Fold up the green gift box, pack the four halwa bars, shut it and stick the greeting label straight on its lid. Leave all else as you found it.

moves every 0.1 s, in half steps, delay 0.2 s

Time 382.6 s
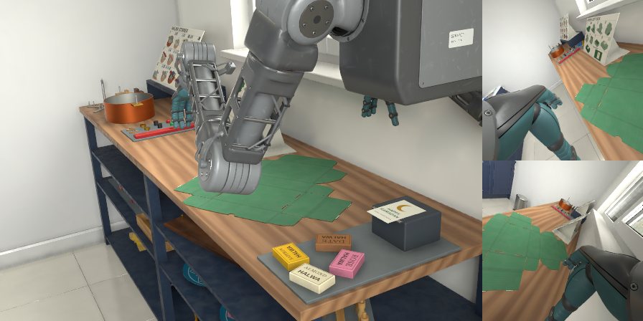C520 R585602606500600500454500589096t515488623i521606624m504606625r487607622e649594523 L461597585500600499547499412096t515512623i521394624m504394625r487393622e487587484

hold
R500496500 L500496500
R500484500e500486500 L500486500e500486500
R500470500e500468500 L500470500e500468500
R500458500e500458500 L500456500e500458500
R500450500e498458505 L500448500e499456503
R500448500e498458505 L500450500e497456503
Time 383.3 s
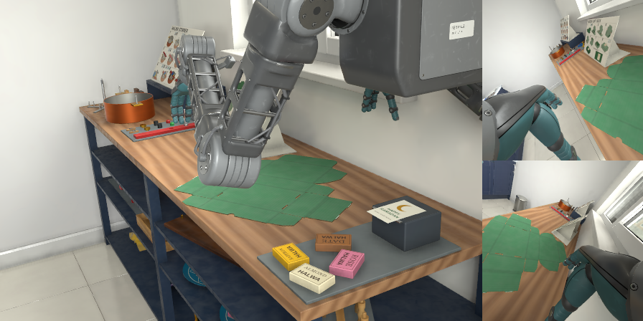C520 R585598606500600500454500589096t515488623i521606624m504606625r487607622e649591523 L461592585500600499547499412096t515512623i521394624m504394625r487393622e487584484

R499454503e499458503 L498456501e498458501
R500462500e500458500 L500460500e500458500
R500460500e500458500 L500458500e500458500
R500460500e499458498 L500458500e500458500
R500458500e499458498 L500458500e500458500
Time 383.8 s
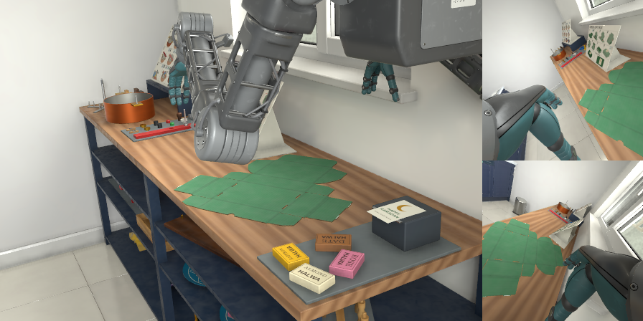C520 R585585606500600500454500589096t515488623i521606624m504606625r487607622e649580524 L461580585500600499547499412096t515512623i521394624m504394625r487393622e487572485

R500458500e502458499 L500458500e500458500
R500458500e502458499 L500458500e500458500
R500462500e501458497 L500462500e502460499
R499474498e503458492 L500472500e504462494
R500488500e503474492 L500488500e502478495
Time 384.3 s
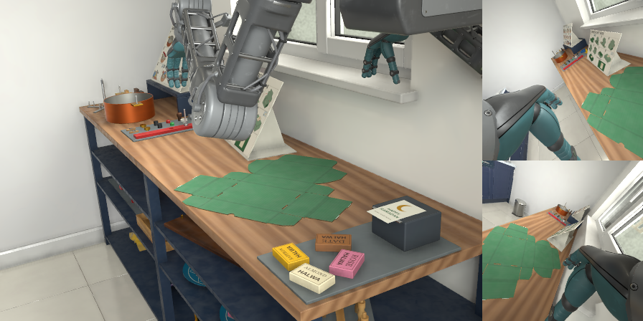C520 R585574606500600500454500589096t515488623i521606624m504606625r487607622e649568524 L461568585500600499547499412096t515512623i521394624m504394625r487393622e487561485

hold
hold
R500496500
hold
hold
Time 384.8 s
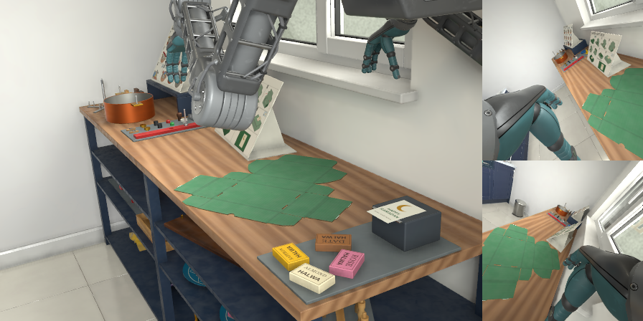C520 R585571606500600500454500589096t515488623i521606624m504606625r487607622e649563523 L461566585500600499547499412096t515512623i521394624m504394625r487393622e487556484

R499502498500498500500
R494510492498492496500
R487524481495482493500e499500494
R480538470494472492500e497502488
R473552455491462489500e499502483
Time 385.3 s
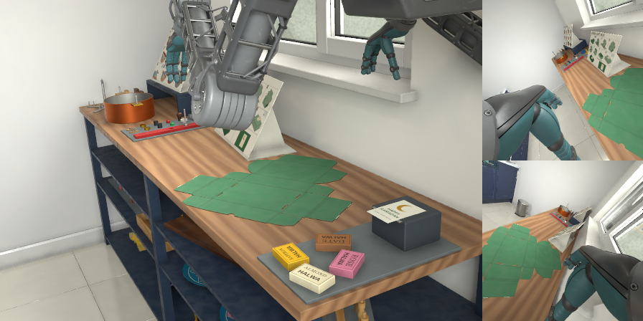C520 R585573605502600499451502587096t515488623i521606624m504606625r487607622e650563523 L461566585500600499547499412096t515512623i521394624m504394625r487393622e487556484

R469562444490452487500e501500482
R464570433491444489500e500500480
R463578420489438490500e501500478
R462582405488430492500e500500476
R461580397488426497500e499498474
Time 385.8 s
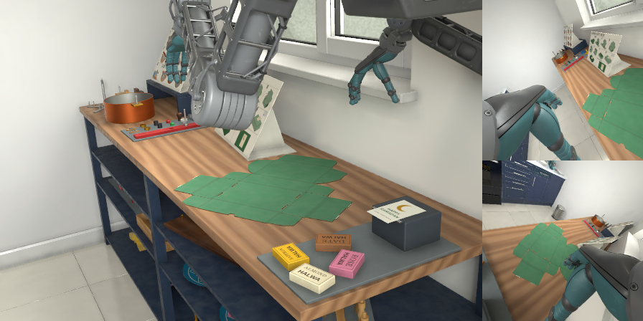C520 R577589590514599494420515558096t515488623i521606624m504606625r487607622e650563519 L461566585500600499547499412096t515512623i521394624m504394625r487393622e487556484

R463580387487424501500e500498471
R464576380489422505500e500496471
R467570375489422509500e500496471
R470562373489426516500e500496471
R475556375489432520500e502496471
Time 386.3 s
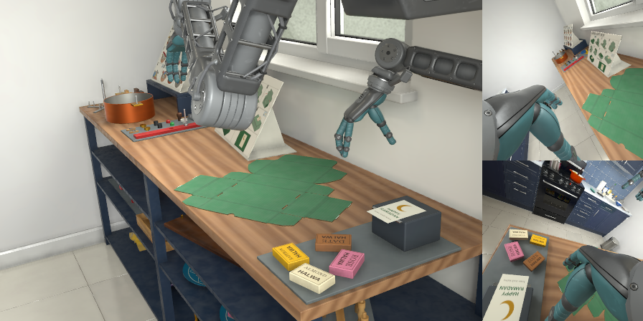C520 R567610561519598496402518491096t515488623i521606624m504606625r487607622e650563512 L461566585500600499547499412096t515512623i521394624m504394625r487393622e487556484

R479548378490438522500e501496473
R482538385490444522500e500496476
R487530396490450522500e500496480
R490522408492458521500e501496482
R493516424494468520500e502496484
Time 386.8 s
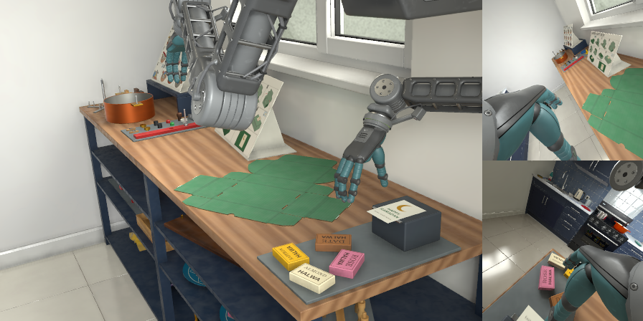C520 R561623528503600494423498437096t515488623i521606624m504606625r487607622e650561504 L461566585500600499547499412096t515512623i521394624m504394625r487393622e487556484

R494512442494476516500e501498487
R496508460496484511500
R497502479498492505500
hold
hold
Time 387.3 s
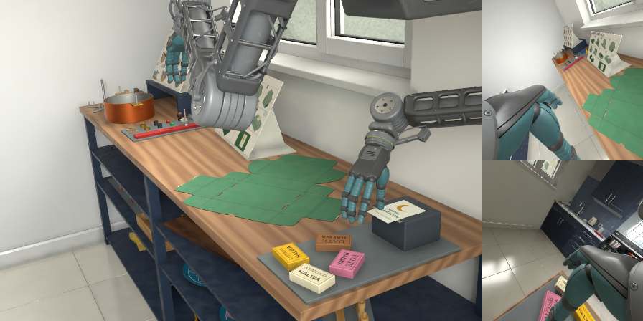C520 R558627511491599488441485421096t515488623i521606624m504606625r487607622e650561501 L460566585500600499547499412096t515512623i521394624m504394625r487393622e487556484

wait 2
L503504501501502502500
L507514501500508504500
L513526499501514506500
L519538498501520508500e491504469
L528550499502528510500e485502461
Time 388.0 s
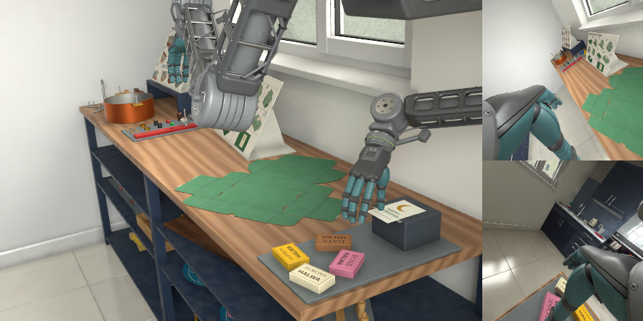C520 R559627511491599488442485420096t515488623i521606624m504606625r487607622e651561501 L461568586498600499543500410096t515512623i521394624m504394625r487393622e487556484

L535564495501534513500e485502452
L546578486502540514500e486504445
L558592477504544514500e485502437
L568602466505548511500e482498429
L578610450504550509500e482494425
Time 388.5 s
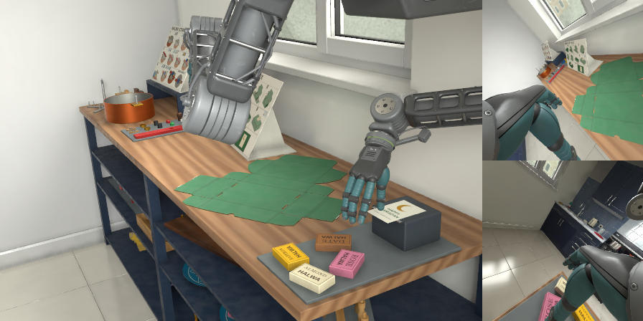C520 R559627511491599488442485420096t515488623i521606624m504606625r487607622e651561501 L470584584487599503514505401096t515512623i521394624m504394625r487393622e484557473

L589616430504552505500e480488421
L597620409505552502500e479482418
L601618387506550499500
L605612366507548495500
L603602347507542490500
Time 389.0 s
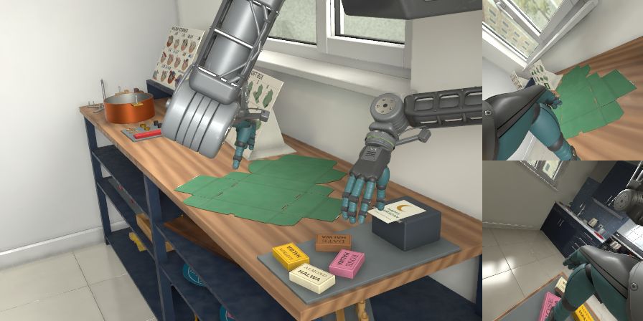C520 R559627511491599488442485420096t515488623i521606624m504606625r487607622e651561501 L493614566484598514467509406096t515512623i521394624m504394625r487393622e479555452

L596588331508536488500
L589572316508530488500e475450428
L580554309508524488500e477446434
L570536307506518489500e476444441
L554518310504512489500e474442450
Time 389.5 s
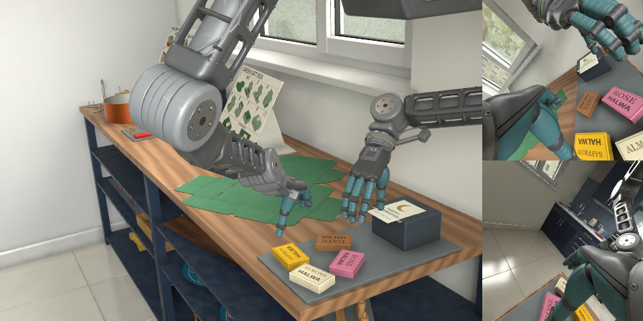C520 R559627511491599488442485420096t515488623i521606624m504606625r487607622e651561501 L520638523499597524438519424096t515512623i521394624m504394625r487393622e474544430

L542504318503508492500e476444456
L542486342500502491500e487450460
L548476400499496487500e504470465
L552472464498494486500e521490469
L546476499498492486500e529502472
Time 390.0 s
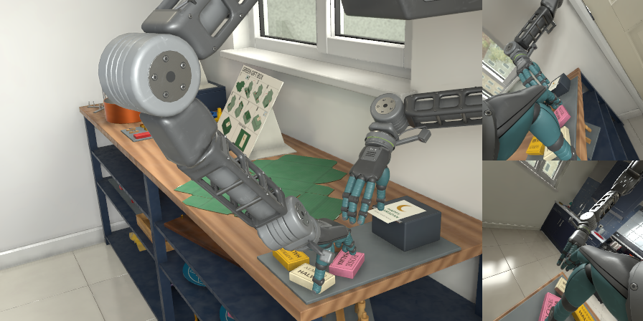C520 R559627511491599488442485420096t515488623i521606624m504606625r487607622e651561501 L534640476510596527435526429096t515512623i521394624m504394625r487393622e469530416

R500500500 L536480506497492488500e526500475
L527484506499494492500e522500481
L519488503499496494500e518500486
L512492501498496496500
L507494501499498498500
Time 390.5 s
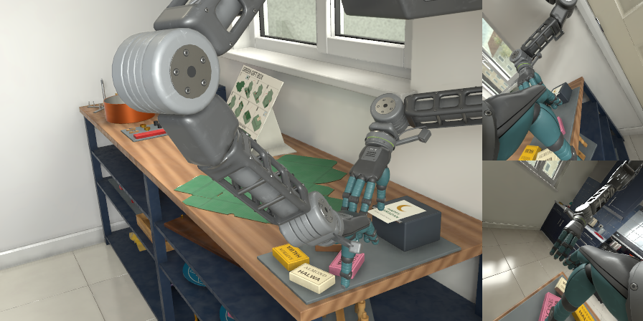C520 R559627511491599488442485420096t515488623i521606624m504606625r487607622e651560501 L545634475518595527442532425096t515512623i521394624m504394625r487393622e475528409

L503498501
hold
hold
hold
B501500498
B503500493
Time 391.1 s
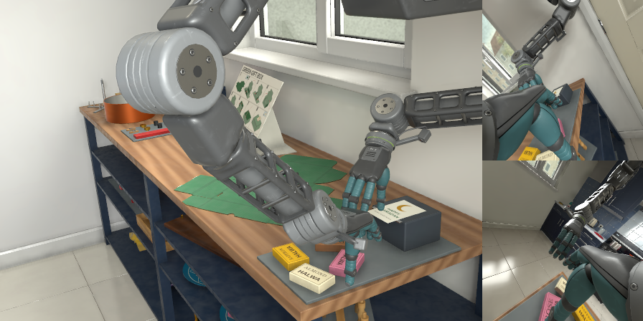C520 R559627511491599488442485420096t515488623i521606624m504606625r487607622e651561501 L546633475519595526444533424096t515512623i521394624m504394625r487393622e476528408

B507500486
B511500479
B515500472
B519501465
B523501459
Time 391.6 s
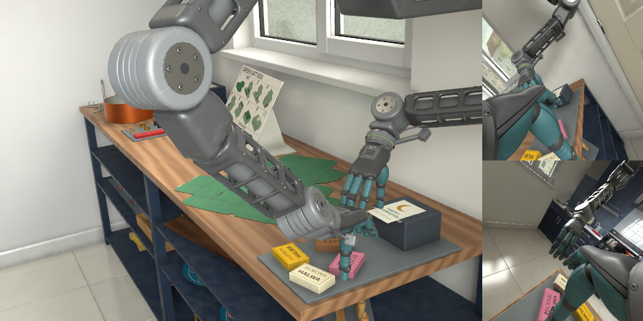C520 R559627515490599488438485423096t515488623i521606624m504606625r487607622e650561500 L544633479520595525440533427096t515512623i521394624m504394625r487393622e473528414

B526502453
B530504447
B534505441
B538507437
B540510432
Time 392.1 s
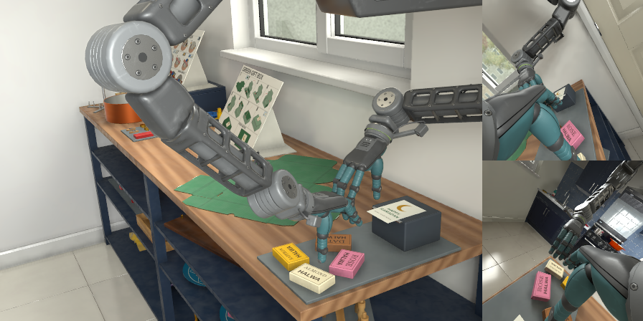C520 R558627530488599490426485435096t515488623i521606624m504606625r487607622e646561500 L537633497524595521428532438096t515512623i521394624m504394625r487393622e457528443

B543513428
B546516424
B548520421
B549524419
B549527417
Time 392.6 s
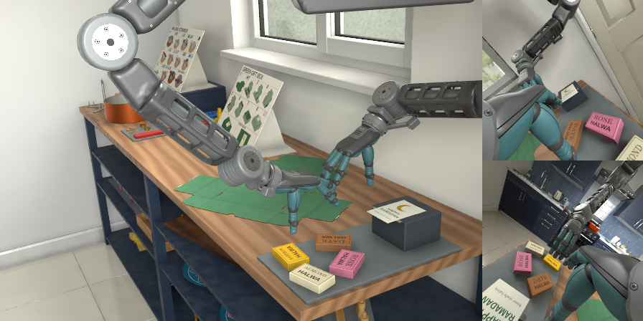C520 R556627557486599494410485460096t515488623i521606624m504606625r487607622e630561502 L527633531530595514413533462096t515512623i521394624m504394625r487393622e433528507

B548531416
B546534415
B544537415
R501500502500500500500 B542540415
B538542416
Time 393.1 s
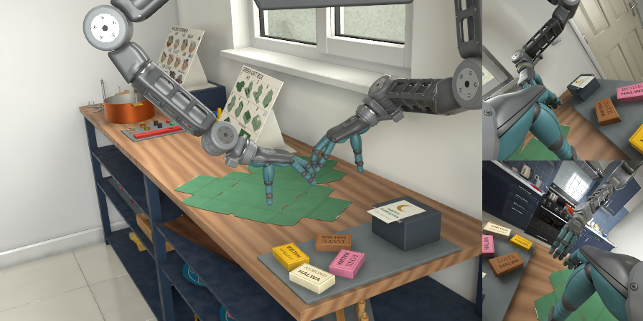C520 R553627580485599498402485487096t515488623i521606624m504606625r487607622e612561506 L518633564532595505406532488096t515512623i521394624m504394625r487393622e423528561

R500500500 B534543417
B530542420
B526542423
B522541426
B518539429
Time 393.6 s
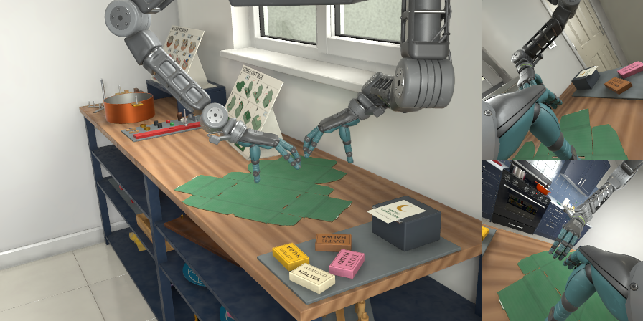C520 R550627605485599503403484520096t515488623i521606624m504606625r487607622e578561516 L512633601532595494407533520096t515512623i521394624m504394625r487393622e421528636

B515536434
B512533439
B508530444
B506526450
B505523456
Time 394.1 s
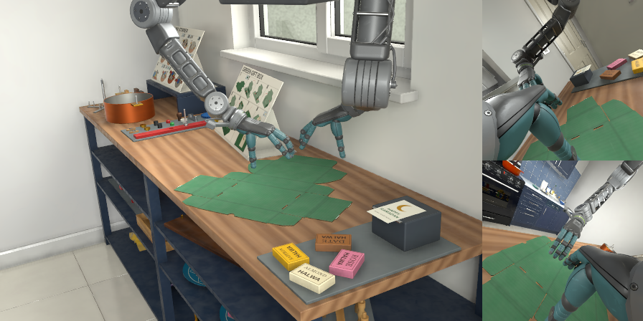C520 R547627617486599506410484541096t515488623i521606624m504606625r487607622e558561523 L509633622530595487414533539096t515512623i521394624m504394625r487393622e428528672

B503519462
B502516468
B501512475
B501509482
B500505490
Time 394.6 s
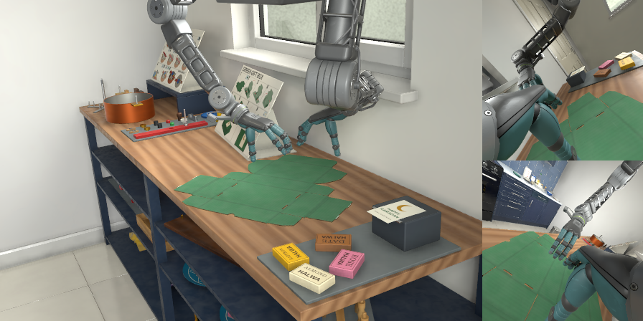C520 R546627622487599508417484554096t515488623i521606624m504606625r487607622e542561529 L509633633527595482421533552096t515512623i521394624m504394625r487393622e437528697

hold
hold
hold
hold
hold
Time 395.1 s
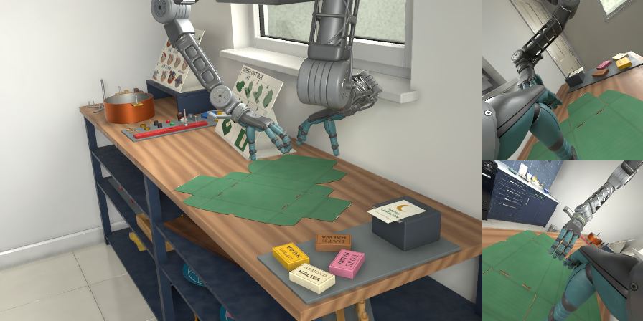C520 R546627623487599509418485556096t515488623i521606624m504606625r487607622e538561531 L509633634527595482422533554096t515512623i521394624m504394625r487393622e439528702

Rm500498500
Ri498500500m500481499r500489501
Ri496500500m500456485r500458494
Ri495500500m502444462r502436467
Rm502458456r503448447
Ri498500500m502481468r502477457
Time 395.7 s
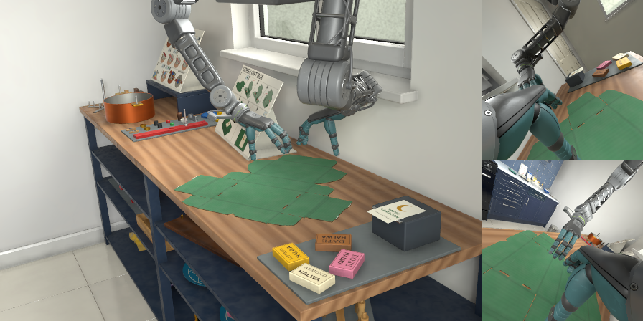C520 R545627623487599509418485556087t515488623i518605624m504573618r487578620e538561531 L509633634527595482422533554096t515512623i521394624m504394625r487393622e439528702

Rr501496478
Rm500499494r500499493
Rm500500495r500500495
Rr500501496 Lm500502500
Li498500500m500519499r500511501
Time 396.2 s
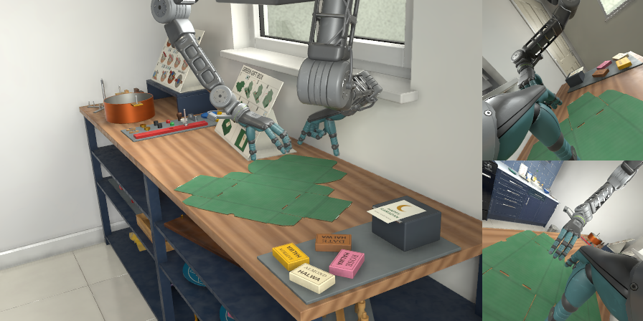C520 R545627623487599509418485556072t515488623i516605624m506543578r490539570e538561531 L509633634527595482422533554096t515512623i521394624m504394625r487393622e439528702

Li496500500m500544485r500542494
Li495500500m502556462r502564467
Lm502542456r503552448
Li498500500m502518468r503525455
Lm501504486r501503475
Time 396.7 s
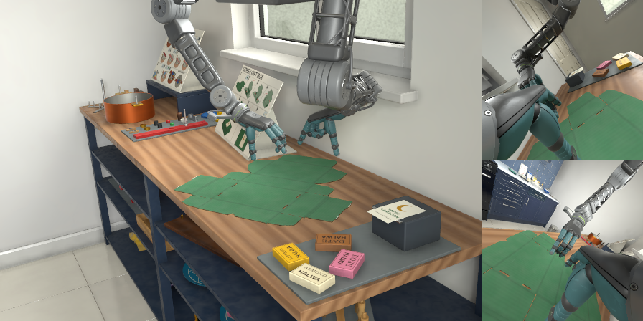C520 R545627623487599509418485556072t515488623i516605624m506543574r490540566e538561531 L509633634527595482422533554081t515512623i517394624m504438610r488436614e439528702

Lm500501494r500500492
Rt500501500i500499500 Lt500499500i500501500m500500496r500499496
R472510506498500496500t500512501i500489501e507500495 L486510517501500502500t500488501i500511501m500500497
R428524516494498492500i500488501e516502493 L463526545505498507500t500486501i500512501
R399534523493496490500t500513499i499485495e511502500 L448536565506498508500t500486499i499515495
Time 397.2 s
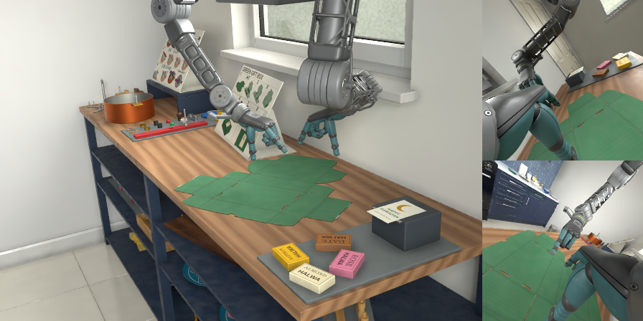C520 R545627623487599509418485556071t515488623i516605624m506543574r490540566e538561531 L509633634527595482422533554071t515512623i516395624m506456576r490460567e439528702

R392536524493496490500t500509496i499493498e509504511 L446538570506498508500t500489493i500514488
R399542523493498490500i500495495e510508522 L448540571507498510500t500487485i500514483
R406548520493498490500t500506499i500496500e492506532 L445540568505498511500t501490485i501509488
R430562514496498491500t500512503i501487500m500500498r500500498 L445540568505498511500t500496491i501503494
R460576509t500501498i500500499m500500501r500499500 L445538568507498510500t500499497i500499500
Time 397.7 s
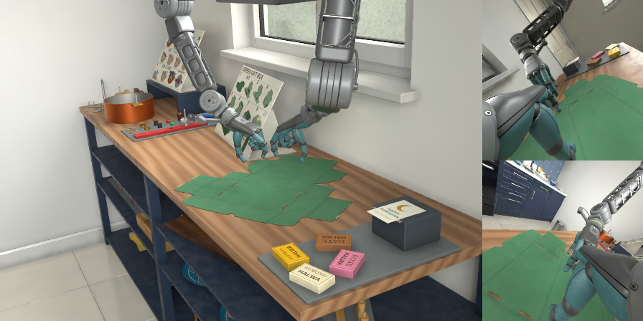C520 R522636628496600502416495554045t515506621i515588622m506543574r490540566e541562533 L496642650520597487419524554038t515490618i515419614m506456575r490460566e442524708

R488586503t500506497i500496499m500500499r500500499 L448538567507498510500t500494497i501504498m500500498r500500499
R498588501t501512495i501490498m500500497r500501498 L448540567507498510500t500499499i500501499m500500499r499500500
R500566500500500500500t500496498i500504499m500500501r500500501 L460530553t500494499i501507498m500500499r500500499
R503530501t499492499m500500502 Lt500501500i499498501m500500501r500500501
R502506499 L496502502501500502500t500500499
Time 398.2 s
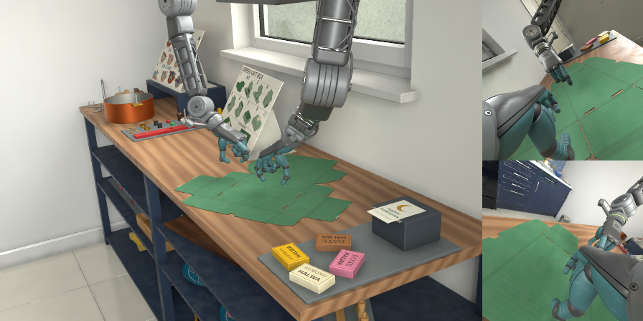C520 R512657630500600500416500554030t515516619i515579620m506543573r490540565e540563544 L481653669512599492416514553027t516482607i517425607m506456573r490460566e444524711

hold
Rt500498500 Li500499500
R500502500
R500508500
R500510500
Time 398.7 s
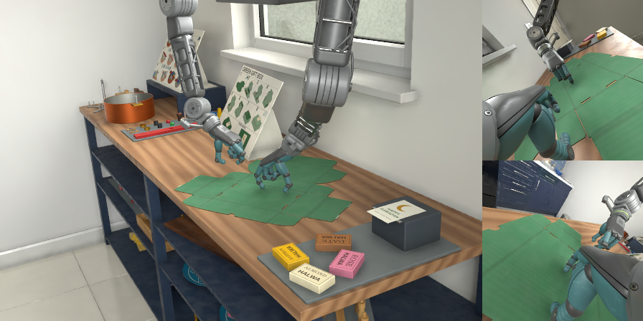C520 R512660630500600500416500554042t514508619i515586619m506543574r490540566e541564546 L479654672510599493416512553028t516482606i516423608m506456574r490460566e445524711

hold
hold
L498516501
R499510498t499501500 L499530503
R499514498 L500538500
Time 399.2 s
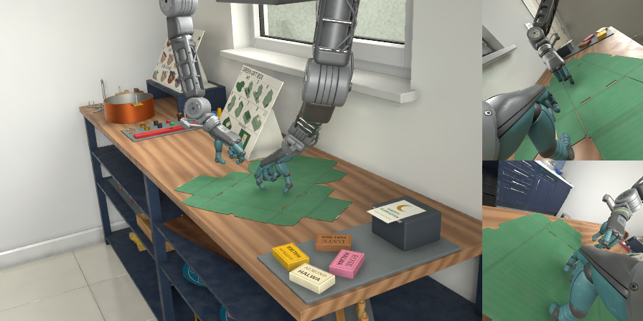C520 R512661630500600500416500554043t515507618i515586619m506543574r490540566e541564546 L479654672510599493416512553028t516482606i516424608m506456574r490460566e445524711

R501518497 L500536500
R501522497i499501500 L500522500
R501526497t499502500
R500528496
R500530496t498503500
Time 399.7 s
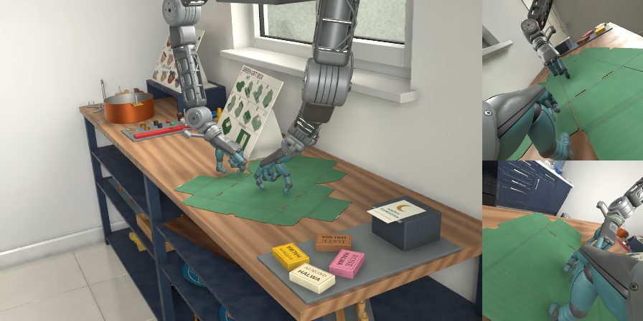C520 R512661631501600500416501554044t516506618i516586619m506543574r490540566e540564547 L479662671510599493416512553028t516482606i516424608m506456574r490460566e447531707

hold
R502530495i498502502
Rt498504500
Rt498505500
Ri498503502
Rt497505500 L498496505
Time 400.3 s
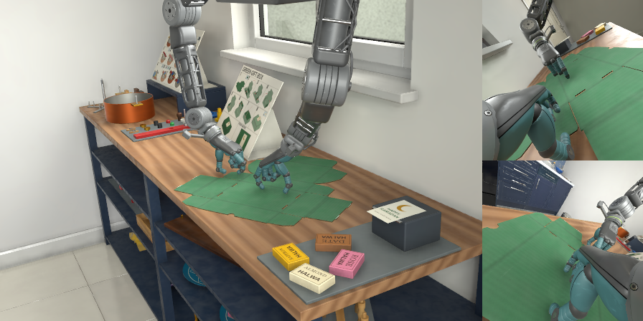C520 R512661631501600500416501554044t516505618i515585618m506543574r490540566e540564547 L479662672510599493416512553028t516482606i516424608m506456574r490460566e447531707

Rt497506500i498503502
Ri498503502
hold
Rt497506500i498504502
L497500503
Rt497506500 L497504503
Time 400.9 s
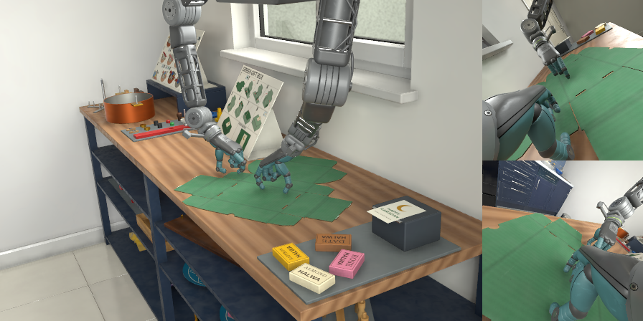C520 R512661630501600500416501554043t516506618i515586619m506543574r490540566e541564547 L479662672510599493416512553028t516482606i516424608m506456574r490460566e447531708

Ri498504501 L499508503
L499508503
L499508503
L499508503
L499498503
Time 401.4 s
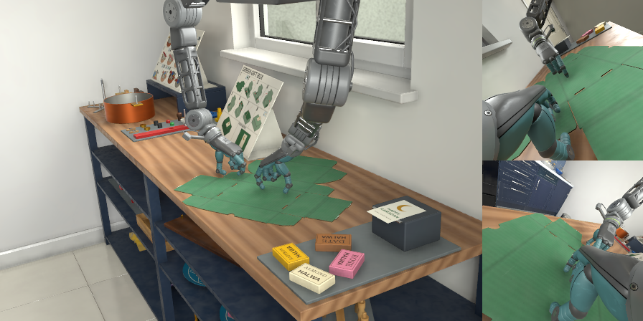C520 R512661630501600500416501554043t516507619i515586620m506543574r490540566e541564547 L479664672510599493416512553028t516482606i516424608m506456574r490460566e448532707

R499530498t496506499 L500498504
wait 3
Lt500501500
hold
Rt496505499 L501498502
hold
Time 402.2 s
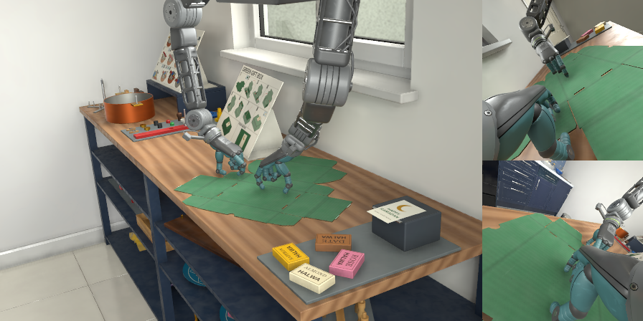C520 R512661630501600500416501554043t515508619i515587619m506543574r490540566e541564547 L479664672510599493416512553028t516482606i516424608m506456574r490460566e448532707

Ri498502501 L503498501
Rt498503500 L505500498
R503530497t499501500 L507500497
R503532497t500500501i499505501 L509498496
Rt501499501 L499500503t500499500
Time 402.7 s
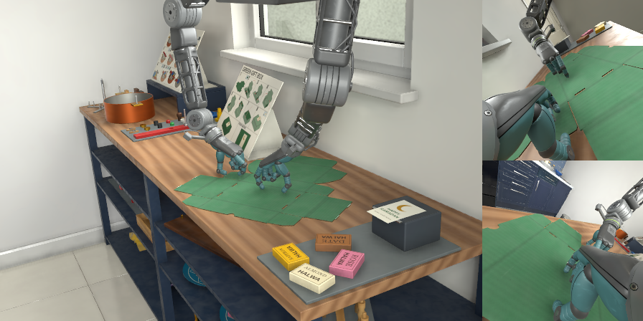C520 R512661631499600501416499554038t512511617i515584619m506543574r490540566e541564547 L479664671510599493416512553029t516483607i516424608m506456574r490460566e448532707

Rt501499501i498507501
Rt502498502i498508501 Lt500498499
R506530493i498509501
Rt503498503i498510502
Rt503497503i498511502
Rt503496503
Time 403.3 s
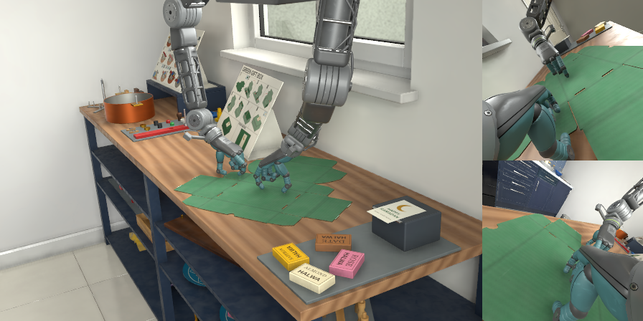C520 R511662631500600501416499554039t513510617i515583619m506543574r490540566e541564547 L479664672510599493416512553028t516483606i516424608m506456574r490460566e448532707

R505534491i497512501 L505500498
Ri497513501
Rt502497502 L505498498
Ri497513501 L505494498
Rt502497501 L505492498501500497500
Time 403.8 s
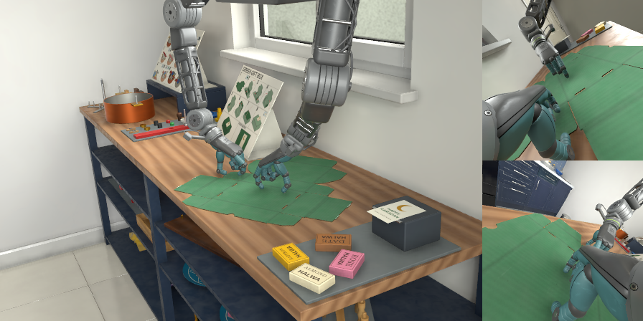C520 R511661632500600501416500554040t514509618i515585619m506543574r490540566e541564547 L479664671510599493416512553028t516483607i516424608m506456574r490460566e448532707

Ri498513500 L507482497
L512464493
Rt503497501 L523450488
Rt503497501i497513500 L533446481
Rt503497501 L547452473t499497499
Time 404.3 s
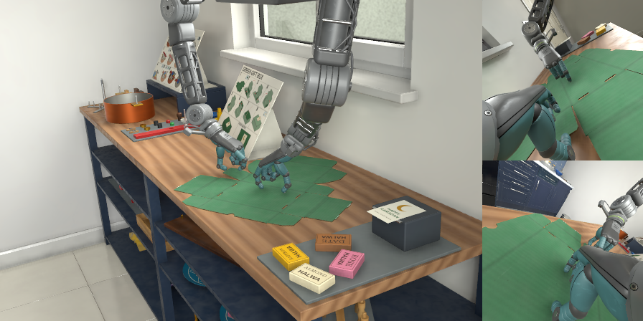C520 R512661632500600501416499553041t514510617i515586619m506543574r490540566e541564547 L480658671510599494416512553029t517484607i516424608m506456574r490460566e446529708

Rt503497501i498511501 L557462466t499497499
L567480459
Ri499508501 L572506455
Ri499508501 L571530458
Ri499507501 L557550466t499504502
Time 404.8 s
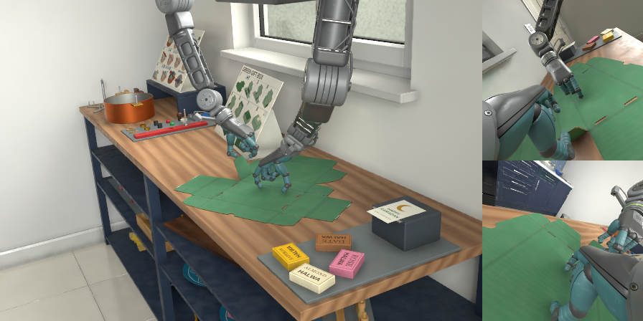C520 R511661632500600501416499554043t515509617i514590619m506543574r490540566e541564548 L494647662510599494416512553022t516477604i516424608m506456574r490460566e442523709

Ri499505502 L546548471t499505501
Ri499504502 L540544476
Ri499503502 L528540483t500503501
Ri500503501 L515534489t500502500
Ri500502501 L505522496
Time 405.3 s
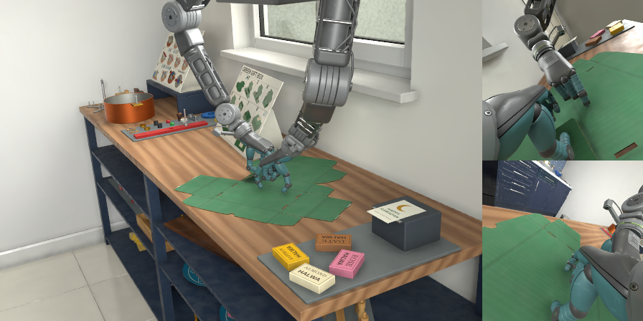C520 R512661632499600502416498554043t515509617i514590620m506543574r490540566e541564547 L505658656511599494416512553028t516482606i516424608m506456574r490460566e447535703

Ri500501501 L501510497
hold
Rt502498501i500500501
hold
Ri500499501 L489482505t501501500
Rt502499501 L471444517
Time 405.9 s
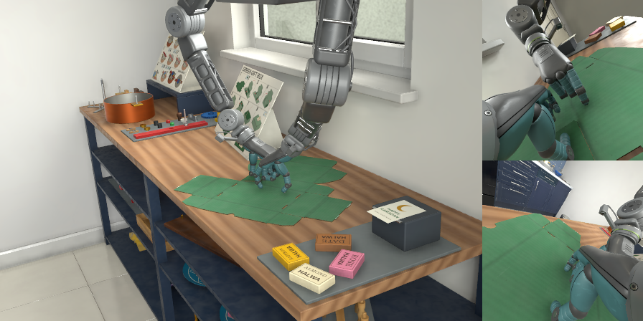C520 R512661632499600501416499554043t515509617i515589619m506543574r490540566e541564548 L506662655510599494416512553028t515483606i516424608m506456574r490460566e450539701

Ri500497501 L440426529
L416440533t501500500
Ri500496501 L401462533t500499500
Rt501500501i500495501 L395474534
L392480532
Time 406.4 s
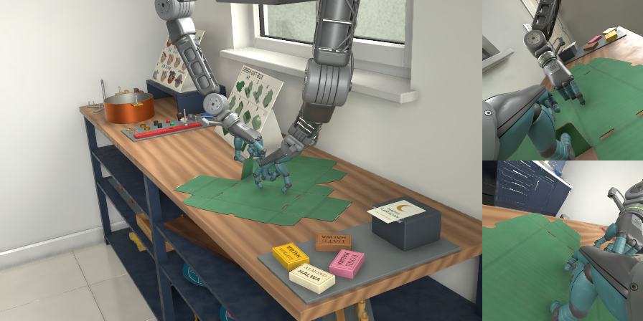C520 R512662632499600501416499554043t515509617i515590619m506543574r490540566e541564548 L493649660511599494416512553029t517483607i516424608m506456574r490460566e442526707

Ri500494502 L390486529e495466518
Ri500493502 L393502519
L396524502
Rt501501501i501492501 L401544489
L412556484
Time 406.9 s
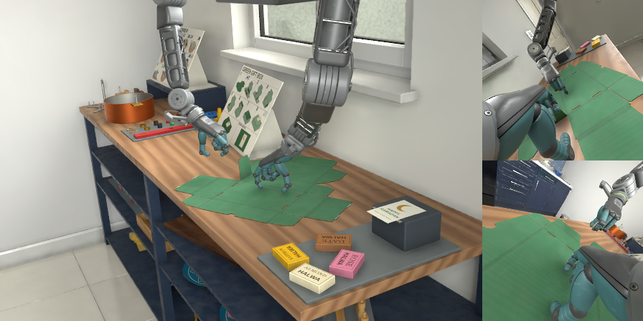C520 R511661632499600501416499554043t515508617i515589619m506543574r490540566e541564548 L464646668511599494416513553028t516482607i516424608m506456574r490460566e439516711

L437564486
Ri501491501 L471568489
Rt501502501i501491501 L495554493
Ri501490501 L501526497
L500506500
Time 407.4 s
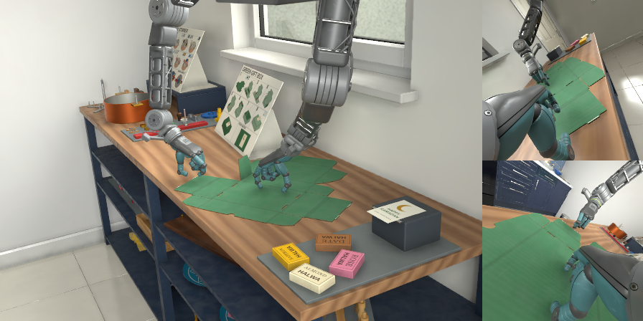C520 R511661632500600501416499554043t515509617i515589619m506543574r490540566e541564548 L448661664512599494416513553028t516482607i516424608m506456574r490460566e438530698

Ri500489500
Rt500501500i500488500
hold
Ri501488500
Rt500501501 L499502498
hold
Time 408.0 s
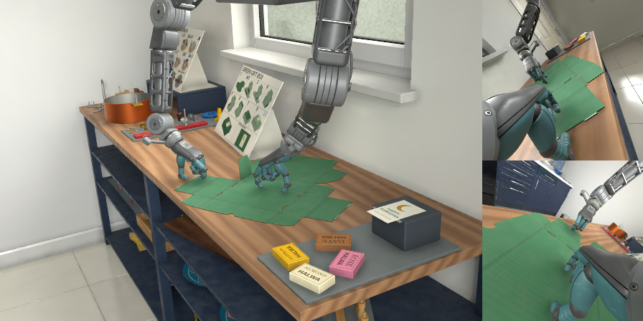C520 R511661632500600501416500554042t515509617i514588619m506543574r490540566e540564548 L448663664511599494416512553028t516482607i516424608m506456574r490460566e439533696

Ri501488501
Ri502488501
hold
L502502499
L502504499
L502508499
Rt499502500 L500510500
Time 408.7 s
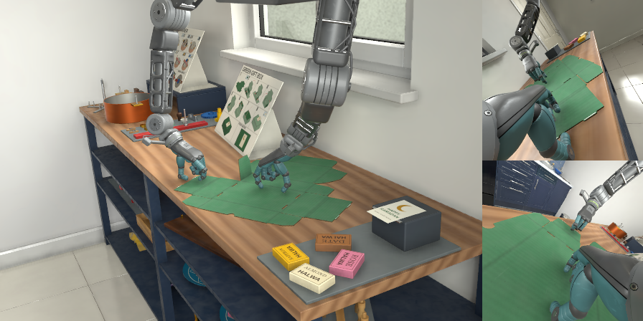C520 R511661632500600501416500554042t516508618i515586619m506543574r490540566e540564548 L448664664511599494416512553028t516482607i516424608m506456574r490460566e439533696

L502500499
hold
Lt500501500
L499500498
hold
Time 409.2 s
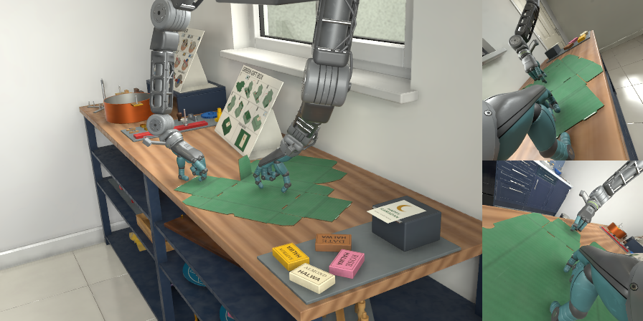C520 R511661632500600501416499554042t516508617i515586619m506543574r490540566e540564548 L448664664511599494416512553028t516482606i516424608m506456574r490460566e439533695

Rt499503500
hold
Ri501490500
L501500497
L505500496
R506534484t498503501 L508500494
L509500496
L508500494
L508500494
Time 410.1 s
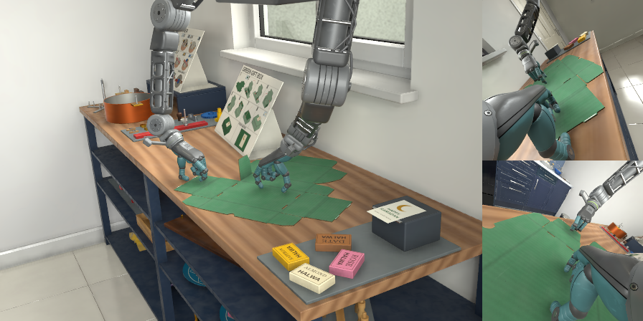C520 R511661632500600501416500554042t515508617i515586619m506543574r490540566e540564548 L449664663511599494416512553028t516483606i516424608m506456574r490460566e439533695

L508500494
L502500499
hold
Rt498504500
hold
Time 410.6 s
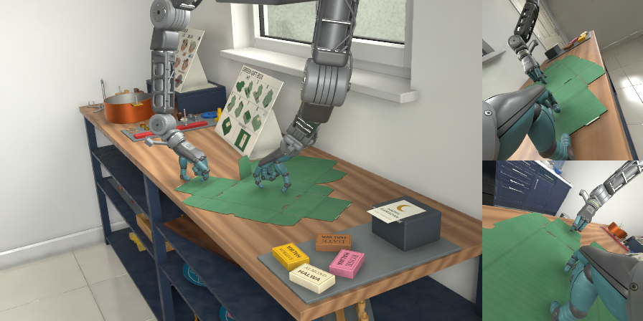C520 R511661632500600501416500555042t515508618i515586619m506543574r490540566e540564548 L450664663511599494416512553029t516483607i516424608m506456574r490460566e439533695

hold
Ri502490501 Lt500499500
hold
L504502498498500501500
L507502497t500499499
L509502496
L508498494
L507494495t499498499
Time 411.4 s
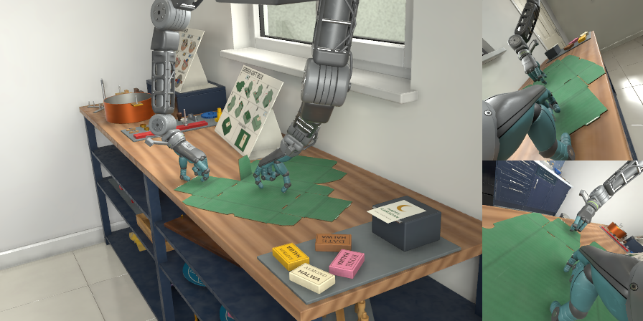C520 R511661632500600501416500555042t515508617i515586619m506543574r490540566e540564548 L450664663510599493416512553029t517483607i516424608m506456574r490460566e439533696

L507492495
L507494495
L505498498
L502502499
Ri501489501 L496506502t499497498
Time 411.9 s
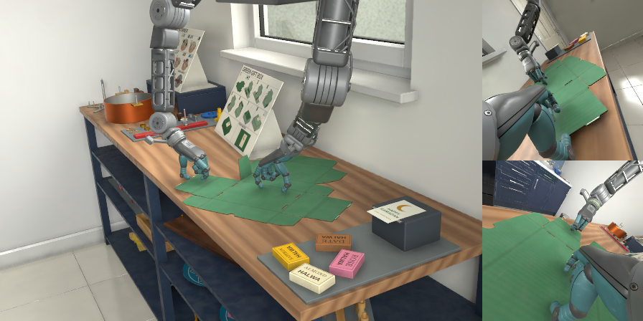C520 R511661632500600501416500555042t515508617i515586619m506543574r490540566e540564548 L450662663510599493416512553029t516484607i516424608m506456574r490460566e439532697

Rt497504500 L496508502
L498510501
L504506498
Rt497504501 L507502497t500501500
L509500496
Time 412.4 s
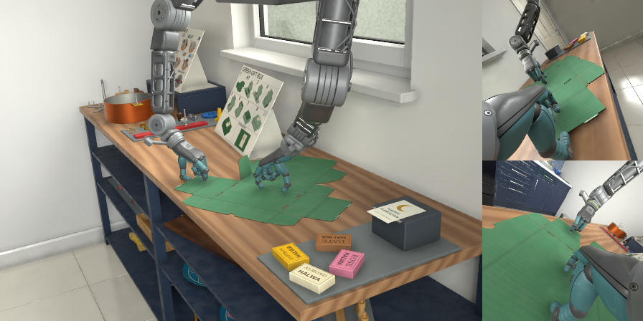C520 R511661632500600501416499555042t515509617i515587619m506543574r490540566e540564548 L449664663511599493416513553026t516481606i516424608m506456574r490460566e439533696

L510502493
L510500493t499500500
L510498493
L509496496
L507494497
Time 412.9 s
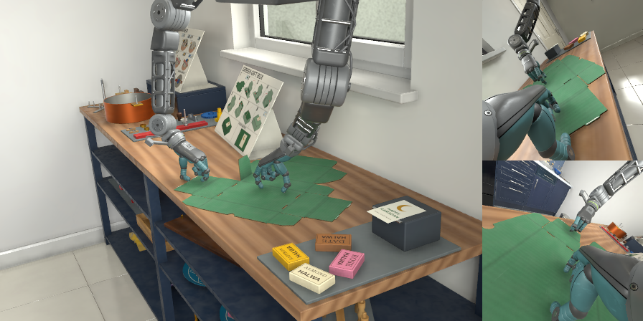C520 R511661632500600501416500555042t515508618i515586620m506543574r490540566e540564547 L450664663510599493416512553029t516484607i516424608m506456574r490460566e439533696

Ri502490500 L508482494
L514468492t499497498
Ri502491500 L523456488
L531454482
L540456476t499496498
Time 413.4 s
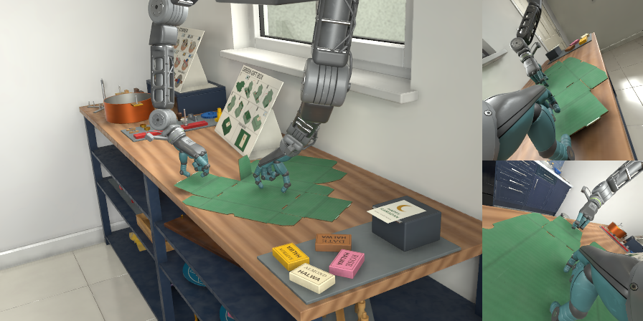C520 R511661632500600501416500555042t515508618i515585619m506543574r490540566e540564547 L450659662510599494416512553030t516485607i516424608m506456574r490460566e438529698

Rt497504500 L549462472
L542476477t500496498
L528494485t500496498
Ri501492501
Rt498504500
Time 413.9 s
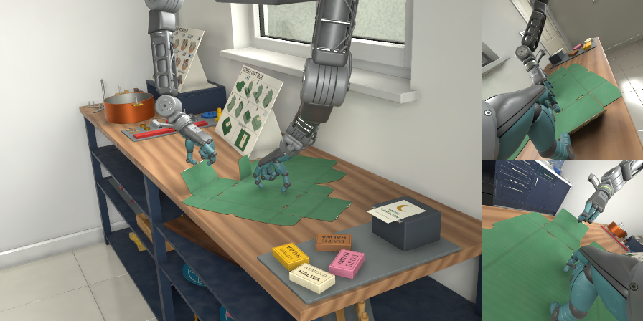C520 R511661632501600501416500555042t515508618i515585619m506543574r490540566e540564548 L457648658509599494416511553027t516481606i516424608m506456574r490460566e435519704

Lt500501500
Ri501492501 L507508497
L489516509t500502501
L465520520t500503501
Ri501492500 L448514512
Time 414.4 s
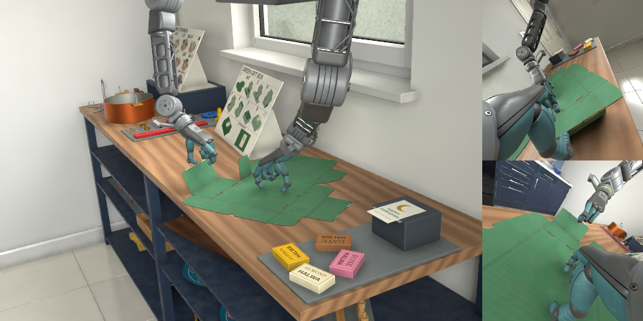C520 R511661632500600501416500555042t515508618i515586619m506543574r490540566e540564548 L456649659510599493416512553026t516480605i516424608m506456574r490460566e435520703

L440502492500498500500
L455488452501482502500
L482480420501466502500
L512488407500450500500
Ri501491501 L534502415500438500500
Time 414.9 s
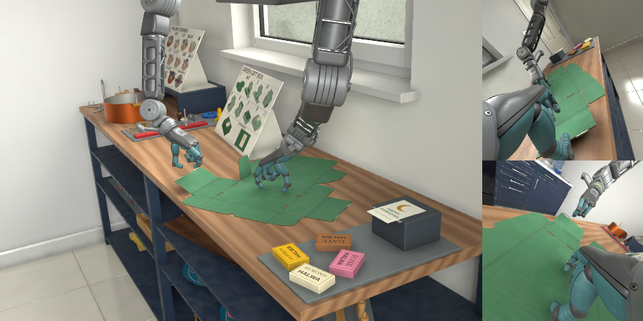C520 R512661632500600501416500555041t515509618i515587619m506543574r490540566e540564548 L445649654510599494412512546028t516482606i516424608m506456574r490460566e432521698

Rt498502501 L543510415500432500500e477524388
L546510416501432502500
Ri501491501 L548510415501432502500
Ri501491501 L546510416500432500500
L546510416500432500500
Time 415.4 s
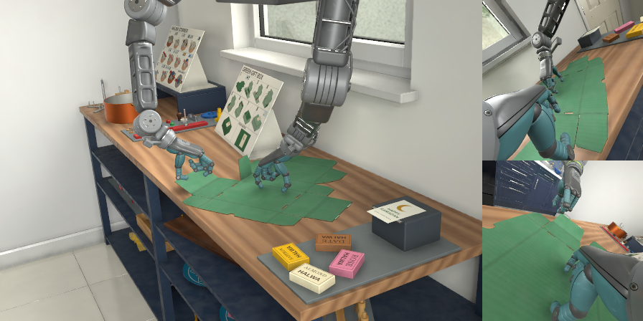C520 R511661632500600501416500555042t515509618i515586619m506543574r490540566e540564548 L455650631512599501401512489028t516482606i516424608m506456574r490460566e425525672

L547512418500434500500
L546518421500436500500e557542396
L542528431501444502500e572558425
L530546458501466502500e574558450
L515556485500486500500e568550470
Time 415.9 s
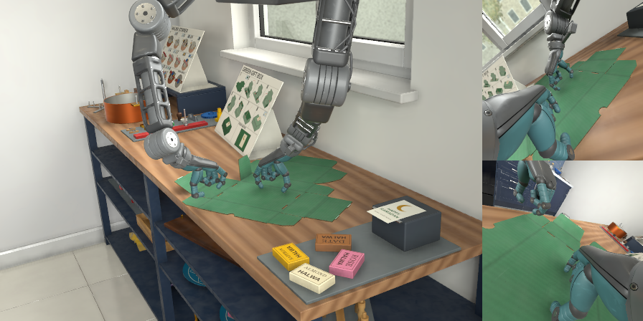C520 R511661632500600501416500555042t515508618i515586619m506543574r490540566e540564548 L466654609509599507426512434028t516482606i516424608m506456574r490460566e433532638

Rt498502501 L504538500
hold
hold
hold
Rt498502501 L500502500
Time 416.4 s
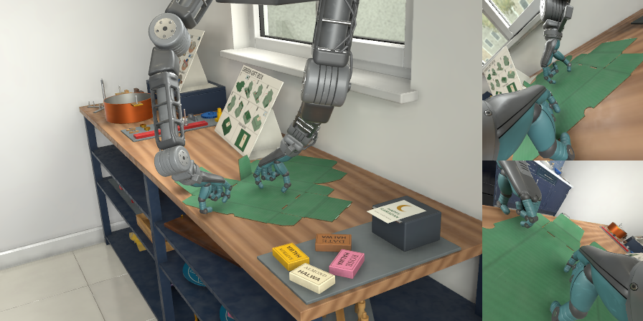C520 R511661632500600501416500554042t515508618i515586619m506543574r490540566e540564548 L469663606508599509433512426028t516482606i516424608m506456574r490460566e446543631

L500504500
Rt498501501 L500508500
L500510500
L502510499
L502508499
L500500500
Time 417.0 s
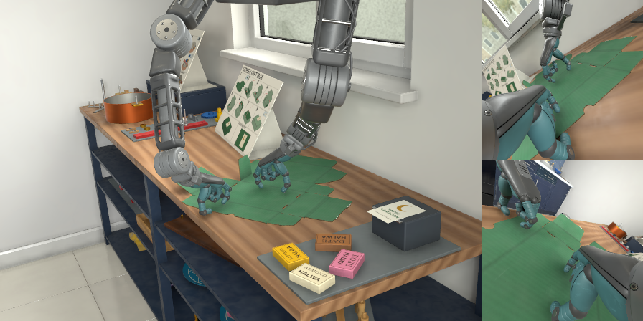C520 R511661632500600501416500555042t515508618i515586619m506543574r490540566e540564548 L468664606508599509433512427028t516482606i516424608m506456574r490460566e448544631

hold
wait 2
L502500499
hold
hold
Ri502492500 L503500501
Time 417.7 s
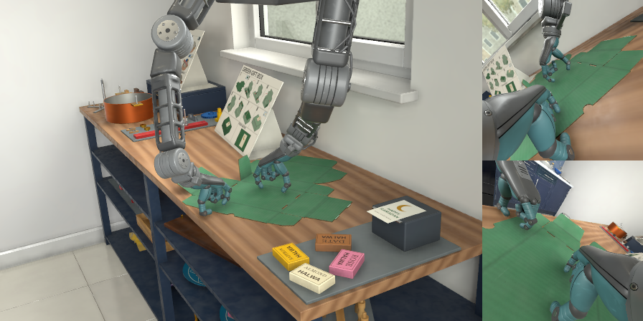C520 R511661632500600501416500555042t515508618i515586619m506543574r490540566e540564548 L469664606508599508433512427028t516482606i516424608m506456574r490460566e448544630

hold
L502500505
Rt498500501 L505500507
L506500508
L508500508
L506500508
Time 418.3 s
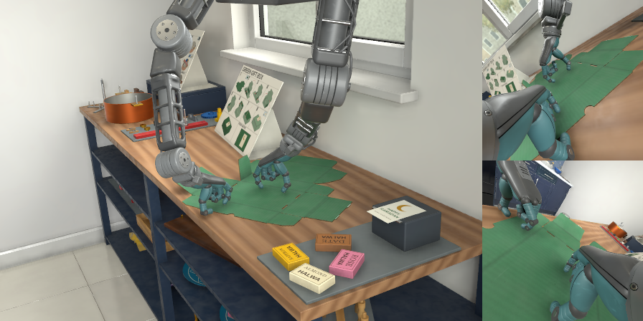C520 R511661632501600501416500555042t516508618i515586619m506543574r490540566e540564548 L469664607508599509433512427028t516482606i516424608m506456574r490460566e447544631

Ri501492501 L502500499
hold
hold
L500500500
hold
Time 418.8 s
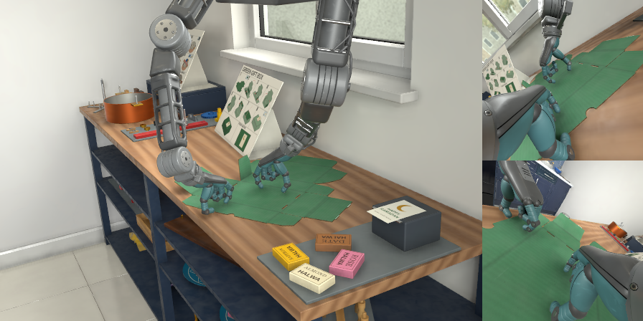C520 R511661632501600501416500555042t516508618i515586619m506543574r490540566e540564548 L470664608508599509433512427028t516483606i516424608m506456574r490460566e446543632

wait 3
L501500502
L502500505
Ri501493501 L505500507
L502500499
Rt498500501i501493501
Lt499499500
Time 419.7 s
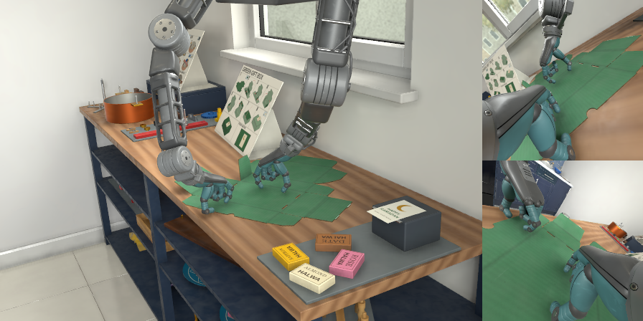C520 R511661632501600501416500555042t515508618i515586619m506543574r490540566e540564548 L470664608508599508433512427029t517484607i516424608m506456574r490460566e446543632

Lt499499500
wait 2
L502502505
L504502509t499499499
Rt498499501i501493501 L504502509503500501500
L503500507
L505494507t498498499
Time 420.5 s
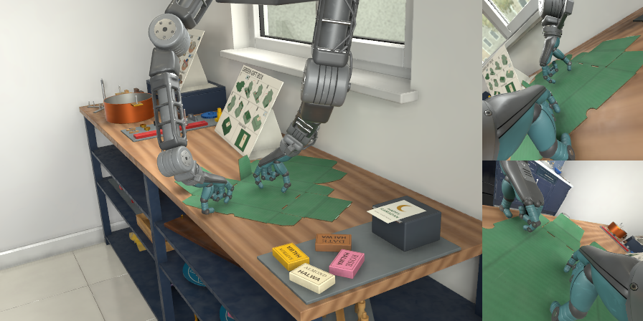C520 R511661632500600501416500555042t515508618i515586619m506543574r490540566e540564548 L470664608508599508433511427029t517484607i516424608m506456574r490460566e446543632

L503492507t498497499
L502494505t498497498
L501500502
L499504498t498497498
Ri501494501 L498506495
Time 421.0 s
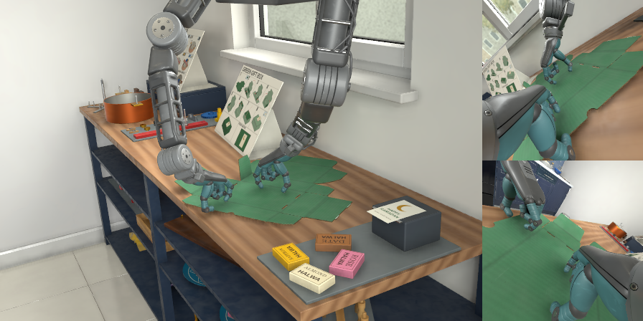C520 R511661632500600501416500555042t515508618i515586619m506543574r490540566e540564548 L470663608508599509433512427029t517484607i516424608m506456574r490460566e444542632

L498506496t498498499
L499508498
Ri502494501 L503506501t500501500
L504502505t501502501
L507502510t502503501
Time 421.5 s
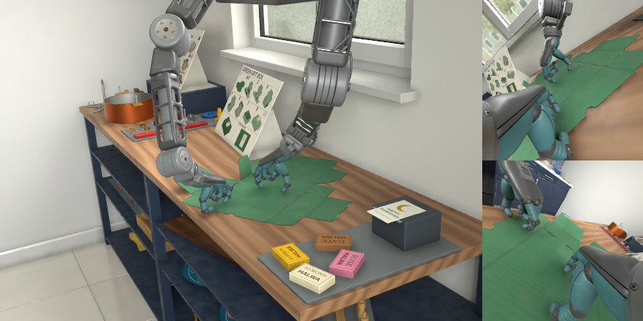C520 R511661632500600501416500555042t515508618i515586619m506543574r490540566e540564548 L469664608508599510433512427026t515480605i516424608m506456574r490460566e447543631

L509504511
Ri502495500 L509502509
hold
L503500503
L503496503t501501500
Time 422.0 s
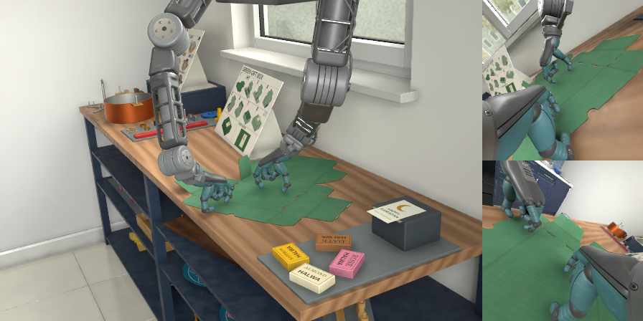C520 R511661632500600501416500555042t515508618i515586619m506543574r490540566e540564548 L470664609507599509433512427028t516483606i516424608m506456574r490460566e445542632

L503488503
L501480502
Ri501495501 L502472505t499500500e473484518
L506468508e470484531
L510464513e469484538
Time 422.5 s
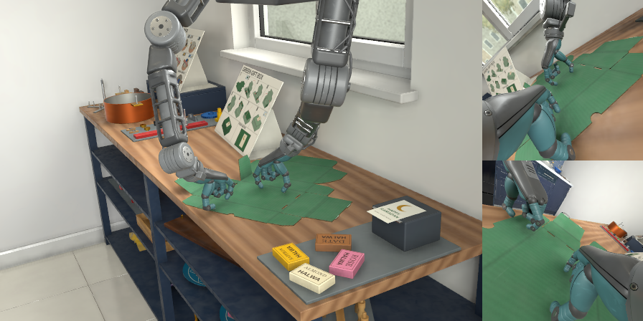C520 R511661632501600501416501555042t516508618i515586619m506543574r490540566e540564548 L471661610508599509433512427029t517483607i516424608m506456574r490460566e442540633

L513462519e469484540
Ri501494502 L515466524e472482536
L518472525
L512484517
Ri501495501
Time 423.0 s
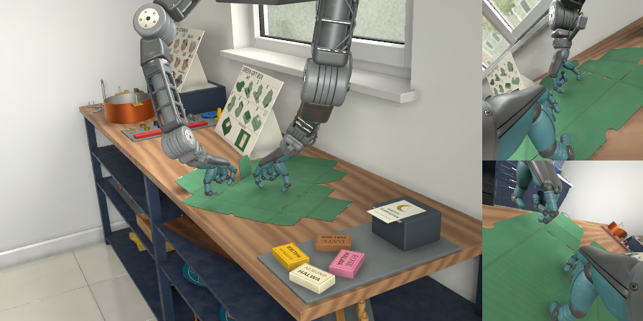C520 R511661632501600501416500555042t516508618i515586619m506543574r490540566e540564548 L474651615508599509433512427029t516483607i516424608m506456574r490460566e433535644

hold
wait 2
Rt498499501
Ri501496501 L503500497
hold
hold
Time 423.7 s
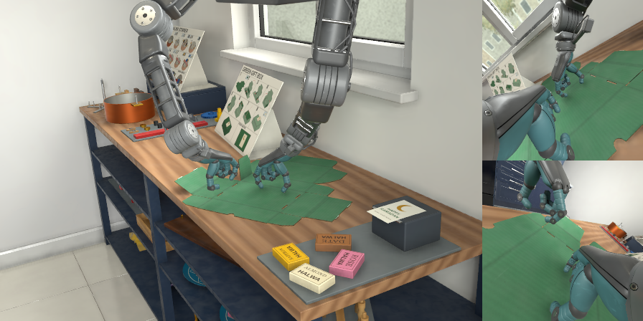C520 R511661632500600501416500555042t516508618i515586619m506543574r490540566e540564548 L475650617508599509433512427029t516483607i516424608m506456574r490460566e432534644

hold
L478524464
L458548435497498499500e555546461
L469562444e571558462
Ri501496501 L487564481500500500500
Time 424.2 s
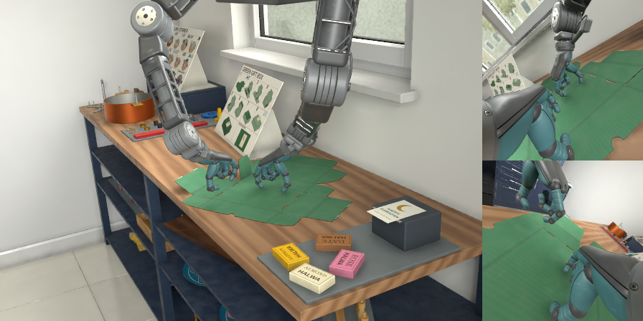C520 R511661632500600501416500555042t516508618i515586619m506543574r490540566e540564548 L473652614508599510433512427029t516483607i516424608m506456574r490460566e434536642

L498542495
hold
Ri501496501
hold
L500502500
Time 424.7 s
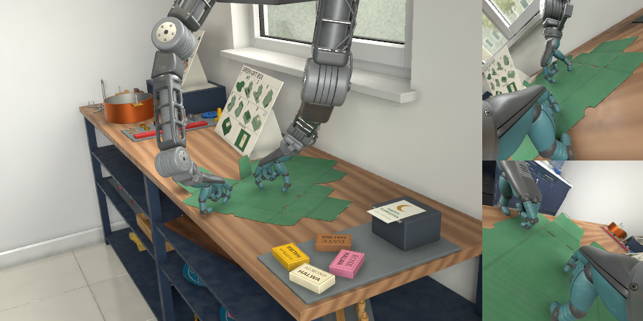C520 R511661632500600501416500555042t515508618i515586619m506543574r490540566e540564548 L469663607508599509434512426029t516483607i516424608m506456574r490460566e448546635

Rt498498501 L500506500
L502508499
L502508499
L502500499
Ri501497501
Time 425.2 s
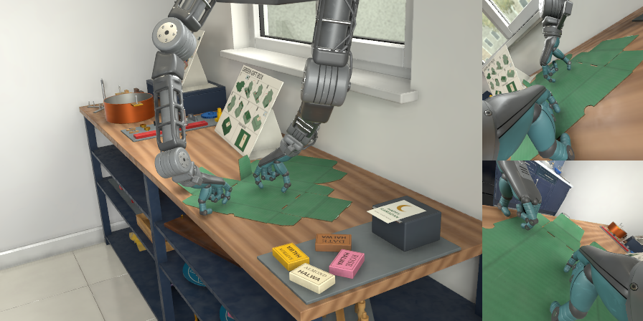C520 R511661632500600501416500555042t515508618i515586619m506543574r490540566e540564548 L469664607508599509434512426029t516483607i516424608m506456574r490460566e449546634

L500500500
Rt498499501
hold
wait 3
L503500501
Ri501497501 L504500505
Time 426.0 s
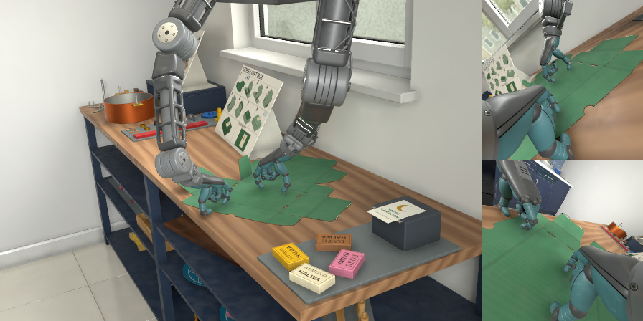C520 R511661632500600501416500555042t515508618i515586619m506543574r490540566e540564548 L469664607508599509434512426028t516483607i516424608m506456574r490460566e449546634

L505500507
L506500508
L506500508
Ri501497501 L506500508
L509500509t500499500
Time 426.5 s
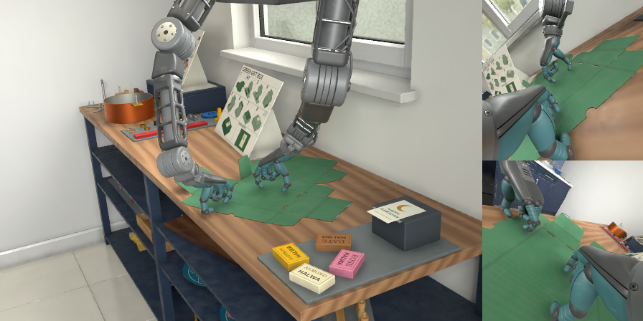C520 R511661632500600501416500555042t515508618i515586619m506543574r490540566e540564548 L470664608508599509434512426029t516483607i516424608m506456574r490460566e448546636

L499500498
Lt500497499
L501502497
hold
Lt499499499
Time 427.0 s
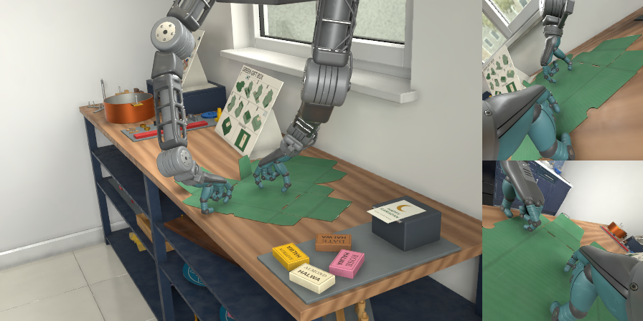C520 R511661632500600501416500555042t515508618i515586619m506543574r490540566e540564548 L470664608508599509434512426028t517483607i516424608m506456574r490460566e447546636

hold
L504500500
L506500504
L509502505
Ri502497502 L510502507502500499500
L510502509
hold
Rt498499501
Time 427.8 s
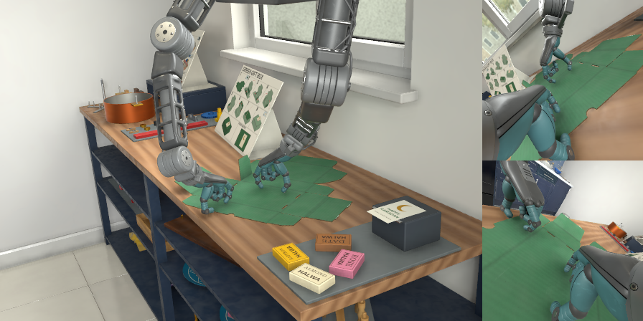C520 R511661632500600501416500555042t515508618i515586619m506543574r490540566e540564548 L470664608508599509433512426029t516484607i516424608m506456574r490460566e447546636

hold
Lt500497498
L508500508
L508498508t500496498
L510496507
Ri502498501 L509494505
Rt498500501 L506496504
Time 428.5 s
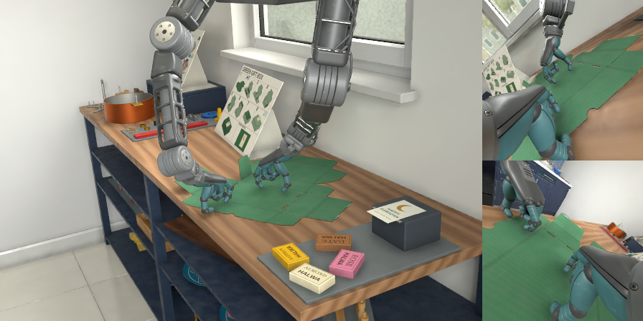C520 R511661632500600501416499555042t515508618i515586620m506543574r490540566e540564548 L470664609508599509433512426029t516484607i516424608m506456574r490460566e447545636

L504502500t500496497
L504506498
L503506497
L504506498
L504506500
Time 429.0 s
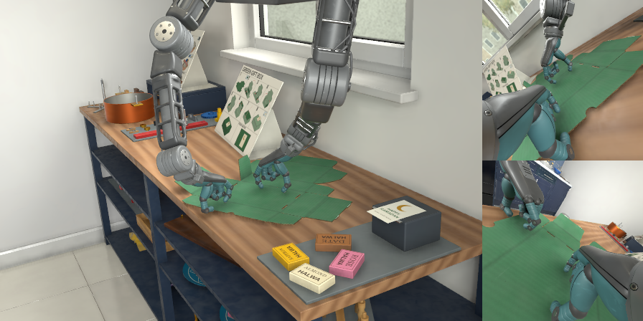C520 R512661632500600501416500555042t515509618i515587619m506543574r490540566e540564548 L470663608508599509433512426027t516481606i516424608m506456574r490460566e447545636

L503504503t500500499
Rt498499501i501497501 L505502507t500501500
L509502509
Ri501496501 L509502509t499501500
Rt498498501 L507504512t499501500
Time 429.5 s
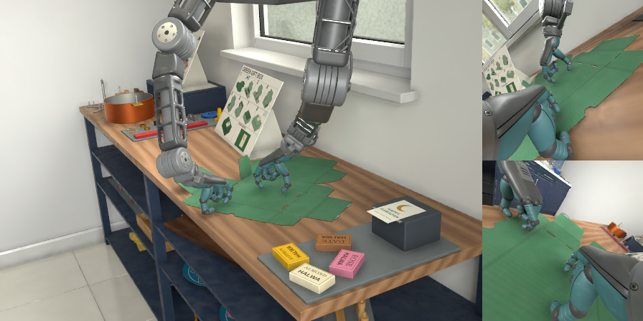C520 R512661632500600501416500555042t515509618i515587619m506543574r490540566e540564548 L470664608508599509433512426027t516481606i516424608m506456574r490460566e448546635

L507504512
L507504512
hold
Lt499498499
hold
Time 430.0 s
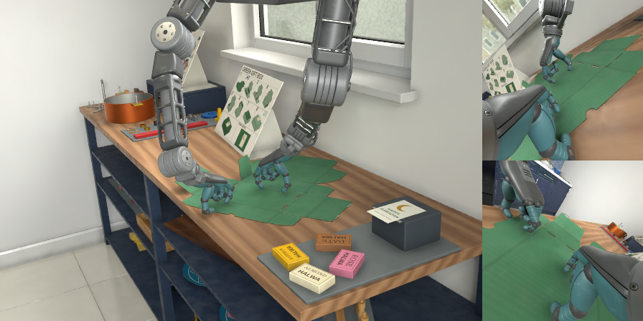C520 R511661632500600501416500555042t515508617i515587619m506543574r490540566e540564548 L470664608508599509433512426030t517484607i516424608m506456574r490460566e447546636

Ri502496502 Lt499497499
L506502508
L506500508t498497498
L506498508t498496498
L506494508
L507492510
Rt499499502 L507494510t498496497
L507496510
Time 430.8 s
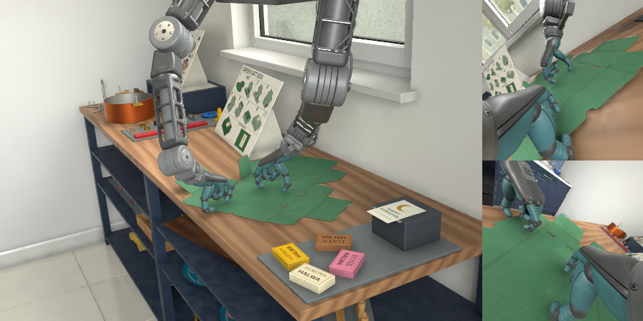C520 R511661632500600501416499555042t515508618i515586620m506543574r490540566e540564548 L470663608508599509433512426029t517484607i516424608m506456574r490460566e446545636

Ri503497501 Lt498495497
hold
Rt498499501 Lt498496497
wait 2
L510502513t498496496
L512500512
Rt498498501 L513496514
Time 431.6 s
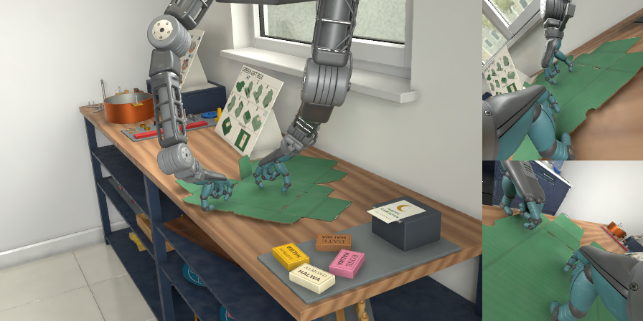C520 R512661632500600501417500555042t516509618i515587619m506543574r490540566e540564548 L470662609508599509433512426028t516483607i516424608m506456574r490460566e445544637

L513492514t498496496
L513490514
Ri502496501 L512486512
L515484513
L515484515
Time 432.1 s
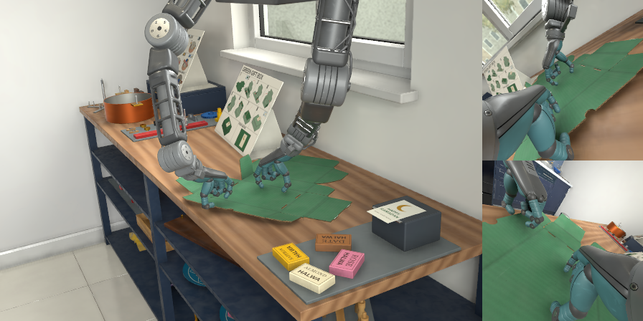C520 R512661633500600501417500555042t515508618i515586619m506543574r490540566e540564548 L470660609508599509433512426027t515482606i516424608m506456574r490460566e442542639

L516482517
L514486516t499498497
hold
Lt500499498
hold
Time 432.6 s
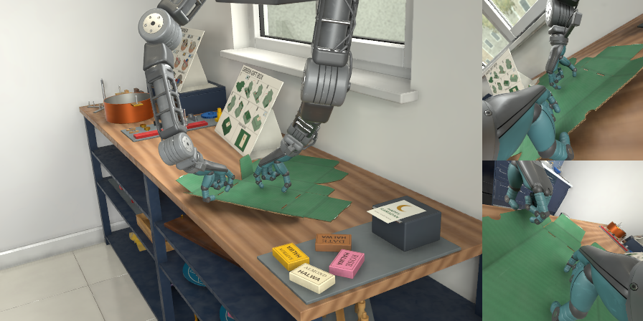C520 R512661633501600501417500555042t515508618i515586619m506543574r490540566e540564548 L471656611508599509433512426027t515481606i516424608m506456574r490460566e438540641

Ri503497501
L512498512
L515490520t500499498
L515484520t500501499
L505480511t500503501
Rt498498502 L507482512e486492522
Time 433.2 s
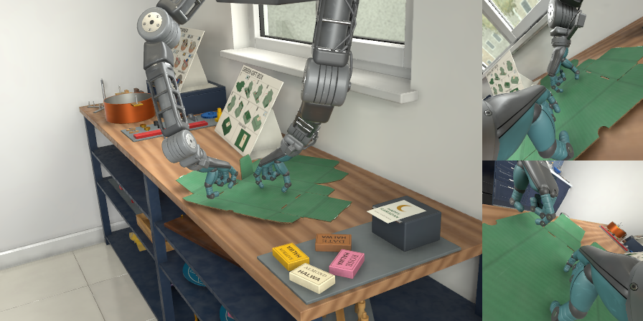C520 R512661633501600501417500555042t516508618i516586619m506543574r490540566e540564548 L474654614508599509433513426025t516479605i516424608m506456574r490460566e436538643

L508484514e489494520
L509490509
Ri501497501 L503496503
hold
hold
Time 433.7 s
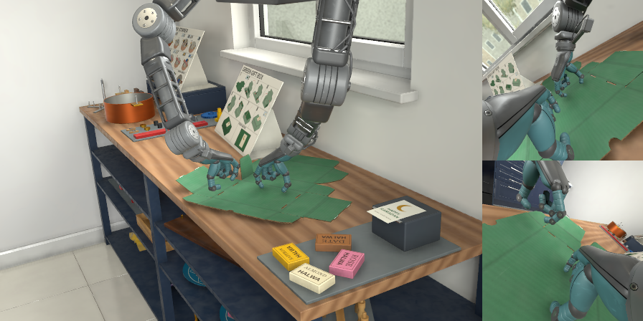C520 R512661633501600501417500555042t516508618i516586619m506543574r490540566e540564548 L476650617508599509433512426027t516482606i516424608m506456574r490460566e434536646

Rt498497501
L493504490
L480514474500502500500
L469522459500504500500
L467524455
L474530466500502500500
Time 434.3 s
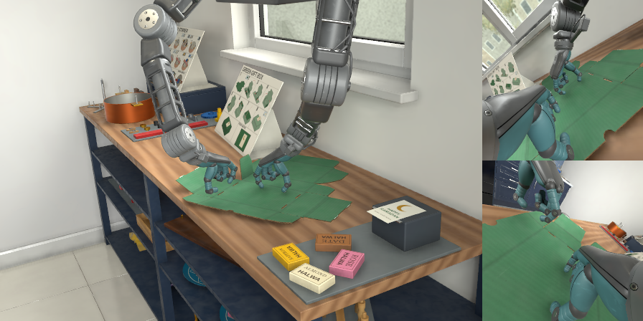C520 R512661633501600501416500555042t515508618i515586619m506543574r490540566e540564548 L473652614509599509433513427027t516482606i516424608m506456574r490460566e435537645

L488540483498502501500
L499544498
L506538504
Ri502498502 L508524508
Rt499498502 L509508511
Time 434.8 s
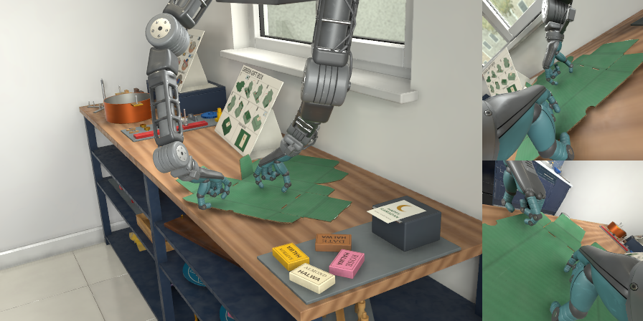C520 R512661633501600501416500555042t515508618i515586619m506543574r490540566e540564548 L468662609509599509432513428027t516482606i516424608m506456574r490460566e444543637

L508490514
L508472514
L514462522
L520458530
L527460541e462476543
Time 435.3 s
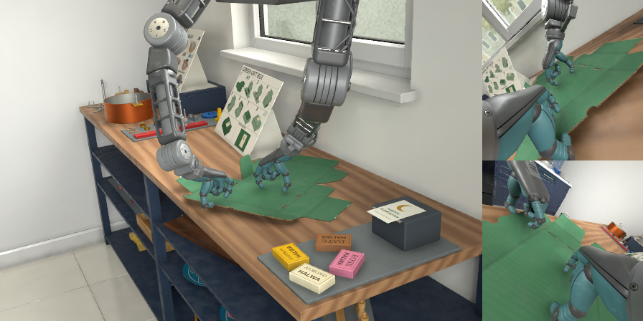C520 R512661633500600501416500555042t515508618i515586620m506543574r490540566e540564548 L470660611508599508431512428029t517484607i516424608m506456574r490460566e442543639

L533466551
Rt499498501 L534480546t498496498
L526494530t499495498
Ri503499501
Lt499494498
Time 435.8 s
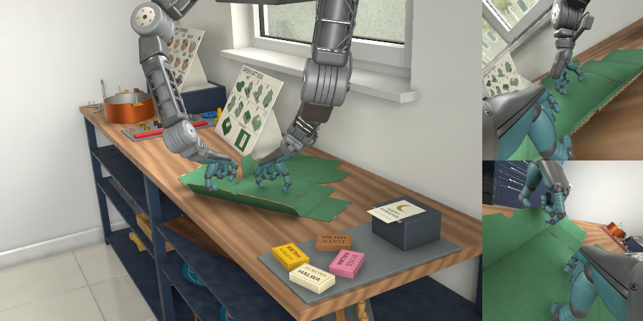C520 R512661633501600502417500555042t513508618i514586620m506543574r490540566e540564548 L474651618507599507431510428031t516486607i516424608m506456574r490460566e433536648

hold
L517508519
L525506533
L533506551t500496499
L539512564
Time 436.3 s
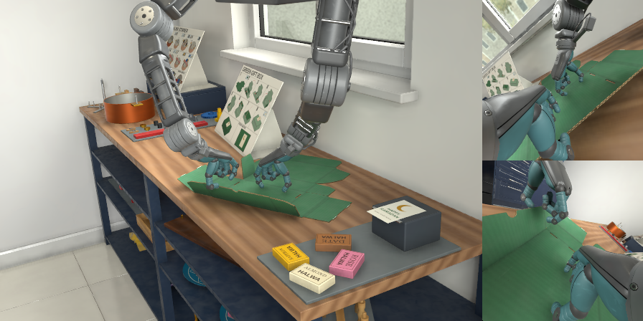C520 R512661633501600502417500555042t513508618i514586619m506543574r490540566e540564548 L475650619507600507431510428028t516482606i516424608m506456574r490460566e432535649

Rt502499501i503499501 L534512557t500498499
L526510550
L526512550t499499500
Ri502498501 L517510534t498500500
hold
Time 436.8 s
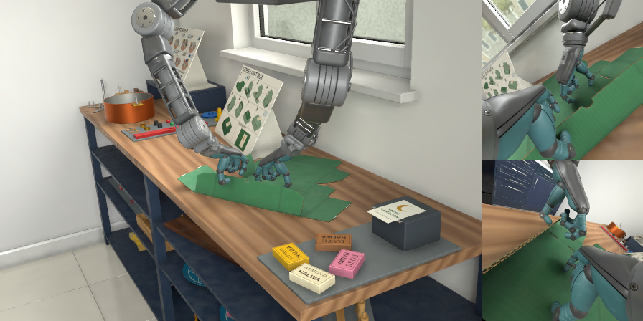C520 R512661633501600501416500555042t514509618i516587619m506543574r490540566e540564548 L482652632508599508431512428026t518481606i516424608m506456574r490460566e431535655

Rt501497501i501497501 Lt498500500
Rt501497502 Lt498500500
hold
L502504505t498501500
L503508507
Ri501497502 L505512507
L505512507t498501500
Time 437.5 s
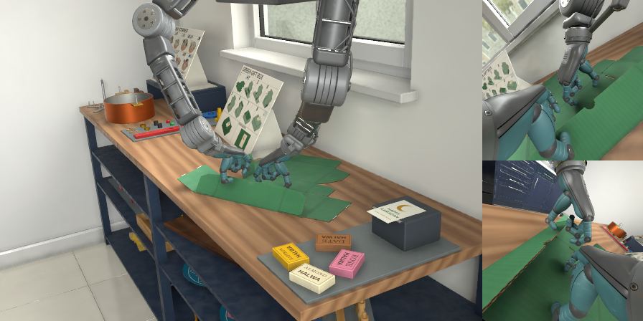C520 R512661633501600501416500555042t514508618i516587619m506543574r490540566e540564548 L484653635509599508431512428027t516482606i516424608m506456574r490460566e432536657

L505512507
Rt501498501 L504512509
Ri501498501 L500500500500500500500t500501501
hold
L500502500502500499500t501501501
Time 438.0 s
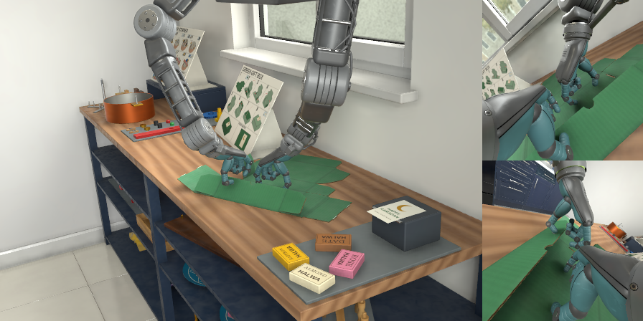C520 R512661633501600501416500555042t513508618i515586620m506543574r490540566e540564548 L485655636508599508431511428028t515482606i516424608m506456574r490460566e433537657

Rt500498501
hold
hold
Ri501498501 L482468479t500502501i500498500
L462434458502500499500t499510510i499490511
L441424452503506497500t498514513i499491512e468458516
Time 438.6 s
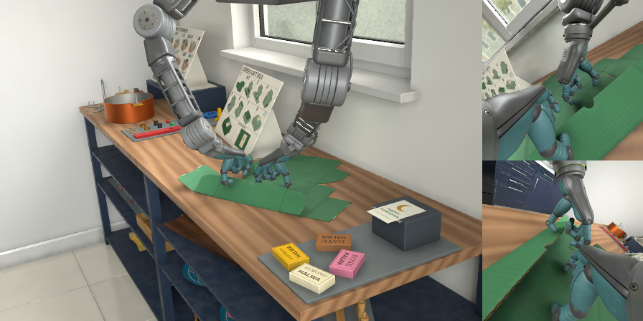C520 R512661633500600501416500555042t513508618i515586620m506543574r490540566e540564548 L484654635508599508431512428029t515483607i516424608m506456574r490460566e432537657

Rt501497501 L438434464506518493500t497511510e484478549
L440454478511536486500t499503503i500499502e499498562
L449474488515552480500t500497499e506506554
Ri501498501 L455484492514560476500t502496499
L455486492511560475500
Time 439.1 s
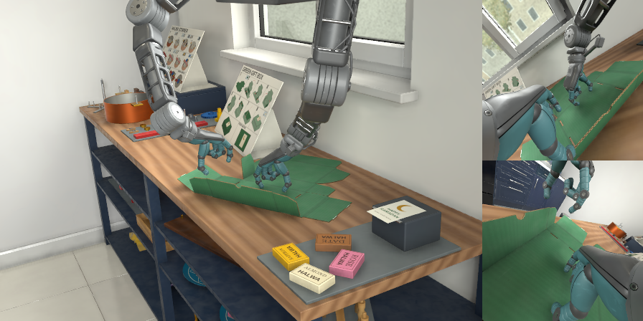C520 R512661633501600501416500555042t513508618i515586619m506543574r490540566e540564548 L469637626520597513418523448045t514495619i515414619m506456574r490460566e427530667

Rt502498502 L454486494508560474500
L454486494506560473500
L456486495501562473500
L459490496499560472500
L463506501496554476500
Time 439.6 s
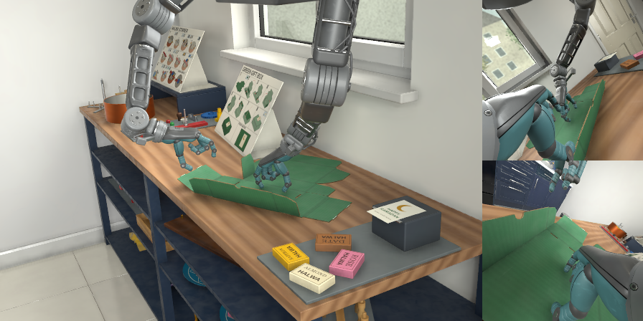C520 R512661633501600501416500555042t513508618i515586619m506543574r490540566e540564548 L459633624544590503411544496043t515492619i515414619m506456574r490460566e429531675

L472526501496546480500
Rt501498501 L489558505497528488500
L503582507
Rt501498501 L521570519
L535538539501500502500
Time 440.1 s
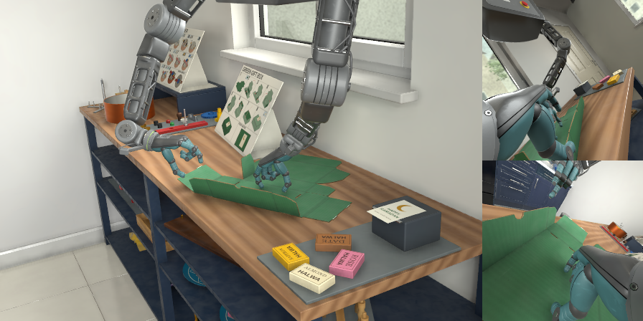C520 R512661633501600501416500555042t513508618i515586619m506543574r490540566e540564548 L452640624556580481424559527043t515492619i515414619m506456574r490460566e437539678

L538510551501504502500
L539492544501506502500
L542484532500506500500
L547484523499508498500
L553488511498510495500
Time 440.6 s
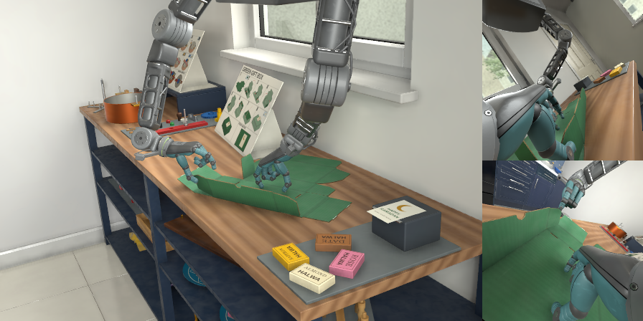C520 R512661633501600501416500555042t513508618i515586619m506543574r490540566e540564548 L461646634555581480424559529043t516493619i515414619m506456574r490460566e441543681

Rt502497501 L555492500495510489500
L553498485493508484500t498499499
Ri502498501 L548504475492508482500
L540510463492510482500
L530514454493510484500
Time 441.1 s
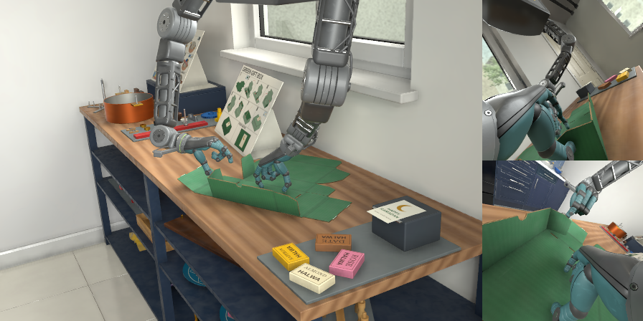C520 R512661633501600501416500554042t513508618i515586619m506543574r490540566e540564548 L475643635560575472433566533043t515493618i515414619m506456574r490460566e444542689

L518514451493508490500
L506514454496506495500t501500501
L497512460499506498500
L494512461500506500500
Rt502498502i501499502 L495508474
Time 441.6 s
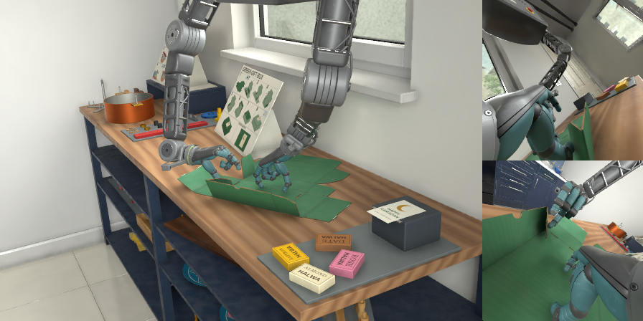C520 R512661633501600501416500555042t514508618i515586619m506543574r490540566e540564548 L480647622565567463443575534043t514492618i515414619m506456574r490460566e451551678

hold
Lt502501500
Ri500499501
Rt501498501
hold
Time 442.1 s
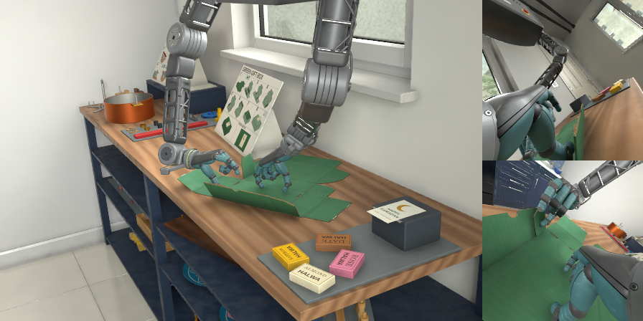C520 R512661633501600501416500555042t514508618i515586620m506543574r490540566e540564548 L480648619564567462443574535043t514492619i515414619m506456574r490460566e452552676

hold
L498500496
hold
hold
Lt502500500
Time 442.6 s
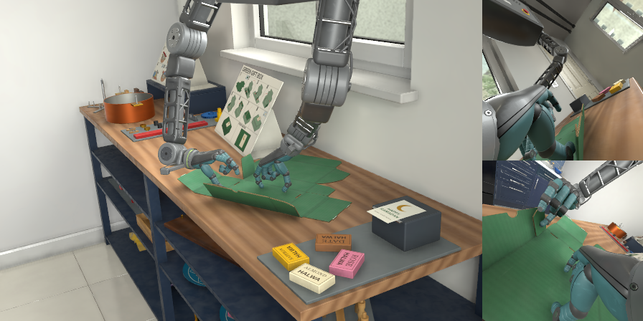C520 R512661633501600501416500554042t513508618i515586619m506543574r490540566e540564548 L480648619564567462443574535043t515493619i515414619m506456574r490460566e452552676

hold
L500492509
L501464541499496503500e480466564
L496434570501490506500
Rt502496502 L480416574504490509500t499500500
R505522481 L475422557505490511500
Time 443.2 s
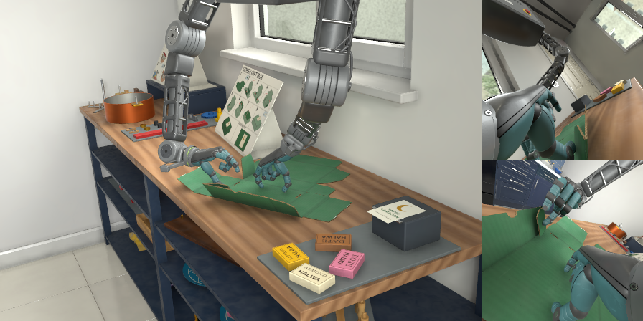C520 R512661633501600501416500554042t513509618i514587619m506543574r490540566e540564548 L480644622564567463442574534043t516493619i515414619m506456574r490460566e450549681

R506484478i502498501 L485454531
R509444472
R517418464t501500500i500500499 L504500494
R526422451t500502499i499501499
R535436432
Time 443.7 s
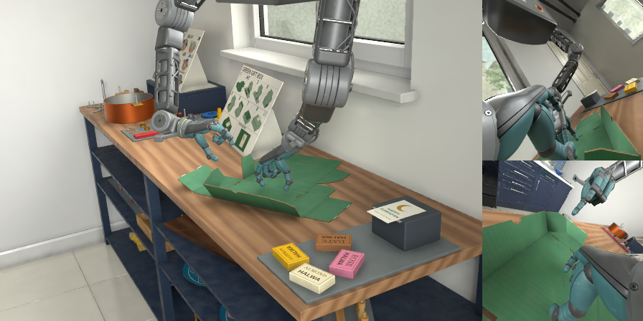C520 R513656629501600500416501554044t515505620i516585620m506543574r490540566e541564542 L476630635561573469435569532043t515493618i515414619m506456574r490460566e442533699

R536450434t500501499
R522474460
R508492488
hold
hold
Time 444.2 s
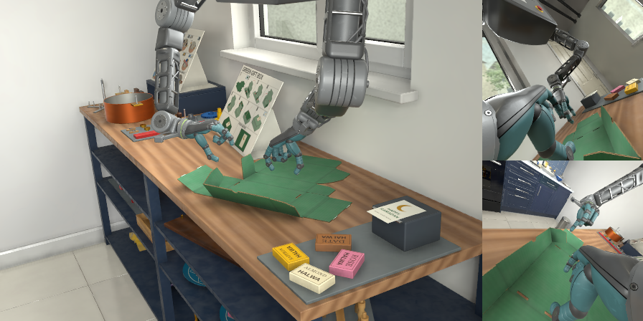C520 R520641616500600500416500554043t515507619i515586619m506543574r490540566e545559523 L476630634562572469435569532043t515493619i515414619m506456574r490460566e442534698

hold
R500502500
R500504500 L501502502
hold
hold
hold
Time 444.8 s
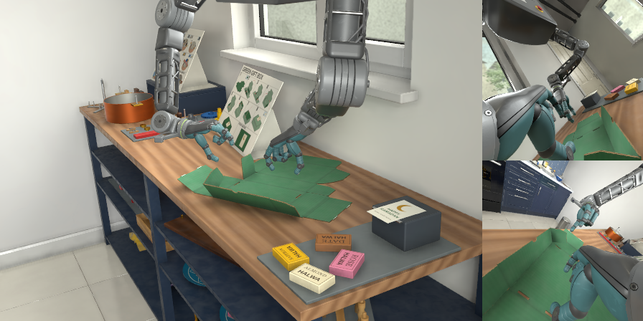C520 R520641615500600500416500554042t515507619i515586619m506543574r490540566e545559523 L476630635562572469435569532043t515493619i515414619m506456574r490460566e442534698

R493490464511508515500e500480452 L526508495513504519500
R486478428523516527500 L553514487522508536500
R485474406527520532500 L568516481526508543500
R485474411530522533500e531438403 L564516482526508543500
R485476417527522532500e505438421 L562516486525510541500
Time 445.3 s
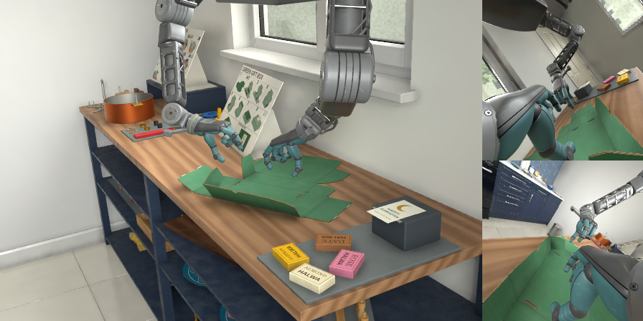C520 R518638606488599511421484559043t515507619i515586619m506543574r490540566e546555513 L483632633547584475426553541043t515493619i515414619m506456574r490460566e442530703

R485480421524520529500e475442439 L556516484524510540500
R488484438521516523500e471456460 L546516484518508531500
R491488454516512517500 L532514484512506521500
R494490466512510512500 L540512482507504510500
R493492468509508511500 L525518493509504511500e444496328
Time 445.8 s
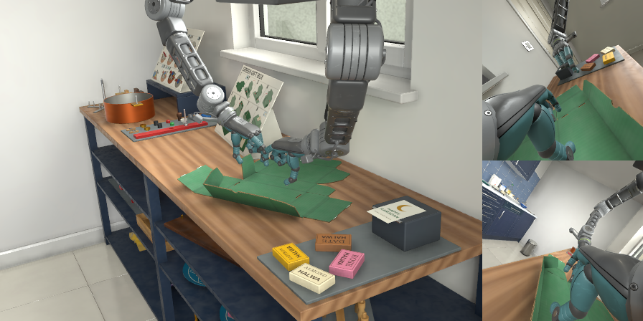C520 R514632587468588535439453564043t515507619i515586619m506543574r490540566e546540494 L496637630515598491418517554043t515493619i515414619m506456574r490460566e435526698

R494492466509508511500 L515522504512504517500e466496329
R495494474509506511500 L506534508513502519500e495510371
R498496486 L511558504509500511500e523536433
L509578500505500507500e538554483
L505584498e544560520
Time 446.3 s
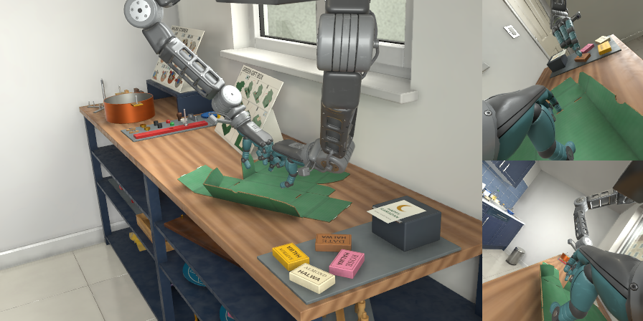C520 R512629580463581545449441563043t515507619i515586619m506543574r490540566e542535491 L501644629502600498418503557043t515493619i515414619m506456574r490460566e425527660

R499502503 L504572498e541552532
L499538503e523526523
L499510503
hold
hold
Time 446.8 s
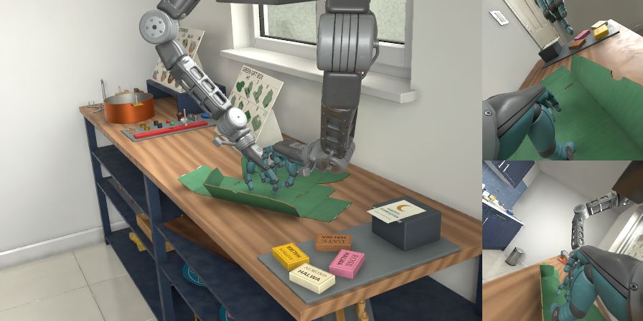C520 R512629580462581545449441563043t515507619i515586619m506543574r490540566e542535491 L502660629500600500418500557043t515493619i515414619m506456574r490460566e435539662

hold
hold
R500498500 L499498498
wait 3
L501502502
L500508500
L500510500
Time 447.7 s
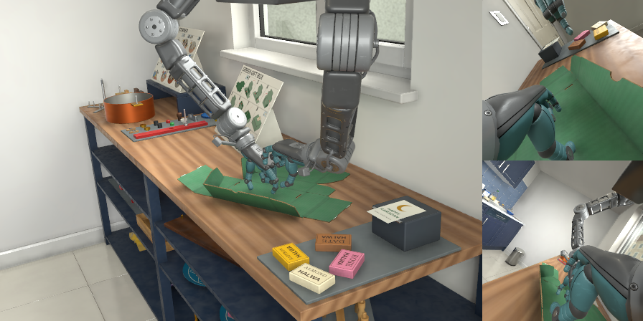C520 R512629580462581545449441563043t515507619i515586619m506543574r490540566e542535491 L502660629500600500418500557043t515493619i515414619m506456574r490460566e434539662

hold
L500502500
hold
hold
L500504500
L500508500
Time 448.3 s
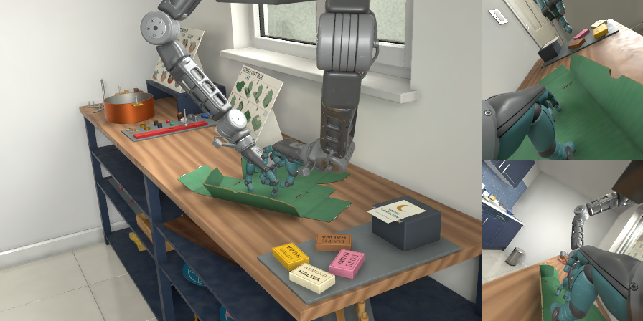C520 R512629580462581545449441563043t515507619i515586619m506543574r490540566e542535491 L502661629500600500418500557043t515492618i515414619m506456574r490460566e435540663

L500512500
hold
hold
R503544503 Lt500502501
R506586508 L504514498i500501501
R509602516 L502518499
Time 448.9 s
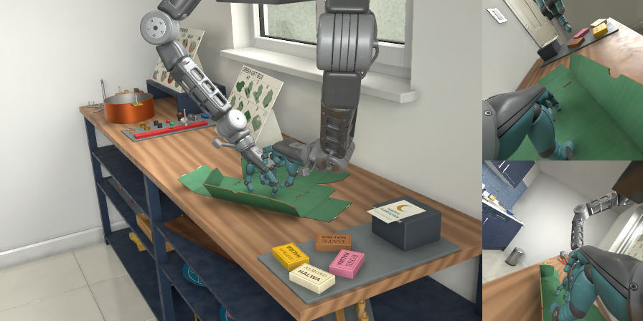C520 R512629580462581545449441563043t515507619i515586619m506543574r490540566e542535491 L501661629499600501418499557042t515491618i515413619m506456574r490460566e435540661

R513590519 L502520499t501503501
R521542532 L504522500
R528490544499496498500e524514509
R527470545499494498500e529504496 Li501501502
R518470547500494500500 Lt502503502
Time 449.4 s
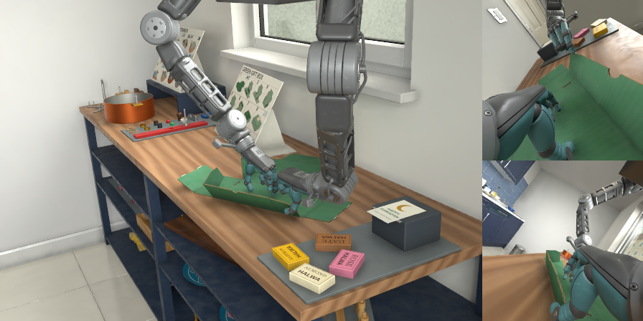C520 R514649585462580546450441563043t515507619i515586619m506543574r490540566e540549507 L501661629499600500418499557042t514492617i515413619m506456574r490460566e435540662

R505472546501492502500 Li501501502
R498476549503492501500t499501499 L502522499t502503502
R486484548507492506500
R476490545511492510500
R466498537513490514500 L502522499
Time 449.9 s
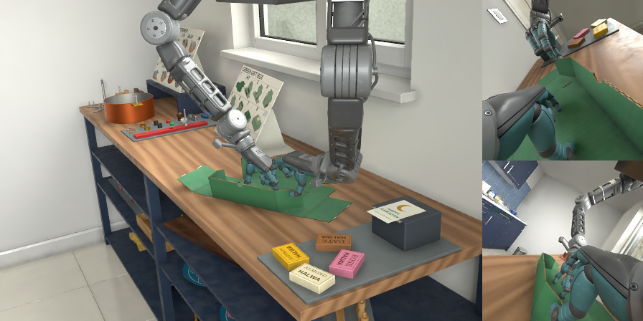C520 R518642598459580544446440559044t516506619i515586619m506543574r490540566e545551508 L502661629500600500418499557043t515492618i515414619m506456574r490460566e435540662

R460504529513490514500t499501500
R455512518512492512500t499501500
R452516506509492511500
R456518495505492507500
R465518489503492503500
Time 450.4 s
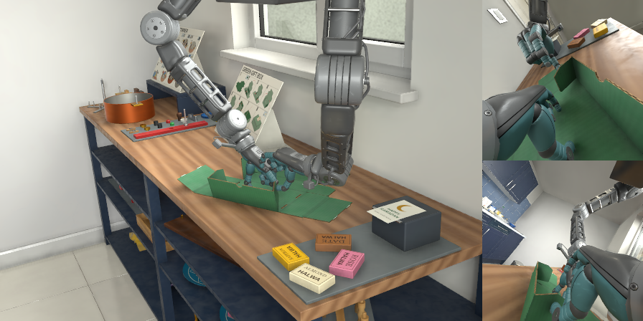C520 R508642607447570548449429547043t514507618i515586619m506543574r490540566e543557520 L502661629500600500418499557042t515492618i515414619m506456574r490460566e435540662

R469516485t501501501
R475514487500496500500
R484508489t502500501 Li500500502
hold
Rt502499500 Lt501502501
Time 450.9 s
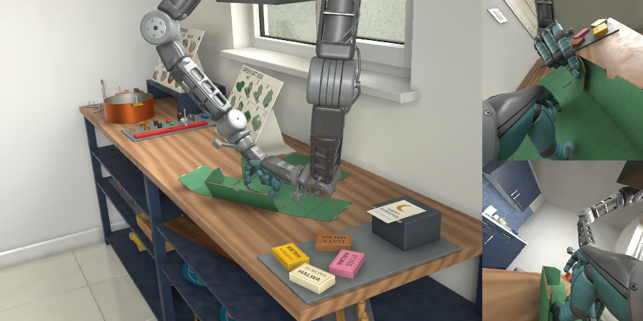C520 R498646605442566547449425542042t514508619i515586619m506543574r490540566e541559526 L502661629500600500418499557042t515492618i515414619m506456574r490460566e435540662

hold
Rt502499499
hold
R501502497
R502502495t502499500 Lt502502501
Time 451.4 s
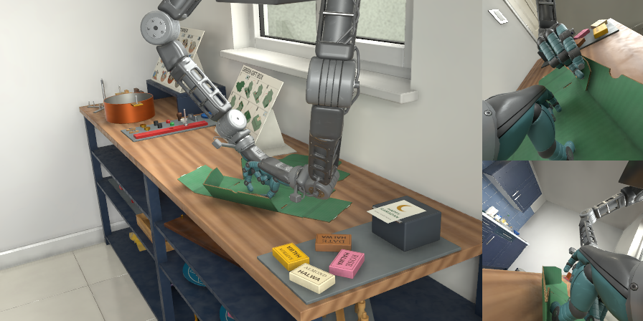C520 R498647605442567547448425542042t515508619i515586619m506543574r490540566e541559526 L502661629500600500418500557042t515492618i515414620m506456574r490460566e435540663

hold
Rt501498500
hold
Li500499501
R518482505499502498500t500504494i500495493
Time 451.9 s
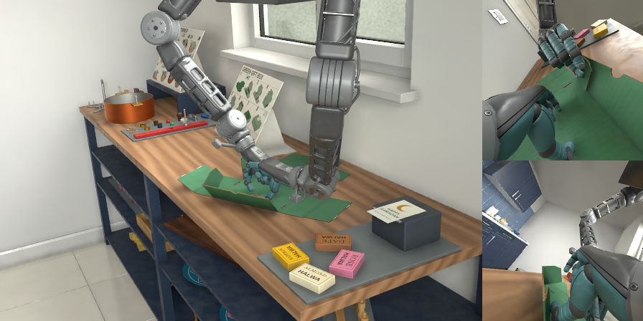C520 R498647604442567547448425542042t516508618i515586619m506543574r490540566e541559526 L502661629500600500418500557042t515492618i515414620m506456574r490460566e436540663

R549454516497506499500t500505492
R572432514493510494500t500505492i500496492e527476433 Lt502502501
R580426504490510487500t500505494i500496494
R581452506485504480500t501505496i501496495
R586498526480498474500t500505499i500495498m500500499r500500499
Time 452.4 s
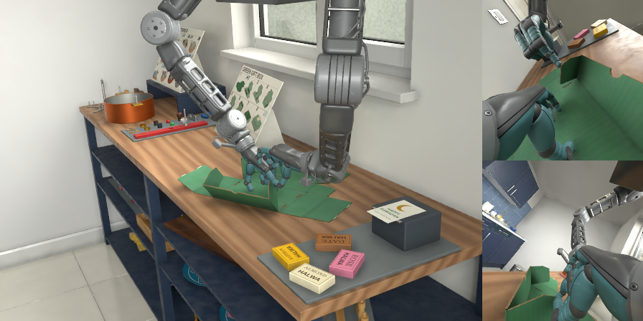C520 R509637607447571547448429547034t515513610i515580611m506543574r490540566e544557518 L502661629500600500418500557042t515492618i515414619m506456574r490460566e436540663

R589534544475494469500t500502499i500499499m501500500r500501500 Lt502501501i500499501
R588550546475492467500m501500500
R586554545475490467500m500500501
R586554545475490467500m499500500
R583554544475492469500
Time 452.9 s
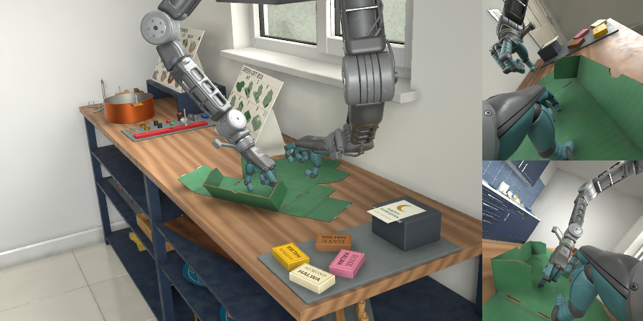C520 R535643616469591526428459557027t516518607i516577607m507543574r490541566e560558520 L501661629500600500418500557042t515491618i515413619m506456574r490460566e435540663

R580556541475492469500 Li500500501
R562560532481492476500
R532564519490496487500
R509552505496498495500 Lt502502501
R500526500
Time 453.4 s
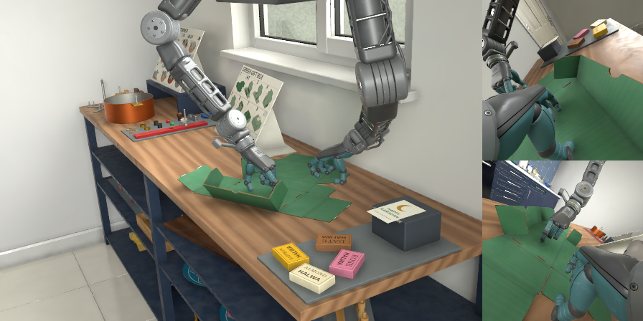C520 R552657625489599508419486557027t516518607i516577607m506543574r490541566e568562536 L501661629500600500418500557042t515491618i515413619m506456574r490460566e435540663

Li500501501
hold
hold
R501502497
R502506499
R502508499 Li500501502
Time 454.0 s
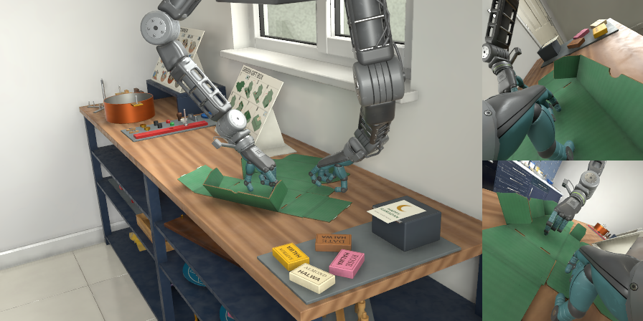C520 R552662625490599507418487556027t516518607i516577607m506543574r490541566e568564541 L501661629500600500418500557042t515491617i515413619m506456574r490460566e435540662

R502508499
R501510497
R502510499
R501500497
Rt500499500
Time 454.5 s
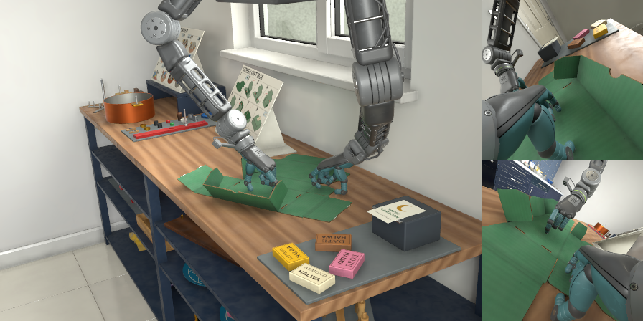C520 R552664625490599507419487557027t516518606i516577607m506543574r490541566e568564543 L502661629500600500418500557042t515492618i515414619m506456574r490460566e436540663

hold
Lt502501501
hold
Lt502500501
hold
R502500499
R500500500
R496500502
R495500502 Lt501500501i500501501
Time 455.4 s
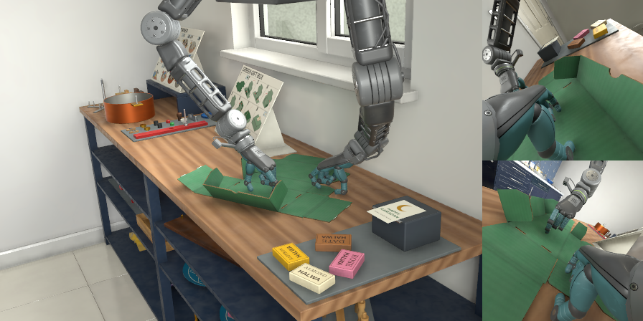C520 R552664625490599507418487556028t516517606i516577607m506543574r490541566e568564542 L502661629500600500418500557042t515492618i515414620m506456574r490460566e436540663

R493500503
R493500505
R493500505 Li501501501
R495498504
R492498506
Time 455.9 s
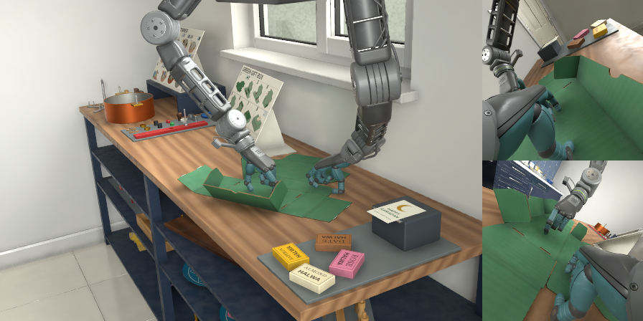C520 R550664626489599507418487556028t516517606i516577607m506543574r490541566e567564543 L501661629500600500418500557042t515491618i515413619m506456574r490460566e436540663

R502500499 Lt501501501
Rt499502499
hold
Lt500502501i500502501
hold
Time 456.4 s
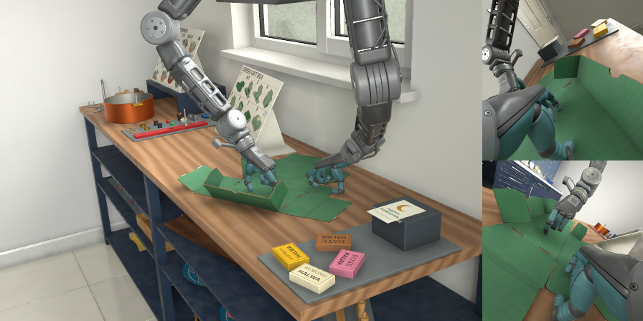C520 R550664626490599507418487556028t516517607i516577607m506543574r490541566e567564543 L501661629500600500418500557042t515491618i515413619m506456574r490460566e435540662

hold
R498500501
R495500504499502498500 Li501502501
R495498504
R497496503
R496494502t499502499
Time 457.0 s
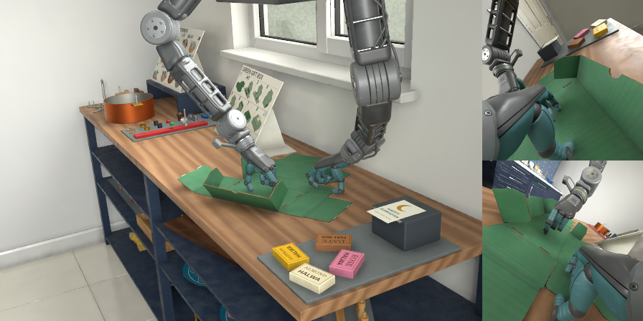C520 R550664626490599507419488557028t516517607i516577607m506543574r490541566e567564543 L501661629500600500418500557042t514492618i515413619m506456574r490460566e435540662

R497488503t498502499
R492472506
R485456511
R473448518
R461446526t499503498
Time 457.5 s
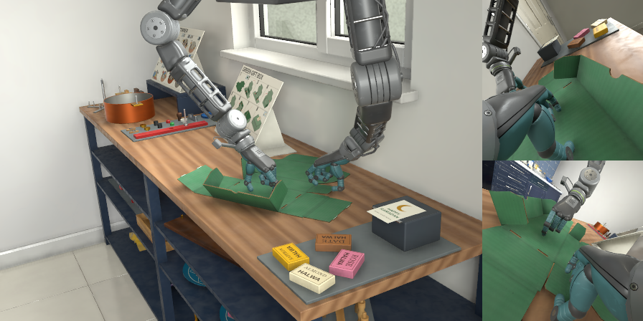C520 R550661627491599507419489557029t516516607i516577607m506543574r490541566e567564541 L501661629500600500418499557042t514492618i515414619m506456574r490460566e435540662

R449456533 Li501502502
R439472540t498504498
R434496543 Lt500500501
R434520543
R446542535t498498501 Li501501502
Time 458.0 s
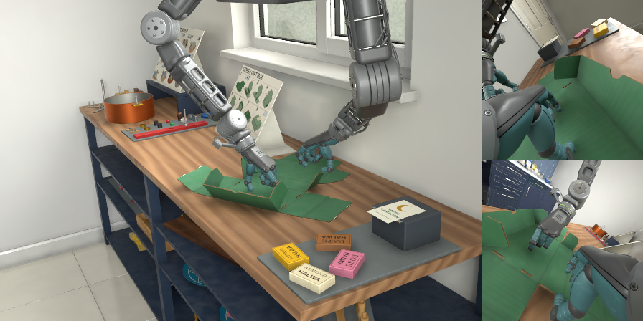C520 R542648633491599506419489558027t517518606i516577607m506543574r490541566e565564539 L502661629500600500418499557043t515493618i515415619m506456574r490460566e435540662

R458552529t498493502 Lt500500501
R460544529t500496501
R470544522t500497501
R481538511 Li501502501
R489528505t501498500
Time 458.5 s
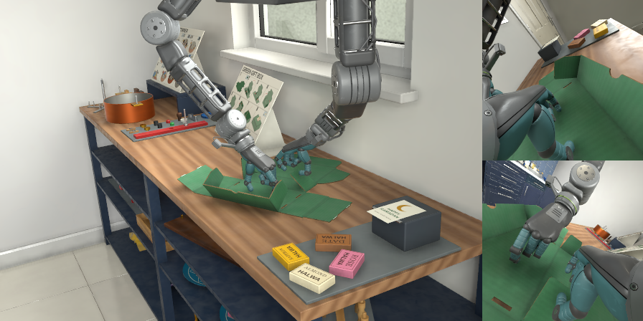C520 R527656643490599506419488557027t514519606i516577607m506543574r490541566e557565552 L501661629500600500418500557042t515491618i515414620m506456574r490460566e435540663

R496516502t501499500
hold
Rt501499500
Lt499501501
R504498494
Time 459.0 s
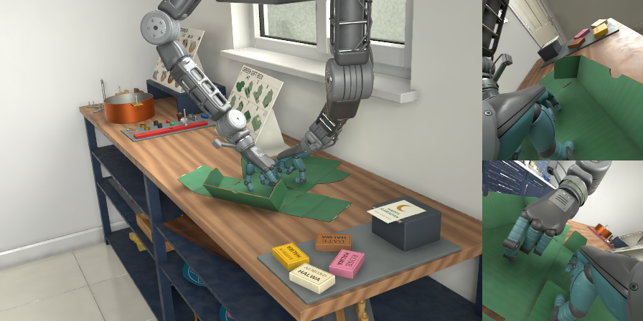C520 R524662645490599507419488557028t516517607i516577607m506543574r490541566e555565559 L501661629500600500418500557042t515491618i515413619m506456574r490460566e435540663

R519464483 Li501502501
R538430468t501500500
R556432444t500501500
R565452425
R571468414
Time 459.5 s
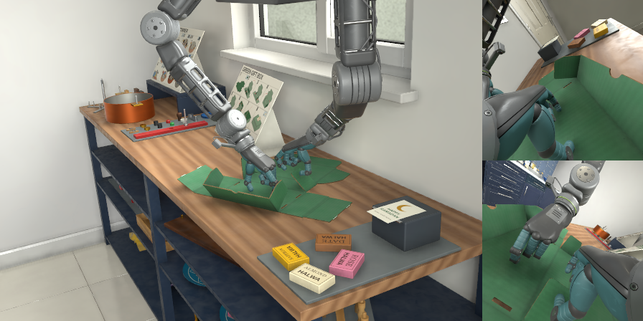C520 R529652641491599507419488557029t517516607i516577607m506543574r490541566e558565551 L501661629500600500418500557042t515491618i515413619m506456574r490460566e435540662

R572476411e534478415 Lt499502501
R571482409e530472419
R567490409
R555512406 Li501503501
R538536402 Lt498502501
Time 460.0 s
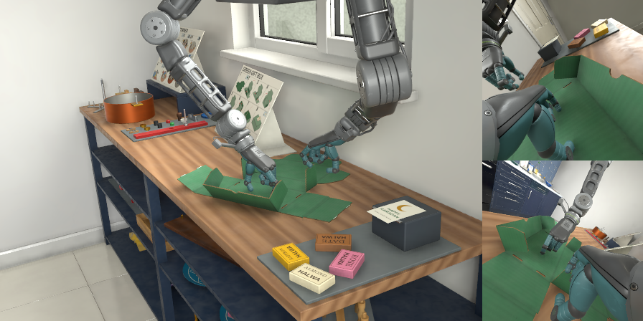C520 R548645618491599507419488557028t516517607i516577607m506543574r490541566e568560527 L501661629500600500418500557042t514492618i515413619m506456574r490460566e435540662

R524552406
R519560419
R509564450
R501562482
R497540499
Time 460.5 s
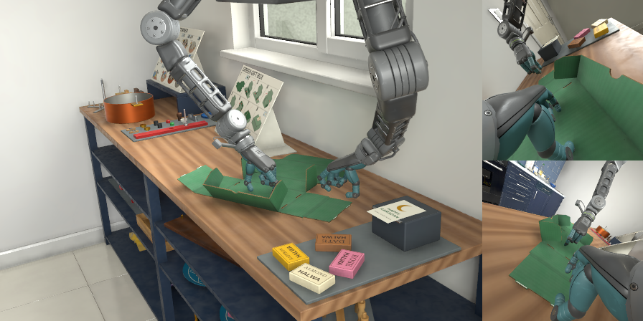C520 R556658594490599507419488557028t516517607i516577607m506543574r490541566e571554515 L502661629500600500417500556042t514492618i515414619m506456574r490460566e435540662

hold
R502502499500500500500 Lt499501501
hold
hold
hold
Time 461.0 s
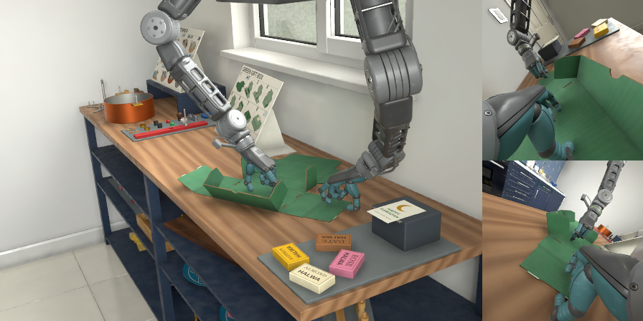C520 R556663594490599507419488557028t516517607i516577607m506543574r490541566e570556518 L501661629500600500417500556042t514492618i515414619m506456574r490460566e435540662

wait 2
R502506499
R502510499
R500510500
R501500497
R499500498
Li501503502
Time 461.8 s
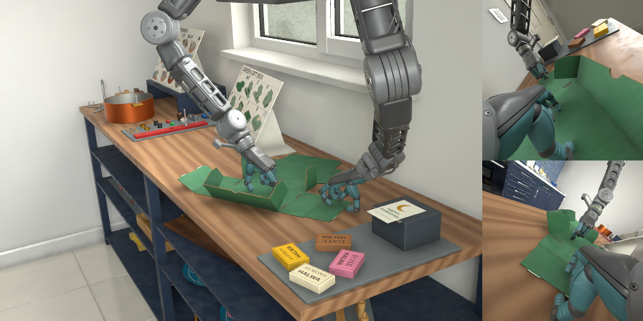C520 R556664595490599507419488557027t517518606i516577607m506543574r490541566e570556519 L501661629500600500418500557042t514492618i515414619m506456574r490460566e435540662

hold
hold
hold
Lt499500501
R500500500
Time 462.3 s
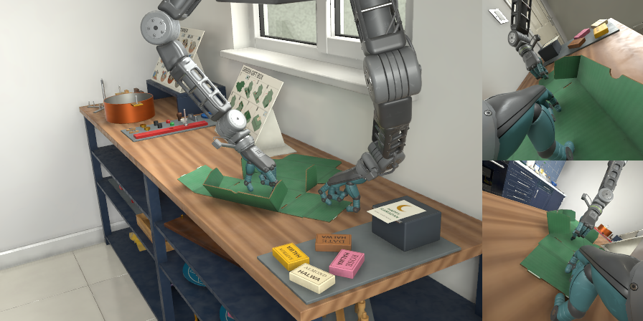C520 R556664594490599507419488557028t516517607i516577607m506543574r490541566e570556519 L502661629500600500418500557042t514492618i515414619m506456574r490460566e436540663

R498498501
R496498502 Li501502501
R495500502
R493500505
R493500505
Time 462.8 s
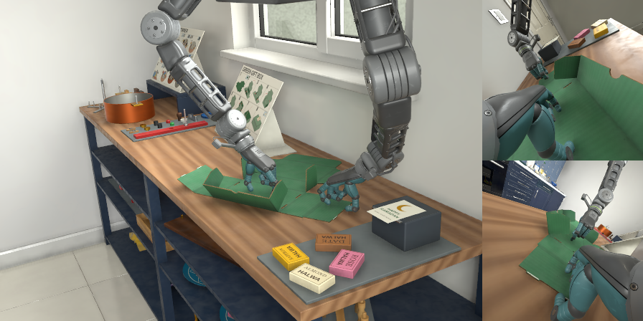C520 R555664595490599507419488557028t516517607i516577607m506543574r490541566e569556519 L501661629500600500418500557042t514492618i515414620m506456574r490460566e436540663

R493500505
R493500505
R502500499 Li502502501
hold
Rt499501499
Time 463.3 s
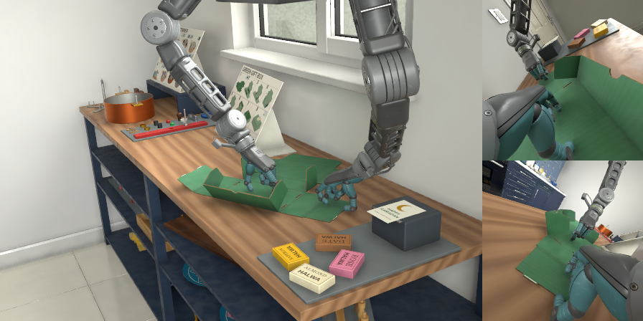C520 R554664596491599507419488557029t517516607i516577607m506543574r490541566e569557519 L501661629500600500418500557042t514492618i515414619m506456574r490460566e435540663

Rt499501499
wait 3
R498498501 Li501503502
hold
R495500502
R491500504 Li501503501
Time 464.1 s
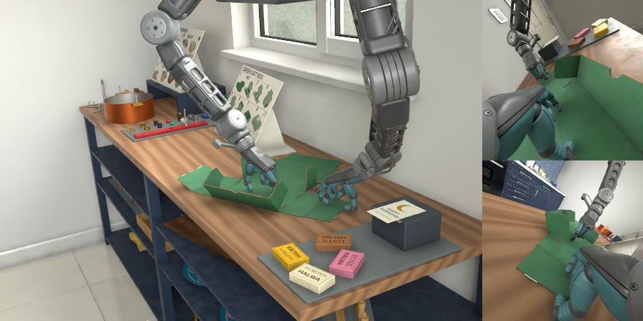C520 R554664596490599507419488557028t516517606i516577607m506543574r490541566e569557519 L501661629500600500417500556042t515491618i515413619m506456574r490460566e435540662

R502500499 Lt498501501
hold
R501500497
hold
hold
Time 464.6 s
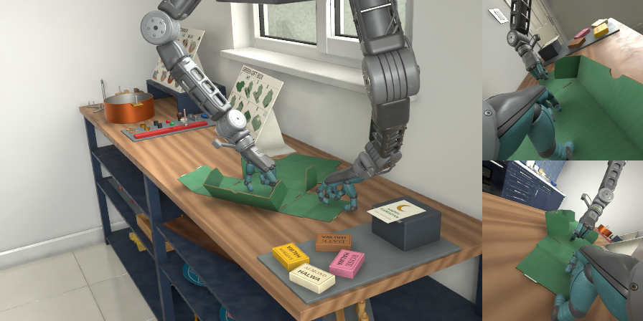C520 R554664596490599507419488557028t516517606i516577607m506543574r490541566e569557519 L502661629500600500418500557042t514492618i515414619m506456574r490460566e435540662

hold
R496500502
R493500503t501501499 Li500503501
hold
R493496503
R493492503
R492490501
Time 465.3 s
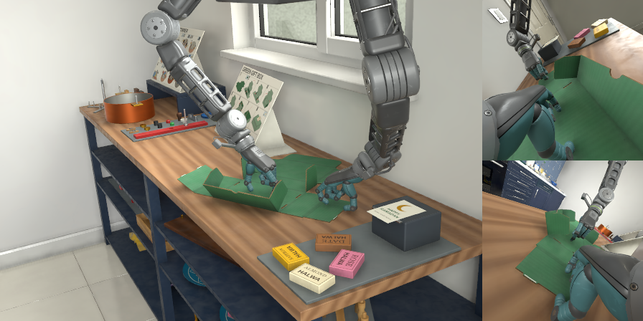C520 R554664596491599507419488557028t516517607i516577607m506543574r490541566e569557519 L502661629500600500418500557042t514492618i515414619m506456574r490460566e435540662

R494494501 Li501502502
R496500500
R501502497
R504504494t500502499 Lt499500501
R504508494 Li502501501
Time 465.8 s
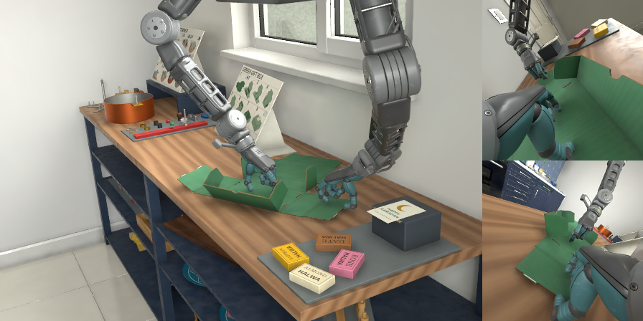C520 R554662596490599507419488557028t516517607i516577607m506543574r490541566e569556518 L502661629500600500418500557042t514492618i514414619m506456574r490460566e435540662

R503510497
R501506502
R497502503500498500500t500499500
R493500505
R492498506t499499500
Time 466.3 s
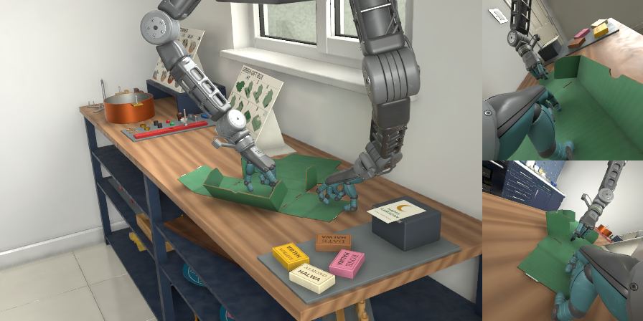C520 R554664595490599507419488557026t516519606i516577607m506543574r490541566e569557519 L501661629500600500418500557042t514491618i515413619m506456574r490460566e435540662

hold
R493496503 Lt498502501
R495494502
R495490502t499502499 Li501502501
R492476506 Li501502501
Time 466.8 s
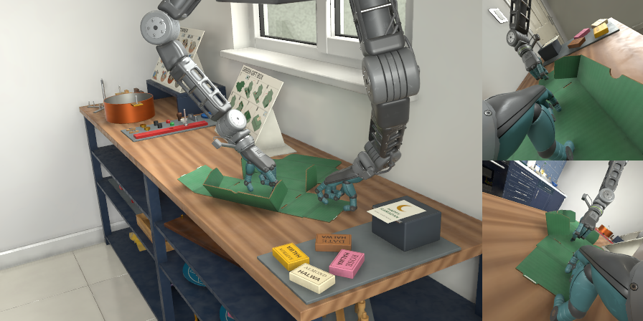C520 R553664596490599507418488557029t517516607i516577607m506543574r490541566e569557519 L501661629500600500417500556042t514491618i515413619m506456574r490460566e435540662

R486462508
R478454514t498503498
R470452520t498504498 Lt499501501
R461456526
R456464530t498505498
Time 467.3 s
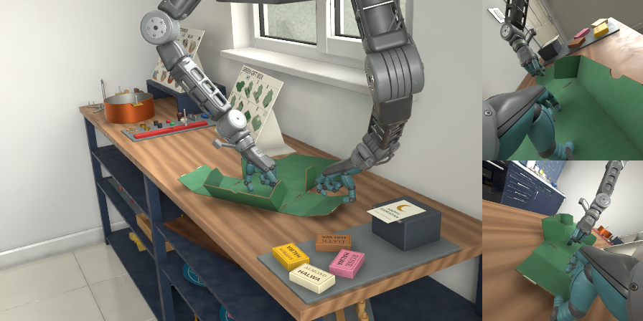C520 R552657597491599507418489557030t517515607i516577607m506543574r490541566e570555515 L502661629500600500417499556042t514492618i515414619m506456574r490460566e435540662

R464480522t498505498
hold
hold
R493508505501500502500
Rt498499500
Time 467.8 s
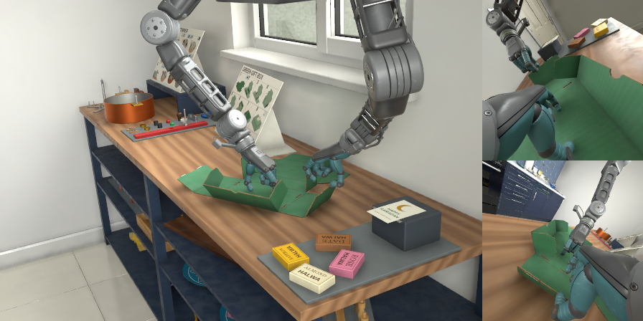C520 R546648601491599507418489557026t516520605i516577607m506543574r490541566e568554513 L502661629499600501418499557042t514492618i515414619m506456574r490460566e435540662

Li502501502
R503510497t498498501 Lt499500501
R521516484t498498501
R537520479t499498501
R542514486 Li501502502
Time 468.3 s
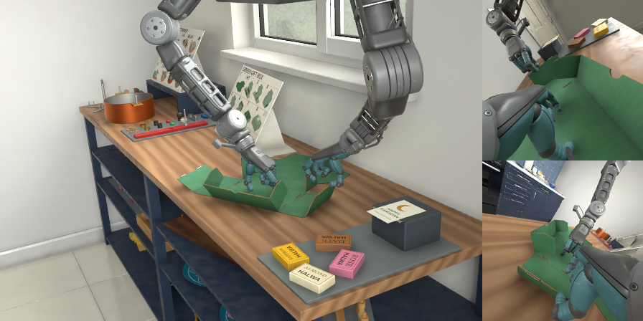C520 R546648601491599507419489557026t516520605i516577607m506543574r490541566e569554513 L502661629500600500417499556042t514492618i515414619m506456574r490460566e435540662

R535494509t501499500
R514468542
R494454570t501500500
R482456582 Lt499501501
R474464586
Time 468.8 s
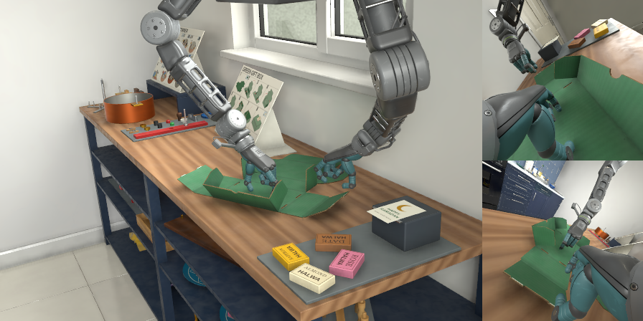C520 R554648603490599507419488557028t515517606i516577607m506543574r490541566e572554515 L501661629500600500418500557042t515492618i515414620m506456574r490460566e435540663

R472472589
R469480588
R465482590 Li501502501
R472486571 Lt498501501
R485492535
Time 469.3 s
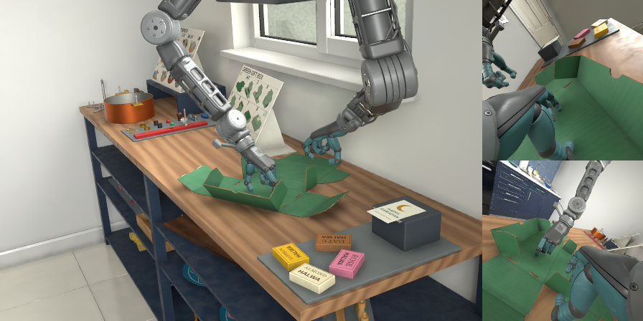C520 R547639626490599507419488557028t516518606i516577607m506543574r490541566e570560529 L502661629500600500418500557042t515492618i515414620m506456574r490460566e436540663

hold
R503500497
hold
Lt499502501
hold
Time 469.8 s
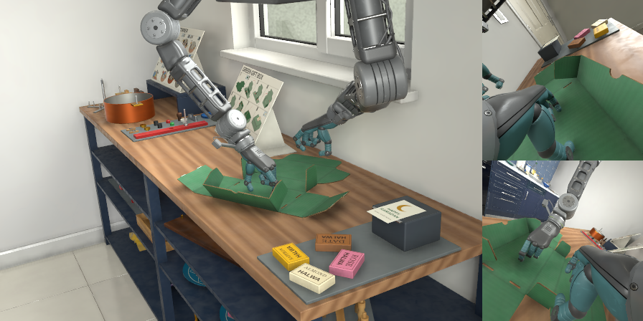C520 R543637635490599507419488557028t516518606i516577607m506543574r490541566e568563537 L501661629500600500418500557042t514492618i515414620m506456574r490460566e435540663

Rt501498503i499502505 Li500502501
Rt503492512i498511514
Rt501482516i499521516
Rt498475513i500523510
Rt498479505i501513503
Rt499489500i501506500 Li501501501
Rt499495499i500503500
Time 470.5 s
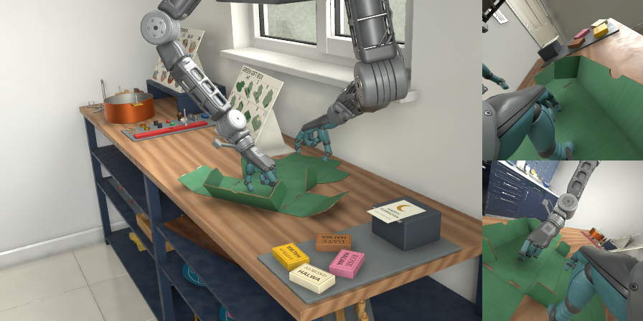C520 R543637635490599507419488557056t517500623i514598624m506543574r490541566e568563537 L501661629500600500418500557042t514492618i515414619m506456574r490460566e435540662

hold
Ri500501500
hold
Rt500501500i500499500
R503500503492498506500t500512502i500489502
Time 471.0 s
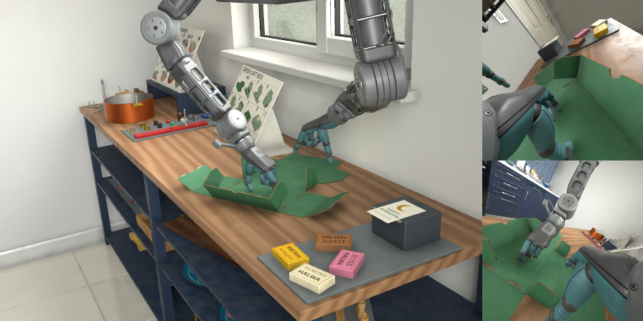C520 R543637635490599507419488557072t515487623i515605624m506543574r490541566e568563537 L501661629500600500418500557042t514492618i515414619m506456574r490460566e435540662

R509500505479496518500t500513501i500487501
R510508507478496519500t500515501i500486501 Li502501501
R505520502485498511500t500511500i500489500
R501530497t500512500i500488500
R501534497t500512500i500489500
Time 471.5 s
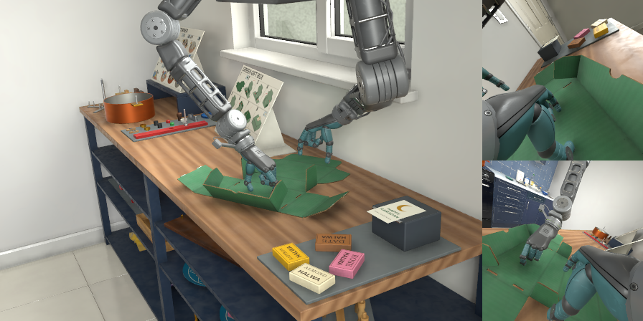C520 R544638636480598495419486556049t515503624i515590626m506543574r490541566e571563544 L501661629500600500418500557042t514492618i515414619m506456574r490460566e435540662

R500536500t500511500i500489500 Li501502501
R500536500500500500500t500510500i500488500
R502526499t500509500i500488500
Rt500509500i500494500
Rt500502500
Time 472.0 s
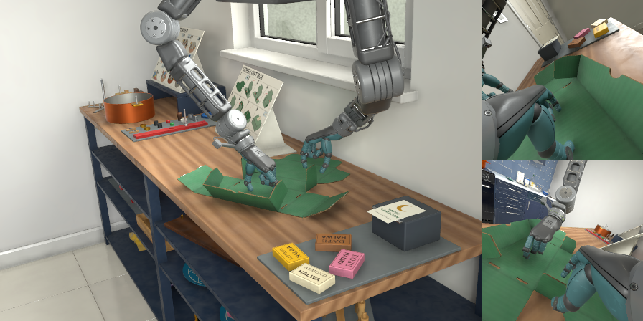C520 R543647636479597493419486557024t515519625i515572626m506543574r490541566e570564549 L501661629500600500418499557042t514491618i515413619m506456574r490460566e435540662

Rt501508498i501489497m500500499r500500499
Rt500504500i500497500m501500500r500499500
Rt501508498i501492498m500500499r500500499 Li501503502
Rt500501501i500500501m500500501r500499500
Rt500502501i500497501
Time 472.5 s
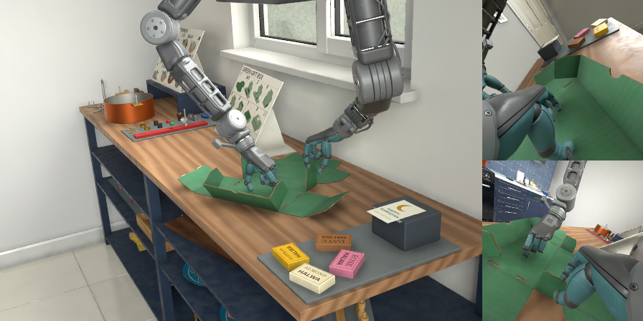C520 R544648636479598494419486557010t515528624i516563625m506543574r490540566e570564549 L501661629500600500418499557042t514491618i515413619m506456574r490460566e435540662

Rt499501501
Rt500504500i500496500
Rt500506500i501494500 Lt499501501
Ri501494500
Rt500505500i501494500r500501500
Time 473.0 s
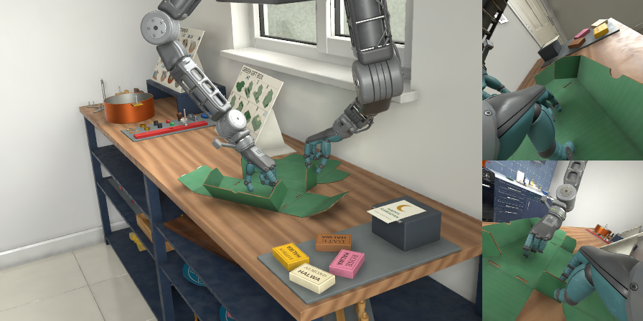C520 R544648636479598493419486557004t515532624i516559626m506543574r490540566e570564549 L502661629500600500418500557042t515492618i515414619m506456574r490460566e436540663

Rt499505500i500495500
Rt500505500i500496499
Rt500505498i500493498
Rt502516493i503483493m500500498r500500498
Rt503528487i505474487m500500497r500500497 Lt499500501
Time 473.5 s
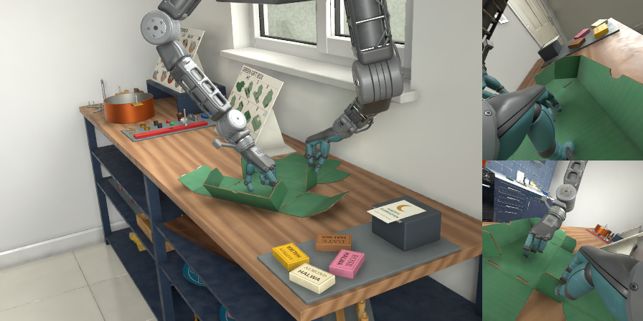C520 R544648636479598493419486557000t515537625i517552626m506543574r490541566e570564549 L502661629500600500418500557042t515492618i515414619m506456574r490460566e436540663

Rt504531485i506471484m500500497 Li500501501
Rt504531485i506471484m500500497r500500497
Rm500500497r500500497
Rm500500497
Rm500500497r500500497
Li501502501
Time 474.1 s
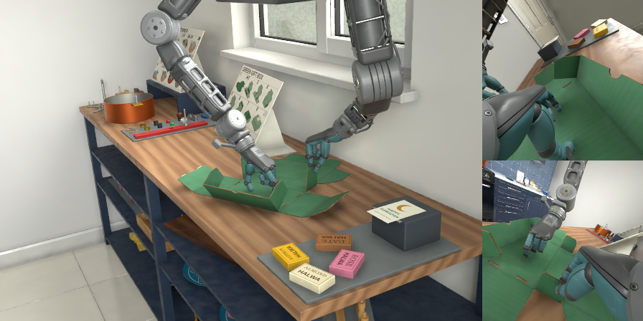C520 R543648636479598494419486557000t515539624i517550625m506543569r490541561e570564549 L501661629500600500418500557042t514491618i515413619m506456574r490460566e436540663

R500498496m500500497r500501497 Lt499501501
R487490481507502495500
R477482467515502489500m500500497r500501498
R467482455519502487500 Li501503501
R463488451519502487500e470488422 Lt499502501
R459496446517502490500m500501499r500501499
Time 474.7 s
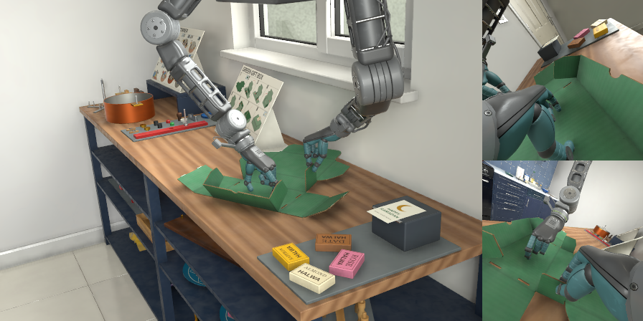C520 R542646633483599499419486557000t515539624i517550625m506543565r490542557e568564543 L501661629500600500418500557042t514491618i515413619m506456574r490460566e435540662

R459504446517504490500
R459516448517504488500 Li501503502
R459524448517502488500
R463534451517502488500
R468538457515502489500
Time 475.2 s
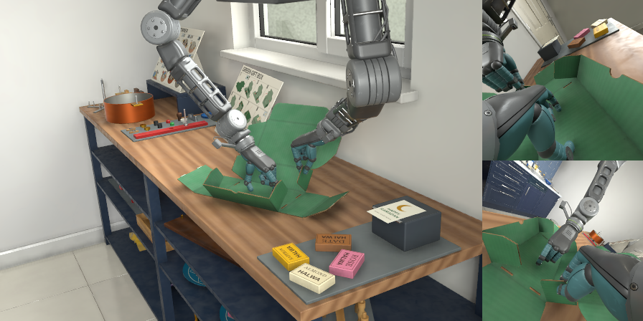C520 R533645623495598517419486557000t513540624i517551625m506544563r490543556e561560524 L502661629500600500418500557042t515492618i515414619m506456574r490460566e436540662

R479528472509500491500
Lt499500501
R498506495t507529486m500501499
hold
Rt508530485i506470483
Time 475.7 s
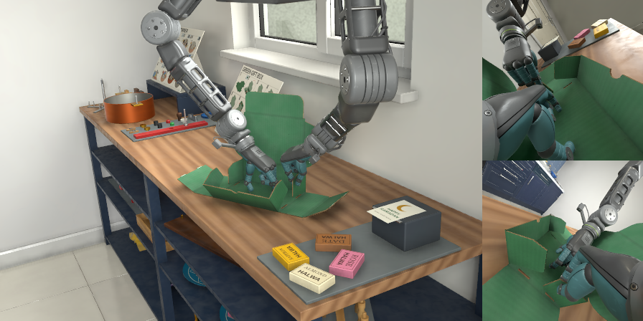C520 R528650616503596528419486557000t513540624i517551625m506544563r490543556e558557517 L502661629500600500418500557042t515492618i515414620m506456574r490460566e436540663

R498510496 Li500502501
R498514496 Lt499500501
hold
Li501502501
Li501502501
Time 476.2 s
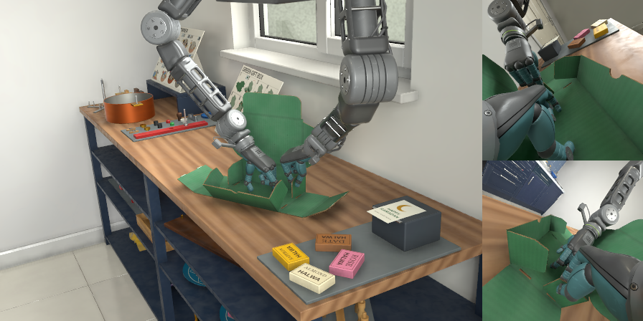C520 R527651615503596528419486557000t514540623i517551626m506545562r490543556e558557518 L502661629500600500418500557042t514492618i515414619m506456574r490460566e436540663

hold
R502508499 Li501502501
R502512499
R502514499
hold
R504510500
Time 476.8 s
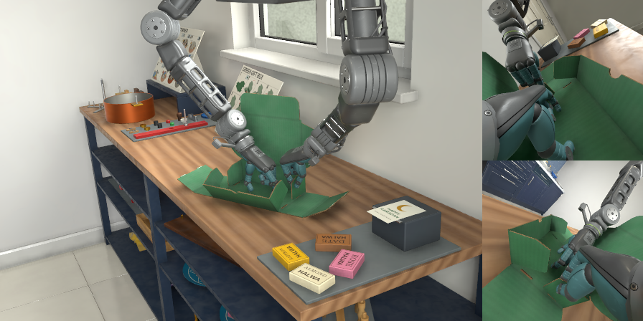C520 R527652615503596528419486557000t514540623i517551626m506545562r490543556e558557518 L501661629500600500418500557042t514491618i515413619m506456574r490460566e436540662

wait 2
R504512500 L500466496
R504516500 L497430493
R503518501 L489408490497500497500i500501500
Rt505529486i507468482 L483408492498498495500t501501500i499499499
R503518501 L468434486495496489500
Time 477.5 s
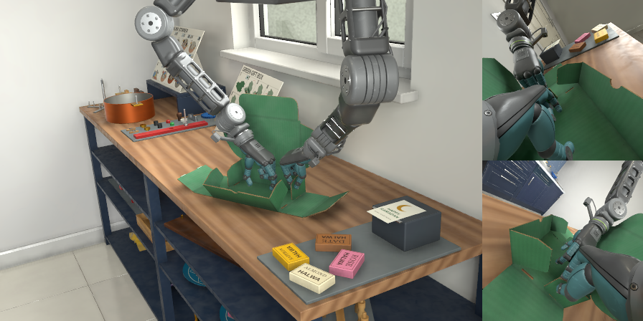C520 R527652615503596528419486557000t514541623i517552626m506545562r490543556e558558518 L501654627500600500418500557042t514492619i516415620m506456574r490460566e431535658

L458466479491494484500
R503520503 L449484483491492484500i500499500
L438488484491490484500e542510639
L418488477488486477500e544514599
L402484467482484469500
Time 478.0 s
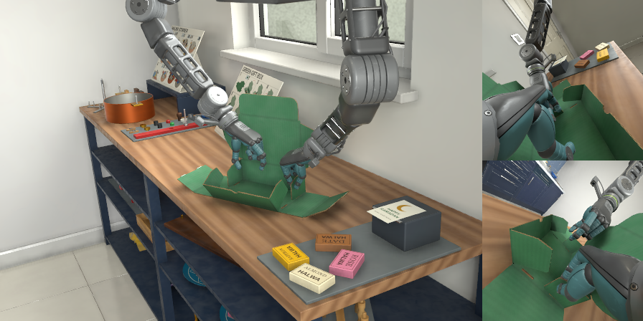C520 R527652615503596528419486557000t514541623i517552626m506545562r490543556e558557518 L493639622510599494416512553043t514493619i515414619m506456574r490460566e426525677

L396480458478482466500
L408482460479484468500
L445488474487490480500
hold
L502500499500500500500
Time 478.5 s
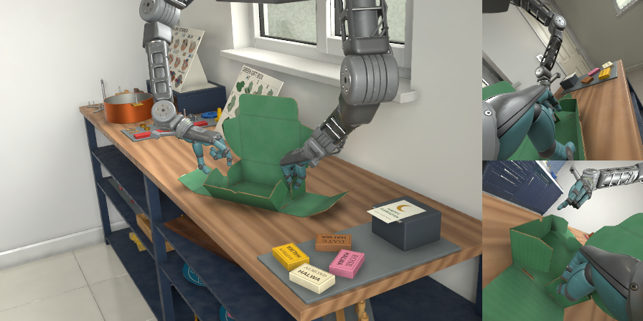C520 R527653615503596528419486557000t514541623i517552626m506545562r490543556e558557519 L470635614537592484416540537043t515493619i515414619m506456574r490460566e433530687

hold
L501500502
Lt501502501i501496502m500500505
Lt503507504i504490505m499494525
Lt501514505i506486505m499469545
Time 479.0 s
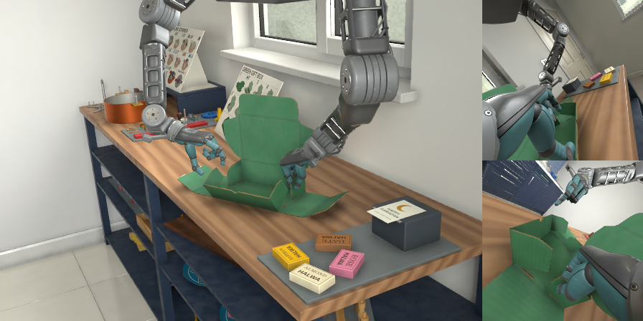C520 R527653615503596528419486557000t514541623i517552626m506545562r490543556e558557519 L468634613540590482417543535044t515493619i515414619m506456574r490460566e432530685

Lt499515503i507489503m501443543
Lt499510501i503494501m504444525
Lt500505499i503498500m500468505
Lt500503500i502497500m500487500
hold
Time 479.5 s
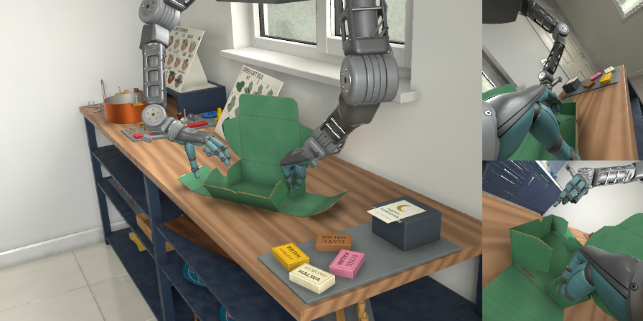C520 R527653615503596528419486557000t514541623i517552626m506545562r490543556e558557519 L468634613539590482417543535096t516510623i522397625m508398626r490460566e432530685

hold
L501528497497500488500t500497501i500502501m500502500
L502556495491500475500t500486502i500515501m500512500
R504518500 L510562498490500472500t500486502
L519534518493500484500t500488500i500511500m500511500
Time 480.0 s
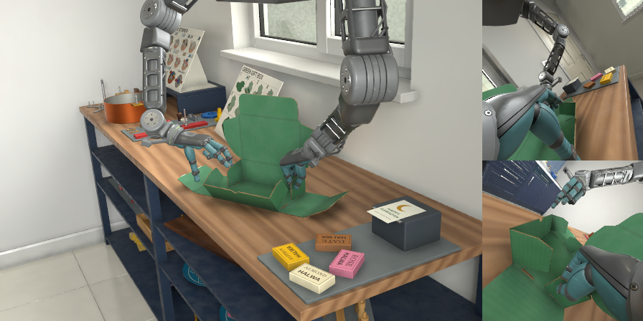C520 R527653615503596528419486557000t514541623i517552626m506545562r490543556e558557519 L468638612545587481420549534096t515511623i524396625m507396626r490460566e434533683

L529510535t500492499m500511499
L532498547t500497500i500504500m500505500
L530496544t499496500i500504500m500505500
L518498527i500504500
L507500510t499495500i499500500r500500499
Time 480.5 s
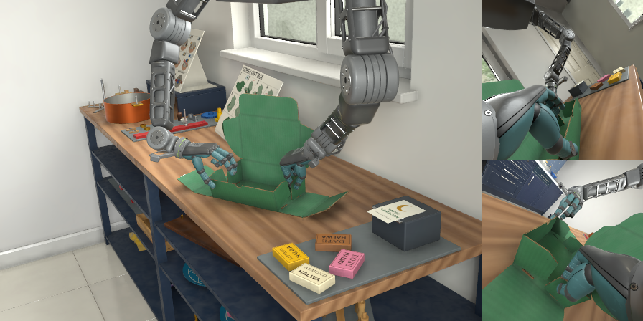C520 R527653615503596528419486557000t514541623i517552626m506545562r490543556e558557519 L475643618553581477425558532068t516495625i524412626m507412625r490460566e440541680

Lt499484499i499505500m499507499r500500497
L502500504t500473497i499511500m499513498
Lt498502500i501501500m500499500r500501500
L487500501t498512500r500500502
L452498495t497520500
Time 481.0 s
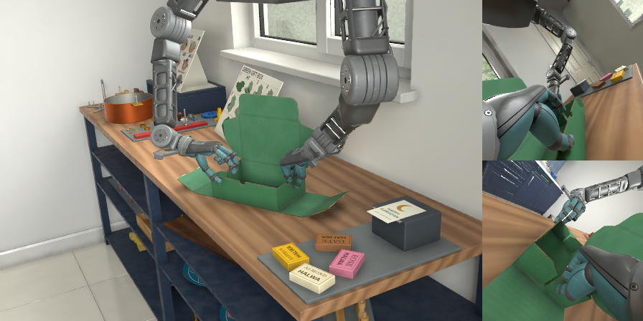C520 R527653615503596528419486557000t514541623i517552626m506545562r490543556e558557519 L476643621553581477425558532040t517476624i523421626m506422624r490460564e440540682

L421494504t498513499
L415494540t500503500i500499500
L428498575500502500500t500498500
R504520500 L442502591502506504500t501496500e504488538
L454504593505510507500e507484551
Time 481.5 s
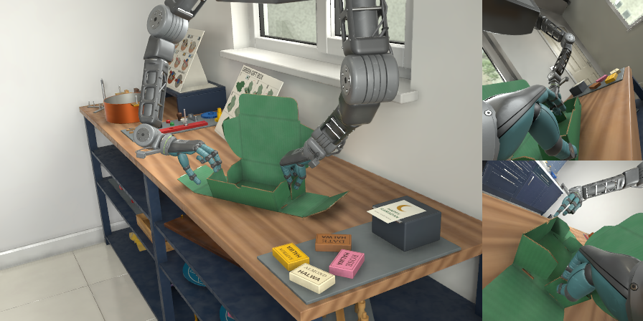C520 R527653615503596528419486557000t514541623i517552626m506545562r490543556e558557519 L461642626553581477425558532066t514496624i524415626m506414625r490460566e438539680

L466510596507514510500t500498500
L472512595507518512500
L477512597508518514500
L478516588506516513500
L481526572504514509500
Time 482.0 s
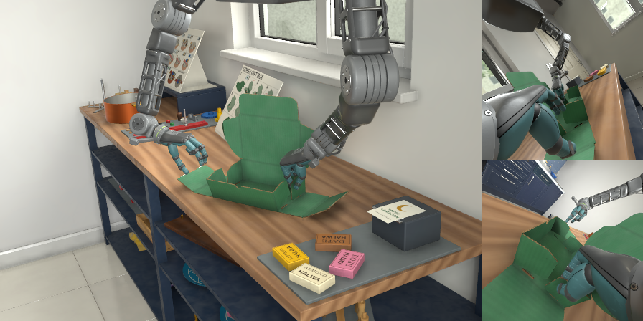C520 R527653615503596528419485557000t514541623i516552626m506545562r490543556e558558519 L450644651544587476425550544062t515492624i524415626m506414625r490460566e440535693

L490536546502510504500
L502542519498504496500
L515538495494502492500
L529522481491500489500
L530508480493500490500
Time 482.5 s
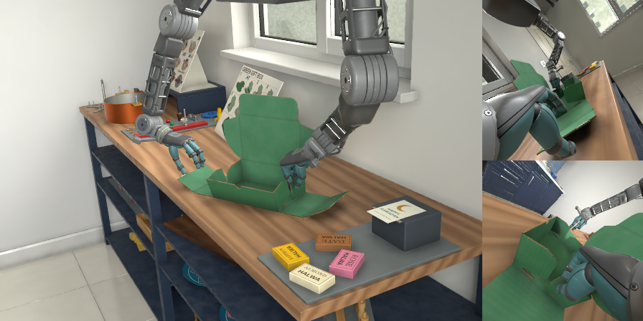C520 R527653615503596528419486557000t514541623i516552626m506545562r490543556e558558519 L447653664539588473428548551062t515492624i524415626m506414625r490460566e445539694

L517502488497500493500
L504500498499500498500
L501500502
hold
L502496499
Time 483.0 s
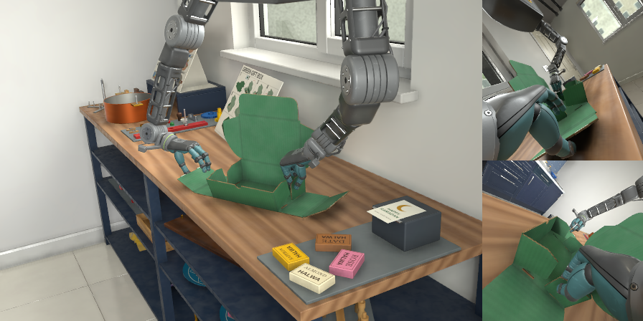C520 R527653615503596528419485557000t514541623i517552626m506545562r490543556e558558519 L452654660544584469431554549062t515492624i524415626m506414625r490460566e450547686

L505486498
L509474496
L514466492
L517462488
L520458487
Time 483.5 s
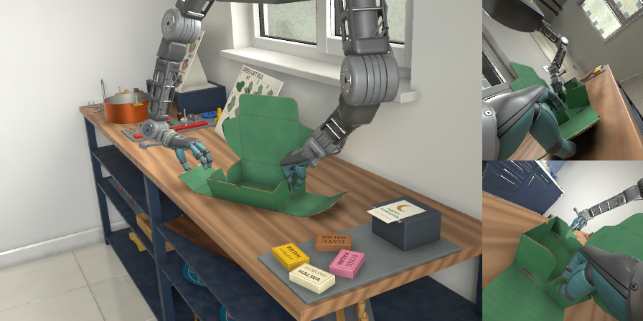C520 R527653615503596528419485557000t514541623i516552626m506545562r490543556e558558519 L454651659544584469431554549062t515492624i524415626m506414625r490460566e447542692

L523458483
L529460481t501499501
L525468482
L514482492
R504518498 L505494498t500496500
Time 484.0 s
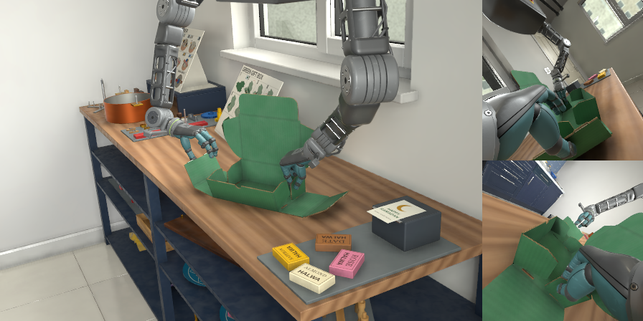C520 R527653615503596528419485557000t514541623i516552626m506545562r490543556e558558519 L460640655544585469431553549065t515494624i524415626m506414625r490460566e443530703

hold
Lt500495500
hold
L508494494
L527480482501498502500t500496500
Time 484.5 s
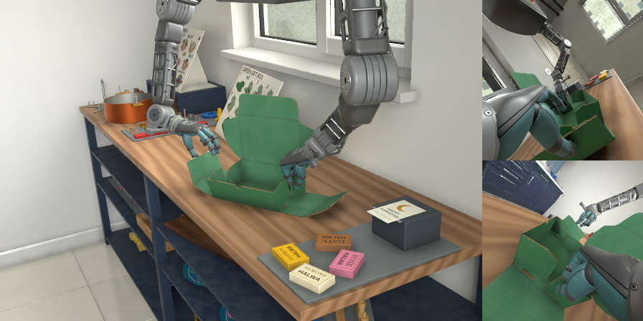C520 R527653615503596528419485557000t514541623i516552626m506545562r490543556e558558519 L461639654544584469431554549063t515493625i524415626m506414625r490460566e442528705

L545470469504498505500
L556470462508500508500
R504520498 L561476460509500511500t500496499e504474524
L562484457512500517500
L562492457513500519500
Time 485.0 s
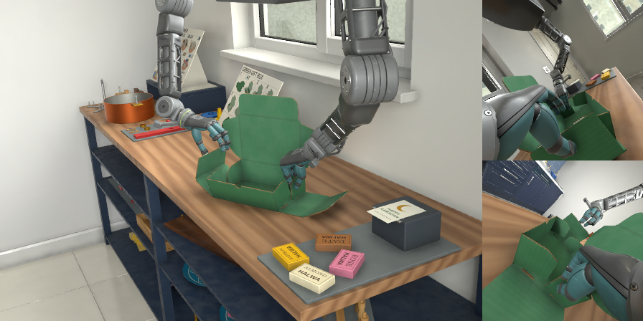C520 R527653615503596528419485557000t514541623i516552626m506545562r490543556e558558519 L471633647540588473429548551062t515492625i524415626m506414625r490460566e442523709

L562500457513500520500
L554504465512500517500t500499500
L530502480t500500501
hold
Lt499500501
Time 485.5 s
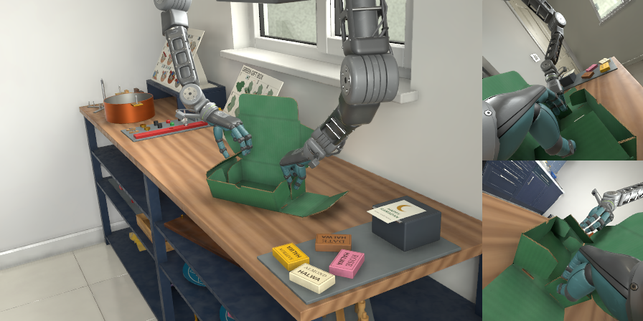C520 R527653615503596528419485557000t514541623i516552626m506545562r490543556e558558519 L485632637525595482422530555061t515490624i524415626m506414625r490460566e441520710

hold
L485498511500500500500t499510500i500491500m500491500
L451490537503500503500t499512500
L417484559504500505500t500513499
L405480566502500505500t500508499
L406484565502500505500
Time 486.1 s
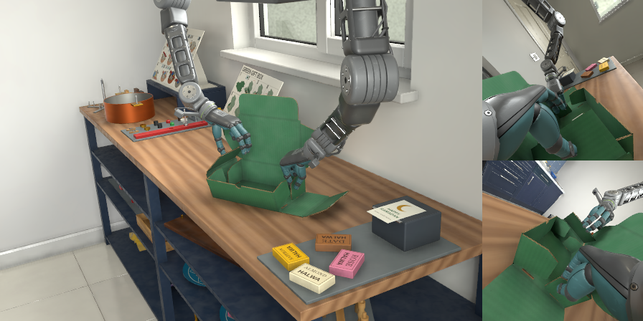C520 R527653615503596528419485557000t514541623i516552626m506545562r490543556e558558519 L481631640524596484422529555075t514498625i524408626m506408625r490460566e440518711

L407494567t501498500
L406502565t501496500
L405506566501500502500
L413514560t500498500
L435532546
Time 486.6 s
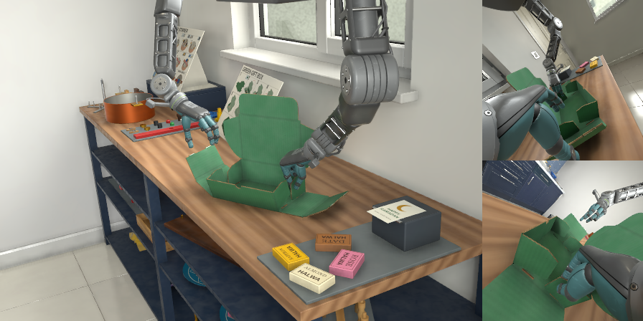C520 R527653615503596528419485557000t514541623i516552626m506545562r490543556e558558519 L456628658520597485421525556082t515503624i524406626m506406625r490460566e441508717

L465550524
L493564505503500501500
L518558486
L539534465
L549506452501494502500
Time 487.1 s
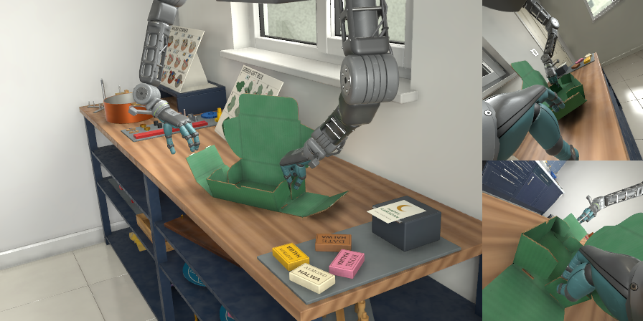C520 R527653615503596528419485557000t514541623i516552626m506545562r490543556e558558519 L442638668520597486421524556081t515501624i524406626m506406625r490460566e439516711

L545486439501480502500e492500492
L534476433500468500500e481500478
L527478433500454500500
L524484435500444500500
L522488436501438497500
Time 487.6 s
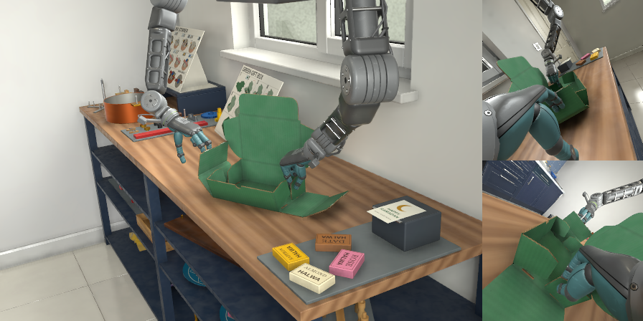C520 R527653615503596528419485557000t514541623i516552626m506545562r490543556e558558519 L452640654521597489414524545080t515501624i524406626m506406625r490460566e437519707

L522492440502436495500
L526500445502436495500i500498499
L530504449501436493500
L534508452502436490500
L540510456505436487500i501497500
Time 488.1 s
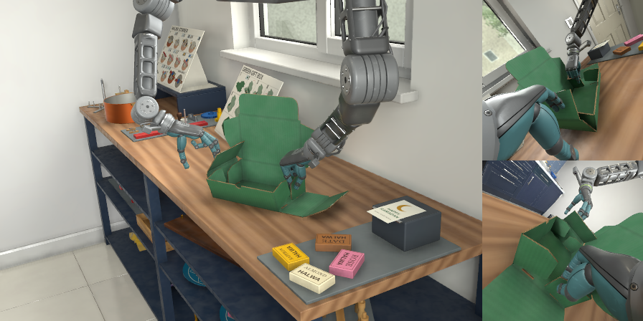C520 R527653615503596528419485557000t514541623i516552626m506545562r490543556e558557519 L459637638526596503404526492080t515501624i523408626m506406625r490460566e428523685

L547516464508438483500i501497500
L549520478509448485500e531546403
L547520497506470493500
L539516513500492500500
L532512523498504505500i501500500
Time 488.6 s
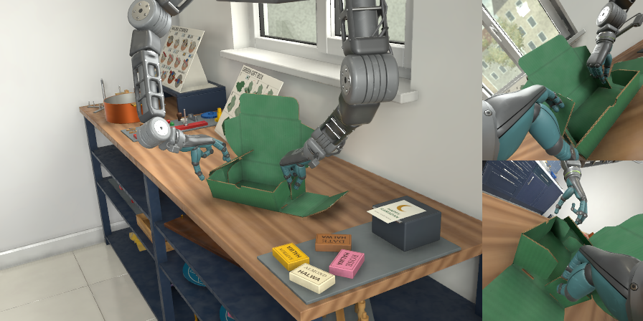C520 R527653615503596528419485557000t514541623i516552626m506545562r490543556e558558519 L469640628530592523426538444081t515501624i523405625m506406625r490460566e430533656

L525510522496508506500i501501500
L514506511t500498501
Li501502501
Lt500497501
Li500502501
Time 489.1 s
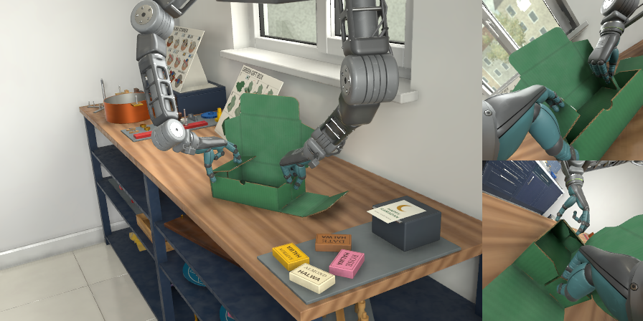C520 R527653615503596528419485557000t514541623i516552626m506545562r490543556e558558519 L476642632528593523426536443083t515502624i524404625m506405625r490460566e431534658

Lt500498500i500501500m500501500
Lt500494501i499504500m500504500r500500499
L505506502499502512500t500488501i499506501m500506500r500500497
L507510501495504524500t500486501i499508501m500507500
L509512500494506531500t500492500i500504500m500504500r500500497
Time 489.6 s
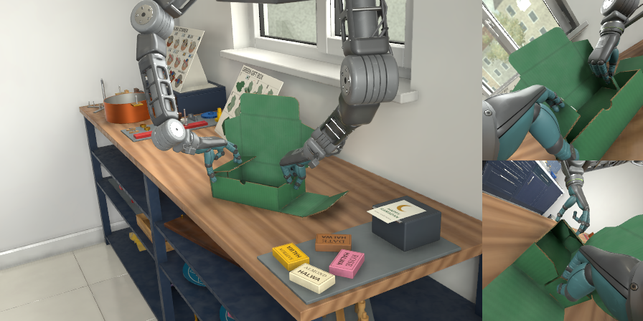C520 R527653615503596528419485557000t514541623i516552626m506545562r490543556e558558519 L476643632527594522426535443079t515500625i524405625m506407625r490460566e430534658

L511512500496508530500t500495500r500500497
L509510500495506519500t500498500i500499500m500501500
L505506502497502508500t500499500i500498500r500500497
Lt500501500i500498500m500499501r500499498
Lt500501500i500498500r500499500
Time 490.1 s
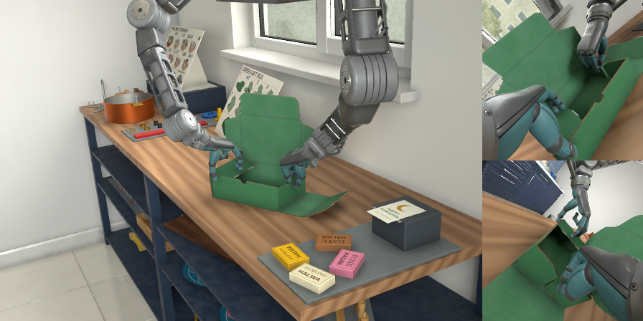C520 R527653615503596528419485557000t514541623i516552626m506545562r490543556e558558519 L477645631507598518418516446071t515496625i523410626m506410625r490459561e428531660

Lt500502500m500498501r500500502
L503506501500502511500t500500499i500501500m500499501r500500503
L504510500499504522500t500499500i500501500r500501503
L506512499497506528500t500499500e499498498
L505514498498506529500r500500502e503504503
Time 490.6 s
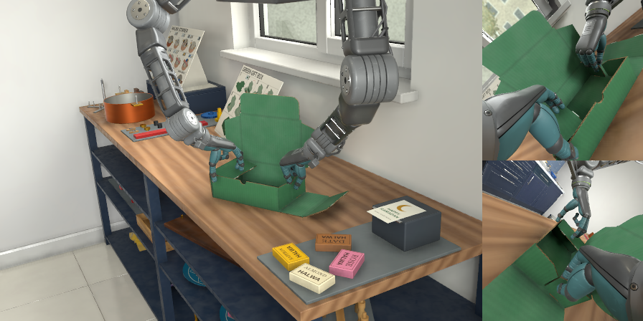C520 R527653615503596528419485557000t514541623i516552626m506545562r490543556e558558519 L477645631504598518417514446076t515499625i523408626m506409625r490459561e428530659

L504510498498504521500e504508505
Lr500500501
L496502502499500503500m501501500
hold
Lr500500501
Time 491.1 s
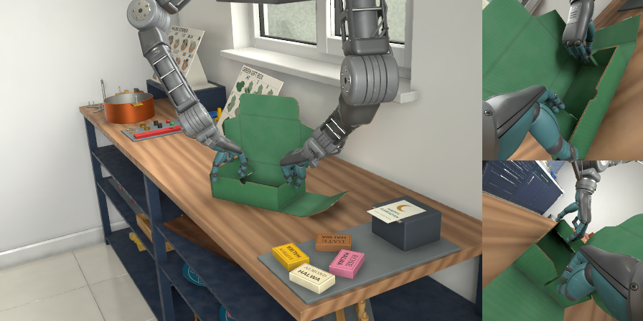C520 R527653615503596528419485557000t514541623i516552626m506545562r490543556e558558519 L478647631487598517414497449076t515499624i523409626m506408625r490459564e428531659

L495504502499502503500t500501500i500498500m500499500
L492506501499506503500t500505500i500494500m500495500
L489506500501508502500t499508500i500492500m500491500r500500501
L487506501500508500500t499507500i500492500m500491500
L486506504500512500500t499504499m500492500
L484506507498520501500m500495500
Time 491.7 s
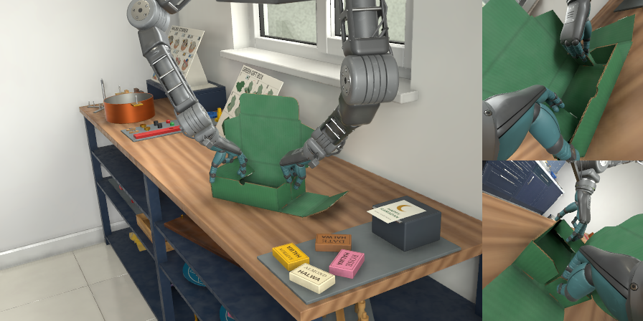C520 R527653615503596528419485557000t514541623i516552626m506545562r490543556e558558519 L476647630486598517412496452086t515504625i523403626m506404625r490459565e428531660

L480508515500534500500
L479508522501546497500
L482506528501554497500t500500501
L487506530499556498500m499501501
L491506530499556498500m499502501
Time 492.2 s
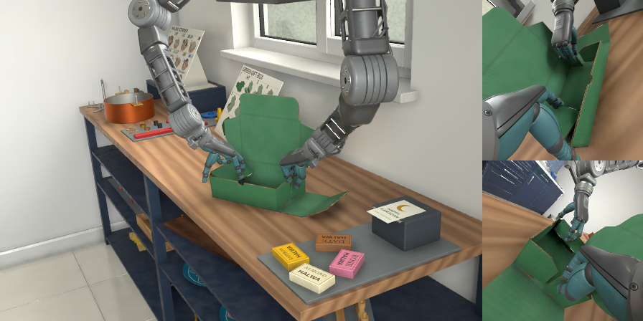C520 R527653615503596528419485557000t514541623i516552626m506545562r490543556e558558519 L473649633492598520403498475096t515508624i523398626m507396625r490459566e428530669

L493504529499554498500m499503501
L494504520500538500500m500504501
L494504511
Lm500504500
Li500501499m500505500
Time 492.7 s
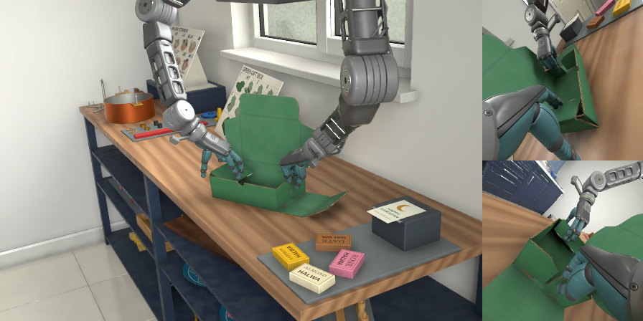C520 R527653615503596528419485557000t514541623i516552626m506545562r490543556e558558519 L472649640504598521402499521096t515508624i524397625m506396625r490459566e430528685

Lt500496500i500499499m500501500
L500502504500508500500t500487500m500499500
L502502505500516500500i500499500
L507500506502520499500t500489500
L507500506503520501500t500498501i500508502m500505501
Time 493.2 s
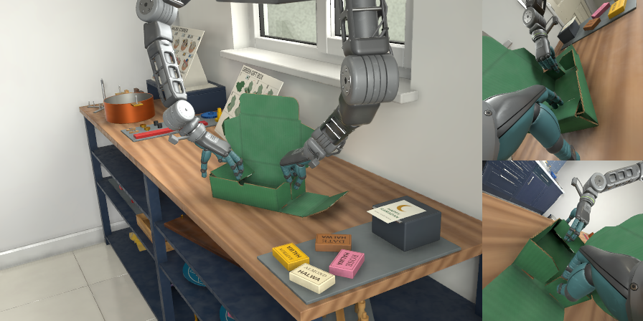C520 R527653615503596528419485557000t514541623i516552626m506545562r490543556e558558519 L472649640505598520403500524092t515503624i523396624m506396625r490459566e431527686

L508502508503520501500t500499501r500500498
L510502507502520499500t500495500i500513501m500511500
L508500508502520499500r500500498
L506500508500520500500i500509500r500500498
L506502508500520500500t500496500i500508500m500503500
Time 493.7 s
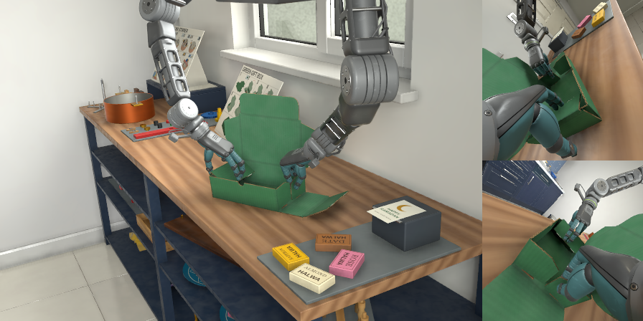C520 R527653615503596528419485557000t514541623i516552626m506545562r490543556e558558519 L474650641509597521409500542077t515494625i524402626m506401626r490459564e432527690

L506502508502520499500t500496500i500508500m500504500
L502502505503514501500t500496500
Lt500496500i500508501m500504500
Lt501496500i500508501m500503500
Lt500506500i500507500m500504500r500500504
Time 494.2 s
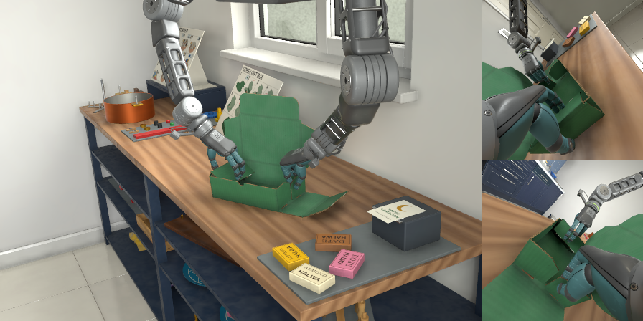C520 R527653615503596528419485557000t514541623i516552626m506545562r490543556e558558519 L476650643513597520418500557063t515486625i524408625m506410625r490459563e434527695

Li500507500
Li500508500r500500503
Lm501502500
L497500503t500490500i500502500m501500500
L499500503i500501500
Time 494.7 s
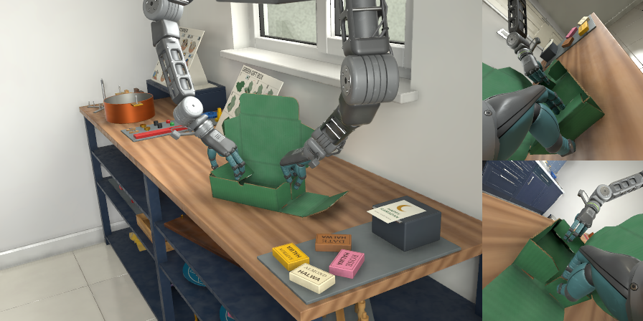C520 R527653615503596528419485557000t514541623i516552626m506545562r490543556e558558519 L476650643513597520418500557063t515490625i524411625m506413625r490460566e434527695

L500502500t500490500i499500500m500499500e506504504
L502502499500500500500t500501500i500503501m500503500e505504502
L503502501t501499499i500506500m500505499r500500498e502502499
L502502499t501498499i500508500m500507499
L504502498r500500497
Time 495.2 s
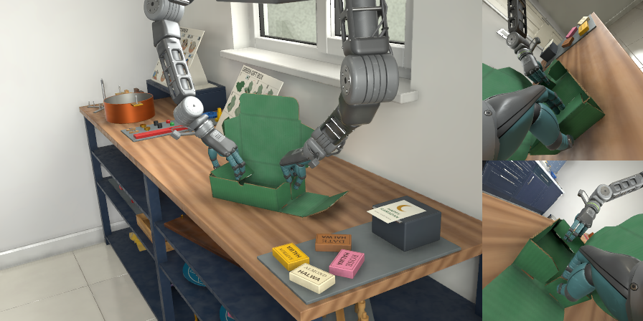C520 R527653615503596528419485557000t514541623i516552626m506545562r490543556e558558519 L477649642513597520418499557054t515481625i524411625m507413625r490460566e435527695

L502500499t500497500i500506500m500505500
L502500499t500497500i500506500m500504500
L502500499t500497500m500504500
L502502499t500496500i500505500m500504500
Lt500495499
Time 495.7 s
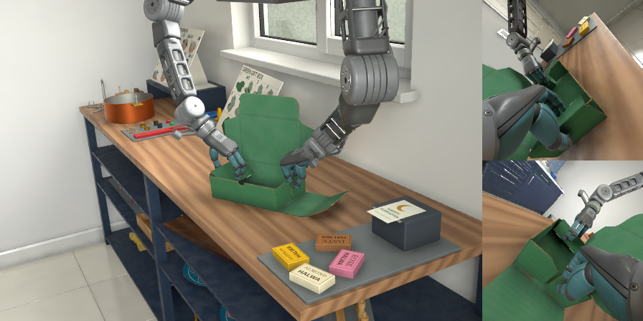C520 R527653615503596528419485557000t514541623i516552626m506545562r490543556e558558519 L478650642513597519418500557045t516479624i524417625m507420625r490460563e435527695

Li500504500m500503500
L500500500t500494499i500504500m500503500
Lt500493499i499505500m500504500
L500500500502500499500t501492499r500500499
L498504501510500498500t501490498i500505499m500505499
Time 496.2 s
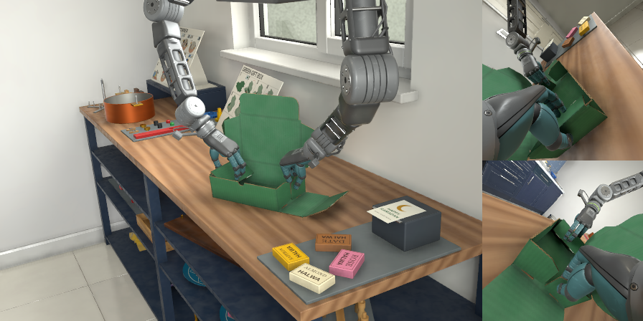C520 R527653615503596528419485557000t514541623i516552626m506545562r490543556e558558519 L478650642513597520418499557043t515478624i524420625m506422625r490460563e435527694

L496508502521502497500t501489498i500506499m500505499
L495512502527502497500t501488497i500507499m500506498r500499499
L495512502526500495500t501489498i499507500m500506499
L496508502516500497500t501490498i499508499m500506499r500499498
Lt501489498i499508499
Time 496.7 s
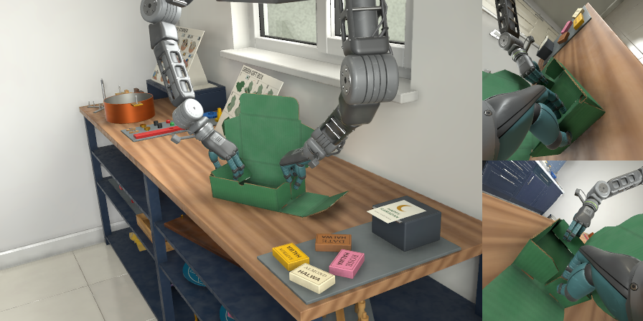C520 R527653615503596528419485557000t514541623i516552626m506545562r490543556e558558519 L477651642515594531418494558033t515473623i524423625m507426625r490459562e433528689

Lt502488497i500509499m499506499
Lt502486496i500510498m499507498
Lt502485496i499511498m499508498r500500499
L499504503504500500500t502484496i499511498m500508498
L499506503511502500500t503483495m500508498
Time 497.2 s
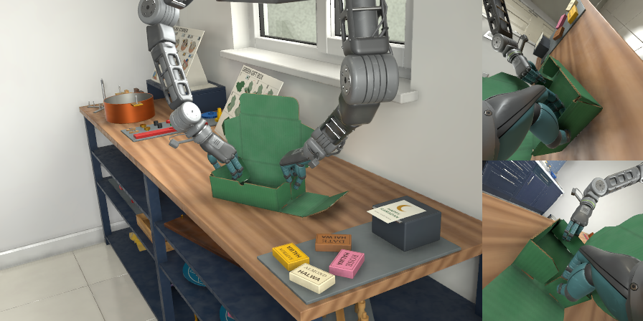C520 R527653615503596528419485557000t514541623i516552626m506545562r490543556e558558519 L477651642517591538418491557028t515470623i524425625m506429624r490458560e432529686

L497508503516502497500t503482494i499512498m500509497r500500499
L497510503521502497500t503481494i499512498m500509497
L497510503519502498500t503481494i499512498m500509497
L499506503513500499500t503481493i499513497m500509497r500499499
Lt504480493i498513497m500509497
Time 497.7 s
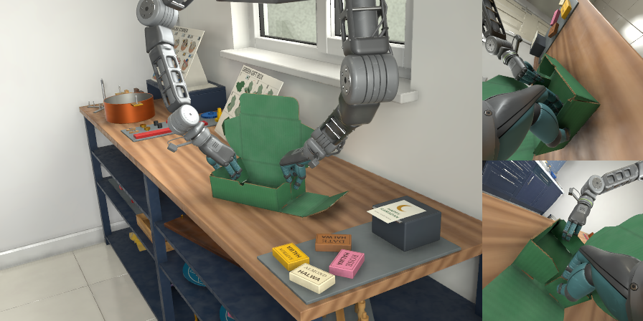C520 R527653615503596528419485557000t514541623i516552626m506545562r490543556e558558519 L476652643519586547419487557022t515467622i524429625m506432624r490458559e431530681

L502502504500500500500t504479492i498513497m500509497
Lt504478492i498514497m500510497r500500499
Lt504477491m500511497
Lt504476490i499515496m499512496
L501504502503500501500t504475489i499515495m499512495r500499499
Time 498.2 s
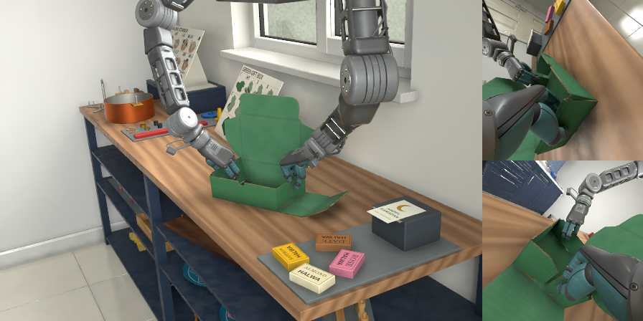C520 R527653615503596528419485557000t514541623i516552626m506545562r490543556e558558519 L475652643519584551419484557017t515464622i523432625m506435624r490457558e431531679

L501506502505500502500
L501506502508500503500
L501506502508502503500
L501506502505502502500
hold
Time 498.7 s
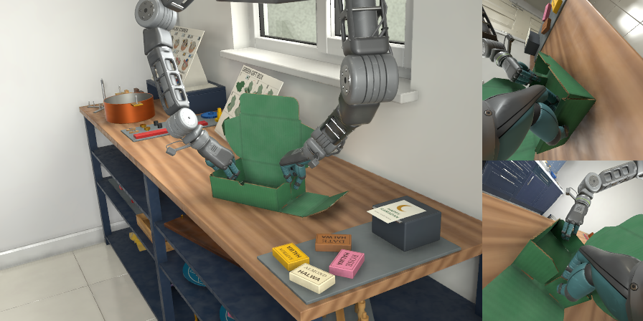C520 R527653615503596528419485557000t514541623i516552626m506545562r490543556e558557519 L475653643519582554419481556012t515462622i524434624m506437623r490457556e431531677

hold
L501506502
hold
L500506504
hold
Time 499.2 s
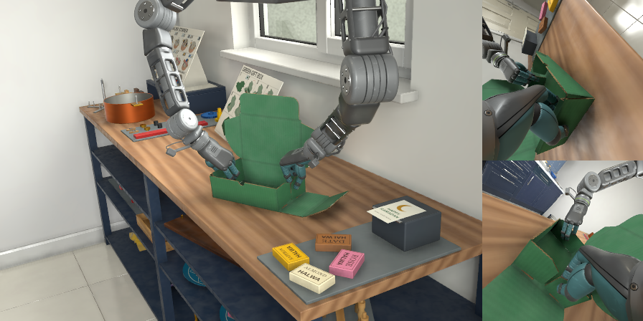C520 R527653615503596528419485557000t514541623i516552626m506545562r490543556e558557519 L475653643519581556420480556010t515462622i523435624m505438623r490457556e431531676

Li498513496m500510496
hold
hold
L498504505491500491500
L496502506482500479500
L496502506478500475500
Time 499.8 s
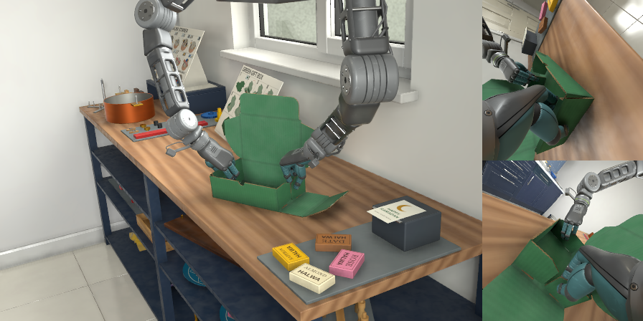C520 R527653615503596528419485557000t514541623i516552626m506545562r490543556e558558519 L475653643519581556420480556009t515461621i523436624m506438623r490457556e431531676

L498502505478500475500t505479491i499514496m500512495
L498500505478500475500
L497500503478500475500
L497500503483500481500
L501500502491500491500t505487496i498509497m499511495r500500499
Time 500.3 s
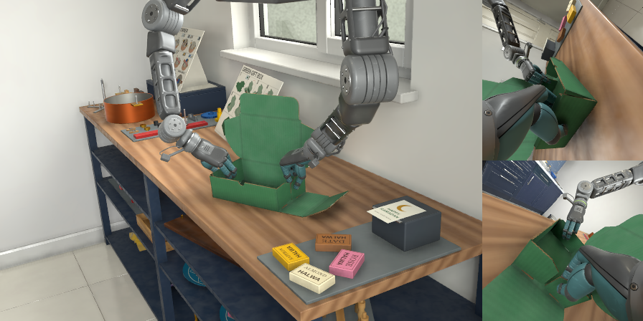C520 R527653615503596528419485557000t514541623i516552626m506545562r490543556e558558519 L474653644536584541418507558008t514459621i524437624m507437624r490457556e435535683

L503502501505500507500t506488496
L504502500515500520500t506484494i498510496m499513494
L504502500520498526500t506481492i498512496m499514494e482484495
L504504500520500526500t506479491m499514494
L504506500521500528500t506478491i498513496
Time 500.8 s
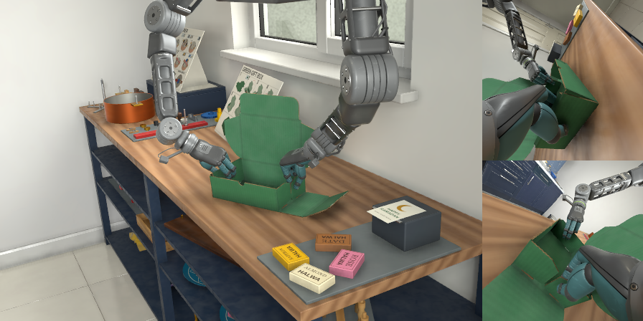C520 R527653615503596528419485557000t514541623i516552626m506545562r490543556e558557519 L474653644538584539419510557008t514460622i523437624m507437624r490457555e436535683

L504506500520500526500t506477490
L503506501512500517500
hold
hold
L500506504501500502500
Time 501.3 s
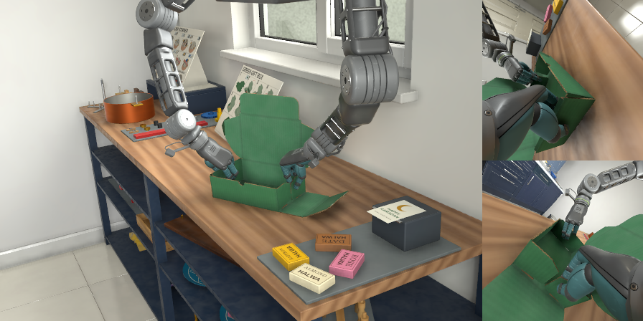C520 R527653615503596528419485557000t514541623i516552626m506545562r490543556e558558519 L475653644520583553419484557006t515461623i523439624m506441623r490457555e431532678

hold
hold
L498504505486500498500
L499500507471500493500
L499500507465502489500
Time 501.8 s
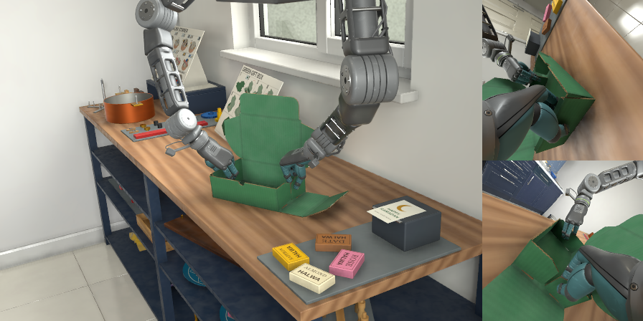C520 R527653615503596528419485557000t514541623i516552626m506545562r490543556e558558519 L475653643520583552419484557006t515461623i523440624m506441623r490457555e431531680

L501498506463500490500
L501498506463500490500
L502498504463502490500
L502496504463502495500
L503496503461504500500
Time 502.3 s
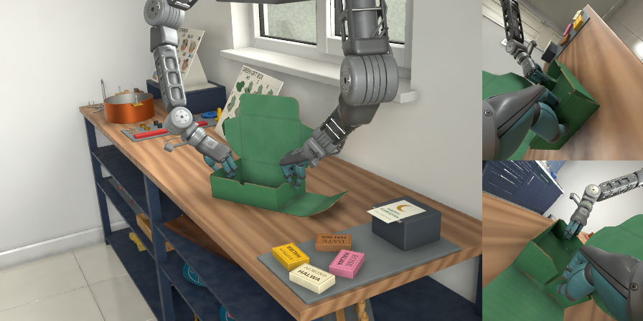C520 R527653615503596528419485557000t514541623i516552626m506545562r490543556e558558519 L475653644527593526419507558006t515460623i523440624m507440624r490457555e436531691

L504498505462506504500
L504498505462508508500
L504498505463510510500
L504498505465510511500t505475488i499509496
L504502505477506508500
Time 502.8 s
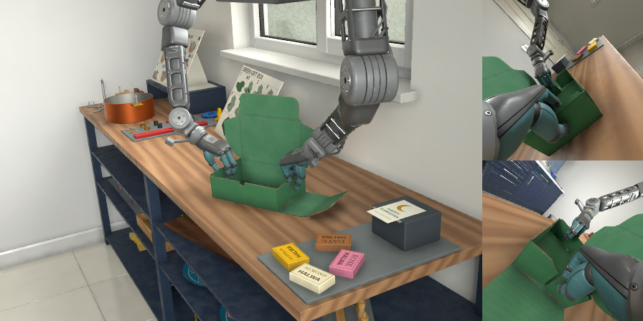C520 R527653615503596528419485557000t514541623i516552626m506545562r490543556e558558519 L475652644526596493421525556006t516461623i523440624m507440624r490457555e445533703

L503504503
hold
hold
L503508501
L503512501
L503516501
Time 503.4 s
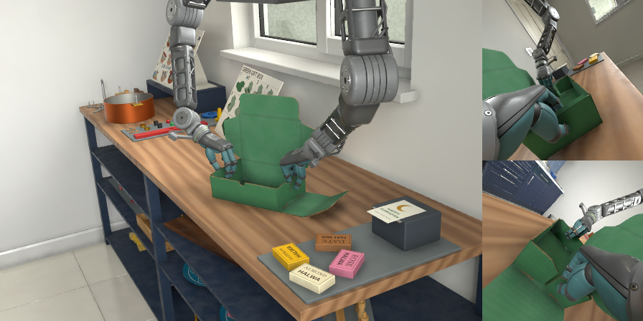C520 R527653615503596528419485557000t514541623i516552626m506545562r490543556e558558519 L475652644522595479423530556006t516462623i523441624m507441624r490456555e449533707

L504518500t503473487i499509497
L504522500
L504524500
L504526500
hold
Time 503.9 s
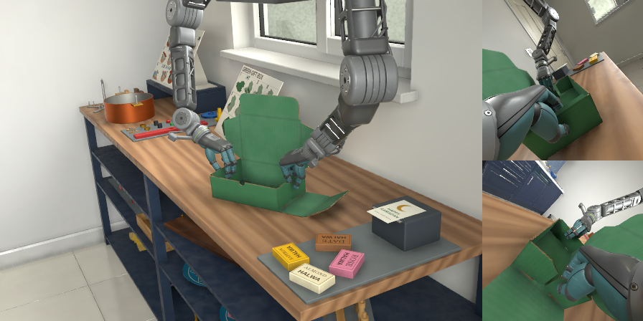C520 R527653616503596528419485557000t514541623i516552626m506545562r490543556e558558519 L475652644523595479423531556005t515462623i523441624m506442623r490456556e449533707

hold
L504528500
L504530500
hold
hold
L504532500
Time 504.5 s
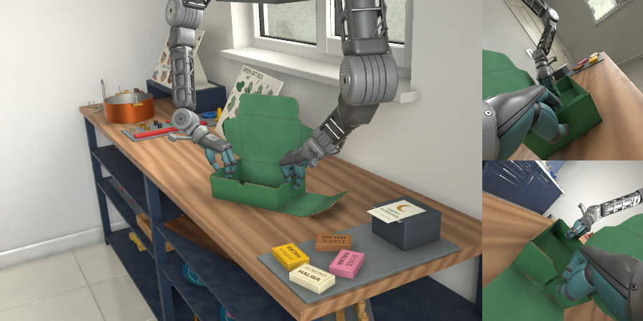C520 R527653616503596528419485557000t514541623i516552626m506545562r490543556e558558519 L475652644524595479423532556005t515461623i523441624m506442623r490456556e449534706

L504534500
hold
hold
L504536500
L504538500
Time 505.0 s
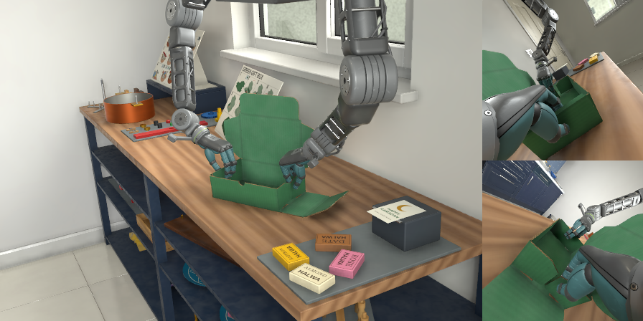C520 R527653616502596528419485557000t514541623i516552626m506545562r490543556e558558519 L475652644524595479424532556005t516461623i523441624m506442623r490456556e449534706

hold
hold
L506536499498498514500
L506534499499498518500
hold
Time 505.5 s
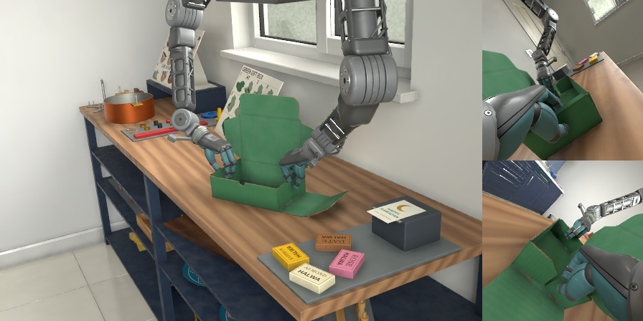C520 R527653616502596528419485557000t514541623i516552626m506545562r490543556e558558519 L475652644525595479424532556005t516461623i523441624m507442623r490456556e449534706

hold
hold
L506532499498498514500
L506532499501498517500
L506532499500498515500
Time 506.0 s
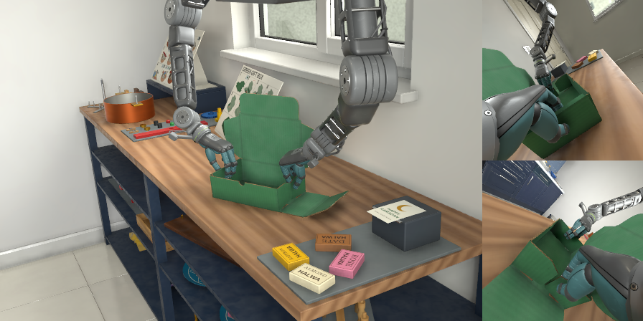C520 R527653616503596528419485557000t514541623i516552626m506545562r490543556e558558519 L475652644520596482422527557004t516461623i523441624m507442623r490456556e448532707

hold
hold
L506534499497498512500
L506534499501498517500
hold
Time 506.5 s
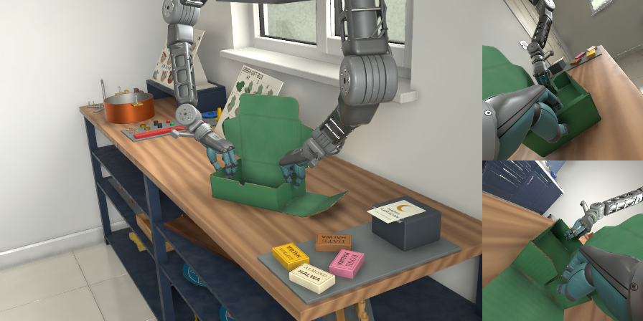C520 R527653616503596528419485557000t514541623i516552626m506545562r490543556e558558519 L475652644516598485421522557004t516461623i523441624m507442623r490456555e447531707

L504534500496500511500
hold
hold
L503532501488498499500
L501532502482498488500
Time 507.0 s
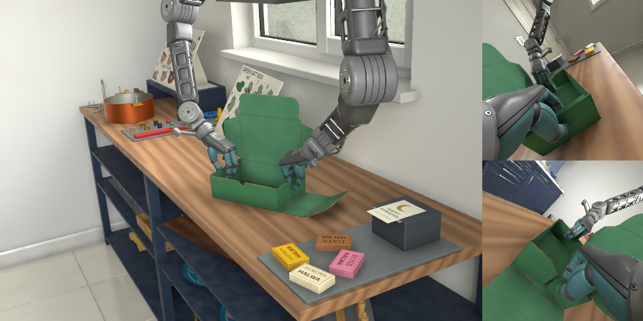C520 R527653616503596528419485557000t514541623i516552626m506545562r490543556e558558519 L475652644512599488420517558004t516461623i523442624m507442623r490457553e446530707

L502530504477500484500
L502530504477500484500
L502528504477500484500
L502526504478500486500
L503524503483498492500r500501499
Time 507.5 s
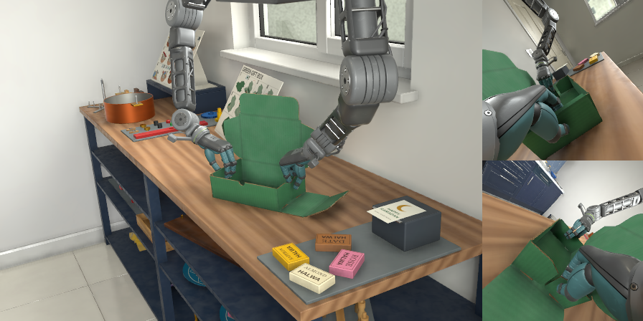C520 R527653616503596528419485557000t514541623i516552626m506545562r490543556e558558519 L475652644526594478424534555005t515461623i523441624m507442623r490455557e449534706

hold
L506522499
hold
hold
L508526499
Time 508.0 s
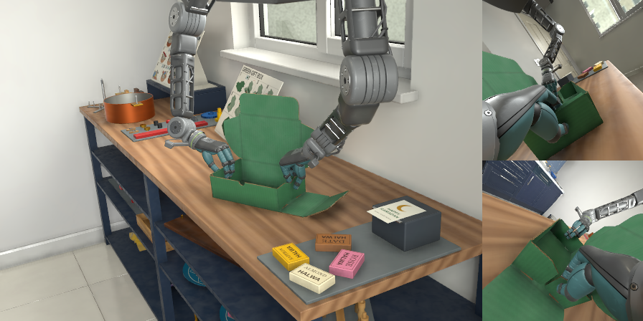C520 R527653616503596528419485557000t514541623i516552626m506545562r490543556e558558519 L474652644535589470428546552005t515459622i523439624m507440624r489455560e451538703

L510528498
Lt503477489r501501498
L510528498
hold
L510528498
hold
L512530497
L512532497
hold
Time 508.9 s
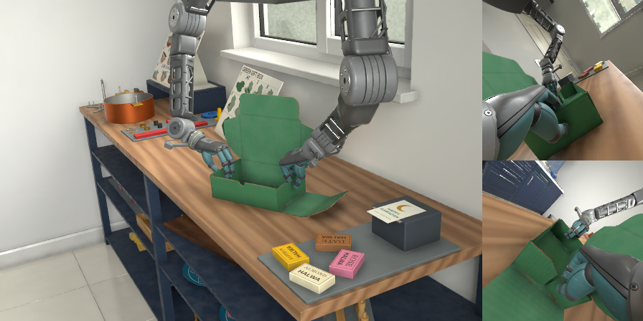C520 R527653616503596528419485557000t514541623i516552626m506545562r490543556e558558519 L474653644535589470428546552005t515459622i523439624m507440624r489454560e451539702

hold
L514532496499500513500
L513532494504500518500e515508504
L513532494503500516500
hold
hold
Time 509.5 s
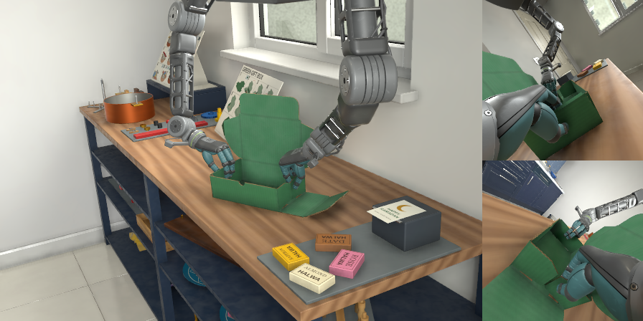C520 R526653616502596529419485557000t514541623i516552626m506545562r490543556e558558519 L474653644533591473427542553005t515458622i523439625m507439624r489454560e451538704

L513534494497502512500
L515534494498502516500
hold
L513536494497500512500
hold
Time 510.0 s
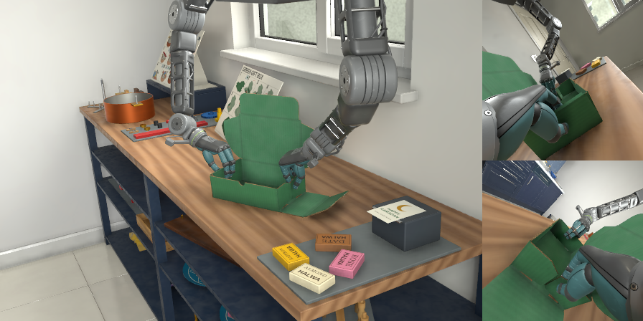C520 R526653616502596529419485557000t514541623i516552626m506545562r490543556e558558519 L474652644530592475426539554005t515459622i523439624m507440624r489455559e451537705

hold
L515536494498500514500
L515536494499500518500
hold
Li498511496r500501499
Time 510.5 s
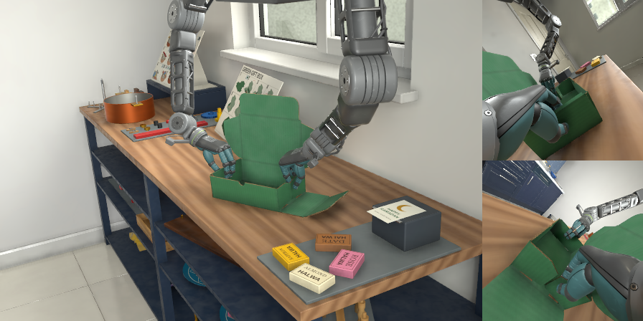C520 R526653616502596529419485557000t514541623i516552626m506545562r490543556e558558519 L474652644529593477425537554005t516459622i523439624m507440624r490455558e450536705

hold
hold
L515538494498502514500
L515538494499502518500
hold
Lr500501499
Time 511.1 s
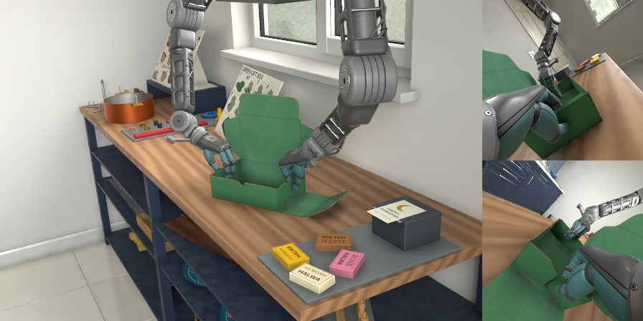C520 R526653616502596529419485557000t514541623i516552626m506545562r490543556e558558519 L474652644527594478424534555005t516459622i523440624m507440624r489455557e450535706

hold
hold
L511538495492500508500t502482492i499507497m499507496r500501499
L509538496492500506500t501487495i499504498m499504498
L509538496492500506500t501491497i500502499m499503499
Lt500493498i500501500m500501499
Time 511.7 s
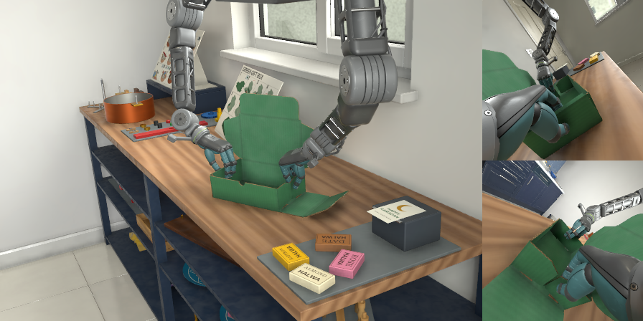C520 R526653616502596528419485557000t514541623i516552626m506545562r490543556e558558519 L475652644525595479423532555005t516460622i523440624m507441624r489456556e450534706

Lt500495498i501500500
Lt500496499m500500499
Lt500497499i500499500
Lm500500501
Lt500497499r500501500
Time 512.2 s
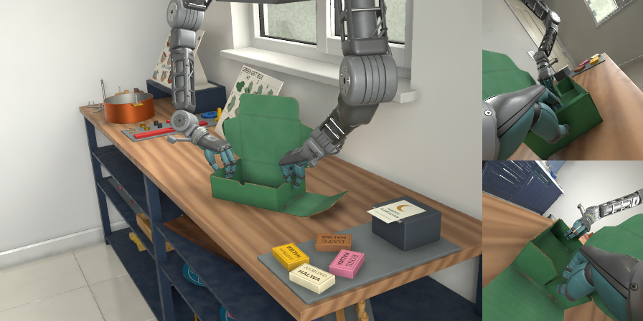C520 R526653616502596528419485557000t514541623i516552626m506545562r490543556e558558519 L475652644526594478424534555008t516462623i524439624m506440624r489456556e450535706

Li500499500r500502500
Rt503522490i505474487 Lt500498500r501502501
Rt501508498i502491497 Lm500499500
Rt500499500i500501500
Rt500497500i499503500 Lr500501501
Rt501495500i499504500 Lt500497499i500501500m500501499
Rt501489500i498513499m500499505r500498504 Lr500501501
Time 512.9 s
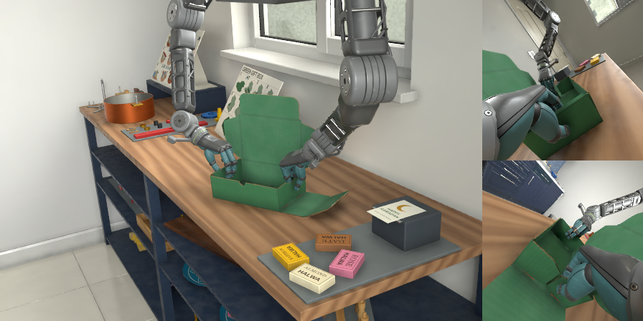C520 R527654615503596528419486557000t514540624i517554626m506545562r490543556e558558519 L475652644527594478424535555010t516463624i523438624m506439625r490457557e450535706

Rt501489501i499510499m500499504r500497506
Rt500495501i499506500m500499508r500497507
Rt500500501m500500505r500499506
R505500496i500498500m500501506 L503500497500500500500r500501501
Rm500501506r500501503
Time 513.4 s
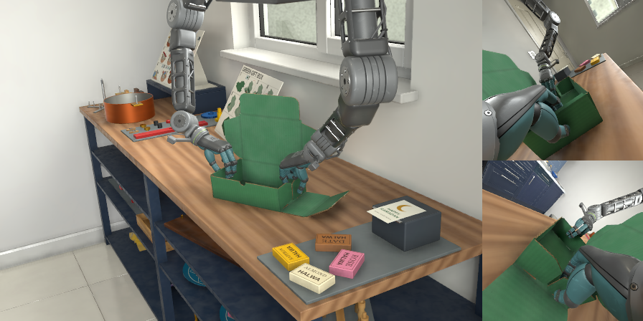C520 R527655616503596528419486557011t515529624i515565625m506544566r490540561e558558520 L475652644527594478424535555009t516462623i524438624m506439624r490457558e450535706

Rm500500506 Lm500501500
Rm500500506
Rm499500506
Rm499500506
R502504504500500500500 Lt500497499i499500500
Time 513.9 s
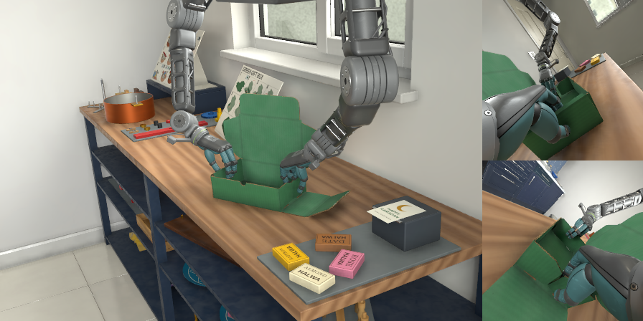C520 R527654615503596528419486557009t515530625i515563625m507544573r490540566e558558519 L475652644527594478424535555011t516463623i524438625m506438625r490458559e450535706

R499498507m500500504 Lt500498500m500501500r500500501
R499498507500502500500m500500503
Rm500499502 L502504499i500501500
R502504499500500500500 L502504499
Rm500499500
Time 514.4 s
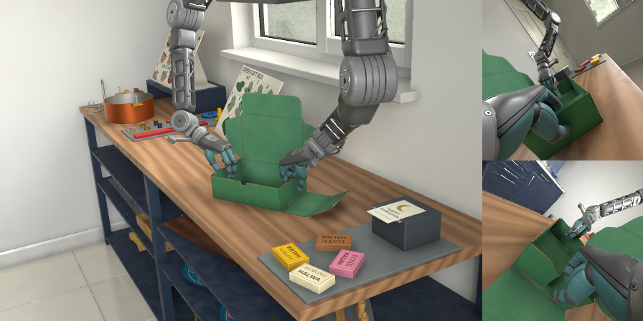C520 R527653616503596528419486557008t515530625i515563625m506544578r490540566e558558520 L475652644527594478424535555012t516464624i523437625m506438625r490458559e450535706

R502504499500500500500m500500499 Lt500496499m500502499
R502476499m500500498 Li500502500
R500438500
R487422495500508504500m500500498 Lm500503499
R467428489498520510500 Lr500500499
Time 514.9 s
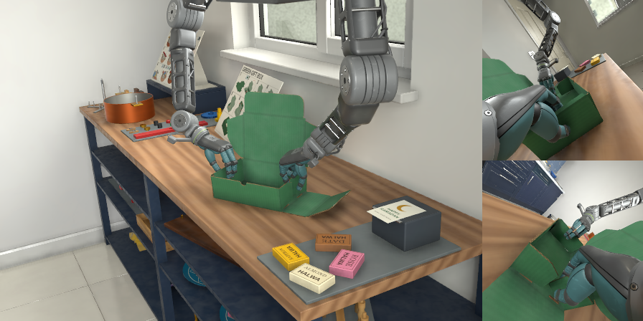C520 R527651616503596529419485557008t515530625i515563625m506543577r490540566e558557518 L475652644527594478424535555011t516463624i523437625m507438625r490458559e450535706

R449446483496530515500
R436464480497536517500m500500499e416466463
R429476479497540519500e405460468
R427478478495542519500e405454474
R431478478495540519500m500500499e410450479
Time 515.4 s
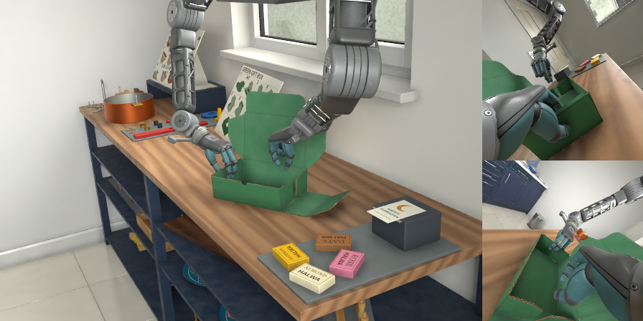C520 R517635613499596526434480572008t515530625i515563625m506543575r490540566e545550507 L475652644527594478424535555010t516463624i523438625m507439625r490458559e450535706

R431478478495540519500e416448483
R451484484497528512500
R480494494500512504500
R500500500500502500500
hold
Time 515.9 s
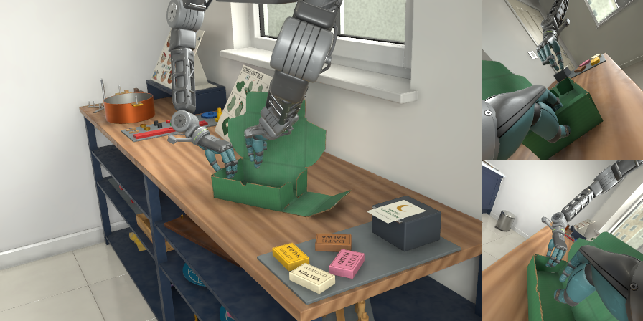C520 R499629607491597524466474590008t515530625i515563625m506544574r490540566e523538502 L475652644527594478424535555010t516463624i523438625m507439625r490458559e450535706

hold
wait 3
R499502503
hold
hold
hold
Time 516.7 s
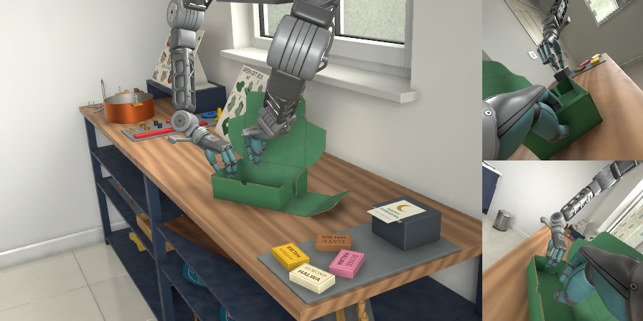C520 R498629607491597524467474591008t515530625i515563625m506544574r490540566e522538502 L475652644527594478424535555010t516463624i523438625m507439625r490458559e450535706

Rt502500500i500502500
Rt520509499i499515501m500500509r500499503
Rt542526488i499544496m498518539r499502523
Rt548544473i508568481m496566549r496534551
Rt530555459i509559476m498599524r493587540
Rt505550458i509537476m500591489r494597510
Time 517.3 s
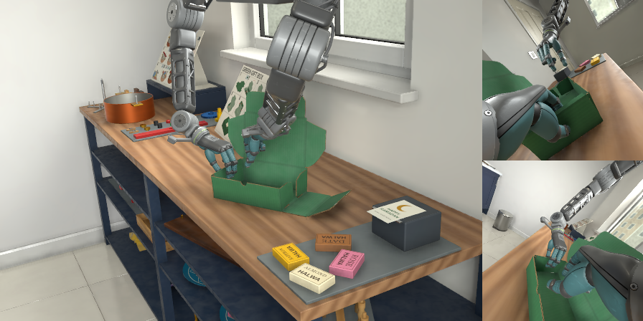C520 R498629607491597524467474591010t545545620i514591625m505549601r490539580e522538502 L475652644527594478424535555010t516463624i523438625m507439625r490458559e450535706

Rt489532474i506515487m502550476
Rt495511490i503502498m501511492
R500500500t498498503i498486512m500487510
Rt496484511i491455527m499442520r501471515
Rt484470513i491425524m501406493r504421508
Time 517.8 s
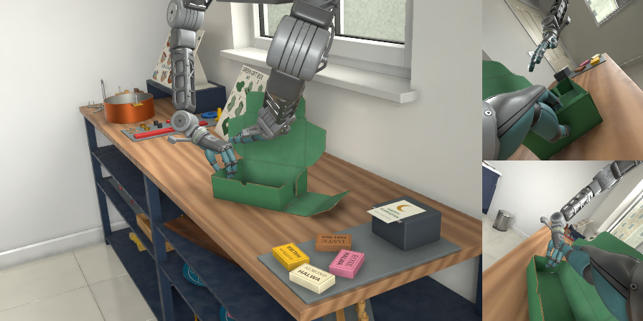C520 R498629607491597524467474591029t561601576i526640601m504649607r483639603e522538502 L475652644527594478424535555010t516463624i523438625m507439625r490458559e450535706

Rt472459506i496426512m502414459r507406471
Rt469459495i500452500m502452453r506434452
Rt477471494m501487472r503477457
Rt488486494
Rt495495497m500500495r500500493
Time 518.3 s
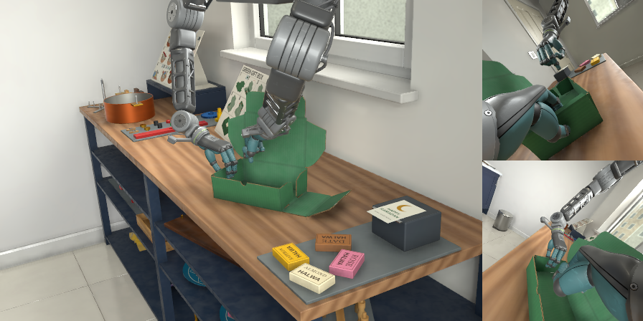C520 R498629607491597524467474591000t531554585i517554626m506544581r490541578e522538502 L475652644527594478424535555010t516463624i523438625m507439625r490458559e450535706

R489500505503508501500t497497498i500497499
R456504524507526506500t498498499
R425506542510544509500
R411506550513552510500i500498500
R413508550513552510500i500498500
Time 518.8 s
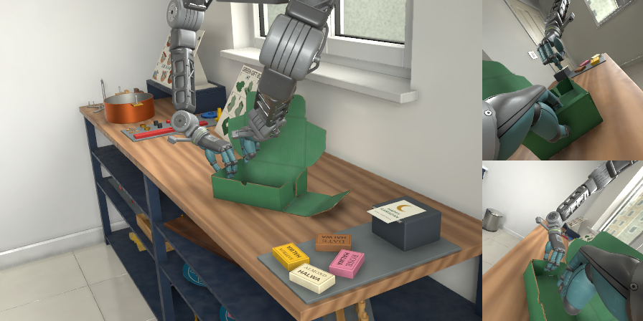C520 R492630611492596528479470593000t521544581i517550625m506544574r490540566e519537504 L475652644527594478424535555010t516463624i523438625m507439625r490458559e450535706

R423514549512542508500
R436516548509530505500
R454520544505516502500
R470518537
R488512518
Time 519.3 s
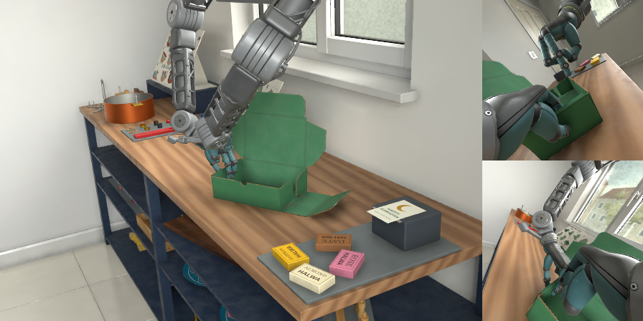C520 R472633624499592540517461591000t521544581i517547624m506544574r490540566e507541522 L475652644527594478424535555010t516463624i523438625m507439625r490458559e450535706

R497504503
hold
hold
R500506500502500499500 L500504500498500501500t500493498i500503499m499503499
R502512499504500498500 L502504499499500503500t501483493i499508497m499507497r500500501
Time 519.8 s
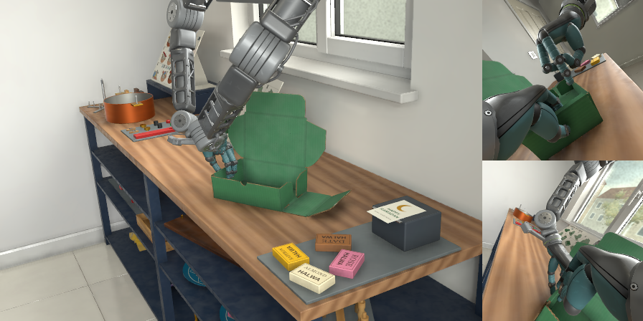C520 R469635628499592540518461590000t521544581i517547624m506544574r490540566e505543529 L475652644527594478424535555010t516463624i523438625m507439625r490458559e450535706

R504516500506500499500 L503506501498500505500t503473487i499513495m499513494r501500500
R504516498506500499500 L504506500t504471486i498513495m499513494r500500498
R504516498505500498500 L504506500497500503500
R503514501504500498500 L503508501496500506500r500500498
R503514501504500500500 L503508501m500511495r500500498
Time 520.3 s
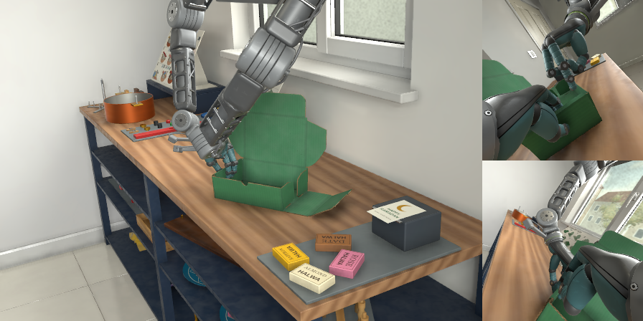C520 R470638628500590544518457588000t521544581i517547624m506544574r490540566e508546531 L476652643526594477424534555005t516460623i523440624m506441624r490457558e450535706

R504514498506500499500
L503508501495500504500
hold
L501510502497498503500
hold
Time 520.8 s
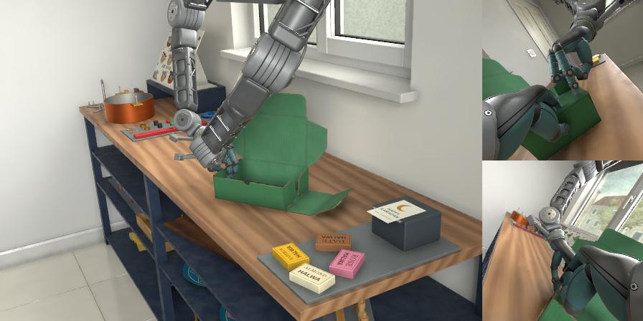C520 R470641628501588548517453587000t521544581i517547624m506544574r490540566e511549535 L476652643524594476423533555005t516460623i523440624m506442624r489456557e450534707

hold
R505500502494500501500
R511498504488500503500
R510500502
R506504499
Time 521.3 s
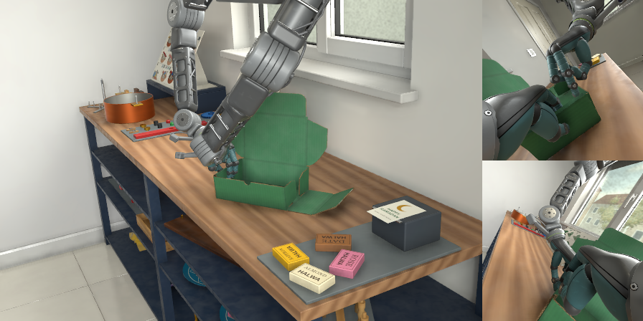C520 R471641629500589545517456588000t521544581i517547624m506544574r490540566e510549534 L476652643524594477423533555005t516460623i523440624m506442624r489456557e450534707

R504508498 L501514502
R502510499 L499518503
R502512499 L499522503
R502510499 L501526502
R501508497 L501526502
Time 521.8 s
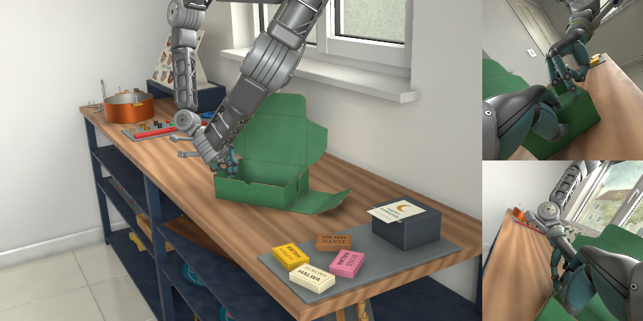C520 R472643629499590543518458589000t521544581i517547624m506544574r490540566e510548534 L476652643524594477423533555004t516460623i523440624m506442624r489456557e450535706

R501508497
hold
Ri500501500
hold
Ri500502501 Lt503475488m500513494
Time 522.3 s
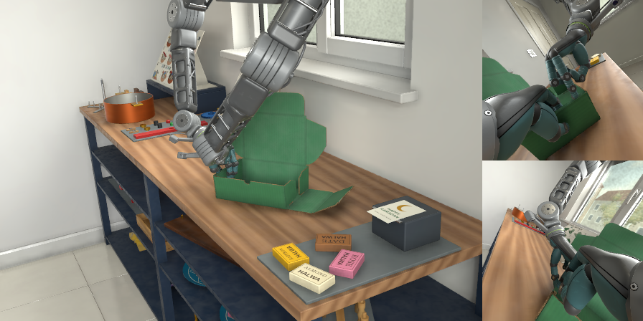C520 R472643629499590543518457589000t521544580i517547624m506544574r490540566e510549535 L476653643524594477423533555004t516459622i523439625m506441625r489456558e450535706

hold
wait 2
L504522500495500504500
Ri499502501
hold
hold
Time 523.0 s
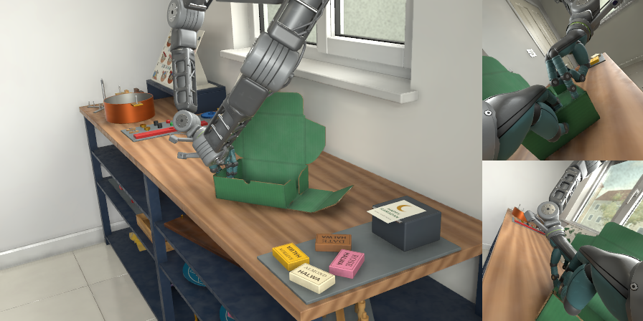C520 R472643629499590543518457589000t521544580i518548624m506544574r490540566e510549535 L476653643524594477423533555004t516459622i523439625m507441625r489456558e450535706

R505500498497498499500
R516472491497492497500e503488457
R530438484495486498500
R557440466491472495500i500499500
R585464454488458492500
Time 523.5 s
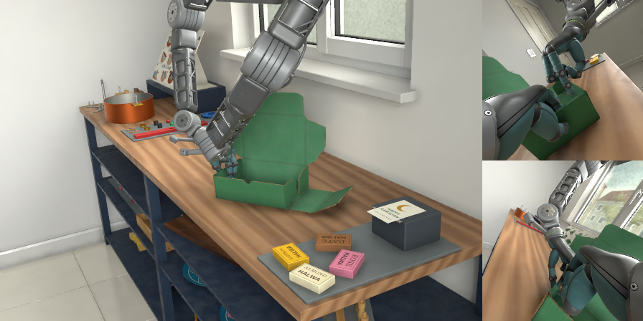C520 R474639628499591542514459590000t521544580i517549625m506544574r490540566e510548531 L476653643524594477423533555004t516459622i523439625m507441625r489456558e450535706

R603480446487450490500
R604482443487448490500
R605486445488448492500
R604490449490450493500
R609496459497454497500e651530470
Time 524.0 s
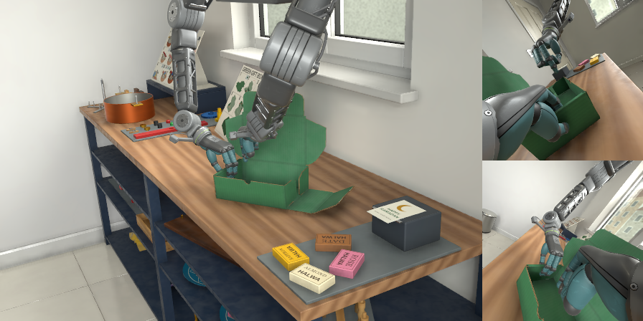C520 R496630615491595529473470591000t521544580i517548625m506544574r490540566e519541508 L476653643524594477423533555004t516459622i523439625m507441625r489456558e450535706

R611502464501458502500e669526487
R615508469502460505500e669514502
R617512468503460507500e645502512
R617510472505462507500
R615508473505462507500 L503524501
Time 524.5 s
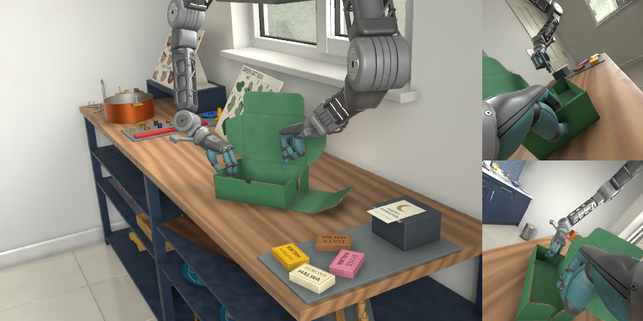C520 R525630605481596522439471573000t521544580i517548625m506544574r490540566e559547501 L476653643524594477423533555004t516459622i523439625m507441625r489456558e450535706

R616508475505462507500
R614508476505462507500
R578504483502474505500
hold
R503502497
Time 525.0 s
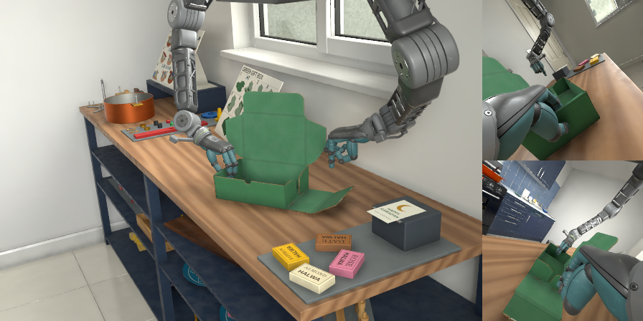C520 R555632598469593518419464547000t521544580i517548625m506544574r490540566e582546508 L476653643524594477424533555004t516459622i523439625m507441625r489456558e450535706

R501502497500500500500
hold
hold
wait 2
R501498497
R503498497
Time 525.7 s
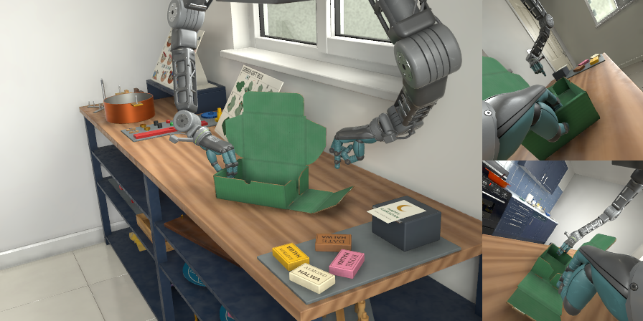C520 R556632598467593518419463545000t521544580i517548625m506544574r490540566e584546509 L476653643524594477424533555004t516459622i523439625m507441625r489456558e450535706

hold
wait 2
Rt500500501i500502501
Rt499500512i499514503m500500508
Rt497486535i500531504m499506527
Rt495459542i503547501m499533546
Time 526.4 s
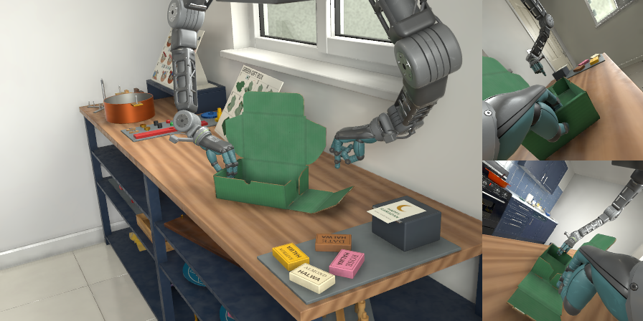C520 R556632598467593518419463545000t521544581i517548625m506544574r490540566e584546509 L476653643524594477424533555004t516459622i523439625m507441625r489456558e450535706

Rt495447529i505539498m500557541
Rt497461511i506528496m501548524
Rt499479499i505513497m502530504
Rt500491498m501514499
hold
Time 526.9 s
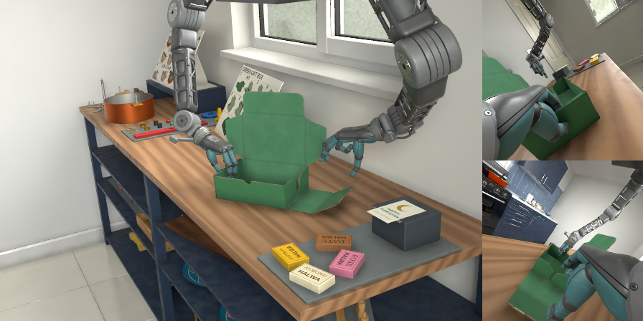C520 R556632598467593518419463545084t515497625i521599626m505592626r490540566e584546509 L476653643524594477424533555004t516459622i523439625m507441625r489456558e450535706

Rm500505500
hold
hold
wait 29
R508540492498500495500t500514502i500490501m500490500
R513578490496500491500t500517502i500488501m500488500
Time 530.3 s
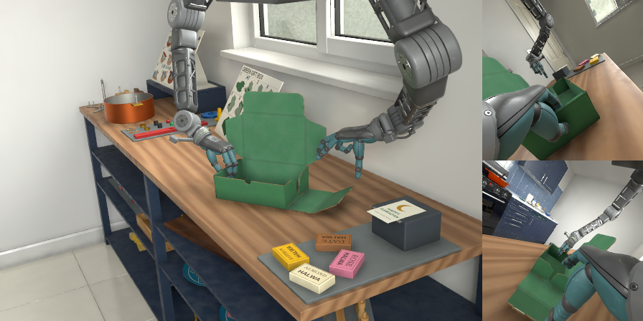C520 R556632598467593518419463545096t515488623i524605625m506606625r490540566e584546509 L476653643524594477424533555004t516459622i523439625m507441625r489456558e450535706

R511586491495500493500t500515501i500488500m500488500
R508576494t500510499i500491499m500488500
R499564498500500500500t500501500i499500500m500497500
R493550503504500505500t500514499i499493500m500491499r500500498
R481528511510500517500t500505500i500498500m500498500r500500499
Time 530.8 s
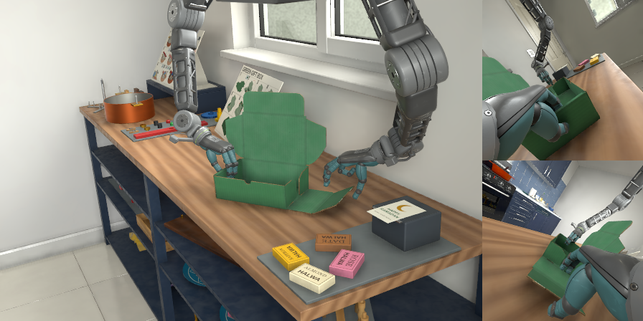C520 R558650596471594515418467546068t515507624i524589625m506590625r490540566e581552516 L476653643524594477424533555004t516459622i523439625m507441625r489456558e450535706

R474510516516500526500t500517499i500491500m500492500r500500498
R481502511511500519500t500495500i501499500m500499501r500500501
hold
Ri500502500m500502500
hold
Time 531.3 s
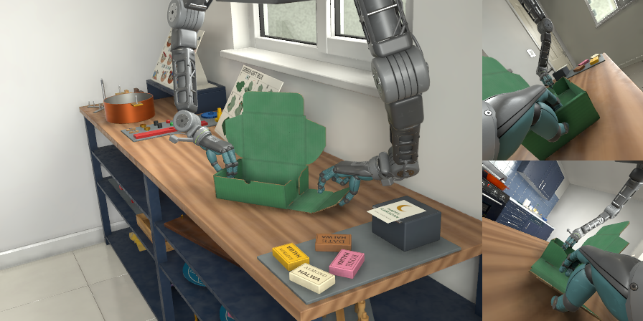C520 R553655599457587523424451543053t515516624i524583626m506584625r490540565e576558526 L476653643524594477423533555004t516459622i523439625m507441625r489456558e450535706

R501498497
R497488499502500504500
R495476502505500507500
R489466505505502507500
R485462506505502507500
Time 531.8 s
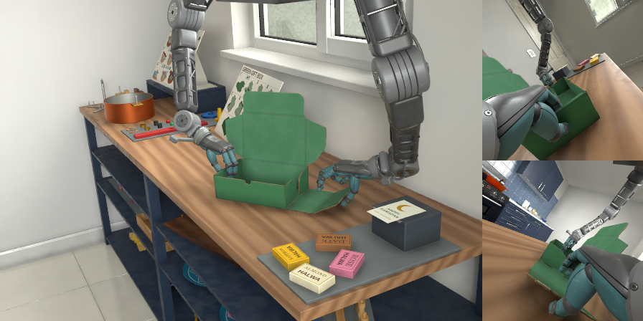C520 R552654599456587524424450542062t515509624i524585626m506585625r490540566e576558526 L476653643524594477424533555004t516459622i523439625m507441625r489456558e450535706

R480460509
R475458513
R472458515t499500500e505490481
R473462514
R484478509
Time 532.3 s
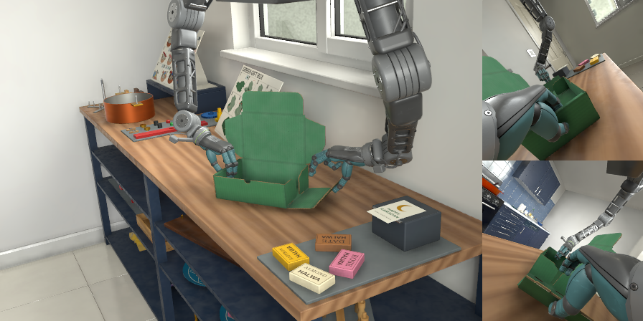C520 R547643602453584527426446541063t515507624i523585626m506585625r490540566e575556520 L476653644524594477423533555004t516458622i523439625m507441625r489456557e450535706

R493492503t500503500
hold
Rt500504500
hold
R495494502t500504500
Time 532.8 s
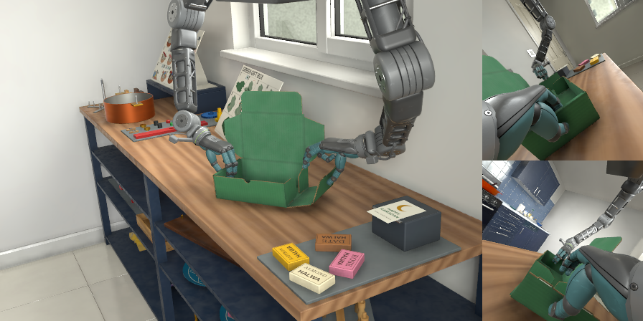C520 R543639604453584527427446541064t515506624i523585626m506585625r490540566e575554518 L476653644524594477423533555004t516459622i523439625m507441625r489456557e450535706

R473480514t500505500
R454468525498500496500
R442468532493500490500
R438476534491500484500
R437486535489500481500
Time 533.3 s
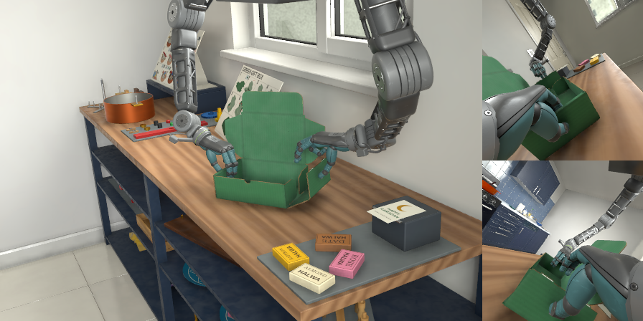C520 R536634608455586526425448542063t515508624i523585626m506585625r490540566e574554517 L476653643524594477424533555004t516459622i523439625m507441625r489456557e450535706

R435492535489500481500t501504501
R435498535488500479500
R446502531490500483500t501502501
R472504515
Rt501500500
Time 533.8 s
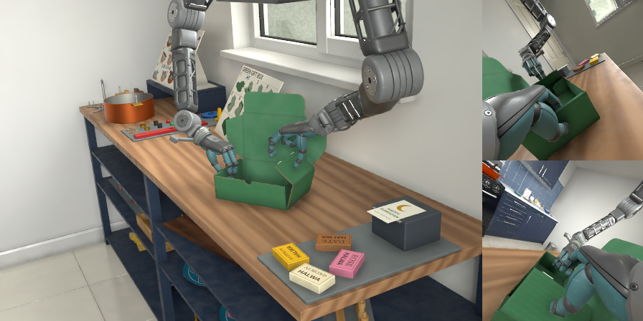C520 R519632618471594516418467546060t514511625i523585626m506585625r490540566e570557521 L476653643524594477424533555004t516459622i523439625m507441625r489456558e450535706

R503502497t501499500
R504502498500500500500t502499499
Rt502498499
R516498491
R550488469t501498500
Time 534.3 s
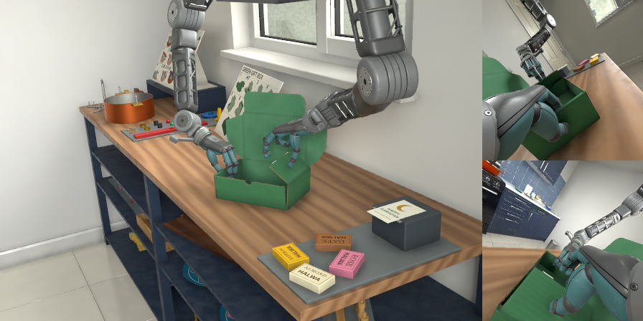C520 R518632619473595515417469547060t515511625i523585626m506585625r490540566e569558523 L476653643524594477424533555004t516459622i523439625m507441625r489456558e450535706

R582482453
R595480447t500498500
R593484448
R594496445t499500500
R594504445
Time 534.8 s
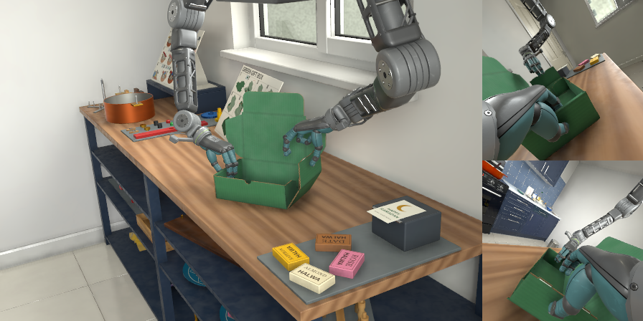C520 R534628609473595515417469547063t516508624i523585626m506585625r490540566e577553515 L476653643524594477424533555004t516458622i523439625m507441625r489456558e450535706

R595506447
R589512450499500498500
R575526458498500496500
R551542471496500495500
R521556488494500492500
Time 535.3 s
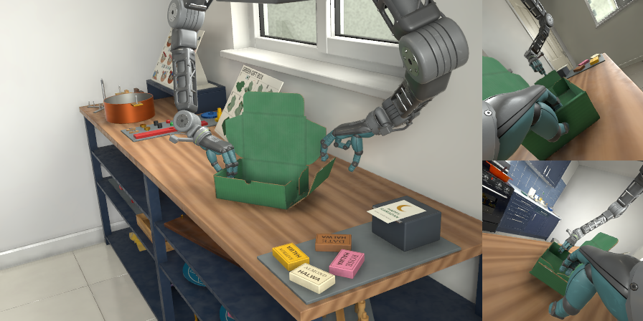C520 R558630596474595515417470547063t515508624i523585626m506585625r490540566e586544507 L476653643524594477424533555004t516459622i523439625m507441625r489456558e450535706

R489556505494500492500
R461538521498500495500
R448514530
R441492530499500498500
R441478530
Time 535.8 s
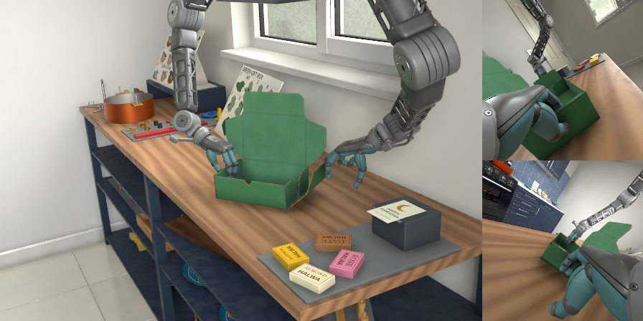C520 R557642596479597512415476548063t515508624i523585626m506585625r490540566e584547511 L476653643524594477424533555004t516458622i523439625m507441625r489456558e450535706

R442474532500500500500
R444478531501500502500
R442488532502500505500
R440500533505500507500
R442512532504500505500
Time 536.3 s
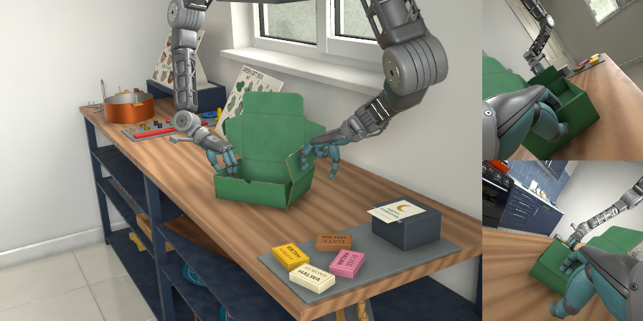C520 R541637605478597512416475547062t515508624i523585626m506585625r490540566e579551514 L476653643524594477424533555004t516459622i523439625m507441625r489456557e450535706

R445524529507502497500
R452542521512506482500i500503500
R464544512512506473500
R483526505507504482500i501503500
R498508501
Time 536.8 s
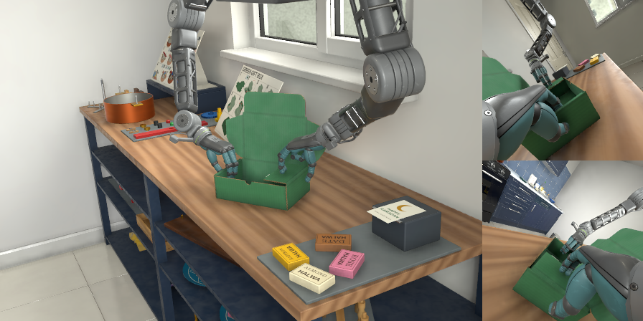C520 R527643613484597520415476548062t515508624i523585626m506585625r490540566e571556520 L476653643524594477424533555004t516459622i523439625m507441625r489455558e450535706

hold
hold
R497512499501500487500
R496520500499502474500
R497520497500502470500i500499500
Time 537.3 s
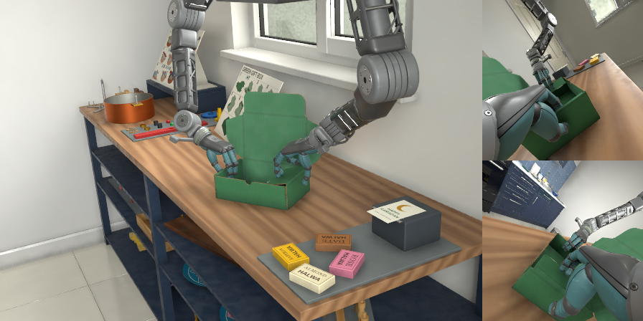C520 R526646614493597522414482548064t515508624i524587625m506586625r490540566e567557520 L476653643524594477424533555004t516459622i523439625m507441625r489455558e450535706

R507516495498502470500
R507510495497500479500i499498499
hold
hold
Ri500498500
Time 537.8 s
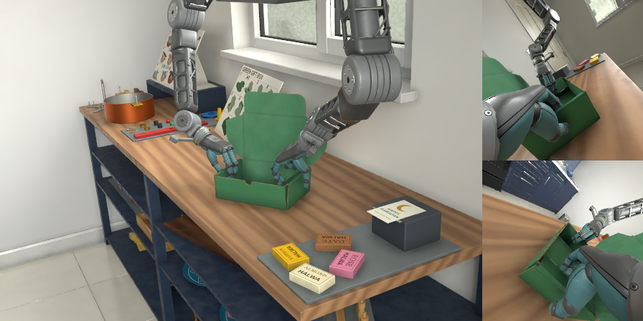C520 R526649613512597521413500549063t515508624i524586625m506586625r490540566e560557519 L476653643524594477424533555004t516458622i523439625m507441625r489455558e450535706

Rt500507500i500498501m500494500
R502500499t500513500m500488500
R500500500m500488500
R500500500t500501500i500498500m500499499
R502502499t500501500i500496500m500500499r500500499
R500502500r500500498
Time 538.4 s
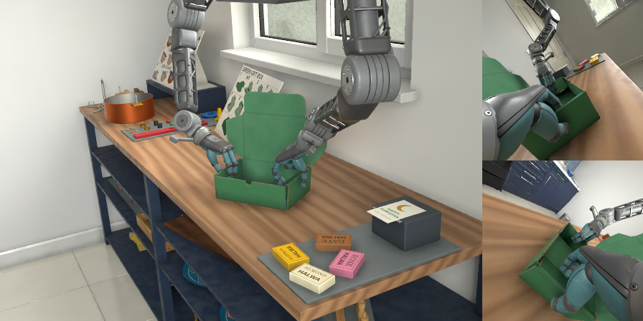C520 R526649614512597521413500549049t515518624i523584625m506579626r490540566e559557519 L476653643524594477424533555004t516458622i523439625m507441625r489455558e450535706

R498500501
Rt500505500i500494500m500496500r500500498
R498500501t500506499
R498500501t500507499i500494500m500495500
R496500502t501509498i500494499m500495499r500501499
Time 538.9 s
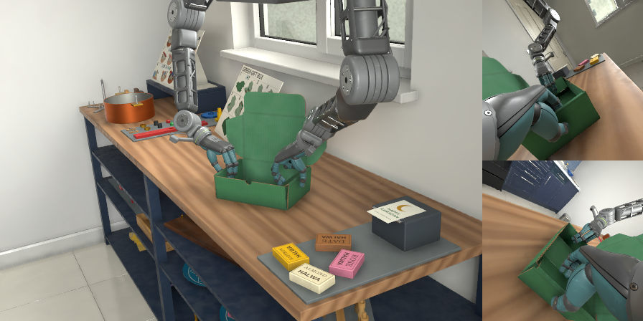C520 R525649614512597521413500549048t515518624i523582625m506579625r490540564e559558519 L476653643524594477424533555004t516458622i523439625m507441625r489455558e450535706

Rt501510498i500494499m500495499
R499500498t501511498i500494499m500495499r500501498
Rt501513498
Rt501514498i500496500m500496500
Rt501515497i499496500m500496499r500500499
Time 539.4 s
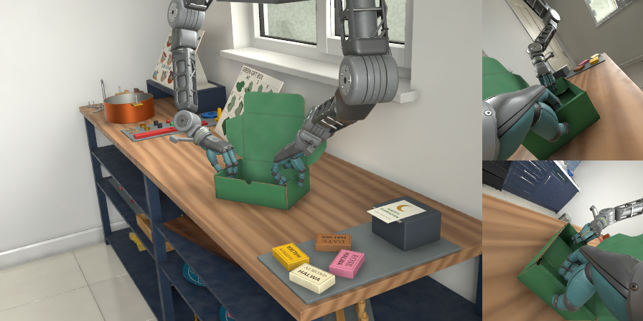C520 R525649614512597521413500549037t515521624i524575625m506572624r490541562e558558519 L476653643524594477423533555004t516458622i523439625m507441625r489456557e450535706

R499502498503500497500t501516497i499495500m500495499
R499506498508500488500t502518496i499494499m500495499r500500499
R500510496513500481500t502518496i500494499m500495499r500500499
R500512496515498480500t502519495i500493499m500494499
R500512496514498483500t502518495i500493499r500500499
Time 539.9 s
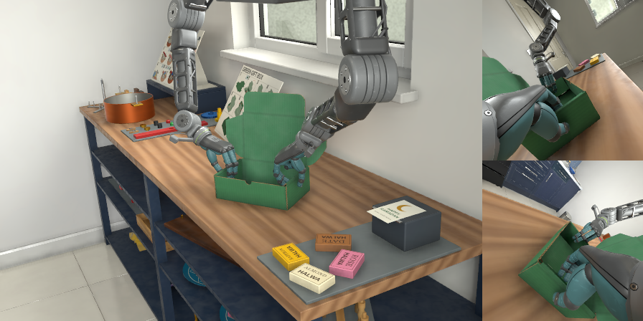C520 R526650614516596523413503549028t515526624i523570625m506567624r490541560e557557518 L476653643524594477424533555004t517459622i523439625m507441625r489456557e450535706

R498506496t502518495i500493499m500495499
Rt502518495i499493499m500495499
R497502499499500498500t503520493i499492498m500494498r500501499 L504522500
Rt503522493i499491498m499493498
Rt504523492i499490497m499492497r500501499
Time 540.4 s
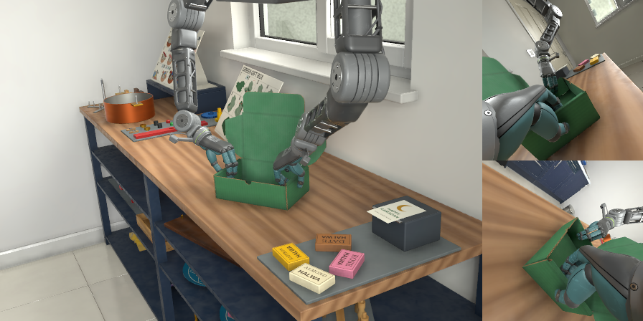C520 R527651613527591532413509549018t515531623i523566625m506563623r490541559e553556516 L476653643524594477423533555004t517459622i523439625m507441625r489456557e450535706

Rt504524491m499492497r500500499
R499506498503500497500t504525490i499490497m500492497
R500508496508498488500t504526490m500491497r500500499
R499508494511498484500t505526490i499490497
R499510494512498484500t505526490i499489497m500490496r500501499
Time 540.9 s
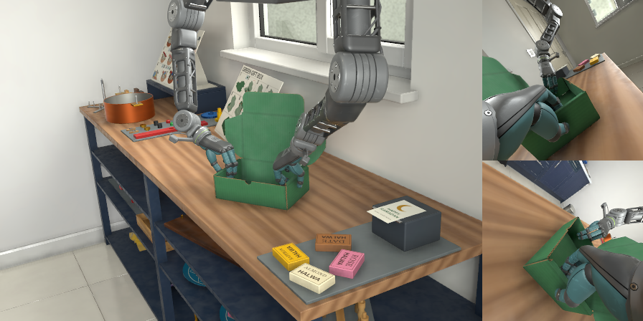C520 R527651613529590532413510549015t514533623i523564624m506562623r490542558e552556515 L476653644524594477423533555004t517459622i523439625m507441625r489456557e450535706

R500510496508498488500t505526489
Ri498489496r500500499
hold
hold
R499504498499500498500
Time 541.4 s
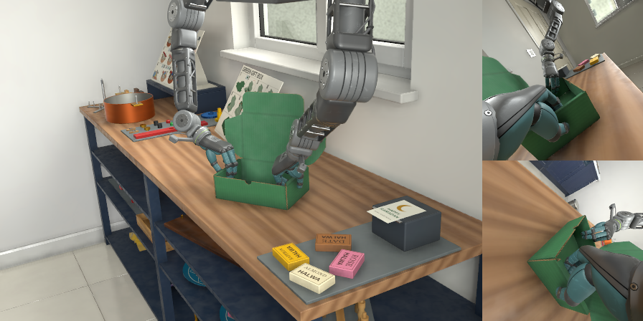C520 R528652613538584539414516549010t514536622i523562624m506560624r490543557e547554514 L476653644524594477423533555004t517459622i523439625m507441625r489456557e450535706

R501506497500498496500
R501508497501498493500
R502508495500500491500
R502508495499500492500t506526489i499488497m499489495
L504524500
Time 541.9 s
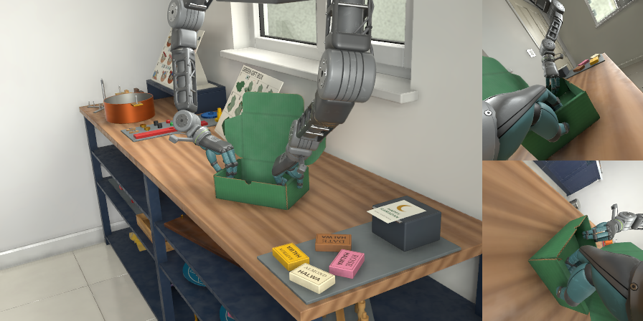C520 R528653613540583540414518548009t514537622i523561624m506559623r490543556e546554513 L476653643524594477423533555004t517459622i523439625m507441625r489456557e450535706

R500506496498498496500
hold
hold
R501506497500500500500
R501504497499500507500
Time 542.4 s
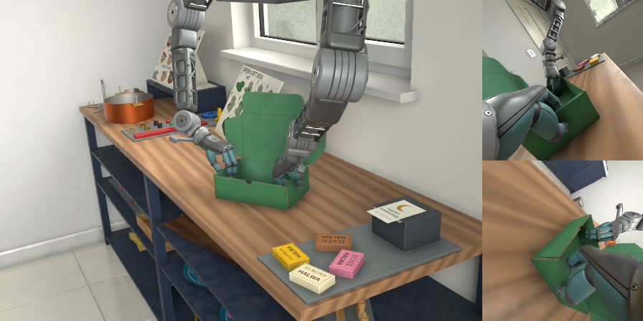C520 R528653613543581540415521548005t514538622i523559624m506557623r490543556e543554513 L476653643524594477423533555004t517459622i523439625m507441625r489456557e450535706

R502502499496500521500
R502500499493500534500
R504500498493500538500
R501498497492498541500
R501498497493498543500e614502539
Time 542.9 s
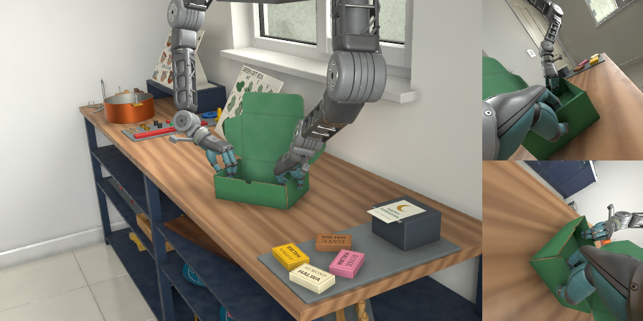C520 R528653613529588538413508548004t514539622i523558624m506557623r490543556e560556516 L475653643524594477423533555004t517459622i523439625m507441625r489456557e450535706

R501500497492498541500
R501500497488498538500e591496552
R503500497483496536500e556498543
R502500499480492535500t507523489m499489495
R503500501479490536500
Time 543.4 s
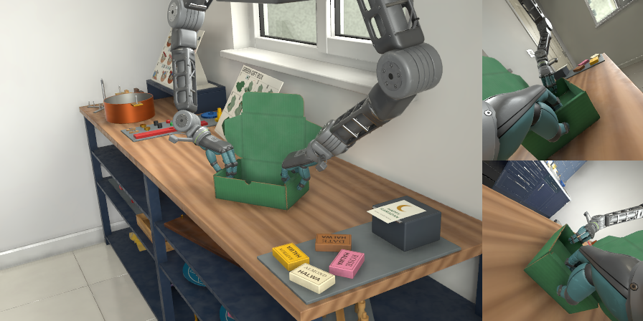C520 R528652613499595532414483548004t514539622i523558624m506558623r490543556e581556524 L475653644524594477423533555004t517459622i523439625m507441625r489456557e450535706

R503500501478490534500 L506522499
R503502501479492531500
R503504501485494520500
hold
R499506498
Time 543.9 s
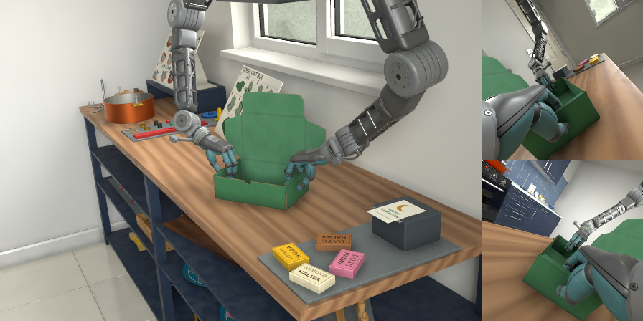C520 R528651613468594514418465545005t514538622i523558624m505557624r490543556e585557534 L475653643524594477423533555004t517459622i523439625m507441625r489456557e450535706

hold
R499508498
R499510498
R499514498494502501500
R499520498
R499522498491500500500t504525489i499491496
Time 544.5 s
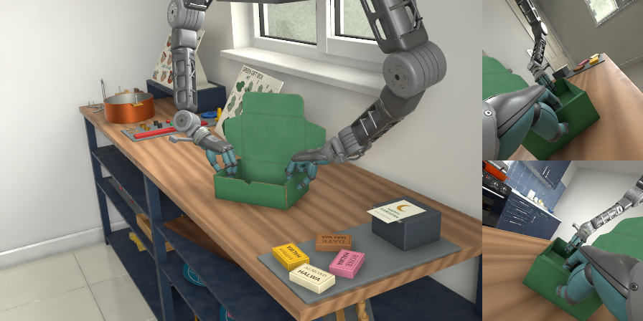C520 R528652613468594513418465545005t514538622i523558624m505557624r490543556e585557535 L475653643524594477423533555004t517459622i523439625m507441625r489456557e450535706

R499526498
R497528499
R497528499492502501500
hold
hold
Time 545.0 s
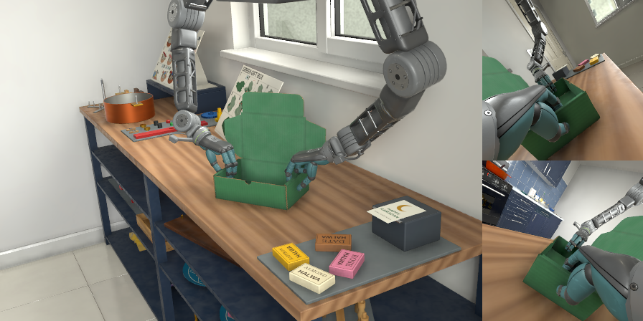C520 R528652613469594513417467545004t514538622i523558624m505557624r489543557e586557535 L475653643524594477423533555004t517459622i523439625m507441625r489456557e450535706

hold
hold
R498530496489500500500
R498532495488500499500
R498534495489502496500
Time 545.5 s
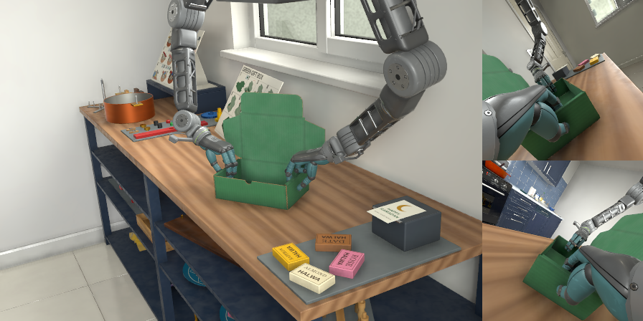C520 R528652613470595513417468545004t514539622i523558624m505557624r489543557e586557535 L475653644524594477423533555004t517459622i523439625m507441625r489456557e450535706

R499534494489502496500
hold
hold
R499528492490500502500t503518493i498492497m500492496r500500499 L506516499t501480491i499511496m499509495r500501499
R499520492t501506498i499497499m500497499r500500499 L506510499t500493498i500504499m500503499r500501500
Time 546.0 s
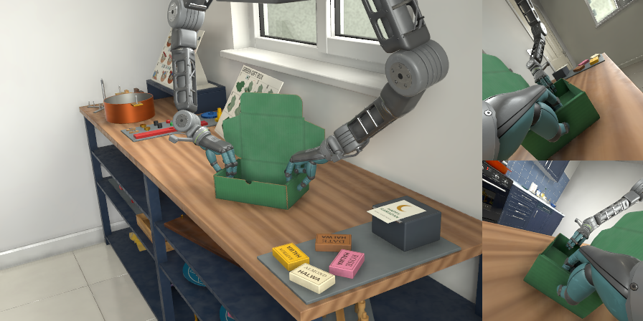C520 R529652614474596512416472546004t514539622i523558624m505558624r489543557e587557536 L475653644524594477423533555004t517459622i523439625m507441625r489456557e450535706

R499514494t500499500i500501500m500501500r500500501 L506502499t500501500i500499500m500499500r500500501
R499508494t500497500i501503500m500503500r500499500 L506496499t500503500i500497500m500497500r500499500
R499500494t500495500i501505500m500505500 L506490499t500505500i499495500m500495500r500499500
R498494495t501480502i501519501m500518500r500499502 L504484498t498521501i500483500m500484500r501502503
R499494498t502466502i500525502m501527501r501498507 Lt498534500i500477500m500477500r501503506
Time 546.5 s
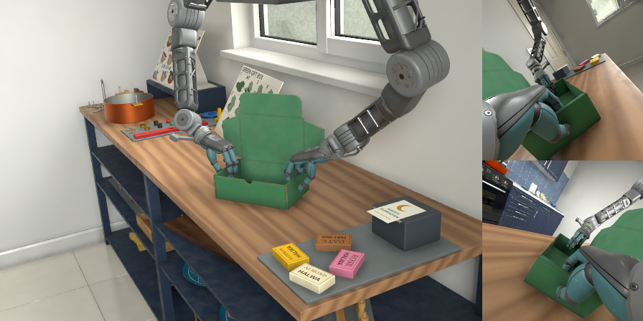C520 R529652613474596509416473546009t513537622i524561624m505561624r489543557e587557536 L476652644523594476423532555010t517463623i523437625m507439625r489456557e450534707

R500498500t501473502i500522501m501522501r501497507 Lt499527500i501483500r500502505
Rt501485500m501512500r500498506 Lt499513500r500501504
Rt500497500i500504499r500499503 Lr500501503
Rr500500502
Lt500499500r500501502
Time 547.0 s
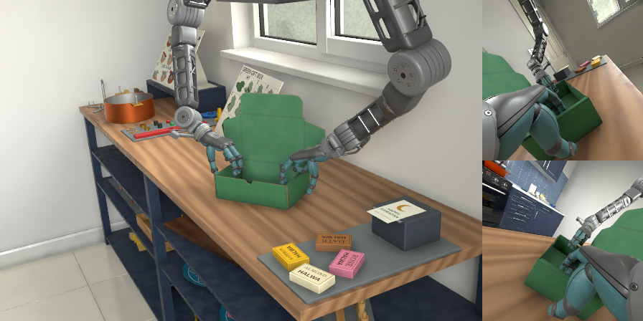C520 R528651613473596507416473547068t515505624i524588626m506588625r490540565e588556536 L476650643522594475423533554063t515493624i524415625m507415625r490459564e450533708

R499502503
R499504503 L500504500
hold
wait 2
R500468500e523488492 L498458501
R500434500 L496418502500498500500
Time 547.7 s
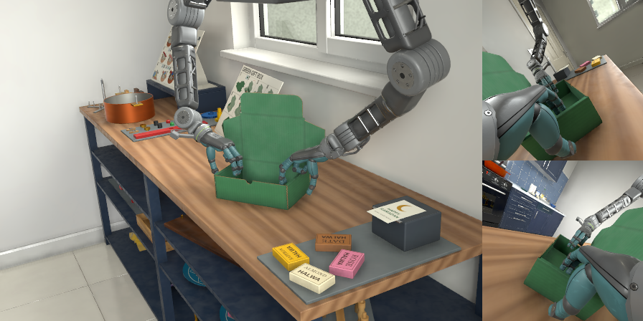C520 R528651613473596507416473547068t515506624i524588625m506588625r490540566e588557536 L476650643522594475423533554062t515492624i524415625m507415625r490460566e450533708

R501418502 L489410509501486497500
R497424499 L480424509499474492500
R499454498 L467448510497464488500
L462470517496456486500
L457478517498452486500
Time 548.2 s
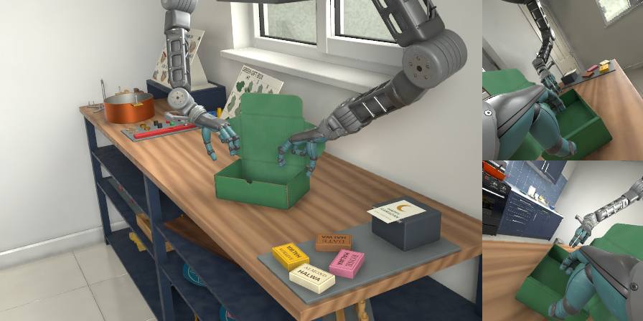C520 R528636613473596507416473547068t515506624i524588625m506588625r490540566e595552531 L474633644527594477419534547062t515492624i524415625m507415625r490460566e445520714

L459478516499450487500
L459480516501450487500e474516457
R500500500 L461480515502452486500
L460480513505452487500
L460480513505452487500
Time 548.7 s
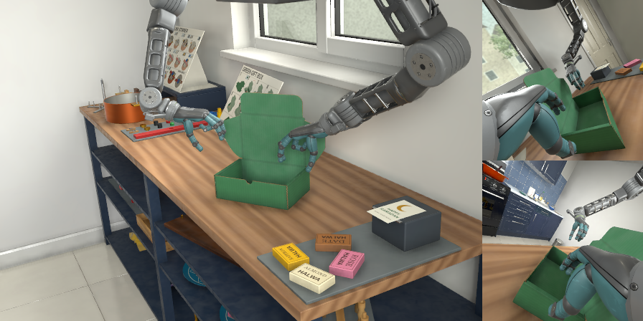C520 R528634613473596507416473547068t515506624i524588625m506588625r490540566e596551531 L464625650545589491411546509062t515492624i524415625m507415625r490460566e437521705

L460480513505452487500
L464480514506454489500
L479488507504472494500
L493496503
L501500502502498499500
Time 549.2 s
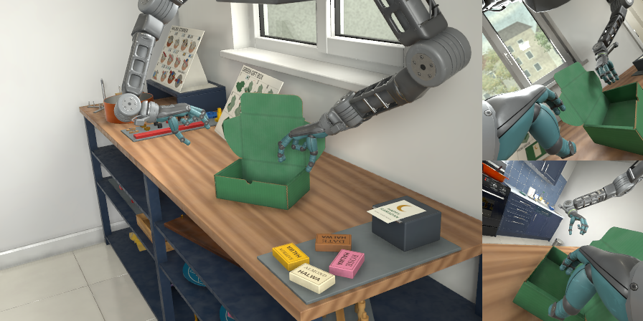C520 R528634613473596507416473547068t515506624i524588625m506588625r490540566e596551531 L454619654554583517422556474062t515492624i524415625m507415625r490460566e431524691

hold
hold
hold
hold
R510486467499500498500
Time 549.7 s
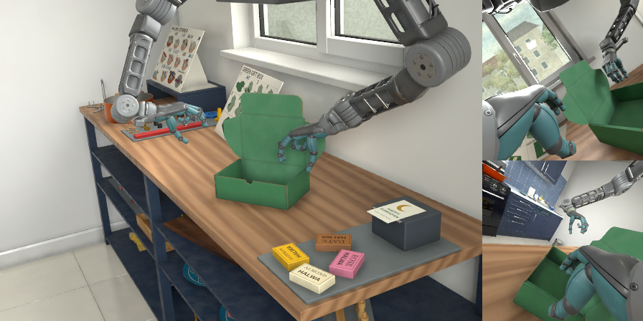C520 R528634613473596507416473547068t515506624i524588625m506588625r490540566e596551531 L453619655554582521424558471062t515492624i524415625m507415625r490460566e430525689

R521474434498500496500
R532476418495500489500
R534480424495500483500
R536482427495500478500
R537484425494500476500
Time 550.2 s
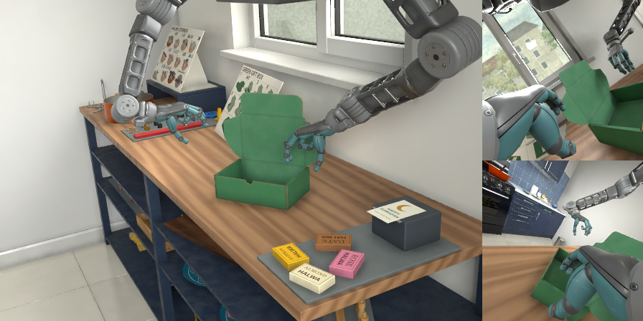C520 R533629600479598505415479547068t515506624i524588625m506588625r490540566e599545521 L453619655554582521424558471062t515492624i524415625m507415625r490460566e430525689

R537486425494500476500
R535488432494500476500
R523492457
R509496485498500495500
hold
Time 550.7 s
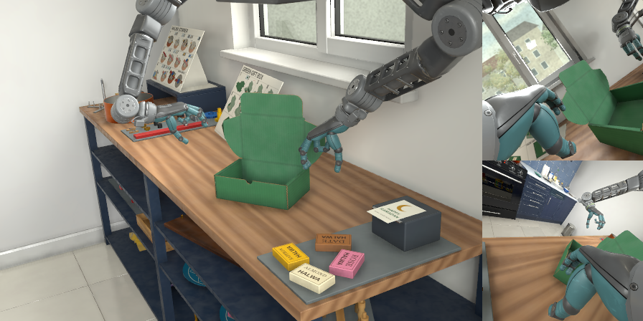C520 R544626581500600500412500548068t515506624i524588625m506588625r490540566e600532504 L453619655554582521424558471062t515492624i524415625m507415625r490460566e430525689

hold
hold
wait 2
R500502500500498500500 L498500496 B501501498
R502502499 L499500492500498500500 B501502495
R505500498500496500500 L499500487500496500500 B500503492
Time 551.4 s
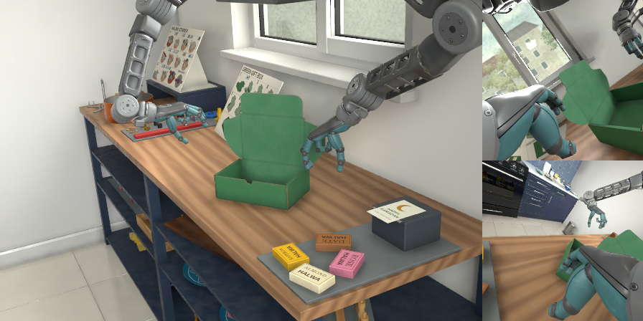C520 R544625580501600500412501548068t515506624i524588625m506588625r490540566e600531503 L453619655554582521424558471062t515492624i524415625m507415625r490460566e430525689

R507500495 L495500483498496501500 B499504490
R509500496500496500500 L496500480500496500500 B500504488
R509500496500494500500 L495500478500494500500 B501505485
R514500496500492500500 L497500473500492500500 B500506483
R512500497500492500500 L492500473500492500500 B500507482
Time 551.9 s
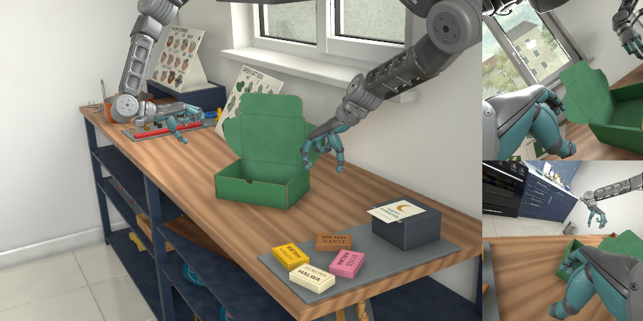C520 R544625580501600500412501548068t515506624i524588625m506588625r490540566e596530502 L453619654554582520424557471062t515492624i524415625m507415625r490460566e432526690

R511500495500492500500 L493500468500492500500 B500508481
R517500495500492500500 L497502469500492500500 B499508479
R515502494500492500500 L493500464500492500500 B500508478
R517502495500490500500 L494500466500490500500 B500508477
R520500496500490500500 L497500464500490500500e498512466 B499509476
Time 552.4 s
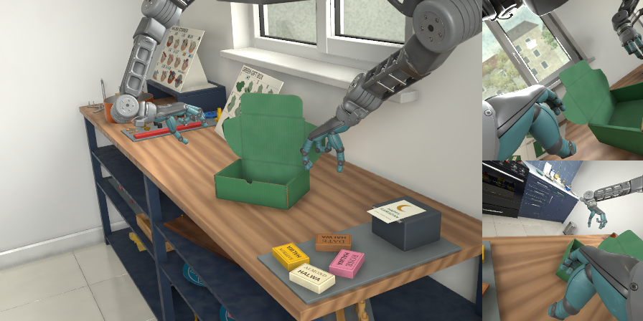C520 R544625580500600500412500548068t515506624i524588625m506588625r490540566e590529501 L453619654554582520424557471062t515492624i524415625m507415625r490460566e434528691

R515500494500490500500 L492500462501490502500e500512465 B499509476
R520500496500490500500 L498500466500490500500 B499509476
R520500496500492500500 L495500465500492500500 B499509477
R515500495500492500500 L494500466500492500500 B499509478
R518500496500492500500 L497500469500492500500 B498508478
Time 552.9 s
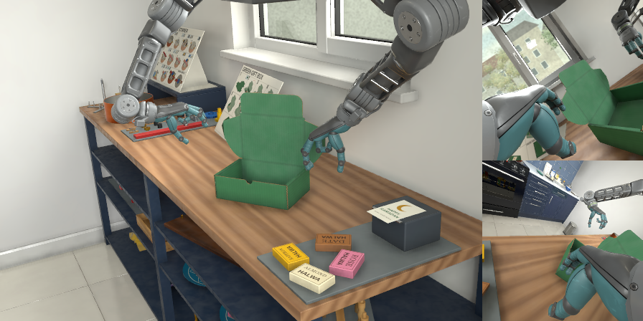C520 R544626580500600500412500547068t515506624i524588625m506588625r490540566e581527499 L453619654554582521424557470062t515492624i524415625m507415625r490460566e438531692

R518500496500492500500 L497500469500492500500 B498507479
R516500497500492500500 L496500471500492500500 B499507481
R517500499500492500500 L498500475500492500500 B499506483
R512500497500494500500 L497500477500494500500 B499506485
R509500496500496500500 L497500479500494500500 B499505486
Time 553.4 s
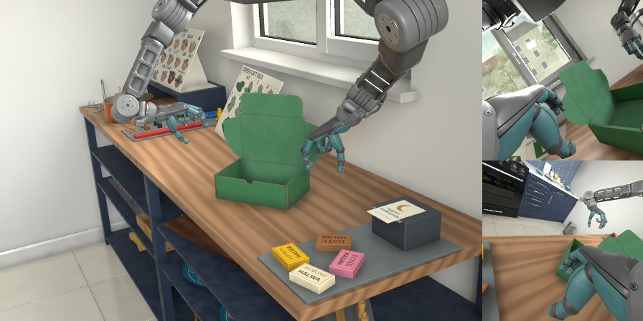C520 R544625580500600500412500548068t515506624i524588625m506588625r490540566e572527499 L453619655554582521424558471062t515492624i524415625m507415625r490460566e441532692

R510500498500496500500 L500500485 B499504489
R505500498500496500500 L498500486500496500500 B499503491
R506500499 L500500491 B499502494
R504500498500498500500 L498500496 B500501496
L499500498
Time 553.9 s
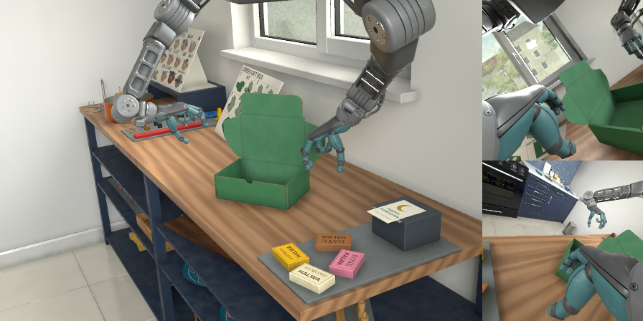C520 R544625580500600500412500548068t515506624i524588625m506588625r490540566e567526499 L453619655554582521424558471062t515492624i524415625m507415625r490460566e443533692

hold
hold
hold
hold
hold
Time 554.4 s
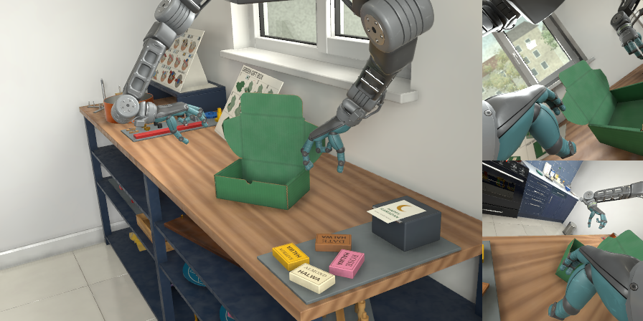C520 R544625580500600500412500548068t515506624i524588625m506588625r490540566e566526499 L453619655554582521424558471062t515492624i524415625m507415625r490460566e443533692

R502502499
R504504500502500499500e493504499
R504504500e483508497
R505506498503500501500e481508495
R509510496504500500500e478508494
R511512495504500498500e473510494
R511514491504500498500e468512492
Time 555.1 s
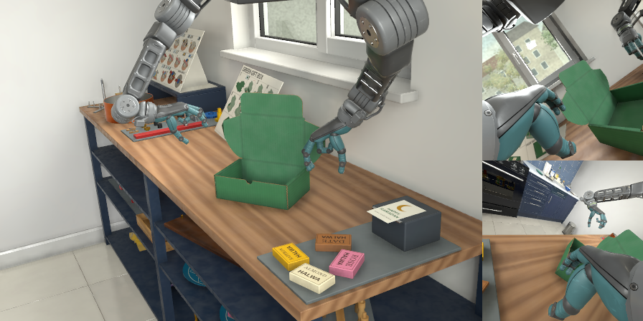C520 R546627580500600502412499548068t515506624i524588625m506588625r490540566e562528498 L453619655554582521424558471062t515492624i524415625m507415625r490460566e443533692

R513516485504500498500e463510490
R514516476504500500500e460508489
R513518470504500500500e458504488
R512520462504500498500e455504487
R510520454e452500486
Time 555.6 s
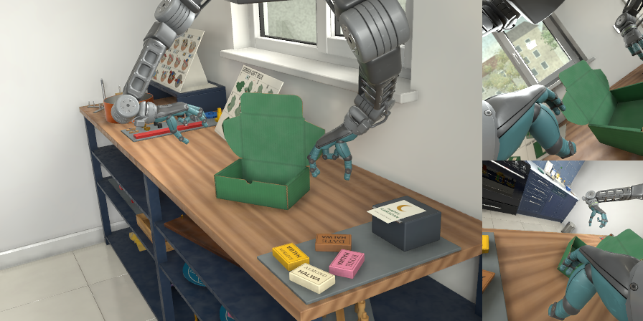C520 R549630576501600505412498548068t515506624i524588625m506588625r490540566e555530496 L453619655554582521424558471062t515492624i524415625m507415625r490460566e443533692

R510518443e450496485
R508518435500502500500e450492485
R503518427e451490484
R499516419497500499500e453486483
R498512416496500500500e456484484
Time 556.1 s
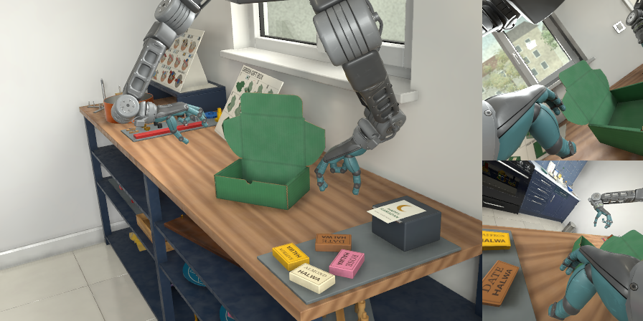C520 R551635563501600507412498548068t515506624i524588625m506588625r490540566e542530492 L453619655554582521424558471062t515492624i524415625m507415625r490460566e443533692

R495508415e459480486
R492504414496500500500e461478487
R491502414e464478488
R490500417496500500500e469480490
R490496423495500502500e474480490
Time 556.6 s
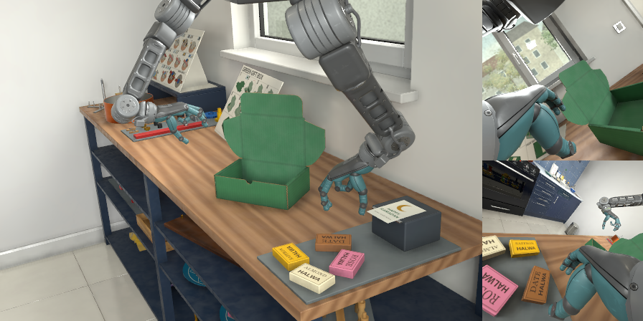C520 R551638540501600505412499548068t515506624i524588625m506588625r490540566e530525488 L453619655554582521424558471062t515492624i524415625m507415625r490460566e443533692

R489494431495498502500e477482493
R491494440e482482493
R492494451e484484494
R495494463497500499500e489490496
R496496476e492492497
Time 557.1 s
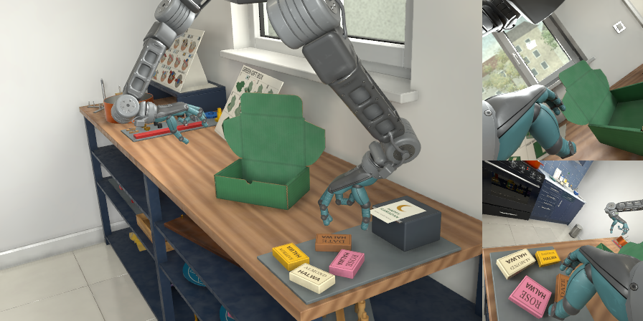C520 R548637520500600502412499547068t515506624i524588625m506588625r490540566e523520486 L453619655554582521424558471062t515492624i524415625m507415625r490460566e443533692

R497498488498498501500e497496499
hold
R500500500
hold
hold
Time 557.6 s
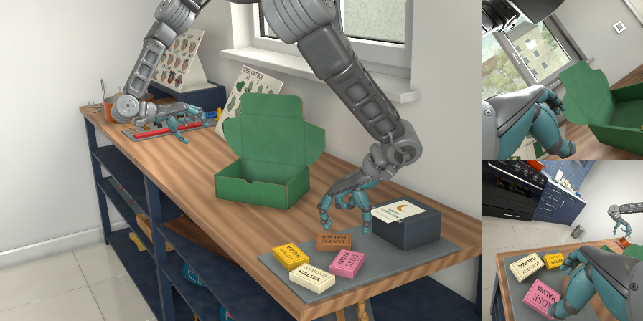C520 R547636514500600500411500546068t515506624i524588625m506588625r490540566e522518485 L453619655554582521424558471062t515492624i524415625m507415625r490460566e443533692

hold
hold
R500498500
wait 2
R501542497
R503580497
R501584502
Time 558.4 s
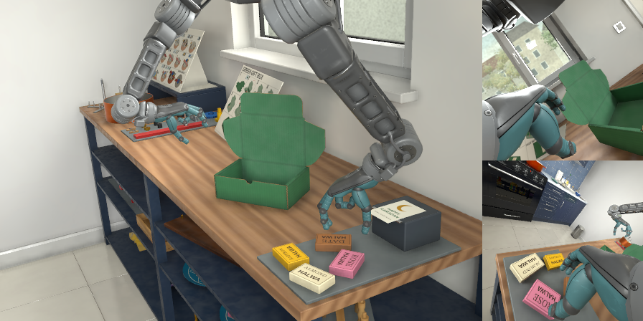C520 R547639513500600500411500547068t515506624i524588625m506588625r490540566e521520486 L453619654554582521424558471062t515492624i524415625m507415625r490460566e443533692

R502566499
R501554497
R501544502
R501526502
hold
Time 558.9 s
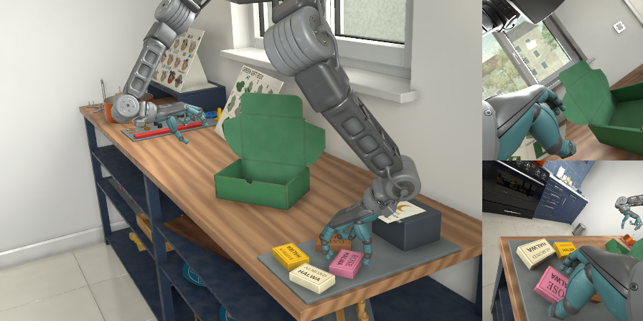C520 R547657514500600500412499547068t515506624i524588625m506588625r490540566e523536496 L453619655554582521424558471062t515492624i524415625m507415625r490460566e443533692

hold
hold
Rt500505500i500494500m500495500
hold
Rt500505500i500494500m500495500
Rt500504500i500495500m500495500
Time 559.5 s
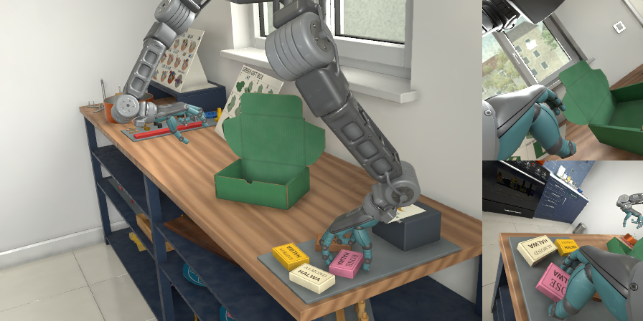C520 R547658514500600500412500547066t515506624i524587625m506587625r490540566e523536497 L453619655554582521424558471062t515492624i524415625m507415625r490460566e443533692

Rt500504500i500495500m501495500
Rt500504500i500495500m501495500
Rt500499500i499500500m500495500
Rt500503500i499499500m500499500
Rt501511499i499496500m500497499r500500498
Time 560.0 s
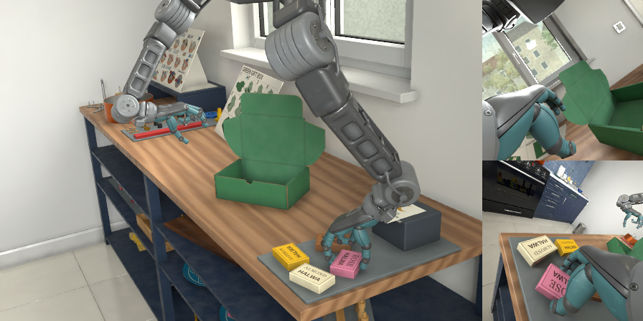C520 R547658514500600500412500547052t515512624i524579625m507579625r490540566e523536497 L453619655554582521424558471062t515492624i524415625m507415625r490460566e443533692

Rt501518498i500492499m500494498r500500497
Rt501518498i500492499m500493498
Rt501518497i499490499m499491498r500500497
Ri499490499r500500497
hold
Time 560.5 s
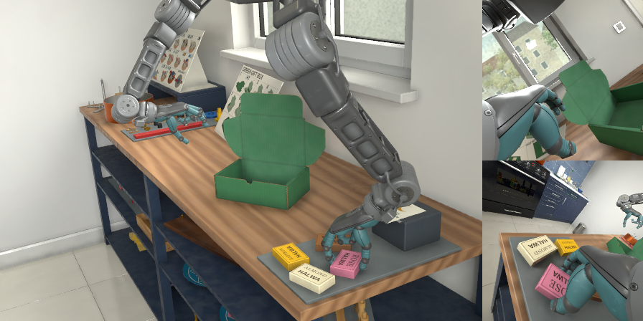C520 R547658514500600500412500547050t515514624i524578625m507578625r490540563e523536497 L453619655554582521424558471062t515492624i524415625m507415625r490460566e443533692

Rm500491498r500500497
hold
Rr500501497
hold
hold
R499444498499502498500r500501499
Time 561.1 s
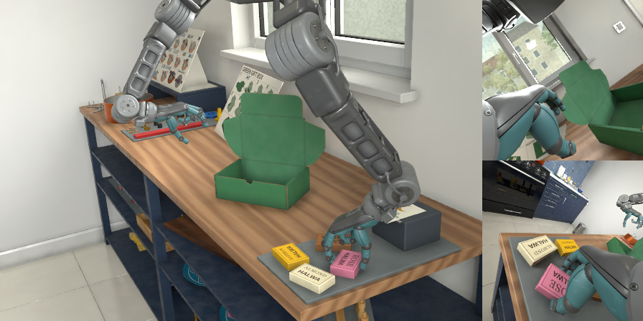C520 R547658514500600500412500547049t515514624i523578625m506578625r490541558e523537497 L453619655554582521424558471062t515492624i524415625m507415625r490460566e443533692

R500394504
R501388532
R504416579r499501499
R504452614
R506480627501500502500e494544527
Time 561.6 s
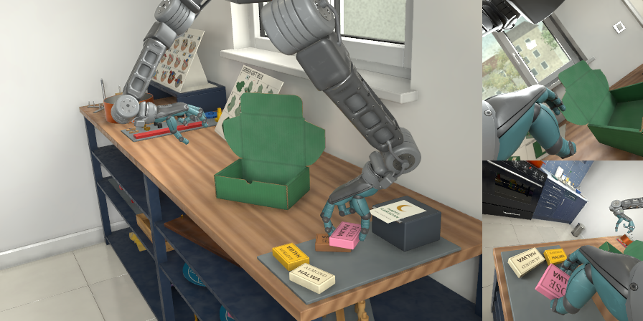C520 R548639519501600499412501547049t515514624i523578625m506578625r490542556e521523488 L453619654554582521424558471062t515492624i524415625m507415625r490460566e443533692

R507494635e493566543
R507496635e498570549
R508496632e500570555
R506496633
R507496635502502499500
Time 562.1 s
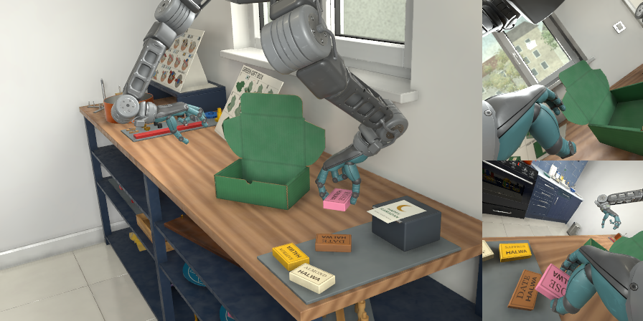C520 R549635553500600499412500547049t515514624i523578625m506578625r489543556e521533494 L453619655554582521424558471062t515492624i524415625m507415625r490460566e443533692

R508494632
R506494633e513564584
R501496631e511560589
R476496624e500548583
R448496610e485532570
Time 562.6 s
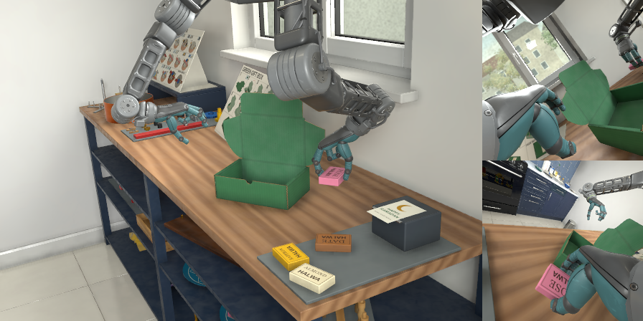C520 R551634589500600500412500548049t515514624i523578625m506578625r489543556e523551514 L453619655554582521424558471062t515492624i524415625m507415625r490460566e443533692

R415498590e465518550
R394498573e452506534
R382498565e446500531
R382498565e445498533
R384498564e446498535
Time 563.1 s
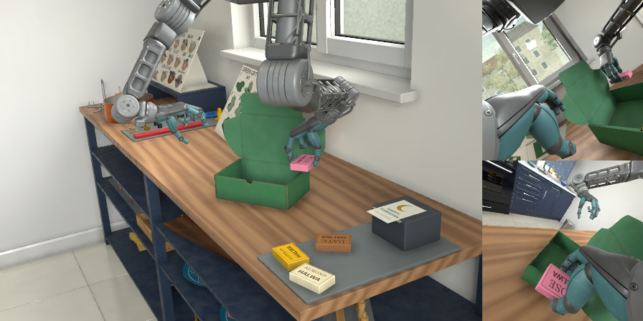C520 R531634614500600500412500548049t515514624i523578625m506578625r489543556e518559530 L453619655554582521424558471062t515492624i524415625m507415625r490460566e443533692

R385500562e447496539
R396516557
R414536547
R449560529
R477578512
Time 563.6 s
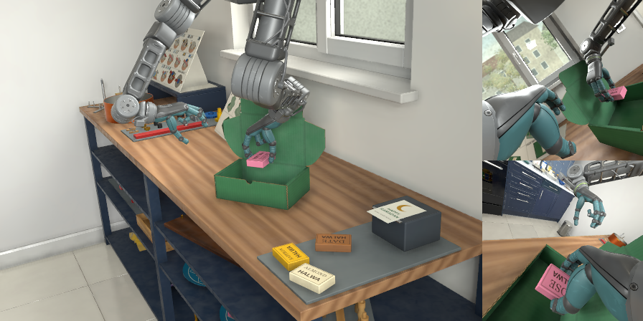C520 R501636631500600500412500548049t515514624i523578625m506578625r489543556e504558541 L453619655554582521424558471062t515492624i524415625m507415625r490460566e443533692

R496584502
R500576500
R502556499
R500534500e504504518
R501516497
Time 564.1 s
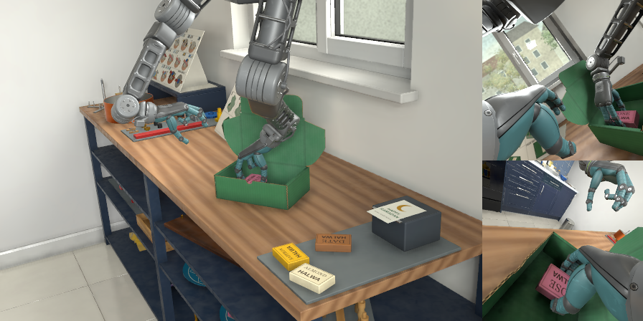C520 R496656633500600500412500548049t515514624i523578625m506578625r489543556e506561550 L453619655554582521424558471062t515492624i524415625m507415625r490460566e443533692

R500504500
hold
hold
R500500500t501514499i499493499m500493499
Rt500505500i500497500m500498500
Rt500499500i500501500m500501500
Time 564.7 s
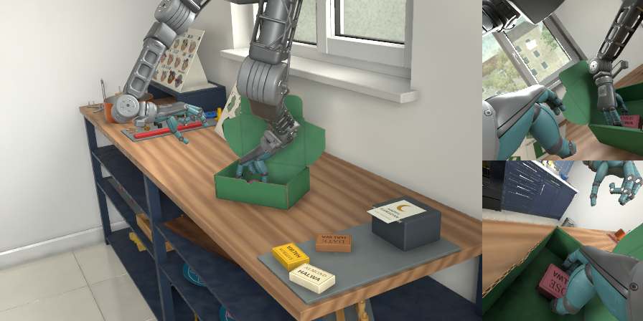C520 R496659633500600500412500548049t515514624i523578625m506578625r489543556e507561553 L453619655554582521424558471062t515492624i524415625m507415625r490460566e443533692

Rt500497500i500503500m500503500
Rt500495500i500505500m500505500
Ri500506500m500506500r500498504
Rt500498500i500504500m500504500r501497506
Rr501498508
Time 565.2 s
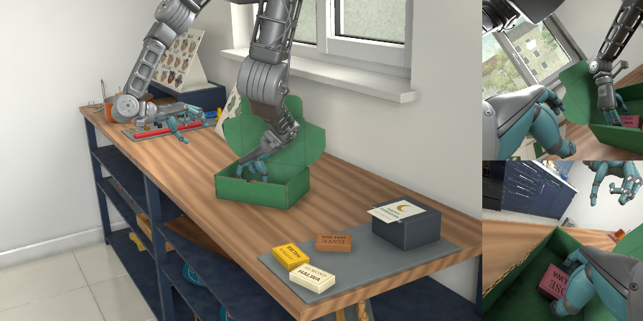C520 R497659633500600500412500548058t515509625i523582626m506582625r489543556e507561553 L453619655554582521424558471062t515492624i524415625m507415625r490460566e443533692

hold
Rr500500504
hold
Rr500500502
hold
hold
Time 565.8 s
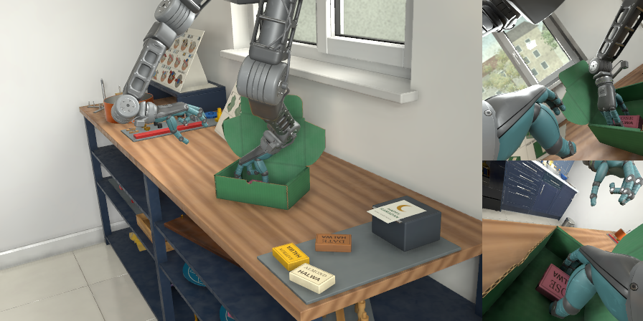C520 R496659633500600500412500548062t515508624i523585626m506585625r490540565e507561553 L453619655554582521424558471062t515492624i524415625m507415625r490460566e443533692

R498458501t500497500i500503500m500504500
R497414499500498500500
R505390491i500503500m500503500
R524390485e483486451
R562424466e504492455
R595464447
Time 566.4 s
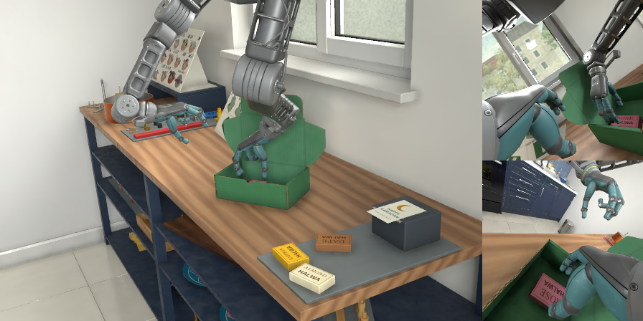C520 R497645633500600500412500548067t515506625i523588626m507588625r490540566e504559546 L453619655554582521424558471062t515492624i524415625m507415625r490460566e443533692

R614490436
R615496438
R615498438e551502467
R615500438e548500470
R611500435499502498500
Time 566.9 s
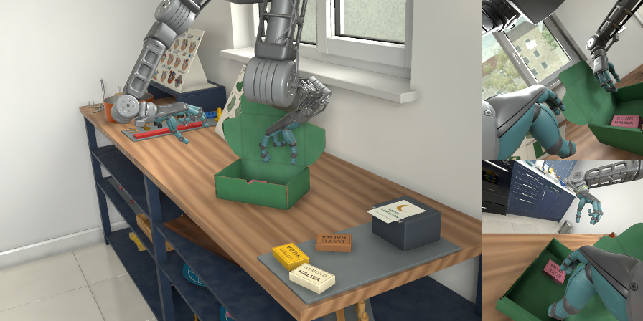C520 R520634620500600500412500548068t515506625i523588626m507588625r490540566e512559534 L453619655554582521424558471062t515492624i524415625m507415625r490460566e443533692

R606500429499508498500
R574502410498526501500
R537506390499546503500e461452421
R503506378500562500500e426432412
R490506378499568498500e415420417
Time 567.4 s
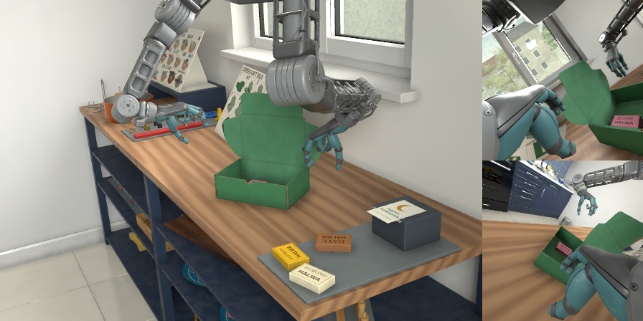C520 R548633601500600500417500555068t515506624i523588626m507588625r490540566e522556523 L454619655554582521424558471062t515492624i524415625m507415625r490460566e443533692

R485506378500570500500e416414430
R483508378500570500500e420414448
R483508378500568500500e422418467
R483508378500568500500e422428486
R485508378499570498500e425438503
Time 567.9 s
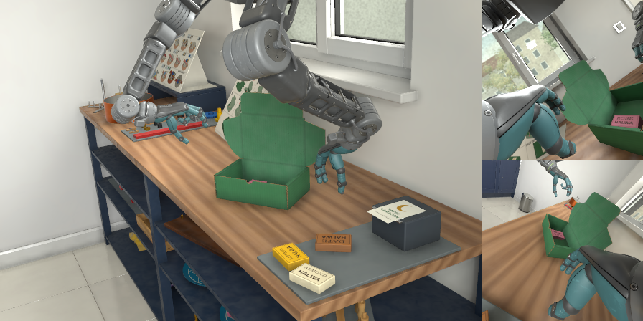C520 R547635568500600500464500593068t515506624i523588626m507588625r490540566e501536503 L453619655554582521424558471062t515492624i524415625m507415625r490460566e443533692

R484506385497566499500e431454517
R489504426498540501500
R496502476500514500500
hold
hold
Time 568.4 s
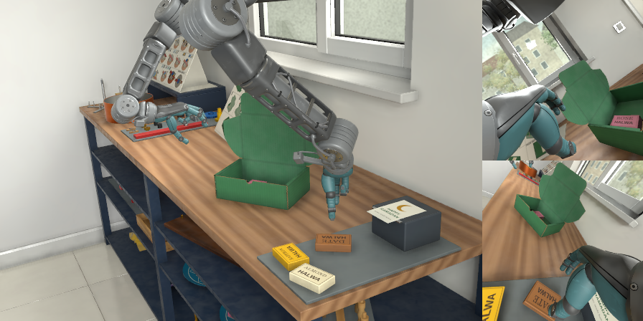C520 R543636539500600500519500598068t515506624i523588626m507588625r490540566e484522503 L453619655554582521424558471062t515492624i524415625m507415625r490460566e443533692

hold
R501500502
R501500502
R502500504
hold
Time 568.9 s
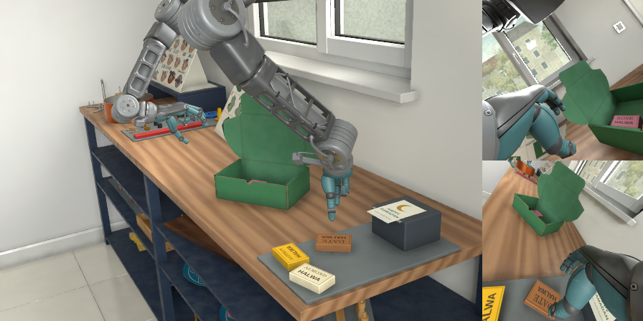C520 R543636539500600500520500598068t515506624i523588626m507588625r490540566e484522504 L453619655554582521424558471062t515492624i524415625m507415625r490460566e443533692

hold
hold
R500542496
R500580491
R500582496
R499564498
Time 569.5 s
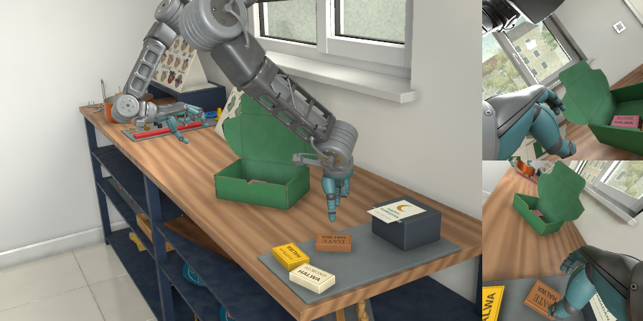C520 R543639539500600500519500598068t515506624i523588626m507588625r490540566e485524505 L453619655554582521424558471062t515492624i524415625m507415625r490460566e443533692

R499552498
R502542499
R500524500
R500508500
hold
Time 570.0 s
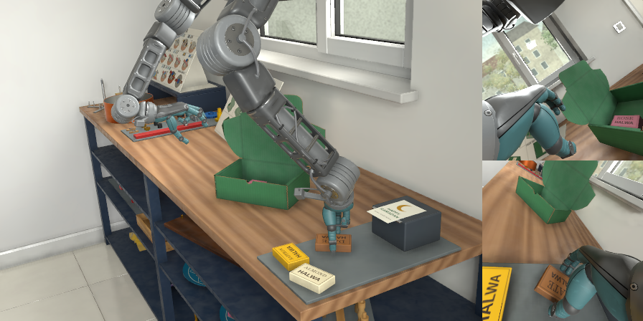C520 R543657538500600500520500598068t515506624i523588626m507588625r490540566e490536511 L453619655554582521424558471062t515492624i524415625m507415625r490460566e443533692

hold
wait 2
R499500498
R498500496
hold
hold
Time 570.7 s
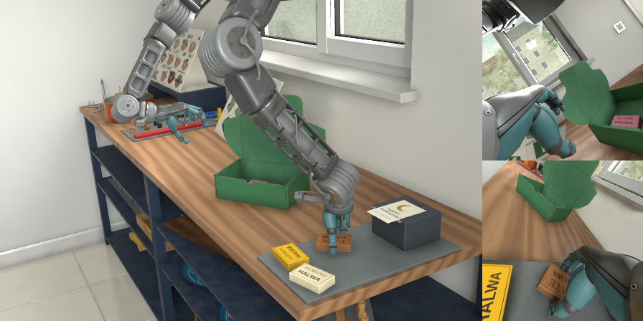C520 R543658538500600500520500598068t515506624i523588626m507588625r490540566e491537512 L453619655554582521424558471062t515492624i524415625m507415625r490460566e443533692

hold
Rt500505500i500496500m500495500
hold
Ri500496500m500495500
Rt500504500i500496500m500495500
Rt500504500i500496500m500495500
Rt500504500i500495500m500495500
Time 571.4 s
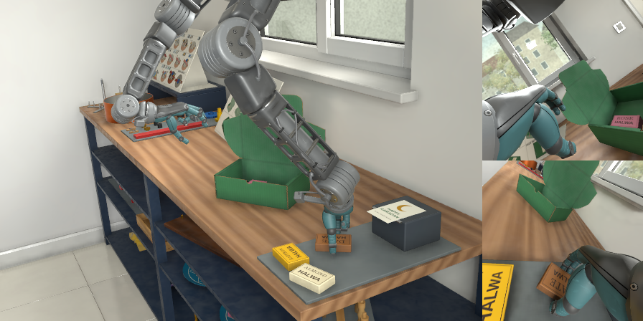C520 R543658537500600500520500598059t515510625i523584626m506583625r490540566e491537512 L453619655554582521424558471062t515492624i524415625m507415625r490460566e443533692

Rt500504500i500495500m500495500
Rt500499500i500495500m500500499
Rt500503500i500499500m500498500
Rt501511499i500497499m500496499r500500498
Rt501518498i500494499m500492499r500500497
Rt501518497i499493499m500492498
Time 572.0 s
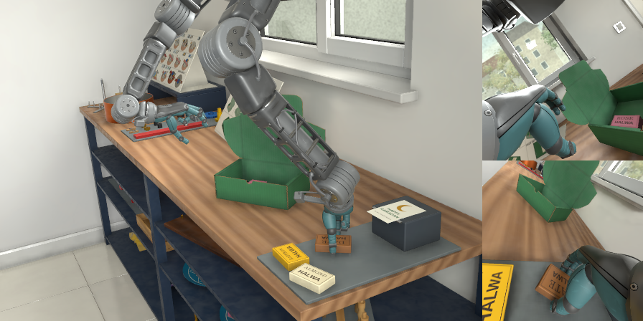C520 R543658537500600500520500598052t515512625i524579626m506579625r490540566e491537512 L453619655554582521424558471062t515492624i524415625m507415625r490460566e443533692

Rt501518497i499491499m499490498r500500497
Ri499490499r500500497
hold
Rm500490498r500500497
hold
Rt501518497i500491499r500501497
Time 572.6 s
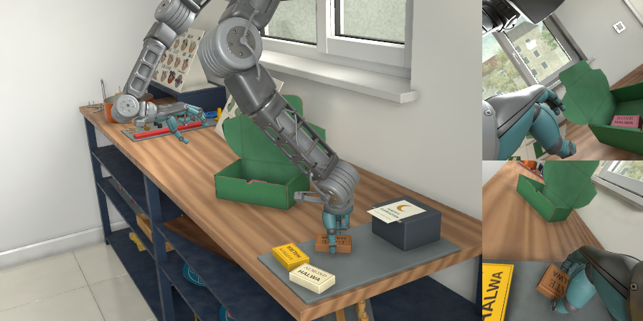C520 R543658537500600500520500598049t515514624i523578625m506578625r490540561e491537512 L453619655554582521424558471062t515492624i524415625m507415625r490460566e443533692

hold
hold
R500444500r500501498
R501392508498496501500
R503388536498480501500
R511416578502460499500r499501499
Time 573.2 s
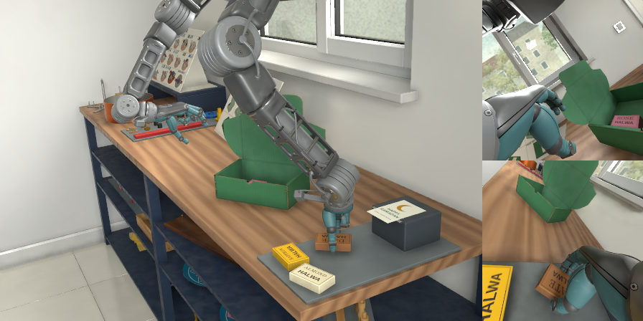C520 R543654538500600500520500598049t515514624i524578625m506578625r490541557e489534510 L453619655554582521424558471062t515492624i524415625m507415625r490460566e443533692

R514452610503442501500
R517480622501432502500
R519494627500428500500e583576514
R517496628502428499500e582588538
R515496629502428499500e585592559
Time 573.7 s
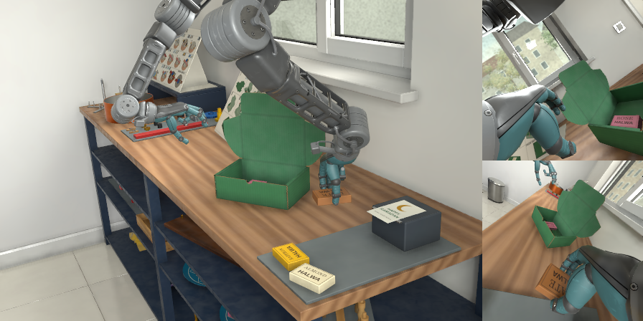C520 R546635559500600500480500598049t515514624i524578625m506578625r489543555e497529500 L453619655554582521424558471062t515492624i524415625m507415625r490460566e443533692

R515496629500428500500e589590577
R507494630500430500500e584584592
R490494627501436502500e570570598
R451496607501458502500e526544578
R411496585500482500500e480520553
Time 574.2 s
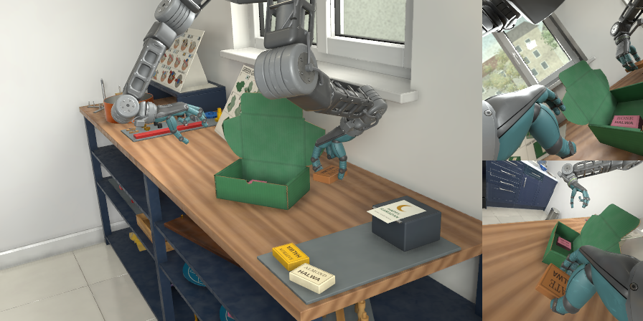C520 R549634593500600499424501564049t515514624i524578625m506578625r489543555e519553517 L453619655554582521424558471062t515492624i524415625m507415625r490460566e443533692

R384498569500494500500e452508534
R383500567e447504532
R393516560e450502535
R408534549
R443558530
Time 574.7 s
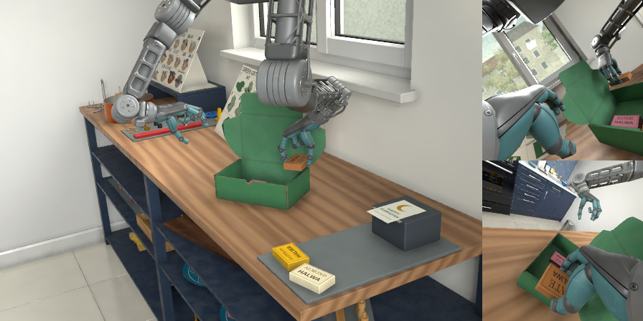C520 R527634617500600499412501547049t515514624i524578625m506578625r489543555e516559532 L453619655554582521424558471062t515492624i524415625m507415625r490460566e443533692

R475578513
R496584502
R500578500
R502558499
R500536500
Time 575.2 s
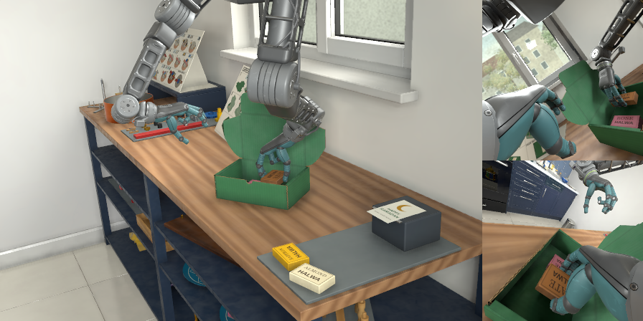C520 R513651624500600499412500548049t515514624i524578625m506578625r489543555e512561542 L453619655554582521424558471062t515492624i524415625m507415625r490460566e443533692

R500516500
hold
hold
Rt500514498i499494499m500493498
Rt500505500i500498500m500497500
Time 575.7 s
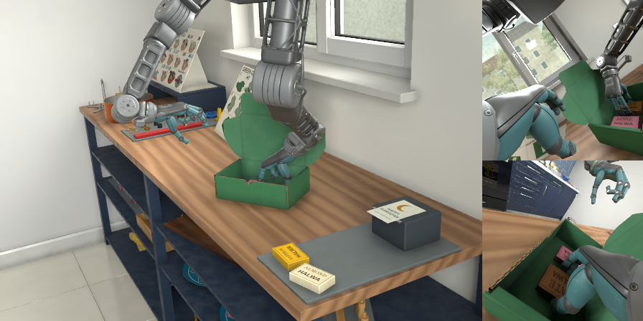C520 R513660624500600499412500548050t515513624i524578625m507578625r489543555e515562546 L453619655554582521424558471062t515492624i524415625m507415625r490460566e443533692

Rt500499500i500501500m500501500
Rt500497500i500503500m500503500
Rt500496500i500505500m500505500
Rt500495500i500506500m500507500r500498505
Rt500498500i500504500m500507500r500499506
R500500500r500500507
Rm500503500r501499506
hold
Rm499501500r501499503
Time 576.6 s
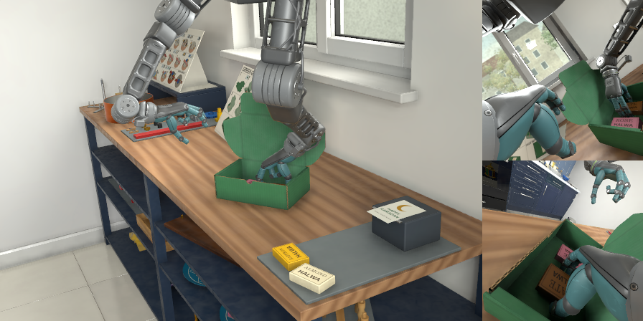C520 R513660624500600499412500548063t515508624i524585625m507586625r489542561e515562545 L453619655554582521424558471062t515492624i524415625m507415625r490460566e443533692

hold
Rm499500500r500500501
Rm500499500
hold
Rm501498500
hold
hold
R501500502
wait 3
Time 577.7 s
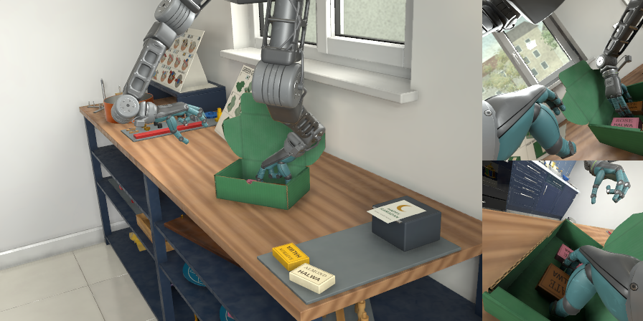C520 R513660624500600499412500548062t515508624i524585625m507585625r490540566e515562546 L453619655554582521424558471062t515492624i524415625m507415625r490460566e443533692

R500460500t500497500i500503500m500503500e483494481
R502418499e477488462
R508394492i500503500e482484453
R525392487e492486453
R560422467
R591462449
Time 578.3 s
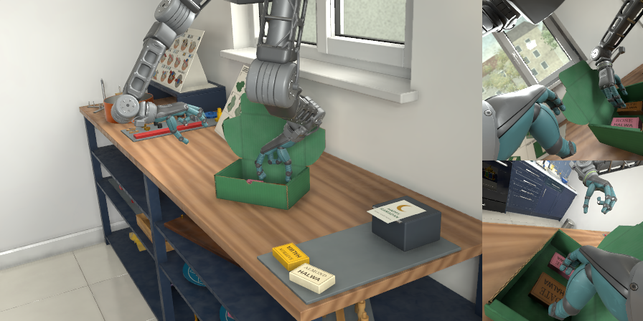C520 R514645624500600500412500548067t515506624i524588625m507588625r490540566e511560539 L453619655554582521424558471062t515492624i524415625m507415625r490460566e443533692

R613488439
R612496437
R599500428500496500500e546492465
R579500412500488500500e538484457
R531502397500476500500e524472441
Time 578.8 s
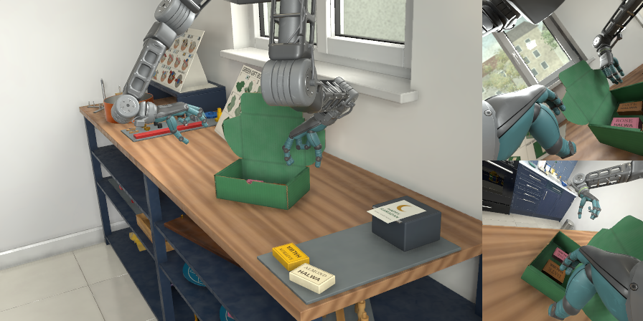C520 R537634611500600500412500548068t515506624i524588625m507588625r490540566e521559529 L453619655554582521424558471062t515492624i524415625m507415625r490460566e443533692

R487504386500468500500e509460426
R456506382498462501500e498452422
R450504382498460501500e497448425
R449504385500460500500e497442429
R448506383500462500500
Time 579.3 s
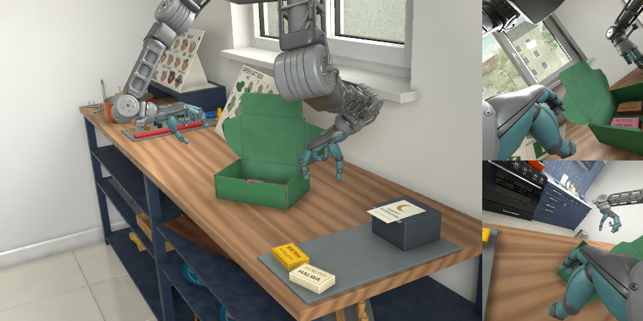C520 R542634583500600500404500526068t515506624i524588625m507588625r490540566e526550512 L453619655554582521424558471062t515492624i524415625m507415625r490460566e443533692

R448504383500462500500
R448504383500460500500
R448504383498460501500
R449504385498460501500
R449504385500462500500
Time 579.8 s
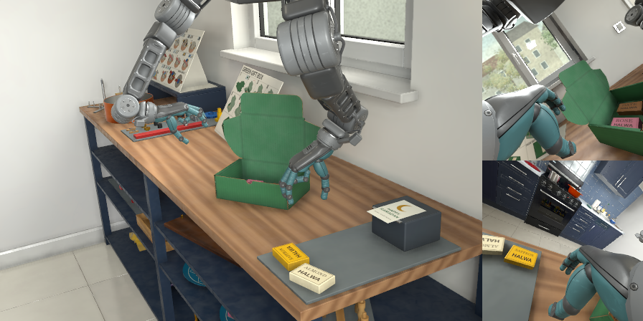C520 R529635552500600500401500489068t515506624i524588625m507588625r490540566e527533494 L453619655554582521424558471062t515492624i524415625m507415625r490460566e443533692

R452502392500464500500
R470500432500476500500
R490500478
hold
hold
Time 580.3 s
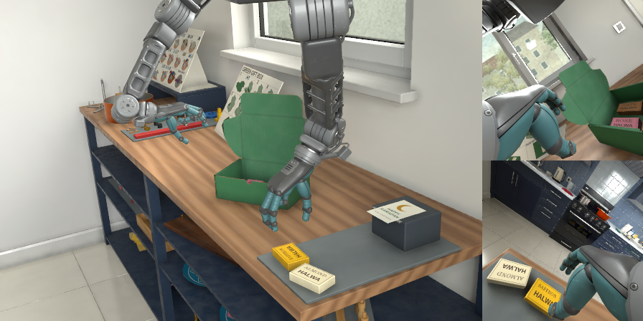C520 R517636525500600500409500458068t515506624i524588625m507588625r490540566e530519485 L453619655554582521424558471062t515492624i524415625m507415625r490460566e443533692

R500542500498504501500
R499580498500508500500e470556531
R498582501
R497562499
R502550499500502500500
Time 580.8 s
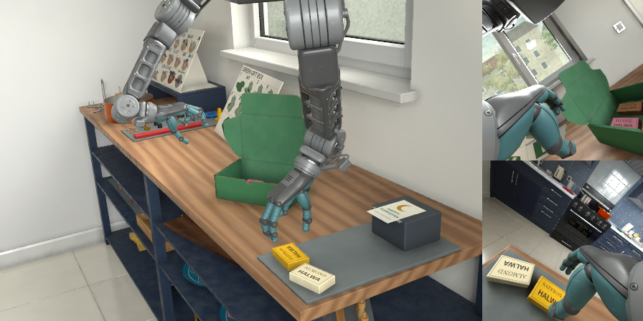C520 R517645524500600500408500461068t515506624i524588625m507588625r490540566e527525488 L453619655554582521424558471062t515492624i524415625m507415625r490460566e443533692

R501542502
R500524500
R500508500
hold
hold
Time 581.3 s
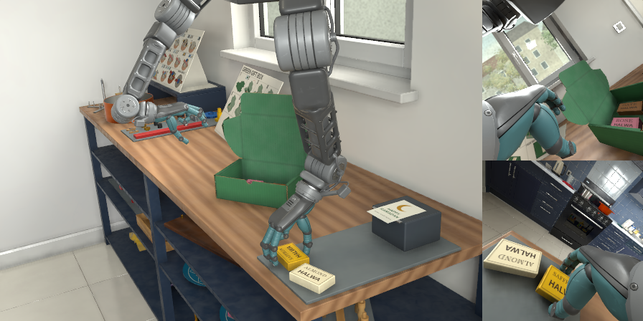C520 R517658524500600500407500462068t515506624i524588625m507588625r490540566e524534494 L453619655554582521424558471062t515492624i524415625m507415625r490460566e443533692

R500500500t500506500i500495500m500495500
hold
Ri500495500m500495500
Rt500505500i500495500m500495500
Ri500495500m500495500
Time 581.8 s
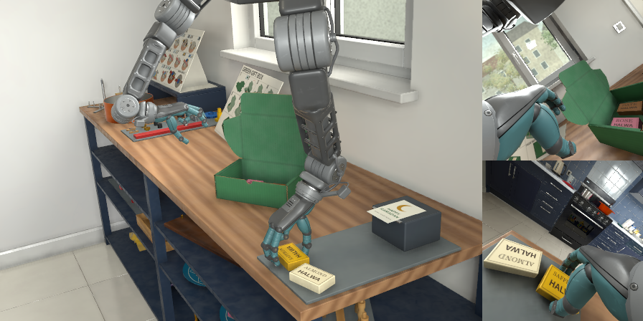C520 R517658524500600500407500462059t515510624i524584625m507584625r490540566e524534494 L453619655554582521424558471062t515492624i524415625m507415625r490460566e443533692

Rt500504500i500495500m500495500
Rt500499500i500495500m500499500
Rt500504500i500498500m500498500
Rt501512499i499496500m500495499r500500498
Rt501519497i499494499m499492498r500500497
Ri499493499
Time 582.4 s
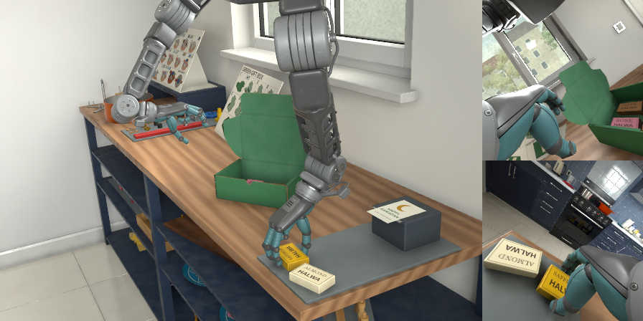C520 R517658524500600500407500462052t515512624i524578626m507579626r490540566e524534494 L453619655554582521424558471062t515492624i524415625m507415625r490460566e443533692

Rt501519497i499490498m500490497r500500497
Ri499490499m500490498r500500497
hold
Rr500500497
hold
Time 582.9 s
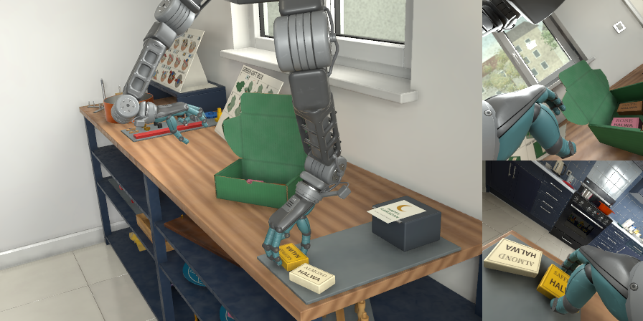C520 R517658524500600500407500462049t515515624i524579625m506579625r490540561e524534495 L453619655554582521424558471062t515492624i524415625m507415625r490460566e443533692

Rr500501497
hold
hold
R500444500r500501498
R503392507500502500500
R517388534498512501500
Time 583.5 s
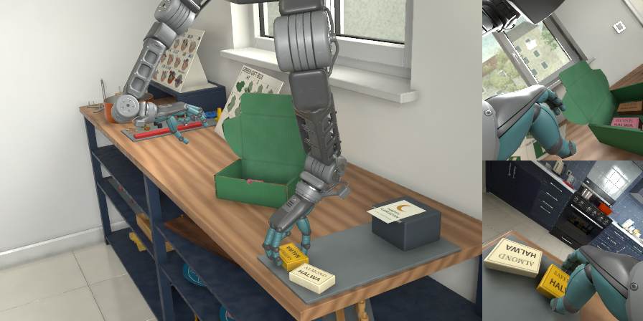C520 R517658524500600500407500462049t515514624i523579626m506578625r490541557e524534495 L453619655554582521424558471062t515492624i524415625m507415625r490460566e443533692

R532418573500524500500
R544454605500532500500e498524514
R552482617500536500500e486558537
R553496625500540500500
R555498624500540500500
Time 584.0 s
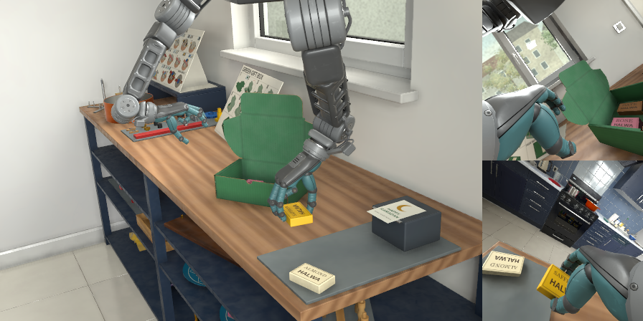C520 R523635538500600499403500476049t515514624i523579626m506579626r490542556e528525488 L453619655554582521424558471062t515492624i524415625m507415625r490460566e443533692

R554498623500540500500t500518498r499501500
R555496624502540499500
R554496623502540499500
R552496623500540500500e498562580
R549496625500538500500e499558586
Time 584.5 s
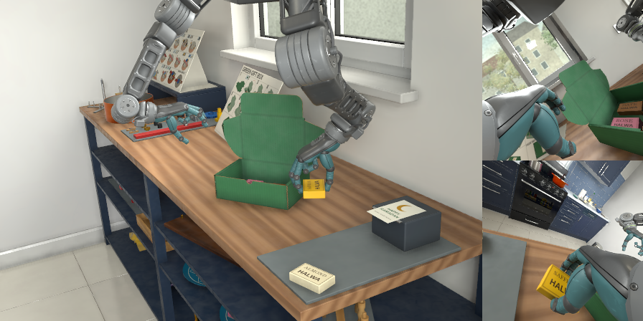C520 R537635571500600499401500514049t515514625i523578626m506578626r490543556e526544504 L453619655554582521424558471062t515492624i524415625m507415625r490460566e443533692

R533496625502536499500e498548584
R488496610501526497500e482532569
R435498595500516500500e462520552
R397498578500508500500e449510538
R386498568e444504531
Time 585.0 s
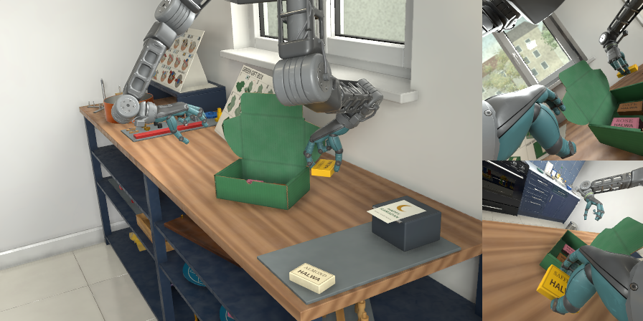C520 R545634603500600500411500545049t514514625i523578626m506578625r489543556e525558525 L454619655554582521424558471062t515492624i524415625m507415625r490460566e443533692

R382498565e444500531
R382498565e444500536
R382498565e445498539
R388506558e451496542
R413532545
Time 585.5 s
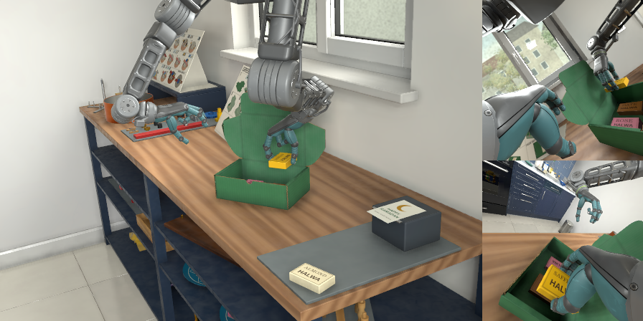C520 R516634623500600499412500548049t514514625i523578626m506578625r489543556e511559535 L453619655554582521424558471062t515492624i524415625m507415625r490460566e443533692

R443560530
R476576515502500499500
R495576504
R501558497
R502536499
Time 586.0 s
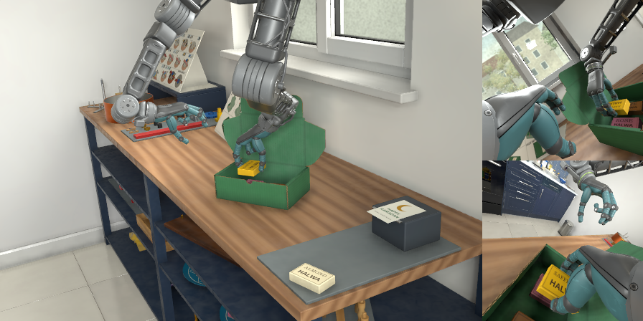C520 R496645634500600499412501548049t514514625i523578626m506578626r489543556e504560546 L453619655554582521424558471062t515492624i524415625m507415625r490460566e443533692

R500516500
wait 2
Rt501514498i500493499m500493498
Rt500505500i500498500m500498500
R500500500t500499500i500501500m500501500
Rt500497500i500503500m500503500
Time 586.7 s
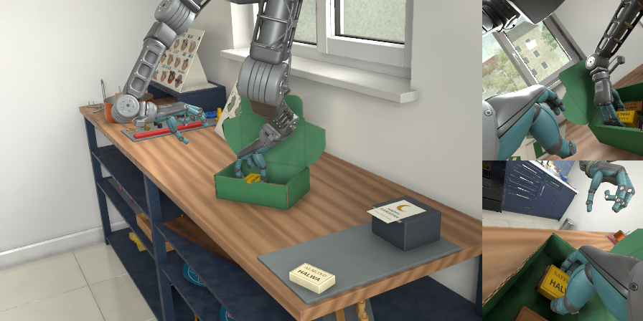C520 R496654633500600500412500548049t514514625i524578626m506578625r489543556e507561550 L453619655554582521424558471062t515492624i524415625m507415625r490460566e443533692

Rt500495500i500505500m500505500
Rt500495500i500506500m500506500r500498504
Rt501497500i500504500m500504500r500499505
Rr501499505
Rt501501500r501499506
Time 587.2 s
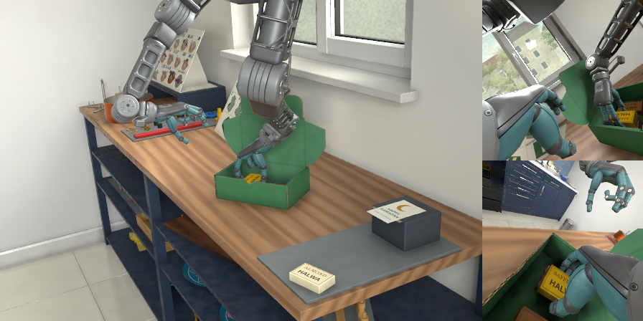C520 R496654633500600500412500548061t514508625i524584626m506584626r489542558e507561550 L453619655554582521424558471062t515492624i524415625m507415625r490460566e443533692

hold
Rr500499504
hold
hold
R500456500t500497500i500503500m500503500
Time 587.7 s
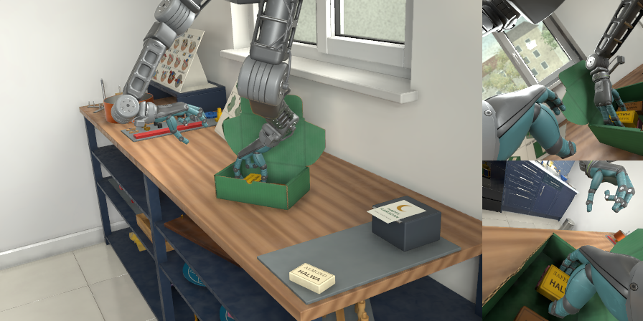C520 R496654633500600500412500548062t515509625i524585626m506585626r490540565e507561550 L453619655554582521424558471062t515492624i524415625m507415625r490460566e443533692

R505416498e478488466
R525406482e485488456
R554420469
R588452452
R609484441
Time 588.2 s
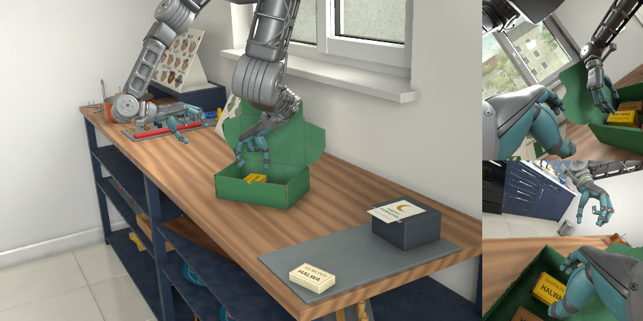C520 R500638631500600500412500548067t515506625i524588626m506588626r490540566e504559543 L453619655554582521424558471062t515492624i524415625m507415625r490460566e443533692

R618498435e552502459
R618500435e550500465
R617500437e553498468
R615500434498498501500e556496469
R600500419498492501500e553490461
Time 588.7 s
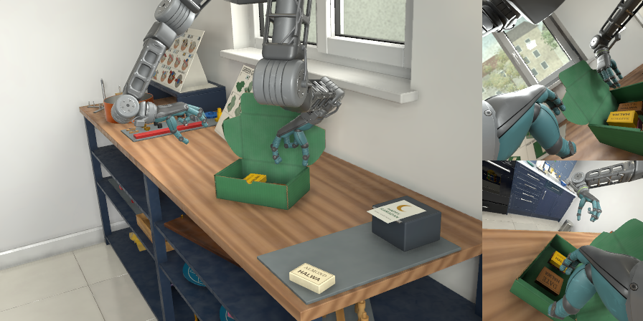C520 R529634615500600500412500548067t515506625i524588626m506588626r490540566e515559532 L453619655554582521424558471062t515492624i524415625m507415625r490460566e443533692

R577502402500484500500e545482449
R535504386500470500500e530470434
R498504376500460500500e517458425
R473504370498456501500e509448422
R469504370498454501500e506444425
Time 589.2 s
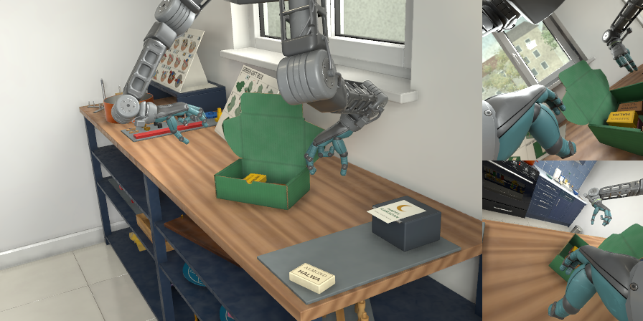C520 R548634590500600500405500533067t515506625i524588626m506588626r490540566e528555519 L453619655554582521424558471062t515492624i524415625m507415625r490460566e443533692

R467504370500454500500
R468504372500454500500
R469504370500454500500
R469504371500454500500
R467504370498456501500
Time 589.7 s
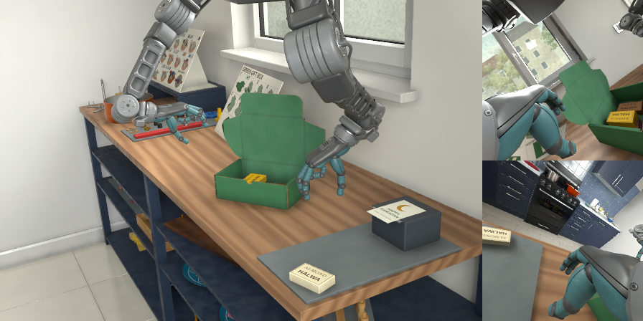C520 R540635555500600500400500491067t515506625i524588626m506588626r490540566e530539499 L453619655554582521424558471062t515492624i524415625m507415625r490460566e443533692

R468504372498456501500
R469504371500454500500
R469502371500454500500
R467502370500454500500
R469502380500458500500
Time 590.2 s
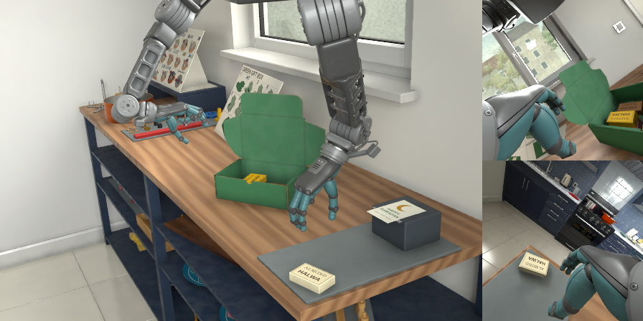C520 R531636517500600500416500446067t515506625i524588626m506588626r490540566e535517484 L453619655554582521424558471062t515492624i524415625m507415625r490460566e443533692

R482502425500474500500
R495500474
hold
hold
R503542501
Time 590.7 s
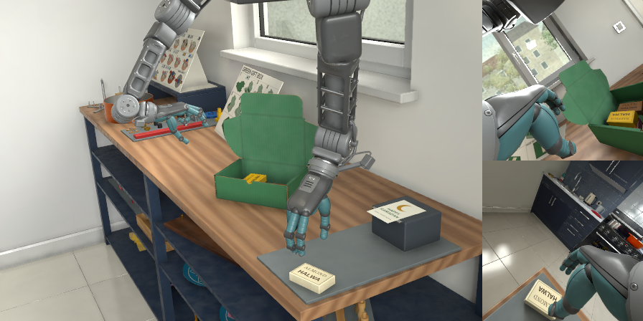C520 R527636500500600500428500430067t515506625i524588626m506588626r490540566e537509481 L453619655554582521424558471062t515492624i524415625m507415625r490460566e443533692

R504580500500504500500e464570527
R501582502
R499562498
R502552499
R501544502
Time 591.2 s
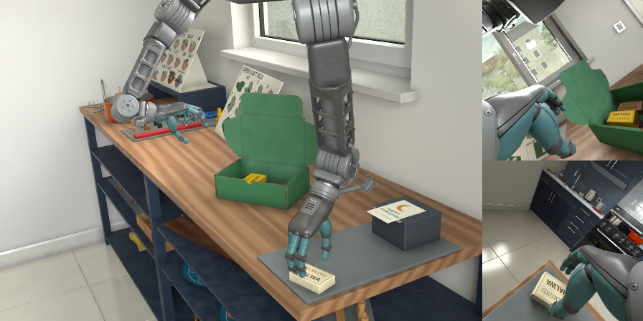C520 R527650500500600500427500432067t515506625i524588626m506588626r490540566e532520486 L453619655554582521424558471062t515492624i524415625m507415625r490460566e443533692

R500524500
hold
hold
R500500500
Rt500503500i500496500m500495500
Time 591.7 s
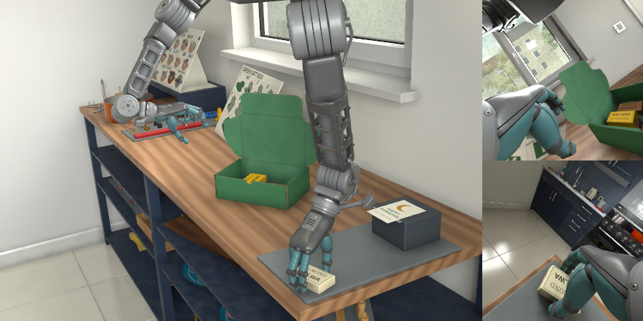C520 R527658500500600500427500432067t515506625i524588626m506588626r490540566e529528490 L453619655554582521424558471062t515492624i524415625m507415625r490460566e443533692

hold
Rt500503500i500496500m500495500
Rt500503500i500496500m500495500
Rt500503500i500496500m500495500
Rt500503500i500495500m500494500
Rt500503500i500495500m500494500
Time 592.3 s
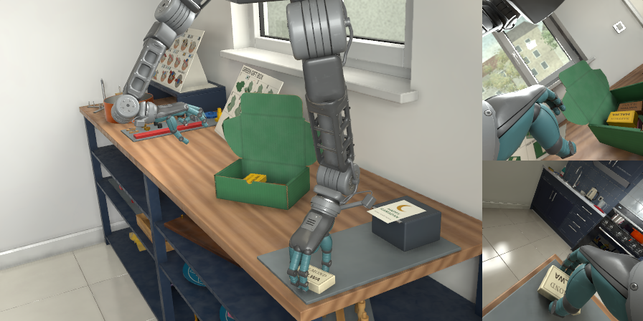C520 R527658500500600500427500432058t515510625i524582626m506581626r490540566e529528490 L453619655554582521424558471062t515492624i524415625m507415625r490460566e443533692

Rt500504500i500495500m500498500
Rt500499500i500494500
Rt500502500i500498500m500497499
Rt500509499i499496499m500494498r500500499
Rt501518498i499494499m500492498r500500497
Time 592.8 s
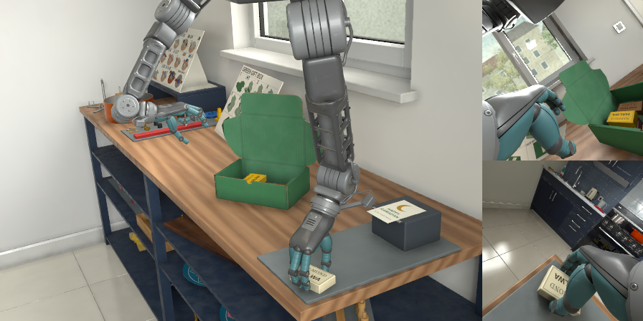C520 R527658500500600500427500432052t515510625i524576626m506577626r490540566e529528490 L453619655554582521424558471062t515492624i524415625m507415625r490460566e443533692

Rt501520498i499493499m500491498
Ri499491499m500490498r500500497
Rt501519497r500500497
hold
Rr500500497
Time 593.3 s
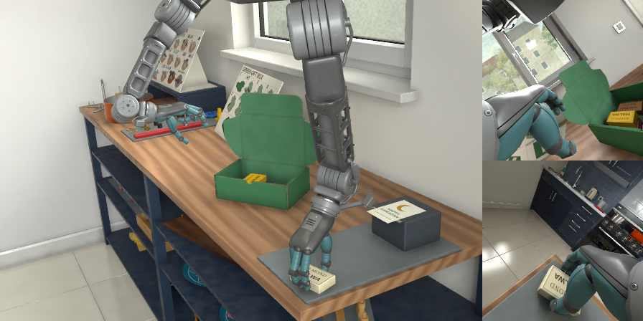C520 R527658500500600500427500432049t515512625i523576626m507576625r490540562e529528490 L453619655554582521424558471062t515492624i524415625m507415625r490460566e443533692

hold
Rr500501497
hold
hold
R500444500500502500500r500501499
R501392508500504500500
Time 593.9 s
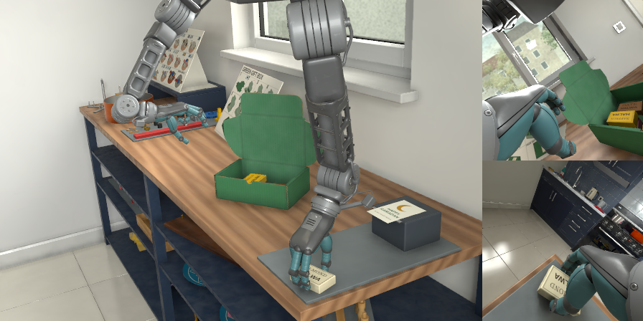C520 R527658500500600500427500432049t516512624i523576626m507576626r490541557e529528490 L453619655554582521424558471062t515492624i524415625m507415625r490460566e443533692

R511388535498514501500
R518418580500528500500i500491498r500501499
R526456613500538500500
R531482624500542500500
R531496635500546500500
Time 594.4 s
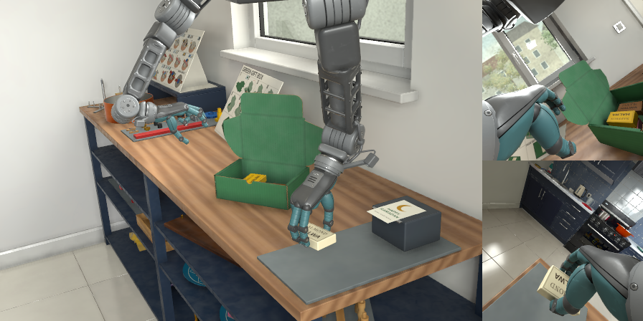C520 R530635514500600499416500446049t516512624i524576625m507576626r490543556e535515483 L453619655554582521424558471062t515492624i524415625m507415625r490460566e443533692

R530498633500546500500e478574540
R532498632500546500500
R531498630500546500500
R532498632502544499500
R530496631502544499500
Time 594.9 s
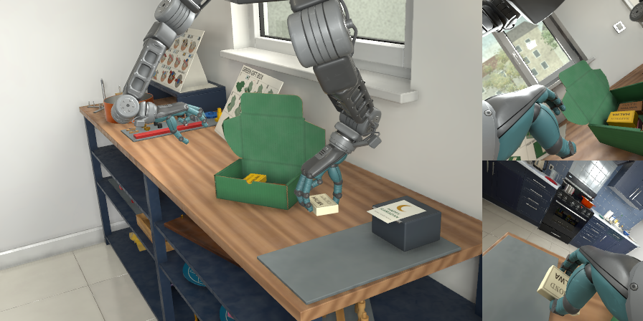C520 R538635546500600499402500482049t516512624i524576625m507576626r490543556e531531492 L453619655554582521424558471062t515492624i524415625m507415625r490460566e443533692

R530496631500546500500e488568571
R531496630500546500500e487564576
R530498633502544499500e491558578
R525496631501542497500e492550580
R496496624499538498500e480540574
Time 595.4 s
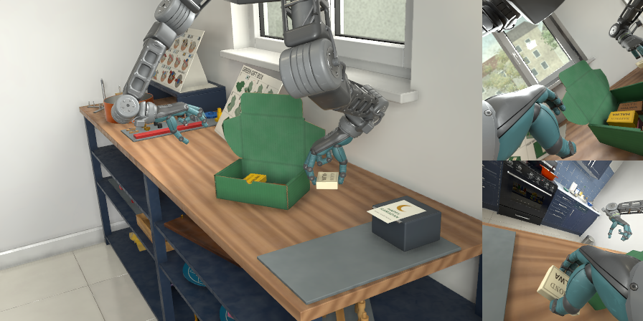C520 R546634582500600500403500524049t516512624i524576625m507576626r490543556e529549510 L453619655554582521424558471062t515492624i524415625m507415625r490460566e443533692

R459496614500528500500e467530565
R418500591500516500500e453518547
R394498573502506499500e446508535
R382498565
R387506561
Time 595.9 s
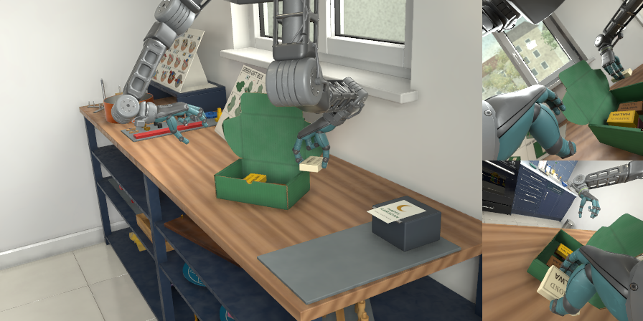C520 R536634611500600499412500548049t516512624i524576625m507576626r490543556e522559528 L453619655554582521424558471062t515492624i524415625m507415625r490460566e443533692

R414532547
R443560530
R473576514
R491576504e503508531
R500558500
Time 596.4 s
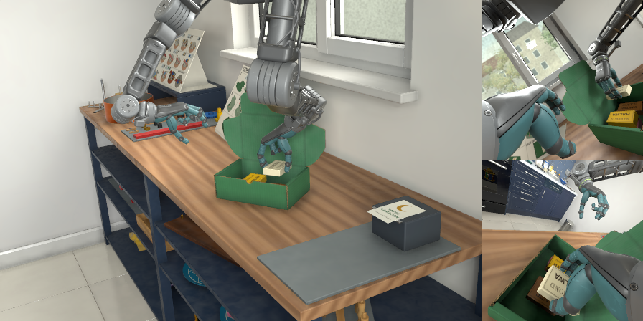C520 R513643624500600499412500548049t516512624i524576625m507576626r490543556e512560537 L453619655554582521424558471062t515492624i524415625m507415625r490460566e443533692

R502536499
R502516499
hold
hold
hold
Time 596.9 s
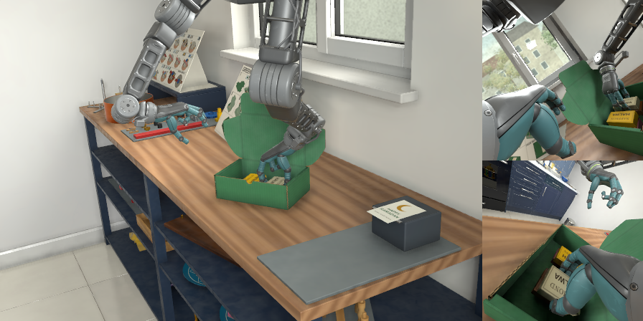C520 R513654624500600500412500548049t516512624i524576625m507576626r490543556e513562543 L453619655554582521424558471062t515492624i524415625m507415625r490460566e443533692

Rt501514499i499493499m499492498
Rt500505500i500498500m500497500
Rt500499500i500501500m500501500
Rt500497500i500503500m500503500
Rt500496500i500505500m500505500
R500500500t500495500i500508500m500510500r500498504
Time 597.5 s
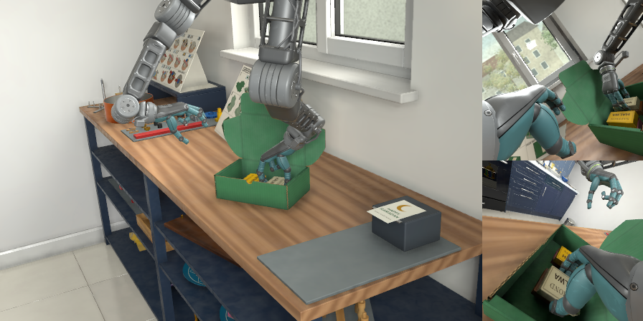C520 R513654624500600500412500548052t516510625i524577625m507577626r490543556e513562543 L453619655554582521424558471062t515492624i524415625m507415625r490460566e443533692

Rt500499500i500506500m500507500r500497506
Rt500501500r500497507
Rm500500499r500499506
Rt500502500
Rr500501503
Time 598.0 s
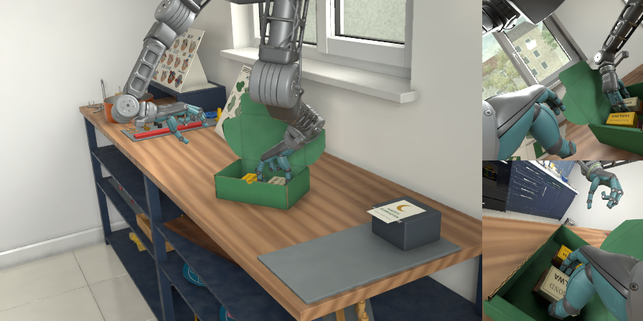C520 R513654624500600500412500548063t516507625i524585625m507586626r490540562e513562543 L453619655554582521424558471062t515492624i524415625m507415625r490460566e443533692

hold
Rr500500501
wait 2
R500466500
R502430499
R507414495
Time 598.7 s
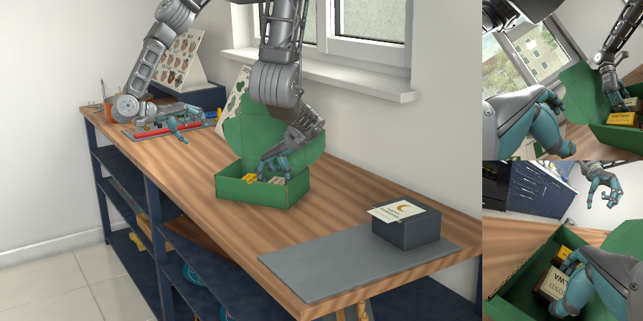C520 R513653624500600500412500548062t516508625i524585625m507585625r490540566e513562543 L453619655554582521424558471062t515492624i524415625m507415625r490460566e443533692

R517416490501502502500
R543436474502508505500e503488462
R568464457504512509500e514490459
R583480450506512508500e526492460
R587486450506512508500e530492463
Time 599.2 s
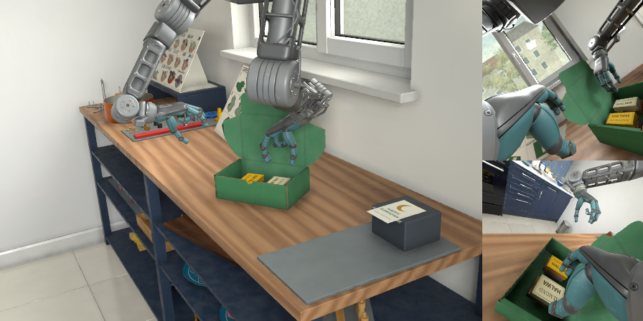C520 R519634620497600502414497551062t516508625i524585625m507585625r490540566e512559534 L453619655554582521424558471062t515492624i524415625m507415625r490460566e443533692

R586488451507514510500
R585488449507514510500
R587488449506514508500
R580488454504512509500
R549492472502508505500
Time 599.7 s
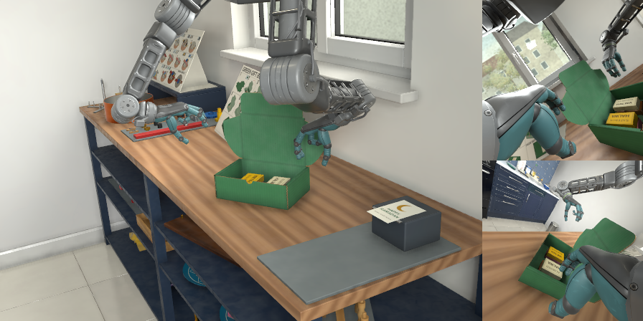C520 R542630607490599509422487561062t516508625i524585625m507585625r490540566e520557524 L453619655554582521424558471062t515492624i524415625m507415625r490460566e443533692

R517498490
hold
hold
R513492466501506502500e491488480
R524482430503512503500
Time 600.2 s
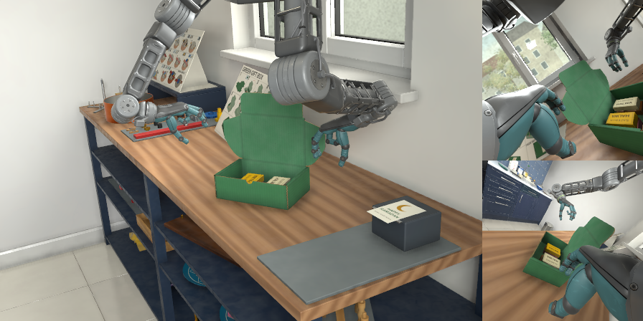C520 R551628602487599511425483564062t516508625i524585625m507585625r490540566e524555521 L453619655554582521424558471062t515492624i524415625m507415625r490460566e443533692

R529478413503514503500
R529478422503512503500
R518486453502508504500
hold
R500500500500500500500
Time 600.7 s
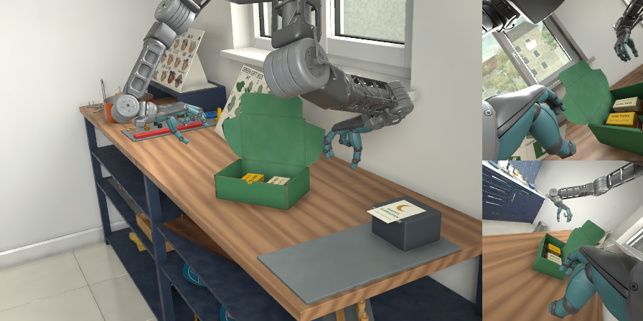C520 R557623585486598515432480571062t516509625i524585625m507585625r490540566e522549510 L453619655554582521424558471062t515492624i524415625m507415625r490460566e443533692

hold
R500500500
R502502504
R505504511499504498500
R509506520496506495500e510504502
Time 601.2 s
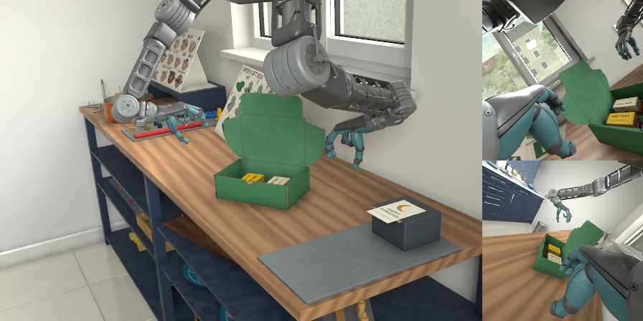C520 R557623584486598515433479571062t516509625i524585625m507585625r490540566e522548509 L453619655554582521424558471062t515492624i524415625m507415625r490460566e443533692

R513510529495510493500e522502499
R520512535494514492500e530500498
R521514543496516491500e534500498
R523514551498520490500e540500497
R526514554497524488500e545500498
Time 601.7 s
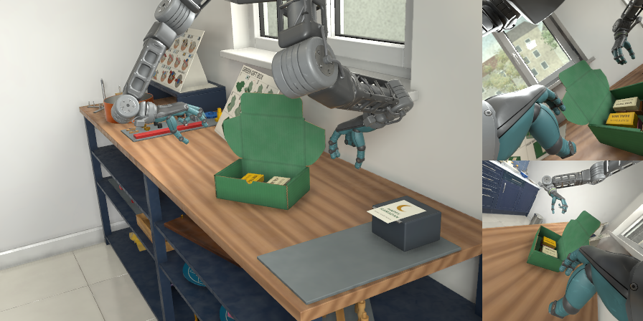C520 R561626591492599512438486577062t516509625i524585625m507585625r490540566e526548509 L453619655554582521424558471062t515492624i524415625m507415625r490460566e443533692

R524512555499526487500e547496497
R522510556503528488500e551492497
R521508552506528489500e555490495
R519506548510528489500e555488495
R515502544514528492500e554482494
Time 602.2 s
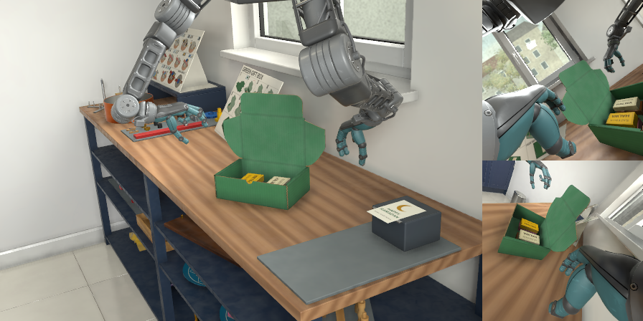C520 R568629606505599512457492590062t516509625i524585625m507585625r490540566e538548509 L453619655554582521424558471062t515492624i524415625m507415625r490460566e443533692

R509498535517528495500e554478494
R506496528521528497500e553476492
R502492519524524500500e551474491
R498488510526520504500e546472491
R494484501526518508500e543470490
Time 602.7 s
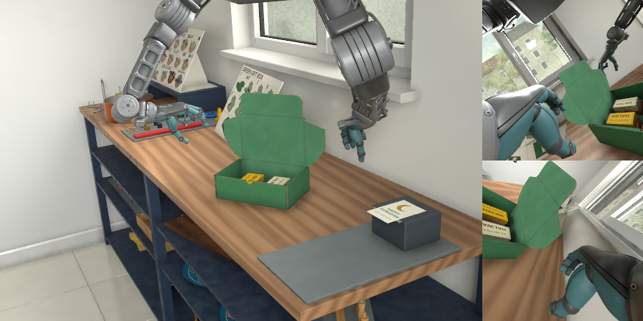C520 R571629617515596523480480596062t516509625i524585625m507585625r490540566e553543508 L453619655554582521424558471062t515492624i524415625m507415625r490460566e443533692

R490482493526516510500e540470491
R490480487525514511500
R486480484524510514500
R487480481521508513500
R489480481520504511500
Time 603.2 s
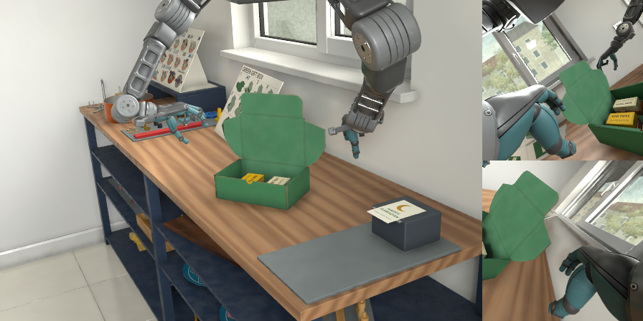C520 R569624616512589543497457590062t516509625i524585625m507585625r490540566e563536505 L453619655554582521424558471062t515492624i524415625m507415625r490460566e443533692

R487484481516502512500
R491486484513502510500
R493488488510502507500e512488497
R494494492504502505500
hold
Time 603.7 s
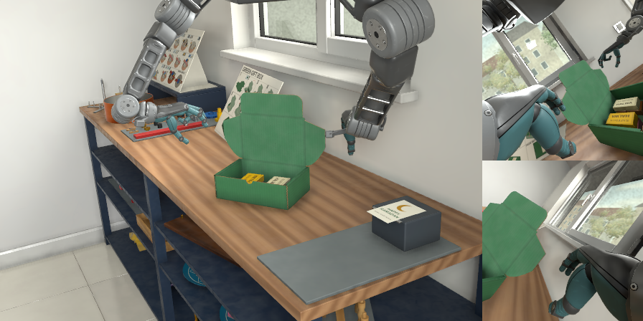C520 R566619612506583556505444583062t516509625i524585625m507585625r490540566e568530503 L453619655554582521424558471062t515492624i524415625m507415625r490460566e443533692

R500500500501500502500
R500500500
hold
hold
L501500502 B500500501
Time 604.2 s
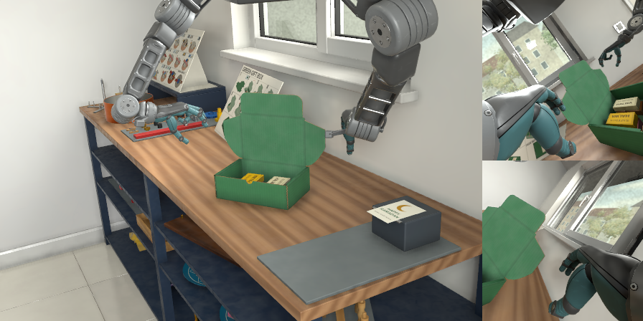C520 R566619611504582557507443582062t516509625i524585625m507585625r490540566e569529503 L453619655554582521424558471062t515492624i524415625m507415625r490460566e443533692

R501500497 B500500502
R500500496500502500500 L502500504500502500500 B500500505
R499500494 L504500505500504500500 B500500507
R498500495500504500500 L506500508500504500500 B500500509
R499500492500506500500 L507500510500504500500 B500500510
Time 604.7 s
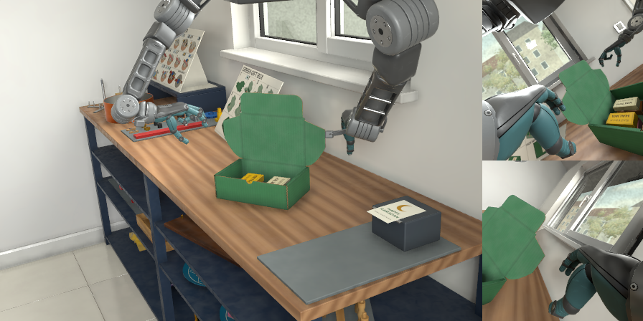C520 R566619611504582557507443582062t516509625i524585625m507585625r490540566e569529503 L453619655554582521424558471062t515492624i524415625m507415625r490460566e443533692

R498500490500506500500 L507500510500506500500 B500500513
R500500489500506500500 L507500510500506500500 B500500515
R499500487500506500500 L508500514500506500500 B500500516
R498500486500506500500 L508500514500506500500 B500500517
R498500486500508500500 L509500516500508500500 B500500519
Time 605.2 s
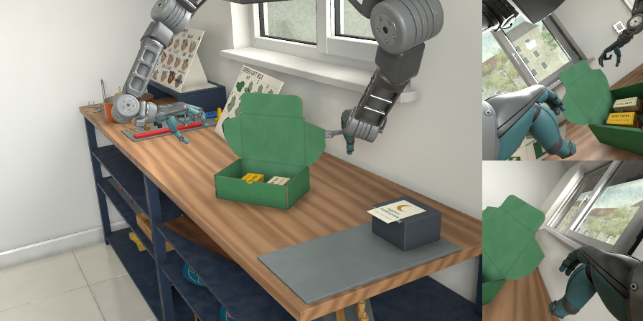C520 R566619611504582557507443582062t516509625i524585625m507585625r490540566e572529503 L453619655554582521424558471062t515492624i524415625m507415625r490460566e440533693

R495500485500508500500 L511500515500508500500 B500500521
R497500484500508500500 L512500517500508500500 B500500521
R499500483500508500500 L513500519500510500500 B500500522
R496500482500510500500 L513500519500510500500 B500500523
R495500483500510500500 L511500519500510500500 B500500524
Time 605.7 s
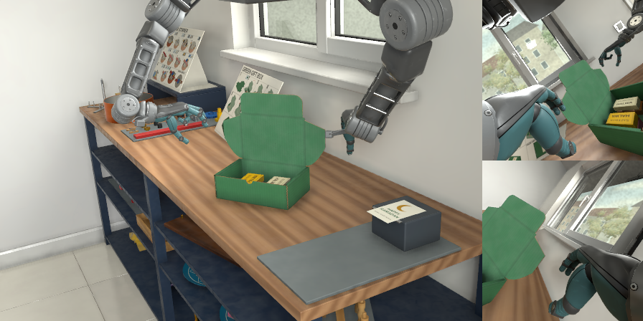C520 R566619611504582557507443582062t516509625i524585625m507585625r490540566e576528505 L453619655554582521423557471062t515492624i524415625m507415625r490460566e435532695

R496500482500510500500 L513500519499510498500 B500500524
R498500481500510500500 L513500520500510500500 B500500524
R496500480500510500500 L513500519500508500500 B500500524
R496500482500510500500 L511500519500510500500 B500500524
R498500481500508500500 L513500519500510500500 B500500524
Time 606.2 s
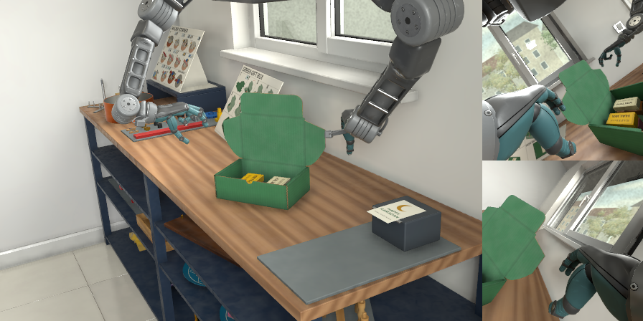C520 R566619611504582557507443582062t516509625i524585625m507585625r490540566e582527508 L453619655554582521423557471062t515492624i524415625m507415625r490460566e429530697

R497500484500508500500 L513500519500508500500 B500500523
R497500484500510500500 L512500517500508500500 B500500523
R497500484500508500500 L510500517500510500500 B500500522
R497500484500508500500 L509500516500508500500 B500500520
R498500486500508500500 L510500513500508500500 B500500519
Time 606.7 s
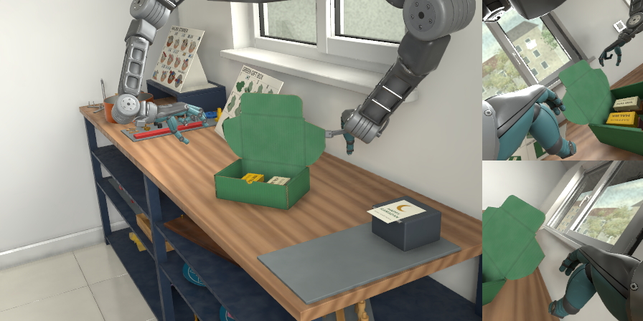C520 R566619611504582557507443582062t516509625i524585625m507585625r490540566e589526511 L453619655553582521423557471062t515492624i524415625m507415625r490460566e423529697

R496500486500508500500 L510500513500508500500 B500500518
R499498487499506498500 L508500514500506500500 B500500516
R497500488500506500500 L506500513500504500500 B500500514
R500500489 L506500508499504498500 B500500513
R499500492500504500500 L506500508499506498500 B500500511
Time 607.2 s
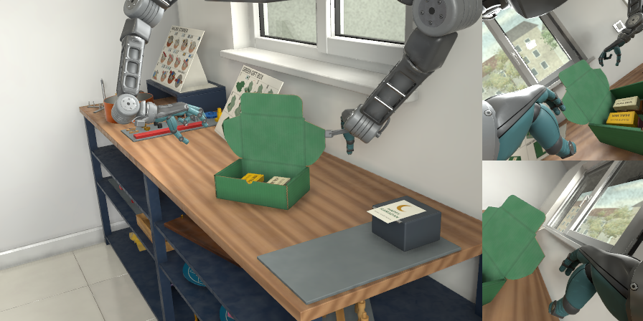C520 R566618611505582557506443582062t516509625i524585625m507585625r490540566e594525515 L453619655553582521423557471062t515492624i524415625m507415625r490460566e419527696

R499500492 L505500507500504500500 B500500509
R498500495500502500500 L502500505 B500500507
R501500497500502500500 L502500504500502500500 B500500505
R499500498 B500500503
L501500502
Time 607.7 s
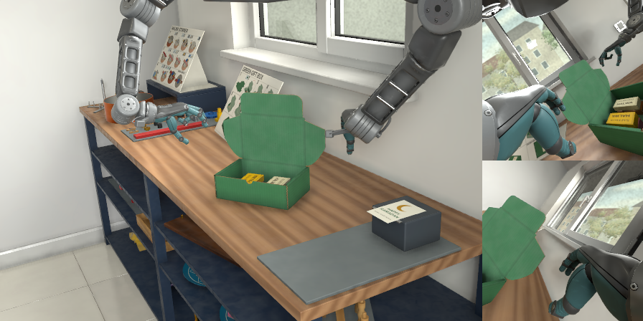C520 R566619611504582557506443582062t516509625i524585625m507585625r490540566e597524518 L453619654554582521424558470062t515492624i524415625m507415625r490460566e416527695

hold
hold
hold
R499500522500502500500 L522500534500486500500
R500500544500506500500 L543500566500474500500
R499498557500508500500 L552498584500468500500
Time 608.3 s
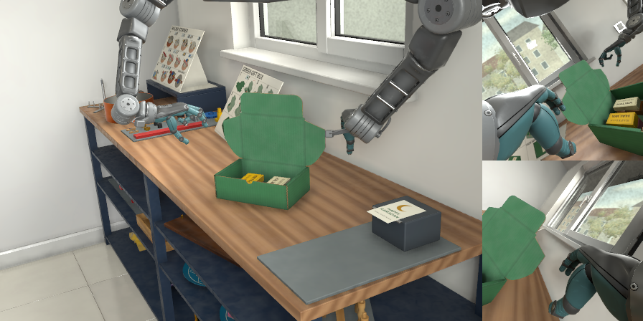C520 R566619612504582557506443582062t516509625i524585625m507585625r490540566e597524518 L454619655554582521424558470062t515492624i524415625m507415625r490460566e416527695

R497500554500506500500 L551498580500468500500
R499500553500506500500 L551498580500468500500
R497500554500506500500 L553500575500470500500
R480500553500504500500 L558500542501482502500
R462500547 L563500505e512516501
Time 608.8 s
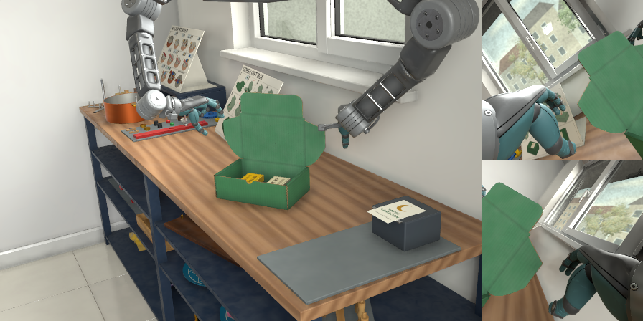C520 R565619626507582557511443581062t516509625i524585625m507585625r490540566e595532522 L467619677545582535436558449062t515492624i524415625m507415625r490460566e416524701

R460498533 L550498484500498500500e511518495
R471498517 L531500482
R474500505 L520500480
R472500501e493510505 L516500477
R472500497e495508504 L513500475
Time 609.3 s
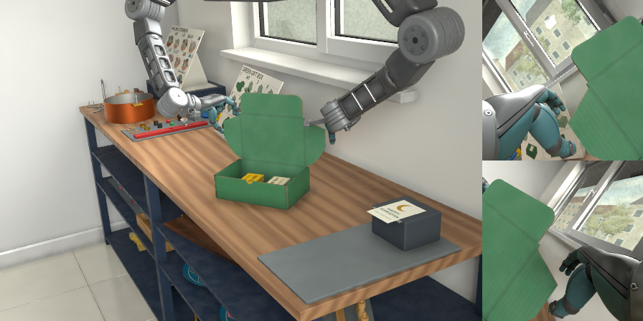C520 R557618635508582557512443581062t516509625i524585625m507585625r490540566e590539527 L479619678543582538439557445062t515492624i524415625m507415625r490460566e419527702

R475500493 L508500474
R473500488500500500500t501500500 L503498472
R473498484t505501500 L500498470t505499501
R471498480501504502500 L497500469499498498500t509498501
R469500479502508504500t510503501 L497500464498492496500t511496501
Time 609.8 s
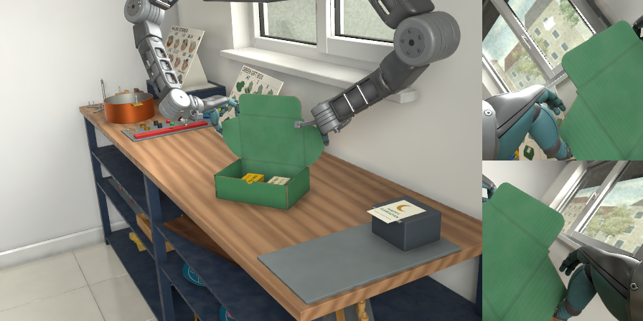C520 R551619633509582556511443581063t508507624i524585625m507585625r490540566e589541527 L481619672542582538438557446064t508494623i524415625m507415625r490460566e419529698

R466500478502520510500t511504501 L497500460492478492500t513495501
R463500477502534514500t512505501 L501500458489466490500t513495501
R464500483504544518500t511504501 L504500463487456486500t511495501
R467500490507550521500 L509500470486452484500
R469502499507544521500 L516502473486458484500
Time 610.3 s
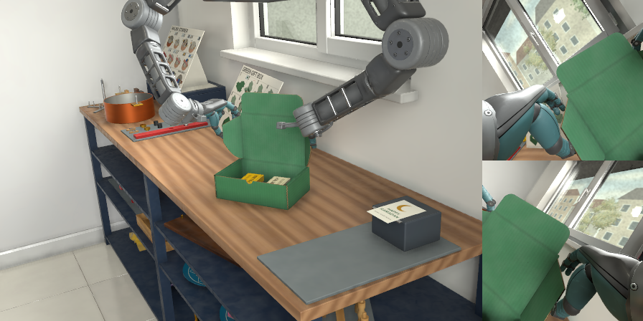C520 R544619627513582555529444577062t516509624i524585625m507585625r490540566e582542524 L480619662540582541451557434062t516492624i524415625m507415625r490460566e418533687

R466502506506532519500t502501500e452526515 L523502477486468484500t503499500
R479500507503518512500t501500500 L518500486491482489500t501500500
Rt500499500
L499500498500498500500t500501500
R498500501t500498500 Lt499501500
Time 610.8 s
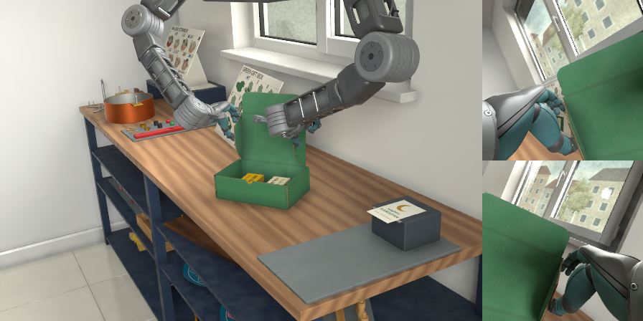C520 R537619627517582555557447562059t518511625i524585625m507585625r490540566e569549526 L484619657538582544479553418060t519489625i524415625m507415625r490460566e421538673

Rt500498500
Rt499498500 Lt499502499
hold
Rt500498500 Lt500502500
Lt500502500
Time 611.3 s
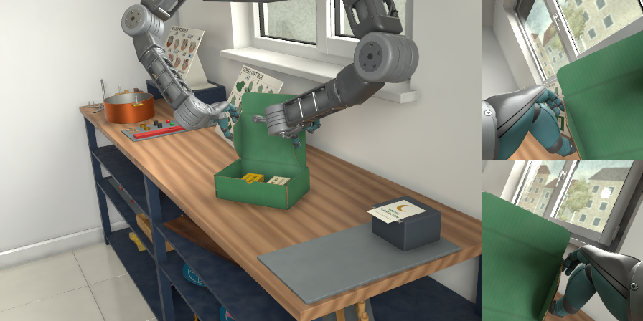C520 R537619627517582555557447562061t516509625i524585625m507585625r490540566e568549526 L483619657537582544479554418061t516490624i524415625m507415625r490460566e421538672

R500500500501498502500 L502500499499502498500
R500502500505486507500 L502500499497514493500
R499502503509470511500 L503502501494530487500
R497502503511460515500 L503504501493540484500
R497504503510458517500 L504504500491542484500e503496566
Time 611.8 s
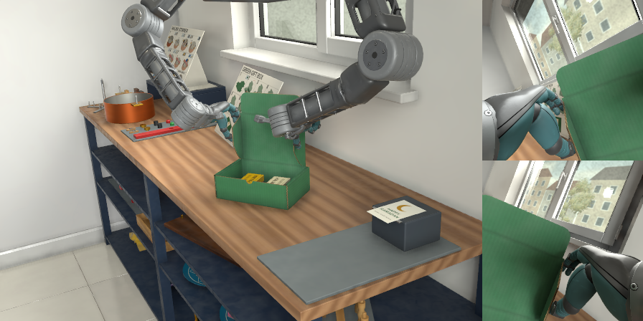C520 R537619627510581558554447565062t515508625i524585625m507585625r490540566e570548526 L484619656543581540475553419062t514492624i524415625m507415625r490460566e420537674

R497504503508458518500 L504504500491542484500
R498504505507458516500 L505502502488540483500t502500501
R497504503505460517500 L504502500486540484500t503500501
R498504505504460518500t502501499 L505504502487542486500t503499501
R498504505502458519500i499500500e565486548 L506504504486542489500
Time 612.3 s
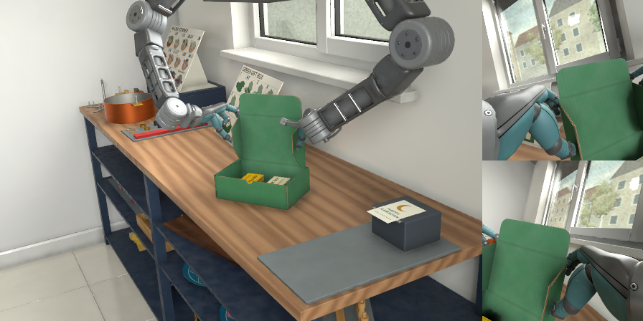C520 R535620629475575561534448578063t514507625i524585625m507585625r490540566e586543527 L486620655565575512453552428064t514493624i524415625m507415625r490460566e421535690

R499504507500458520500 L508504503484540489500
R499504507500460520500t503501500 L509504500486540489500t503499500
R496504506503460516500 L509504500489542490500t503498500
R495502504511462504500t503502501i501500500 L507500497501538488500
R492498501519466494500t502502501 L508498492518532486500
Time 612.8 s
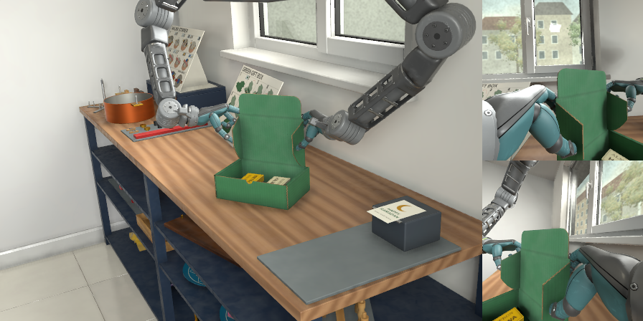C520 R533620630440566544508450586063t515507624i523585625m507585625r490540566e605539544 L488621654570567473432550446063t515492625i524415625m507415625r490460566e426533708

R484500489527474486500 L501500482528526483500
R482504484534482483500 L497504477534518483500t500497500i500502500m499501500
R478510475537486479500t500504500 L489510470538512481500t498492500i500504500m499504500r500500498
R477514468539490479500t499504500 L485514465539508480500r500500497
R477520467540492478500e475524498 L484520463541508480500i500504500m500503500
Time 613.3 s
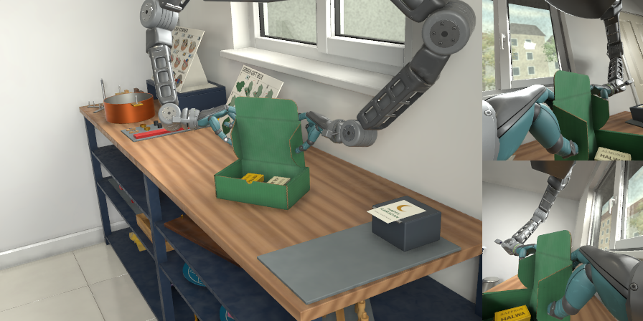C520 R530621628437564545484433573064t517507624i524586625m507585625r490540566e608539552 L488621651572564472430567474064t517494625i524415625m506415625r490460566e428534709

R476524465540494476500t498504500e474526501 L483524462541506480500t500493499i500505500m500502500r500500497
R479526468538494477500e472524501 L485528467539506480500m500502500r500500497
R484530470538494477500t498504500 L483530471540506482500t500496500m500501500
R491530474537494475500 L481532476541506484500t500499500i500502500r500499498
R496530471535494476500t499504500i501498500 L479530481539506485500m500499500r500499500
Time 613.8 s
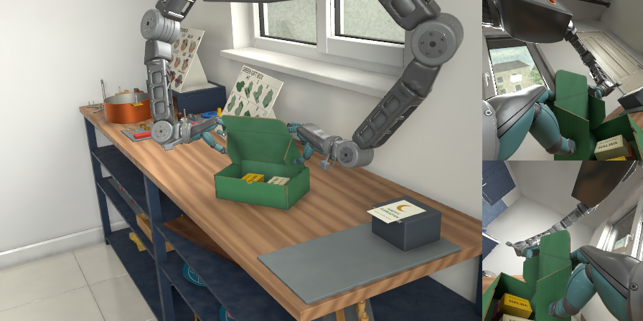C520 R525626619447557562463418544063t515508624i523586625m507585625r490540566e602545552 L484627642581557489443582507055t515488624i523417625m506420625r490460561e430542697

R509524472527496482500 L474526492531504486500t500501500
R517520475520498487500 L469522503523502488500i501502500m500498500r500500502
R514526476527500486500t501500500i500497500 L475526498527500486500r500501502
R501534482532500484500t501498500 L484534489532500484500t500502500i501497500m500495500r500501505
R493524490523500488500t501497500 L493524488523500488500i500497500
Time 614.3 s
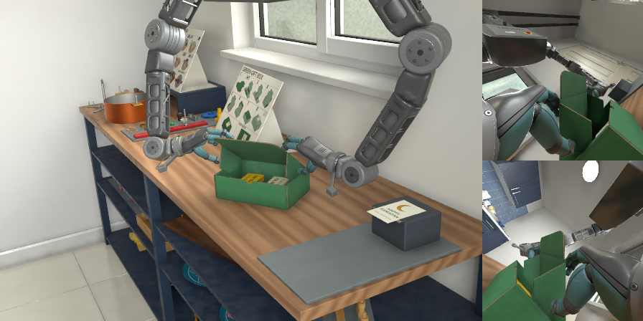C520 R527633613454548575447417520059t514511624i524586625m507585625r490540566e596549552 L477633640588547501456583534057t515490624i524417625m506419625r490459561e434549685

Ri500498501 Li500497500
R500502500501500497500i500498501
L500502500
Li500501500
Ri500497500 L500500500
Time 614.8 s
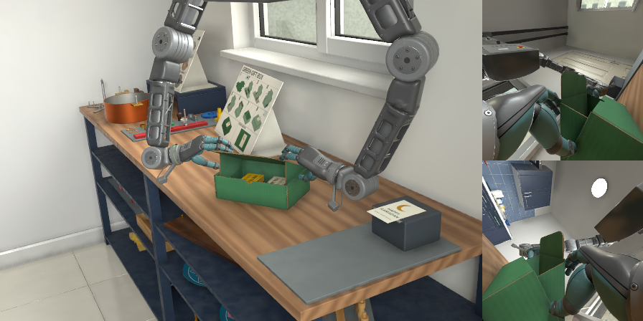C520 R527636611457540581441419509062t515509624i524586626m507585625r490540566e590554554 L476637639591540507461581545063t515491624i524414625m506414625r490460566e441554675

R502496499
R516464491
R533426481i500498499e566444456
R533400481i500501499e574426445
R517392490e560424443
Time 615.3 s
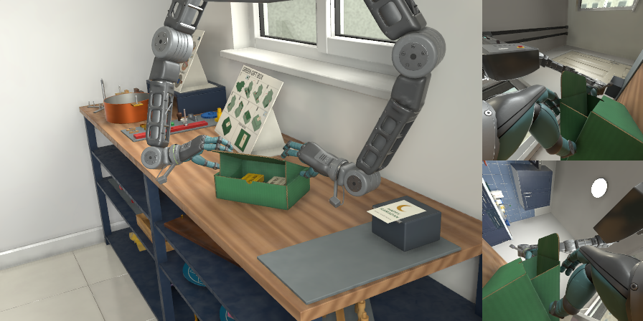C520 R529631610457540581441420509061t515509624i524583626m507585625r490540566e593551552 L476637639591540507461581545063t515492624i524414625m506414625r490460566e441554675

R499400498494508501500i500502500e539432439 Li500501500
R487414506487520499500e517442435
R473446512478532501500i500501500
R462476517473538499500
R458492519470542500500 Li500502500
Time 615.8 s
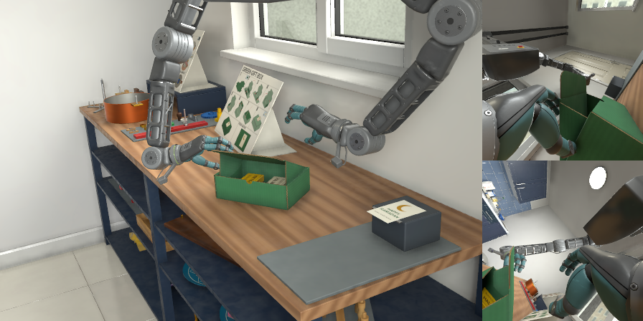C520 R531607609465547581442422521062t515508624i524585625m507585625r490540566e606533535 L476637639591540507461581545063t515492624i523414625m506414625r490460566e441554675

R459496520468544501500
R459498520467544504500
R457498521467544506500
R459498520468542507500e423522470 Li501502500
R460498522469542509500e420524478
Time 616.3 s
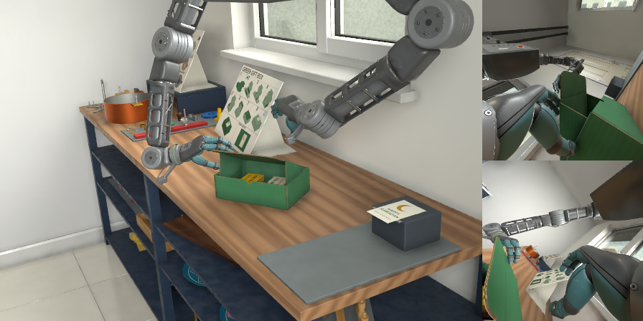C520 R521606614495570571459433563062t515508624i524585625m507585625r490540566e593533521 L476637639591540507461581545062t515492624i523414625m506414625r490460566e441554675

R464498522470544511500e415526485
R461500521469544514500e411528491
R464500522470542516500
R464500522471542517500
R464500522471544517500
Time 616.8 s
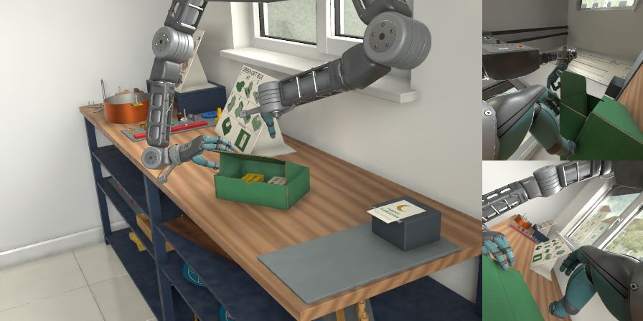C520 R511607618510588547496453588062t515508624i524585625m507585625r490540566e571540516 L476637639591540507461581544062t515492624i524414625m506414625r490460566e441554675

R465500520473542518500
R477500512483526512500
hold
Li500503501
R500500500500500500500
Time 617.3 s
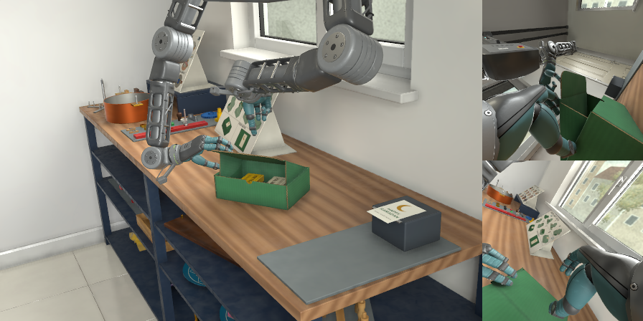C520 R503607622508597524530474592062t515508624i524585625m507585625r490540566e549545519 L476637639591540507461581545062t515492624i524414625m506414625r490460566e441554675

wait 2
Rt500498501i500503501m499501501
Rt500492501i499509501m499506501r500499511 Li500502499
Rt500485500i498514501m498513501r499508536
Rt500483498i497513499m498518500r497542554
Rt500487498i498511498m498515499r498559544
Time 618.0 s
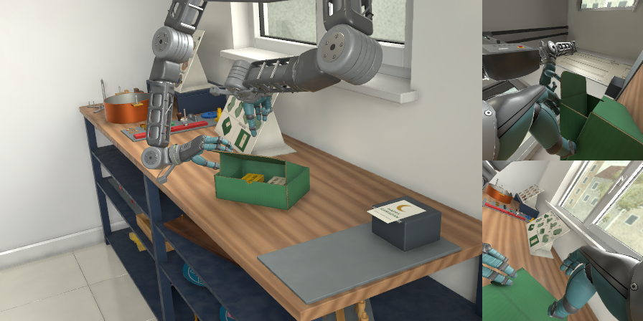C520 R503607622508597524531475592072t515503625i523592626m506588626r490539573e549545519 L476637639591540507461581545062t515492624i524415626m506414625r490460566e441554675

Rm499509499r499556519
Rr500527502
Rr500514497
hold
R499502498
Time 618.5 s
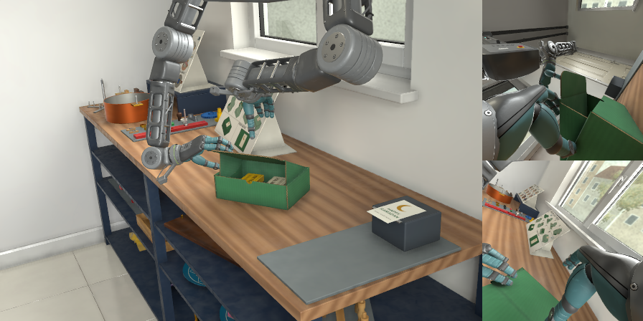C520 R503607622508597524530474592096t515488623i521605624m504606625r488601623e549545519 L476637639591540507461581545062t515492624i524415625m506414625r490460566e441554675

R495522489
R488544479
R484556474504500498500
R483556472506500499500 L498500501
R487550475506500499500 L491488510500500509500i501502501
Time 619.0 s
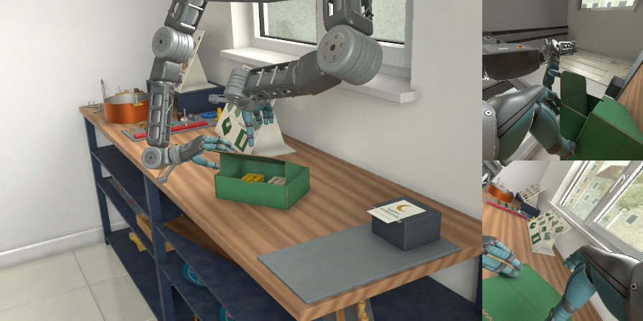C520 R502613619509597524531474592096t515488623i521605624m504606625r488607621e549545519 L476637639591540507461581545062t515492624i524415625m506414625r490460566e441554675

R491542480505500498500 L486472522498500516500e442456582
R490536487507500497500 L479460531496500521500i500499500e440444592
R493534488506500499500 L491460530494500527500
R495532489506500499500e503512516 L506462528492502536500
R497532493505500498500 L516466532491502543500i500499500
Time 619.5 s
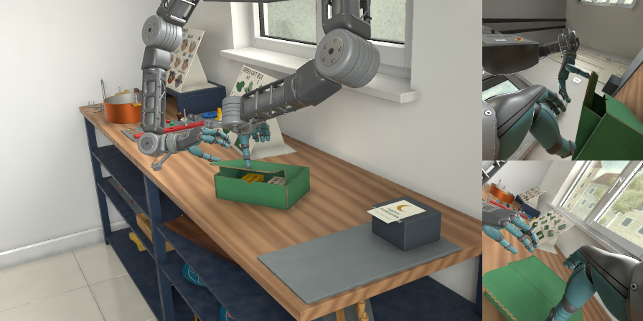C520 R499625614511595531530468590096t515488623i521605624m504606625r488607621e548547521 L473631643586551506451576543062t515492624i524416626m506414625r490460566e432547688

R498532495505500498500 L522464536491502550500
R497534493505500498500 L527468541490502552500
R498536495505500498500 L538478547489502553500
R498530495504500498500 L548494549489502553500
R498516496 L557510554489502553500
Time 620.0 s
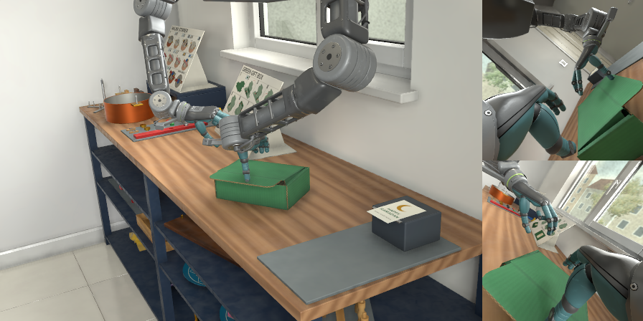C520 R498634612512593536529463588096t515488623i521605624m504606625r488607621e548550526 L477624653555584500423551539062t515492624i524415625m506414625r490460566e423525713

R499506498 L558520553491502548500
Rt501499499 L550518535493502534500
L538516516494500522500
L531518510497500517500
L532518512498500516500
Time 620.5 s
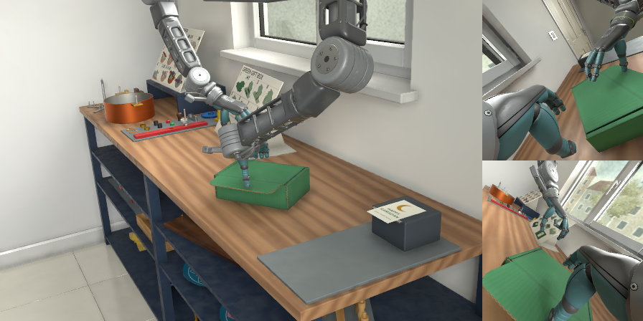C520 R498637611512592536529462588096t515488623i521605624m504606625r488607621e546552528 L489627664518598491409519537062t515492624i524415625m506414625r490460566e427515725

Rt500501501 L533518511498500516500
Rt500503501 L548530490497500512500
Rt500503501 L571546467
L583554450
Rt500502500 L582556448
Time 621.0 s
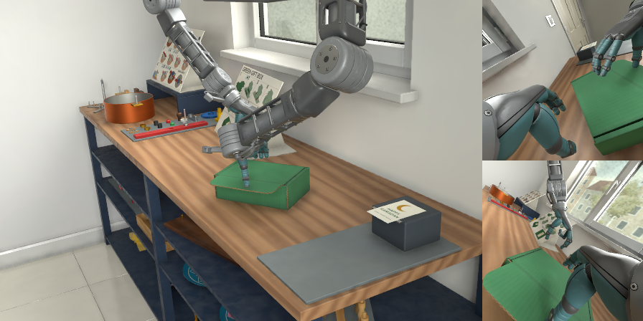C520 R498637612512592536529462588096t515489623i521605624m504606625r488607621e546552528 L500634664505599489407509536062t515492624i524415625m506414625r490460566e430522724

L557546451
L526534456
Rt500501500 L500522465
Rt500501500 L490514472
L490508483
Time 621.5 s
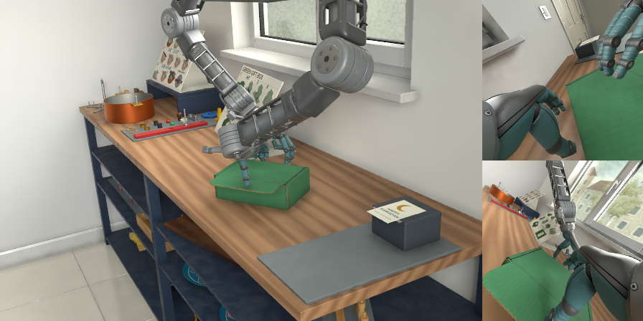C520 R498637611512592536529462588096t516491623i521605624m504606625r488607621e546552528 L514646652505599489407509536062t515492624i524415625m506414625r490460566e443541717

hold
Rt500501501
hold
Lt503501500
Rt500500499 L497500499500500500500
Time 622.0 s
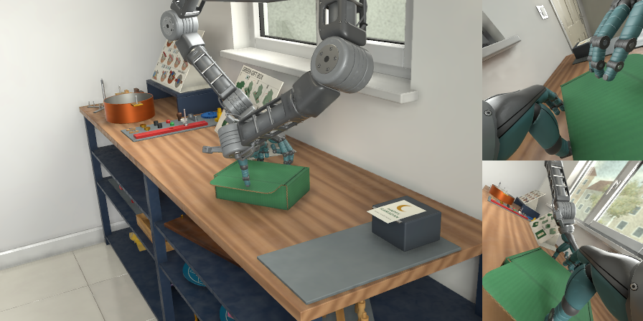C520 R498637611512592536529462588096t516492624i521605624m504606625r488607621e546552528 L513647649505599489407509536062t513491624i524415625m506414625r490460566e443543714

hold
Lt504501500
Rt500500501
hold
hold
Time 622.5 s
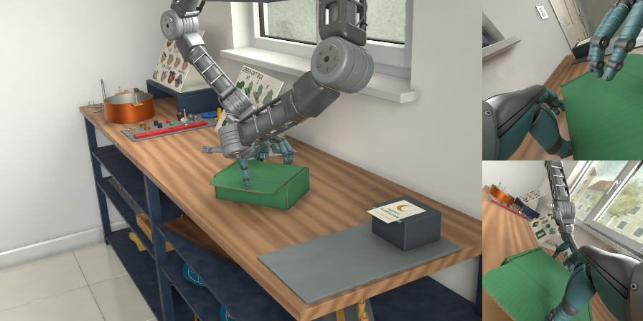C520 R498637611512592536529462588096t516492623i521605624m504606625r488607621e547552528 L513647649505599489407509537062t514491624i524415625m506414625r490460566e443543715

Rt500500499 Lt503501501
hold
hold
Rt500501500
hold
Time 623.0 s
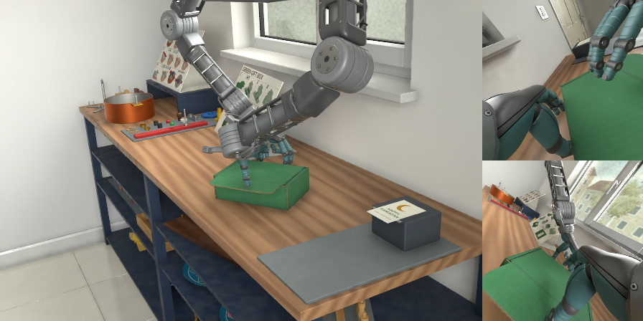C520 R498637611512592536529462588096t516492623i521605624m504606625r488607621e547552528 L513647649505599489407509537063t515492625i524415625m506414625r490460566e443543715

Lt504500500
hold
hold
Rt501500500 Lt503500499
hold
hold
L501500497
hold
hold
L499500498
Lt502500501
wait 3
Lt502499500
hold
hold
Lt502499500
Rt499500500
hold
R499502498502500499500
R499514498504500498500
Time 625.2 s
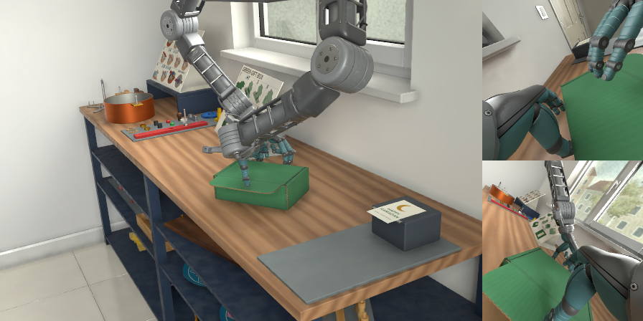C520 R498637611512592536529462588096t516493623i521605624m504606625r488607621e547552528 L513648649505599489407509537063t515492624i524415625m506414625r490460566e443543714

R501530497507500497500 Lt501499500
R500542496517500495500
R500548491526500491500t501499500
R500548489530500489500
R498544490531500491500
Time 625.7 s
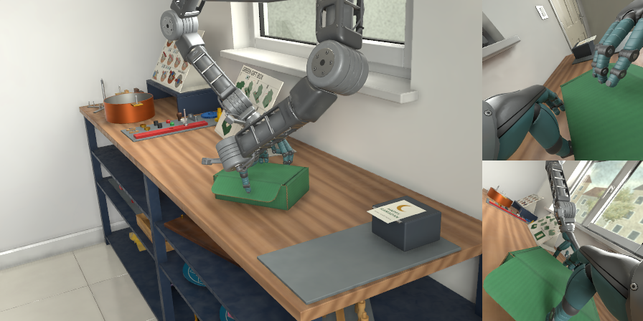C520 R497642611515588544528453584096t514494623i521605624m504606625r488607621e545554531 L513648649505599489407509537062t515492624i524415625m506414625r490460566e443543714

R500530496523500492500 Lt502499500
hold
R503502503504500498500
hold
hold
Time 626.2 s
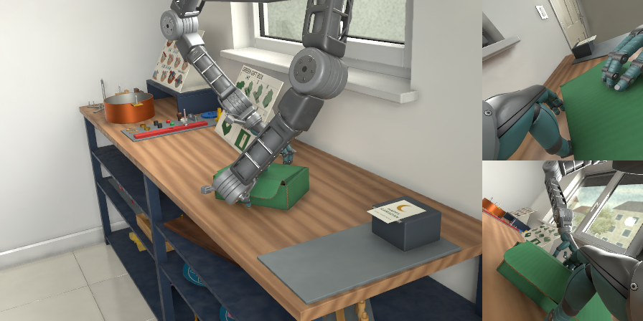C520 R497649609520578559525438574096t516490623i521605624m504606625r488607621e536558544 L513648649505599489407509537062t514491624i524415625m506414625r490460566e443543714

Lt503500500
hold
hold
hold
Rt499503501
hold
hold
hold
Lt503499501
Rt499503500
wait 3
Rt499501501
hold
Rt499502501 Lt504500500
hold
Lt504500499
hold
hold
Rt499502500
hold
hold
R502498504
R507488510 Lt503500501
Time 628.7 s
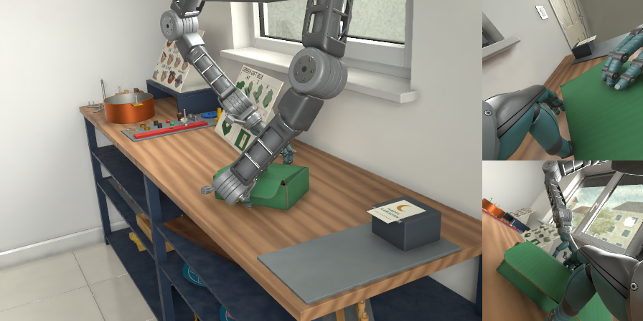C520 R497649609520578559525437574096t515492623i521605624m504606625r488607621e536558544 L513648649505599489407509537062t515492624i524415625m506414625r490460566e443543714

R513478519
R515472524500498500500t500502501e535498480
R513468525496498502500e536496478
R512466523493500503500e532492473
R509466520489502505500e527488468 Lt504499500
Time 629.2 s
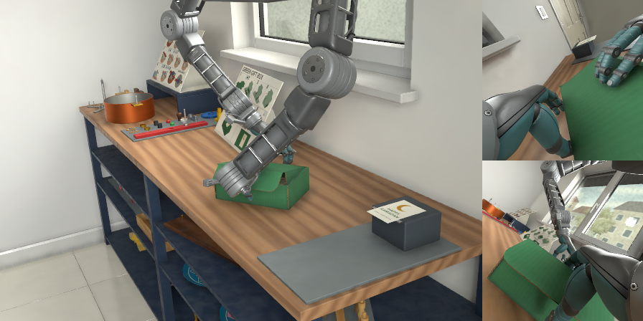C520 R499644612520578559524438574096t515489622i521605624m504606625r488607621e541558541 L513648649505599489407509537063t515492625i524415625m506414625r490460566e443543715

R512466521485500505500
R513468525485500505500
R508480518491500504500
Rt500502500 Lt504499500
R502500505
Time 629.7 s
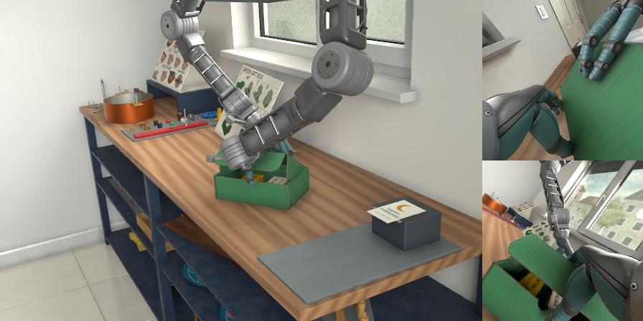C520 R501636616516586549527448581096t515491623i521605624m504606625r488607621e548555532 L513648649505599489407509537063t515492624i524415625m506414625r490460566e443543715

hold
Rt501501501
hold
Rt501502501
R502500505
Rt501502500
hold
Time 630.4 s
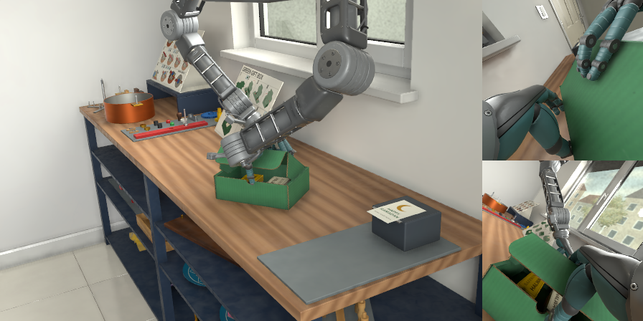C520 R501636616516586549527449581096t516491623i521605624m504606625r488607621e548554532 L513648649505599489407509537062t515492624i524415625m506414625r490460566e443543715

Li500499499
hold
Lt505499500
hold
Rt500501500
Li501500501
Rt499501500
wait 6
Lt505499501i500501500
Rt501500501
hold
hold
hold
hold
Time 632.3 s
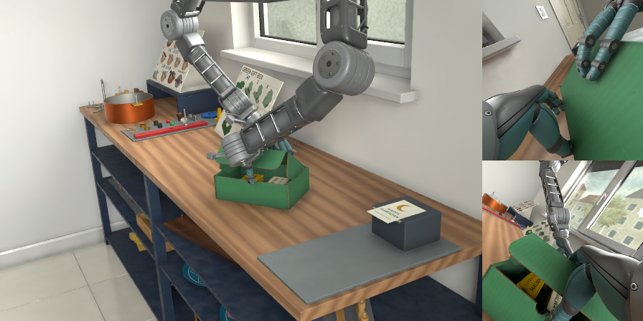C520 R501636617516586549527449581096t516489623i521605624m504606625r488607621e548554532 L513647649505599489407509537063t515492625i524415625m506414625r490460566e443543715

Rt500503500
R504500509496500500500t500502500 Lt504499500
R507500512492500501500t500502500
R508498514493500503500
R508500514493500503500
R507500516492502501500
R507500516492502501500
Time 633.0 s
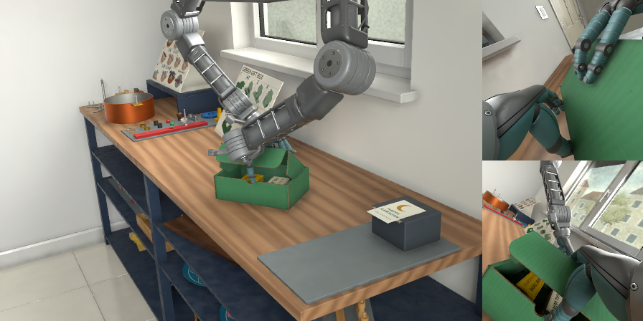C520 R502636618514588545528453584096t516491623i521606624m504606625r488607621e548554531 L513648649505599489407509537063t515492625i524415625m506414625r490460566e443543715

R507500516493500503500 Lt504498499
R509504516491500504500
R509504516490500502500
R507504516492500501500t499501500
R506504515492500501500i501498501
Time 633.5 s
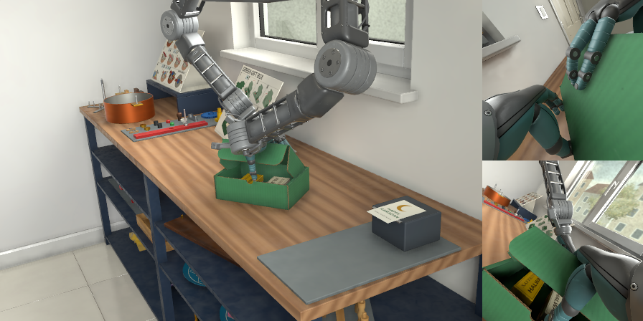C520 R503636621512591539529459586096t516491623i521607624m504606625r488607621e549553530 L513648649505599489407509537062t515491624i524415625m506414625r490460566e443543715

R506504515493500503500i501497501 Lt504500501
R506504515493500503500
R506504515492500501500
R508506518490500502500
R508510518490500502500
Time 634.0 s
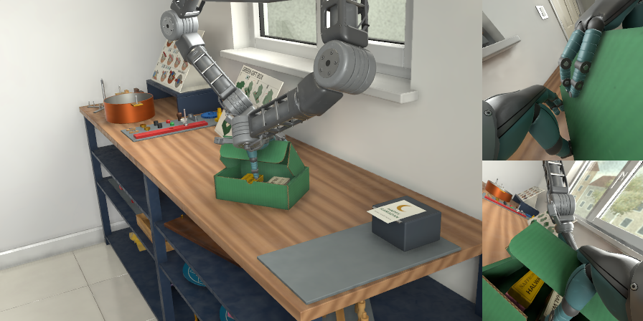C520 R504636623511594533530465589096t515491622i521606624m504606625r488607621e548553530 L513648649505599489407509537062t515492624i523415625m506414625r490460566e443543715

R499502498502500499500i500497501 L498500501500500500500
Lt506499501i501499500
R497506499500500500500 Lt506500500
Ri499497501
R501502502 Lt504500500
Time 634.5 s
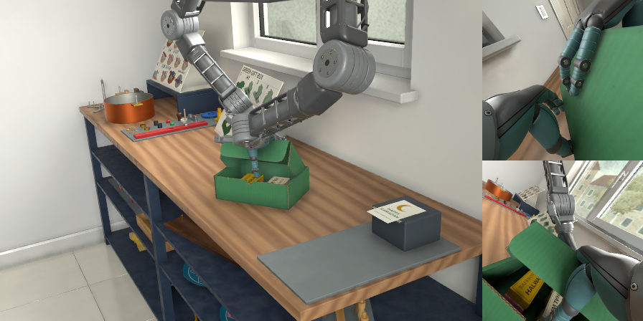C520 R504636623511594533530465589096t515491622i522606624m504606625r488607621e548553530 L513648650505599489407509537062t516491625i524415625m506414625r490460566e443543715

hold
Rt500501501
hold
Lt503501500
Rt501503501
hold
R498504496504500498500i500496501
R492502482513500494500t500502500
R484500470519500494500i500495501 Lt502501500
R482500464519500494500i500495501
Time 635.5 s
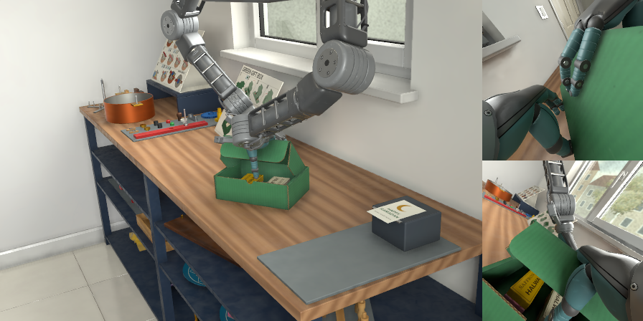C520 R504636623511593534530464588096t516490623i521606624m504606625r488607621e548553530 L513648650505599489407509537062t516491625i524415625m506414625r490460566e443543715

R483504466514500496500i500493502 Lt501501500
R482506469i500493502
R482506469498500501500i500492502 Lt500501500
R483504471490500502500i500489503
R485502476483498505500i500488503
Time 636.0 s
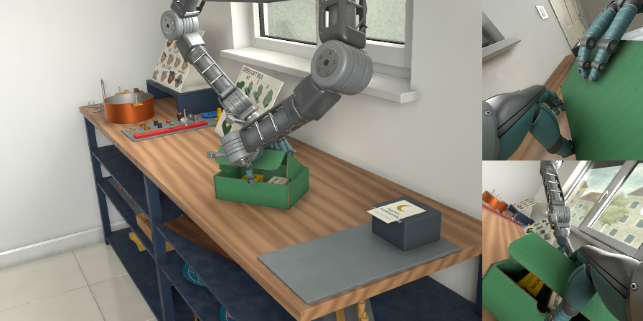C520 R500636616516587547528451583096t516491623i521604624m504606625r488607621e547553530 L513648649505599489407509537063t517492625i524414625m506414625r490460566e443543715

R488502483477498508500 Lt499500500
R493500490479500507500i500490502 Lt498500500
Rt499501500
Ri500492502
Ri500495501
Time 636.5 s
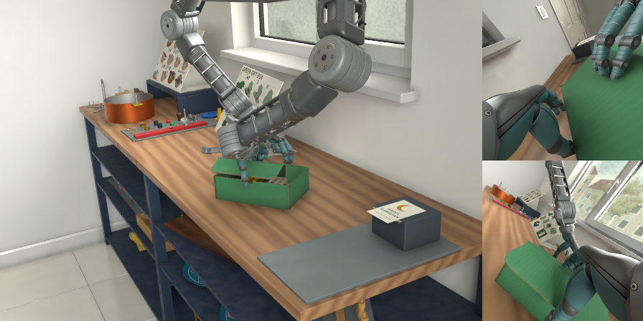C520 R497637610511593534530464589096t516491623i521598626m504606625r488607621e545550526 L513648650505599489407509537063t516492625i524414625m506414625r490460566e443543715

hold
Ri500496500
Ri500497500
Ri500498500
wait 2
R505500507i500497501
R507498512504500498500e508506508
R513496519505500498500i500496501e509508511
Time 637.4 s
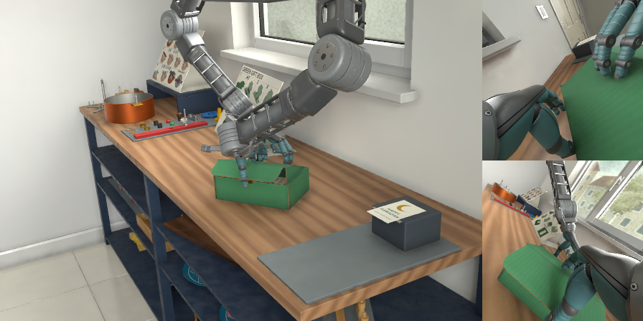C520 R497637610511594533530465589095t516491623i521596626m504606625r488607621e545550526 L513648650505599489407509537063t515492624i524414625m506414625r490460566e443543715

R513496525504500498500i500497501 Lt500499500
R515496528502500499500 Lt501499500
R516498532502500499500
R519502533500500500500i500496501
R519506533496500502500i500496501 Li501501500
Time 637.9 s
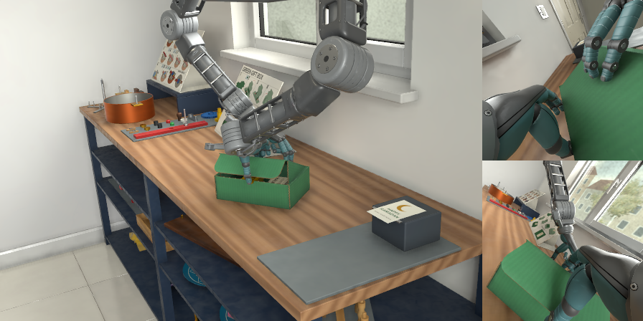C520 R500636615512592536529462588096t516490622i521598626m504606625r488607621e547551527 L513648650505599489407509536063t514492624i523414625m506414625r490460566e443543715

R517506534492500501500i500497500
R517506534490500502500
R516506532490500502500i500497500 Lt502500500
R516506530491500504500
R511504519495500502500t498502501
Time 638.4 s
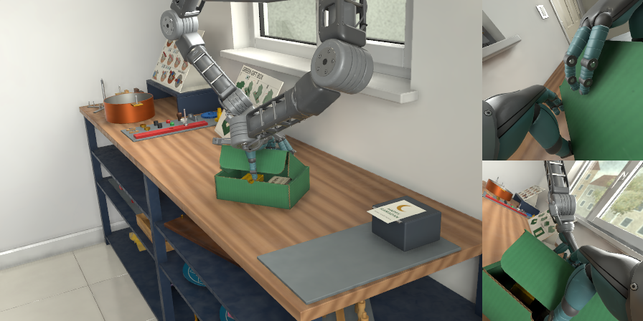C520 R504637622511594532530466589096t516490622i521598626m504606625r488607621e547553529 L513648650505599489407509536063t514492624i523415625m506414625r490460566e443543715

R504502509
Ri500504500 Lt502499500
Ri500508498
Ri500508498
hold
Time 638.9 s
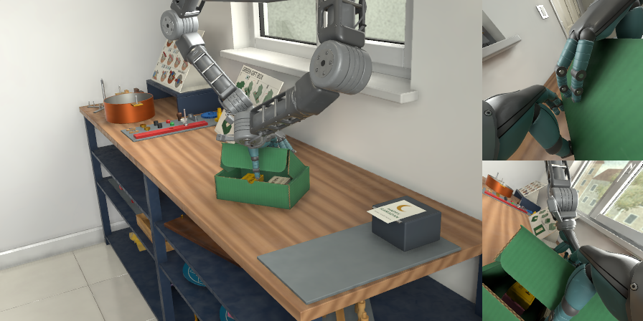C520 R505638625510595529530469590096t515489622i521600626m504606625r488607621e546553531 L513648650505599489407509536062t515492624i524415625m506414625r490460566e443543715

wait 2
Rt499503500
R501504502 Lt502500500i501500500
R502510504502500499500
R502516504t499502501
R502518504502498499500
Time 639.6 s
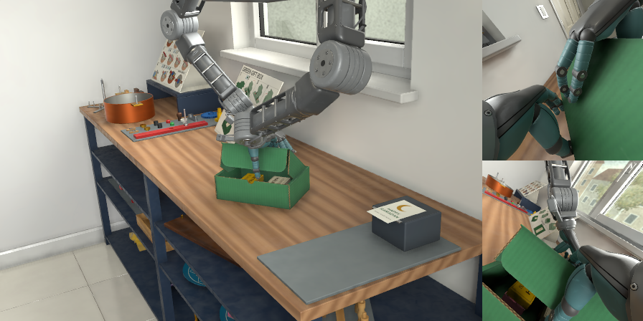C520 R505638625510595529530469590096t515491623i521604625m504606625r488607621e546553531 L513648650505599489407509536062t515491624i524415625m506414625r490460566e443543715

R503516501502498499500 Li501501500
R503508501t500503501
R501502502502500499500 Lt501500500
hold
hold
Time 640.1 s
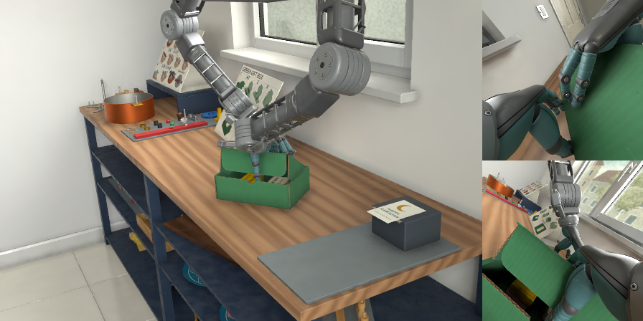C520 R506641626510595530530468590096t515490623i521604625m504606625r488607621e546555533 L513648650505599489407509536062t515492624i524415625m506414625r490460566e443543715

Rt500502500 L482476523499494494500
L466454548501488487500
L453456547502486484500t499500500
Rt500502501 L455468531502488484500t499500500i499500500
L450476520501490487500
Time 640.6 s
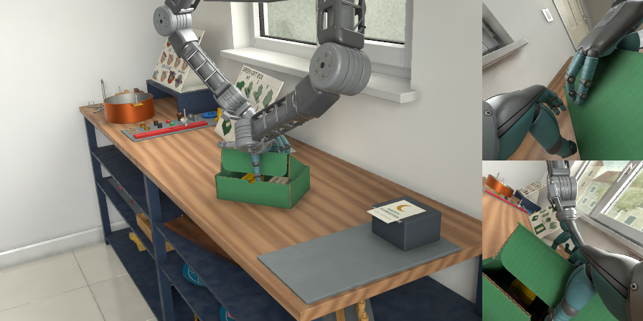C520 R506641626510595531530468590096t515491623i521604625m504606625r488607621e546555533 L510643655510599490406513533062t516492624i525415625m506414625r490460566e435537714

L452474519501488487500
L439464511502486484500
L419454501503484481500
Rt500502500 L420450468500488485500
Ri501502500 L436456430
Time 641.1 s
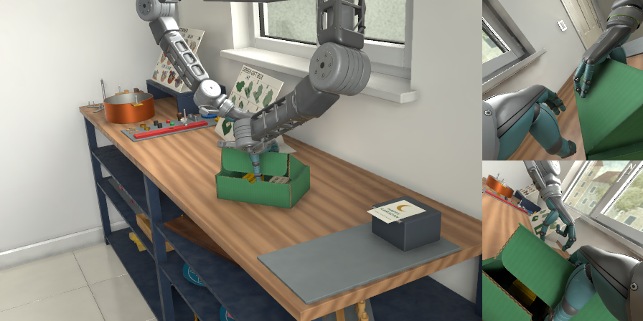C520 R506641626510595531530467590096t515490623i521605625m504606625r488607621e546555533 L497634661524597493406525522062t515492624i524415625m506414625r490460566e425525715

L450486413
L458522414
R503504501 L472540436
R503506501504500498500i499500500 L482540460
R502508504505500498500t500502501 L488534479
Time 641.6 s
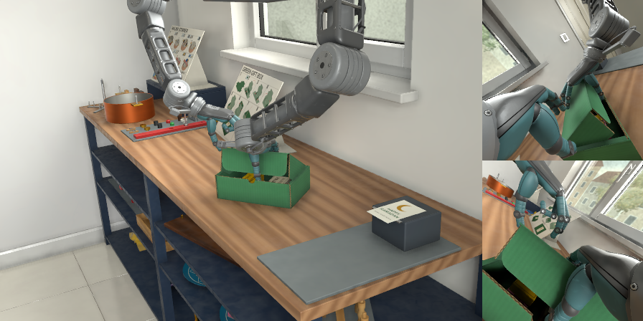C520 R506641626510595531530468590096t515491623i522606624m504606625r488607621e546555533 L480629644531595494407531517062t515492624i524415625m506414625r490460566e419524708

R501508502504500500500t500502501 L490532483i501500500
R501504502503500501500 L494524487
hold
Rt501502500 Li503503500
hold
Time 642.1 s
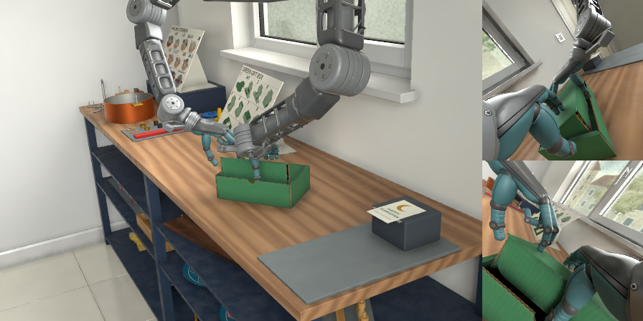C520 R506643626511593534529464589096t515490623i521606624m504606625r488607621e546555534 L477636638532595495407532517064t515492624i522413625m506414625r490460566e420530700

Li503504501
Li503505501
hold
hold
Li503505500
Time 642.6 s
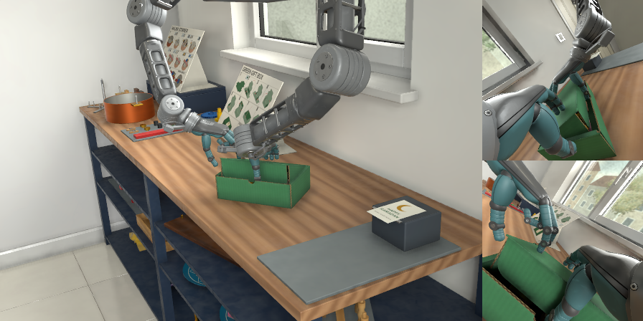C520 R506643626511593534529464589096t515491623i521606624m504606625r488607621e546555534 L477637638532595495407532516063t515492624i523413625m506414625r490460566e420530700

Li503506500
hold
hold
hold
Li503506500
hold
Li503507500
hold
hold
Li502507501
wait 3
Rt501501500
hold
hold
Li501507499
hold
hold
R501488502496502502500e505498496
R500478500495500502500
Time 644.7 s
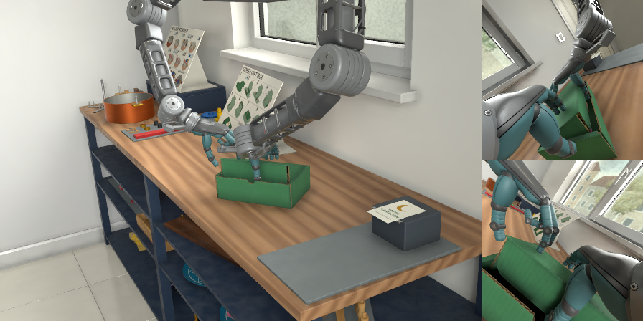C520 R506643626511593534529464589096t516491623i521606624m504606625r488607621e546555534 L477636638532595495407532516063t515492624i524415625m506414625r490460566e420530700

R500474500493500503500
R497472497492500501500
R489470485492500501500 L497510499i500504500
R484466474t499503500 L497520497
R484460468 L496524495i499504500
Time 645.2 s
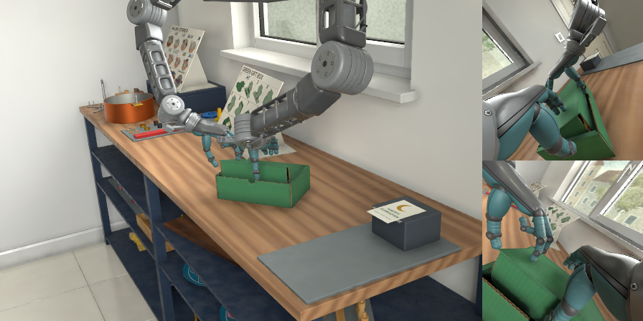C520 R505638625510595529530469590096t517489622i521606624m504606625r488607621e547554531 L477637637531595494407532517062t515492624i525417625m506414625r490460566e420530700

R482456469t498499501 L498522496i499502500
R487450475t499496501 L498520496
R493450484 L498522496i499500500
R496468491 L498522496
R498488496 L500520496i499499500
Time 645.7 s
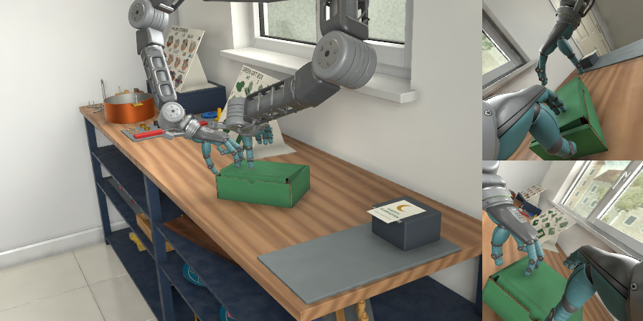C520 R501626617509596528530470591096t515489623i521606624m504606625r488607621e547548523 L476642636531595494407531517061t515492624i524418625m506414625r490460566e422534697

L501512497i500499501
Li500498501
Li500498500m501500501
L500502500
hold
Rm500493500r500499501
Ri498500500m500467494r500478501
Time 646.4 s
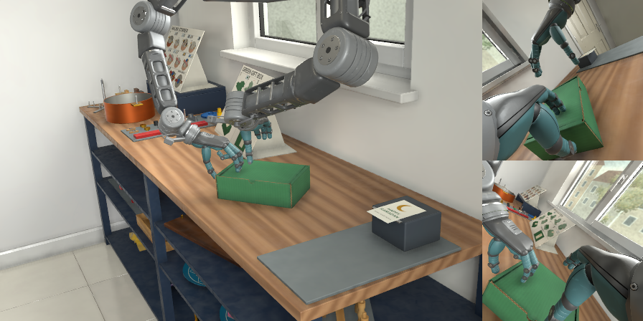C520 R501623617510596528530470591096t515488623i521606624m504606625r488607621e547547521 L476646635531595495407531517062t515492624i523415625m506414625r490460566e423536695

Ri496499500m501444473r501447486
Ri495499500m502448457r502439460
Rm501471460r502459447
Rr502485459 Lm501501501
Rm501498491
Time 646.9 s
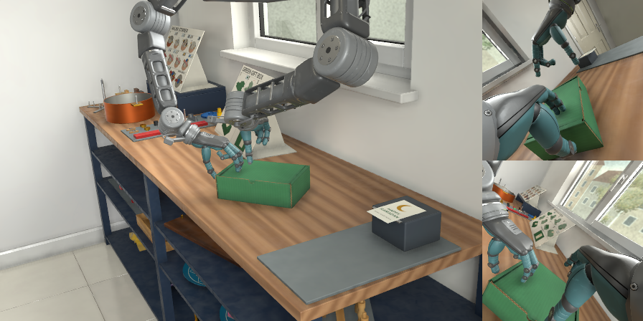C520 R501623617510596528530470591073t515488623i516606624m505547592r489546596e547547521 L476646635531595495407531517062t515492624i523415625m506414625r490460566e423536695

Rm501500495
hold
R506496489498496501500t500513501i500485501 L502488499
R522482462498482501500t500516501i500483501m500500499 L505450502498502501500
R538470437500468500500t500514501i500485501e591456453 L520422511497506499500m499500500e483454551
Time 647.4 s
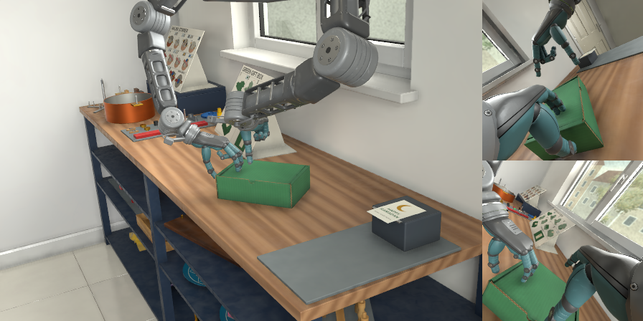C520 R501623617509596528529470591071t515489623i515605624m506544575r490540566e547547521 L476645636531595495407531517062t515492624i523415625m507415626r490460566e423536695

R545466428500462500500t500511500i500487500e604444454 L546426525492512497500
R543466429500464500500t500513500i500486500 L570442539487518495500
R541466429500464500500t500513500i500488500 L579452544483522492500m500500499
R541466429501464502500t500511500i500488500 L581454545482522493500
R544468430501464502500t500509500i500491500 L583456544482522493500
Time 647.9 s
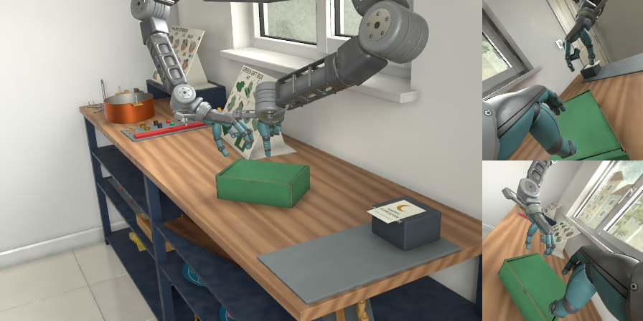C520 R510614600501596529502471596035t515511625i515578625m506544574r490540566e568535510 L487628641532594485410535525062t515492624i523415625m506415626r490460566e422527708

R543468429500464500500t500509500i500495500 L569464537487518495500
R541468429500464500500t500500499 L536480521492510497500
R541466429500464500500t500509498i501488498m500500498r500500498 L509494505
R538468433500464500500t500502500i500498500m499500500r500500499
R538470437501466502500t501514497i501488497m500500498r500500498
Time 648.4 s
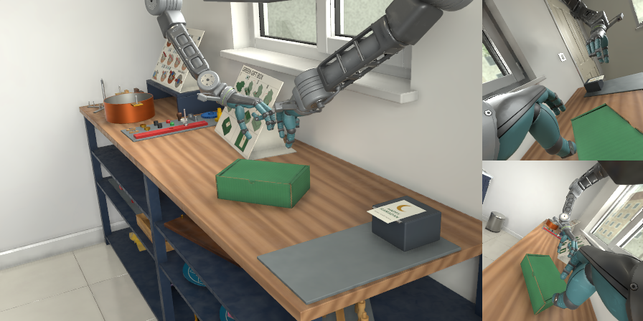C520 R522604579490596527467471590018t515523624i516567625m506544574r490540566e591506504 L503620649532589469415542533062t515492624i523415625m506415625r490460566e431523724

R534472443501470502500t500500501i499505501m500500501r500500501
R533474446500472500500
R523480459500478500500
R511490480
hold
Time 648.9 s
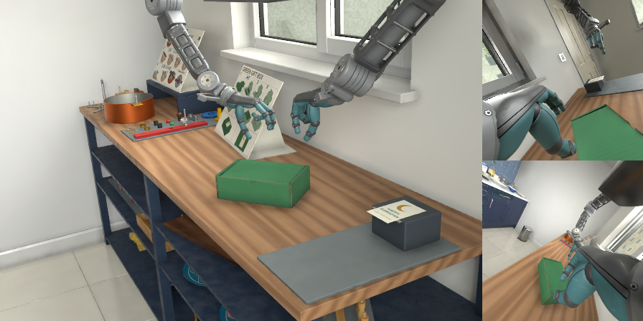C520 R531597565484596523445471578012t515528624i515566625m506544574r490540566e598489504 L503620649533589469415542533062t515492624i523415625m506415625r490460566e431523724

hold
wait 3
L502498499
hold
hold
hold
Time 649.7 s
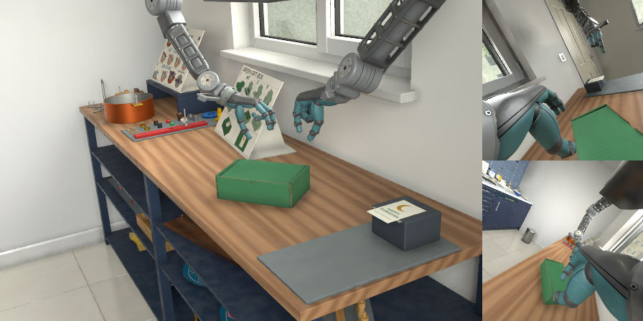C520 R531597564483596523443471577014t515527624i515567625m506544574r490540566e598486505 L503620649533589469415542533062t515492624i523415625m506415625r490460566e431523724

R499502498500498500500
R497506493499494498500
R491512484498490496500
R482520475497482493500
R477530462494474487500
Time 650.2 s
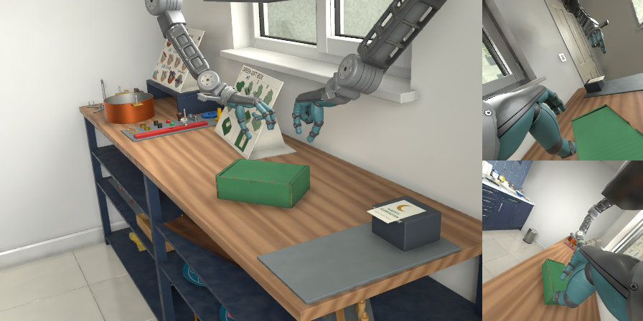C520 R530598562483596522440472575014t515527624i515567625m506544574r490540566e598486505 L503619649533589469415542533062t515492624i523415625m506415625r490460566e431523724

R474540450493468484500
R474546441491462480500
R476552436491458475500
R481556432492454471500
R486558430492452466500
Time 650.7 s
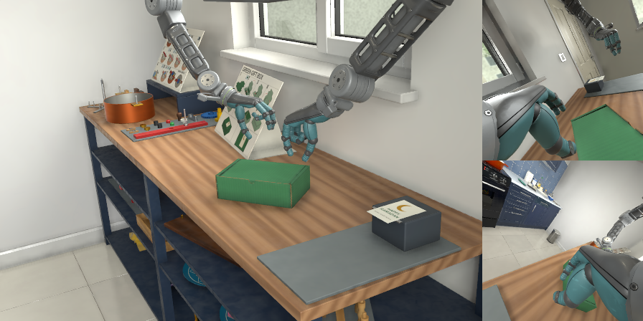C520 R525608550492599513419486557014t515527624i515567625m506544574r490540566e597492504 L503619649533589469415542533062t515492624i523415625m506415625r490460566e431523724

R497560434494450461500
R507558442498450457500
R515554454501450453500
R520546465502452451500
R524536481506456449500
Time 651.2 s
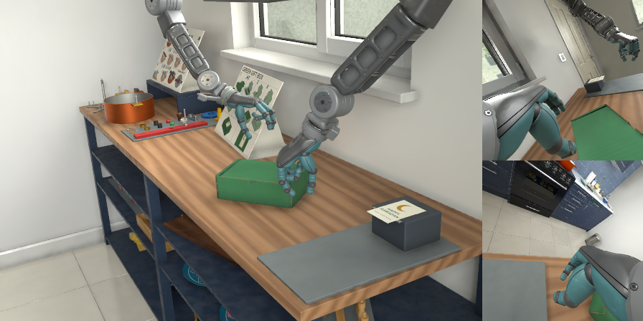C520 R525623533522597511403520515014t515527624i515567625m506544574r490540566e591501503 L503619649533589469415542533062t515492624i523415625m506415625r490460566e431523724

R525526493510460448500
R525514507511464447500
R530504513513470446500
R539494509512480444500
R549484498510490443500e459514492
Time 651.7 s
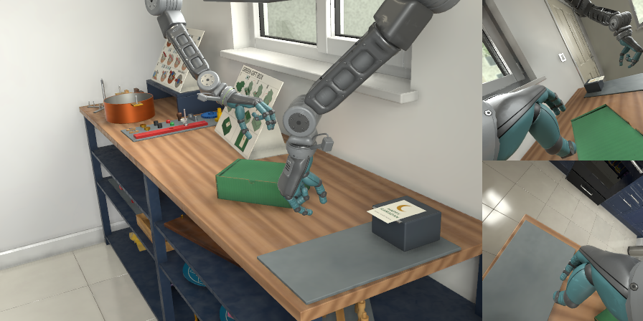C520 R533630531556576533424563485014t515527624i515567625m506544574r490540566e581511501 L503619649533589469415542533062t515492624i523415625m506415625r490460566e431523724

R551478491507496447500e458506490
R544472485506500454500e463500490
R537470486506502460500e468500492
R527472488505502467500e473498492
R517476490504502474500e478500494
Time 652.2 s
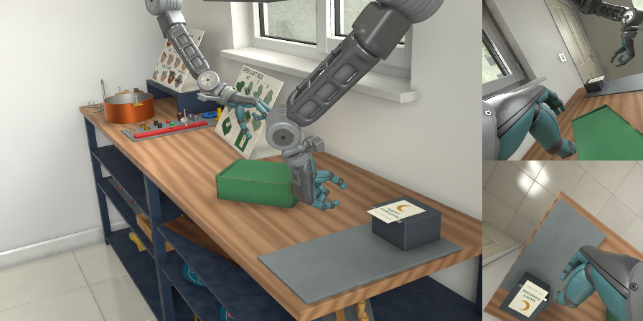C520 R546623530581540542462592486014t515527624i515567625m506544574r490540566e571514499 L503619649533589469415542533062t515492624i523415625m506415625r490460566e431523724

R510482493503500483500e486500498
R507490497503500492500e493498499
R504498498501500497500
hold
hold
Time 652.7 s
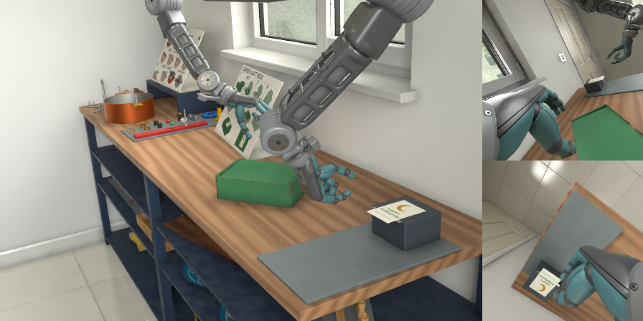C520 R550618528587524543478597489014t515527624i515567625m506544574r490540566e566513498 L503619649533589469415542533062t515492624i523415625m506415625r490460566e431523724

hold
R515540509
R534580518
R544596524
R539588520
R523556512
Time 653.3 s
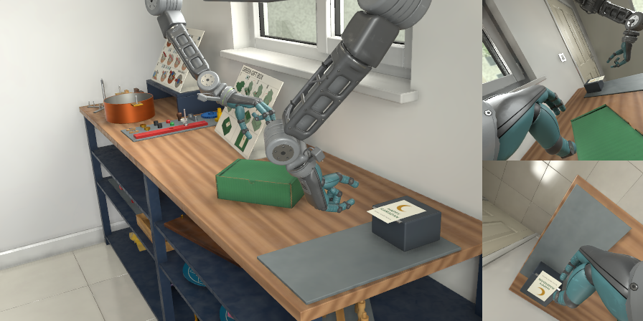C520 R554626530587524543479597489014t515527624i515567625m506544574r490540566e564518499 L503620649533589469415542533062t515492624i523415625m506415625r490460566e431523724

hold
hold
hold
R523514507
R544526516
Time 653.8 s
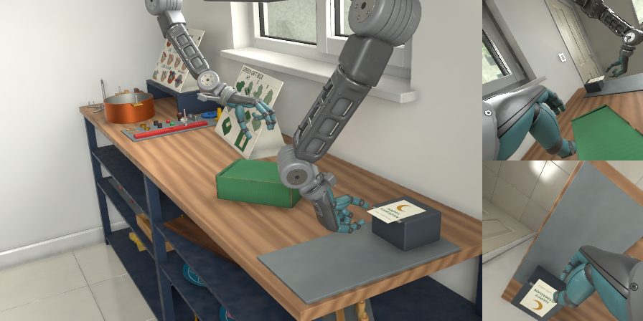C520 R559638533587524543478597489014t515527624i515567625m506544574r490540566e562525503 L503619649533589469415542533062t515492624i523415625m506415625r490460566e431523724

R546520519
R530510513
R524504509
R522502510
R511500506
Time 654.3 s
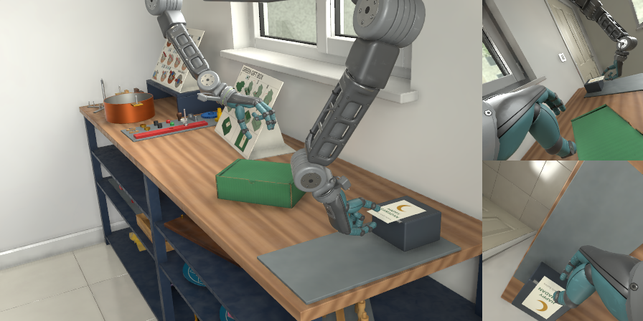C520 R567642536587524543478597489014t515527624i515567625m506544574r490540566e564526504 L503619649533589469415542533062t515492624i523415625m506415625r490460566e431523724

R503500503
hold
hold
Rt500506500i500495500
hold
Ri500495500
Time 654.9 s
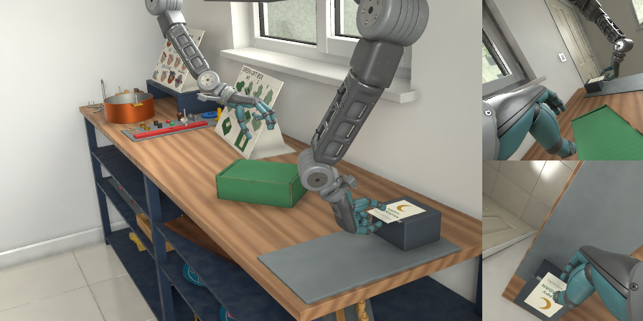C520 R570642537587524543478597489014t515527624i515567625m506544574r490540566e565526504 L503619649533589469415542533062t515492624i523415625m506415625r490460566e431523724

Rt500505500i501494500
Rt500504500i501495500
Rt500504500i501494500
Rt499505500i500494500
Rt499505500i500495500
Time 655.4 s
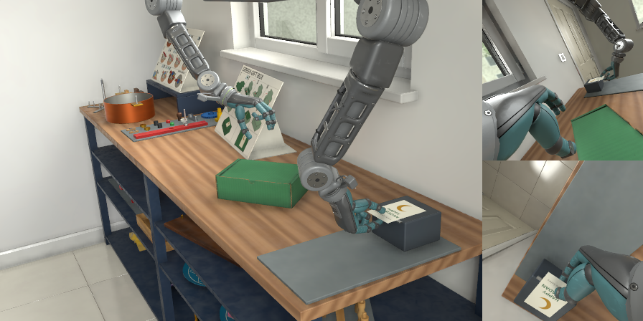C520 R570642537587524543478597489001t515535625i516558626m506544574r490540566e565526504 L503619649533589469415542533062t515492624i523415625m506415625r490460566e431523724

Rt500505500i501495500
Rt500502499i500497499
Rt501508497i502491497m500500499r500500499
Rt501514494i502486494m500500497r500500497
Rt502520492i502486494
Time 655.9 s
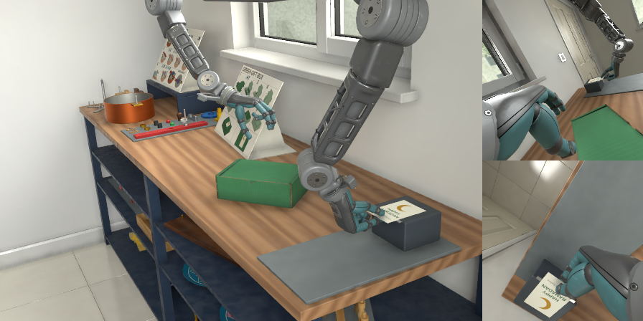C520 R570642537587524543478597489000t515539625i517553626m506544574r490540566e565526504 L503619649533589469415542533062t515492624i523415625m506415625r490460566e431523724

Rt502521492i502488495m500500497r500500497
Rt502519493m500500497r500500497
Ri495488494m500500497r500500497
Rt503518493m500500497r500500497
hold
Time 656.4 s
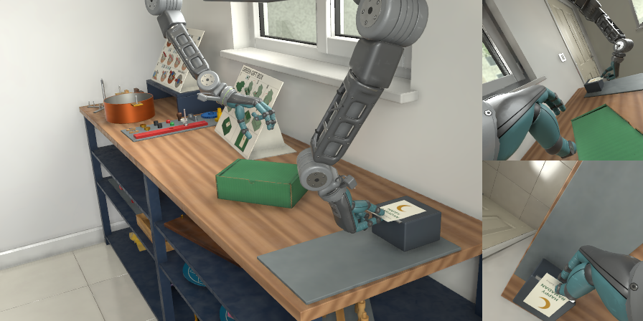C520 R570642537587524543478597490000t515540624i519550625m506544570r490540562e565526504 L503620649533589469415542533062t515492624i523415625m506415625r490460566e431523724

Rm500500497r500501497
hold
Ri497484493m500500497
R498488496m500500497r499501498
R494466496
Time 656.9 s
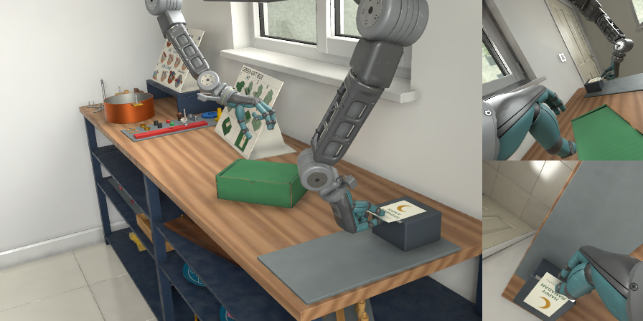C520 R570643537587524543478597490000t517541624i522550626m506544566r490541558e565526504 L503619649533589469415542533062t515492624i523415625m506415625r490460566e431523724

R485436496
R473410499t503517493m500501499r500501499
R464416522500494500500
R448444556501486502500t507515494i498485492r500501500
R434472579501482502500
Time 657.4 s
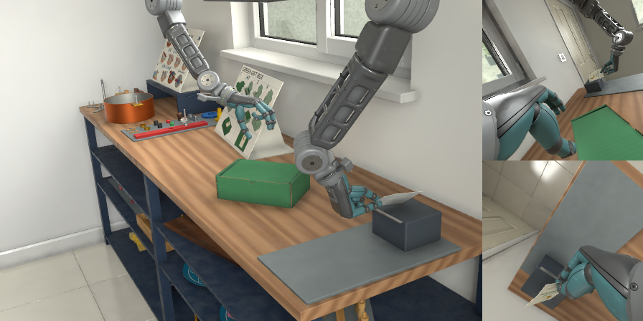C520 R567630537587525543478597489000t514543623i521549625m506544563r489542556e570518500 L503619649533589469415542533062t515492624i523415625m506415625r490460566e431523724

R431486587501480502500
R432492589502480504500t509514495
R433492591503480503500
R432492589502480504500t510514495
R432492589502480504500
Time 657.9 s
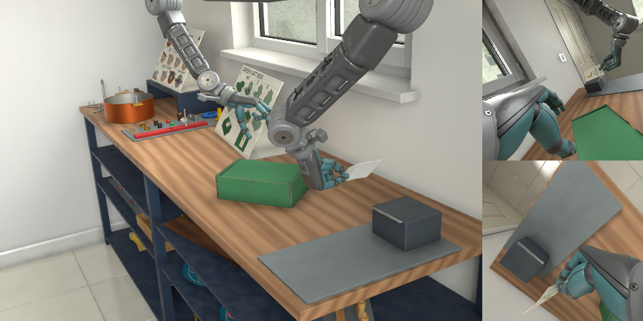C520 R550622556579527556477596486000t513544623i521550625m506545562r489543556e565520500 L503620649533589469415542533062t515492624i523415625m506415625r490460566e431523724

R434492588502480504500t511513494e465538520
R434492588502478504500
R434492588502478504500
R432492589502480504500
R434494588500480504500
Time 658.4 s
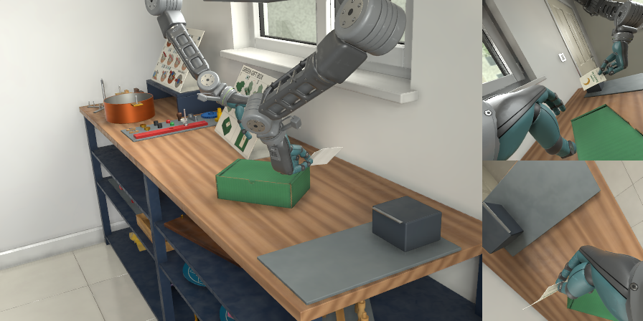C520 R532620581566529569477596483000t513544623i521550625m506545562r489543556e554529505 L503620649533589469415542533062t515492624i523415625m506415625r490460566e431523724

R434494588500480504500
R434492588502480504500
R432492589502480504500
R440498586498480505500
R452506578494482507500
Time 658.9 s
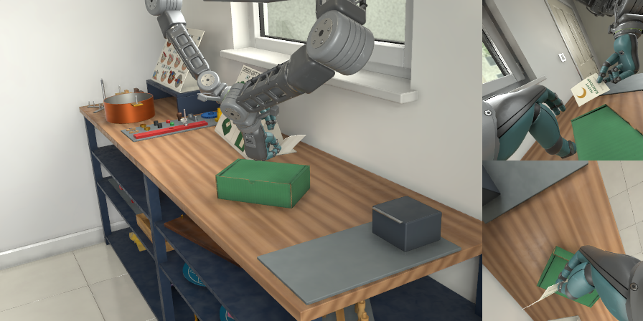C520 R513618605551530580477595479000t513544623i521550625m506545562r489543556e542539513 L503620649533589469415542533062t515492624i523415625m506415625r490460566e431523724

R468520562489486509500
R491536539483492512500
R504534520484496509500
R506518508491498504500
R501504502496500502500
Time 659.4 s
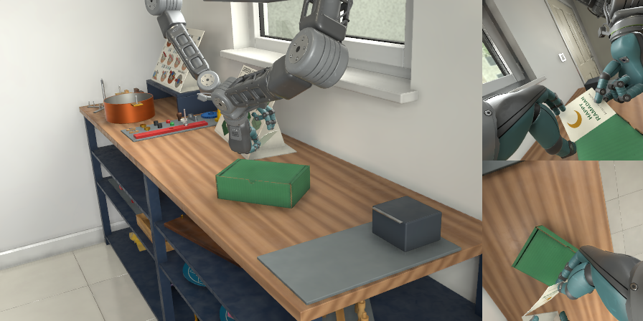C520 R502622623538540584474591469000t513544623i521550625m506545562r489543556e533547525 L503619649533589469415542533062t515492624i523415625m506415625r490460566e431523724

hold
hold
hold
R499502498t510512496i499486494
R498506496498500501500t508509497i498488495
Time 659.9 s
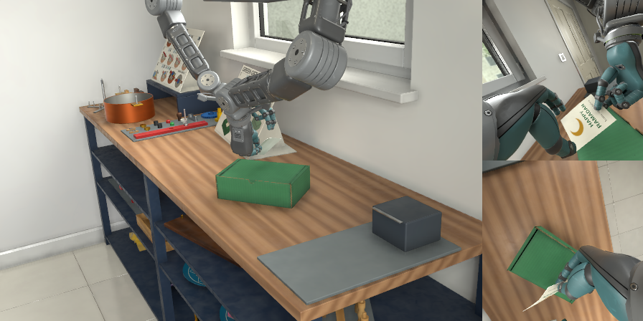C520 R502625624536544582472589465000t513544623i521550625m506545562r489543556e533548526 L503619649533589469415542533062t515492624i523415625m506415625r490460566e431523724

R498508496t508507498i498490496
R499506498498498501500t508506498i499492497
R499504498t508506499i501494498
Rt508505499m500500501
Ri501494498r500500501
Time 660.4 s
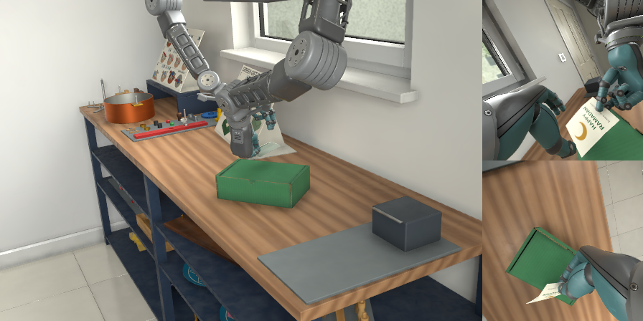C520 R502626624535545582472589463000t511543623i517551625m506545562r489543556e533548527 L503619649533589469415542533062t515492624i523415625m506415625r490460566e431523724

Rt508504499i501495498
R500500500501502502500t507504499m500500501
R499504498506506513500i500495498m500500502r500499501
R498510495511510524500
R499512492514514527500r500499501
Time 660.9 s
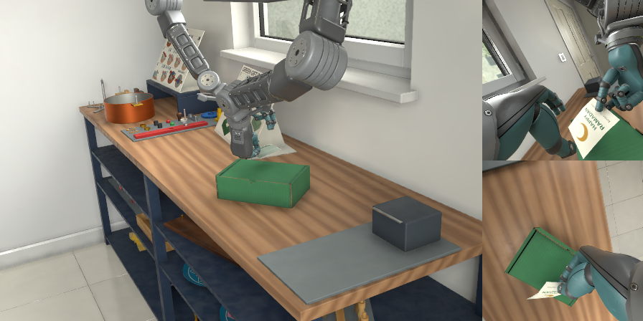C520 R502626624536545582471589464000t513541624i517551625m506545563r489543557e533548526 L503619649533589469415542533062t515492624i523415625m506415625r490460566e431523724

R497510493515514528500r500500501
R495510493515514528500i501495498
R498512495514514527500
R495514493512514527500
R497516493512512527500
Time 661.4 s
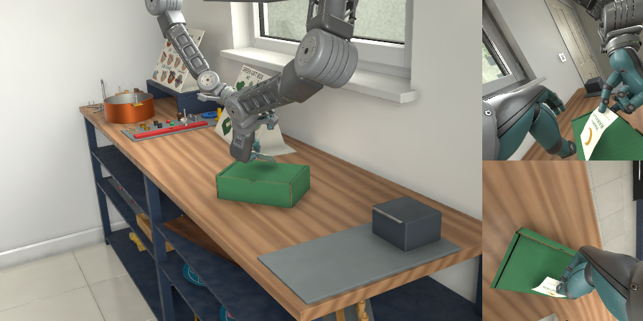C520 R501629622535544583447582479000t515541624i517552625m506545565r489542558e538547523 L503619649533589469415542533062t515492624i523415625m506415625r490460566e431523724

R497520493511508519500
R498524495507506512500
R496524495
R498524495501500502500
R497524493
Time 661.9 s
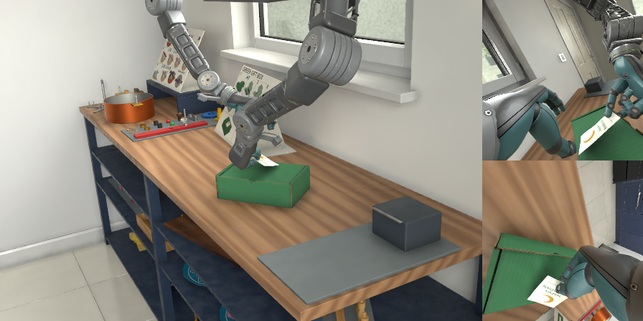C520 R500634620535542584430571493000t515541624i517552625m506545565r489542558e539545521 L503620649533589469415542533062t515492624i523415625m506415625r490460566e431523724

R498524495
R498514496
hold
hold
hold
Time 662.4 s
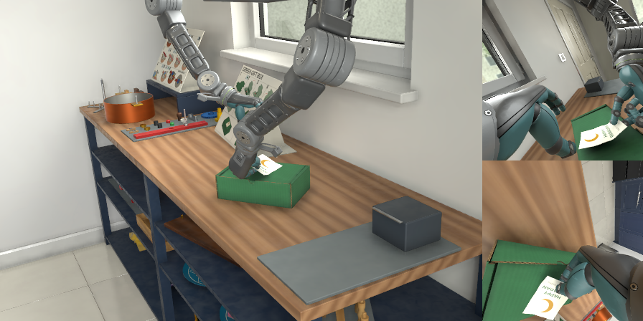C520 R500640619534542584430571493000t515541624i517552625m506545565r489542558e537546522 L503619649533589469415542533062t515492624i523415625m506415625r490460566e431523724

R500498500496498491500
R500496500492494482500
R499494503490492478500
R502494504490494478500
R499496503490494478500
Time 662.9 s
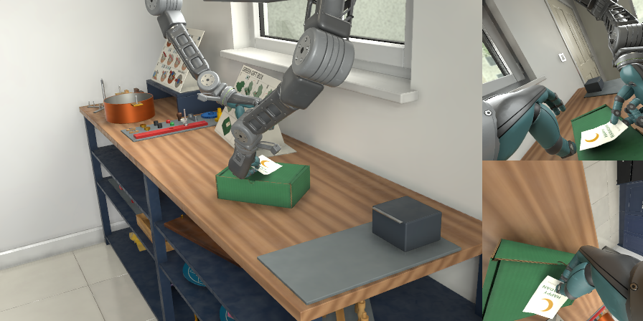C520 R499639619535542583435575490000t515541624i517552625m506545565r489542558e536546523 L503619649533589469415542533062t515492624i523415625m506415625r490460566e431523724

R496498502490494478500
R498500501490494478500
R500502500489494476500
R499506498488494477500
R497508499489494481500
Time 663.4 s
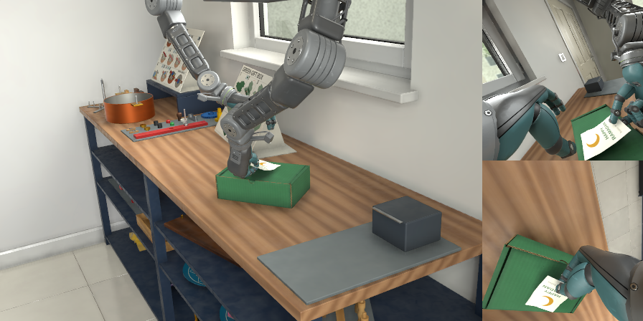C520 R499638619539542582452585479000t516541624i517552625m506545565r489542558e532547526 L503619649533589469415542533062t515492624i523415625m506415625r490460566e431523724

R500506500494496487500
hold
hold
hold
R504500498500498500500
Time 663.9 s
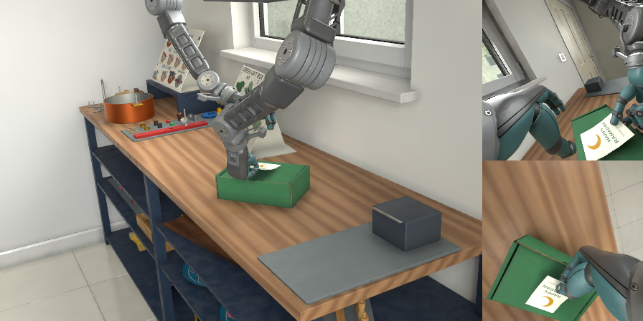C520 R499640619541542581466589471000t516541624i517552625m506545565r489542558e528548529 L503619649533589469415542533062t515492624i523415625m506415625r490460566e431523724

R505500496500496500500
R507500495500494500500
R507500495
R505500498500498500500
hold
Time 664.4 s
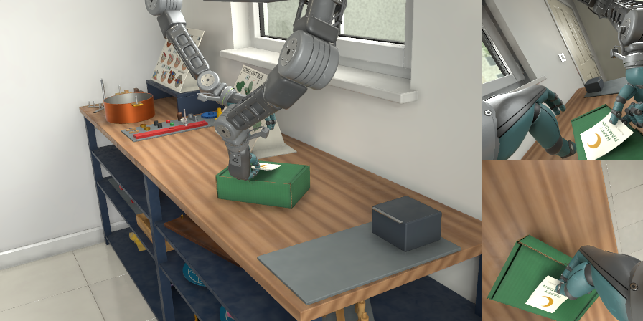C520 R500640618539542582467589470000t516541624i517552625m506545565r489542558e529548528 L503619649533589469415542533062t515492624i523415625m506415625r490460566e431523724

hold
hold
L521514478
R500502500 L542528455
R501504497 L552534444
R500504500 L548536450
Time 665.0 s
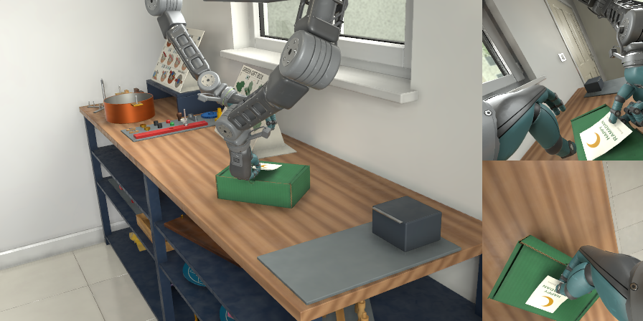C520 R501640618539542582467589470000t516541624i517552625m506545565r489542558e530548527 L506621646533589469415542533062t515492624i523415625m506415625r490460566e431529719

R498502501 L535548460
L520556471
Rt502506498i501496499m500499501r500500501 L509548485
L503534497
L500526500
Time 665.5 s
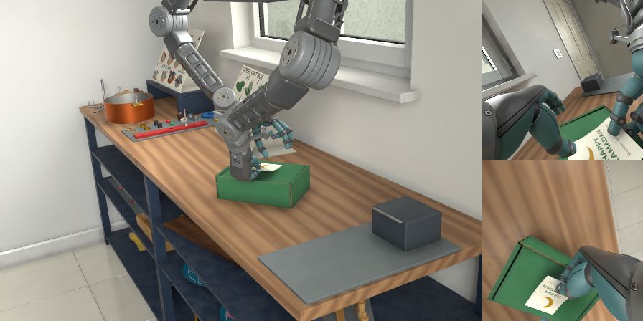C520 R501640618539542582467589470000t516541624i517552625m506545565r489542558e530548528 L515633636533589469415542533062t515492624i523415625m506415625r490460566e436540710

L500520500
L500512500
hold
Lt499504500
hold
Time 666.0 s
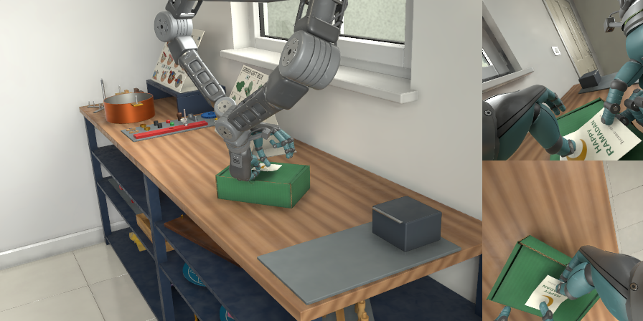C520 R501640618539542582467589470000t516541624i517552626m506544566r489542559e530548528 L515638635532590469415542533059t516489624i523415625m506415625r490460566e439544708

Rt501504499 Lt499506501
Rt500501500i500499500
R502498499t500499500i500501500 Lt499507501
Rt500497500i500504500 Lt499507500
R500496500t500495500i499508501 Lt499508500
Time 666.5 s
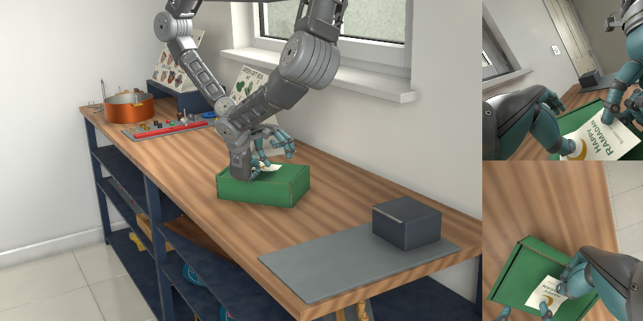C520 R501640618539542582467589470000t515540624i517552626m506544566r489542559e530548528 L515638635532590469415541533059t516488624i523415625m506415625r490460566e439544708

Rt500490500i498515500m500500504r500499503 Lt499509500
Rt500492500i497517499m500500506r500499505
R498498501t500495500i497517497m500500506 Lt498509500
Ri498510497m500499503r500499504 Lt498509499
Rm500500502 Lt497510499
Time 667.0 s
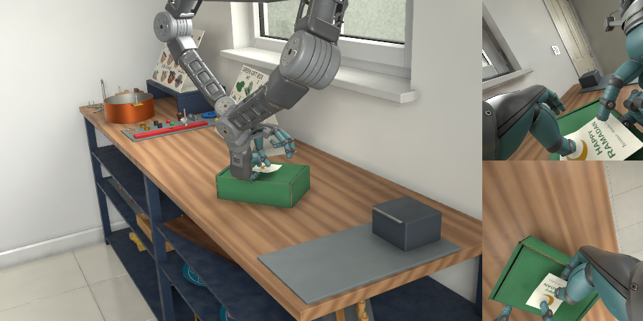C520 R501640618539542582467590470007t515531625i516562626m506544569r490541562e530548527 L515638635532590469415541533060t516489625i523415625m506415625r490460566e438544708

Ri498507500m500500502
Ri498507502 Lt497510499
Lt497511499
Ri498506503
Lt496511500
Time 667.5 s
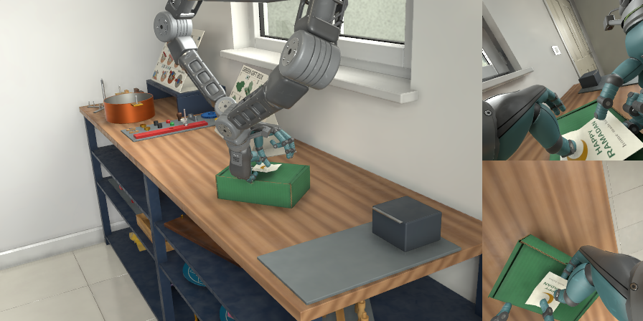C520 R501639618539542582467589470009t515530625i515565623m507543574r490540566e530548527 L516638635532590469415541532060t516490624i523415625m506415625r490460566e439544708

Ri498505502 Lt496511500
hold
Ri499503501 L497510503
Lt496512499
R500502496i499502501
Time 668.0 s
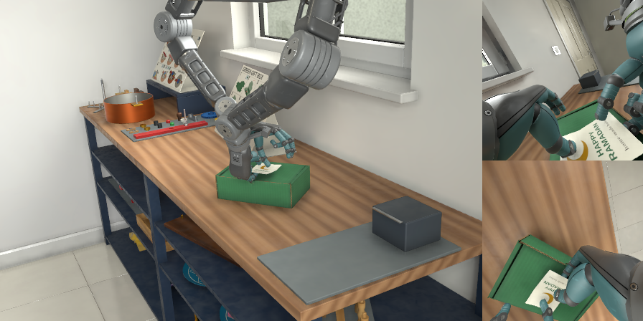C520 R501639618539542582467589470010t515530625i515566626m507543574r490540566e530548527 L516638635532590469415542532061t516491624i523415625m506415625r490460566e439544708

R498502490i499501501
R496500486i499501500
R494500485i499500500
R496500491
Ri500498499
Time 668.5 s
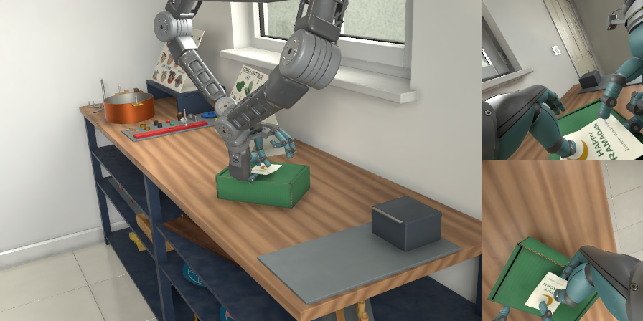C520 R500639617539542582467589470010t515530625i515566626m507543574r490540566e530547527 L516638635532590469415542532061t515491624i523415625m506415625r490460566e439544708

R500500500
Ri501498499 Lt496511499
Ri500499500
R493498490t500488500i500512500
R484496468t500479500i500521500
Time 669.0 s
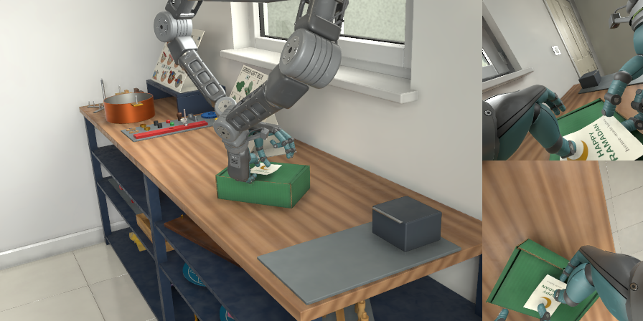C520 R500639615539542582467589470009t515530625i515564625m506544574r490540566e530547526 L516638635532590469415542532061t515491624i523415625m506415625r490460566e439544708

R477490453
R478480451i500516500 Lt495511499
R482468460i500505500 Lt496510499
R483460466i500501500
R486454469i500498500
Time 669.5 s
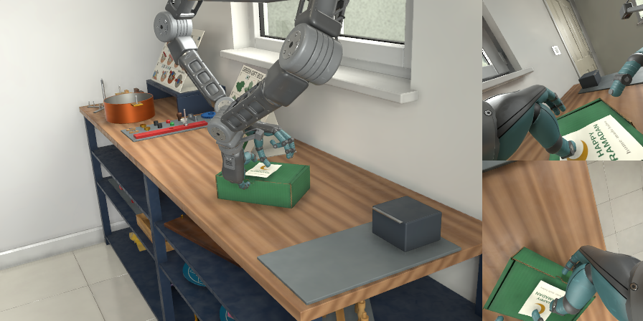C520 R496637607539542582467589470039t515510625i515584625m506544574r490540566e530544522 L515638635532590469415542532061t515490624i523415625m506415625r490460566e439544708

R487452471 Lt496509499
R490464478
R496482491500500500500 Lt496508499
hold
Lt497507500
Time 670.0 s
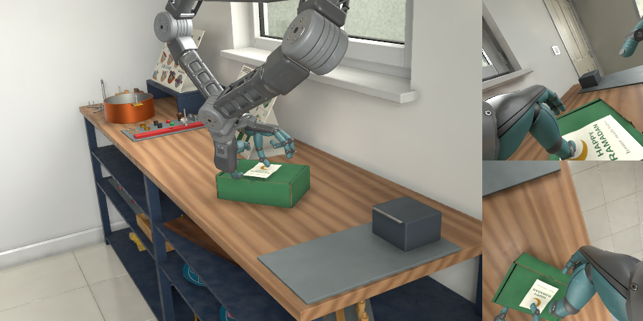C520 R492626599538542582467589469040t515509624i515584625m506544574r490540566e531537514 L515638635532590469415542532060t515490623i523415625m506415625r490460566e439544708

hold
L497496497t497506500
L491478484t497505500e488492499
L484474470499500498500
L484492463t501498501
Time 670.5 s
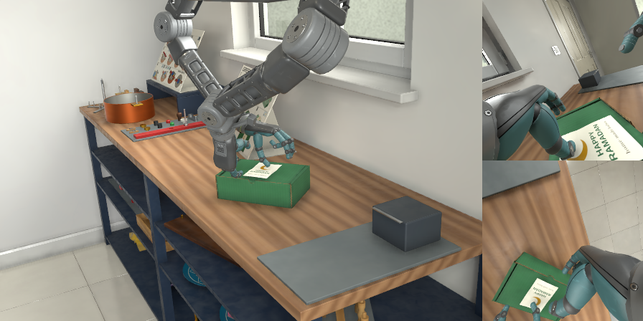C520 R492625599538542582467589470040t515509624i515584625m506544574r490540566e532537514 L515638635532590469415542533062t514492623i523415625m506415625r490460566e438544708

R499502498 L489514470t502497501
L493524484
L497522497t502498501
L500512500
L499498492
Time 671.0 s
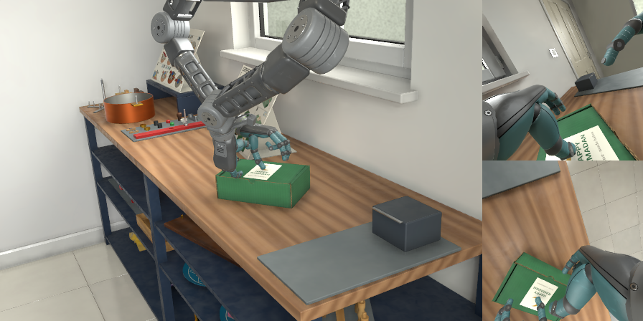C520 R492625599538542582467589470040t515509624i515584625m506544574r490540566e532537514 L512638627533589469415542532063t514493624i523415625m506415625r490460566e437545704

L494478476t501503500
L486474464
L480492461t500501500
L485512467
L492524482
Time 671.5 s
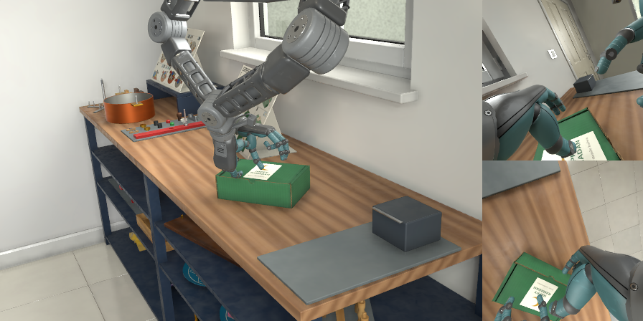C520 R492625599538542582467589470040t515509624i515584625m506544574r490540566e532537514 L510635623532589469415542533062t515492624i523415625m506415625r490460566e434544701

L498522496
L500512500
R500500500
hold
hold
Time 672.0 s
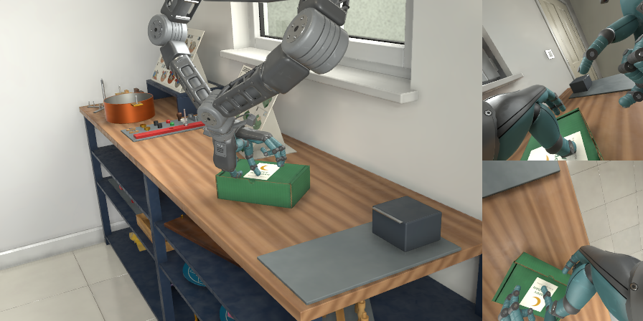C520 R492625599538542582467589470040t515509624i515584625m506544574r490540566e531537514 L508639619533589469415542532061t515491624i523415625m506415625r490460566e435546698

L501468506
L497432519
L490430546
L486450572
L485462585
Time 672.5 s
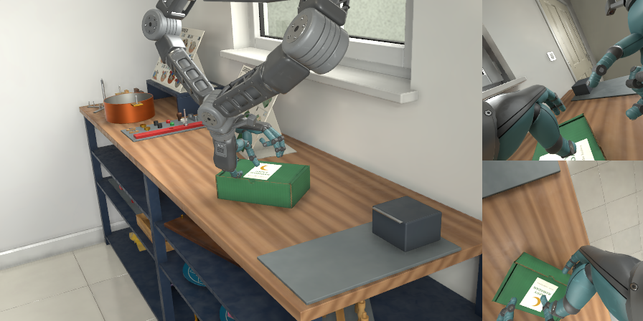C520 R492625599538542582467589470040t515509624i515584625m506544574r490540566e532537514 L507630622532589469415542533062t515492625i523415625m506415625r490460566e431542700

L483464586e505446581
L483466586e511442578
L486470583e512444567
L490482551
L497494519
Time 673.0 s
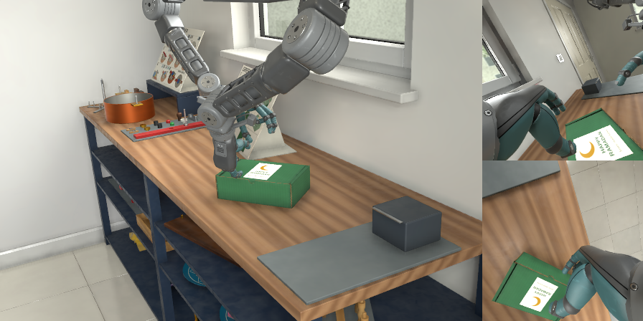C520 R492625599538542582467589470040t515509624i515584625m506544574r490540566e532537514 L503619644533589469415542533062t515492625i523415625m506415625r490460566e429527719

hold
hold
hold
hold
hold
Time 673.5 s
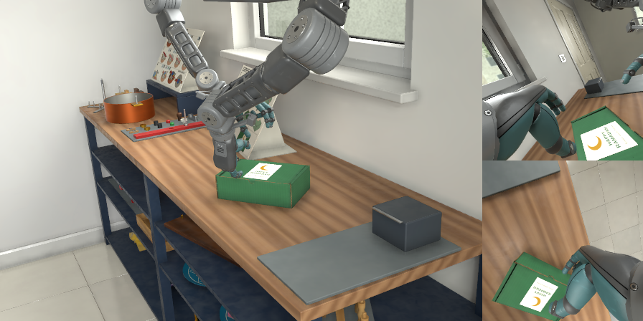C520 R492625599538542582467589470040t515509624i515584625m506544574r490540566e532537514 L502618649533589469416542533062t515492625i523415625m506415625r490460566e430522724

hold
hold
hold
hold
hold
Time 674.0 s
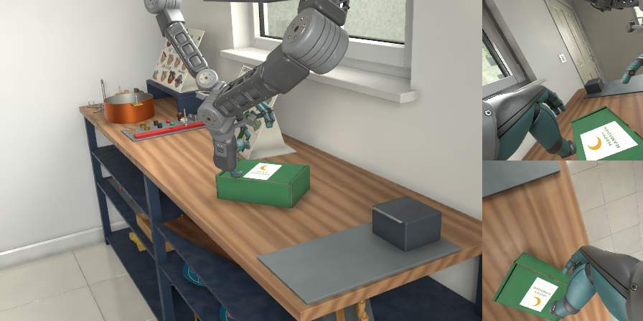C520 R492625599538542582467589470040t515509624i515584625m506544574r490540566e531537514 L502618649533589469416542533062t515492625i523415625m506415625r490460566e430522724

done
